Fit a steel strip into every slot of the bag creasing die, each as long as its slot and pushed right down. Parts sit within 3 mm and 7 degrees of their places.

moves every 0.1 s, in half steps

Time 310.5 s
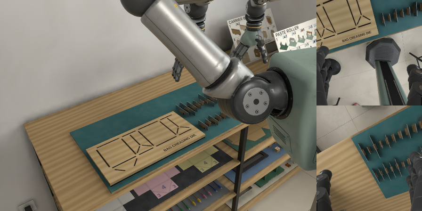C532 R589632526501600500402501478126t500425645i523574647m500574647r477574647e652543488 L525615477500600500598500521126t500576645i523426647m500426647r477426647e487533412

R503498497 L503498497
Li500498499r500498499
Li500490495r500490495
Li500486493r500486493
Li500480489r500480489
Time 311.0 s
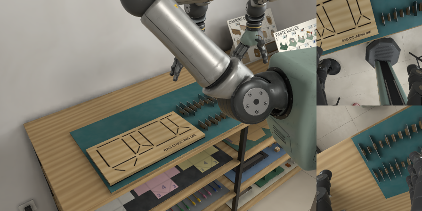C532 R589632526501600500402501478126t500425645i523574647m500574647r477574647e652543487 L525615477500600500598500521126t500576645i523415641m500426647r477415641e487533411

Li500485491r500485491
Li500487491r500487491
Li500491493r500491493
hold
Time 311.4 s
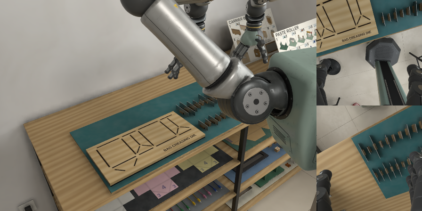C532 R589632526501600500402501478126t500425645i523574647m500574647r477574647e652543487 L525615477500600500598500521126t500576645i523399631m500426647r477399631e487533411

hold
L502496499t500496500m500504500
L502492499t500493500m500507500
Lt500490500m500510500
L503494497t500489500m500510500
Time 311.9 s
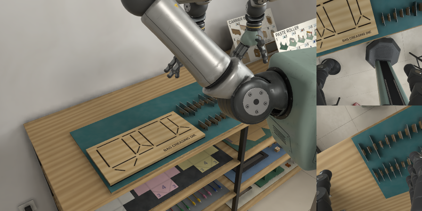C532 R589632526501600500402501478126t500425645i523574647m500574647r477574647e652543487 L525614477500600500598500521118t500569645i523398630m500433647r477398630e488533411

Lt500491500m500511500
Lt500492500m500511500
Lt500494500m500511500
Lt500494500m500511500
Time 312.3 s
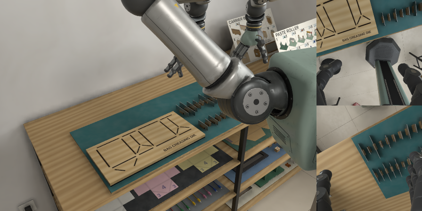C532 R589632526501600500402501478126t500425645i523574647m500574647r477574647e652543487 L525614477500600500598500521094t500559646i523398630m500447647r477398630e488533411

Lt500494499m500511500
L505498496t500493499m500511500
Lt500492499m500511500
Lt500491500m500512500
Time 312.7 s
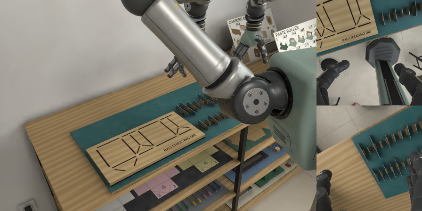C532 R589632526501600500402501478126t500425645i523574647m500574647r477574647e652543487 L525614477500600500598500521074t500552645i523398630m500460647r477398630e488533411

Lt500491500m500512500
Lt500491500m500512500
R502498499 Lt500491500m500512500
R502492499e496496501 L502490499t500491500m500512500e502492506
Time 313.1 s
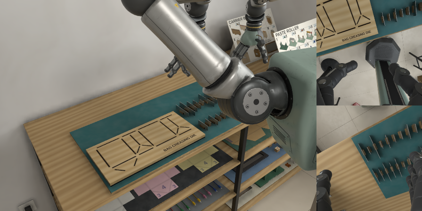C532 R589632526501600500402501478126t500425645i523574647m500574647r477574647e652543487 L525614477500600500598500521051t500542645i523398630m500474647r477398630e488533411

R503480497e496484501 L502478499t500490500m500512500e502480506
R503466497e498470501 L503464497t500489500m500506500e501466504
R503454497e496460501 L503454497t500488500m500505500e503458503
R503444497e495456497 L503446497t500488500e505452503
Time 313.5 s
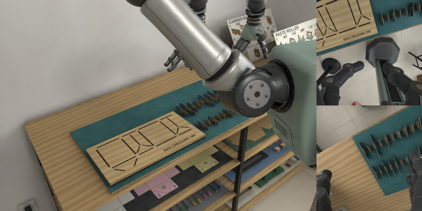C532 R589626526501600500402501478126t500425645i523574647m500574647r477574647e652537487 L525607477500600500598500521029t500531645i523398630m500484647r477398630e488526411

R501450498e496458499 L503450497t500487500e505456503
R502458499e496462501 L503458497t500493500m500502499e502460506
R502460499e497462503 L502460499t500494498i500501500m500510496r500501500e502460506
R504456499e496460501 L502456499t500487494i500503502m500522489r500503502e504458505
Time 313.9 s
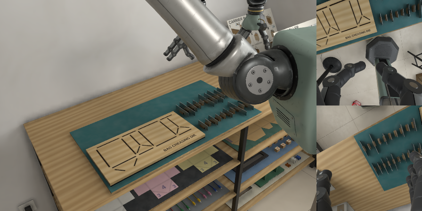C532 R589616526501600500402501478126t500425645i523574647m500574647r477574647e652527487 L525597477500600500598500521015t500520645i523399631m500488646r477399631e488517411

R503456497e496460501 L503454497t500498500i500499498m500498501r500499498e503458503
R503458497e496462501 L503458495t500500501m500492503e501460504
R503462497e497464503 L503462497t500501502m500487505e500462506
R504460499e497462503 L504458499m500494502e502458506
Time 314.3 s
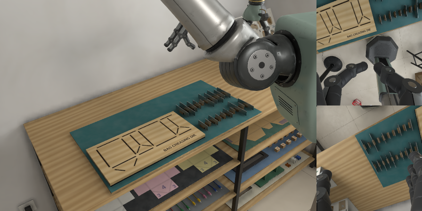C532 R589607526501600500402501478126t500425645i523574647m500574647r477574647e652518487 L525588477500600500598500521011t500517644i523403634m500489646r477403634e488508411

R504458499e496460501 L504456499t500499501e502458506
R502458499e496462501 L501458498e502458506
R501468498e497466505 L503468497e498464507
R503480497e497478505 L503480497e498474509
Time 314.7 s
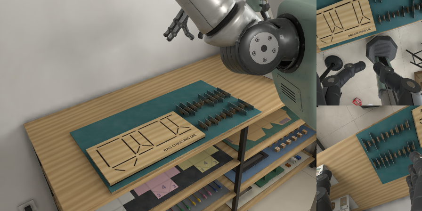C532 R589598527501600500402501478126t500425645i523574647m500574647r477574647e652510487 L525579477500600500598500521012t500516645i523402633m500486647r477402633e488499411

hold
hold
hold
hold
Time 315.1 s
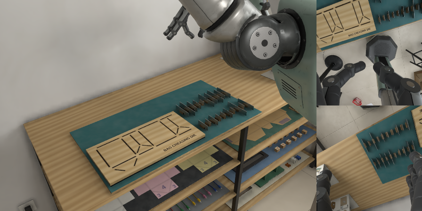C532 R589598527501600500402501478126t500425645i523574647m500574647r477574647e652509488 L525579477500600500598500521012t500516645i523402633m500486647r477402633e488498411

hold
L503498497 B503498500
B511490500
B523479501
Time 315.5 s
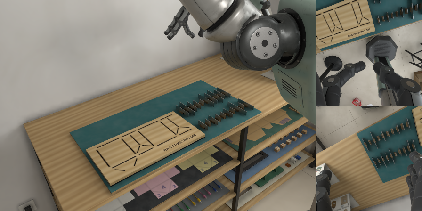C532 R590597528501600500402501478126t500425645i523574647m500574647r477574647e654509490 L526579478501600500598499521012t500516645i523402633m500486647r477402633e489498413

R508504508 B532471501
B536469501
B531472500
B520482500
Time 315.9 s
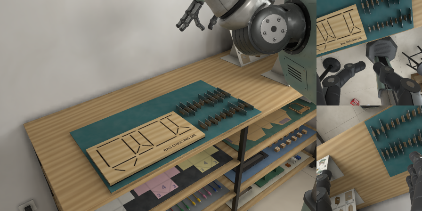C532 R601599549500600499402500478126t500425645i523574647m500574647r477574647e663509506 L538579499500600499598501521012t500516645i523402633m500486647r477402633e498498430

B507493500
hold
hold
hold
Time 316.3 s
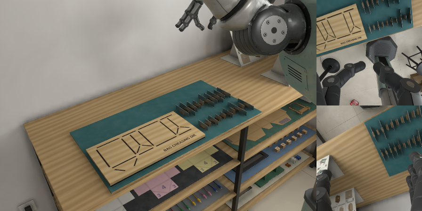C532 R599597544501600501403501478126t500425645i523574647m500574647r477574647e664508508 L536578494501600501598499521012t500516645i523402633m500486647r477402633e499498430

hold
hold
hold
hold
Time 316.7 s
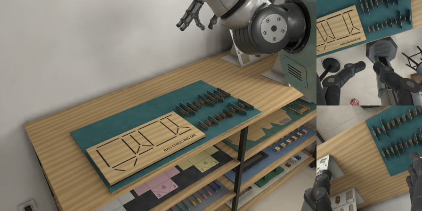C532 R601599548501600499402500478126t500425645i523574647m500574647r477574647e664509508 L537579499500600499598500521012t500516645i523402633m500486647r477402633e500498432

hold
hold
hold
R503502503 L499500502500498500500
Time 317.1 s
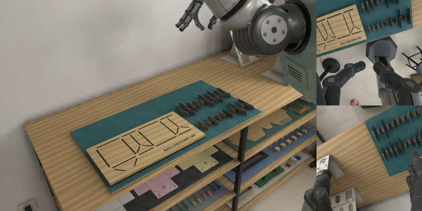C532 R600597546501600500402501478126t500425645i523574647m500574647r477574647e664509508 L536579496500600500598500521012t500516645i523402633m500486647r477402633e499498431

L495500505500494500500
L488500503502488499500
L479498498504480499500e494502485
L469496494506474498500e492502477
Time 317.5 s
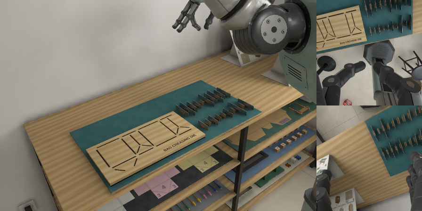C532 R600598547501600500402501478126t500425645i523574647m500574647r477574647e664509508 L532579498501600502595498532012t500516645i523402633m500486647r477402633e498499429

L462496492506468498500e489506474
L455500494508464498500e486510473
L449502495508458498500e483512467
L444504493507452496500e480516464
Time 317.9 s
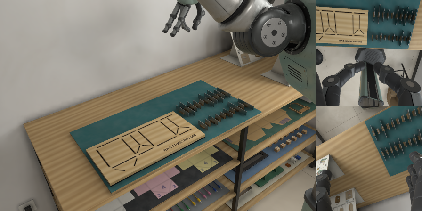C532 R600598547501600500402501478126t500425645i523574647m500574647r477574647e664509508 L522579496502600508581494558012t500516645i523402633m500486647r477402633e494501421

L441508489509448493500e478520458
L438512486508444492500e476526457
L437518482508442490500e475530455
L438524480506438486500e475536455
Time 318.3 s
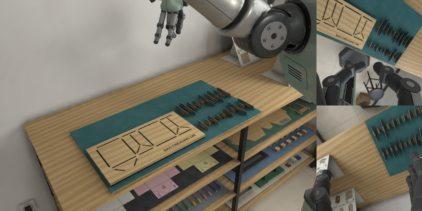C532 R600598547501600500402501478126t500425645i523574647m500574647r477574647e664509508 L507583494506599515549484586012t500516645i523402633m500486647r477402633e488507411

L440532479506434484500e473542456
L447540479505434482500e474548457
L453546480503432481500e472554460
L459556480500430477500e473560468
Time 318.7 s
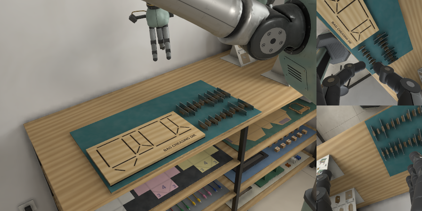C532 R600598547501600500402501478126t500425645i523574647m500574647r477574647e664509508 L495593490511597522498478598012t500516645i523402633m500486647r477402633e482519400

L470562481499432475500e474564468
L482570486499434473500e475572478
R503498497 L493576491494436471500e473578487
L507582496492436469500e478576496
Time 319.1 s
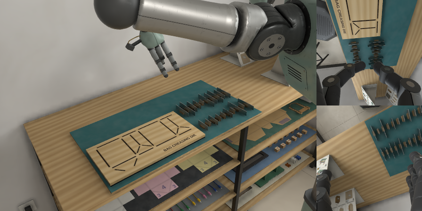C532 R600598547501600500402501478126t500425645i523574647m500574647r477574647e664509508 L492609489521594527448487584012t500516645i523402633m500486647r477402633e476534395

L519586501490438470500e480578501
L533584507488442470500e480584512
L547584512483446469500e482584526
L559582517482450472500e485578535
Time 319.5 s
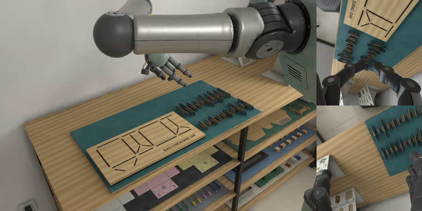C532 R600598547501600500402501478126t500425645i523574647m500574647r477574647e664509508 L499627491530591528417511555012t500516645i523402633m500486647r477402633e473551396

L568580521480452474500
L575572523479454477500e492574548
L581568523477458477500e495568557
L581560523476462482500e499552565
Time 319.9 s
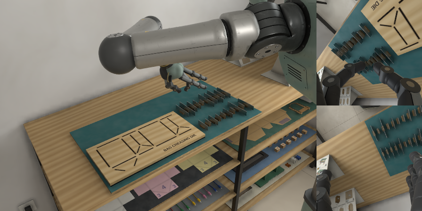C532 R600598547501600500402501478126t500425645i523574647m500574647r477574647e664509508 L515643497538589524408533522012t500516645i523402633m500486647r477402633e471566406

L582556521475466486500e502544568
L581552517476468490500e505534571
L577546514478470494500e508524573
L569540510479472498500e509516572
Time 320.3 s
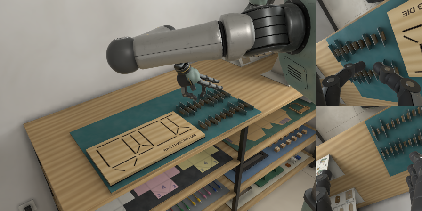C532 R600598547501600500402501478126t500425645i523574647m500574647r477574647e664509508 L532655501539590517409541494012t500516645i523402633m500486647r477402633e472573421

L562538506480474501500e514514573
L553534504481474505500e515508570
L544528502483476507500e516500566
L537526500486478508500e515492560
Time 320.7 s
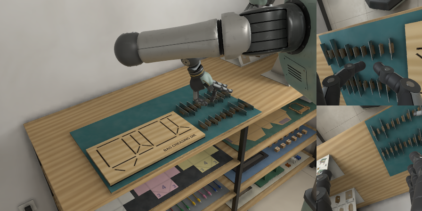C532 R600598547501600500402501478126t500425645i523574647m500574647r477574647e664509508 L542662502533594511411535471012t500516645i523402633m500486647r477402633e475575436

L527524499488480510500e516484558
L518520499491480511500e517482553
L513516501491482513500e515484548
L506514498493484512500e516484543
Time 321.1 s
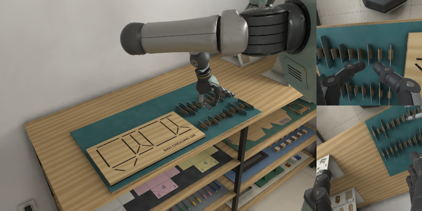C532 R600598547501600500402501478126t500425645i523574647m500574647r477574647e664509508 L546667502524597508413525457012t500516645i523402633m500486647r477402633e478571447

L502512499495484512500e514482538
L500510500497486511500e516486535
L498508499499488511500e515482531
L496506499498490509500e513488525
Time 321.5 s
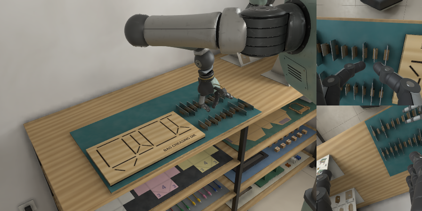C532 R600598547501600500402501478126t500425645i523574647m500574647r477574647e664509508 L544670502515599508417517447012t500516645i523402633m500486647r477402633e481567454

L496502501500492506500
L496502499500494506500e506492513
hold
hold
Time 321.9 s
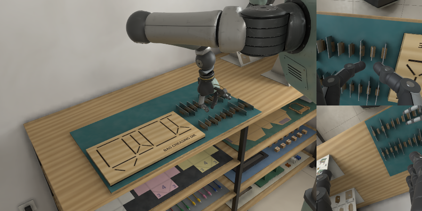C532 R600598547501600500402501478126t500425645i523574647m500574647r477574647e664508508 L543670502512599508418514444012t500516645i523402633m500486647r477402633e483566456

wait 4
L504498499
hold
hold
L500502500
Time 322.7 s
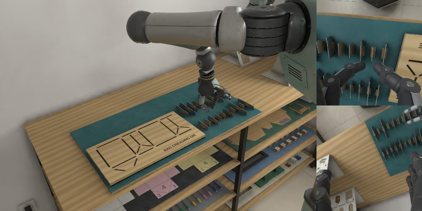C532 R600598547501600500402501478126t500425645i523574647m500574647r477574647e664508508 L544670502512599508418514444012t500516645i523402633m500486647r477402633e483566457

L498518507
L495538514
L497548511502500501500
L501548504
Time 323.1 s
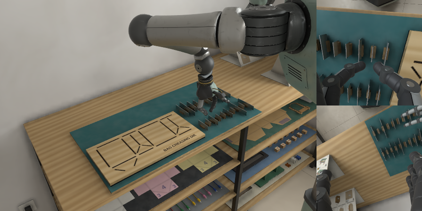C532 R600598547501600500402501478126t500425645i523574647m500574647r477574647e664508508 L543677505512599508418514444012t500516645i523402633m500486647r477402633e484570458

L502540499e510518512
L503530497500500500500
L502518499
L502514499t500498500m500502500
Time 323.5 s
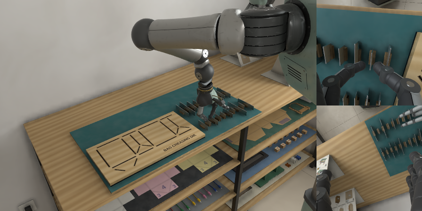C532 R600598547501600500402501478126t500425645i523574647m500574647r477574647e664509508 L543685505511599508418514444012t500516645i523402633m500486647r477402633e486573460

L501516498t500494500m500505500
L503518497
L502512499t500494500m500505500
L502506499t500494500m500505500
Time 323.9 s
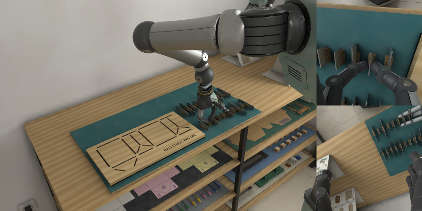C532 R600598547501600500402501478126t500425645i523574647m500574647r477574647e664509508 L543688505511599508418514444002t500511645i523402633m500491647r477402633e486575460

Lt500497500m500505500
Lt500492496i500496497m500512494r500496497
Lt500482489i500499499m500527482r500499499
Lt500472481i500503502m500539469r500503502
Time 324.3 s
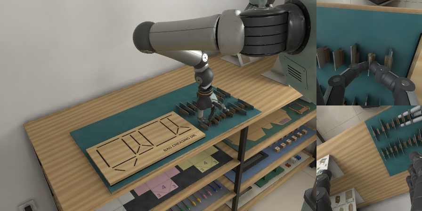C532 R600598547501600500402501478126t500425645i523574647m500574647r477574647e664509508 L543689505511599508418514444000t500508645i523401632m500494646r477401632e486575460

Li500506505r500506505
Lt500472482i500506505m500539470r500506505
L504496499i500507505r500507505
L504492499
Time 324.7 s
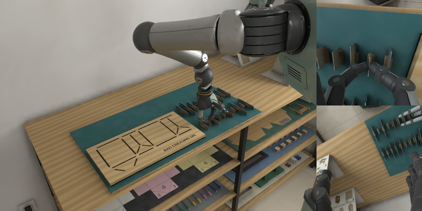C532 R600598547501600500402501478126t500425645i523574647m500574647r477574647e664509508 L542689505511599508418514444000t500507644i523407638m500495646r477407638e486575460

L504486499t500473483
L502478499500498500500i500504503r500504503
L499468498500492500500i500505503r500505503
L493464496502482499500i500503502r500503502
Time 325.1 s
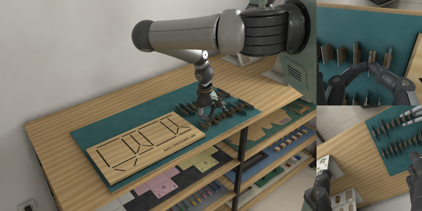C532 R600598547501600500402501478126t500425645i523574647m500574647r477574647e664509508 L542685505511599509420514442000t500507644i523413641m500495646r477413641e485573459

L481466493502472499500i500500499r500500499
L467472486499466498500i500501500r500501500
L454482484501462498500e476486457
L443492480502460499500i500505503r500505503
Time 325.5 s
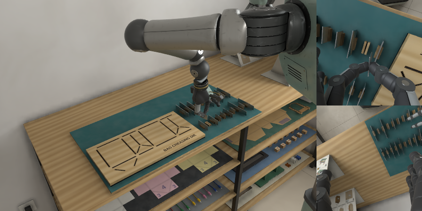C532 R600598547501600500402501478126t500425645i523574647m500574647r477574647e664509508 L535679503510599512436516425000t500507644i523415642m500495646r477415642e480570451

L440496479502462499500
L441498481502462499500
L445500482502462499500
L454502484500464500500
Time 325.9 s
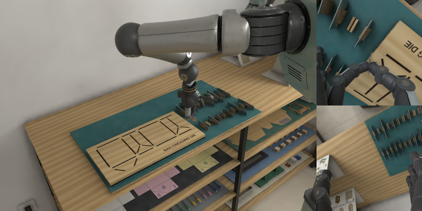C532 R600598547501600500402501478126t500425645i523574647m500574647r477574647e664509508 L522679499507598516461517410000t500507644i523419644m500495646r477419644e475570439

L465504487500468500500
L477504492502472499500
L488504495502482501500
L495502497501490502500
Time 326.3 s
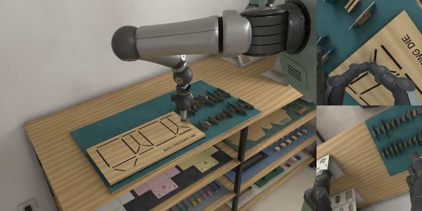C532 R600598547501600500402501478126t500425645i523574647m500574647r477574647e664509508 L516680497504598518480518404000t500507644i523419645m500495646r477419645e474570435

hold
hold
hold
L503508495502500499500
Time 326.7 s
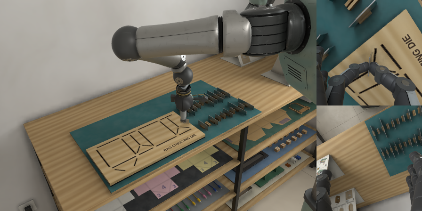C532 R600598547501600500402501478126t500425645i523574647m500574647r477574647e664509508 L516680497503598517481518403000t500507644i523419645m500495646r477419645e474570435

L500516494501500498500
L500516494
L501510498
L503508497
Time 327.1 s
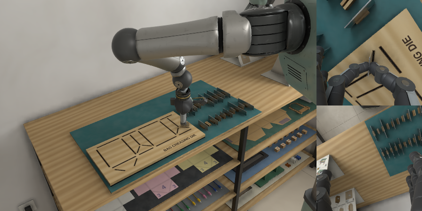C532 R600598547501600500402501478126t500425645i523574647m500574647r477574647e664509508 L515684497504598518482518403000t500507644i523419645m500495646r477419645e474572434

L503504497
L501502496
L500500494
hold
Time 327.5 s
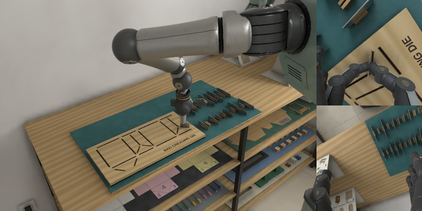C532 R600598547501600500402501478126t500425645i523574647m500574647r477574647e664509508 L515685496504598518482518403000t500507644i523419645m500495646r477419645e474572434

L501500496
hold
L502500499
hold
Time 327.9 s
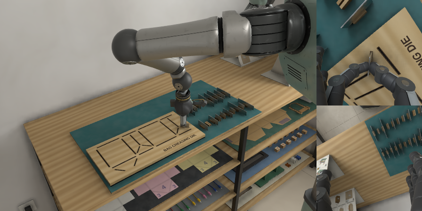C532 R600598547501600500402501478126t500425645i523574647m500574647r477574647e664509508 L515685496504598518482518403000t500507644i523419645m500495646r477419645e474572434

L504500499
L504500499
hold
L502498499
hold
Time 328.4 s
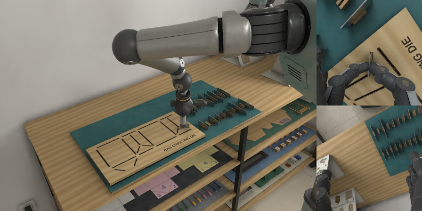C532 R600598547501600500402501478126t500425645i523574647m500574647r477574647e664509508 L515686496504598518482518403000t500507644i523419645m500495646r477419645e474572434

hold
hold
Le503496510
L502500499t500479488m500531479
L502502499t500493497m500512495
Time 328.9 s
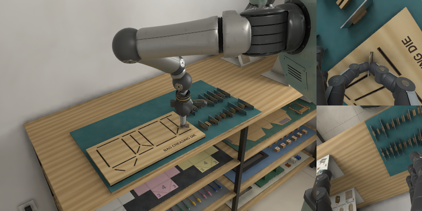C532 R600598547501600500402501478126t500425645i523574647m500574647r477574647e664509508 L515686496504598518482518403000t500507644i523419645m500494646r477419645e474572435

Lt500501500m500500501
L503500497m500499500
Lt500500499
Lt500500499m500500499
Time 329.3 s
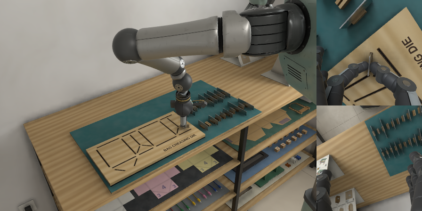C532 R600598547501600500402501478126t500425645i523574647m500574647r477574647e664509508 L515686496504598518482518403000t500509644i523419645m500492647r477419645e474572435

L502494499t500502499m500498499
L502482499t500506500i500493496m500495499r500493496
L503474503t500507501i500488493m500494500r500488493
L504480513t500505501i500487492r500487492
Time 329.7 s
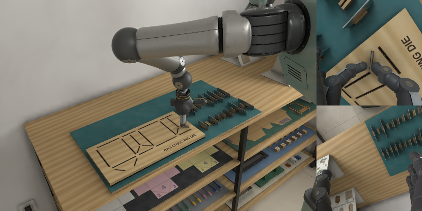C532 R600598547501600500402501478126t500425645i523574647m500574647r477574647e664509508 L515683496504598518482518403008t500514644i523414641m500488646r477414641e474571434

L506490523i500489493r500489493
L507504517i500493494r500493494
L504512505i500495496r500495496
L503498497i500495496r500495496
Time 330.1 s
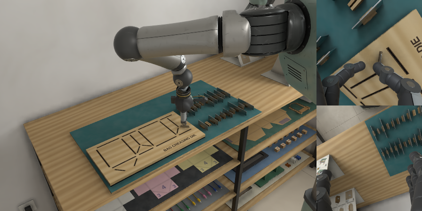C532 R600598547501600500402501478126t500425645i523574647m500574647r477574647e664509508 L516684500504598518482518403011t500515644i523405636m500486646r477405636e475571437

L503478497
L508474500501508502500i500496496r500496496
L520480505500518500500i500496497r500496497
L539488512498528501500
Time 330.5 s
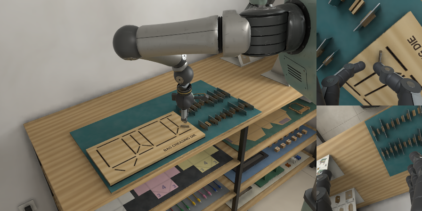C532 R600598547501600500402501478126t500425645i523574647m500574647r477574647e664509508 L518680500505598518475518405012t500516645i523401632m500486646r477401632e475570437

L557494520499536502500e520498557
L576498527499540502500
L585502529498538501500
L591502529498538501500
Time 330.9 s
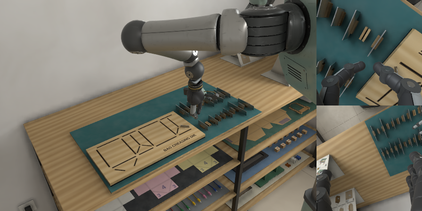C532 R600598547501600500402501478126t500425645i523574647m500574647r477574647e664509508 L533680506508599514450517415012t500516645i523398629m500486646r477398629e480571451

L591504529499538502500
L582504527499538502500e550506577
L570506522499538502500e547502566
L554508516500534500500e540504549
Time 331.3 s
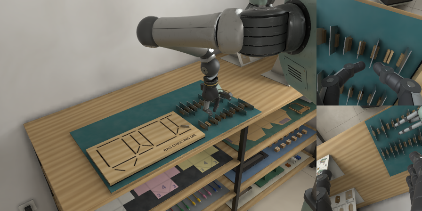C532 R600598547501600500402501478126t500425645i523574647m500574647r477574647e664509508 L550681512510599510427515433012t500516645i523398629m500486646r477398629e490573467

L536510511500528500500
L522508506500518500500
L513504501500510500500
L506502498
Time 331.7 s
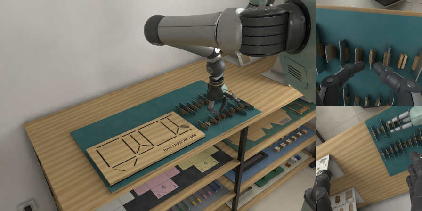C532 R600598547501600500402501478126t500425645i523574647m500574647r477574647e664509508 L556683513512599508418514445012t500516645i523398629m500486646r477398629e495573471

L502500499
hold
hold
L499508498
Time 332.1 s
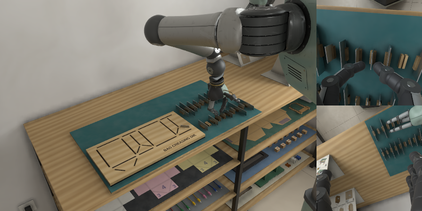C532 R600598547501600500402501478126t500425645i523574647m500574647r477574647e664509508 L556683514512599509418515445012t500516645i523398629m500486646r477398629e495574472

L499518498t500499500m500500501
L501520498t500496500m500504500
L502518499m500504500
L502512499t500496500m500505500
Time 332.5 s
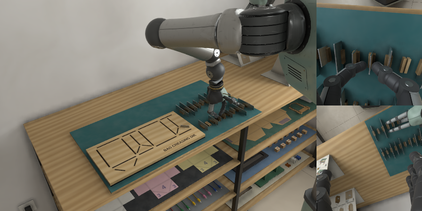C532 R600598547501600500402501478126t500425645i523574647m500574647r477574647e664509508 L555688514512599508418514445006t500513645i523398629m500489646r477398629e496576472

L503506497t500496500m500505500
Lt500496500m500505500
Lt500496500m500505500
L502498499t500499500m500501500
Lt500489495i500503502m500517491r500503502
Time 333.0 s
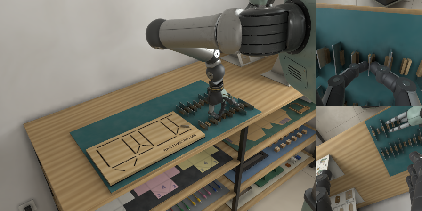C532 R600598547501600500402501478126t500425645i523574647m500574647r477574647e664509508 L556689513512599509418515445000t500510645i523398629m500493647r477398629e496577472

Lt500479488i500506505m500532479r500506505
Lt500472482i500506505m500539469r500506505
Li500506505r500506505
L501494498t500473483i500506505m500539470r500506505
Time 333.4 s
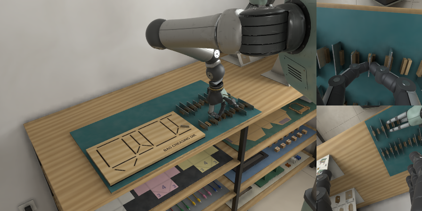C532 R600598547501600500402501478126t500425645i523574647m500574647r477574647e664509508 L555689514512599508418514445000t500508644i523404634m500495645r477404634e496577472

L501486498i500507505r500507505
L501478498i500507504r500507504
L497470497500506500500i500507504r500507504
L490464494500516500500i500507504r500507504
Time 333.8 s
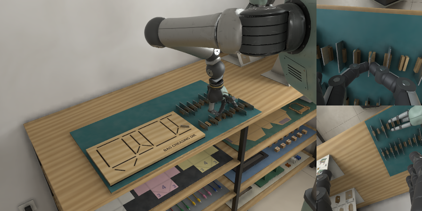C532 R600598547501600500402501478126t500425645i523574647m500574647r477574647e664509508 L555685513512599508417515446000t500508644i523412640m500495645r477412640e495575471

L473464487500524500500i500507504r500507504
L454472475500530500500i500507503r500507503
L432482465500532500500e457474450
L417490456499532498500i500504502r500504502e454472440
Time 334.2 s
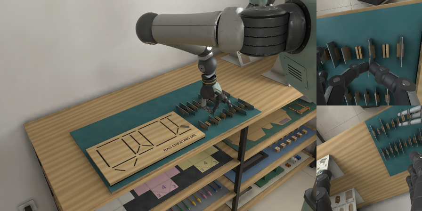C532 R600598547501600500402501478126t500425645i523574647m500574647r477574647e664509508 L546679509514599506408515465000t500508644i523420644m500495645r477420644e487569463

L413496454499532498500
L413498455500532500500
L413500454500534500500
L416500457500532500500
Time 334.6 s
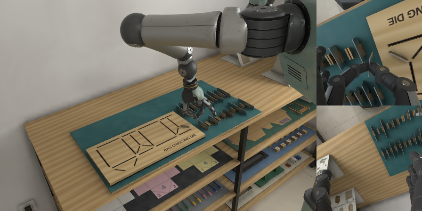C532 R600598547501600500402501478126t500425645i523574647m500574647r477574647e664509508 L526679499516599503402516488000t500508644i523422645m500495645r477422645e478565448

L425502461499532498500
L435502466499532498500
L449502475500528500500e492504469
L464504483501524502500
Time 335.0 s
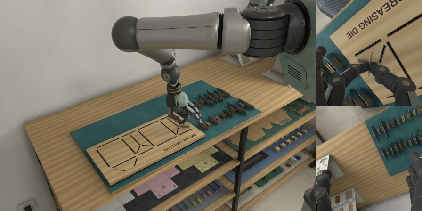C532 R600598547501600500402501478126t500425645i523574647m500574647r477574647e664508508 L511679492517598499402517511000t500508644i523422645m500495645r477422645e474565437

L482504486498516501500
L492502492498508501500
hold
hold
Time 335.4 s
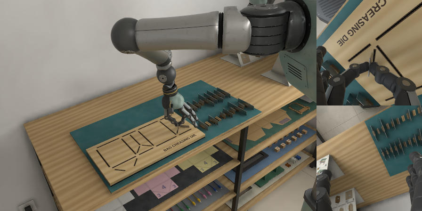C532 R600598547501600500402501478126t500425645i523574647m500574647r477574647e664508509 L508680490517598497403517519000t500508644i523422645m500495645r477422645e474565436

hold
L502508499502500499500
L502516499503500497500
L502516499
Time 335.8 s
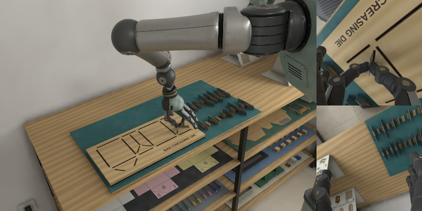C532 R600598547501600500402501478126t500425645i523574647m500574647r477574647e664508509 L508683490518598498403518519000t500508644i523422645m500495645r477422645e474566436

L500512500
L502508499
L501504498
L499500498
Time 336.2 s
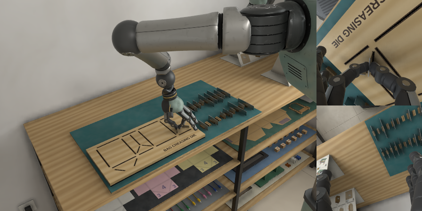C532 R600598547501600500402501478126t500425645i523574647m500574647r477574647e664508509 L508685491518598498404518519000t500508644i523422645m500495645r477422645e474567437

L498500499
L498500499
L498500501
hold
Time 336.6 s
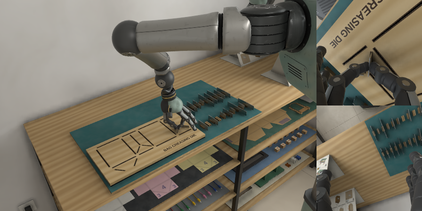C532 R600598547501600500402501478126t500425645i523574647m500574647r477574647e664508509 L507685491519598498404519519000t500507644i523422645m500495645r477422645e474567437

L504500499
hold
L504500499
L504500499
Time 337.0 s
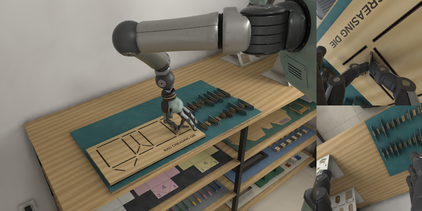C532 R600598547501600500402501478126t500425645i523574647m500574647r477574647e664508509 L507685491518598498404518519000t500508644i523422645m500495645r477422645e475567437

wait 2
L503498497
L501500498500502500500t500479488m500531479
L501502498t500493497m500512495
L503502497t500501500m500500501
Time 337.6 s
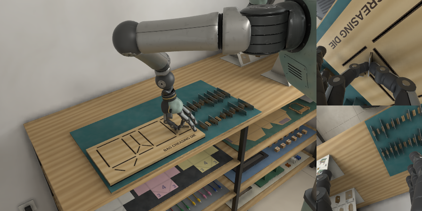C532 R600598547501600500402501478126t500425645i523574647m500574647r477574647e664508509 L507686491519598498404519519000t500508644i523422645m500495646r477422645e475568438

Lm500499500
Lt500500499
Lt500500499m500500499
L502494499t500502499m500498499
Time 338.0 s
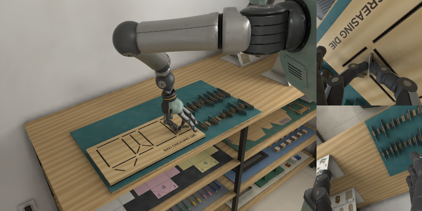C532 R600598547501600500402501478126t500425645i523574647m500574647r477574647e664508509 L507686491519598498404519519000t500510644i523422645m500492646r477422645e475568438

L502482499t500506500i500492496m500494499r500492496
L506474498t500507501i500486492m500493500r500486492
L517478495t500505501i500481488m500495501r500481488
L525490493t500502501i500485490r500485490
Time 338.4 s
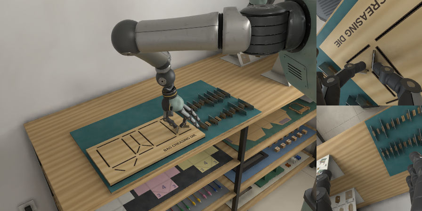C532 R600598547501600500402501478126t500425645i523574647m500574647r477574647e664508509 L509682490518598498404518519011t500516644i523410639m500486646r477410639e474566436

L519504495i500489492r500489492
L508512498i500493495r500493495
L502498499
L502480499500498500500i500498498r500498498
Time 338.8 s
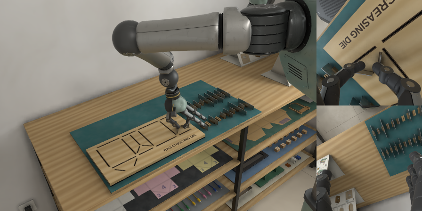C532 R600598547501600500402501478126t500425645i523574647m500574647r477574647e664508509 L511683490518598498404518520012t500515644i523398630m500486647r477398630e474567437

L509474502500492500500
L521478507501484502500i500498498r500498498
L540488518499476502500i500497497r500497497
L560494531499472502500e515504546
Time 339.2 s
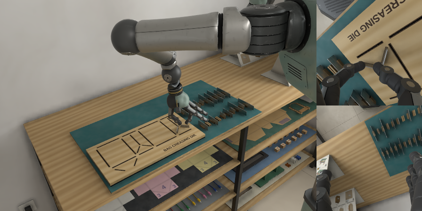C532 R600598547501600500402501478126t500425645i523574647m500574647r477574647e664508509 L515679492518598500402518508012t500516645i523400632m500486647r477400632e475566438

L580498540501468502500e524510564
L590500548501466502500e530516571
L594502549501468502500i500496496r500497498e538518579
L594502549501468502500e542518578
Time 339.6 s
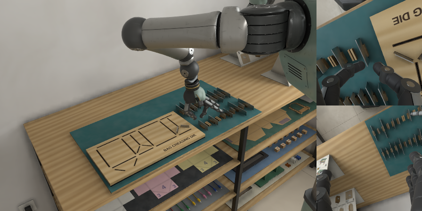C532 R600598547501600500402501478126t500425645i523574647m500574647r477574647e664508509 L533680502516599503403516485012t500516645i523400631m500486647r477400631e481569452

L596502546500468500500e548520576
L594502547500468500500
L584502543501466502500
L575506538501468502500
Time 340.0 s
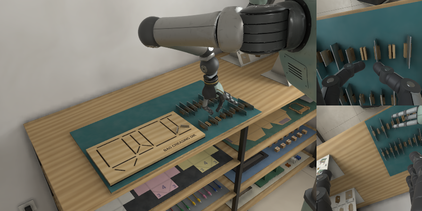C532 R600598547501600500402501478126t500425645i523574647m500574647r477574647e664508509 L553681513514599507409515461012t500516645i523400631m500486647r477398629e492574468

L555508528501472502500
L538510519500476500500
L524506510500484500500
L513506503500492500500
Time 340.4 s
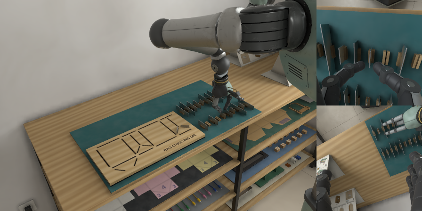C532 R600598547501600500402501478126t500425645i523574647m500574647r477574647e664508509 L562683518512599508417514446012t500516645i523400631m500486647r477398629e499578474

hold
hold
hold
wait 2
L499498498
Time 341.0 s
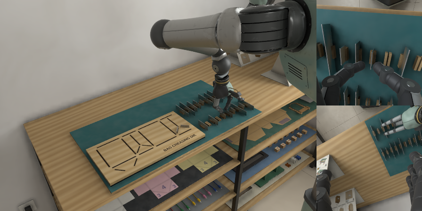C532 R600598547501600500402501478126t500425645i523574647m500574647r477574647e664508509 L562683518512599509418515445012t500516645i523400631m500486647r477398629e499578474

hold
hold
hold
L502508499
L502518499t500499500i500498498m500502500
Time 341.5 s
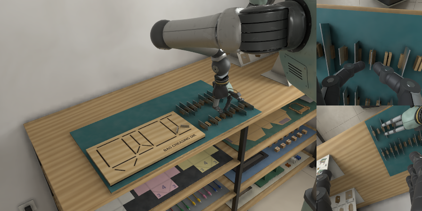C532 R600598547501600500402501478126t500425645i523574647m500574647r477574647e664508509 L562685518512599509418515445012t500516645i523400631m500486647r477397629e499578474

L501522498t500495500m500505500e510508508
L501518498m500505500
L502510499t500495500i500497497m500505500
L501506498t500495500m500505500
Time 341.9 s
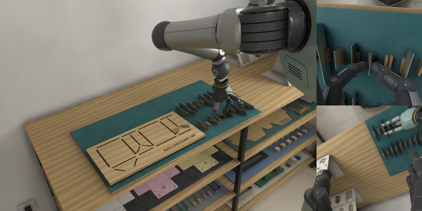C532 R600598547501600500402501478126t500425645i523574647m500574647r477574647e664508508 L562688518512599509418515445002t500511645i523401632m500491647r477397629e500580475

Lt500495500m500505500
Lt500499500m500501500
Lt500490495i500498498m500517491r500503502
Lt500480488i500501501m500532478r500506505
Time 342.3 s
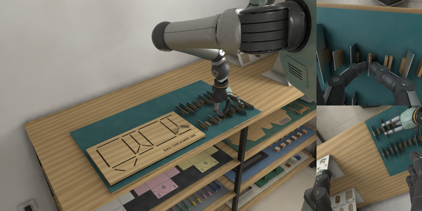C532 R600598547501600500402501478126t500425645i523574647m500574647r477574647e664508508 L562689518512599509418515445000t500508644i523402633m500494646r477399631e500580475

Lt500473482i500504503m500540468r500506505
Li500505504m500539470r500506505
Lt500474483i500506504m500539470r500506505
L504494499i500506504r500507505
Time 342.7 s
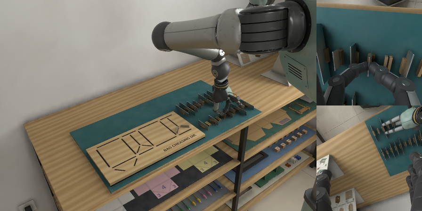C532 R600598547501600500402501478126t500425645i523574647m500574647r477574647e664508508 L562689518512599509418515445000t500507643i523408638m500494645r477406636e500580475

L504486499i500505503r500507504
L501478498i500506504r500507504
L497470497500494500500i500506504r500507504
L490464492500490500500t500475484i500505503r500507504
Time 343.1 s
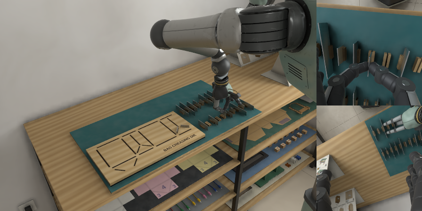C532 R600598547501600500402501478126t500425645i523574647m500574647r477574647e664508508 L561684518512599509419515443000t500507643i523414642m500494646r477415642e499578474

L472464483500486500500i500502501r500507504
L452472470500482500500
L430482457500480500500i500501500r500504502
L418490452502480499500e444482430
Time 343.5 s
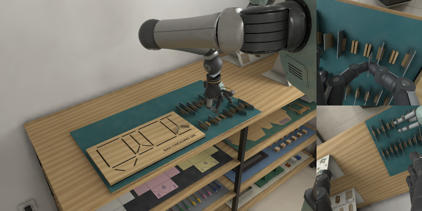C532 R600598547501600500402501478126t500425645i523574647m500574647r477574647e664508508 L549679511510599511428515432000t500507643i523417643m500494646r477421645e490575465

L411496448502480499500i500502501
L411498448500480500500i500504502
L413498447499480498500
L413498447500480500500
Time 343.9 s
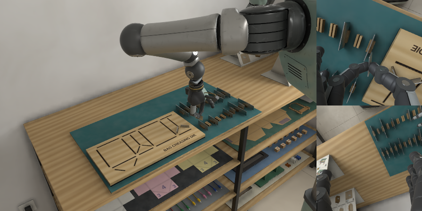C532 R600598547501600500402501478126t500425645i523574647m500574647r477574647e664508509 L529678500510599513439516422000t500507643i523420645m500494646r477422645e478572446

L415498447500480500500
L410500446500480500500
L411498448500480500500
L413498449502480499500
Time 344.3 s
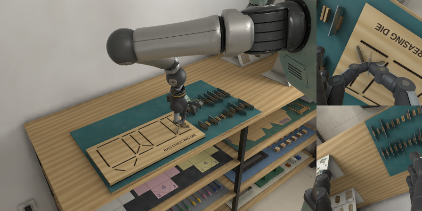C532 R600598547501600500402501478126t500425645i523574647m500574647r477574647e664508509 L510678489508599515452517414000t500507643i523421645m500494646r477422645e472569426

L413498449502480499500
L413500447500480500500
L413498447500480500500
L413498449501480502500
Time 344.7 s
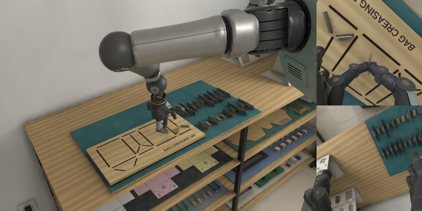C532 R600598547501600500402501478126t500425645i523574647m500574647r477574647e664508509 L490679478506598516465517408000t500507643i523421645m500494645r477422645e471565408

L423500453502480501500
L433502460502480499500
L450502468500484500500
L467504478500486500500
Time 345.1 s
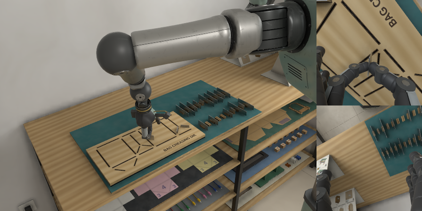C532 R600598547501600500402501478126t500425645i523574647m500574647r477574647e664508509 L476680470504598518478518404000t500507643i523421645m500494645r477422645e472563398

L482504486501490502500
L492502494
L499498496500498500500
L501498498
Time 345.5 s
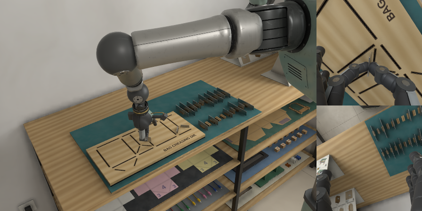C532 R600598547501600500402501478126t500425645i523574647m500574647r477574647e664508509 L474680469503598518481518403000t500507643i523421645m500494645r477422645e472562397

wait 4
L504498499
hold
L504498499
hold
hold
hold
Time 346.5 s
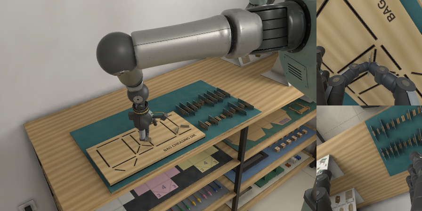C532 R600598547501600500402501478126t500425645i523574647m500574647r477574647e664508509 L474680469503598518481518403000t500507643i523421645m500494645r477422645e472562397

L501506498502500499500
L498514494504500499500
L500516494
L501512496
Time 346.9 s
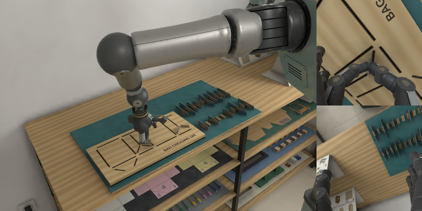C532 R600598547501600500402501478126t500425645i523574647m500574647r477574647e664508509 L474683469504598519481520404000t500507643i523421645m500494645r477422645e472563397

L501508498
hold
L503500495
hold
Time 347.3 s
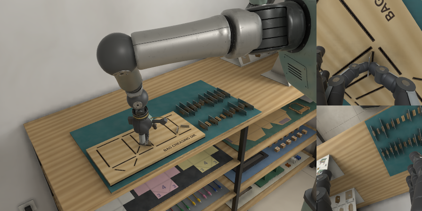C532 R600598547501600500402501478126t500425645i523574647m500574647r477574647e664508509 L474685468504598519481520404000t500507643i523421645m500494645r477422645e472563398

L500500494
L500500494
hold
L502498499
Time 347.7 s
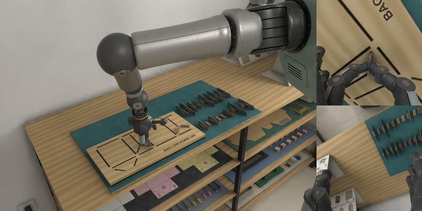C532 R600598547501600500402501478126t500425645i523574647m500574647r477574647e664508509 L474685468504598520481520404000t500507643i523421645m500494646r477422645e472563398

L502500501
L502502501
hold
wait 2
L504498499
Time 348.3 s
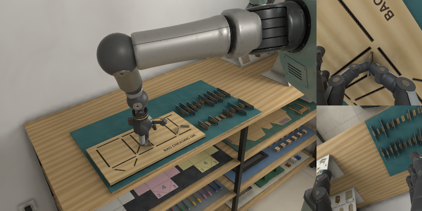C532 R600598547501600500402501478126t500425645i523574647m500574647r477574647e664508509 L474686468504598519481520404000t500507643i523421645m500494645r477422645e472563398

L503500497501500502500t500481489i500501500m500532479
Lt500493497m500512495
L501502498t500501500i500499500m500500501
L502500499i500499500m500499500
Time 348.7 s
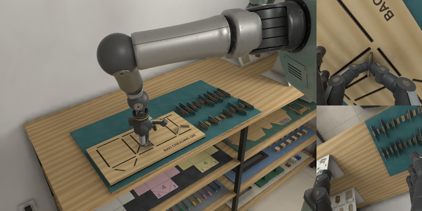C532 R600598547501600500402501478126t500425645i523574647m500574647r477574647e664508509 L474686468503598520481520404000t500508644i523421645m500493647r477422645e472563398

Lt500500499
Lt500500499m500500499
L504494499t500502499m500498499
L502482499t500506500i500493496m500495499r500492496
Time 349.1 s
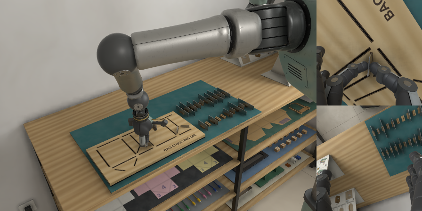C532 R600598547501600500402501478126t500425645i523574647m500574647r477574647e664508509 L474686468503598520481520404001t500510643i523420645m500491646r477422645e472563398

L503472503t500507501i500487492m500494500r500486492
L506478513t500505502i500483489m500496501r500482488
L508492523i500487491r500487491
L505506517i500489492r500489492
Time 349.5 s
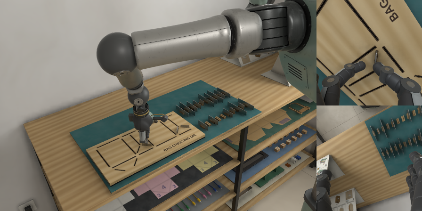C532 R600598547501600500402501478126t500425645i523574647m500574647r477574647e664508509 L475682471503598520481520404012t500516645i523405635m500486646r477405635e472563399

L502510506i500493494
L501496498r500496496
L503480497500502500500t500501500i500499499r500498498
L507474504500504500500i500496496
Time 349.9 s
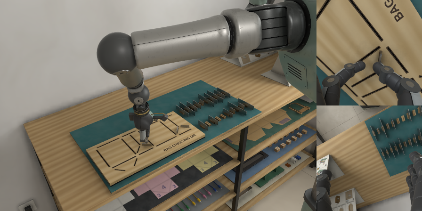C532 R600598547501600500402501478126t500425645i523574647m500574647r477574647e664508509 L475682472503598520481520404012t500515645i523401632m500486647r477399630e472563399

L516478512500510500500i500496496
L529486531500514500500
L545494550498518501500i500496496
L557498565498520501500i500496496e494516574
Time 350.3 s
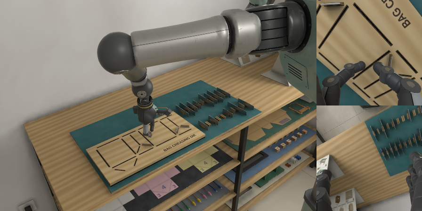C532 R600598547501600500402501478126t500425645i523574647m500574647r477574647e664508509 L480679478505598519472519406012t500516645i523401632m500486647r477397629e471564404

L564500576498520501500e497514588
L567498579499520502500e502514591
L571500576498520501500e508514595
L568500575500520500500e514514596
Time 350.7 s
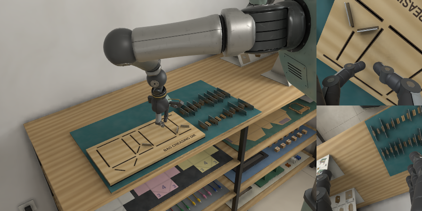C532 R600598547501600500402501478126t500425645i523574647m500574647r477574647e664508509 L495680495507598516458518411012t500516645i523401632m500486647r477397629e472567423

L567498577501520502500e521514598
L571500576498520501500e525510597
L571500578498520501500
L569500578501520502500
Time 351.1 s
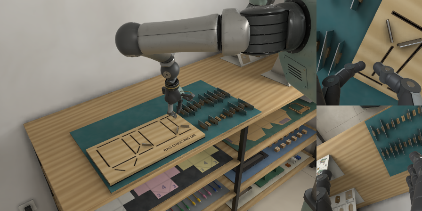C532 R600598547501600500402501478126t500425645i523574647m500574647r477574647e664508508 L509680512509599514444517418012t500516645i523401632m500486647r477397629e477570443

L569498578501520502500
L568500575498520501500
L569498576500520500500
L569500576501520502500e566508588
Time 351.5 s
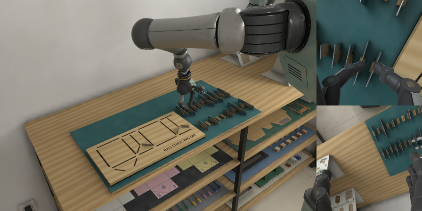C532 R600598547501600500402501478126t500425645i523574647m500574647r477574647e664508508 L524680529511599512433516428012t500516645i523401632m500486647r477397629e487573462

L569500576501520502500e571504584
L563502570501518502500e570506574
L551504558501518502500
L539506543500518500500
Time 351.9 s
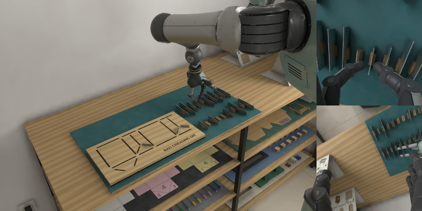C532 R600598547501600500402501478126t500425645i523574647m500574647r477574647e664508508 L537681544511599510423515438012t500516645i523401632m500486647r477397629e501574478

L528508527500514500500
L516508514501510502500
L508504508
L504502501500502500500
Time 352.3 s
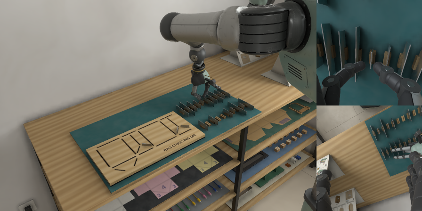C532 R600598547501600500402501478126t500425645i523574647m500574647r477574647e664508508 L541683549511599509418514445012t500516645i523401632m500486647r477397629e508575482

hold
L501498498
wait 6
L499506496
L499516496t500498500i500496497m500502500
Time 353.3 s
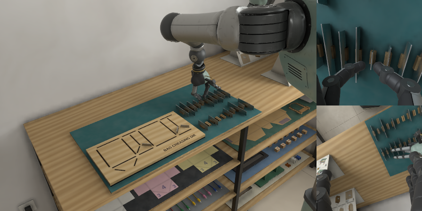C532 R600598547501600500402501478126t500425645i523574647m500574647r477574647e664508508 L541684549512599509418514445012t500516645i523401632m500486647r477397629e508575482

L501520498t500495500m500505500
L504518499m500505500
L503512497t500495500m500505500
L501504498t500495500m500505500
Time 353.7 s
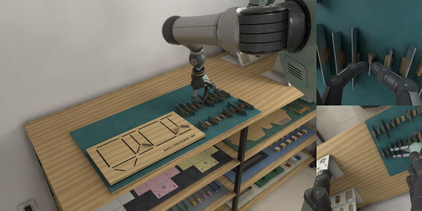C532 R600598547501600500402501478126t500425645i523574647m500574647r477574647e664508508 L541688549512599508418514445003t500511645i523398629m500491647r477397629e509578483

L501500498t500495500m500505500
Lt500499500m500502499
Lt500489494i500503502m500518490r500503503
Lt500479487i500505505m500532478r500506505
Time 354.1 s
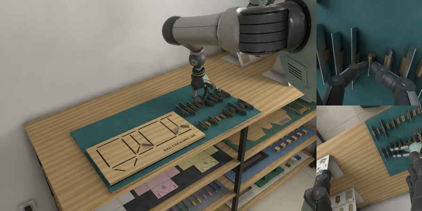C532 R600598547501600500402501478126t500425645i523574647m500574647r477574647e664508508 L541688549512599509418514445000t500509645i523398630m500494646r477398629e509578483

Lt500472481i500506505m500540468r500506505
Lt500474483i500506505m500539470r500506505
Li500506505m500540470r500506505
L501492498i500507505r500507505
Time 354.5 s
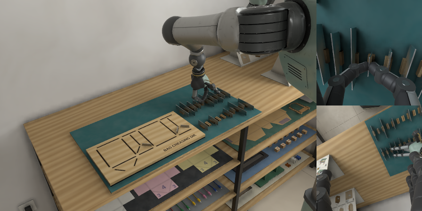C532 R600598547501600500402501478126t500425645i523574647m500574647r477574647e664508508 L541689549512599508418514445000t500507643i523405636m500494646r477405635e509578483

L501484498i500507505r500507505
L501478498
L498470494500504500500i500505503r500505503
L492464488500508500500
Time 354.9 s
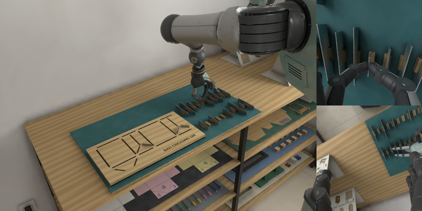C532 R600598547501600500402501478126t500425645i523574647m500574647r477574647e664508508 L541684549512599509417515446000t500507643i523412640m500494646r477412640e508576482

L480466472500514500500
L464472454500518500500i500503502r500503501e459472472
L447482436500518500500e443476451
L438488424501518498500r500503502e435482439
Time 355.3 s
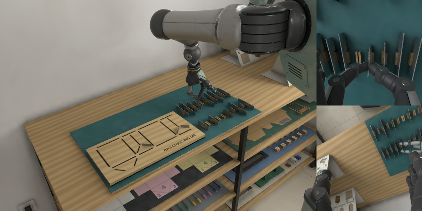C532 R600598547501600500402501478126t500425645i523574647m500574647r477574647e664508508 L533679540513599508411515456000t500507643i523415643m500494646r477416642e498570475

L432496417499518498500i500500499r500505502e441486437
L432496419500518500500
L434500419500518500500i500500499m500540469r500502501
L433498417499518498500i500504502r500502501
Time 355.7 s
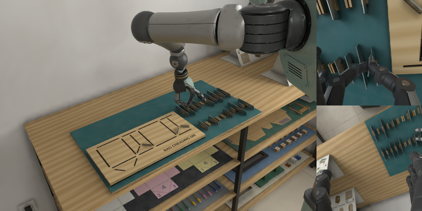C532 R600598547501600500402501478126t500425645i523574647m500574647r477574647e664508509 L518678522514599506406516468000t500507643i523416642m500494646r477421644e484567459

L433498417499518498500i500506503
L434498419500518500500
L434498419500518500500
L434498419500518500500
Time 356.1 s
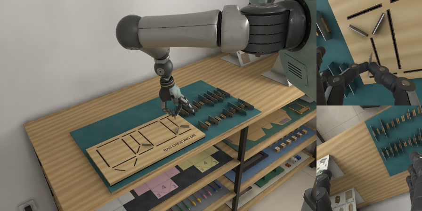C532 R600598547501600500402501478126t500425645i523574647m500574647r477574647e664508509 L503678505516599505403516482000t500507643i523422645m500494646r477422645e476565442

L434498419498518501500
L435498421498518499500
L434498419499518498500
L433500417500518500500
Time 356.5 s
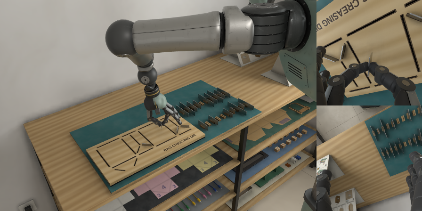C532 R600598547501600500402501478126t500425645i523574647m500574647r477574647e664508509 L488679487517598502402517495000t500507643i523422645m500494646r477422645e472564425

L434498419500518500500
L434498419500518500500
L441500427500518500500
L450502437498518501500
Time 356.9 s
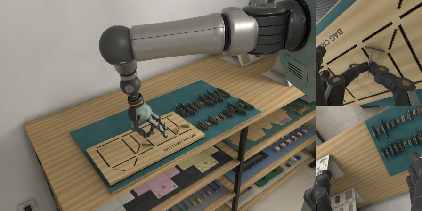C532 R600598547501600500402501478126t500425645i523574647m500574647r477574647e664508509 L474679470518598500402518508000t500507643i523422645m500494646r477422645e471563411

L464502452498516501500
L476504467500514500500
L486504481500508500500
L493502489500504500500
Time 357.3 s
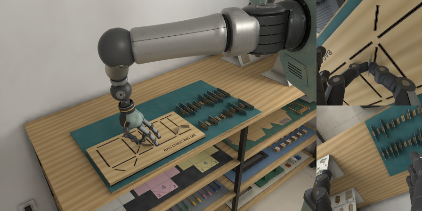C532 R600598547501600500402501478126t500425645i523574647m500574647r477574647e664508509 L467680463518598498403518518000t500507643i523422645m500494646r477422645e471563408

L498498494
hold
hold
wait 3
L502498499
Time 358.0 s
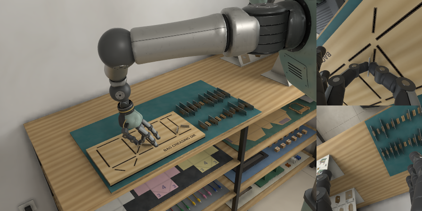C532 R600598547501600500402501478126t500425645i523574647m500574647r477574647e664508509 L467680462518598498403518519000t500507643i523422645m500494646r477422645e471563407

hold
L504498499
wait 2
L500506500499500498500
L500514500499500496500
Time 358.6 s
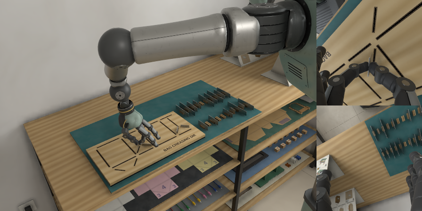C532 R600598547501600500402501478126t500425645i523574647m500574647r477574647e664508509 L467681463519598498404519519000t500507643i523422645m500494646r477422645e471563408

L500516500499500496500
L499514498
L501508498
L502502499
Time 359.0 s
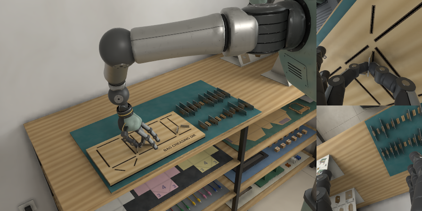C532 R600598547501600500402501478126t500425645i523574647m500574647r477574647e664508509 L466684463520598497404521518000t500507643i523422645m500494646r477422645e471564411

L500500500
hold
L498498499
L498500499
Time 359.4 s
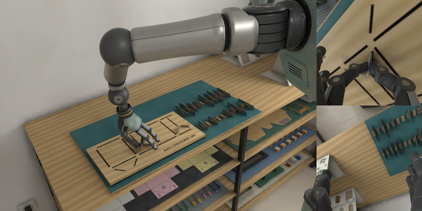C532 R600598547501600500402501478126t500425645i523574647m500574647r477574647e664508509 L466685463520598497404521519000t500507643i523422645m500494646r477422645e471564412

hold
L504500499
hold
L503500497
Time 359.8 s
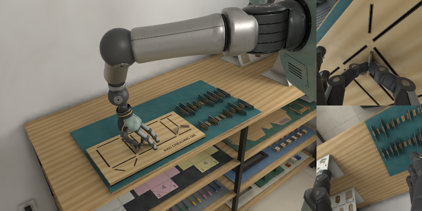C532 R600598547501600500402501478126t500425645i523574647m500574647r477574647e664508509 L466685463520598497404521519000t500507643i523422645m500494646r477422645e471565412

L503500497
hold
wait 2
L502498499
L502500499t500481489m500532478
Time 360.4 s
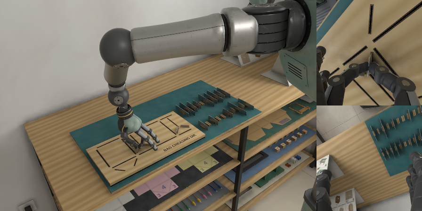C532 R600598547501600500402501478126t500425645i523574647m500574647r477574647e664508509 L466686463520598497404521519000t500507643i523422645m500494646r477422645e471565412

Lt500493497m500512494
L501502498t500501500m500500501
Lm500499500
Lt500500499
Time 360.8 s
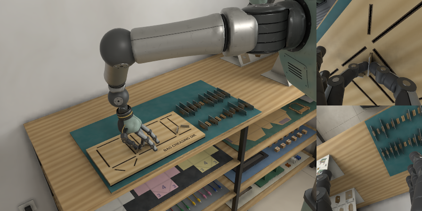C532 R600598547501600500402501478126t500425645i523574647m500574647r477574647e664508509 L466686463520598497404521518000t500509644i523422645m500492647r477422645e471565412

L504496499t500500499m500500499
L504492499t500502499m500498499
L504482499t500506500i500492496m500495499r500492496
L506474498t500508501i500485491m500494500r500486492
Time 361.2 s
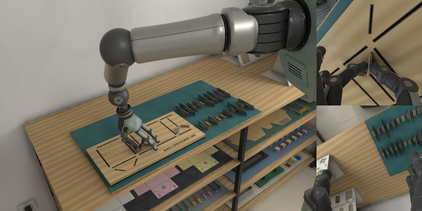C532 R600598547501600500402501478126t500425645i523574647m500574647r477574647e664508509 L466685463520598497404520519003t500511643i523421645m500490646r477421645e471564412

L517478495t500505502i500484491m500496501r500484491
L527490493t500502501i500485490r500485490
L519504495i500489492r500489491
L508510498i500493494r500495495
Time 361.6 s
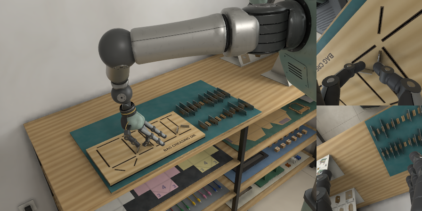C532 R600598547501600500402501478126t500425645i523574647m500574647r477574647e664508509 L469683462520598497404520518012t500516645i523402633m500486647r477403634e471564409

L501496498r500496497
L504480499
L511476503502496499500i500497497
L519478507500492500500r500496496
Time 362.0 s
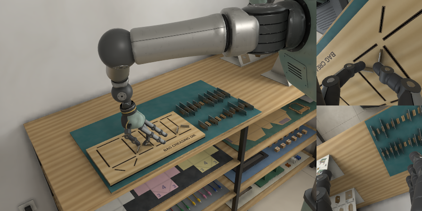C532 R600598547501600500402501478126t500425645i523574647m500574647r477574647e664508509 L470681463520598498404521517012t500515644i523400632m500486647r477401633e471563407

L536486519501488502500r500496496
L557492532501486502500
L574496544501484502500
L587498551501482502500
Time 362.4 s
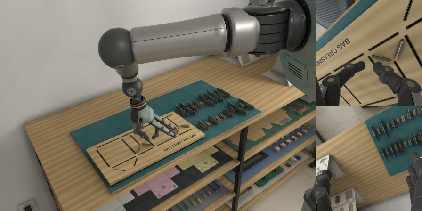C532 R600598547501600500402501478126t500425645i523574647m500574647r477574647e664508509 L481679469519598500402519508012t500515645i523400631m500486647r477401633e471563410

L591500552500482500500
L591500552500484500500
L589500552501484502500
L589500552501484502500
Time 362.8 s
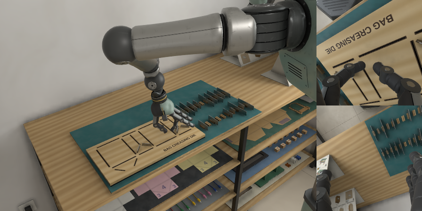C532 R600598547501600500402501478126t500425645i523574647m500574647r477574647e664508509 L500679481518598502402518495012t500515645i523400631m500486647r477401633e471566420

L589498552500484500500e510508574
L589498552500484500500
L589498552501482502500
L591500552501482502500
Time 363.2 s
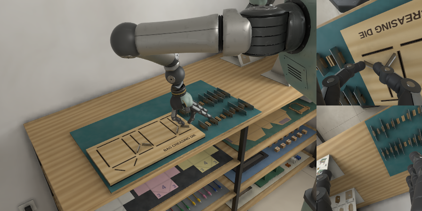C532 R600598547501600500402501478126t500425645i523574647m500574647r477574647e664508508 L519680493517598504403517482012t500515645i523400631m500486647r477401633e474568436

L591500552501484502500
L589498552501484502500
L589500550500482500500
L589500552500482500500e550514584
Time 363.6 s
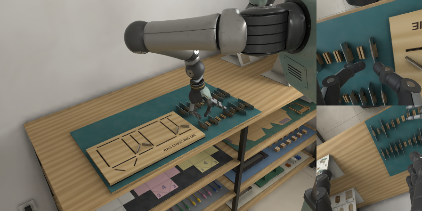C532 R600598547501600500402501478126t500425645i523574647m500574647r477574647e664508508 L538680504515599506406516470012t500515645i523400631m500486647r477401633e482572454

L589500552501484502500
L589500552501484502500
L589500550500484500500
L587498551500484500500
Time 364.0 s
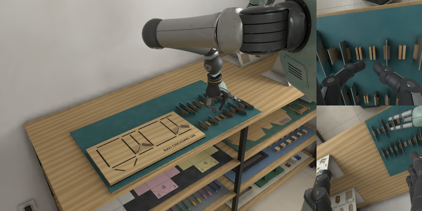C532 R600598547501600500402501478126t500425645i523574647m500574647r477574647e664508508 L557680516514599507410516459012t500515645i523400631m500486647r477401633e495576470

L579502545501484502500
L569504539501484502500e566514552
L554506529501484502500e552506540
L537508521500488500500
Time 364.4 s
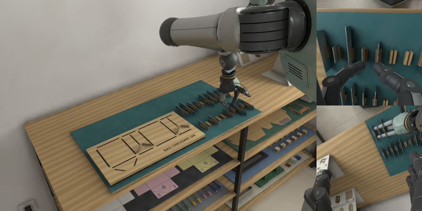C532 R600598547501600500402501478126t500425645i523574647m500574647r477574647e664508508 L572682525512599508416514448012t500515645i523400631m500486647r477401633e508579482

L522508511500492500500
L512504505
L504502501
hold
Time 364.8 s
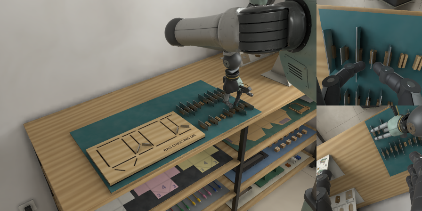C532 R600598547501600500402501478126t500425645i523574647m500574647r477574647e664508508 L575683527512599508418514445012t500515645i523400631m500486647r477401633e511580483

hold
hold
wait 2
L499498496
hold
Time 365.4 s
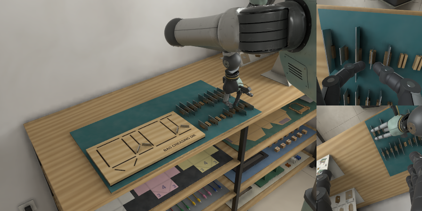C532 R600598547501600500402501478126t500425645i523574647m500574647r477574647e664508508 L575683527512599508418514445012t500515645i523400631m500486647r477401633e511580483

hold
hold
L501508498
L501518498t500499500i500498498m500502500
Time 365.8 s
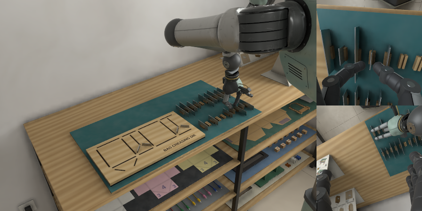C532 R600598547501600500402501478126t500425645i523574647m500574647r477574647e664508508 L575685526512599508418514445012t500515645i523400631m500486647r477401633e511581483

L501522498t500496500m500505500
L501518498
L501512498t500496500m500505500
Lt500496500i500497497m500505500
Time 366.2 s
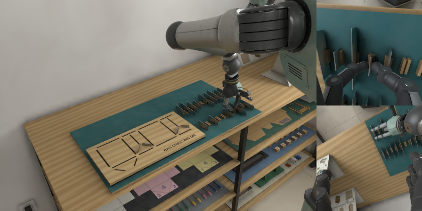C532 R600598547501600500402501478126t500425645i523574647m500574647r477574647e664508508 L575688526512599508418514445003t500512645i523401632m500491647r477401633e512583483

L501500498t500496500m500505500
Lt500496501m500504500
Lt500496498i500497497m500509496r500497497
Lt500485492i500499499m500525485r500499499
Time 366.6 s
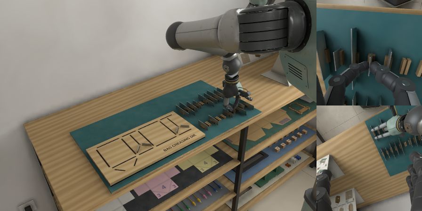C532 R600598547501600500402501478126t500425645i523574647m500574647r477574647e664508508 L575688526512599508418514445000t500509645i523401633m500494647r477402633e512583483

Lt500475484i500502502m500538472r500502502
Lt500473482i500505504m500540468r500504503
Lt500473483i500506504r500505504
L501496498i500506504r500505504
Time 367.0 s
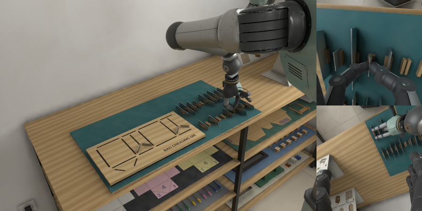C532 R600598547501600500402501478126t500425645i523574647m500574647r477574647e664508508 L575688526512599508418514445000t500508643i523408637m500495646r477406637e512583483

L501488498i500505504r500505504
L499478498i500507504
L497468497502502499500
L491464490502506499500
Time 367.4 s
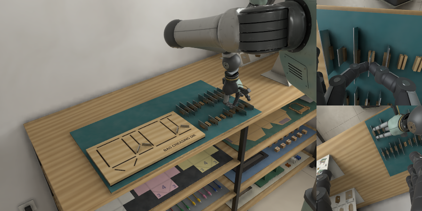C532 R600598547501600500402501478126t500425645i523574647m500574647r477574647e664508508 L574683526512599509417515446000t500507643i523415642m500495646r477412641e511581483

L473466478500512500500i500504502
L455472465500514500500i500505502
L435480452500516500500
L421490439499516498500i500504502e432478442
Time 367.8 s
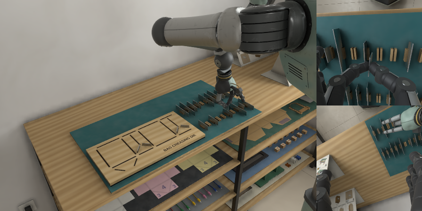C532 R600598547501600500402501478126t500425645i523574647m500574647r477574647e664508508 L563678518513599508412515455000t500507643i523420644m500495646r477412641e500577476

L415496434499516498500
L417498434500516500500
L417500434500516500500
L415498434500514500500
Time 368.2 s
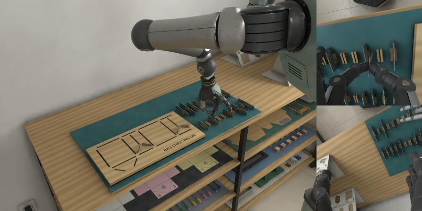C532 R600598547501600500402501478126t500425645i523574647m500574647r477574647e664508509 L544678504515599506407516466000t500507643i523422645m500495646r477412641e485573459

L418498435500514500500
L420500435500516500500e459480418
L417500434500516500500
L418498435499516498500
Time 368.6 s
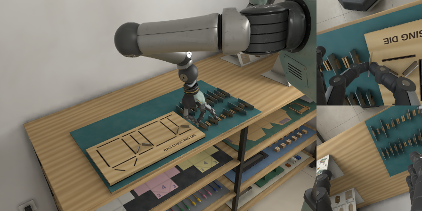C532 R600598547501600500402501478126t500425645i523574647m500574647r477574647e664508509 L526679490516599505404517477000t500507643i523422645m500495646r477412641e475569439

L418498435498516501500
L420498435500514500500
L418498435500514500500
L418500435500516500500
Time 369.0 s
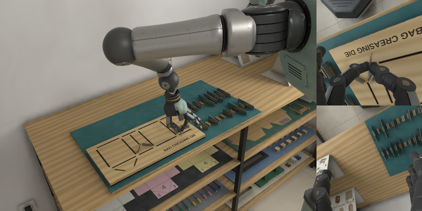C532 R600598547501600500402501478126t500425645i523574647m500574647r477574647e664508509 L507679476517599503402517488000t500507643i523422645m500495646r477412641e471566419

L418500435500516500500
L418498435500516500500
L418498435500516500500
L418498435500516500500
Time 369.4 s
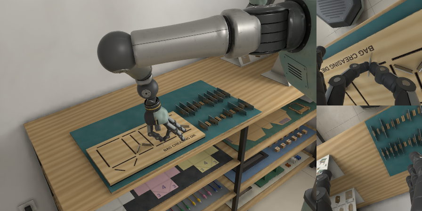C532 R600598547501600500402501478126t500425645i523574647m500574647r477574647e664508509 L489679462518598502402518500000t500507643i523422645m500495646r477412641e471564403

L418498435498516501500
L420498437498516501500
L426500442500516500500
L436502449500514500500
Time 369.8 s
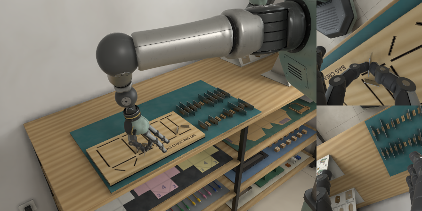C532 R600598547501600500402501478126t500425645i523574647m500574647r477574647e664508509 L472679449518598499402518512000t500507643i523422645m500495646r477412641e473562394

L452504461500512500500
L468504474500512500500
L483502484
L493502491500504500500
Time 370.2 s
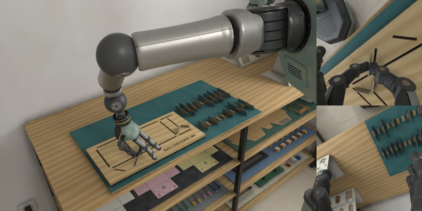C532 R600598547501600500402501478126t500425645i523574647m500574647r477574647e664508509 L465680444519598498404519518000t500507643i523422645m500495646r477412641e473561392

L499500496
hold
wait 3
L504498501
hold
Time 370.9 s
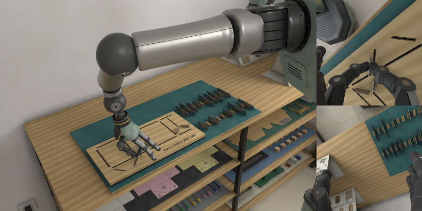C532 R600598547501600500402501478126t500425645i523574647m500574647r477574647e664508509 L465680444519598498404519519000t500507643i523422645m500495646r477412641e473561393

hold
hold
L502506499
L500514500
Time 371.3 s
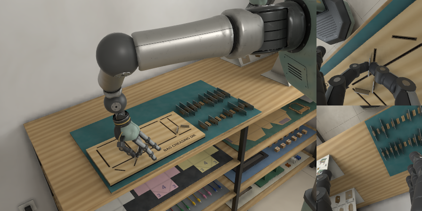C532 R600598547501600500402501478126t500425645i523574647m500574647r477574647e664508509 L465681445519598498404519519000t500507643i523422645m500495646r477412641e473562393

L499514498
L499512498
L502508499
L502504499
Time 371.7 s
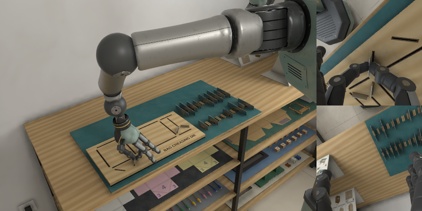C532 R600598547501600500402501478126t500425645i523574647m500574647r477574647e664508509 L465684445519598498404519519000t500507643i523422645m500495646r477412641e472562395

L499500498
L498498499
L498500499
L498500501
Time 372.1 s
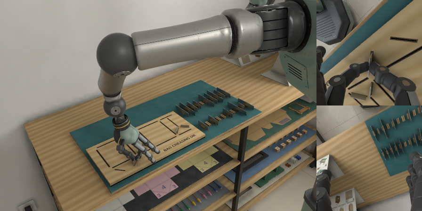C532 R600598547501600500402501478126t500425645i523574647m500574647r477574647e664508509 L464685445519598498404519519000t500507643i523422645m500495646r477412641e472563396

hold
L504500499
hold
L503502497
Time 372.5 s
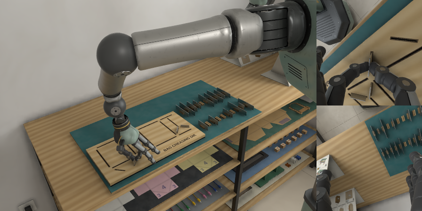C532 R600598547501600500402501478126t500425645i523574647m500574647r477574647e664508509 L464685445519598498404519519000t500507643i523422645m500495646r477412641e472563396

hold
hold
hold
R515490494 L504498499
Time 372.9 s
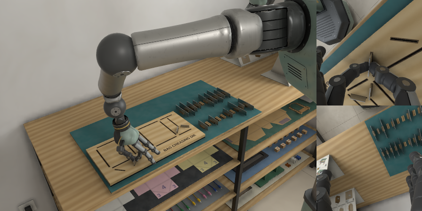C532 R600598547501600500402501478126t500425645i523574647m500574647r477574647e664508509 L464685445519598498404519519000t500507643i523422645m500495646r477412641e472563396

R530480488 L504500499t500480489m500533478r500499499
R549468482 L503502497t500493497m500512494r500499500
R566458476 L503502497t500501500m500500501
R572452474 Lm500499500r500499499
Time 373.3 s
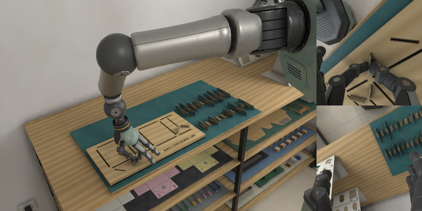C532 R609592544501600500402501478126t500425645i523574647m500574647r477574647e674504506 L464686445519598498404519519000t500509644i523422645m500494647r477413641e472563396

R570452475 Lt500500499
R556462478 L502496499t500500499m500500499
R539474485e526482480 L502494499t500502499m500498499
R523484492e510484483 L502484499t500506500i500492496m500494499r500496498
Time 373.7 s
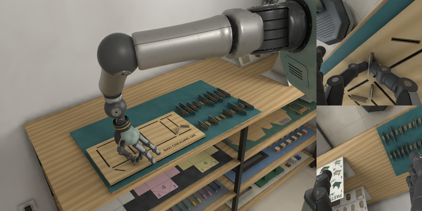C532 R621584540500600500402500478126t500425645i523574647m500574647r477574647e686500501 L464686445519598498404519519001t500510644i523422645m500492647r477413641e472563396

R513492494e501488487 L506476498t500508501i500486492m500493500r500490493
L515480496t500505501i500486492m500495500r500489492
L523488494t500502501i500487491
L519502495i500488491r500493494
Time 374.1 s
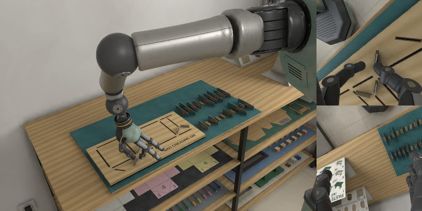C532 R622583539501600500402501478126t500425645i523574647m500574647r477574647e686498499 L467682444519598498404519519013t500516644i523407637m500486646r477402634e473562393

L508510498
L502498499
L502482499i500498498r500497497
L509476504500498500500
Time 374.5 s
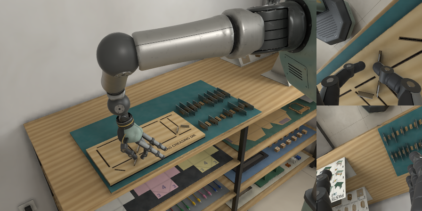C532 R622583539501600500402501478126t500425645i523574647m500574647r477574647e686498499 L468682444519598498404519519012t500515644i523399630m500486646r477400631e473561393

L520480511501494502500i500499499r500497497
L538486525501488502500
L554490539500486500500
L571496553500486500500
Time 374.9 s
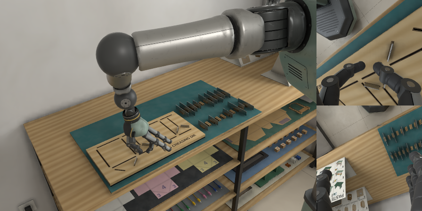C532 R622583539501600500402501478126t500425645i523574647m500574647r477574647e686498499 L475679449518598499402518512012t500516645i523398629m500486646r477400632e473561393

L581500561501486502500
L585500562501486502500
L585498562500486500500
L585498562500486500500
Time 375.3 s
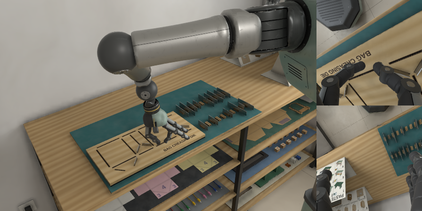C532 R622583539501600500402501478126t500425645i523574647m500574647r477574647e686498499 L493679463517598501402517501012t500516645i523397629m500486646r477400632e471564403

L586500563500486500500
L588500563500486500500e499516581
L585500562501486502500
L584498564501484502500
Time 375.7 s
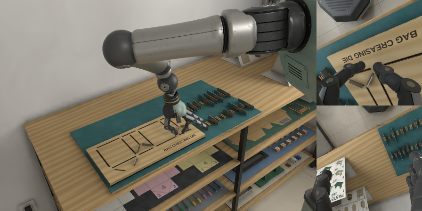C532 R622583539501600500402501478126t500425645i523574647m500574647r477574647e686498499 L511679477516599503402517491012t500516645i523397629m500486646r477400632e471568420

L585500562500484500500
L588498563502486499500
L587498561500486500500e528518596
L585500562500486500500
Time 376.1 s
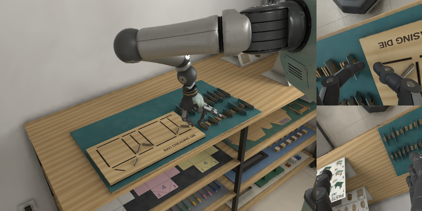C532 R622583539501600500402501478126t500425645i523574647m500574647r477574647e686498499 L529680491516599504404516480012t500516645i523397629m500486646r477400632e476573439

L584500564501486502500
L588500563501486502500
L585498562501486502500
L585498562502486499500e558516584
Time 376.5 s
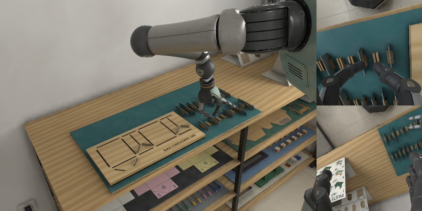C532 R622583539501600500402501478126t500425645i523574647m500574647r477574647e686498499 L548680505514599505406515469012t500516645i523397629m500486646r477400632e486577458

L585500562500486500500e564514582
L586500563500486500500e572514580
L586498563500486500500
L586498563501484502500
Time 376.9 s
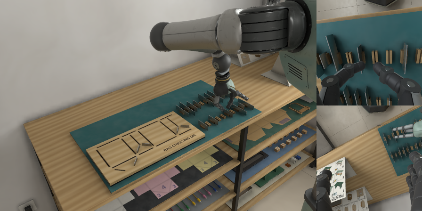C532 R622583539501600500402501478126t500425645i523574647m500574647r477574647e686498499 L566680519514599506410515459012t500516645i523397629m500486646r477400632e501580475

L583500560501486502500
L577502553502486499500
L567504546502486499500
L549506534501488502500
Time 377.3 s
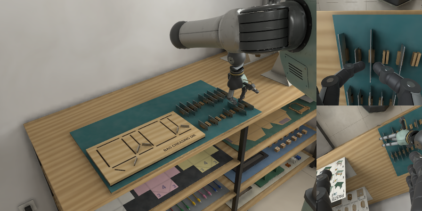C532 R623583539501600500402501478126t500425645i523574647m500574647r477574647e686498499 L582681531512599508415515450012t500516645i523397629m500486646r477400632e517584486

L534508524501490502500
L518508514502492499500
L508504506
L502502499
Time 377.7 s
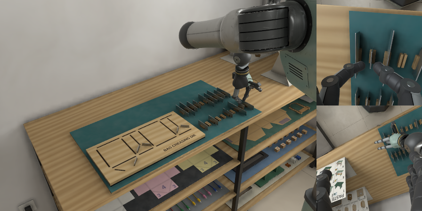C532 R623583539501600500402501478126t500425645i523574647m500574647r477574647e686498499 L588683535512599509418514445012t500516645i523397629m500486646r477400632e524585488

L501500498500500500500
hold
hold
hold
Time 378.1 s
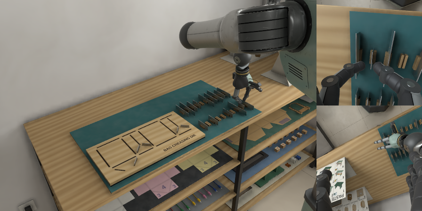C532 R623583539501600500402501478126t500425645i523574647m500574647r477574647e686498499 L588683535512599509418514445012t500516645i523397629m500486646r477400632e524586489

hold
R501498496 L497498497
R501496496
L497498497
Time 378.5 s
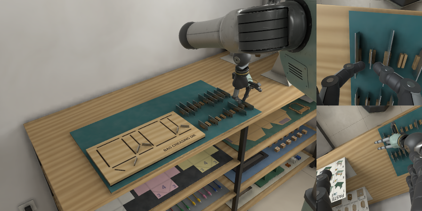C532 R623583539501600500402501478126t500425645i523574647m500574647r477574647e686498499 L587683535512599509418514445012t500516645i523397629m500486646r477400632e524585488

hold
hold
L501500498
L501504498
L501514498
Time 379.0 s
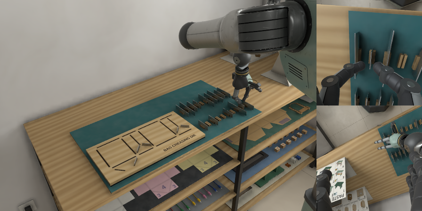C532 R623583539501600500402501478126t500425645i523574647m500574647r477574647e686498499 L587684535512599509418514445012t500516645i523397629m500486646r477400632e524586488

L501520498t500497500m500502500r500497498e511504503
L501520498t500496500m500504500
L500514500t500496500
L499510498t500496500m500504500
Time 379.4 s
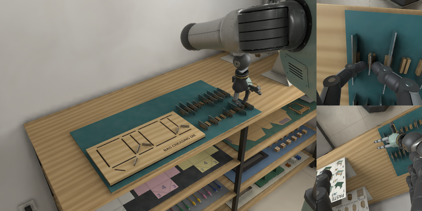C532 R623583539501600500402501478126t500425645i523574647m500574647r477574647e686498499 L588688535511599508418514445007t500513645i523397629m500488646r477398630e525587489

Lt500496500m500504500
Lt500496500m500504500
Lt500496500m500504500
L499498498t500501500m500504500
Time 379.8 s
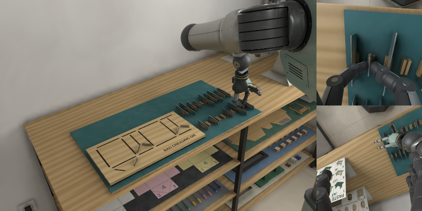C532 R623583539501600500402501478126t500425645i523574647m500574647r477574647e686498499 L587689535511599508418514445000t500510645i523397629m500492646r477398629e525587488

Lt500494497i500501501m500508496r500501501
Lt500483491i500505504m500524486r500505504
Lt500473483i500506505m500536473r500506505
L499496498t500472482i500506505m500538471r500506505
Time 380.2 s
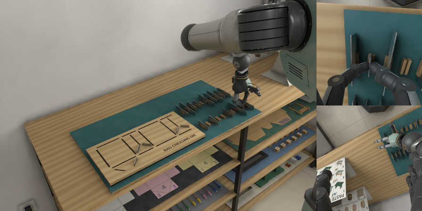C532 R623583539501600500402501478126t500425645i523574647m500574647r477574647e686498499 L587689535511599508418514445000t500508644i523401632m500495645r477401632e525587488

L501490498i500506505m500538471r500506505
L501482498i500506505r500506505
L497474497500498500500i500507505r500507505
L492466494500496500500i500507504r500507504
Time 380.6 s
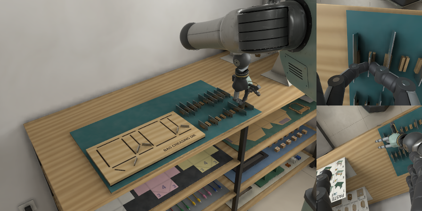C532 R623583539501600500402501478126t500425645i523574647m500574647r477574647e686498499 L587685535511599509418514444000t500507643i523408638m500495645r477408638e524586488

L481466484500492500500
L465470472500490500500i500505503r500505503
L445476457500488500500t500474484i500507504r500507504
L426484444501488498500
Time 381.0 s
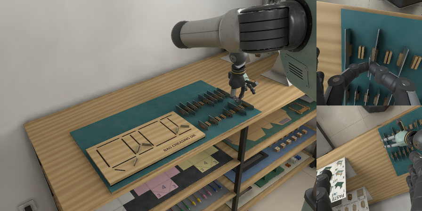C532 R623583539501600500402500478126t500425645i523574647m500574647r477574647e686498499 L580679530511599510422514439000t500507643i523415642m500495645r477415642e515583484

L417492438501488498500
L414498437500486500500e421490439
L416500436500486500500e426486435
L418500435500488500500
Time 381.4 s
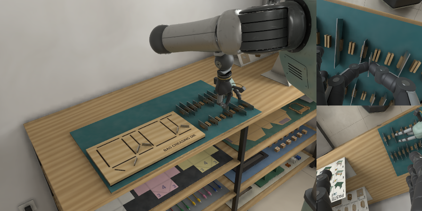C532 R622583539501600500402501478126t500425645i523574647m500574647r477574647e686498499 L561678517511599512429516431000t500507643i523419644m500495645r477419644e496581470

L418500435500488500500
L416500436500488500500
L417498438500488500500
L418498437500488500500
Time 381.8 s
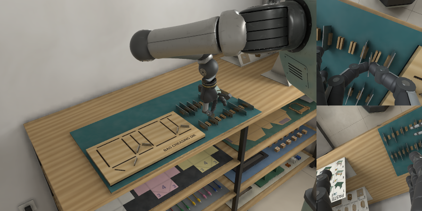C532 R622583539501600500402501478126t500425645i523574647m500574647r477574647e686498499 L543678503510599513436516425000t500507643i523419644m500495645r477419644e482579451

L418500437500488500500
L418500435499486498500
L418498435499486498500e468468405
L418498437500488500500
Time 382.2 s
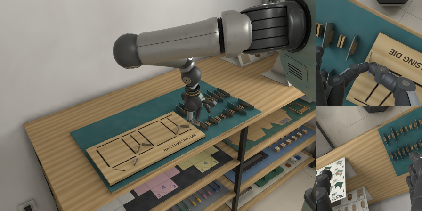C532 R622583539501600500402501478126t500425645i523574647m500574647r477574647e686498499 L525679490510599514444517419000t500507643i523419644m500495645r477419644e474574430

L418498437501488502500
L418498435500488500500
L418498435500488500500
L417498438500486500500
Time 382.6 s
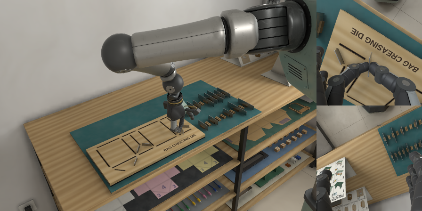C532 R622583539501600500402501478126t500425645i523574647m500574647r477574647e686498499 L506678476508599515451517415000t500507643i523419644m500495645r477419644e471567409

L418500437500486500500
L417500438502488499500
L418498437502488499500
L418498435500488500500
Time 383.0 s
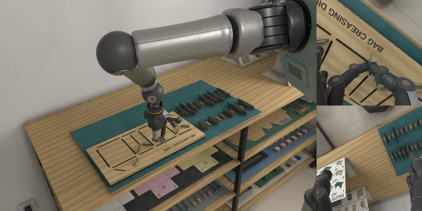C532 R622583539501600500402501478126t500425645i523574647m500574647r477574647e686498499 L488679463507598517460518410000t500507643i523419644m500495645r477419644e473560393

L420498437501488502500
L418498437501486502500e513482455
L418498437500486500500e513488463
L418498437502488499500e512490470
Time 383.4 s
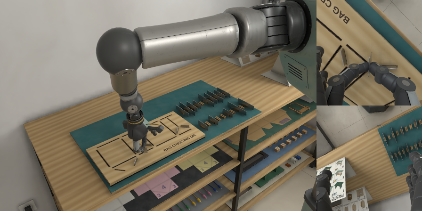C532 R622583539501600500402501478126t500425645i523574647m500574647r477574647e686498499 L469679450505598518469518407000t500507643i523419644m500495645r477419644e476556383

L423500440502488499500
L431500446501488502500
L447502457501488502500
L460504467500490500500
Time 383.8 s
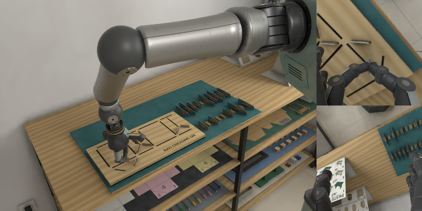C532 R622583539501600500402501478126t500425645i523574647m500574647r477574647e686498499 L454679438504598519477519405000t500507643i523419644m500495645r477419644e478554379

L476502480500492500500
L489502489
L496502493501498502500
hold
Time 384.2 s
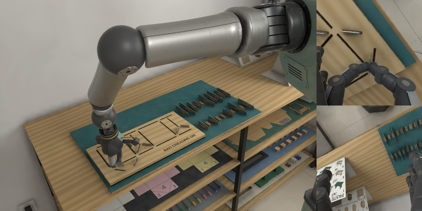C532 R622583539501600500402501478126t500425645i523574647m500574647r477574647e686498499 L450681435503598519481519404000t500507643i523419644m500495645r477419644e478554379

hold
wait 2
Li500501500m500539470r500501500
L504496501
hold
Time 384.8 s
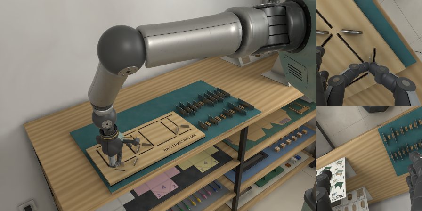C532 R622583539501600500402501478126t500425645i523574647m500574647r477574647e686498499 L450680436503598519481519404000t500507643i523421644m500495645r477421644e478554379

Li500502501r500502501
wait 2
L504506499
L503514497498500499500
L501516498
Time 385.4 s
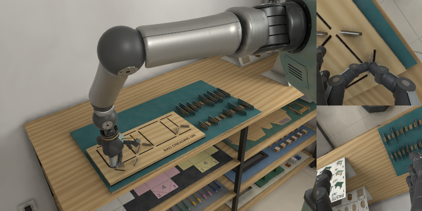C532 R622583539501600500402501478126t500425645i523574647m500574647r477574647e686498499 L450682436503598519481519404000t500507643i523422645m500495645r477422645e477554380

L501512498
L503508497
L503504495
L503500495
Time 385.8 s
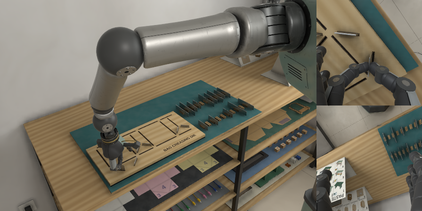C532 R622583539501600500402501478126t500425645i523574647m500574647r477574647e686498499 L450685435503598518481518404000t500507643i523422645m500495645r477422645e476555382

L500498494
L500498494
L501500496
hold
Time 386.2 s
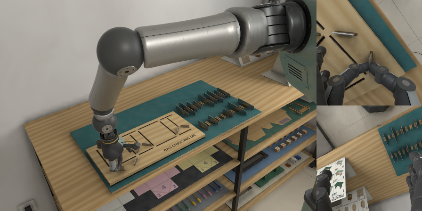C532 R622583539501600500402501478126t500425645i523574647m500574647r477574647e686498499 L450685434503598518481518404000t500507643i523422645m500495645r477422645e476555382

L502500499
L502500499
L502500501
hold
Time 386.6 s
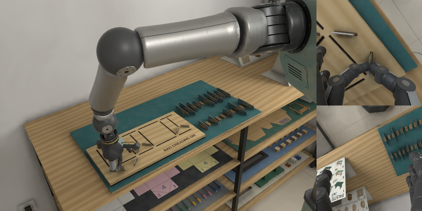C532 R622583539501600500402501478126t500425645i523574647m500574647r477574647e686498499 L450685435503598518481518404000t500507643i523422645m500495645r477422645e476555382

hold
L504498499
hold
hold
L501500498
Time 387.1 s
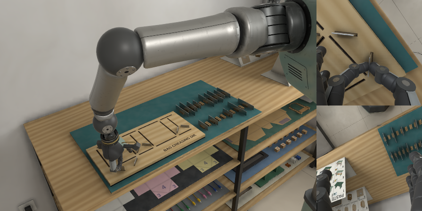C532 R622583539501600500402501478126t500425645i523574647m500574647r477574647e686498499 L450685435503598518481518404000t500507643i523422645m500495645r477422645e476556382

L501500498501500502500t500480489m500531479
L502502499t500493497m500512495
L504502499t500501500m500500501
Lm500499500
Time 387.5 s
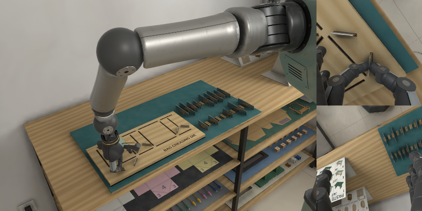C532 R622583539501600500402501478126t500425645i523574647m500574647r477574647e686498499 L450686435503598518481518404000t500509644i523422645m500494646r477422645e476556383

Lt500500499
L502496499t500500499m500500499
L502492499t500502499m500498499
L502482499t500504499m500496499
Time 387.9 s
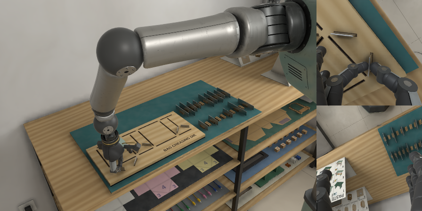C532 R622583539501600500402501478126t500425645i523574647m500574647r477574647e686498499 L450686435503598518481518404001t500510644i523422645m500492646r477422645e476556382

L503474503t500504500
L506480513i500493496m500497500r500493496
L508492521t500502501i500486492m500497501r500486492
L505504517t500502501i500484491r500486492
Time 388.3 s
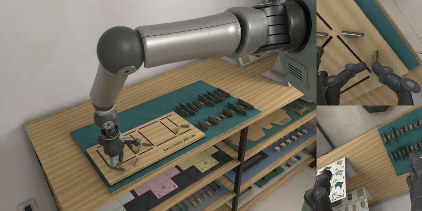C532 R622582539501600500402501478126t500425645i523574647m500574647r477574647e686498499 L451682438503598518481518404008t500514644i523417642m500488645r477417642e477555382

L502510506t500502501i500484490m500498501r500487491
L501496498i500488491r500489492
L504478499r500491493
L511474503500504500500
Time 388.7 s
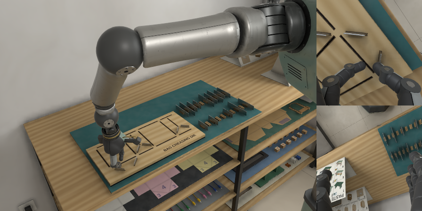C532 R622583539501600500402501478126t500425645i523574647m500574647r477574647e686498499 L451682439503598518481518404011t500515644i523401632m500486646r477402632e476555382

L519480509500510500500i500496496r500496497
L538486525500514500500i500496496
L556494538498518501500
L573498553498520501500
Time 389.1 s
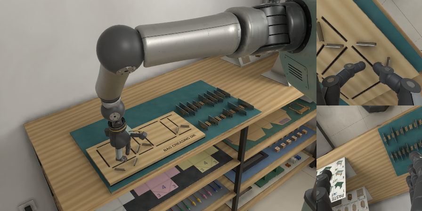C532 R622582539501600500402501478126t500425645i523574647m500574647r477574647e686498499 L458679444504598517471518406011t500515644i523401633m500486646r477398629e476554382

L582498558498520501500
L588498563500520500500
L589500560500520500500
L590500562500520500500
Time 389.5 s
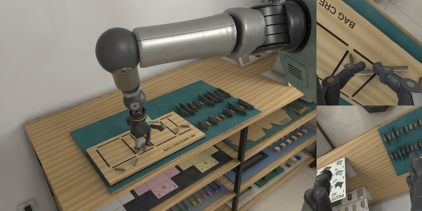C532 R622583539501600500402501478126t500425645i523574647m500574647r477574647e686498499 L476679457506599516457517411011t500515644i523401633m500486646r477398629e474558390

L587500561500520500500
L588500563500520500500
L588500563498520501500
L588500563498520501500e492532585
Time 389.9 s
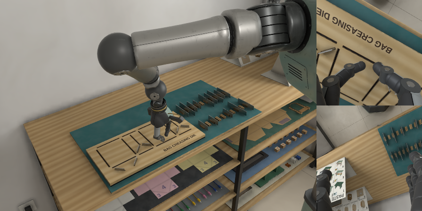C532 R622583539501600500402501478126t500425645i523574647m500574647r477574647e686498499 L495680471508599514444516419011t500515644i523401633m500486646r477398629e471565403

L587500561500520500500
L586498563500520500500
L589500559498520501500
L590500562500520500500
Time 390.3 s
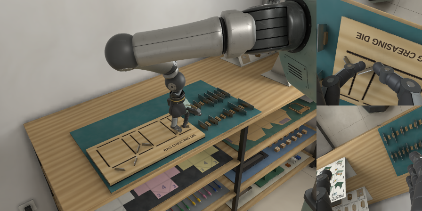C532 R622583539501600500402501478126t500425645i523574647m500574647r477574647e686498499 L514680484510599511432515428011t500515644i523401633m500486646r477398629e472571422

L587500561500520500500
L579502555501520502500
L569504547501518502500
L553506535500516500500
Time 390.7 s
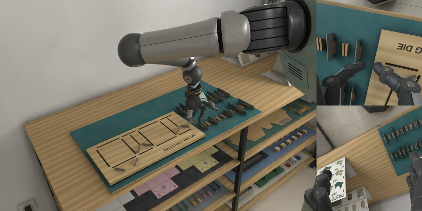C532 R622583539501600500402501478126t500425645i523574647m500574647r477574647e686498499 L531681497511599510423515438011t500515644i523401633m500486646r477398629e477577441

L537508523500514500500
L522508513500510500500
L512506505500506500500e510502520
L504502501e503496510
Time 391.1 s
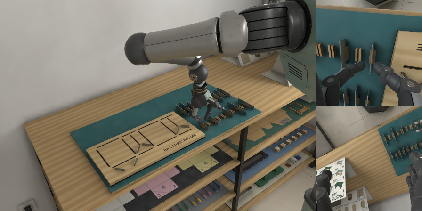C532 R622583539501600500402501478126t500425645i523574647m500574647r477574647e686498499 L536683500512599508418514445011t500515644i523401633m500486646r477398629e481579448

hold
hold
hold
hold
L501508498
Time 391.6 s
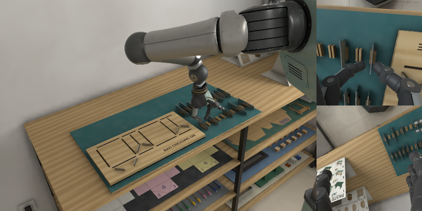C532 R622583539501600500402501478126t500425645i523574647m500574647r477574647e686498499 L536683501512599509418515445011t500515644i523401633m500486646r477398629e481579448

L501518498t500499500m500501500
L501522498t500496500m500504500
L502518499
L502512499m500504500
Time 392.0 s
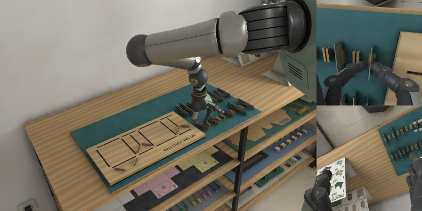C532 R622583539501600500402501478126t500425645i523574647m500574647r477574647e686498499 L536688501512599508418515445005t500512644i523401633m500489646r477398629e481581448

L501506498t500496500m500504500
Lm500504500
Lt500496500m500504500
Lt500497498i500496497m500506497
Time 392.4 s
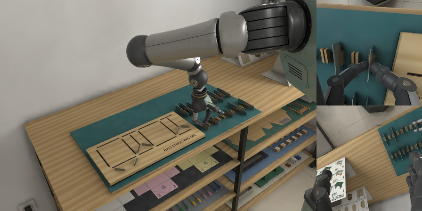C532 R622583539501600500402501478126t500425645i523574647m500574647r477574647e686498499 L536689500512599509418515445000t500510645i523401633m500492647r477398629e482582448

Lt500486493i500499499m500523487r500504504
Lt500476485i500502502m500536474r500506505
Lt500473483i500506505m500538471r500506505
Li500506505r500506505
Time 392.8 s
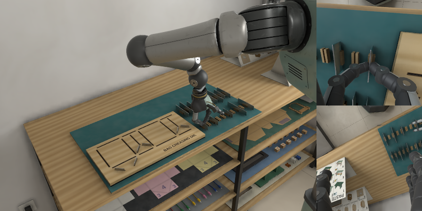C532 R622583539501600500402501478126t500425645i523574647m500574647r477574647e686498499 L536689500512599509418515445000t500508643i523403634m500495645r477403634e482582448

L502494499i500506505r500506505
L504486499i500506504m500538471r500507505
L502478499i500505503
L501468498500508500500
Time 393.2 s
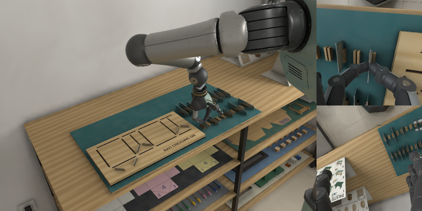C532 R622583539501600500402501478126t500425645i523574647m500574647r477574647e686498499 L536685501512599509418515445000t500508643i523411639m500495645r477411640e481581448

L499464498500518500500i500505503r500504502
L496466495500528500500i500506504r500504502
L492472492500534500500i500506503r500505503
L486482487500536500500i500503502r500505503
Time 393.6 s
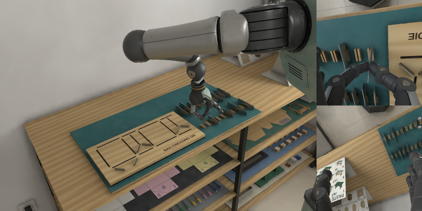C532 R622583539501600500402501478126t500425645i523574647m500574647r477574647e686498499 L535679499514599506408515465000t500508643i523417643m500495645r477415642e479577446

L484490488500536500500
L484494486499536498500i500502501
L482498486499536498500i500501500r500501500e497490497
L482500486500536500500e498488499
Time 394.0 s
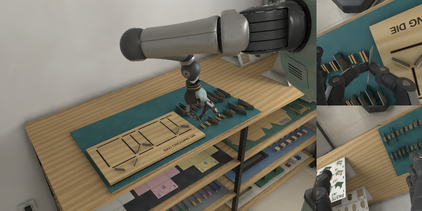C532 R622583539501600500402501478126t500425645i523574647m500574647r477574647e686498499 L531678497516599502402516491000t500508643i523418644m500495645r477419644e478575444

L482498488500536500500i500501500r500501500
R503500497 L484498486500536500500i500502501r500502501
L484498486500536500500i500503501r500503501
L484498486500536500500
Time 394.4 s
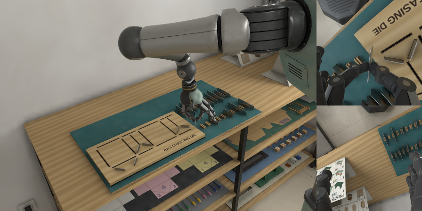C532 R622583539501600500402501478126t500425645i523574647m500574647r477574647e686498499 L526678494516599498403516518000t500508643i523421644m500495645r477421645e477573443

L482498486500536500500
L482498488500536500500i500501501r500501500
L484500488500536500500
L484500486499536498500
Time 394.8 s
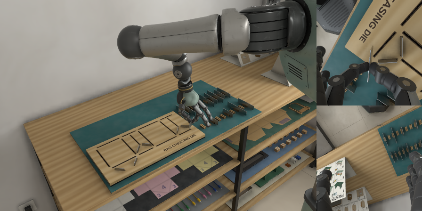C532 R622583539501600500402501478126t500425645i523574647m500574647r477574647e686498499 L522679491515599494412516544000t500508643i523421645m500495645r477423645e477572442

L484498486499536498500
L484498486500536500500
L484498488500536500500
L484500488498536501500e504492513
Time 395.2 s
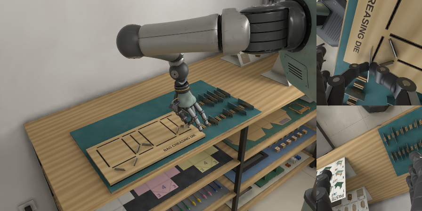C532 R622583539501600500402501478126t500425645i523574647m500574647r477574647e686498499 L518679489514598489427517566000t500508643i523422646m500495645r477423645e476571441

L489500489498536501500
L493502491500532500500
L496504495500526500500
L497504497500516500500
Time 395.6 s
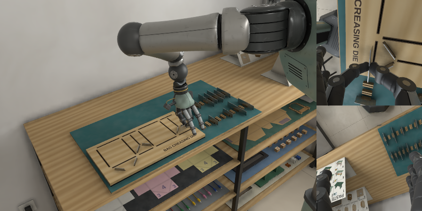C532 R622583539501600500402501478126t500425645i523574647m500574647r477574647e686498499 L516680487511598486443518580000t500508643i523422646m500495645r477423645e477570443

L499502496500508500500
hold
hold
hold
L504508499
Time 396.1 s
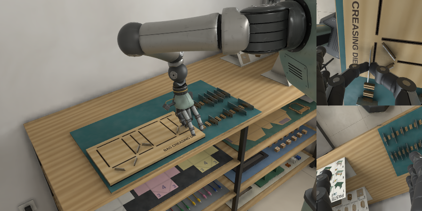C532 R622583539501600500402501478126t500425645i523574647m500574647r477574647e686498499 L516680487511598486445518581000t500508643i523422646m500495645r477423645e477570443

L502516499
L502518499
L502512499
L502508499
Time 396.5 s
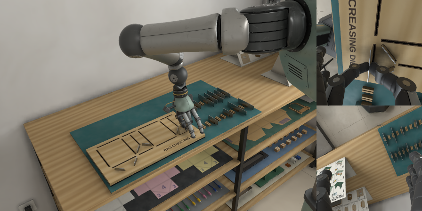C532 R622583539501600500402501478126t500425645i523574647m500574647r477574647e686498499 L516684487511598486445518581000t500508643i523422646m500495645r477423645e478572444

L502504499
L501500502
L501500502
L499500504
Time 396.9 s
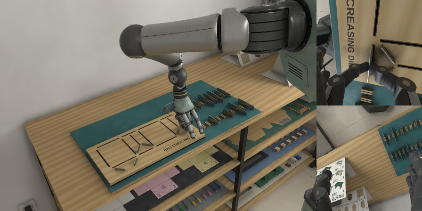C532 R622583539501600500402501478126t500425645i523574647m500574647r477574647e686498499 L516685488511598486445518581000t500507643i523422646m500495645r477423645e478572445

hold
L502498499
hold
L503502497
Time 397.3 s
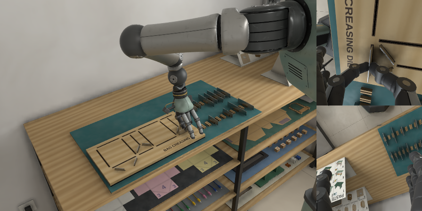C532 R622583539501600500402501478126t500425645i523574647m500574647r477574647e686498499 L515685488511598486445518581000t500507643i523422646m500495645r477423645e478573445

hold
hold
hold
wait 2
L503498495
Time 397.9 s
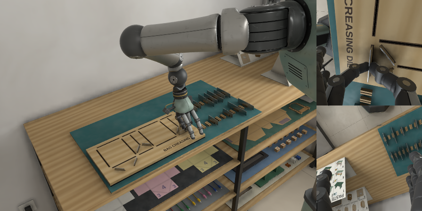C532 R622583539501600500402501478126t500425645i523574647m500574647r477574647e686498499 L516685488511598486445518581000t500507643i523422646m500495645r477423645e478573445

hold
hold
L501500498
Lt500480489i500500499m500530480
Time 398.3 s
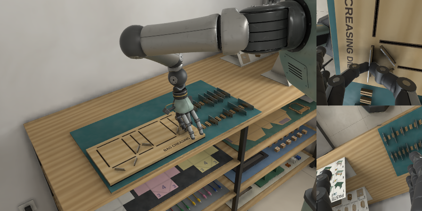C532 R622583539501600500402501478126t500425645i523574647m500574647r477574647e686498499 L515686488511598486445518581000t500507643i523422646m500495645r477423645e478573445

L501502498t500493497i500500499m500511495
Lt500501500i500499500m500501500
L504500499i500499500m500499500
Lt500500499
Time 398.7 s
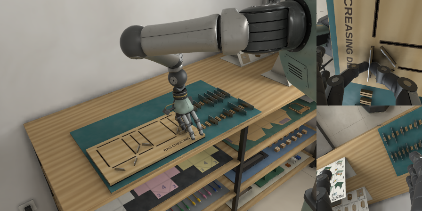C532 R622583539501600500402501478126t500425645i523574647m500574647r477574647e686498499 L516686488511598486445518581000t500510644i523421645m500492646r477423645e478573445

Lt500500499m500500499
L501494498t500503499i500499500m500498499r500498499
L501482498t500504500m500496499
L505474495t500504500
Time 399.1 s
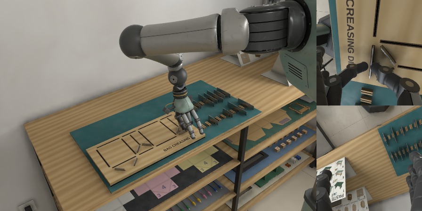C532 R622583539501600500402501478126t500425645i523574647m500574647r477574647e686498499 L516684488511598486445518581005t500512643i523420645m500490645r477421644e478573445

L511480487t500503501i500491495m500496501r500491495
L515492479i500489493r500484491
L510504485t500502501i500483489m500498501
L505510495i500486490r500486491
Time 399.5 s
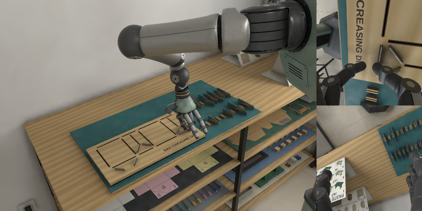C532 R622583539501600500402501478126t500425645i523574647m500574647r477574647e686498499 L517683485511598486445518581010t500515644i523406636m500487646r477407636e477572443

L501498498500502500500t500501501i500490492m500499501r500490493
L502480499500500500500i500495495
L504474501500492500500t500501501i500496496r500497497
L509478502501482502500i500493494
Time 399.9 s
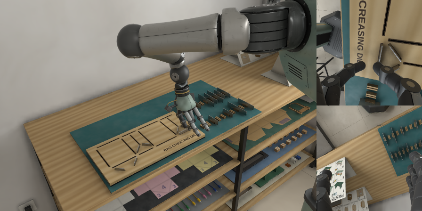C532 R622583539501600500402501478126t500425645i523574647m500574647r477574647e686498499 L518680485511598486442518579012t500516645i523402634m500486647r477399631e477571442

L514486506501474502500r500499499
L520492513500466500500i500496496r500498498e503498510
L525498516500464500500
L528500519501464502500r500496496
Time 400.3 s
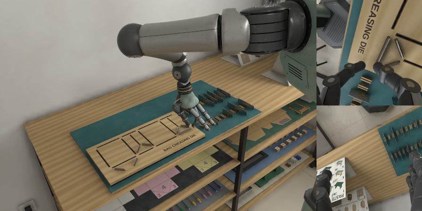C532 R622583539501600500402501478126t500425645i523574647m500574647r477574647e686498499 L522679488514598489424517562012t500516645i523398629m500486647r477401633e477571443

L531500521502464501500r500497498
L532500520502464499500
L532500520500464500500r500496496
L531498521501464502500r500498498
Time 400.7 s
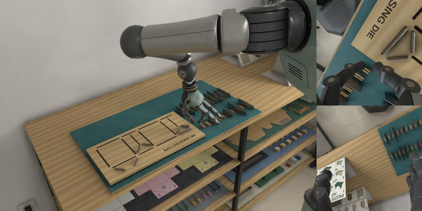C532 R622583539501600500402501478126t500425645i523574647m500574647r477574647e686498499 L528680493516599494410517540012t500516645i523398629m500486647r477398630e478573445

L531500521501464502500
L531500521500464500500
L531500521500464500500
L531500521502464501500
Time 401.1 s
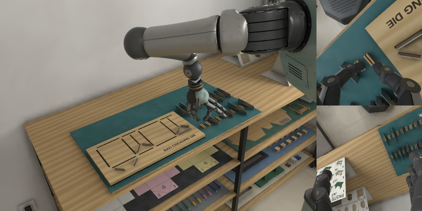C532 R622583539501600500402501478126t500425645i523574647m500574647r477574647e686498499 L534680498516599498402516513012t500516645i523398629m500486647r477398629e480575449

L532500518502464501500e512506522
L532498518500464500500
L531498521500464500500
L531500521501464502500
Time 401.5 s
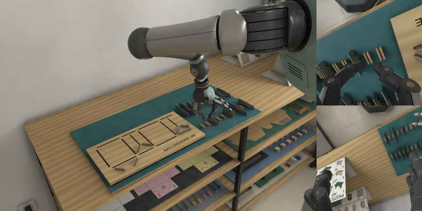C532 R622583539501600500402501478126t500425645i523574647m500574647r477574647e686498499 L541680503515599503402516487012t500516645i523398629m500486647r477398629e483577453

L531500521501462502500
L530500519500464500500
L527504515500464500500
L525504516501464502500
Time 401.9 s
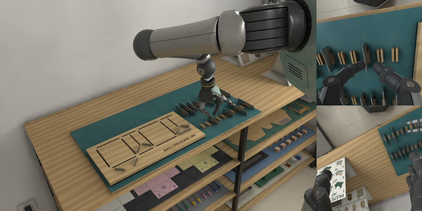C532 R622583539501600500402501478126t500425645i523574647m500574647r477574647e686498499 L547681507513599506410515460012t500516645i523398629m500486647r477398629e486580457

L518506512501468502500
L514508506500474500500
L509508504500482500500
L504506501
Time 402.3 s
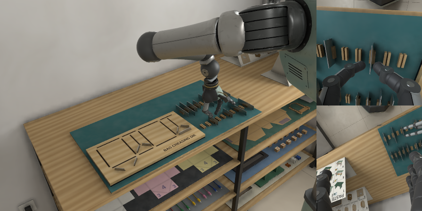C532 R622583539501600500402501478126t500425645i523574647m500574647r477574647e686498499 L549683509512599508418514445012t500516645i523398629m500486647r477398629e488583460

L502502499500498500500
hold
hold
hold
L501508498
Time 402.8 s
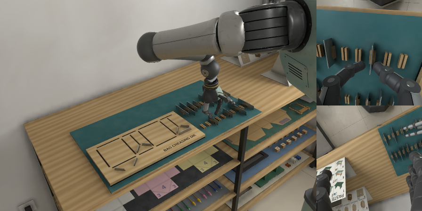C532 R622583539501600500402501478126t500425645i523574647m500574647r477574647e686498499 L549683509512599508418514445012t500516645i523398629m500486647r477398629e489583460

L501518498t500498500m500502500
L501522498t500495500m500506500e506506507
L499518498t500495500
L502512499t500495500m500506500
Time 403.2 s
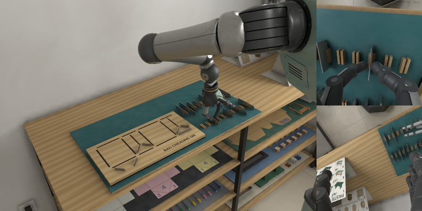C532 R622583539501600500402501478126t500425645i523574647m500574647r477574647e686498499 L549688509512599508418514445003t500512645i523398629m500491647r477398629e489585460

L501506498t500495500m500506500
Lt500495500
Lt500495497i500501501m500509495
Lt500484491i500503503m500526484r500505504
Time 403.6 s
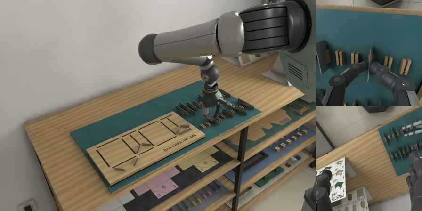C532 R622583539501600500402501478126t500425645i523574647m500574647r477574647e686498499 L549688509512599508418514445000t500509645i523398629m500494647r477398629e490585460

Lt500475484i500506505m500538471r500506505
Lt500473482i500506505m500540468r500506505
Lt500473483i500506505m500540468r500506505
Li500506505r500506505
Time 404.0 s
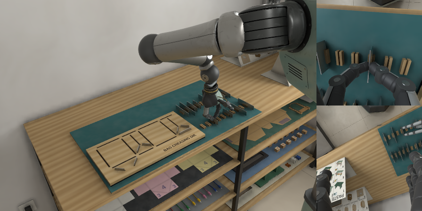C532 R622583539501600500402501478126t500425645i523574647m500574647r477574647e686498499 L549689509512599508418514445000t500507644i523404635m500495646r477405635e490585460

L502494499i500507505r500507505
L502486499i500507504r500507504
L502478499i500507504r500505503
L499470498502508499500i500507504r500506503
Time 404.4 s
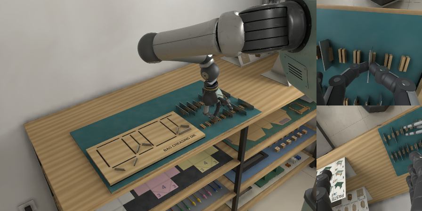C532 R622583539501600500402501478126t500425645i523574647m500574647r477574647e686498499 L549685509512599508417515446000t500507644i523413640m500495646r477413640e489584460

L495466497502518499500i500507504r500507504
L484466500500526500500i500507504
L474470503500532500500r500505502
L462482504500536500500
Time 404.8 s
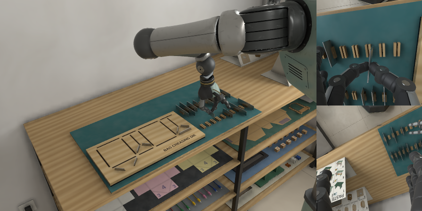C532 R622583539501600500402501478126t500425645i523574647m500574647r477574647e686498499 L545679510514599507408515464000t500507644i523420645m500495646r477420644e486580458

L456490506500536500500
L454496504500536500500r500502501
L452498505500536500500
L452498505500536500500
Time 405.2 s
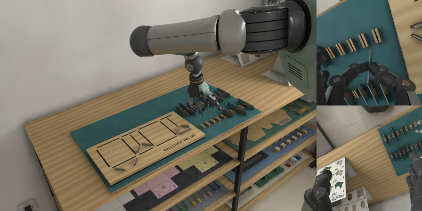C532 R622583539501600500402501478126t500425645i523574647m500574647r477574647e686498499 L534678511515599502402516491000t500507644i523421645m500495646r477422645e484577456

L452498505500536500500e496480499
L452498505500536500500
L452498507500536500500
L454498506500536500500
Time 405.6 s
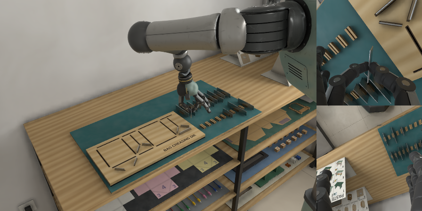C532 R622583539501600500402501478126t500425645i523574647m500574647r477574647e686498499 L523678513516599498403516517000t500507644i523421645m500495646r477423645e483573455

L454498506500538500500
L454500504500538500500
L452498505500536500500
L452498505500536500500
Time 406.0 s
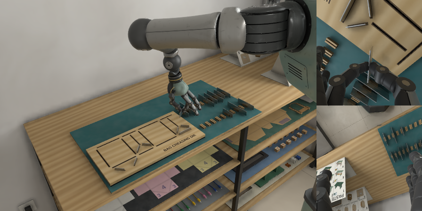C532 R622583539501600500402501478126t500425645i523574647m500574647r477574647e686498499 L512679514515599494411517543000t500507644i523421645m500495646r477423645e483571456

L452498507500536500500
L454498506498536501500
L454498506498536501500
L458500505500536500500
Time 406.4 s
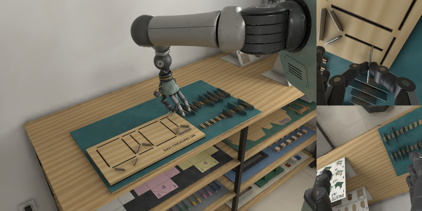C532 R622583539501600500402501478126t500425645i523574647m500574647r477574647e686498499 L502679516514598489426517565000t500507644i523421645m500495646r477423645e485570460

L466500503500536500500
L475502501500534500500
L484504500500526500500
L490504501500518500500
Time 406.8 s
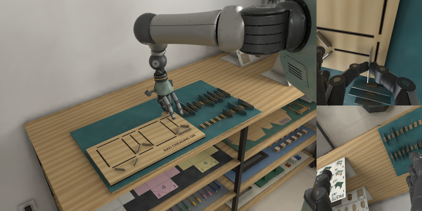C532 R622583539501600500402501478126t500425645i523574647m500574647r477574647e686498499 L496680517511598486443518580000t500507644i523421645m500495646r477423645e487569463

L496500501
L499500498501504502500
hold
L503498497500500500500
hold
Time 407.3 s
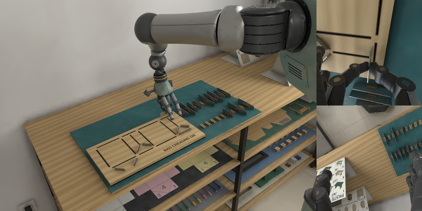C532 R622583539501600500402501478126t500425645i523574647m500574647r477574647e686498499 L496680517511598486445518582000t500507644i523421645m500495646r477423645e488569464

hold
L502506499
L500514500498500499500
L500514500
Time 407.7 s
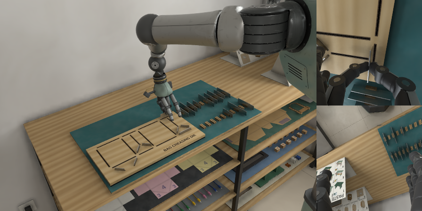C532 R622583539501600500402501478126t500425645i523574647m500574647r477574647e686498499 L495683517512598485445519582000t500507644i523421645m500495646r477423645e489571465

L502510499
L502506499
L502504499
hold
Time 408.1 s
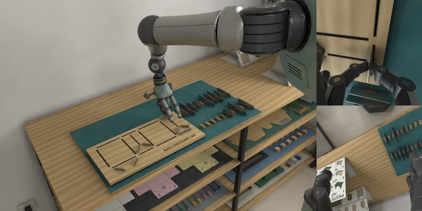C532 R622583539501600500402501478126t500425645i523574647m500574647r477574647e686498499 L495684517512598485445519581000t500507643i523421645m500495646r477423645e490572466

L500500500
L501500502
L501500502
hold
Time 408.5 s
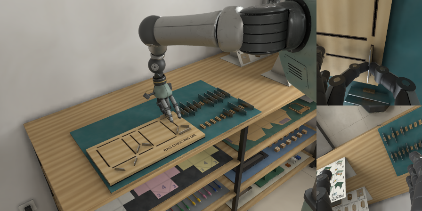C532 R622583539501600500402501478126t500425645i523574647m500574647r477574647e686498499 L495685518512598485445519581000t500507643i523421645m500495646r477423645e491572467

L501498498
L503500495
hold
L503500497
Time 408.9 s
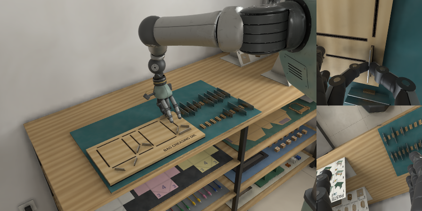C532 R622583539501600500402501478126t500425645i523574647m500574647r477574647e686498499 L495685518512598485445519581000t500507643i523421645m500495646r477423645e491573466

hold
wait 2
L501498498
L501500498t500480489m500533477
Lt500493497m500513494
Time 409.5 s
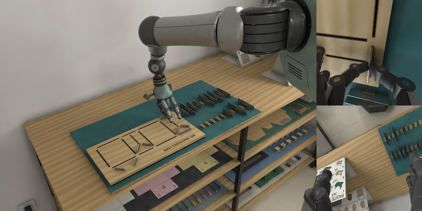C532 R622583539501600500402501478126t500425645i523574647m500574647r477574647e686498499 L495686517512598485445519581000t500507644i523421645m500495646r477423645e491573467

L501502498t500501500m500500501
Lm500499500
Lt500500499
L504496499t500501500m500500499
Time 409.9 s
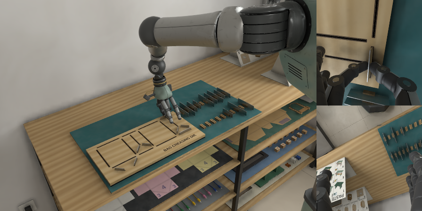C532 R622583539501600500402501478126t500425645i523574647m500574647r477574647e686498499 L495686517512598485445519582000t500509644i523421645m500492647r477423645e491573467

L504492499t500503500m500498499
L503482497t500507500i500492496m500494499r500492496
L504474493t500507500i500486492m500494499r500486492
L510478485t500505500i500487492m500495500r500486492e492482492
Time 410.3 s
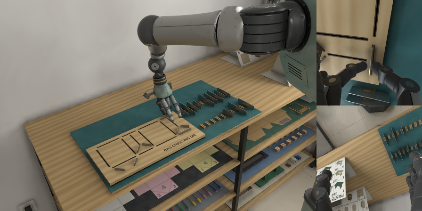C532 R622583539501600500402501478126t500425645i523574647m500574647r477574647e686498499 L495683517512598485445519582009t500514644i523414642m500488646r477416642e490571465

L515490479t500501501i500489493m500498501r500487491
L512504484t500500501i500491493r500489492
L506510492i500491493r500491494
L501498498r500493495
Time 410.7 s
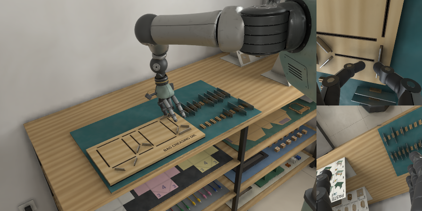C532 R622583539501600500402501478126t500425645i523574647m500574647r477574647e686498499 L497683514512598485445519581012t500516645i523401633m500486647r477401632e488570464

L502480499501498502500
L504474501501492502500i500498498
L509478502500484500500i500499499
L517486508500474500500
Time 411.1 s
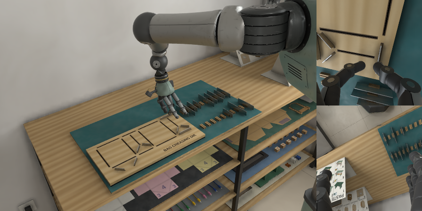C532 R622583539501600500402501478126t500425645i523574647m500574647r477574647e686498499 L498680515512598486440519578012t500516645i523399630m500486647r477397629e487569462

L523492515500466500500i500498498
L531498521501464502500
L536500525502464501500
L538500525502464501500
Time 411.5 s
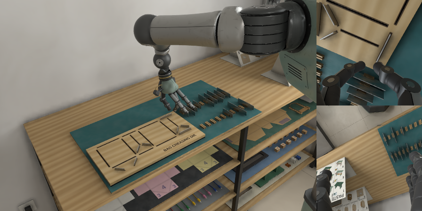C532 R622583539501600500402501478126t500425645i523574647m500574647r477574647e686498499 L504679520515598490422518560012t500516645i523399630m500486647r477398629e487571463

L535498523501464502500
L536498525500464500500
L536500525502462499500
L536500525502464501500
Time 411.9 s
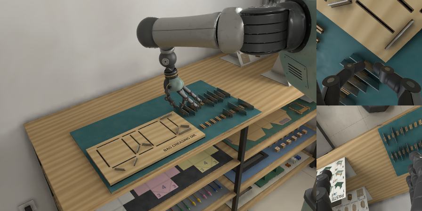C532 R622583539501600500402501478126t500425645i523574647m500574647r477574647e686498499 L511679526516598495408517536012t500516645i523399631m500486647r477398629e489573465

L535500523501464502500
L536500525501464502500
L536500525500464500500
L535500523500464500500
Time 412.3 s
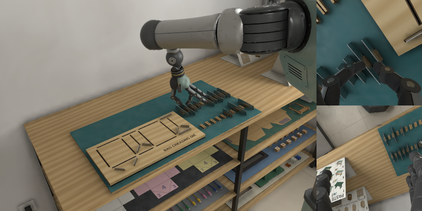C532 R622583539501600500402501478126t500425645i523574647m500574647r477574647e686498499 L518680531516599499402516510012t500516645i523399631m500486647r477398629e492576467

L535498523501464502500
L536500525501464502500e519504517
L536500525501464502500e522506521
L536498525501464502500
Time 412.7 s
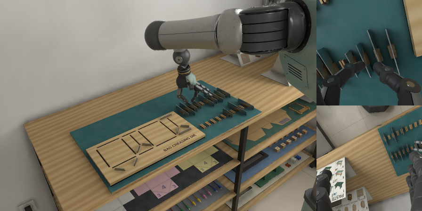C532 R622583539501600500402501478126t500425645i523574647m500574647r477574647e686498499 L526680537515599503403515483012t500516645i523399631m500486647r477398629e495578471

L535500523500464500500
L533502522501464502500
L528504519501464502500
L522506513500468500500
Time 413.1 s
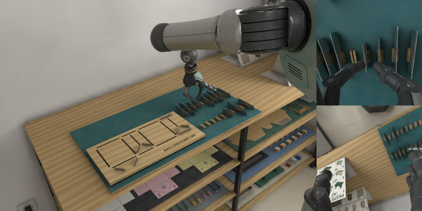C532 R622583539501600500402501478126t500425645i523574647m500574647r477574647e686498499 L532681543513599507411515457012t500516645i523399631m500486647r477398629e500581474

L514508506500474500500
L509508504502484501500
L507506502502492501500
L504502499500496500500
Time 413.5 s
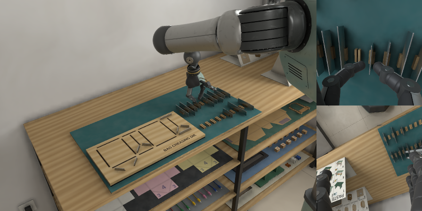C532 R622583539501600500402501478126t500425645i523574647m500574647r477574647e686498499 L534683544511599509418514445012t500516645i523399631m500486647r477398629e501583474

hold
hold
L501506498
L501516498t500498500i500499499m500502500
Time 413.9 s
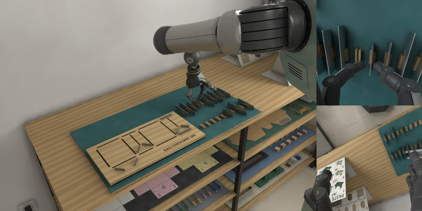C532 R622583539501600500402501478126t500425645i523574647m500574647r477574647e686498499 L535684544512599509418514445012t500516645i523399631m500486647r477398629e502584475

L501520498t500495500m500505500
L499518498t500495500m500505500
L501512498t500495500i500498498m500506500
L502506499t500495500m500506500
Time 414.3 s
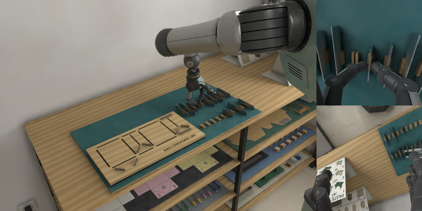C532 R622583539501600500402501478126t500425645i523574647m500574647r477574647e686498499 L534688544512599508418514445003t500511645i523400631m500491647r477398629e503586475

L502500499t500495500m500505500
Lt500495498m500508496
Lt500485491i500501500m500524485r500503502
Lt500475484i500503503m500537472r500506505
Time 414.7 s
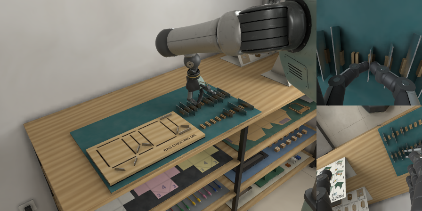C532 R622583539501600500402501478126t500425645i523574647m500574647r477574647e686498499 L534688544512599508418514445000t500509645i523401632m500494646r477398630e503586475

Lt500472482i500506504m500540469r500506505
Li500505504r500506505
Li500506504r500506505
L501494498i500507504r500507505
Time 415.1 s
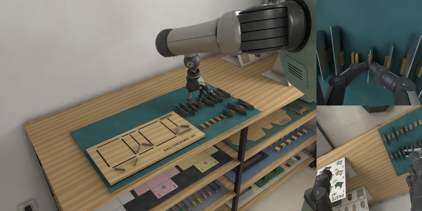C532 R622583539501600500402501478126t500425645i523574647m500574647r477574647e686498499 L534688544511599508418514445000t500508644i523407637m500495646r477406636e503586475

L501486498i500505503r500506504
L501476498500502500500i500506504
L498470494500508500500i500507504r500504502
L494466487500516500500i500505503r500504502
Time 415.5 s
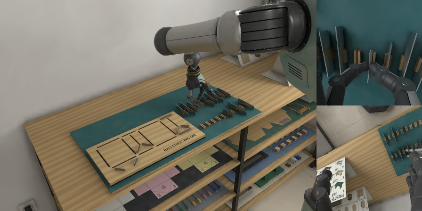C532 R622583539501600500402501478126t500425645i523574647m500574647r477574647e686498499 L534684544512599508416514447000t500507644i523415642m500495646r477412640e502584475

L482466472500526500500i500502501r500505503
L471470456500534500500i500501500r500505503
L458482437499536498500
L448490425499536498500e450480447
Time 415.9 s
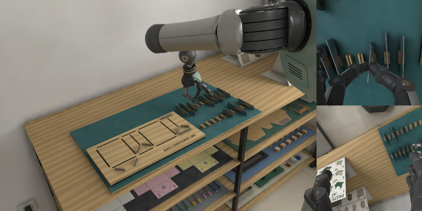C532 R623583539501600500402501478126t500425645i523574647m500574647r477574647e686498499 L528679536514599506407515467000t500507644i523419644m500495646r477418644e493579468

L444494418499536498500i500503501r500501500e451478443
L446498417500536500500e455478444
L447500419500536500500e461484442
L447498421499538498500i500502501r500502501
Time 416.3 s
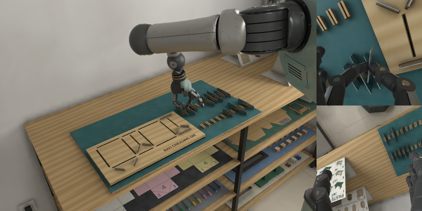C532 R622583539501600500402501478126t500425645i523574647m500574647r477574647e686498499 L516678518515599502401515494000t500507644i523421644m500495646r477419644e483575454

L447498419499536498500
L447500419500536500500
L447498419500536500500
L447498419499536498500
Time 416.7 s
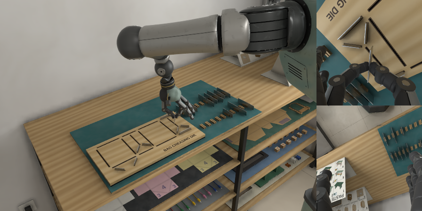C532 R622583539501600500402501478126t500425645i523574647m500574647r477574647e686498499 L504679501516599498404516521000t500507644i523422645m500495646r477421645e476572439

L449498419498536499500
L449498419498538501500
L447498421500536500500
L447498421500536500500
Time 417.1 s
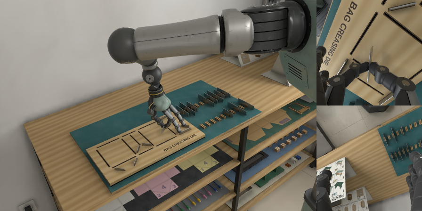C532 R622583539501600500402501478126t500425645i523574647m500574647r477574647e686498499 L492679484515599493413517546000t500507644i523422645m500495646r477421645e472569426

L449498419498536501500
L449498421498536499500
L453500428499536498500
L460502438500536500500
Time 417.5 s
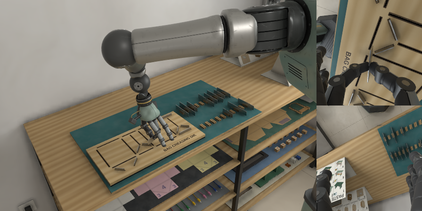C532 R622583539501600500402501478126t500425645i523574647m500574647r477574647e686498499 L480679467514598489429518568000t500507644i523422645m500495646r477421645e471566414

L470504452498532501500
L479504468498526501500
L488502480500518500500
L497502488500510500500
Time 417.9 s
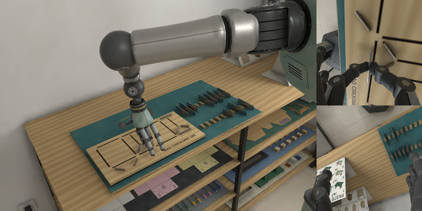C532 R622583539501600500402501478126t500425645i523574647m500574647r477574647e686498499 L475680459512598486444518581000t500507644i523422645m500495646r477421645e471566410

L500500494
hold
hold
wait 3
L502498501
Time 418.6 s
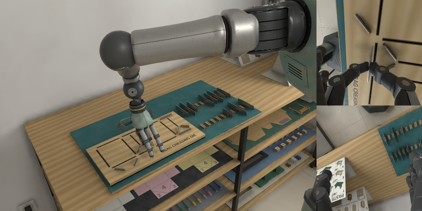C532 R622583539501600500402501478126t500425645i523574647m500574647r477574647e686498499 L475680459511598486445518581000t500507644i523422645m500495646r477421645e471566410

hold
hold
hold
L502506499
L502514499
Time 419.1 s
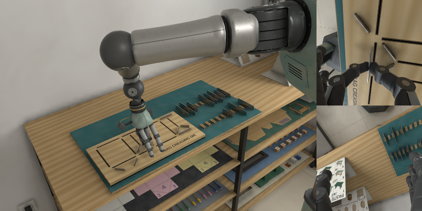C532 R622583539501600500402501478126t500425645i523574647m500574647r477574647e686498499 L475681459511598486445518581000t500507644i523422645m500495646r477421645e471566411

L502516499
L500512500
L500508500
L502504499
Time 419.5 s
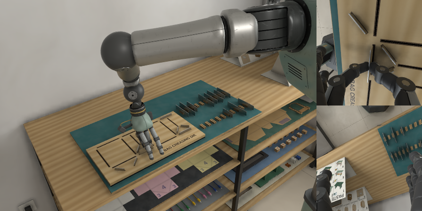C532 R622583539501600500402501478126t500425645i523574647m500574647r477574647e686498499 L474684460511598486445518582000t500507644i523422645m500495646r477421645e471567412

L502500499
L500500500
L499500502
hold
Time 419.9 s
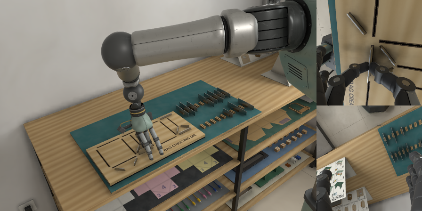C532 R622583539501600500402501478126t500425645i523574647m500574647r477574647e686498499 L474685460511598485445518581000t500507644i523422645m500495646r477421645e471567413

hold
L504500499
hold
L503500497
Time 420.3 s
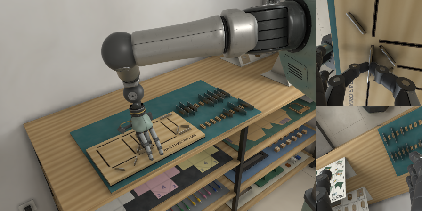C532 R622583539501600500402501478126t500425645i523574647m500574647r477574647e686498499 L474685460511598486445518581000t500507644i523422645m500495646r477421645e471567413

L503500497
hold
hold
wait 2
L501500498t500480488m500532479r500501500
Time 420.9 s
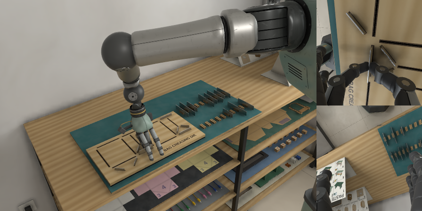C532 R622583539501600500402501478126t500425645i523574647m500574647r477574647e686498499 L474686460511598486445518581000t500507644i523422645m500495646r477421645e471568413

L501502498t500493497m500512495r500501500
L502502499t500501500m500500501r500499500
Lm500499500r500499500
Lt500500499
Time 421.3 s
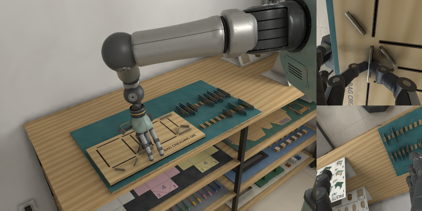C532 R622583539501600500402501478126t500425645i523574647m500574647r477574647e686498499 L474686460511598486445518582000t500509644i523422645m500492647r477421645e471568414

Lt500500499m500500499
L501494498t500502500m500498499
L503482497t500506500i500492496m500494499r500493496
L505472495t500508501i500486492m500493500r500487492
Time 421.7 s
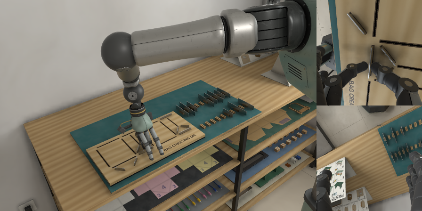C532 R622583539501600500402501478126t500425645i523574647m500574647r477574647e686498499 L474684460511598486445518582006t500513644i523419643m500489646r477418643e471567413

L511478487t500505501i500484490m500495501r500486492
L515490479t500502501i500487491r500487491
L512506484i500490493r500489491
L506512492r500495496
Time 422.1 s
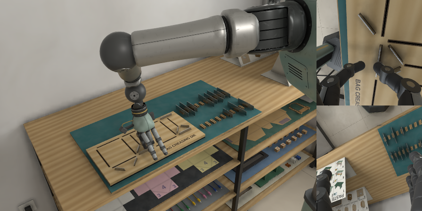C532 R622583539501600500402501478126t500425645i523574647m500574647r477574647e686498499 L476684457511598486445518581013t500516645i523403633m500485647r477404635e471566409

L501498498i500495497r500495496
L502480499i500496497
L509474504500492500500r500496496
L519478509500482500500i500499499r500497497
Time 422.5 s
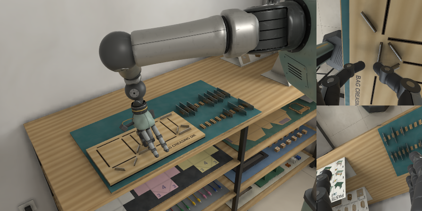C532 R622583539501600500402501478126t500425645i523574647m500574647r477574647e686498499 L477680457512598486442518579013t500516645i523400631m500485647r477400632e471565408

L537486521500474500500i500498498r500497497
L554492537500468500500i500497497
L572498549500464500500e499502540
L582500556501462502500
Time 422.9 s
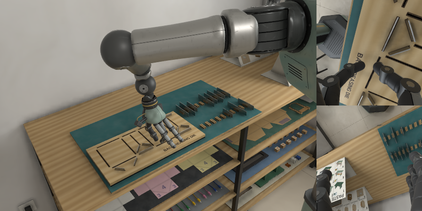C532 R622583539501600500402501478126t500425645i523574647m500574647r477574647e686498499 L489679466515598489424518563013t500516645i523400631m500485647r477400632e471566413

L585498560501464502500
L588500557500464500500r500496496
L586500557502464499500
L584500558502462501500
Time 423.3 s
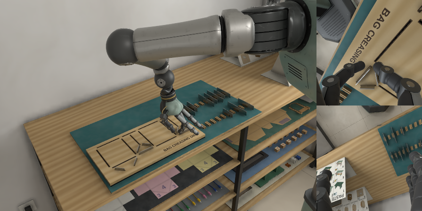C532 R622583539501600500402501478126t500425645i523574647m500574647r477574647e686498499 L508680479516598494410517540013t500516645i523400631m500485647r477400632e472569424

L586500557501462502500
L586500557501464502500
L587500559500464500500
L587500559500462500500e527516576
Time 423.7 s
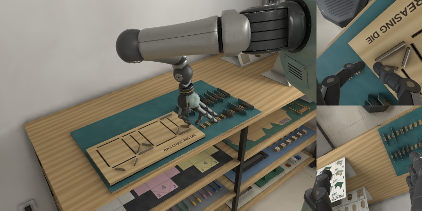C532 R622583539501600500402501478126t500425645i523574647m500574647r477574647e686498499 L526680492517599498402517514013t500516645i523400631m500485647r477400632e476574439

L584498558502462501500
L587498559502464501500
L588500557500464500500
L586500557501464502500
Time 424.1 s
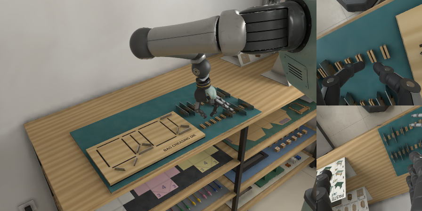C532 R622583539501600500402501478126t500425645i523574647m500574647r477574647e686498499 L545680505516599503402516487013t500516645i523400631m500485647r477400632e484578455

L584500558501462502500
L584500556500462500500
L578502551500464500500e561520564
L568504544501464502500e557512557
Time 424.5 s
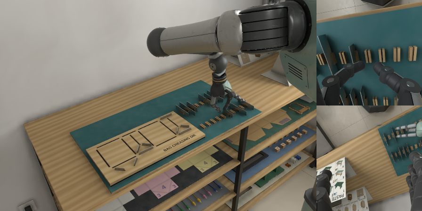C532 R622583539501600500402501478126t500425645i523574647m500574647r477574647e686498499 L562681517514599506409515460013t500516645i523400631m500485647r477400632e496583469

L551506534501468502500e547514541
L535508523500474500500
L520508511502482499500
L509506504502492499500
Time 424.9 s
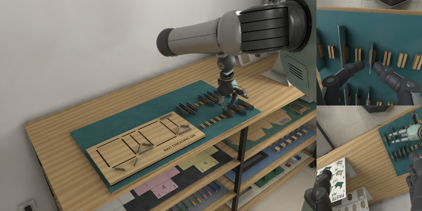C532 R623583539501600500402501478126t500425645i523574647m500574647r477574647e686498499 L568683522512599509418515445013t500516645i523400631m500485647r477400632e504586476

L504502499500498500500
hold
hold
hold
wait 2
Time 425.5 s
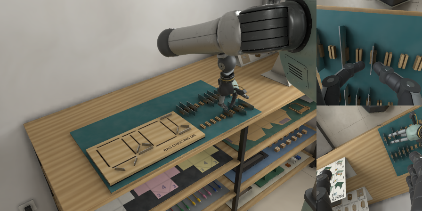C532 R623583539501600500402501478126t500425645i523574647m500574647r477574647e686498499 L569683522512599508418514445013t500516645i523400631m500485647r477400632e504586476

L497500497
hold
hold
L501498498
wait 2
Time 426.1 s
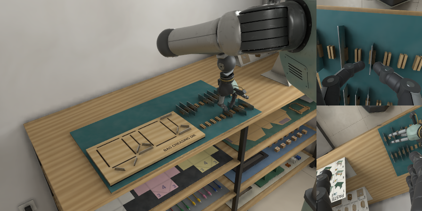C532 R623583539501600500402501478126t500425645i523574647m500574647r477574647e686498499 L568683522512599508418514445013t500516645i523400631m500485647r477400632e504586476

L501508498
L501516498t500498500i500498498m500503500r500497497
L499520498t500495500m500506500
L500518500t500495500
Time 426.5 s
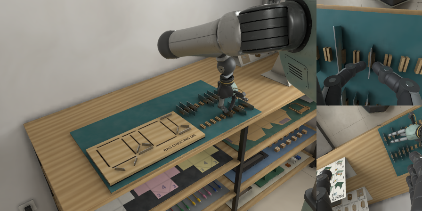C532 R623583539501600500402501478126t500425645i523574647m500574647r477574647e686498499 L568687522512599508418514445007t500513645i523400632m500489647r477401632e505588476

L501514498t500495500m500506500
L501506498t500495500i500497497m500506500
Lt500495500
Lt500494497m500509495r500497497
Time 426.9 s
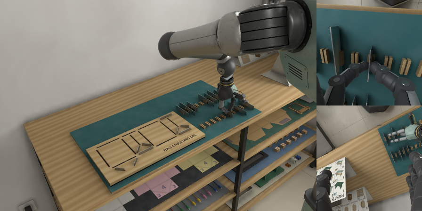C532 R623583539501600500402501478126t500425645i523574647m500574647r477574647e686498499 L568689522512599508418514445000t500509646i523401632m500493648r477401632e505589475

Lt500484491i500500499m500526484r500499499
Lt500474483i500502502m500538471r500502502
Lt500473482i500505504m500540468r500505504
Lt500473483i500505504r500506504
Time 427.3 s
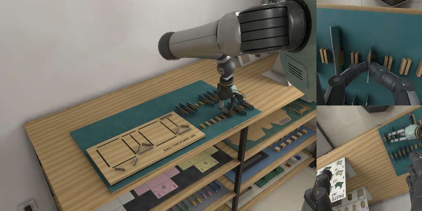C532 R622583539501600500402501478126t500425645i523574647m500574647r477574647e686498499 L568689522512599508418514445000t500507644i523405636m500494646r477405636e505589475

Li500505504m500540469r500506504
L502494499i500504503r500505504
L502486499i500503502r500507504
L501478498
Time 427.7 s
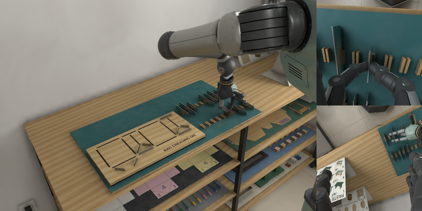C532 R622583539501600500402501478126t500425645i523574647m500574647r477574647e686498499 L568687522512599508418515445000t500507644i523410639m500494646r477413641e505589475

L497470497500506500500
L486466494500516500500i500502501r500504502
L466466489500526500500r500505502
L443472480500534500500i500503501r500505502
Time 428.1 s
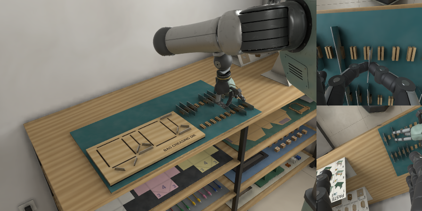C532 R623583539501600500402501478126t500425645i523574647m500574647r477574647e686498499 L563680521513599507411515458000t500507644i523413641m500494646r477419644e501584474

L418482473499536498500i500503502r500504502e447468457
L400490469499536498500i500504502e441468446
L393496467500536500500i500505502r500502501e447474442
L395498467500536500500i500502501e454476444
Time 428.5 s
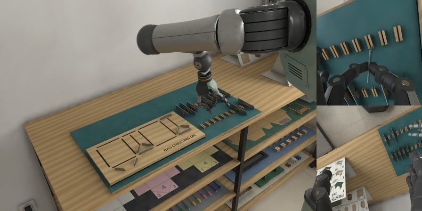C532 R622583539501600500402501478126t500425645i523574647m500574647r477574647e686498499 L542678514515599503403515484000t500507644i523418643m500494646r477422645e489578462

L395498467500538500500i500503501
L398498468500538500500i500504502
L396498469500536500500
L395500467500536500500
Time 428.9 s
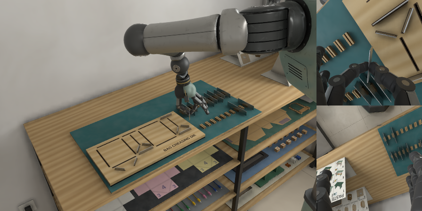C532 R622583539501600500402501478126t500425645i523574647m500574647r477574647e686498499 L519679508516599499402516511000t500507644i523421645m500494646r477423645e480573450

L395500467500536500500
L396498469500536500500
L396498469500538500500e489482482
L397498466498538501500
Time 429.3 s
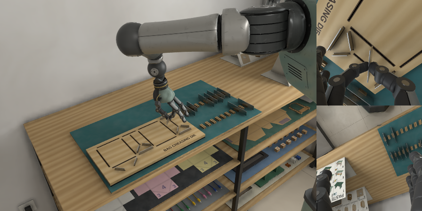C532 R622583539501600500402501478126t500425645i523574647m500574647r477574647e686498499 L495679501516599495409517537000t500507644i523422645m500494646r477423645e476570442

L398496468500536500500
L398498468500536500500
L398500468500536500500
L400498469498536501500
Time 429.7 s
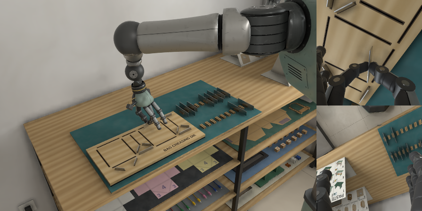C532 R622583539501600500402501478126t500425645i523574647m500574647r477574647e686498499 L473679494515598490422518560000t500507644i523422645m500494646r477423645e475568439

L409498471498538501500
L423500476500538500500
L443502480500532500500
L461502486500526500500
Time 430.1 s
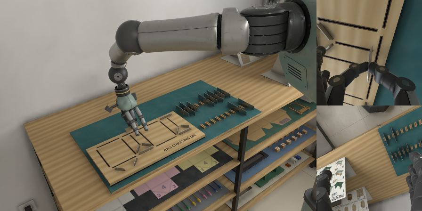C532 R622583539501600500402501478126t500425645i523574647m500574647r477574647e686498499 L457680489513598487440518578000t500507644i523422645m500494646r477423645e476568442

L479502491501518502500
L490502494501510502500
hold
L501498498
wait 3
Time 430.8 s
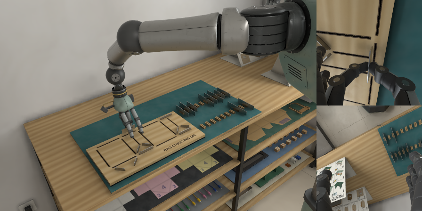C532 R622583539501600500402501478126t500425645i523574647m500574647r477574647e686498499 L454680489511598486445518581000t500507644i523422645m500494646r477423645e477569444

hold
L506496498
hold
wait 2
L502506499498502501500
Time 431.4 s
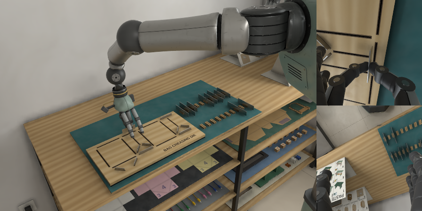C532 R622583539501600500402501478126t500425645i523574647m500574647r477574647e686498499 L455680489511598486445518581000t500507644i523422645m500494646r477423645e477569443

L500514500e512508528
L500516500
L501512502
L502508499
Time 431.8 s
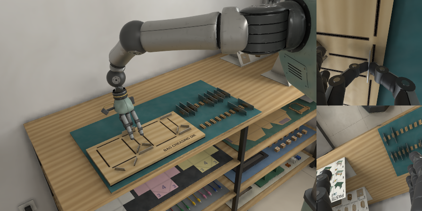C532 R622583539501600500402501478126t500425645i523574647m500574647r477574647e687498499 L454684489511598485445519582000t500507644i523422645m500494646r477423645e478570447

L501502498
L502500499
hold
L501498502
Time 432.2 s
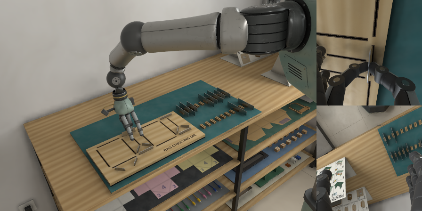C532 R622583539501600500402501478126t500425645i523574647m500574647r477574647e687498499 L454685489511598485445518582000t500507644i523422645m500494646r477423645e479571447

L501500502
hold
L503498497
L503498497
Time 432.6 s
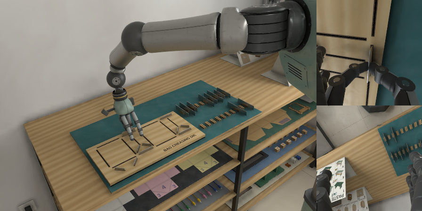C532 R622583539501600500402501478126t500425645i523574647m500574647r477574647e687498499 L454685490511598485446519582000t500507644i523422645m500494646r477423645e479571448

L503500497
hold
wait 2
L501498498
Lt500480489m500533478
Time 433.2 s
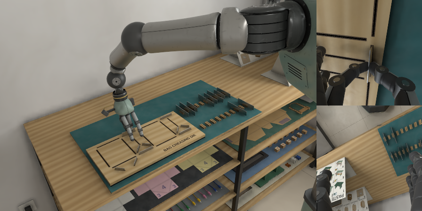C532 R622583539501600500402501478126t500425645i523574647m500574647r477574647e687498499 L454686490511598485445518582000t500507644i523422645m500494646r477423645e479572448

L503500497t500493497m500512494
L503502497t500501500m500500501
Lm500499500
Lt500500499
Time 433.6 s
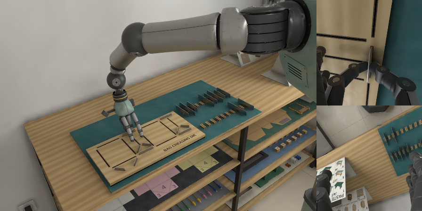C532 R622583539501600500402501478126t500425645i523574647m500574647r477574647e687498499 L454686490511598485445518582000t500509644i523422645m500492647r477423645e479572448

L501496498t500501500m500500499
L501492498t500503500m500498499
L503482497t500506500i500492496m500494499r500492496
L507474494t500507500i500486492r500486492
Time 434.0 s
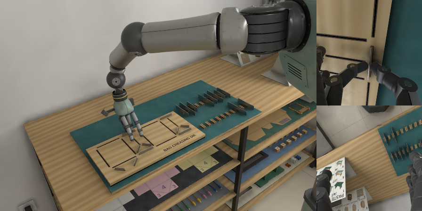C532 R622583539501600500402501478126t500425645i523574647m500574647r477574647e687498499 L454685489511598485445518582004t500511644i523420645m500490646r477421645e479571447

L512478484t500505500i500482488m500496500r500484490
L516490477t500502501i500487491m500498501r500487491
L512502482i500489492r500490493
L507510494
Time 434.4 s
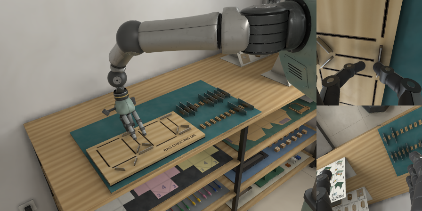C532 R622583539501600500402501478126t500425645i523574647m500574647r477574647e687498499 L456683486511598485445518582013t500516645i523402633m500486647r477404634e476569442

L502496501i500495496r500495497
L502478501500498500500r500496497
L507474502500492500500
L516478506502484499500t500501500r500499499
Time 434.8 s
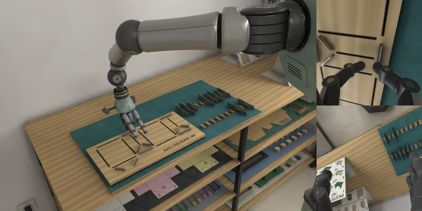C532 R622583539501600499402501478126t500425645i523574647m500574647r477574647e686498499 L456681487511598485443518580012t500515645i523398630m500485647r477399631e476568442

L530486517502474499500r500497497
L543492528500466500500
L559498540500464500500r500497497
L566500544501464502500r500497497
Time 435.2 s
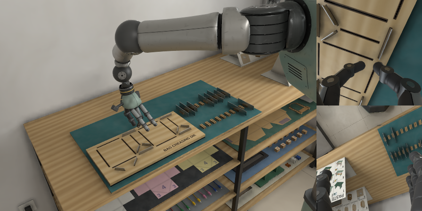C532 R622583539501600500402501478126t500425645i523574647m500574647r477574647e687498499 L464679493514598489427518566013t500516645i523398629m500485647r477400631e476568442

L569500547501462502500
L567498546500462500500
L567498546502464499500
L569500547502464501500e511506526
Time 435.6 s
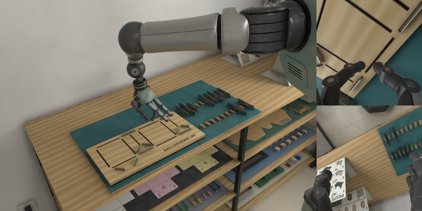C532 R622583539501600500402501478126t500425645i523574647m500574647r477574647e687498499 L479679504516598493411517543013t500516645i523398629m500485647r477400631e478570445

L569500547501464502500
L569498547501464502500
L567500546500464500500
L569500547500462500500
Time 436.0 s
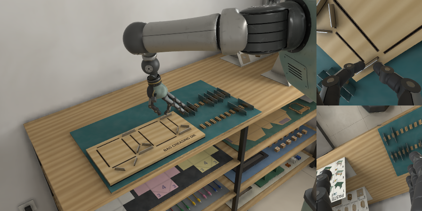C532 R622583539501600500402501478126t500425645i523574647m500574647r477574647e686498499 L493680514516599498403517517013t500516645i523398629m500485647r477400631e481572451

L569500547501462502500
L569498545501464502500
L567498546502464501500
L569500547502464501500
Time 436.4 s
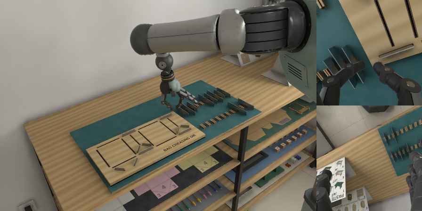C532 R622583539501600500402501478126t500425645i523574647m500574647r477574647e686498499 L507680525515599502402516490013t500516645i523398629m500485647r477400631e485576458

L569500547500464500500
L567500546500464500500e536510548
L561502541501462502500e537514544
L553502535501464502500e535518536
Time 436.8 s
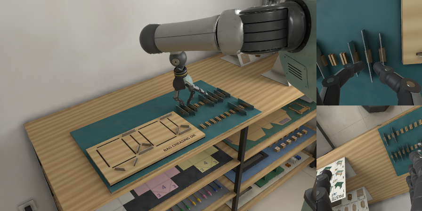C532 R622583539501600500402501478126t500425645i523574647m500574647r477574647e686498499 L521681535514599506408515463013t500516645i523398629m500485647r477400631e492579466

L542506524500468500500e528516527
L528508517500474500500
L517508510500482500500
L509504504
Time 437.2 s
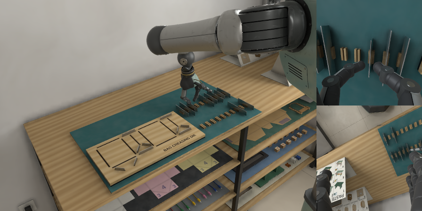C532 R622583539501600500402501478126t500425645i523574647m500574647r477574647e686498499 L528683540512599508417514446013t500516645i523398629m500485647r477400631e496582470

L504500501502498501500
hold
L501498498500500500500
hold
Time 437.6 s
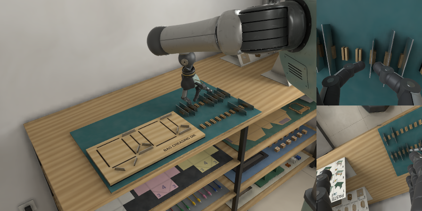C532 R622583539501600500402501478126t500425645i523574647m500574647r477574647e686498499 L528683540511599509418514445013t500516645i523398629m500485647r477400631e496582470

hold
L501508498
L501518498t500498500m500502500r500498498
L501522498t500495500m500505500
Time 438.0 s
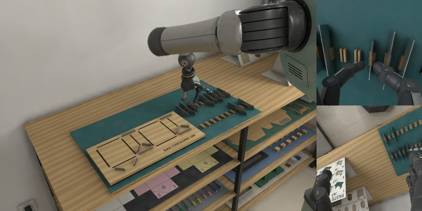C532 R622583539501600500402501478126t500425645i523574647m500574647r477574647e686498499 L528685540512599508418514445012t500516645i523398629m500486647r477400631e497583470

L502518499m500505500
L501512498t500495500m500506500
L501504498t500495500m500506500
L501500498t500495500m500506500
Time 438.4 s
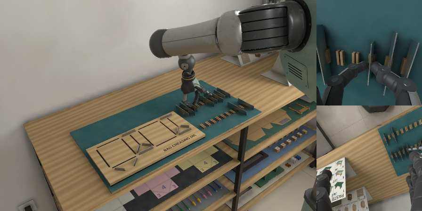C532 R622583539501600500402501478126t500425645i523574647m500574647r477574647e686498499 L528688540512599509418514445001t500511645i523398629m500492647r477400632e498585471

Lt500497498m500505497
Lt500487493i500503503m500521488r500499499
Lt500477486i500506505m500534475r500502502
Lt500473482i500506505m500539469r500505504
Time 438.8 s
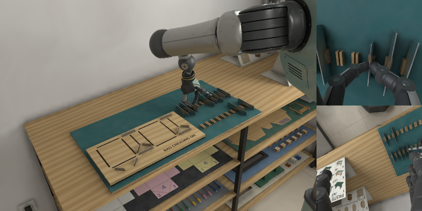C532 R622583539501600500402501478126t500425645i523574647m500574647r477574647e686498499 L528689540512599509418514445000t500508644i523400632m500495646r477402633e498585471

Li500506505m500538470r500506505
Lt500473483i500506505m500539470r500506505
L502494499t500474484i500506505r500505504
L502486499i500506504
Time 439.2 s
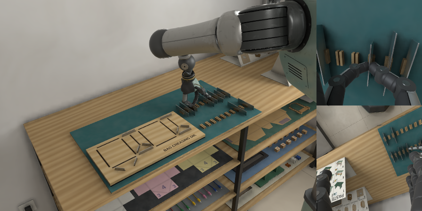C532 R622583539501600500402501478126t500425645i523574647m500574647r477574647e686498499 L528688540512599509418514445000t500507643i523407637m500495645r477408638e498585471

L501476498
L498468494
L494464487
L484466471501500498500
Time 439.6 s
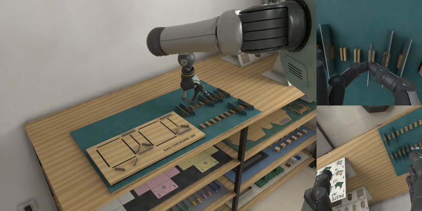C532 R622583539501600500402501478126t500425645i523574647m500574647r477574647e686498499 L528682539512599509418515445000t500507643i523415643m500495645r477411640e495582469

L469472457r500500499
L454482438
L446490426501500498500
L442496418
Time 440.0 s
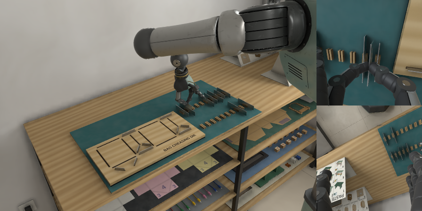C532 R622583539501600500402501478126t500425645i523574647m500574647r477574647e687498499 L518678527513599510418516445000t500507643i523415643m500495645r477415643e485579456

L444498418501500498500
L451500426
L458502439501500498500
L468504453
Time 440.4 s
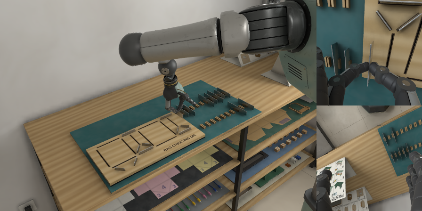C532 R622583539501600500402501478126t500425645i523574647m500574647r477574647e686498499 L507679512515598511418518445000t500507643i523415643m500495645r477416643e477577440

L479504468
L490504480e495492491
L497504488
L499498496
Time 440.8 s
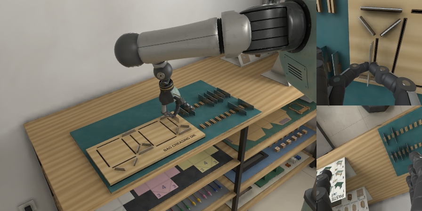C532 R622583539501600500402501478126t500425645i523574647m500574647r477574647e686498499 L504680507515598511418519446000t500507643i523415643m500495645r477416643e475575435

hold
L501498498
hold
hold
hold
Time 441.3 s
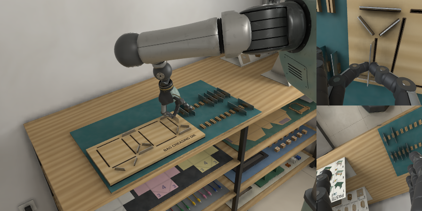C532 R622583539501600500402501478126t500425645i523574647m500574647r477574647e686498499 L503680507515598511418519445000t500507643i523415643m500495645r477416643e475575435

L502506499501500498500
L501514498503500495500
L501516498
L499512498
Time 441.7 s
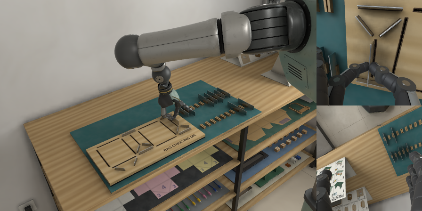C532 R622583539501600500402501478126t500425645i523574647m500574647r477574647e686498499 L503683507517598512419521446000t500507643i523415643m500495645r477416643e475576435

L501508498
L501504498
L501500498
L499498496
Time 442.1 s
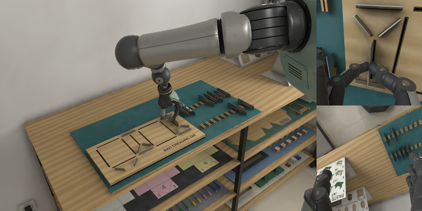C532 R622583539501600500402501478126t500425645i523574647m500574647r477574647e686498499 L503684507517598512419521446000t500507643i523415643m500495645r477416643e475577435

L498500494
hold
hold
L502498499
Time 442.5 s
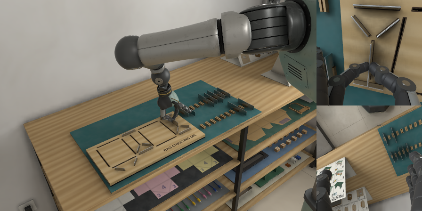C532 R622583539501600500402501478126t500425645i523574647m500574647r477574647e686498499 L502685506517598512419521446000t500507643i523415643m500495645r477416643e475577434

L502500499
L504502499
L504500499
hold
hold
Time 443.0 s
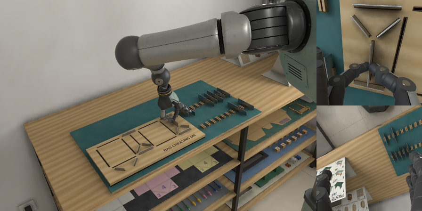C532 R622583539501600500402501478126t500425645i523574647m500574647r477574647e686498499 L502685506517598512419521446000t500507643i523415643m500495645r477416643e475577435

L502498499
L502500499t500480489i500497498m500532479r500496498
Lt500493497i500499499m500512495r500499499
L503502497t500501500i500499500m500500501r500501500
Lm500500499r500501501
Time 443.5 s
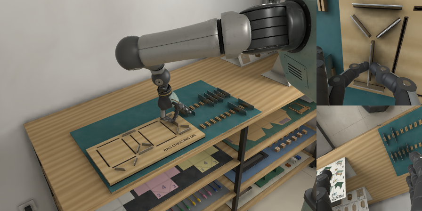C532 R622583539501600500402501478126t500425645i523574647m500574647r477574647e686498499 L502686506517598512419521446000t500509644i523416643m500493647r477416643e476577435

Lt500500499i500498499m500500499
L502496499t500500499m500500499
L502492499t500503500i500497498m500496500r500498499
L504482499t500506501i500492495m500493500r500492495
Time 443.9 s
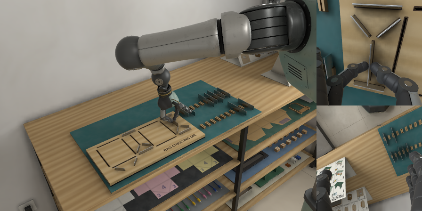C532 R622583539501600500402501478126t500425645i523574647m500574647r477574647e686498499 L502685506517598512419521446003t500511644i523414642m500491646r477414642e476577435

L506474500t500507501i500493496r500488491
L514478506t500504501i500489492r500492494
L520490513i500493495r500489491
L517504508i500492494r500489491
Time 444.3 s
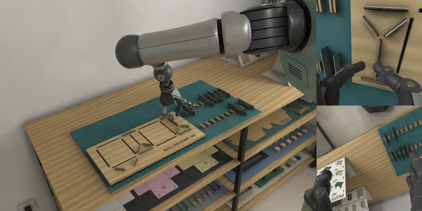C532 R622583539501600500402501478126t500425645i523574647m500574647r477574647e686498499 L505682508517598512419521446013t500516645i523404635m500486646r477406636e476577436

L507510502i500493494r500491493
L501498498r500493494
L504480499i500496496
L509476504r500498498
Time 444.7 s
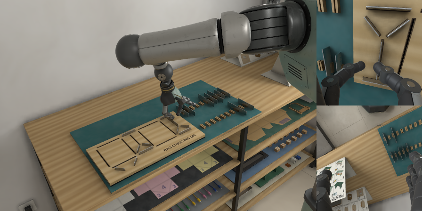C532 R622583539501600500402501478126t500425645i523574647m500574647r477574647e686498499 L506681509517598512419521446013t500516645i523401632m500485646r477398629e476577436

L518480512501500502500i500496496
L535486530i500497498
L553492548499500502500
L567496562i500497497
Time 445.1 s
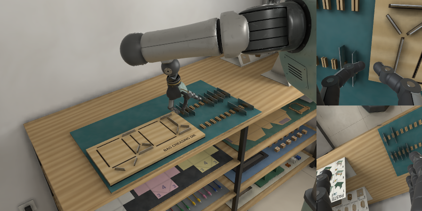C532 R622583539501600500402501478126t500425645i523574647m500574647r477574647e686498499 L514679516516598512418520446013t500516645i523399631m500485646r477397629e478578443

L577500570499500502500e546516591
L582502573e553512593
L582500573499500502500
L580500573
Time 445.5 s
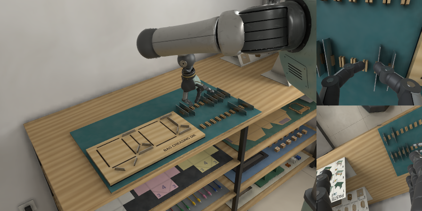C532 R622583539501600500402501478126t500425645i523574647m500574647r477574647e686498499 L531680533515598510418518445013t500516645i523398629m500485646r477397629e489581461

L583498575501500502500
L580500573501500502500
L580500573501500502500
L580500573499500502500
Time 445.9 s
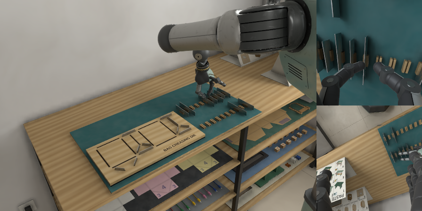C532 R622583539501600500402501478126t500425645i523574647m500574647r477574647e686498499 L548680549514599510418517445013t500516645i523397629m500485646r477397629e505583478

L580500571
L574502565501500502500
L563504555501500502500
L547506541
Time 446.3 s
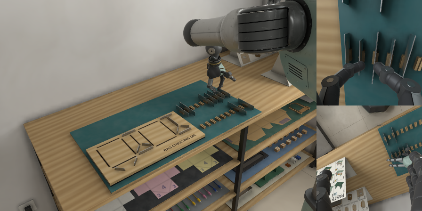C532 R623583539501600500402501478126t500425645i523574647m500574647r477574647e686498499 L563681563513599508418515445013t500516645i523397629m500485646r477397629e528584491

L530508527501500502500
L516506514
L510504506
L502502499
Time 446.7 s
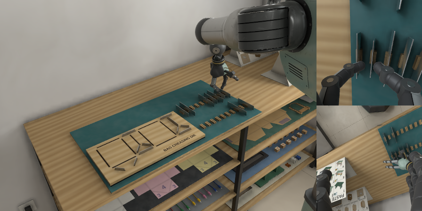C532 R623583539501600500402501478126t500425645i523574647m500574647r477574647e687498499 L567683566512599508418515445013t500516645i523397629m500485646r477397629e539584494

hold
L499498496
hold
L499500496
L501508496
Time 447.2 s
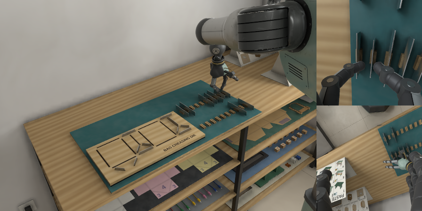C532 R623583539501600500402501478126t500425645i523574647m500574647r477574647e687498499 L567684567512599509418515445013t500516645i523397629m500485646r477397629e539584494

L501516496t500498500m500501500
L501518496t500495500m500504500
L499518496
L499512496t500495500m500504500
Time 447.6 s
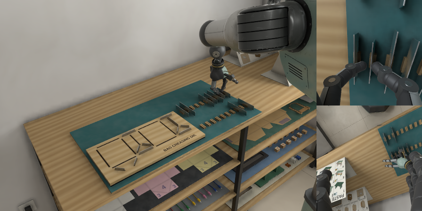C532 R623583539501600500402501478126t500425645i523574647m500574647r477574647e686498499 L567688567512599508418515445006t500512645i523397629m500489646r477397629e543587494

L500506494t500495500m500504500
Lt500501500m500504500
Lt500501500m500505500
Lm500505500
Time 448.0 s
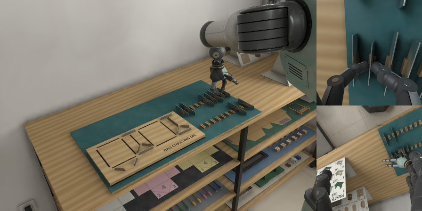C532 R623583539501600500402501478126t500425645i523574647m500574647r477574647e686498499 L567688567512599509418515445001t500512645i523397629m500493647r477397629e543587494

Lt500491497i500502502m500509496r500502502
Lt500481491i500505504m500523486r500506505
Lt500472483i500506505m500534473
L499496496t500471482i500506505m500537471r500506505
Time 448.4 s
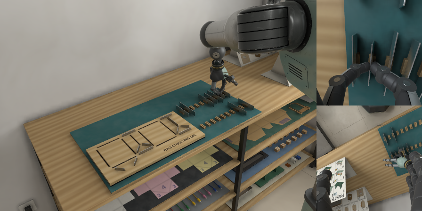C532 R623583539501600500402501478126t500425645i523574647m500574647r477574647e686498499 L567689567512599508418515445000t500509644i523402633m500496645r477402633e543587494

L501492496t500471482i500506505m500537471r500506505
L501484496i500507505r500506505
L501476496t500472483i500507505r500507505
L498468492i500507504
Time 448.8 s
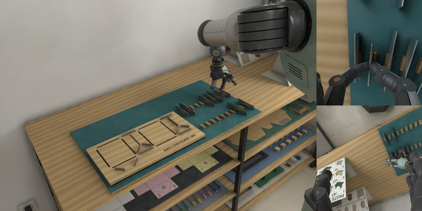C532 R623583539501600500402501478126t500425645i523574647m500574647r477574647e686498499 L567685567512599509418515445000t500509644i523410639m500496645r477410639e541586494

L490464486i500507504
L472466473i500507504r500502501e441480489
L456472460i500507504r500502501
L435482443i500506503r500503502
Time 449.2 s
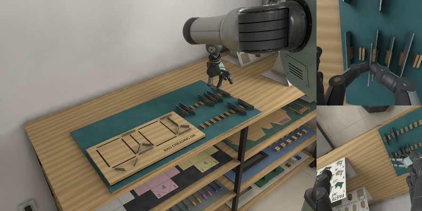C532 R623583539501600500402500478126t500425645i523574647m500574647r477574647e687498499 L560679561512599509418515445000t500509644i523418643m500496645r477413641e527582491

L424490434r500504502
L418494429501500498500
L420498429i500502501r500501501
L420500429r500502501
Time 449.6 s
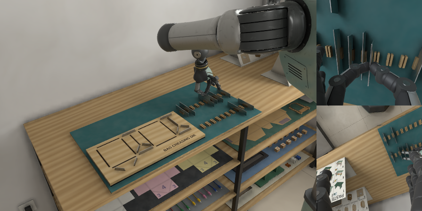C532 R622583539501600500402501478126t500425645i523574647m500574647r477574647e687498499 L542678546513599510418516445000t500509644i523421645m500496645r477415642e505582478

L423498430
L423498430r500499499e437488436
L421498431r500500499e440482432
L421498432499500498500r500501500
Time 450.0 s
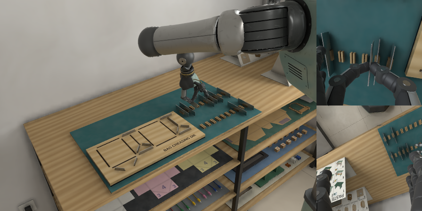C532 R622583539501600500402501478126t500425645i523574647m500574647r477574647e687498499 L524678531513599510418516445000t500509644i523422645m500496645r477417643e490580463

L421500432r500503501
L421500431r500505502
L423498430502500499500
L423498430
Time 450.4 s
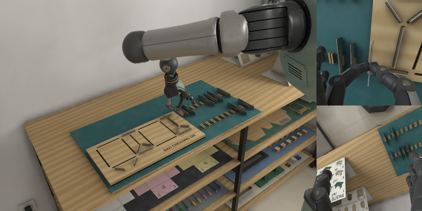C532 R622583539501600500402501478126t500425645i523574647m500574647r477574647e686498499 L507679516514598511418518445000t500509644i523422645m500496645r477422645e479577446

L423498430
L423498432
L423498432499500498500
L421498431
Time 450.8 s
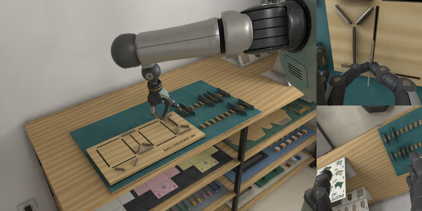C532 R622583539501600500402501478126t500425645i523574647m500574647r477574647e686498499 L489679502515598511418518445000t500509644i523422645m500496645r477422645e474574430

L421498431
L423498430
L423498432
L431500438
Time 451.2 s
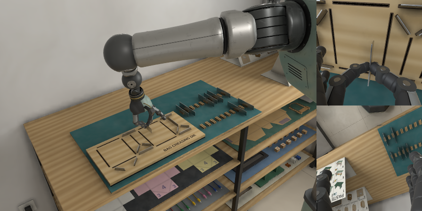C532 R622583539501600500402501478126t500425645i523574647m500574647r477574647e686498499 L472679487515598511418518445000t500509644i523422645m500496645r477422645e471570417

L441502446502500499500
L456502460
L469502471
L483502482
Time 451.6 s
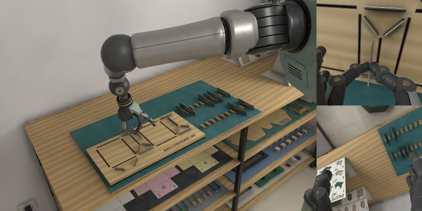C532 R622583539501600500402501478126t500425645i523574647m500574647r477574647e686498499 L463680479515598512418519446000t500509644i523422645m500496645r477422645e471568411

L493502489
L499500496
hold
hold
L502506499498500501500
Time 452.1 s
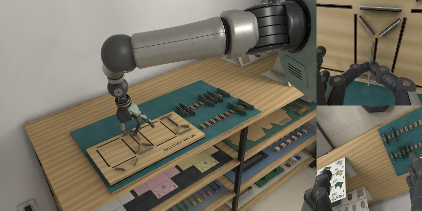C532 R622583539501600500402501478126t500425645i523574647m500574647r477574647e686498499 L462680479515598512418519445000t500509644i523422645m500496645r477422645e471568411

L502514499
L502516499
L501512498
L501508498
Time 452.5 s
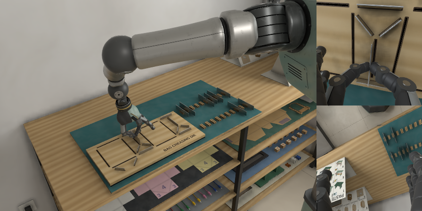C532 R622583539501600500402501478126t500425645i523574647m500574647r477574647e686498499 L462684479515598511418519445000t500509644i523422645m500496645r477422645e471570413

L501502498501500502500
L501500498
L499498496
L499498496
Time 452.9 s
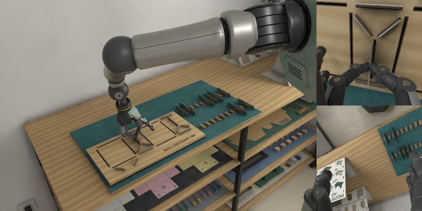C532 R622583539501600500402501478126t500425645i523574647m500574647r477574647e686498499 L461684479514598511418518445000t500509644i523422645m500496645r477422645e471570413

L499500496
hold
L502500499
L504500499
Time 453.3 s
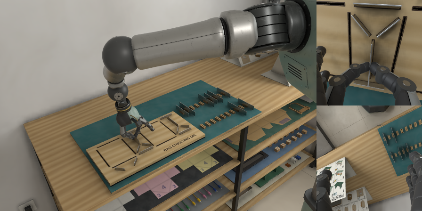C532 R622583539501600500402501478126t500425645i523574647m500574647r477574647e686498499 L461685479515598511418518445000t500509644i523422645m500496645r477422645e471570413

L504500499
hold
hold
L503498497
hold
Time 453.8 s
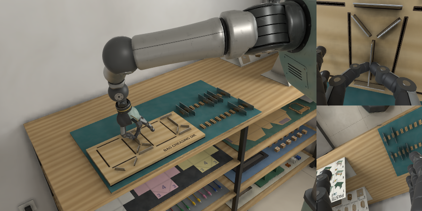C532 R622583539501600500402501478126t500425645i523574647m500574647r477574647e686498499 L461685478514598511418518445000t500509644i523422645m500496645r477422645e471570413

L503500497
L504502499e498498515
Le499496513
hold
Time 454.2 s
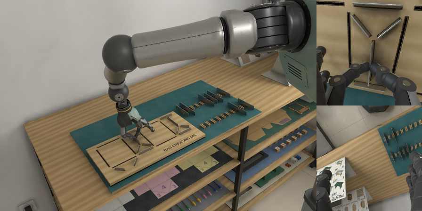C532 R622583539501600500402501478126t500425645i523574647m500574647r477574647e686498499 L461686479514598511418518445000t500509644i523422645m500496645r477422645e471569414

hold
hold
L501496498
Lt500478488m500529480
L502496499t500492497m500511495
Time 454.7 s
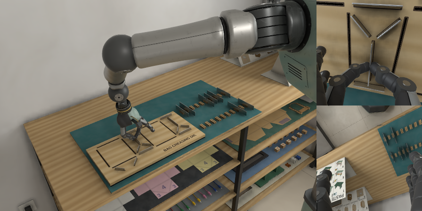C532 R622583539501600500402501478126t500425645i523574647m500574647r477574647e687498499 L461686478514598511418518445000t500509644i523422645m500496645r477422645e471569414

L502498499t500501500m500501500
L502500499m500500499
Lt500501499m500500499
L501496498m500500499
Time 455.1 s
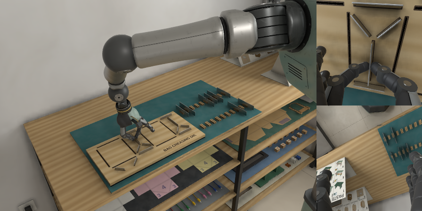C532 R622583539501600500402501478126t500425645i523574647m500574647r477574647e686498499 L461686479514598511418518445000t500511644i523422645m500493646r477422645e471569414

L502492499t500503500m500498500
L504482499t500505500i500492496m500494500r500492496
L506474500t500506501i500486492m500493501r500486492
L514478506t500503501i500483489r500486492
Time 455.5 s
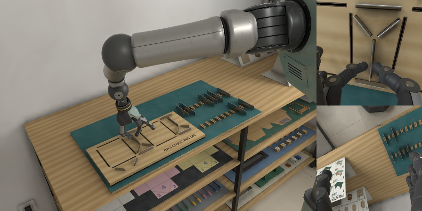C532 R622583539501600500402501478126t500425645i523574647m500574647r477574647e686498499 L461683479514598511418518445008t500515644i523416642m500489646r477416642e471568413

L522490511i500487491r500487492
L517504508i500489492r500490493
L507512502r500492494
L502498499i500495496r500493495
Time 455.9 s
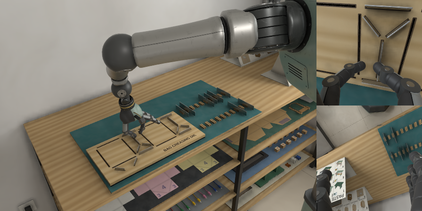C532 R622583539501600500402501478126t500425645i523574647m500574647r477574647e686498499 L464683481514598511418518445011t500515645i523401632m500486646r477402633e471569414

L501480498i500497497
L507474504
L518478512
L535486530498500501500
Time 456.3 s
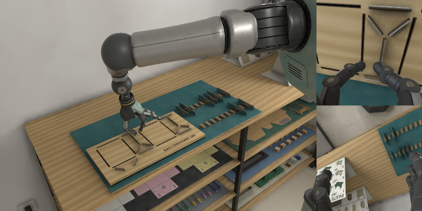C532 R622583539501600500402501478126t500425645i523574647m500574647r477574647e686498499 L465680482514598511418518445012t500516645i523398629m500486646r477398629e471568413

L551492548
L566498565
L576500572501500502500
L581500577501500502500
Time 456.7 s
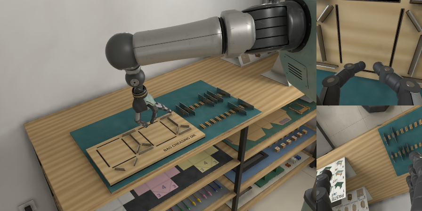C532 R622583539501600500402501478126t500425645i523574647m500574647r477574647e686498499 L479679495514599510418517445012t500516645i523398629m500486646r477398629e472571423

L578500574
L578500574
L579500578499500502500e528518586
L579500578e533516589
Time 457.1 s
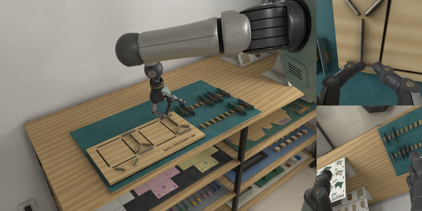C532 R622583539501600500402501478126t500425645i523574647m500574647r477574647e686498499 L495680512513599509418516445012t500516645i523398629m500486646r477398629e477576439

L576500574e537518581
L572504567e540518576
L561506556
L547506543501500502500
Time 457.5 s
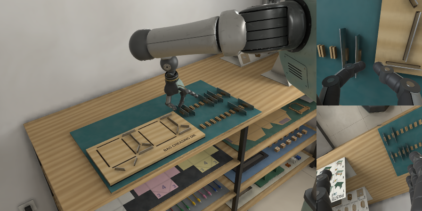C532 R622583539501600500402501478126t500425645i523574647m500574647r477574647e686498499 L510681527513599509418515445012t500516645i523398629m500486646r477398629e484579455

L533508528
L521508517
L512506507
hold
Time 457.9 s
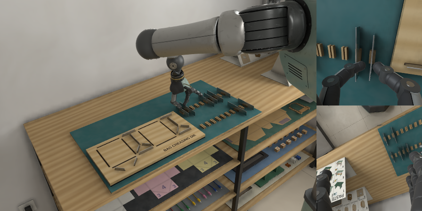C532 R622583539501600500402501478126t500425645i523574647m500574647r477574647e686498499 L515683531512599509418515445012t500516645i523398629m500486646r477398629e488581460

hold
hold
hold
L501508498
L499518498t500498500m500501500
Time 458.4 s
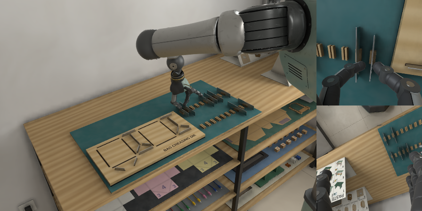C532 R622583539501600500402501478126t500425645i523574647m500574647r477574647e686498499 L515684531512599509418515445012t500516645i523398629m500486646r477398629e488581460

L499520498t500495500m500504500
L501516498t500495500
L501512498t500495500m500505500
Lt500495500m500505500
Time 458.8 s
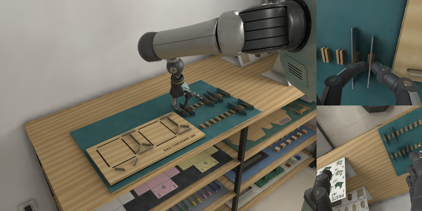C532 R622583539501600500402501478126t500425645i523574647m500574647r477574647e686498499 L515688531512599509418515445004t500511645i523398629m500490646r477398629e489583461

L504500499t500495500m500505500
Lt500498500m500505500
Lt500489495i500501501m500516492r500502502
Lt500479487i500503503m500531479r500505504
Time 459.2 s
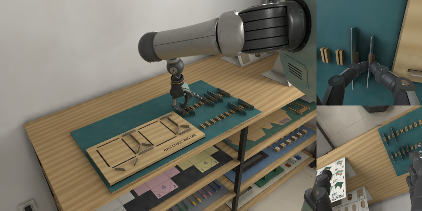C532 R622583539501600500402501478126t500425645i523574647m500574647r477574647e686498499 L515688531512599509418515445000t500509645i523398629m500493647r477398630e490584461

Lt500471480i500506505m500540468r500506505
Lt500472481i500506505r500506505
Lt500472482i500506505r500506505
L504494499i500506505m500540469r500506505
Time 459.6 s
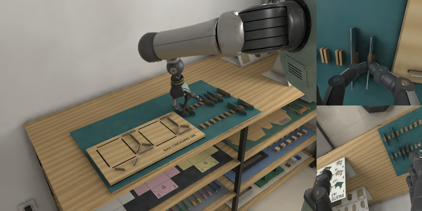C532 R622583539501600500402501478126t500425645i523574647m500574647r477574647e686498499 L515689531512599509418515445000t500507644i523404634m500494646r477404635e490584461

L502484499i500507505r500507505
L501476498500502500500i500507504r500504503
L501468496500508500500i500507504
L499464490500518500500i500507504r500501501
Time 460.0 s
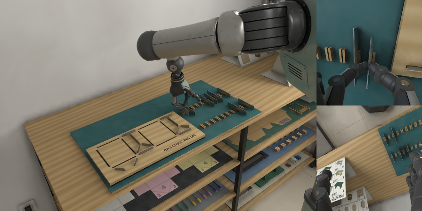C532 R622583539501600500402501478126t500425645i523574647m500574647r477574647e686498499 L515684531512599509417515447000t500507644i523412640m500494646r477410639e488582460

L495464481500526500500i500507504
L492472469500532500500i500507504
L486482456500536500500
L486490448499538498500
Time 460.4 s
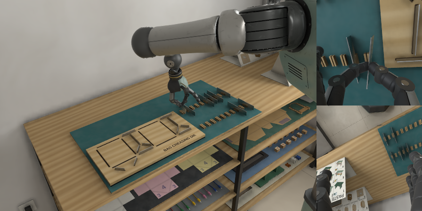C532 R622583539501600500402501478126t500425645i523574647m500574647r477574647e686498499 L513679525514599506407515467000t500507644i523420644m500494646r477411640e484578456

L485494444499538498500
L483496445499536498500e481484470
L483498445500536500500e484486471
L483498447500536500500e486490471
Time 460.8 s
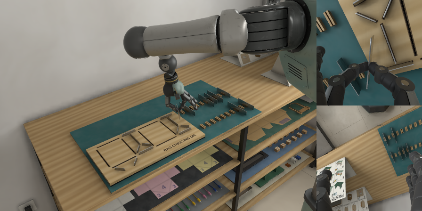C532 R622583539501600500402501478126t500425645i523574647m500574647r477574647e686498499 L509678514516599502401516495000t500507644i523421645m500494646r477411640e480574448

L485500444499536498500e486490471
L485498444499536498500
L485498444500536500500
L483498447500536500500
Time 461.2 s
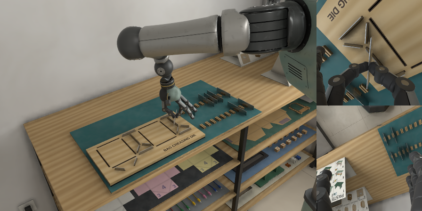C532 R622583539501600500402501478126t500425645i523574647m500574647r477574647e686498499 L505678502516599498404517522000t500507644i523421645m500494646r477411640e476572440

L485498444499536498500
L485498446499536498500
L485498446498536501500
L485498444498536501500
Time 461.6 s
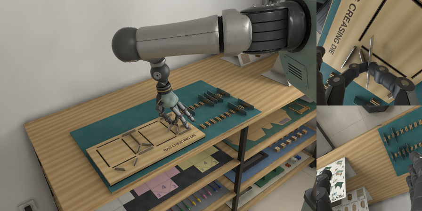C532 R622583539501600500402501478126t500425645i523574647m500574647r477574647e686498499 L501679490516598493413517547000t500507644i523421645m500494646r477411640e474571433

L483498445499536498500
L485498446499536498500
L486500450500536500500
L488502456500536500500
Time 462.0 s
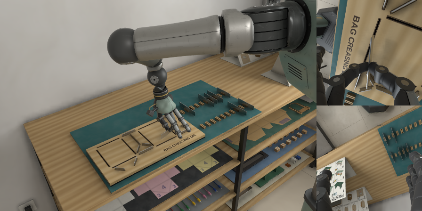C532 R622583539501600500402501478126t500425645i523574647m500574647r477574647e686498499 L497679479514598489429518568000t500507644i523421645m500494646r477411640e472569426

L491502467498532501500
L496502478498526501500
L501504487500516500500
L500502492500508500500
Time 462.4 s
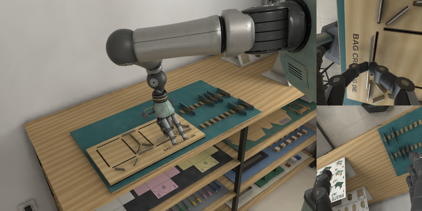C532 R622583539501600500402501478126t500425645i523574647m500574647r477574647e686498499 L496680473512598486444518581000t500507644i523421645m500494646r477411640e472569424

L501500496
hold
L503498497500500500500
hold
L502498499
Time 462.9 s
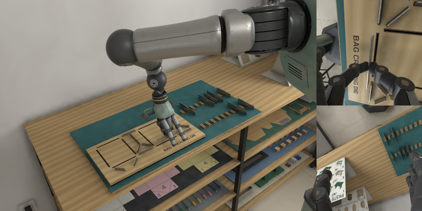C532 R622583539501600500402501478126t500425645i523574647m500574647r477574647e686498499 L495680473512598485445519581000t500507644i523421645m500494646r477411640e472569424

L501506502
L501514502498500499500
L502516501
L502512499t500473483i500501500m500540468
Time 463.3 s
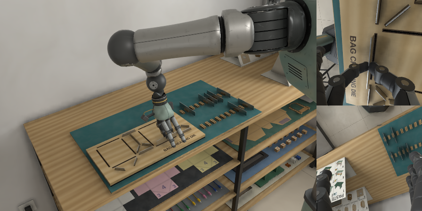C532 R622583539501600500402501478126t500425645i523574647m500574647r477574647e686498499 L495683474512598484445520581000t500507644i523421645m500494646r477411640e472570426

L502506499
L502504499
L501502502
hold
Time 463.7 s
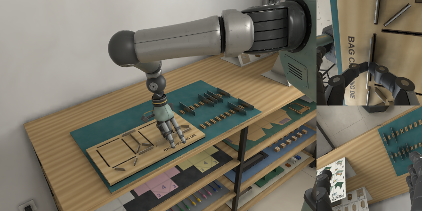C532 R622583539501600500402501478126t500425645i523574647m500574647r477574647e686498499 L495684474512598484445520581000t500507644i523422645m500494646r477411640e473571427

L499500502
L499500502
hold
L503500497
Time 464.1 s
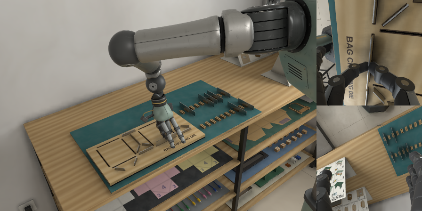C532 R622583539501600500402501478126t500425645i523574647m500574647r477574647e686498499 L495685474512598484445520581000t500507644i523422645m500494646r477411640e473571428

L503500497
L503500497
L503500497
hold
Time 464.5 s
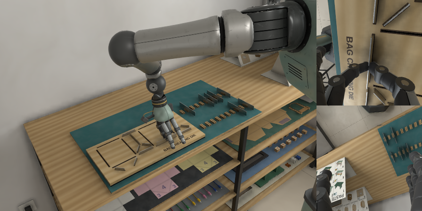C532 R622583539501600500402501478126t500425645i523574647m500574647r477574647e686498499 L495685474512598484445520581000t500507644i523422645m500494646r477411640e473571427

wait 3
L501500498t500479489m500533478
L501502498t500493497m500513494
L501502498t500501500m500500501
Lm500499500
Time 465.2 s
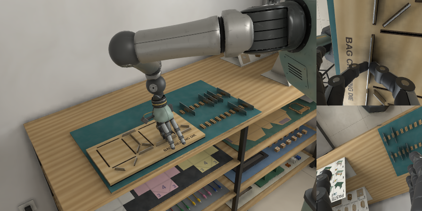C532 R622583539501600500402501478126t500425645i523574647m500574647r477574647e686498499 L495686474512598484445520581000t500508645i523422645m500493647r477411640e473571428

L504500499t500500499
L504498499t500500499m500500499
L502494499t500502499m500498499
L501482498t500506500i500492496m500494499r500495497e498486501
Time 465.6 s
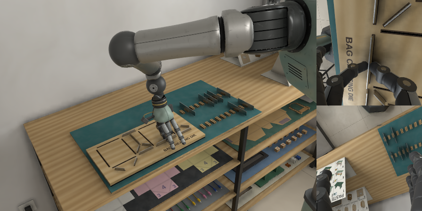C532 R622583539501600500402501478126t500425645i523574647m500574647r477574647e686498499 L495686474512598484445520581001t500510644i523422645m500491647r477411640e473571428

L505474495t500508500i500486492m500494499r500493495
L511478487t500505501i500486492m500496501r500491493
L516490477i500487491m500498501
L512504482i500489492r500493494
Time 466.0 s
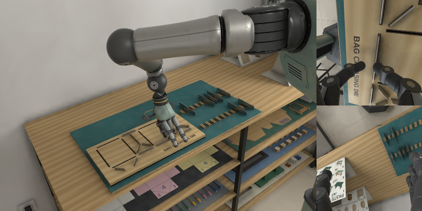C532 R622583539501600500402501478126t500425645i523574647m500574647r477574647e686498499 L496682472512598484445520581012t500516645i523407637m500486647r477404635e472569425

L506512492i500491494r500493494
L502498499i500494496r500493494
L502478501502498499500i500497498r500496496
L506474507502492499500r500498498
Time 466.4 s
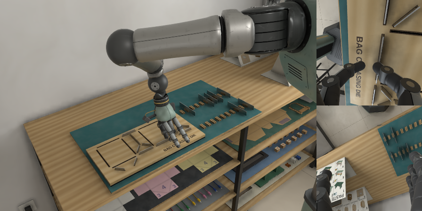C532 R622583539501600500402501478126t500425645i523574647m500574647r477574647e686498499 L497682471512598485445520581012t500515645i523398630m500485647r477398630e472569424

L512480513501484502500r500499499
L523486531501474502500i500499499
L534492549500466500500
L545498564500464500500
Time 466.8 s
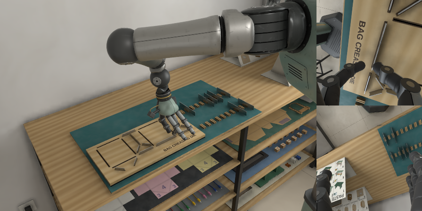C532 R622583539501600500402501478126t500425645i523574647m500574647r477574647e686498499 L501679477515598487431519570012t500515645i523399631m500485647r477397629e472569427

L551500573501464502500
L554500576501464502500
L554498576502464501500
L552498577502464501500
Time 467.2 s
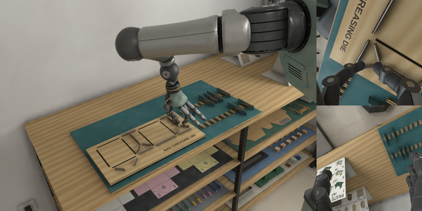C532 R622583539501600500402501478126t500425645i523574647m500574647r477574647e686498499 L512679494516598492415518549012t500515645i523399631m500485647r477397629e476573440

L552500577501464502500
L554500576501464502500
L555500578501462502500e537512567
L555500578502462501500e539508566
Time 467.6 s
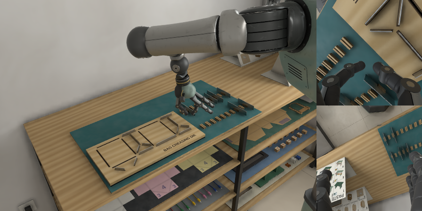C532 R622583539501600500402501478126t500425645i523574647m500574647r477574647e686498499 L523680512517598496404517523012t500515645i523399631m500485647r477397629e483576454

L554500576502464501500e542512561
L554498574501464502500e548520561
L552498575501464502500e552516562
L554500574501464502500e559516563
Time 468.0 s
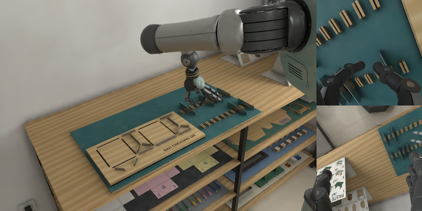C532 R622583539501600500402501478126t500425645i523574647m500574647r477574647e686498499 L535680529516599501401516496012t500515645i523399631m500485647r477397629e493579467

L552500577501464502500
L555500578501464502500
L552500575501464502500
L548500568501464502500
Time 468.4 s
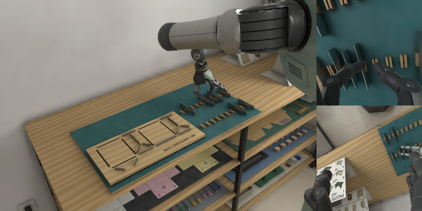C532 R622583539501600500402501478126t500425645i523574647m500574647r477574647e686498499 L546681546514599505406515469012t500515645i523399631m500485647r477397629e507582480

L543502557502466501500
L532506541502470501500
L520510528501474502500
L511508516500482500500
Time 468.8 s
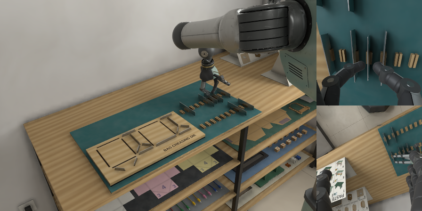C532 R623583539501600500402501478126t500425645i523574647m500574647r477574647e687498499 L553682556512599508416514448012t500515645i523399631m500485647r477397629e519585486

L507504509500490500500
L502502501
hold
hold
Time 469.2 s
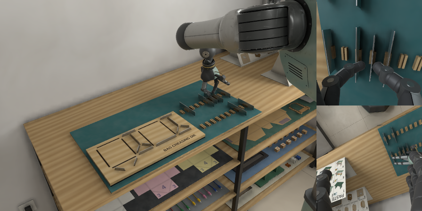C532 R623583539501600500402501478126t500425645i523574647m500574647r477574647e687498499 L554683558512599508418514445012t500515645i523399631m500485647r477397629e521585487

hold
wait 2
L499498496
hold
hold
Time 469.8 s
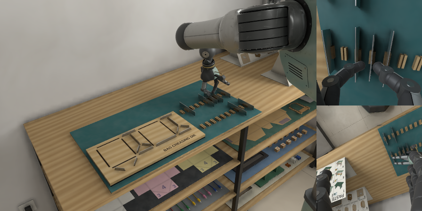C532 R623583539501600500402501478126t500425645i523574647m500574647r477574647e687498499 L554683557512599508418514445012t500515645i523399631m500485647r477397629e521585487

hold
L499506498
L499516498t500499500m500502500
L501520498t500495500m500505500
L501518498502500499500m500505500
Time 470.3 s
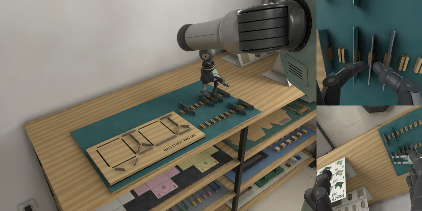C532 R623583539501600500402501478126t500425645i523574647m500574647r477574647e687498499 L553686558512599508418514445009t500514645i523399631m500487647r477397629e522587487

L501512496t500495500m500505500
L501506496t500495500m500506500
Lt500495500m500505500
Lt500499500m500502499
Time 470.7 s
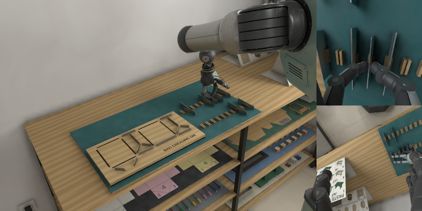C532 R622583539501600500402501478126t500425645i523574647m500574647r477574647e687498499 L553688558512599509418515445000t500509645i523399631m500492647r477397629e522588487

Lt500490495i500501500m500517491r500503502
Lt500479487i500503502m500532478r500506505
Lt500472481i500506505m500540468r500506505
Lt500473482i500505504m500539469r500506505
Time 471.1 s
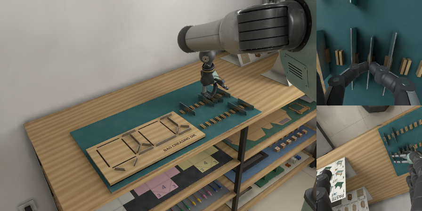C532 R623583539501600500402501478126t500425645i523574647m500574647r477574647e687498499 L553688558512599509418515445000t500507644i523405636m500494646r477402633e522588487

Lt500474483i500504503m500540470r500506505
L501494498i500504502r500507505
L501486498i500503502r500507504
L499476498500502500500r500506504
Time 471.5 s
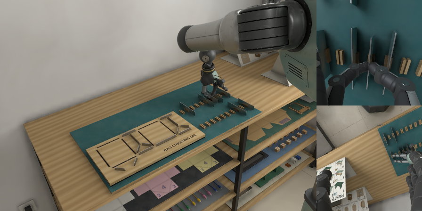C532 R623583539501600500402501478126t500425645i523574647m500574647r477574647e687498499 L554687557512599509418515445000t500507643i523412641m500494646r477410639e522588487

L496468495500508500500r500507504
L491464490500516500500r500507504
L476466480500526500500
L459472470500534500500
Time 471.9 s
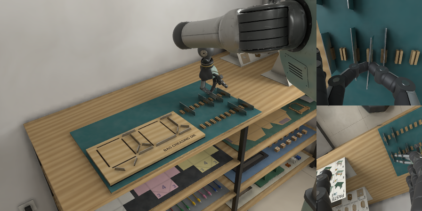C532 R623583539501600500402501478126t500425645i523574647m500574647r477574647e687498499 L551681556513599508412515455000t500507643i523413641m500494646r477418643e517583486

L443482458499536498500i500498499r500503501
L433488452499536498500e446480469
L427496445500536500500r500503501e445480467
L427498445500538500500
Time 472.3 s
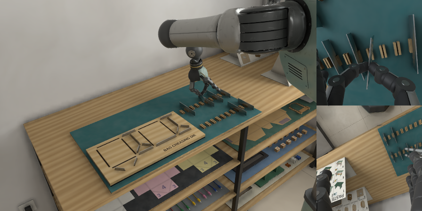C532 R622583539501600500402501478126t500425645i523574647m500574647r477574647e687498499 L537678546515599504403515481000t500507643i523412640m500494646r477421644e504579478

L427498447499536498500
L429498447499536498500
L429498447499536498500
L429498447500536500500
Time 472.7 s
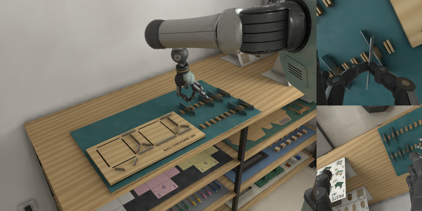C532 R622583539501600500402501478126t500425645i523574647m500574647r477574647e686498499 L521678535517599500402517508000t500507643i523411640m500494646r477422645e494576470

L430498449500536500500
L430498449498536501500
L427498447498536501500
L429498447499536498500
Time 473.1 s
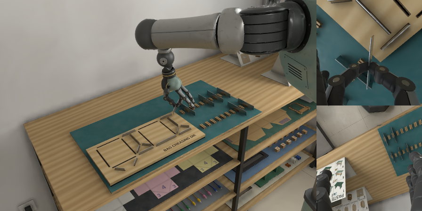C532 R622583539501600500402501478126t500425645i523574647m500574647r477574647e686498499 L505678524516599495407517534000t500507643i523411640m500494646r477422645e487573462

L430498449499536498500e483482476
L429498447500536500500
L429498447500538500500
L434498450498538501500
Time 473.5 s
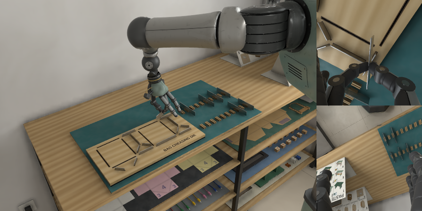C532 R622583539501600500402501478126t500425645i523574647m500574647r477574647e686498499 L489679513515598491420518558000t500507643i523411640m500494646r477422645e482570455

L440500454498536501500
L445500459500536500500
L460502467500532500500
L473502478498526501500
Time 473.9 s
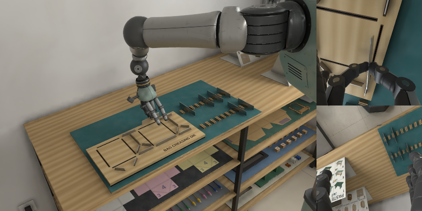C532 R622583539501600500402501478126t500425645i523574647m500574647r477574647e686498499 L477679504513598487438518577000t500507643i523411640m500494646r477422645e481568452

L486502485498518501500
L496502493500508500500
L499500496
hold
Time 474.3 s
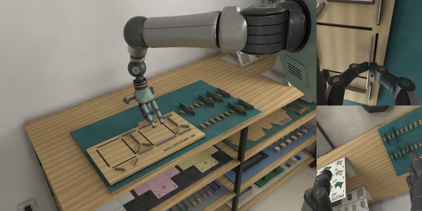C532 R622583539501600500402501478126t500425645i523574647m500574647r477574647e687498499 L475680503512598485445519581000t500507643i523411640m500494646r477422645e481569452

hold
hold
L504498499500502500500
hold
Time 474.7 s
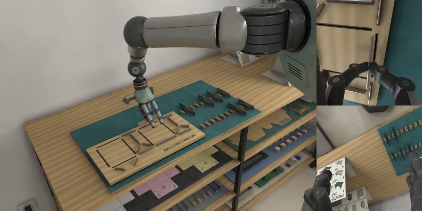C532 R622583539501600500402501478126t500425645i523574647m500574647r477574647e687498499 L475680503512598485445519582000t500507643i523411640m500494646r477422645e481569452

L502506499
L502514499
L502514501498500499500
L502510501
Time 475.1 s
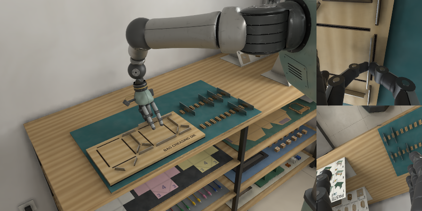C532 R622583539501600500402501478126t500425645i523574647m500574647r477574647e686498499 L475683503512598484446520582000t500507643i523411640m500494646r477422645e482570454

L502506499
L502504499
L502500499
L500498500
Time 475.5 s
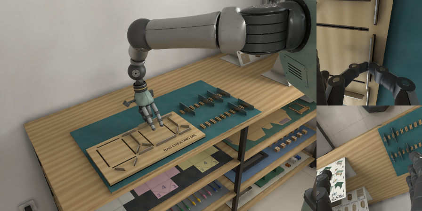C532 R622583539501600500402501478126t500425645i523574647m500574647r477574647e686498499 L475684504512598484446520581000t500507643i523411640m500494646r477422645e483571455

L499500502
hold
hold
L503498497
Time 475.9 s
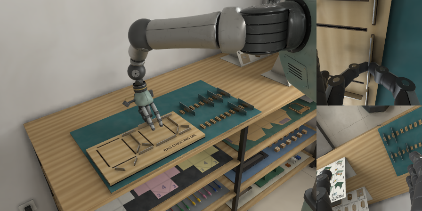C532 R622583539501600500402501478126t500425645i523574647m500574647r477574647e686498499 L474685504512598484446520581000t500507643i523411640m500494646r477422645e483572456

L503500497
L503500497
hold
L503498497
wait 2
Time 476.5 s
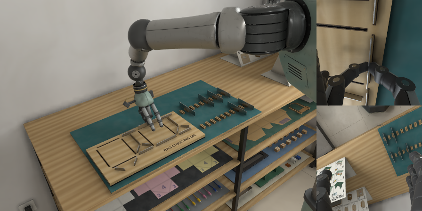C532 R622583539501600500402501478126t500425645i523574647m500574647r477574647e686498499 L474685504512598484446520581000t500507643i523411640m500494646r477422645e483572456

hold
hold
hold
L504496499
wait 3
L501498498
L501500498t500480489m500532479
L501502498t500493497m500512495
L503502497t500501500m500500501
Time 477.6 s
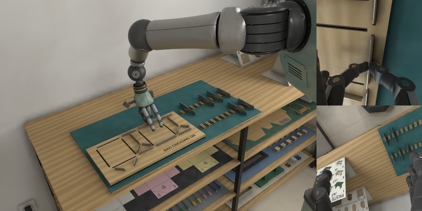C532 R622583539501600500402501478126t500425645i523574647m500574647r477574647e686498499 L474686504512598484446520581000t500507644i523411640m500494646r477422645e483572456

Lm500499500
Lt500500499
L502496499t500500499m500500499
L502492499t500502499m500498499
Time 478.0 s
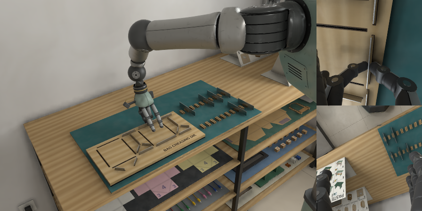C532 R622583539501600500402501478126t500425645i523574647m500574647r477574647e686498499 L474686504512598484446520581000t500509644i523411640m500491647r477422645e483572456

L503482497t500506500i500495497m500495499r500492496
L504474493t500507501i500493495m500494500r500486492
L510478485t500505501r500486492
L517490479m500498501r500487491
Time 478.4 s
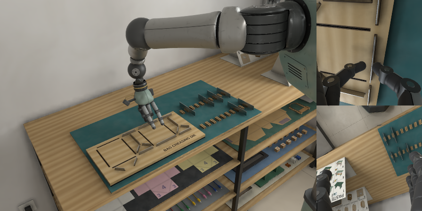C532 R622583539501600500402501478126t500425645i523574647m500574647r477574647e686498499 L475682502512598484446520582011t500515644i523406637m500486646r477410639e482570454

L514504484t500501501i500496496r500490492
L507510494i500496496r500491493
L502496499r500495496
L504478499502498499500i500495496r500497498
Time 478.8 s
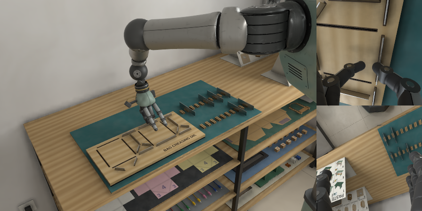C532 R622583539501600500402501478126t500425645i523574647m500574647r477574647e686498499 L476683501512598484446520581011t500515645i523405636m500486647r477399630e481570452

L511474501502492501500r500498499
L519478503501484502500
L542486509500476500500i500496497
L563492518500468500500i500496496e505498509
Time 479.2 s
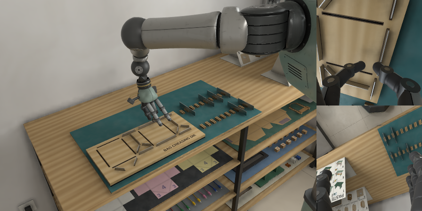C532 R622583539501600500402501478126t500425645i523574647m500574647r477574647e686498499 L481679502513598487437519575012t500515645i523401632m500486647r477397629e479569449

L584498525501466502500
L595498530501466502500
L600500531500466500500
L600500531502466499500
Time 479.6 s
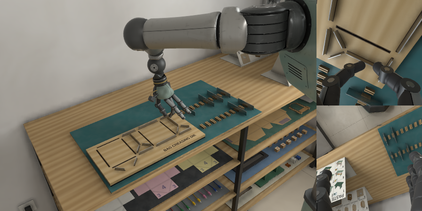C532 R622583539501600500402501478126t500425645i523574647m500574647r477574647e686498499 L500679508516598490420518557012t500515645i523398629m500486647r477397629e481570452

L599500529502466501500
L600498531501468502500
L600500531500466500500
L600500531500466500500e530516541
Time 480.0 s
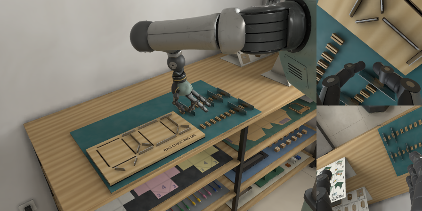C532 R622583539501600500402501478126t500425645i523574647m500574647r477574647e686498499 L521679515517598495408517535012t500515645i523398629m500486647r477397629e485574458

L599500529500466500500e533514545
L600498531501466502500
L598498531501466502500
L600500531502468501500
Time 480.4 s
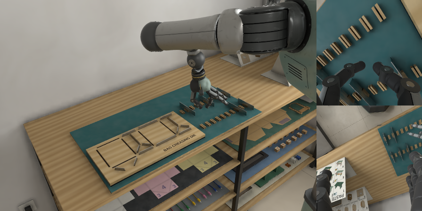C532 R622583539501600500402501478126t500425645i523574647m500574647r477574647e686498499 L542680523516599499402516510012t500515645i523397629m500486647r477397629e493578468

L597500529502468499500
L600500531500466500500
L597500529501466502500
L597500529501466502500e570516549
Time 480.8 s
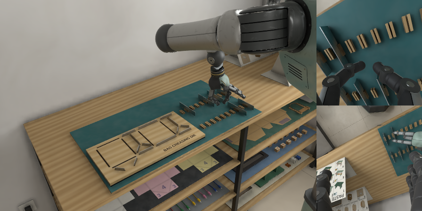C532 R622583539501600500402501478126t500425645i523574647m500574647r477574647e686498499 L563680529515599503402516486012t500515645i523397629m500486647r477397629e505583478

L598498531500466500500e573514546
L598500531500466500500e578516543
L588502526500468500500
L574504521501468502500
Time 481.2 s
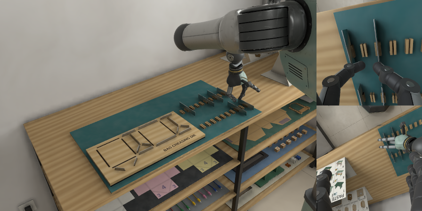C532 R623583539501600500402501478126t500425645i523574647m500574647r477574647e686498499 L584681536514599506409515462012t500515645i523397629m500486647r477397629e521586487

L556506516501470502500
L540508510500476500500
L522508504502484499500
L511506501502492499500
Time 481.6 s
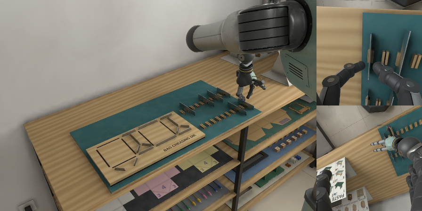C532 R623583539501600500402501478126t500425645i523574647m500574647r477574647e686498499 L593683539512599508417514446012t500515645i523397629m500486647r477397629e530589490

hold
hold
hold
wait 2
L498500499
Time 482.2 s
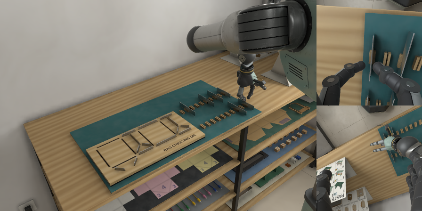C532 R623583539501600500402501478126t500425645i523574647m500574647r477574647e686498499 L594683539512599508418515445012t500515645i523397629m500486647r477397629e531590490

hold
hold
hold
L499508498
L499516498t500498500m500502500
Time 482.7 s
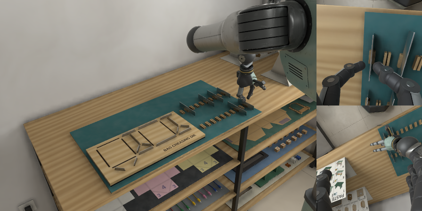C532 R623583539501600500402501478126t500425645i523574647m500574647r477574647e686498499 L594684540512599509418515445012t500515645i523397629m500486647r477397629e531590489

L501520498t500495500m500505500
L501518498m500506500
L499512498t500495500m500506500
L499506498t500495500m500506500
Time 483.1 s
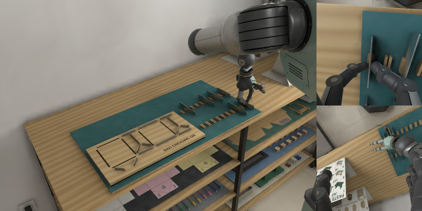C532 R623583539501600500402501478126t500425645i523574647m500574647r477574647e686498499 L594688540512599508418515445002t500511645i523397629m500491647r477397629e532592489

Lt500495500m500505500
Lt500495497i500501501m500510495
Lt500484491i500504504m500526484r500503503
Lt500475483i500506505m500538470r500506505
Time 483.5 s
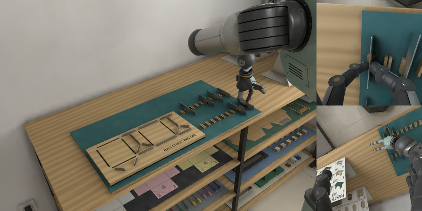C532 R623583539501600500402501478126t500425645i523574647m500574647r477574647e686498499 L594689540512599508418515445000t500508645i523398630m500494646r477398630e532592489

Lt500473482i500506505m500540468r500507506
Lt500473483i500506505r500506505
Li500506505r500506505
L499494498i500507505r500507505
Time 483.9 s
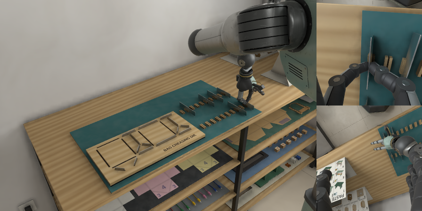C532 R623583539501600500402501478126t500425645i523574647m500574647r477574647e686498499 L594689540512599508418515445000t500507643i523405636m500495646r477405636e532592489

L499486498
L499476498
L495470495500506500500i500504503r500504502
L487466489500512500500i500505503r500504502
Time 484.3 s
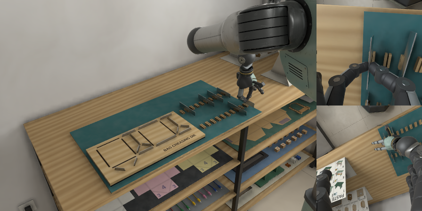C532 R623583539501600500402501478126t500425645i523574647m500574647r477574647e686498499 L593684539512599508417515446000t500507643i523411640m500495646r477411640e530590489

L471466479500518500500i500504502r500504502
L454470467500522500500i500501500r500505503e449478487
L433480452500526500500i500501501r500505503e429478474
L418490442500526500500i500503502
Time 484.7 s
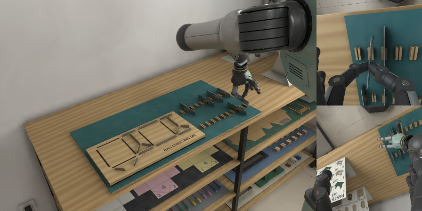C532 R623583539501600500402500478126t500425645i523574647m500574647r477574647e687498499 L584679533513599507409515460000t500507643i523414642m500495646r477417643e519586486

L413496439499526498500i500503501r500502501
L413498439499524498500i500498499
L415500438500524500500i500499499
L415500440500526500500i500501500r500501500
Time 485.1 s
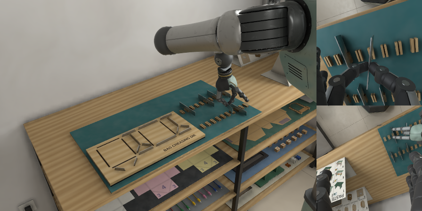C532 R622583539501600500402501478126t500425645i523574647m500574647r477574647e686498499 L565678520515599505404516478000t500507643i523415642m500495646r477419644e500584473

L415500440498526501500i500500499e438478442
L415498440498524501500i500502501r500501500
L416498442500524500500i500504502r500502501
L415500440500526500500
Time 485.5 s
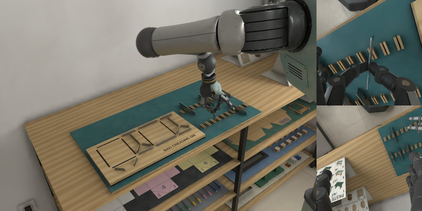C532 R622583539501600500402501478126t500425645i523574647m500574647r477574647e686498499 L546678508516599502401516497000t500507643i523418643m500495646r477421645e487579459

L415498440499526498500
L415498440499526498500
L417500440500524500500
L417500438498524501500
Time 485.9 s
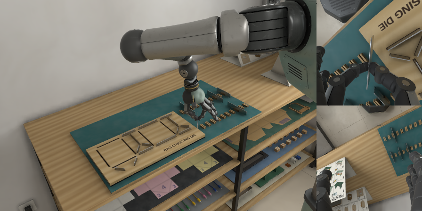C532 R622583539501600500402501478126t500425645i523574647m500574647r477574647e686498499 L527679495517599499403517516000t500507643i523421645m500495646r477422645e477575442

L415498440498526501500
L415498440500526500500e481476437
L415498440500526500500e484472442
L418498442500526500500e488480443
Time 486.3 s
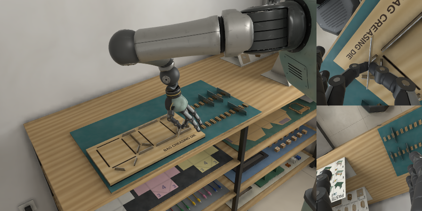C532 R622583539501600500402501478126t500425645i523574647m500574647r477574647e686498499 L508679482516599495408517534000t500507643i523421645m500495646r477422645e472570427

L418498442500526500500
L417498440498524501500
L415498440498524501500
L417498440500526500500
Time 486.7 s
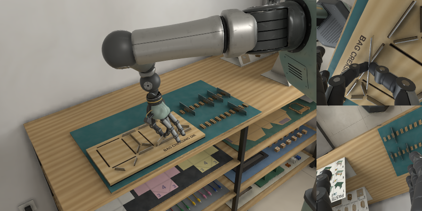C532 R622583539501600500402501478126t500425645i523574647m500574647r477574647e686498499 L490679469516598492416518551000t500507643i523421645m500495646r477422645e471567414

L417498440500526500500
L417498440500526500500
L415498440500526500500
L418498442500526500500
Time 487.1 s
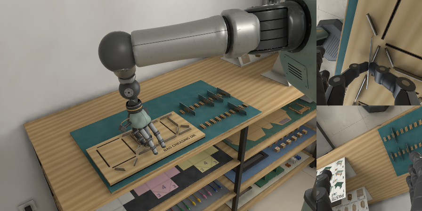C532 R622583539501600500402501478126t500425645i523574647m500574647r477574647e686498499 L471679456514598489427518566000t500507643i523421645m500495646r477422645e471564405

L427500447498526501500
L438500455498524501500
L453502465500522500500
L468504474500518500500
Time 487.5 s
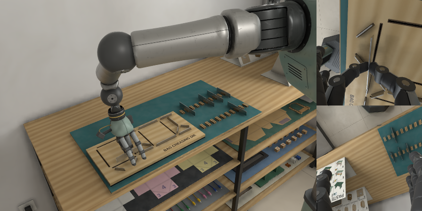C532 R622583539501600500402501478126t500425645i523574647m500574647r477574647e686498499 L456680447513598486440519578000t500507643i523421645m500495646r477422645e471564403

L483502484501512502500
L492500492501506502500
hold
hold
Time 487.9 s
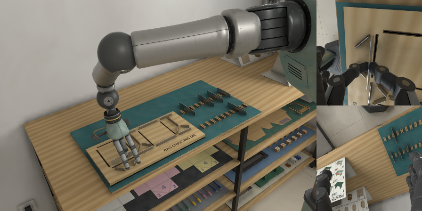C532 R622583539501600500402501478126t500425645i523574647m500574647r477574647e686498499 L453680445511598486445518581000t500507643i523421645m500495646r477422645e471564402

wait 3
L504498501
hold
hold
L504498499
hold
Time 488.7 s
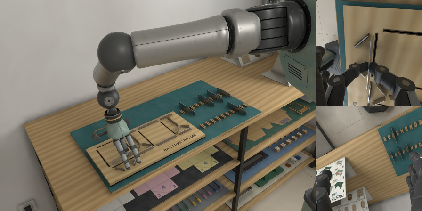C532 R622583539501600500402501478126t500425645i523574647m500574647r477574647e686498499 L454681445511598486445518581000t500507643i523421645m500495646r477422645e471564403

hold
L502506499500502500500
L502514501
L504516501
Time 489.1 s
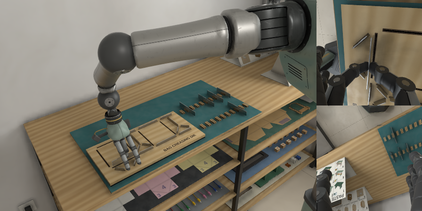C532 R622583539501600500402501478126t500425645i523574647m500574647r477574647e686498499 L454682445511598486446518582000t500507643i523421645m500495646r477422645e471565404

L502512499
L502506499t500474484i500501500m500541467
L502502501
L501500502
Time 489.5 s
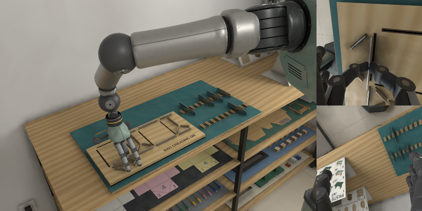C532 R622583539501600500402501478126t500425645i523574647m500574647r477574647e686498499 L454685446511598486446518582000t500507643i523422645m500495646r477422645e471566405

hold
L499498502
L499500502
L502500499
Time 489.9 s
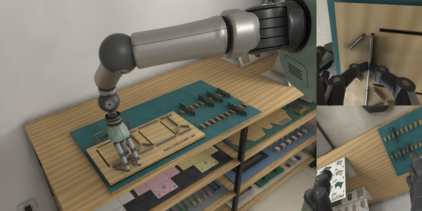C532 R622583539501600500402501478126t500425645i523574647m500574647r477574647e686498499 L453685446511598485446518582000t500507643i523422645m500495646r477422645e471566406

hold
L503500497
L503502497
hold
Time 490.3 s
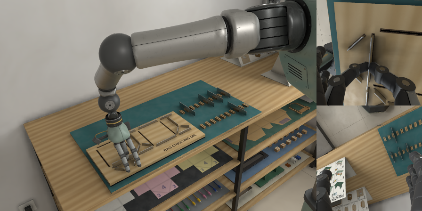C532 R622583539501600500402501478126t500425645i523574647m500574647r477574647e686498499 L454685446511598486446518582000t500507643i523422645m500495646r477422645e471566406

hold
hold
hold
L501500498t500480489m500533478
Lt500493497m500513494
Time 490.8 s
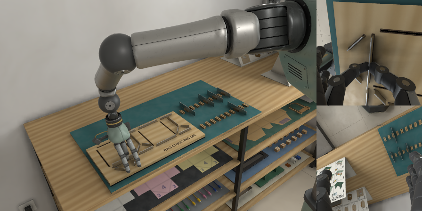C532 R622583539501600500402501478126t500425645i523574647m500574647r477574647e686498499 L453686446511598486446518582000t500507644i523422645m500494646r477422645e471566406

L502502499t500501500m500500501
Lm500499500
Lt500500499
L503496497t500500499m500500499
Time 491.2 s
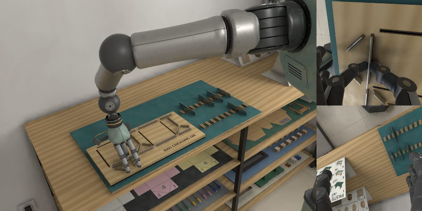C532 R622583539501600500402501478126t500425645i523574647m500574647r477574647e686498499 L453686446511598486446518582000t500509644i523422645m500492647r477422645e471566407

L503492497t500502500m500498499
L503482497t500506500i500492496m500494499r500492496
L505474495t500508500i500486492m500493499r500486492
L511480487t500505501i500486492m500495500r500486492
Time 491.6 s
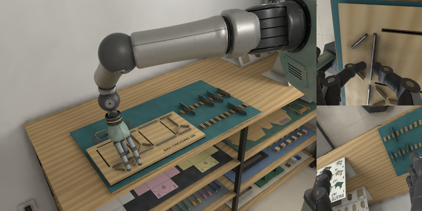C532 R622583539501600500402501478126t500425645i523574647m500574647r477574647e686498499 L454683445511598486446518582010t500515644i523413640m500487646r477413641e471565404

L515490479t500502501i500487491m500498501r500487491
L512504482i500490493r500488491
L507510494i500491494r500491493
L502498499i500494495r500494495
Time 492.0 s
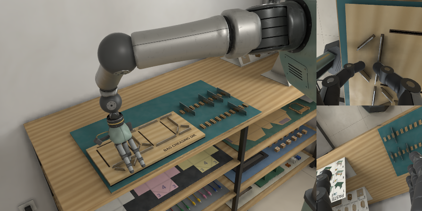C532 R622583539501600500402501478126t500425645i523574647m500574647r477574647e686498499 L456684443511598486446518582012t500515645i523399631m500485647r477399631e471564402

L504480499498498501500
L508474506501494502500i500498498
L516478514501488502500r500498498
L531486529500482500500
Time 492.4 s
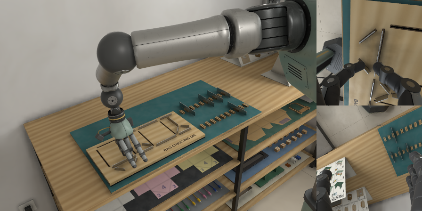C532 R622583539501600500402501478126t500425645i523574647m500574647r477574647e686498499 L458679445511598486440518578012t500516645i523400631m500485647r477399631e472563400

L546492547500476500500
L561496564500474500500
L570498574500474500500
L573500575501476502500e497512551
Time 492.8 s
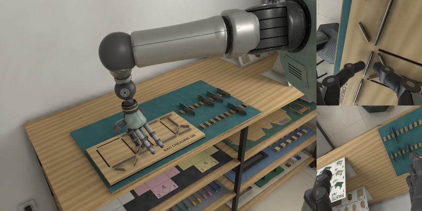C532 R622583539501600500402501478126t500425645i523574647m500574647r477574647e686498499 L471679460514598488426518565012t500516645i523399631m500485647r477399631e471565407

L573500577502476501500e499508556
L573498575502474499500
L575498575500474500500
L573500575500474500500
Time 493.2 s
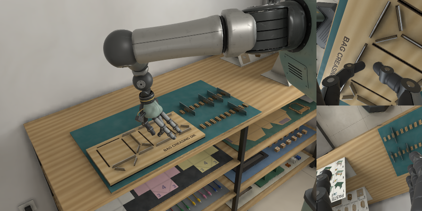C532 R622583539501600500402501478126t500425645i523574647m500574647r477574647e686498499 L486679477515598492415517550012t500516645i523399631m500485647r477399631e471568419

L573500577500474500500
L573500577501476502500
L573498575502476501500
L575498575502474499500e520512571
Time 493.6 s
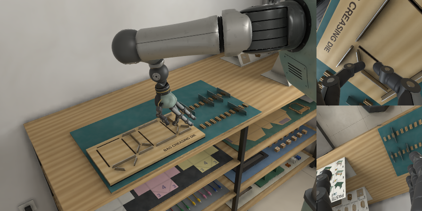C532 R622583539501600500402501478126t500425645i523574647m500574647r477574647e686498499 L502680494516599495407517533012t500516645i523399631m500485647r477399631e474572433

L573498575500474500500
L573498577501474502500
L575500577502474501500
L572500573502476501500
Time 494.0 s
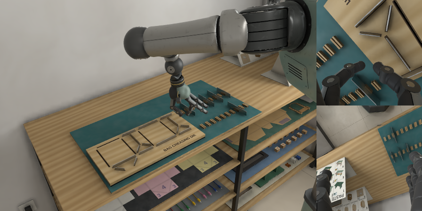C532 R622583539501600500402501478126t500425645i523574647m500574647r477574647e686498499 L518680511516599498402516515012t500516645i523399631m500485647r477399631e480575449

L573498575500476500500
L573498575500474500500
L575498577501474502500
L573498575502476501500
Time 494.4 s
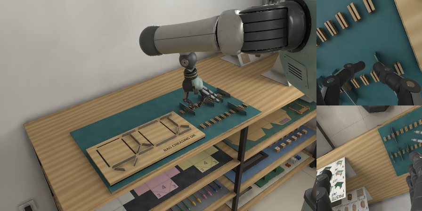C532 R622583539501600500402501478126t500425645i523574647m500574647r477574647e686498499 L533680528516599501401516496012t500516645i523399631m500485647r477399631e491580464

L573498575502476501500e565510571
L572500573500474500500
L573498577500474500500
L573500575501476502500
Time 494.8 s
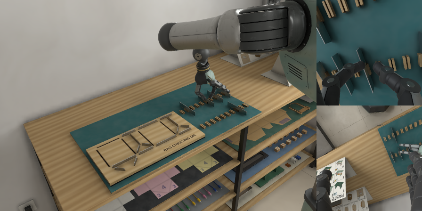C532 R622583539501600500402501478126t500425645i523574647m500574647r477574647e686498499 L549680545515599503404515477012t500516645i523399631m500485647r477399631e506582479

L573498575502476501500
L573498575502474501500
L572498573501474502500
L566500567501476502500
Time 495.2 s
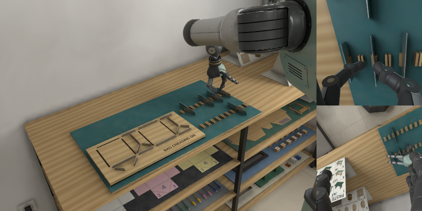C532 R622583539501600500402501478126t500425645i523574647m500574647r477574647e686498499 L564681561513599506410515459012t500516645i523399631m500485647r477399631e528584491

L555504557502476501500
L541508543502478501500
L526508526500482500500
L514506513500488500500e593502506
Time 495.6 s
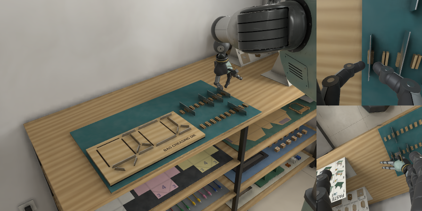C532 R623583539501600500402501478126t500425645i523574647m500574647r477574647e687498499 L573683570513599507417514446012t500516645i523399631m500485647r477399631e553584496

L505502505502492501500e552502500
L499498498
hold
L496498493
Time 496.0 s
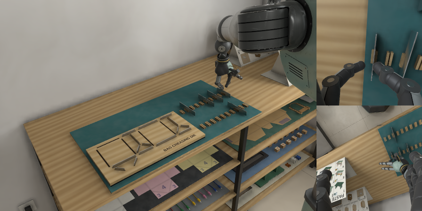C532 R623583539501600500402501478126t500425645i523574647m500574647r477574647e687498499 L573683572512599508418514445012t500516645i523399631m500485647r477399631e560584496

hold
hold
hold
hold
L499498490
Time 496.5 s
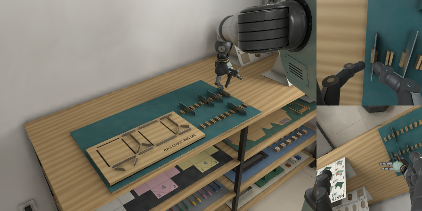C532 R623583539501600500402500478126t500425645i523574647m500574647r477574647e687498499 L573683572512599508418514445012t500516645i523399631m500485647r477399631e560584496

L499504488
L497510488
L498512492t500499500i500498498m500502500r500498498
L500512492t500495500m500505500
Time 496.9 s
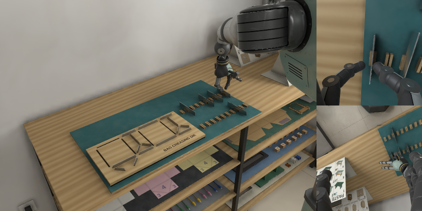C532 R623583539501600500402501478126t500425645i523574647m500574647r477574647e687498499 L573686571512599508418514445011t500515645i523399631m500486647r477400631e562586496

L500512492m500506500
L500510492t500495500i500498498m500506500
L500504494t500495500m500506500
Lt500498499m500504498
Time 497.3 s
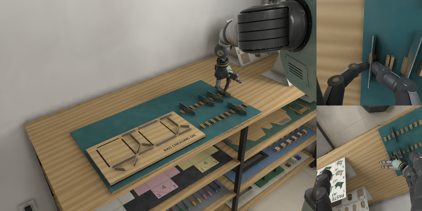C532 R623583539501600500402501478126t500425645i523574647m500574647r477574647e687498499 L573688571511599508418514445000t500511645i523400632m500493647r477400632e564588495

Lt500489495i500500499m500517491r500500499e490498501
Lt500479488i500502502m500530480r500502502
Lt500472482i500505504m500537471r500505504
Li500505504r500505504
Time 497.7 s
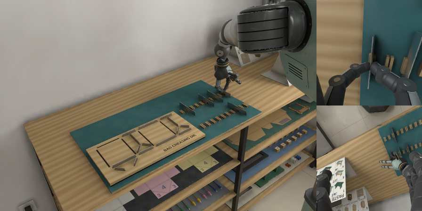C532 R623583539501600500402501478126t500425645i523574647m500574647r477574647e686498499 L573689571511599508418514445000t500509644i523404635m500496645r477404635e562587495

Lt500472483i500506504m500537472r500506504
Li500505504r500505504
L502492493i500504503r500504503
L502484493i500505503r500505503
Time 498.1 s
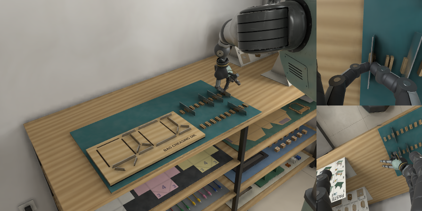C532 R623583539501600500402501478126t500425645i523574647m500574647r477574647e686498499 L573688571511599508418514445000t500509644i523410639m500496645r477410639e562587495

L500474494i500502502r500503502e483486507
L495466491502506499500e476488504
L489464484499512498500i500502501r500502501e453488503
L469466471499518498500r500501501e404492499
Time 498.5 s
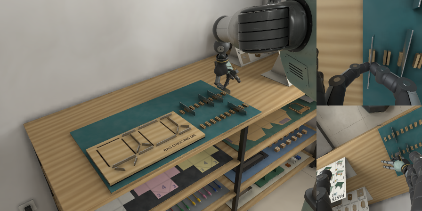C532 R623583539501600500402500478126t500425645i523574647m500574647r477574647e687498499 L572682570512599508415515450000t500509644i523413641m500496645r477413641e555584496

L452466461500522500500
L432476448500524500500i500503501r500501500
L423488438499526498500i500503501r500499499
L416494436499526498500i500503502r500499499
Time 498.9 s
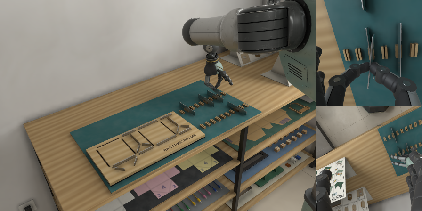C532 R622583539501600500402501478126t500425645i523574647m500574647r477574647e687498499 L556678560514599506407515466000t500509644i523417643m500496645r477414641e527583491

L414498437499526498500i500504502r500503501
L417500438499526498500
L415498438499526498500i500501500r500504502
L417498438499526498500i500501500r500505502
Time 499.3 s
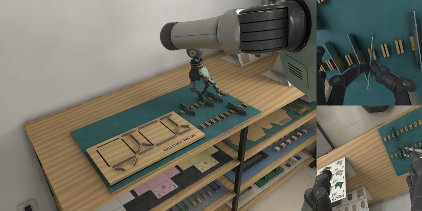C532 R622583539501600500402501478126t500425645i523574647m500574647r477574647e687498499 L538678547516599504402516485000t500509644i523420644m500496645r477417643e507582480

L417498438500526500500i500502501r500505502
L415498438500524500500
L415498438500524500500
L415498438498526501500e458478460
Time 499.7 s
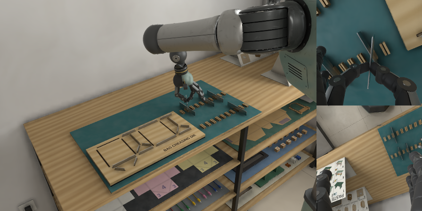C532 R622583539501600500402501478126t500425645i523574647m500574647r477574647e687498499 L519679534516599501401516504000t500509644i523422645m500496645r477422645e493580468

L417498440498526499500
L417498440499524498500
L419498439500524500500
L417498440500526500500
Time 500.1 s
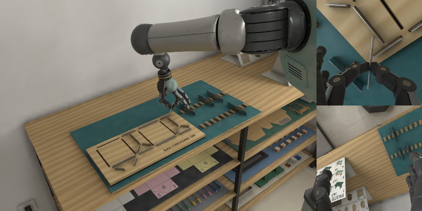C532 R622583539501600500402501478126t500425645i523574647m500574647r477574647e686498499 L501679521516599497404517522000t500509644i523422646m500496645r477422645e485576457

L417498440500526500500
L417498440498524501500
L417498440498524501500
L417498440500526500500
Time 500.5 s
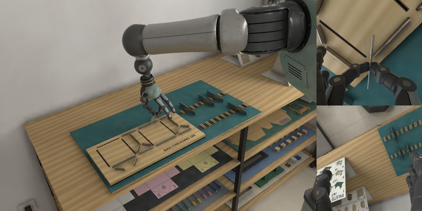C532 R622583539501600500402501478126t500425645i523574647m500574647r477574647e686498499 L482679508516599494410517540000t500509644i523422646m500496645r477422645e480573449

L417498438500526500500
L417496440500526500500
L419496439500524500500
L417496440498524501500
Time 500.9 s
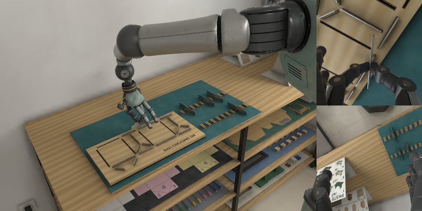C532 R622583539501600500402501478126t500425645i523574647m500574647r477574647e686498499 L463679495515598491419517556000t500509644i523422646m500496645r477422645e477571442

L417498440498526501500e500492500
L418498442500526500500
L417496440500526500500
L428498443500526500500
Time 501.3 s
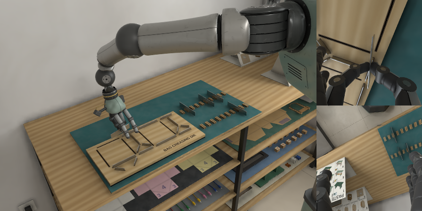C532 R622583539501600500402501478126t500425645i523574647m500574647r477574647e687498499 L445679483514598488432518571000t500509644i523422646m500496645r477422645e476570441

L437500451500526500500
L453502463498522501500
L468502474498518501500
L481502484501514502500
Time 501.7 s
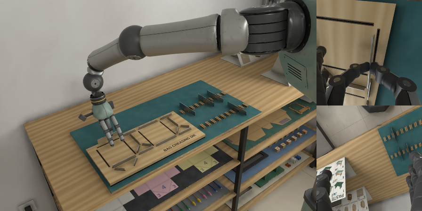C532 R622583539501600500402501478126t500425645i523574647m500574647r477574647e687498499 L434680475512598485444519580000t500509644i523422646m500496645r477422645e478573444

L492502492
L500500494500502500500
hold
L503496497
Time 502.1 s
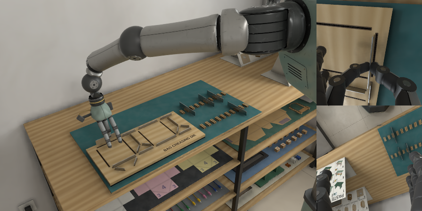C532 R622583539501600500402501478126t500425645i523574647m500574647r477574647e687498499 L434680475512598486445518582000t500509644i523422646m500496645r477422645e478573444

hold
L504498499
L506504498501500502500
L508512498503500503500
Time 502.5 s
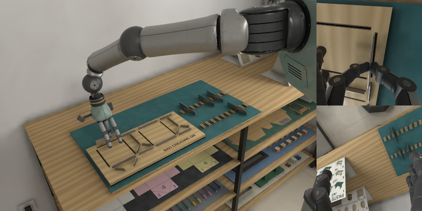C532 R622583539501600500402501478126t500425645i523574647m500574647r477574647e687498499 L434682475511598486445518582000t500509644i523422646m500496645r477422645e478574444

L508514498
L504512499
L502506499
L504504499
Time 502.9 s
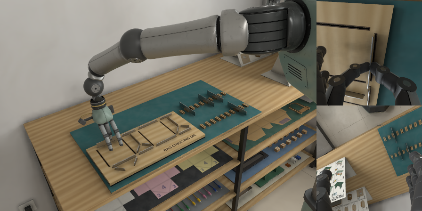C532 R622583539501600500402501478126t500425645i523574647m500574647r477574647e687498499 L434684475510599487445517582000t500509644i523422646m500496645r477422645e478575444

L502500501
L502498501
L501498502
L501498502
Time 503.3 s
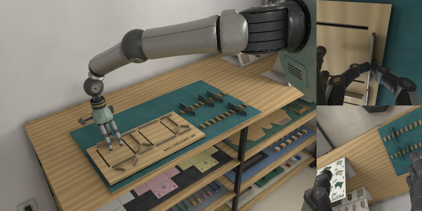C532 R622583539501600500402501478126t500425645i523574647m500574647r477574647e687498499 L433685476510599487445517582000t500508644i523422646m500496645r477422645e479576445

L502498499
hold
L505500496
L505502496
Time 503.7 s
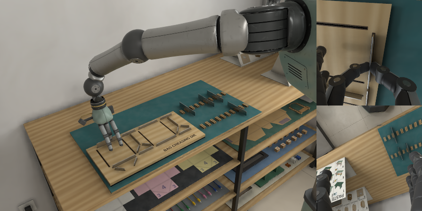C532 R622583539501600500402501478126t500425645i523574647m500574647r477574647e686498499 L434685476510599487445517582000t500508644i523422646m500496645r477422645e479576445

hold
hold
hold
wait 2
L505496495
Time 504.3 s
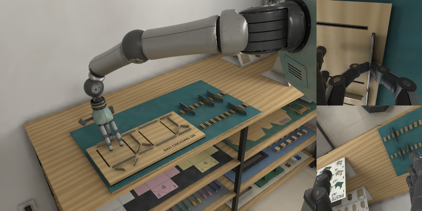C532 R622583539501600500402501478126t500425645i523574647m500574647r477574647e687498499 L434686476510599487445517582000t500508644i523422646m500496645r477422645e479576445

hold
hold
hold
L503498497t500479488m500529481
L503500497t500493497m500511495
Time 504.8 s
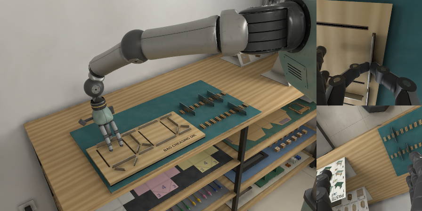C532 R622583539501600500402501478126t500425645i523574647m500574647r477574647e687498499 L434686476510599487445517582000t500509644i523422646m500496645r477422645e479576445

L503502497t500501500m500501500
Lm500499500
Lt500500499
L505496496t500500499m500500499
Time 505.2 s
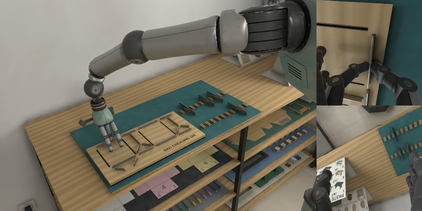C532 R622583539501600500402501478126t500425645i523574647m500574647r477574647e687498499 L434686475510599487445517582000t500511644i523422646m500493646r477422645e479577445

L505492496t500502499m500498499
L505480496t500504499m500497499
L505472495t500504500m500497500
L511478487t500503501i500491495m500496501r500491495
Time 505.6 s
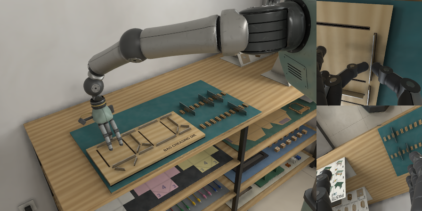C532 R622583539501600500402501478126t500425645i523574647m500574647r477574647e687498499 L434683475510599487445517582005t500514643i523422646m500491645r477422645e477574443

L515490479i500486492m500496501r500484491
L512504484t500501501i500481488m500496501r500483490
L507510494i500485490r500488492
L504496499i500489492r500491493
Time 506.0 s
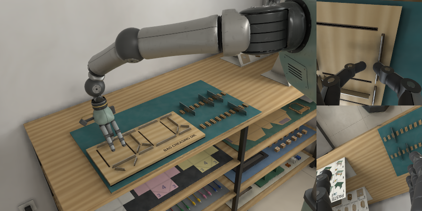C532 R622583539501600500402501478126t500425645i523574647m500574647r477574647e687498499 L436684473510599487445517582011t500516644i523405635m500487646r477405635e476573439

L504478499500498500500i500494495r500494495
L509474504500492500500r500495497
L519478507500482500500i500498498r500497498
L536486519500474500500
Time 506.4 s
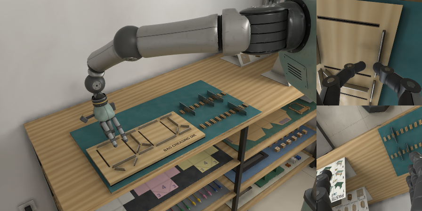C532 R622583539501600500402501478126t500425645i523574647m500574647r477574647e687498499 L437680474511599487440517578011t500516645i523399630m500486646r477398630e475571437

L551492534500468500500
L567496546502464499500
L577498553502462501500
L579500555501464502500
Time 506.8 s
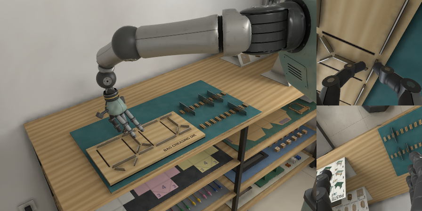C532 R622583539501600500402501478126t500425645i523574647m500574647r477574647e687498499 L450679483514599491421516560011t500516645i523398630m500486646r477398629e474570435

L581500554500464500500
L582498556500464500500e507504525
L582498556500464500500e509506525
L580500557502462499500e509510525
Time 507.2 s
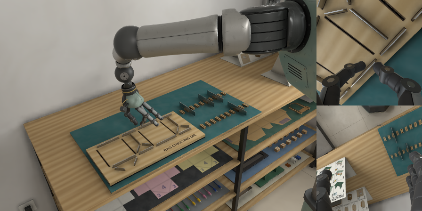C532 R622583539501600500402501478126t500425645i523574647m500574647r477574647e686498499 L467679496515599495408516537011t500516645i523398630m500486646r477398630e475571438

L581500554502462499500e509512526
L579498555501464502500e513512534
L579498555501464502500e516514535
L582500556500464500500e519516540
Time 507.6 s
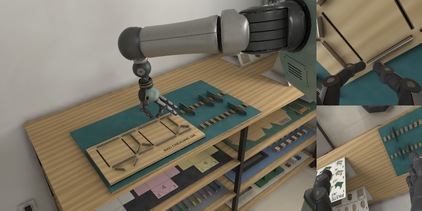C532 R622583539501600500402501478126t500425645i523574647m500574647r477574647e686498499 L484680509515599500402515510011t500516645i523398630m500486646r477398630e478573443

L581500554500464500500e521520540
L579498555500464500500e524518543
L581498554500462500500e527518546
L580500557501462502500e532520549
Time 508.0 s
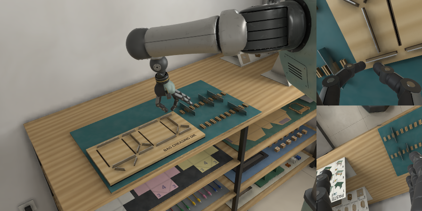C532 R622583539501600500402501478126t500425645i523574647m500574647r477574647e686498499 L502680521515599503403515483011t500516645i523398630m500486646r477398630e482577452

L579500555501464502500e535518551
L572502549500464500500e534516547
L562504543502464499500
L548506532502468499500
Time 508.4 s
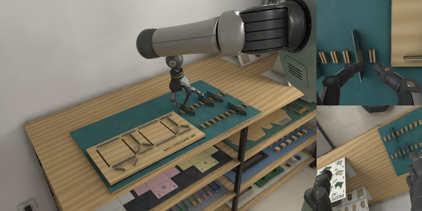C532 R622583539501600500402501478126t500425645i523574647m500574647r477574647e686498499 L517681532513599507411515457011t500516645i523398630m500486646r477398630e489581462

L534508520500474500500
L519506509500484500500
L510504506501492502500
hold
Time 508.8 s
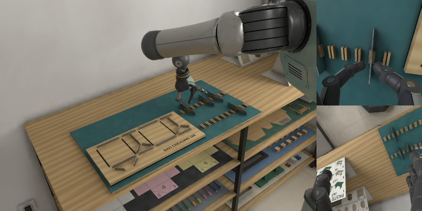C532 R622583539501600500402501478126t500425645i523574647m500574647r477574647e686498499 L522683536512599509418514445011t500516645i523398630m500486646r477398630e492583465

hold
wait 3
L501498498
hold
hold
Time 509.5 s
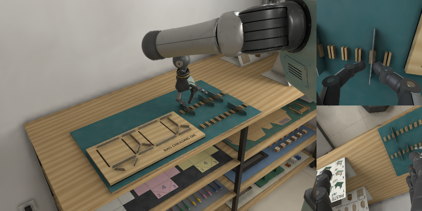C532 R622583539501600500402501478126t500425645i523574647m500574647r477574647e686498499 L522683536511599509418514445011t500516645i523398630m500486646r477398630e492583465

L499508498
L499518496t500499500m500501500
L501522498t500496500m500504500
L502518499
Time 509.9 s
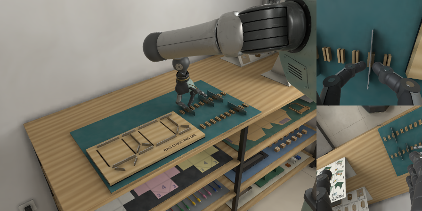C532 R622583539501600500402501478126t500425645i523574647m500574647r477574647e686498499 L521687536511599508418514445008t500514645i523398630m500488646r477398630e493585465

L502512499t500496500m500504500
L503504497t500496500m500504500
L503500497t500496500m500504500
Lt500496500m500504500
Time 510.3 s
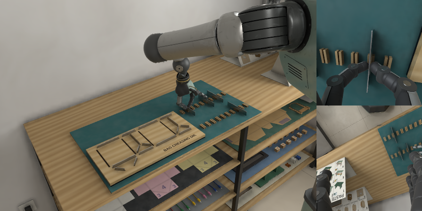C532 R622583539501600500402501478126t500425645i523574647m500574647r477574647e686498499 L521688536511599509418514445000t500510645i523398630m500492647r477398630e494586465

Lt500500501m500502500
Lt500490495i500502502m500516491r500501501
Lt500480488i500506505m500531479r500504503
Lt500472481m500539469r500507506
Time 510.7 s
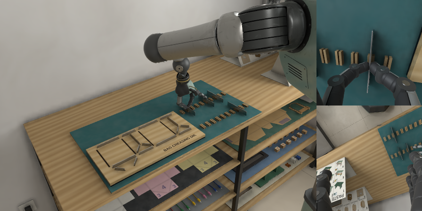C532 R622583539501600500402501478126t500425645i523574647m500574647r477574647e686498499 L521688536511599509418514445000t500508644i523401632m500495645r477400632e494586465

Lt500473483i500506505m500538471r500506505
L501494498i500506505r500506505
L501486498i500507505r500507505
L501476498i500507505r500506504
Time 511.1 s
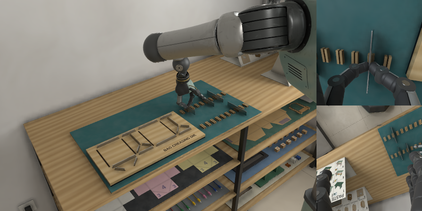C532 R622583539501600500402501478126t500425645i523574647m500574647r477574647e686498499 L521687536511599509418514445000t500507643i523409638m500495645r477408638e493586465

L498468494499500498500
L494464487i500505503r500504503
L483466467501498498500r500505503
L471472448
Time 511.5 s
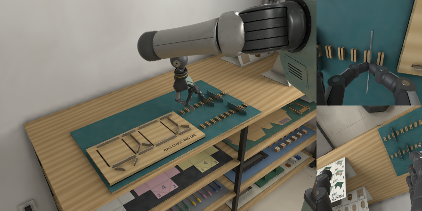C532 R622583539501600499402501478126t500425645i523574647m500574647r477574647e686498499 L518680531513599509418516445000t500507643i523414642m500495645r477414642e489583461

L457480427502500499500i500503502r500501500
L451490412501500498500i500503502r500501500
L447496405501500498500i500502501r500502501
L447498407i500500499r500504502e463474417
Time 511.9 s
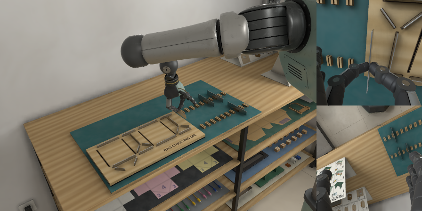C532 R622583539501600500402501478126t500425645i523574647m500574647r477574647e686498499 L507678513514599511418517445000t500507643i523417643m500495645r477416643e478579443

L452500416501500498500
L459502428i500502501r500503501
L470504444499500498500i500505502r500503501
L481504462
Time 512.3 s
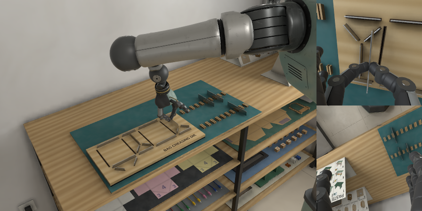C532 R622583539501600500402501478126t500425645i523574647m500574647r477574647e686498499 L499679499515598511419519445000t500507643i523420644m500495645r477420644e473574427

L490504478r500502501
L494502487500500500500
hold
hold
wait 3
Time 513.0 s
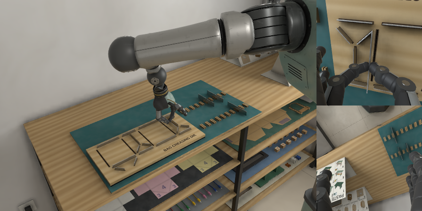C532 R622583539501600500402501478126t500425645i523574647m500574647r477574647e686498499 L498680496515598511419519445000t500507643i523422645m500495645r477422645e473574425

L502498499
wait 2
L501506502499502504500
L499514502498502507500
L501516502497500505500
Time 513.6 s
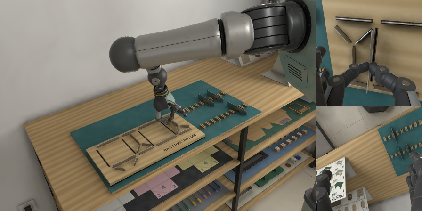C532 R622583539501600500402501478126t500425645i523574647m500574647r477574647e686498499 L497682497513599510418516446000t500507643i523422645m500495645r477422645e473575426

L499512498
L501508498
L501504498
L501500498
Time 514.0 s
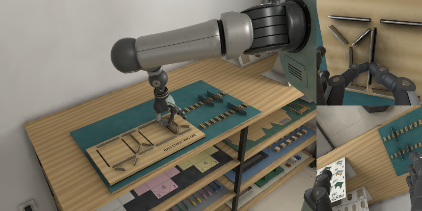C532 R622583539501600500402501478126t500425645i523574647m500574647r477574647e686498499 L497684497512599509418515445000t500507643i523422645m500495645r477422645e474576427

L499498496
L498500494
L499500496
hold
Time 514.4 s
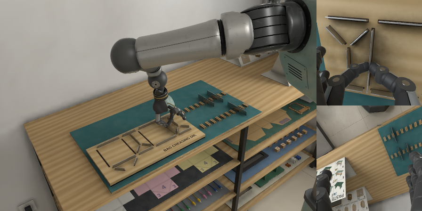C532 R622583539501600500402501478126t500425645i523574647m500574647r477574647e686498499 L496685496512599509418515445000t500507643i523422645m500495645r477422645e473576427

L502498499
L504500499
L504502499
L504500499
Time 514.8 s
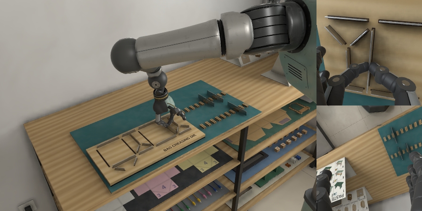C532 R622583539501600500402501478126t500425645i523574647m500574647r477574647e686498499 L496685497512599510418515445000t500507643i523422645m500495645r477422645e474576427

hold
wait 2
L502500499t500480488m500531480
L502502499t500493497m500512495
L503502497t500501500m500500501
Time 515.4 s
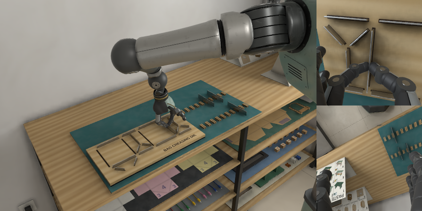C532 R622583539501600500402501478126t500425645i523574647m500574647r477574647e686498499 L496686497512599509418515445000t500508644i523422645m500494645r477422645e474577427

Lm500499500
Lt500500499
Lt500500499m500500499
L502494499t500502499m500498499
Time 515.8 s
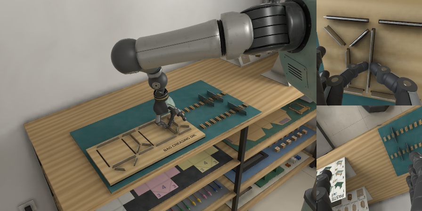C532 R622583539501600500402501478126t500425645i523574647m500574647r477574647e686498499 L496686497512599510418515445000t500510644i523422645m500492646r477422645e474577427

L502482499t500504500m500497499
L506474500t500504500m500497499
L516480506t500503501i500489494m500496501r500489494
L522490513t500502501i500483491r500484491
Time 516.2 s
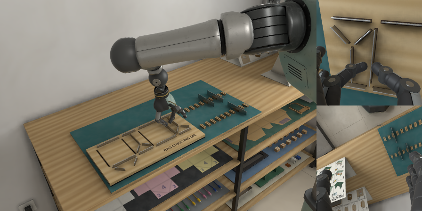C532 R622583539501600500402501478126t500425645i523574647m500574647r477574647e686498499 L498683497512599510418515445007t500513644i523420644m500489645r477420644e473576427

L517504510t500502501m500497501r500481488
L507512502i500487491r500487491
L501498498r500491493
L501478498t500502501
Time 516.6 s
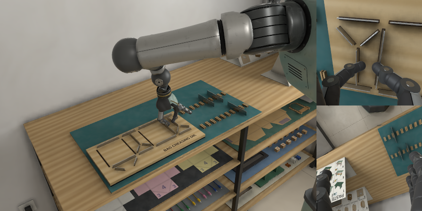C532 R622583539501600500402501478126t500425645i523574647m500574647r477574647e686498499 L500683499512599509418515445010t500514644i523402633m500486646r477401632e474577429

L507474504i500496496
L516478514r500498498
L532486535i500497497
L548492553i500498498
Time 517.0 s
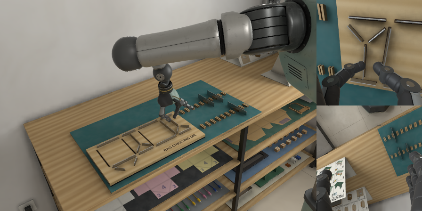C532 R622583539501600500402501478126t500425645i523574647m500574647r477574647e686498499 L503679502512599510418516445012t500516645i523401633m500486646r477398630e474576432

L562498568
L569500578e538520593
L574502579e545518597
L576500581501500502500i500497498
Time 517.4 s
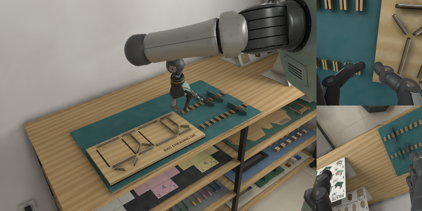C532 R622583539501600500402501478126t500425645i523574647m500574647r477574647e686498499 L517680519512599509418515445012t500516645i523402633m500486646r477398629e482580449

L574500579
L572498580i500496496
L574500581500500500500i500497497
L574502579
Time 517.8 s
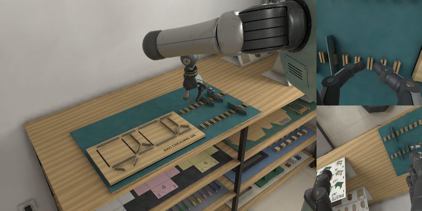C532 R622583539501600500402501478126t500425645i523574647m500574647r477574647e686498499 L532680537512599509418515445012t500516645i523399630m500486646r477398629e495584467

L568502573
L556504561
L541506545
L529508531
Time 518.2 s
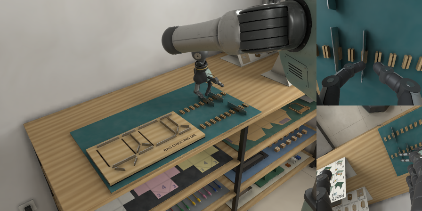C532 R623583539501600500402501478126t500425645i523574647m500574647r477574647e686498499 L545682551512599508418514445012t500516645i523398629m500486646r477398629e510586480

L517508516
L510506506
L502502501
hold
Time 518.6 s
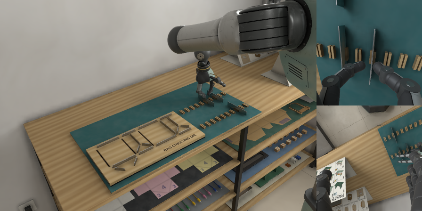C532 R623583539501600500402501478126t500425645i523574647m500574647r477574647e687498499 L547683553512599509418515445012t500516645i523398629m500486646r477398629e514586483

L501498498
hold
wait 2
L499498496
L498498494
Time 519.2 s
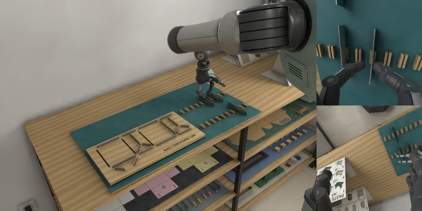C532 R623583539501600500402501478126t500425645i523574647m500574647r477574647e687498499 L547683553512599509418515445012t500516645i523398629m500486646r477398629e513586483

hold
hold
hold
L501508498
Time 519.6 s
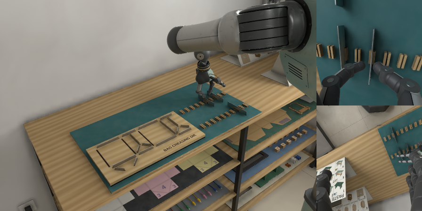C532 R622583539501600500402501478126t500425645i523574647m500574647r477574647e686498499 L547683553512599509418515445012t500516645i523398629m500486646r477398629e513586482

L499518498t500498500m500501501
L499520498t500495500m500504501
L502516499t500495500m500505500
L503512497t500495500m500506500
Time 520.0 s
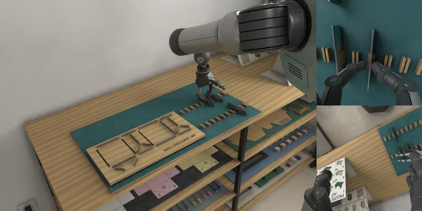C532 R622583539501600500402501478126t500425645i523574647m500574647r477574647e686498499 L547688553512599509418515445005t500512645i523398629m500490647r477398629e515588483

L501506496t500495500m500506500
Lt500495500m500506500
Lt500492496i500501501m500513494r500502501
Lt500482490i500505504m500528482r500505505
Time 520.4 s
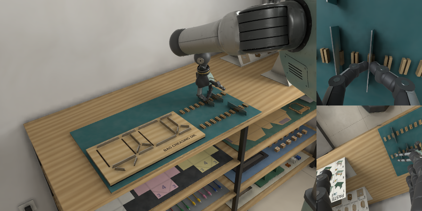C532 R623583539501600500402501478126t500425645i523574647m500574647r477574647e686498499 L547688553512599509418515445000t500508645i523398630m500494647r477399630e515589482

Lt500473482i500506505m500540469r500506505
Lt500473482i500506505m500540468r500506505
Lt500472482i500506505m500540468r500508506
Lt500473483i500507505r500505503
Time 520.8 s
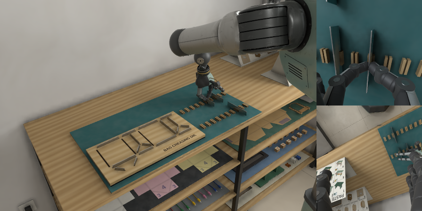C532 R622583539501600500402501478126t500425645i523574647m500574647r477574647e686498499 L547688553512599509418515445000t500507644i523406636m500494646r477410639e515589482

L501494498i500507505r500502501
L501486498i500507504
L499478498i500507504r500498498
L496468495i500507504e490478503
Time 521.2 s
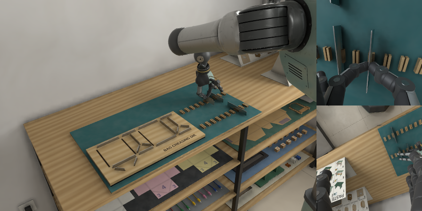C532 R622583539501600500402501478126t500425645i523574647m500574647r477574647e686498499 L547686553512599509418515445000t500507644i523414641m500494646r477416643e514588482

L492462488i500507504
L476464473
L459472457
L442480439
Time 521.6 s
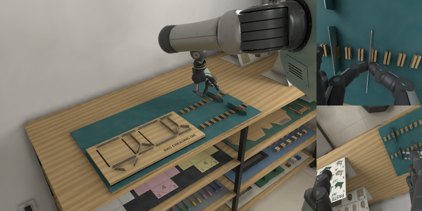C532 R623583539501600500402500478126t500425645i523574647m500574647r477574647e687498499 L540679547512599509418515445000t500507644i523420644m500494646r477416643e505584478

L430490426501500498500
L424496421
L425498423
L427498423
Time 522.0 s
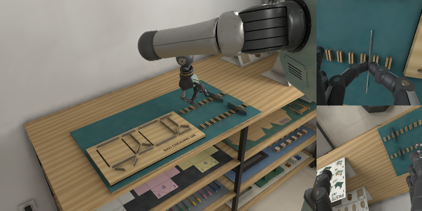C532 R622583539501600500402501478126t500425645i523574647m500574647r477574647e687498499 L524678530513599510418516445000t500507644i523420644m500494646r477416643e489582462

L427500423499500498500
L427500423
L427498423
L426498421
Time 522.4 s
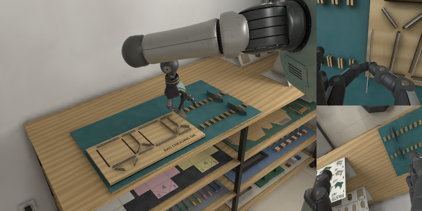C532 R622583539501600500402501478126t500425645i523574647m500574647r477574647e686498499 L507679514513599510418517445000t500507644i523420644m500494646r477416643e479579443

L427498425e471476425
L427498423499500498500e475472424
L427498425e480472427
L427500423500500500500
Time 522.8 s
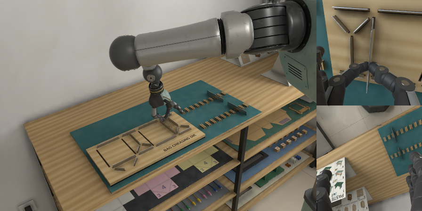C532 R622583539501600500402501478126t500425645i523574647m500574647r477574647e686498499 L491679497514598510418518445000t500507644i523420644m500494646r477416643e473574427

L427498425502500499500
L435500431
L444500439
L458502453
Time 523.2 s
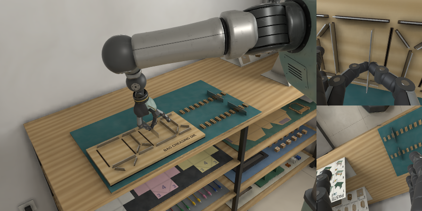C532 R622583539501600500402501478126t500425645i523574647m500574647r477574647e686498499 L477679483515598511418518445000t500507644i523420644m500494646r477416643e471569413

L473504468500500500500
L485504481
L493502489
hold
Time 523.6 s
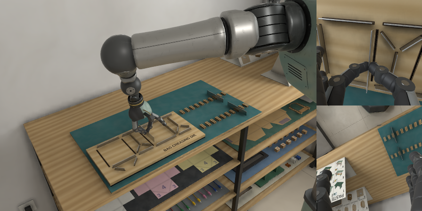C532 R622583539501600500402501478126t500425645i523574647m500574647r477574647e686498499 L474680480515598511418519445000t500507644i523420644m500494646r477416643e471568410

L501498498
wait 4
L504496501
hold
hold
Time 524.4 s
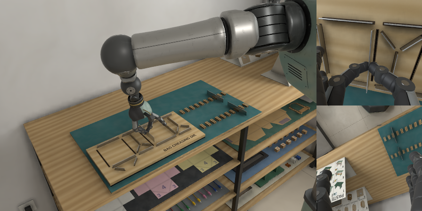C532 R622583539501600500402501478126t500425645i523574647m500574647r477574647e686498499 L474680480515598511418519445000t500507644i523420644m500494646r477416643e471568410

hold
L500506500502500499500
L497514503
L498516501
L499512498
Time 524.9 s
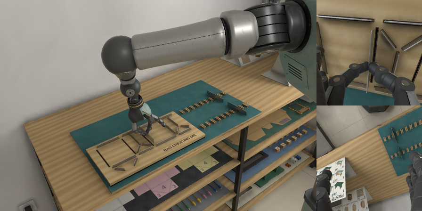C532 R622583539501600500402501478126t500425645i523574647m500574647r477574647e686498499 L473683481515598512418519446000t500507644i523420644m500494646r477416643e471569411

L501508498
L501504498
L499500498
L499500496
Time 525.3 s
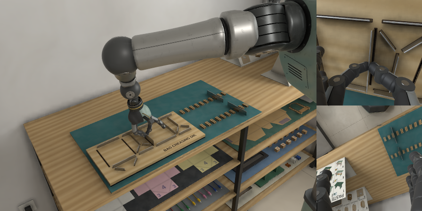C532 R622583539501600500402501478126t500425645i523574647m500574647r477574647e686498499 L473684481515598512418519446000t500507644i523420644m500494646r477416643e471570412

L499500496
L496500495
L499500496t500474484i500501500m500541467
L501502498
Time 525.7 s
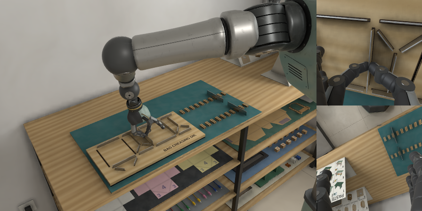C532 R622583539501600500402501478126t500425645i523574647m500574647r477574647e686498499 L472685480515598512418519446000t500507644i523420645m500494646r477416643e471570412

L504500499500500500500
L504500501i500501500
hold
L504498499
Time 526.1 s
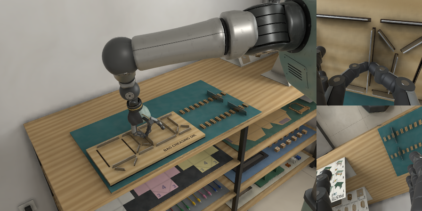C532 R622583539501600500402501478126t500425645i523574647m500574647r477574647e686498499 L472685480515598512418519445000t500507644i523422645m500494646r477416643e471570412

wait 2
L503498497
L503500497t500480488m500533477r500496497
L503502497t500493497m500513494r500499499
L502502499t500501500m500500501r500499500
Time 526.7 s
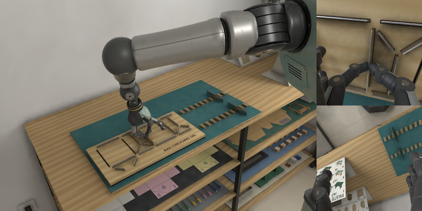C532 R622583539501600500402501478126t500425645i523574647m500574647r477574647e686498499 L472686480515598512418519446000t500507644i523422645m500494646r477417644e471570412

L502500499m500499500
Lt500500499
Lt500500499m500500499
L501494498t500503500i500495498m500497499r500496498
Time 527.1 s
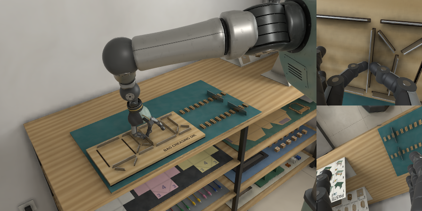C532 R622583539501600500402501478126t500425645i523574647m500574647r477574647e686498499 L472686480516598512418519446000t500509644i523422645m500492647r477416643e471571412

L504482499t500507500i500489494m500493499r500492495
L506472500t500508500i500484491r500491494
L514478506t500505500i500484490m500496500r500488491
L522490513t500502501i500487491r500491493
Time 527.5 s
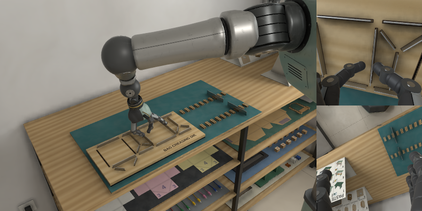C532 R622583539501600500402501478126t500425645i523574647m500574647r477574647e686498499 L474682481515598512418519446012t500516644i523407637m500486646r477407637e471569411

L517504510i500491493r500496496
L507510502r500496497
L502498499r500493494
L504480499
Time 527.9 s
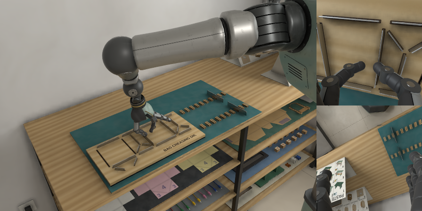C532 R622583539501600500402501478126t500425645i523574647m500574647r477574647e686498499 L476683482515598512418519446013t500516645i523399630m500486646r477402634e471570412

L511476501i500499499r500496496
L521478507r500498498
L542486517
L563492526498500501500r500499499
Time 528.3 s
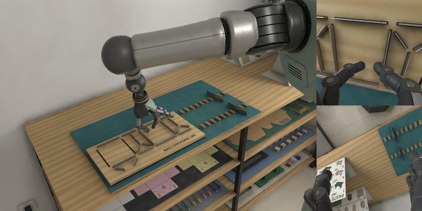C532 R622583539501600500402501478126t500425645i523574647m500574647r477574647e686498499 L480679484515598512418520445013t500516645i523398629m500486646r477398629e471569412

L582496535
L595498542e505518548
L599500543501500502500e508520560
L600500545e512524565
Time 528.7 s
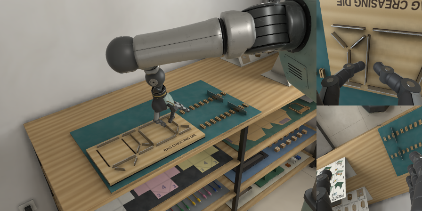C532 R622583539501600500402501478126t500425645i523574647m500574647r477574647e686498499 L499679493515598511418518445013t500516645i523398629m500486646r477397629e472573422

L599500543e517530568
L599500541498500501500e520528573
L597500542
L600498545
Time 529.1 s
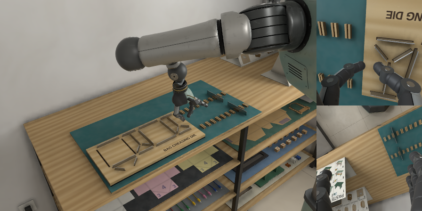C532 R622583539501600500402501478126t500425645i523574647m500574647r477574647e686498499 L520680503514598510418517445013t500516645i523398629m500486646r477397629e476579437

L599498543501500502500
L599500543
L597500544
L599500543e554518583
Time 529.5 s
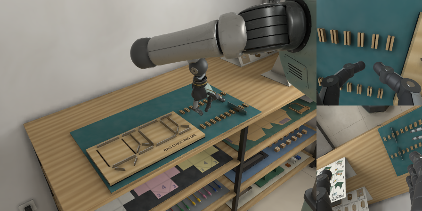C532 R622583539501600500402501478126t500425645i523574647m500574647r477574647e686498499 L541680513513599510418517445013t500516645i523398629m500486646r477397629e485585453

L597500542498500501500
L599498543
L597500542
L597500542501500502500
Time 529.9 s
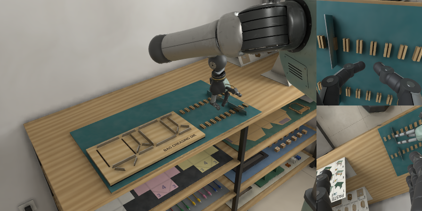C532 R622583539501600500402501478126t500425645i523574647m500574647r477574647e686498499 L562680522513599509418516445013t500516645i523398629m500486646r477397629e499589470

L585502537
L577502533
L556506524
L538508517501500502500
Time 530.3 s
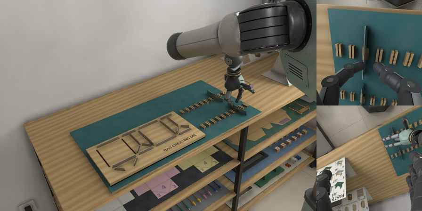C532 R623583539501600500402501478126t500425645i523574647m500574647r477574647e686498499 L578681530512599509418515445013t500516645i523398629m500486646r477397629e513592480

L523508508
L511506503
L504504499
hold
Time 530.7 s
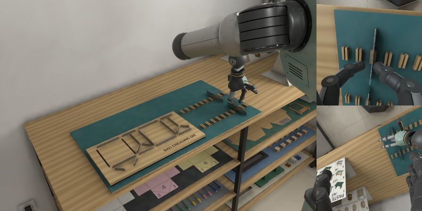C532 R623583539501600500402501478126t500425645i523574647m500574647r477574647e686498499 L581683531511599509418514445013t500516645i523398629m500486646r477397629e517593482

hold
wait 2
L499498496
hold
hold
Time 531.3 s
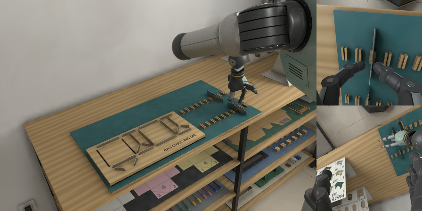C532 R623583539501600500402501478126t500425645i523574647m500574647r477574647e686498499 L581683531511599509418514445013t500516645i523398629m500486646r477397629e517593482

L499498498
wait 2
L499508496
L497518497t500498500m500501501
L499522496t500495500m500504501
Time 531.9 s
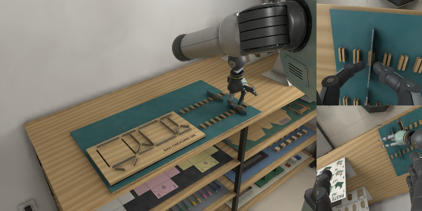C532 R623583539501600500402501478126t500425645i523574647m500574647r477574647e686498499 L581686531511599509418514445012t500515645i523398629m500486647r477397629e517594482

L501518498t500495500
L501512498t500495500m500506500
L499506498t500495500m500506500
Lt500495500m500506499
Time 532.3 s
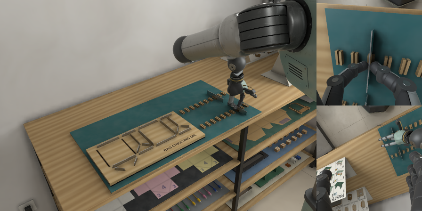C532 R623583539501600500402501478126t500425645i523574647m500574647r477574647e686498499 L581689531511599509418514445000t500510645i523398629m500492647r477397629e518595481

Lt500497499m500505498
Lt500487493i500504503m500521488r500504503
Lt500477486i500506505m500535476r500506505
Lt500472481i500506505m500541468r500506505
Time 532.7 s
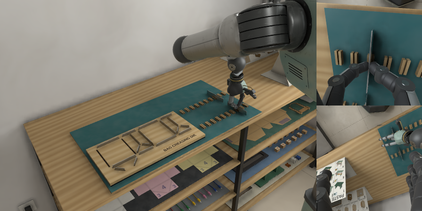C532 R623583539501600500402501478126t500425645i523574647m500574647r477574647e686498499 L581689531511599509418514445000t500507644i523402633m500494646r477401632e518595481

Lt500473482i500506505m500540469r500506505
L501496498t500474483i500506505r500506505
L501494498i500507505r500507505
L500486500i500507504r500507504e500488506
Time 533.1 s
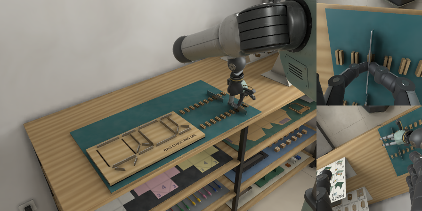C532 R623583539501600500402501478126t500425645i523574647m500574647r477574647e686498499 L581688531511599509418514445000t500507643i523409638m500494646r477409638e518595481

L499478498i500506504r500507504
L496470495i500506504r500507504
L489466491i500507504r500507504
L469466484499500498500i500503502r500507504
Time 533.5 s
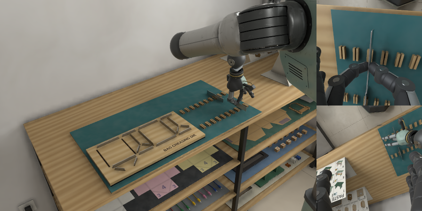C532 R623583539501600500402501478126t500425645i523574647m500574647r477574647e686498499 L579682530512599509418515445000t500507643i523417643m500494646r477417643e515592481

L447472473
L425482461i500501500r500504502
L410488452i500500499
L405494447
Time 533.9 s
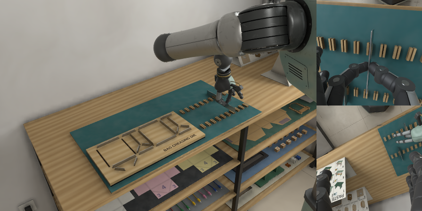C532 R622583539501600500402501478126t500425645i523574647m500574647r477574647e686498499 L562678522512599509418515445000t500507643i523418643m500494646r477422645e501589472

L405498447i500503501e429480430
L405500447502500499500i500505502e434478425
L406498451e439478421
L405500449e445476422
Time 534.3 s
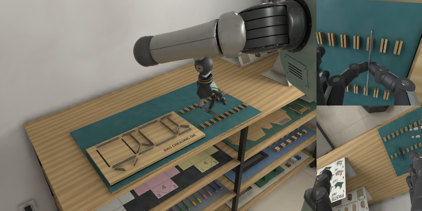C532 R622583539501600500402501478126t500425645i523574647m500574647r477574647e686498499 L541678511513599510418516445000t500507643i523421644m500494646r477422645e486584455

L405500449e454478423
L406498451e460476422
L408498451499500498500
L408498451
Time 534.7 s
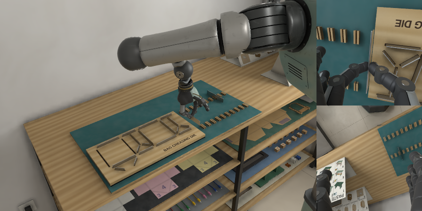C532 R622583539501600500402501478126t500425645i523574647m500574647r477574647e686498499 L520679500514599510418517445000t500507643i523422645m500494646r477422645e477579437

L406500451
L405498449
L405498449
L407498449502500499500
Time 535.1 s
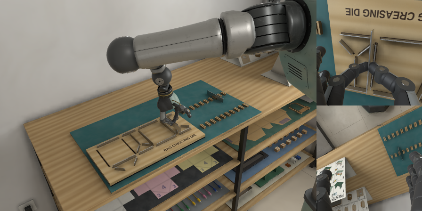C532 R622583539501600500402501478126t500425645i523574647m500574647r477574647e686498499 L499679490514599510418517445000t500507643i523422645m500494646r477422645e472573421

L408498451
L406498451
L405500449
L407498449
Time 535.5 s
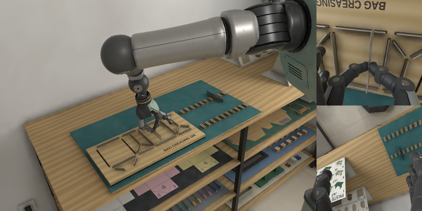C532 R622583539501600500402501478126t500425645i523574647m500574647r477574647e686498499 L478679479514598511418518445000t500507643i523422645m500494646r477422645e471568410

L408498451500500500500
L417500454
L429500461
L446502471
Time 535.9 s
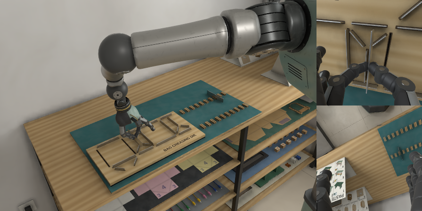C532 R622583539501600500402501478126t500425645i523574647m500574647r477574647e686498499 L461679470515598511418518445000t500507643i523422645m500494646r477422645e471565405

L463504479
L480504487
L492500494502500499500
L499498496
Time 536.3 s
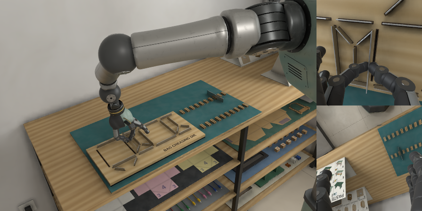C532 R622583539501600500402501478126t500425645i523574647m500574647r477574647e686498499 L456680468515598512418519445000t500507643i523422645m500494646r477422645e471566404

hold
hold
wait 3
L504498501
hold
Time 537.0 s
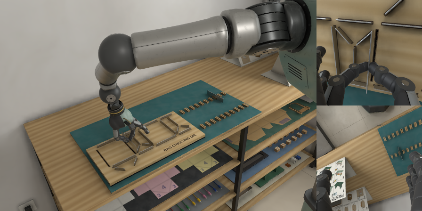C532 R622583539501600500402501478126t500425645i523574647m500574647r477574647e686498499 L456680468515598512418519445000t500507643i523422645m500494646r477422645e471566404

hold
hold
L500504500498500501500
L497512503496500501500
L498516501
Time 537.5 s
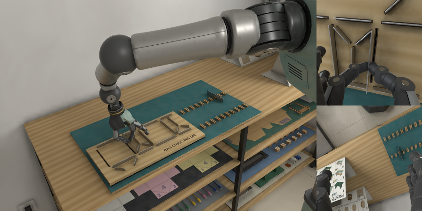C532 R622583539501600500402501478126t500425645i523574647m500574647r477574647e686498499 L456682469515598510418518445000t500507643i523422645m500494646r477422645e471567406

L499512498
L501508498
L501504498
L501500496
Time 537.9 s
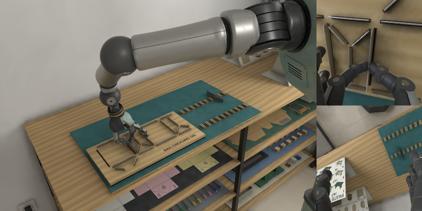C532 R622583539501600500402501478126t500425645i523574647m500574647r477574647e687498499 L455685469515598510418518445000t500507643i523422645m500494646r477422645e471568407

L499498496
L499498496
L499498496
L501498498
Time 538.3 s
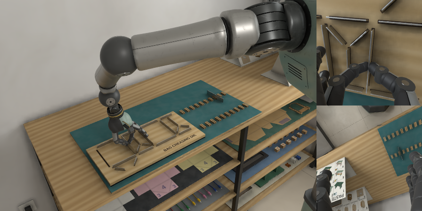C532 R622583539501600500402501478126t500425645i523574647m500574647r477574647e686498499 L455685468515598510418518445000t500507643i523422645m500494646r477422645e471568407

L502500499
L504500501
L504500499
hold
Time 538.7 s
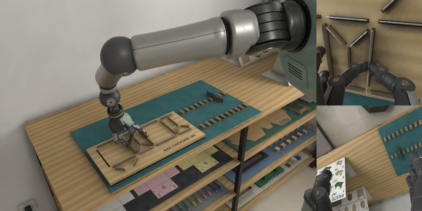C532 R622583539501600500402501478126t500425645i523574647m500574647r477574647e686498499 L455685468515598510418518445000t500507643i523422645m500494646r477422645e471568408

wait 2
L502498499
L502500499t500480489m500532479
L504502499t500493497m500512495
L503502497t500501500m500501500
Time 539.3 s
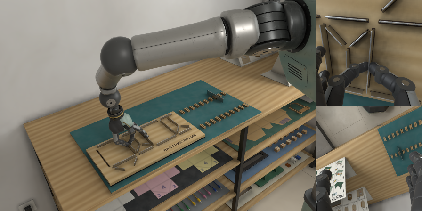C532 R622583539501600500402501478126t500425645i523574647m500574647r477574647e686498499 L455686468515598510418518445000t500508644i523422645m500493646r477422645e471569408

Lm500499500
Lt500500499
L502496499t500500499m500500499
L502492499t500502499m500498499
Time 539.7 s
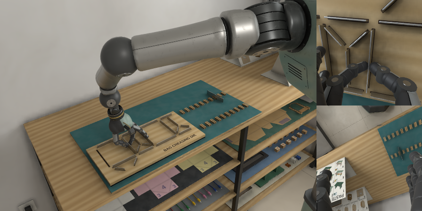C532 R622583539501600500402501478126t500425645i523574647m500574647r477574647e686498499 L455686468515598510418518445000t500509644i523422645m500491647r477422645e471569408

L504482499t500506500i500492496m500495499r500492496
L506474500t500508501i500487493m500494500r500486492
L517478508t500505501i500486492r500483489
L524490512i500487492m500498501r500485489
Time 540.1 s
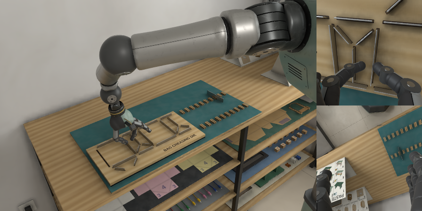C532 R622583539501600500402501478126t500425645i523574647m500574647r477574647e686498499 L457682470515598510418518445012t500515644i523409638m500486646r477408637e471567407

L517504510i500489493r500489492
L507512502i500491493r500493495
L502498499r500496497
L504478499i500497497
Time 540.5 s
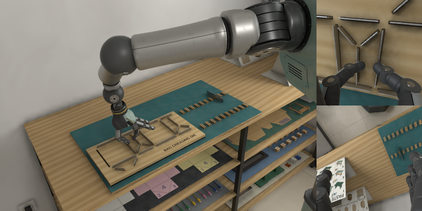C532 R622583539501600500402501478126t500425645i523574647m500574647r477574647e686498499 L458683471515598510418518445012t500515644i523401632m500486647r477398630e471568407

L509474504
L518478512i500497497r500499499
L534486526
L549492543
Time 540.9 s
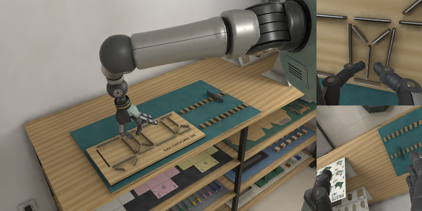C532 R622583539501600500402501478126t500425645i523574647m500574647r477574647e686498499 L463679475515598510418518445012t500516644i523402633m500486647r477399630e471567407

L565498557i500497498e499512542
L576500566499500502500
L579498569i500496496
L581500567
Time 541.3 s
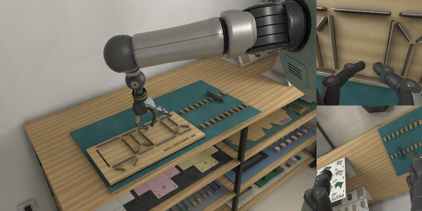C532 R622583539501600500402501478126t500425645i523574647m500574647r477574647e686498499 L479679489514599509418517445012t500516644i523399630m500486647r477399630e472570417

L581498569
L581498569
L579498568
L579500569
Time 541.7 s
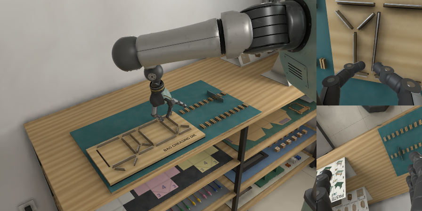C532 R622583539501600500402501478126t500425645i523574647m500574647r477574647e686498499 L496679504514599509418517445012t500516644i523398629m500486647r477399630e474576430

L579500569e526522580
L579500568501500502500e531520581
L581498567e535518582
L581498567
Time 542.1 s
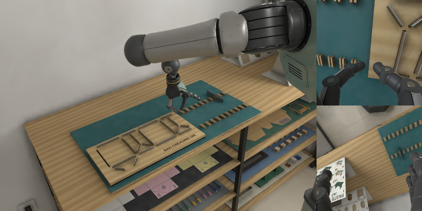C532 R622583539501600500402501478126t500425645i523574647m500574647r477574647e686498499 L513680519513599509418516445012t500516644i523397629m500486647r477399630e480580446

L579498568
L579500568
L579500568501500502500
L579498569
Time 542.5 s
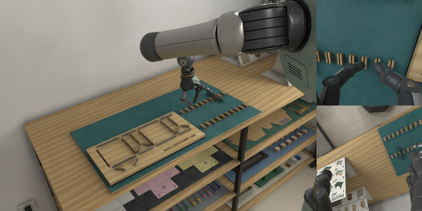C532 R622583539501600500402501478126t500425645i523574647m500574647r477574647e686498499 L529680535513599509418516445012t500516644i523397629m500486647r477399630e491584463

L581498569
L581498567
L581500567
L578500566501500502500
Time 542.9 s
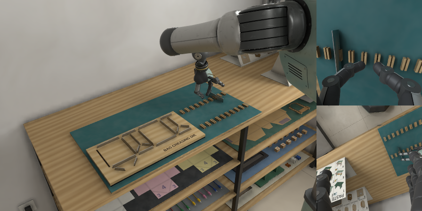C532 R622583539501600500402501478126t500425645i523574647m500574647r477574647e686498499 L547681550513599509418515445012t500516644i523397629m500486647r477399630e507586478

L568500560e592494564
L560502552
L546506537
L532508524
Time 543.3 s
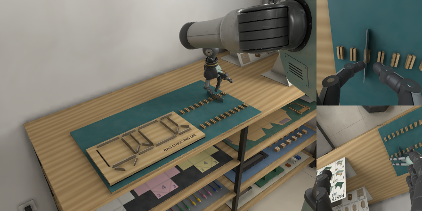C532 R623583539501600500402501478126t500425645i523574647m500574647r477574647e686498499 L559682560512599508418515445012t500516644i523397629m500486647r477399630e524585489

L518506514
L508504506
L502502499
hold
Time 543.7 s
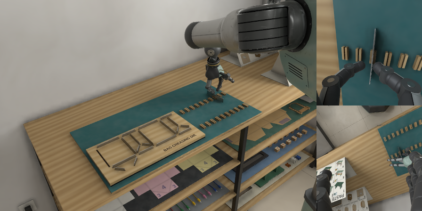C532 R623583539501600500402501478126t500425645i523574647m500574647r477574647e687498499 L560683562512599509418515445012t500516644i523397629m500486647r477399630e529586490

hold
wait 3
L498498494
hold
hold
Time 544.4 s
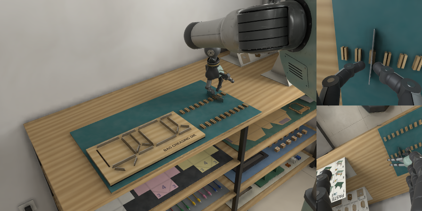C532 R623583539501600500402501478126t500425645i523574647m500574647r477574647e687498499 L560683562512599509418515445012t500516644i523397629m500486647r477399630e528586490

hold
L501508496
L501518498m500502500
L499522498t500496501m500506500
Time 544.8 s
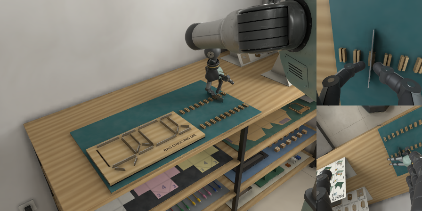C532 R623583539501600500402501478126t500425645i523574647m500574647r477574647e687498499 L560686562512599509418515445011t500516644i523397629m500486647r477399630e529587490

L499518498
L499512496m500506500
L501504496t500495500m500506500
L501500496t500494500
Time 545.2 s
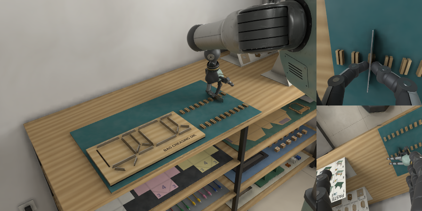C532 R623583539501600500402501478126t500425645i523574647m500574647r477574647e687498499 L560688562512599509418515445000t500511645i523397629m500493647r477399630e531588490

Lt500494500
Lt500490495i500502502m500517491r500501500
Lt500480488i500505504m500533478r500503502
Lt500472481i500506505m500543465r500506505
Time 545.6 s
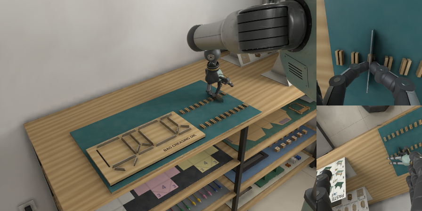C532 R623583539501600500402501478126t500425645i523574647m500574647r477574647e687498499 L560689562512599509418515445000t500508645i523400631m500495647r477404634e531589490

Lt500473482i500506505m500541467r500505504
Lt500473482i500506505m500542466r500504503
L501494498i500507505m500542467r500504502
L501484498i500507504
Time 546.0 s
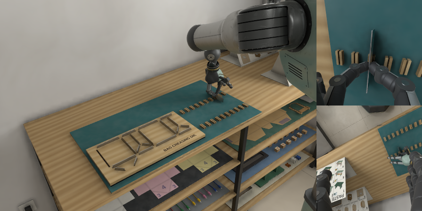C532 R623583539501600500402501478126t500425645i523574647m500574647r477574647e687498499 L560688562512599509418515445000t500507644i523408637m500495646r477411640e531589490

L499476496i500507504r500501501
L496468493t500474483i500507504
L488464487i500507504
L474466474i500507504m500542466
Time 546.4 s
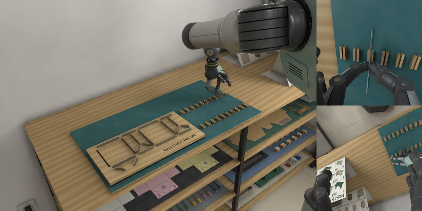C532 R623583539501600500402500478126t500425645i523574647m500574647r477574647e687498499 L558681561512599509418515445000t500507644i523416642m500495646r477413641e526586489

L453472457i500506503
L434480439i500505503
L420488429
L417496423e412490435
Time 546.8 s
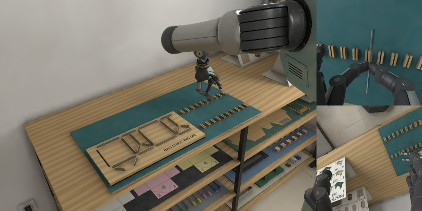C532 R622583539501600500402501478126t500425645i523574647m500574647r477574647e687498499 L543678548512599509418515445000t500507644i523422645m500495646r477412641e508585479

L417498423499500498500
L417498425
L417500425
L417500425
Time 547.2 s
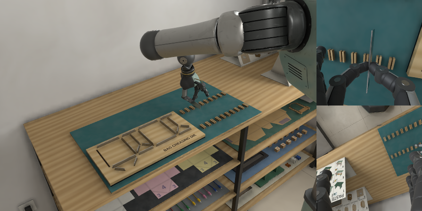C532 R622583539501600500402501478126t500425645i523574647m500574647r477574647e686498499 L525678532512599509418515445000t500507644i523422645m500495646r477412641e491583463

L417498425
L419498425
L417498425502500499500
L417498425
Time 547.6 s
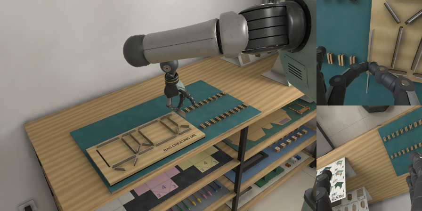C532 R622583539501600500402501478126t500425645i523574647m500574647r477574647e686498499 L506679516513599510418516445000t500507644i523422645m500495646r477412641e480580445

L420498427499500498500
L420498427
L420498427
L417498425
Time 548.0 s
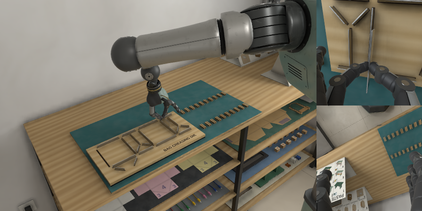C532 R622583539501600500402501478126t500425645i523574647m500574647r477574647e686498499 L488679500514599510418517445000t500507644i523422645m500495646r477412641e474575429

L419498425
L417498425502500499500
L419498425
L417498425
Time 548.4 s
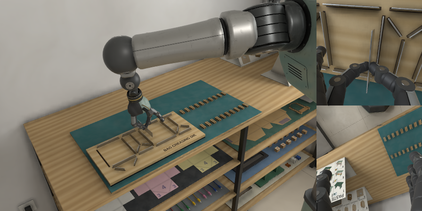C532 R622583539501600500402501478126t500425645i523574647m500574647r477574647e686498499 L470679484514598511418518445000t500507644i523422645m500495646r477412641e471570414

L420498427
L418498427500500500500
L419498425
L417498423
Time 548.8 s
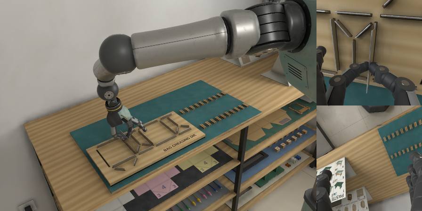C532 R622583539501600500402501478126t500425645i523574647m500574647r477574647e686498499 L452679468515598511418518445000t500507644i523422645m500495646r477412641e471566406

L420498427
L428498435
L439500444500500500500
L453502457
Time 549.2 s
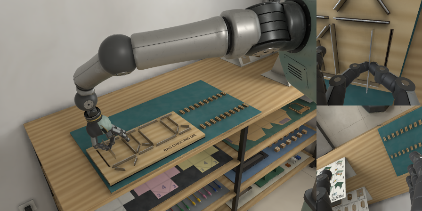C532 R622583539501600500402501478126t500425645i523574647m500574647r477574647e686498499 L436679455515598511418518445000t500507644i523422645m500495646r477412641e471566404

L469504469
L485502481
L493500489
L498500494
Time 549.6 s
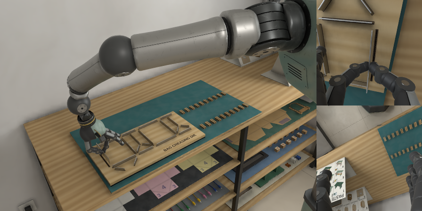C532 R622583539501600500402501478126t500425645i523574647m500574647r477574647e687498499 L432680452515598511418518445000t500507644i523422645m500495646r477412641e471567405

hold
hold
L504496499502500499500
hold
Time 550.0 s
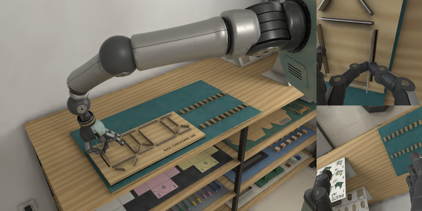C532 R622583539501600500402501478126t500425645i523574647m500574647r477574647e687498499 L432680452515598512418519445000t500507644i523422645m500495646r477412641e471567404

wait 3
L504498501
hold
hold
L502496499
hold
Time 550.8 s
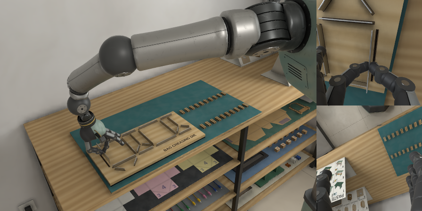C532 R622583539501600500402501478126t500425645i523574647m500574647r477574647e686498499 L432680452515598512418519445000t500507644i523422645m500495646r477412641e471567404

hold
L501506502
L499514502t500474484m500543465
L498516501499500498500
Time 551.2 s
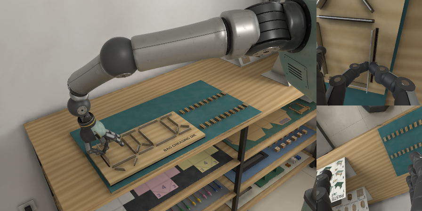C532 R622583539501600500402501478126t500425645i523574647m500574647r477574647e687498499 L432683453515598512418519446000t500507644i523422645m500495646r477412641e471568406

L499512498
L501508498
L501502498
L501500498
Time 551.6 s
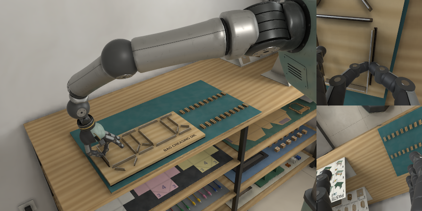C532 R622583539501600500402501478126t500425645i523574647m500574647r477574647e687498499 L431684453516598511419520445000t500507644i523422645m500495646r477412641e472570408

L499498496
L499498496
L499500496
L501500498
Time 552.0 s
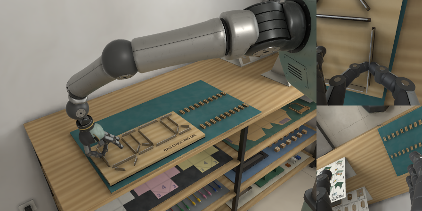C532 R622583539501600500402501478126t500425645i523574647m500574647r477574647e686498499 L431685452516598511419520445000t500507644i523422645m500495646r477412641e472571409

L504498499
L504500499
L504500499
hold
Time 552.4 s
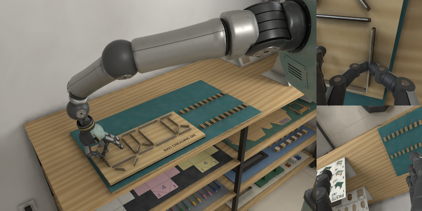C532 R622583539501600500402501478126t500425645i523574647m500574647r477574647e687498499 L431685452516598511419520445000t500507644i523422645m500495646r477412641e472571409

hold
L504498499
L503500497t500480489m500535476
L503502497t500493497m500513494r500499500
Lt500501500m500500501
Lm500499500
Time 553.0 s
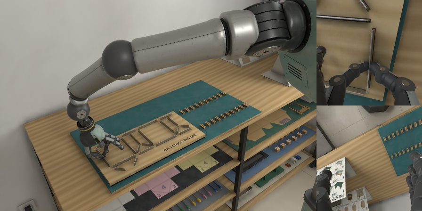C532 R622583539501600500402501478126t500425645i523574647m500574647r477574647e687498499 L431686452516598511419520445000t500509645i523422645m500494647r477413641e472571409

Lt500500499r500500501
Lt500500499m500500499
L502494499t500502500m500498499r500501500
L504482499t500507500i500492496m500493499r500496497
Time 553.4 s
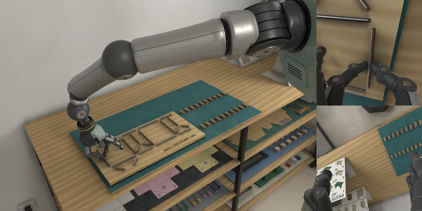C532 R622583539501600500402501478126t500425645i523574647m500574647r477574647e686498499 L431686452516598511419520445001t500510644i523422645m500492647r477414642e472571409

L506472500t500508500i500486492m500493499
L516478506t500505500i500483489m500495500r500486490
L524490510i500484489m500498500r500489492
L519504507i500488491r500492494
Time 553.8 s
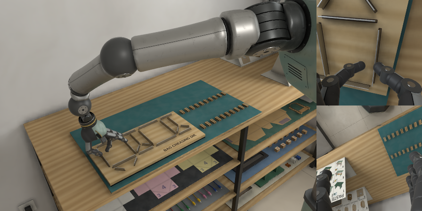C532 R622583539501600500402501478126t500425645i523574647m500574647r477574647e687498499 L433682454516598511419520445013t500516644i523405635m500486646r477405636e471568406

L507510504r500496496
L502498499r500495496
L503478497i500498498r500495495
L509464489t500500501
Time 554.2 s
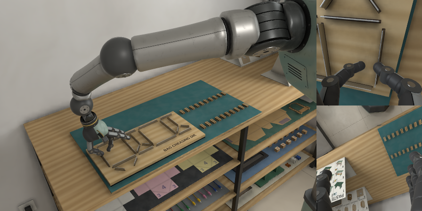C532 R622583539501600500402501478126t500425645i523574647m500574647r477574647e686498499 L434682454516598511419520445013t500516644i523399630m500485646r477400631e471568406

L518456476r500498498
L530448457
L540442443502500499500t500502500m500498500
L549440430t500506500m500494500
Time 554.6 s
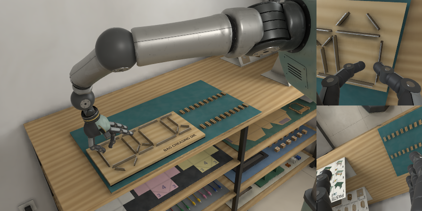C532 R622583539501600500402501478126t500425645i523574647m500574647r477574647e687498499 L440671446516598512418520445013t500516645i523398629m500485646r477398629e473558393

L555446421t500509500m500491500
L556456418t500511500m500489500e534446420
L557464420t500512500m500488500
L557470420t500513500m500488500
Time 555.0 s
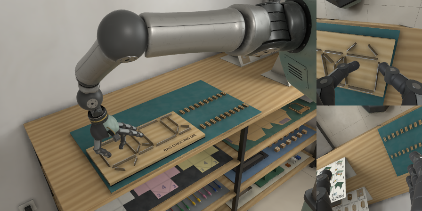C532 R622583539501600500402501478126t500425645i523574647m500574647r477574647e686498499 L451662429516598512419520445035t500527645i523398629m500474646r477398629e480545376

L555470421t500513500m500488500
L552472425
L545476438
L534482451
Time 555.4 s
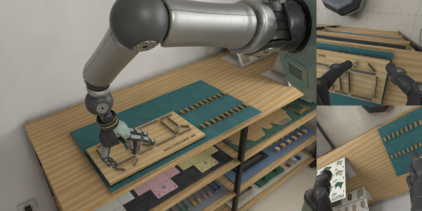C532 R622583539501600500402501478126t500425645i523574647m500574647r477574647e686498499 L462656414516598512418520446058t500538645i523398629m500463646r477398629e490535364

L524486466
L515492479
L508496490
hold
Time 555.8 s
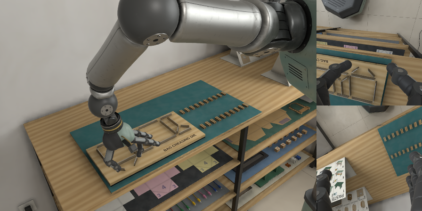C532 R622583539501600500402501478126t500425645i523574647m500574647r477574647e686498499 L465655409516598512419520446059t500539645i523398629m500462646r477398629e493532361

hold
hold
L503496497
hold
hold
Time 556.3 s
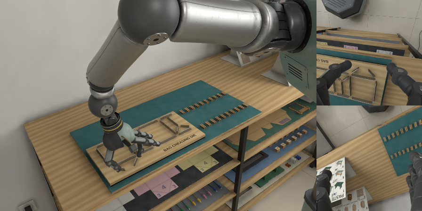C532 R622583539501600500402501478126t500425645i523574647m500574647r477574647e686498499 L465655409516598512419520446059t500539645i523398629m500462646r477398629e493532361

hold
hold
hold
hold
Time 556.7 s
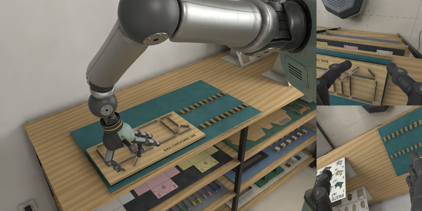C532 R622583539501600500402501478126t500425645i523574647m500574647r477574647e686498499 L465655409516598512419520446059t500539645i523398629m500462646r477398629e493532361

hold
hold
hold
hold
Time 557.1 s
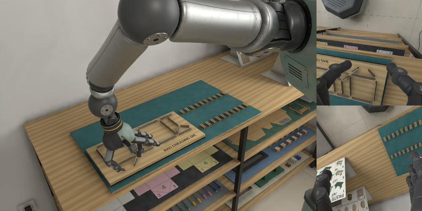C532 R622583539501600500402501478126t500425645i523574647m500574647r477574647e686498499 L465655409516598512419520446059t500539645i523398629m500462646r477398629e493532361

done
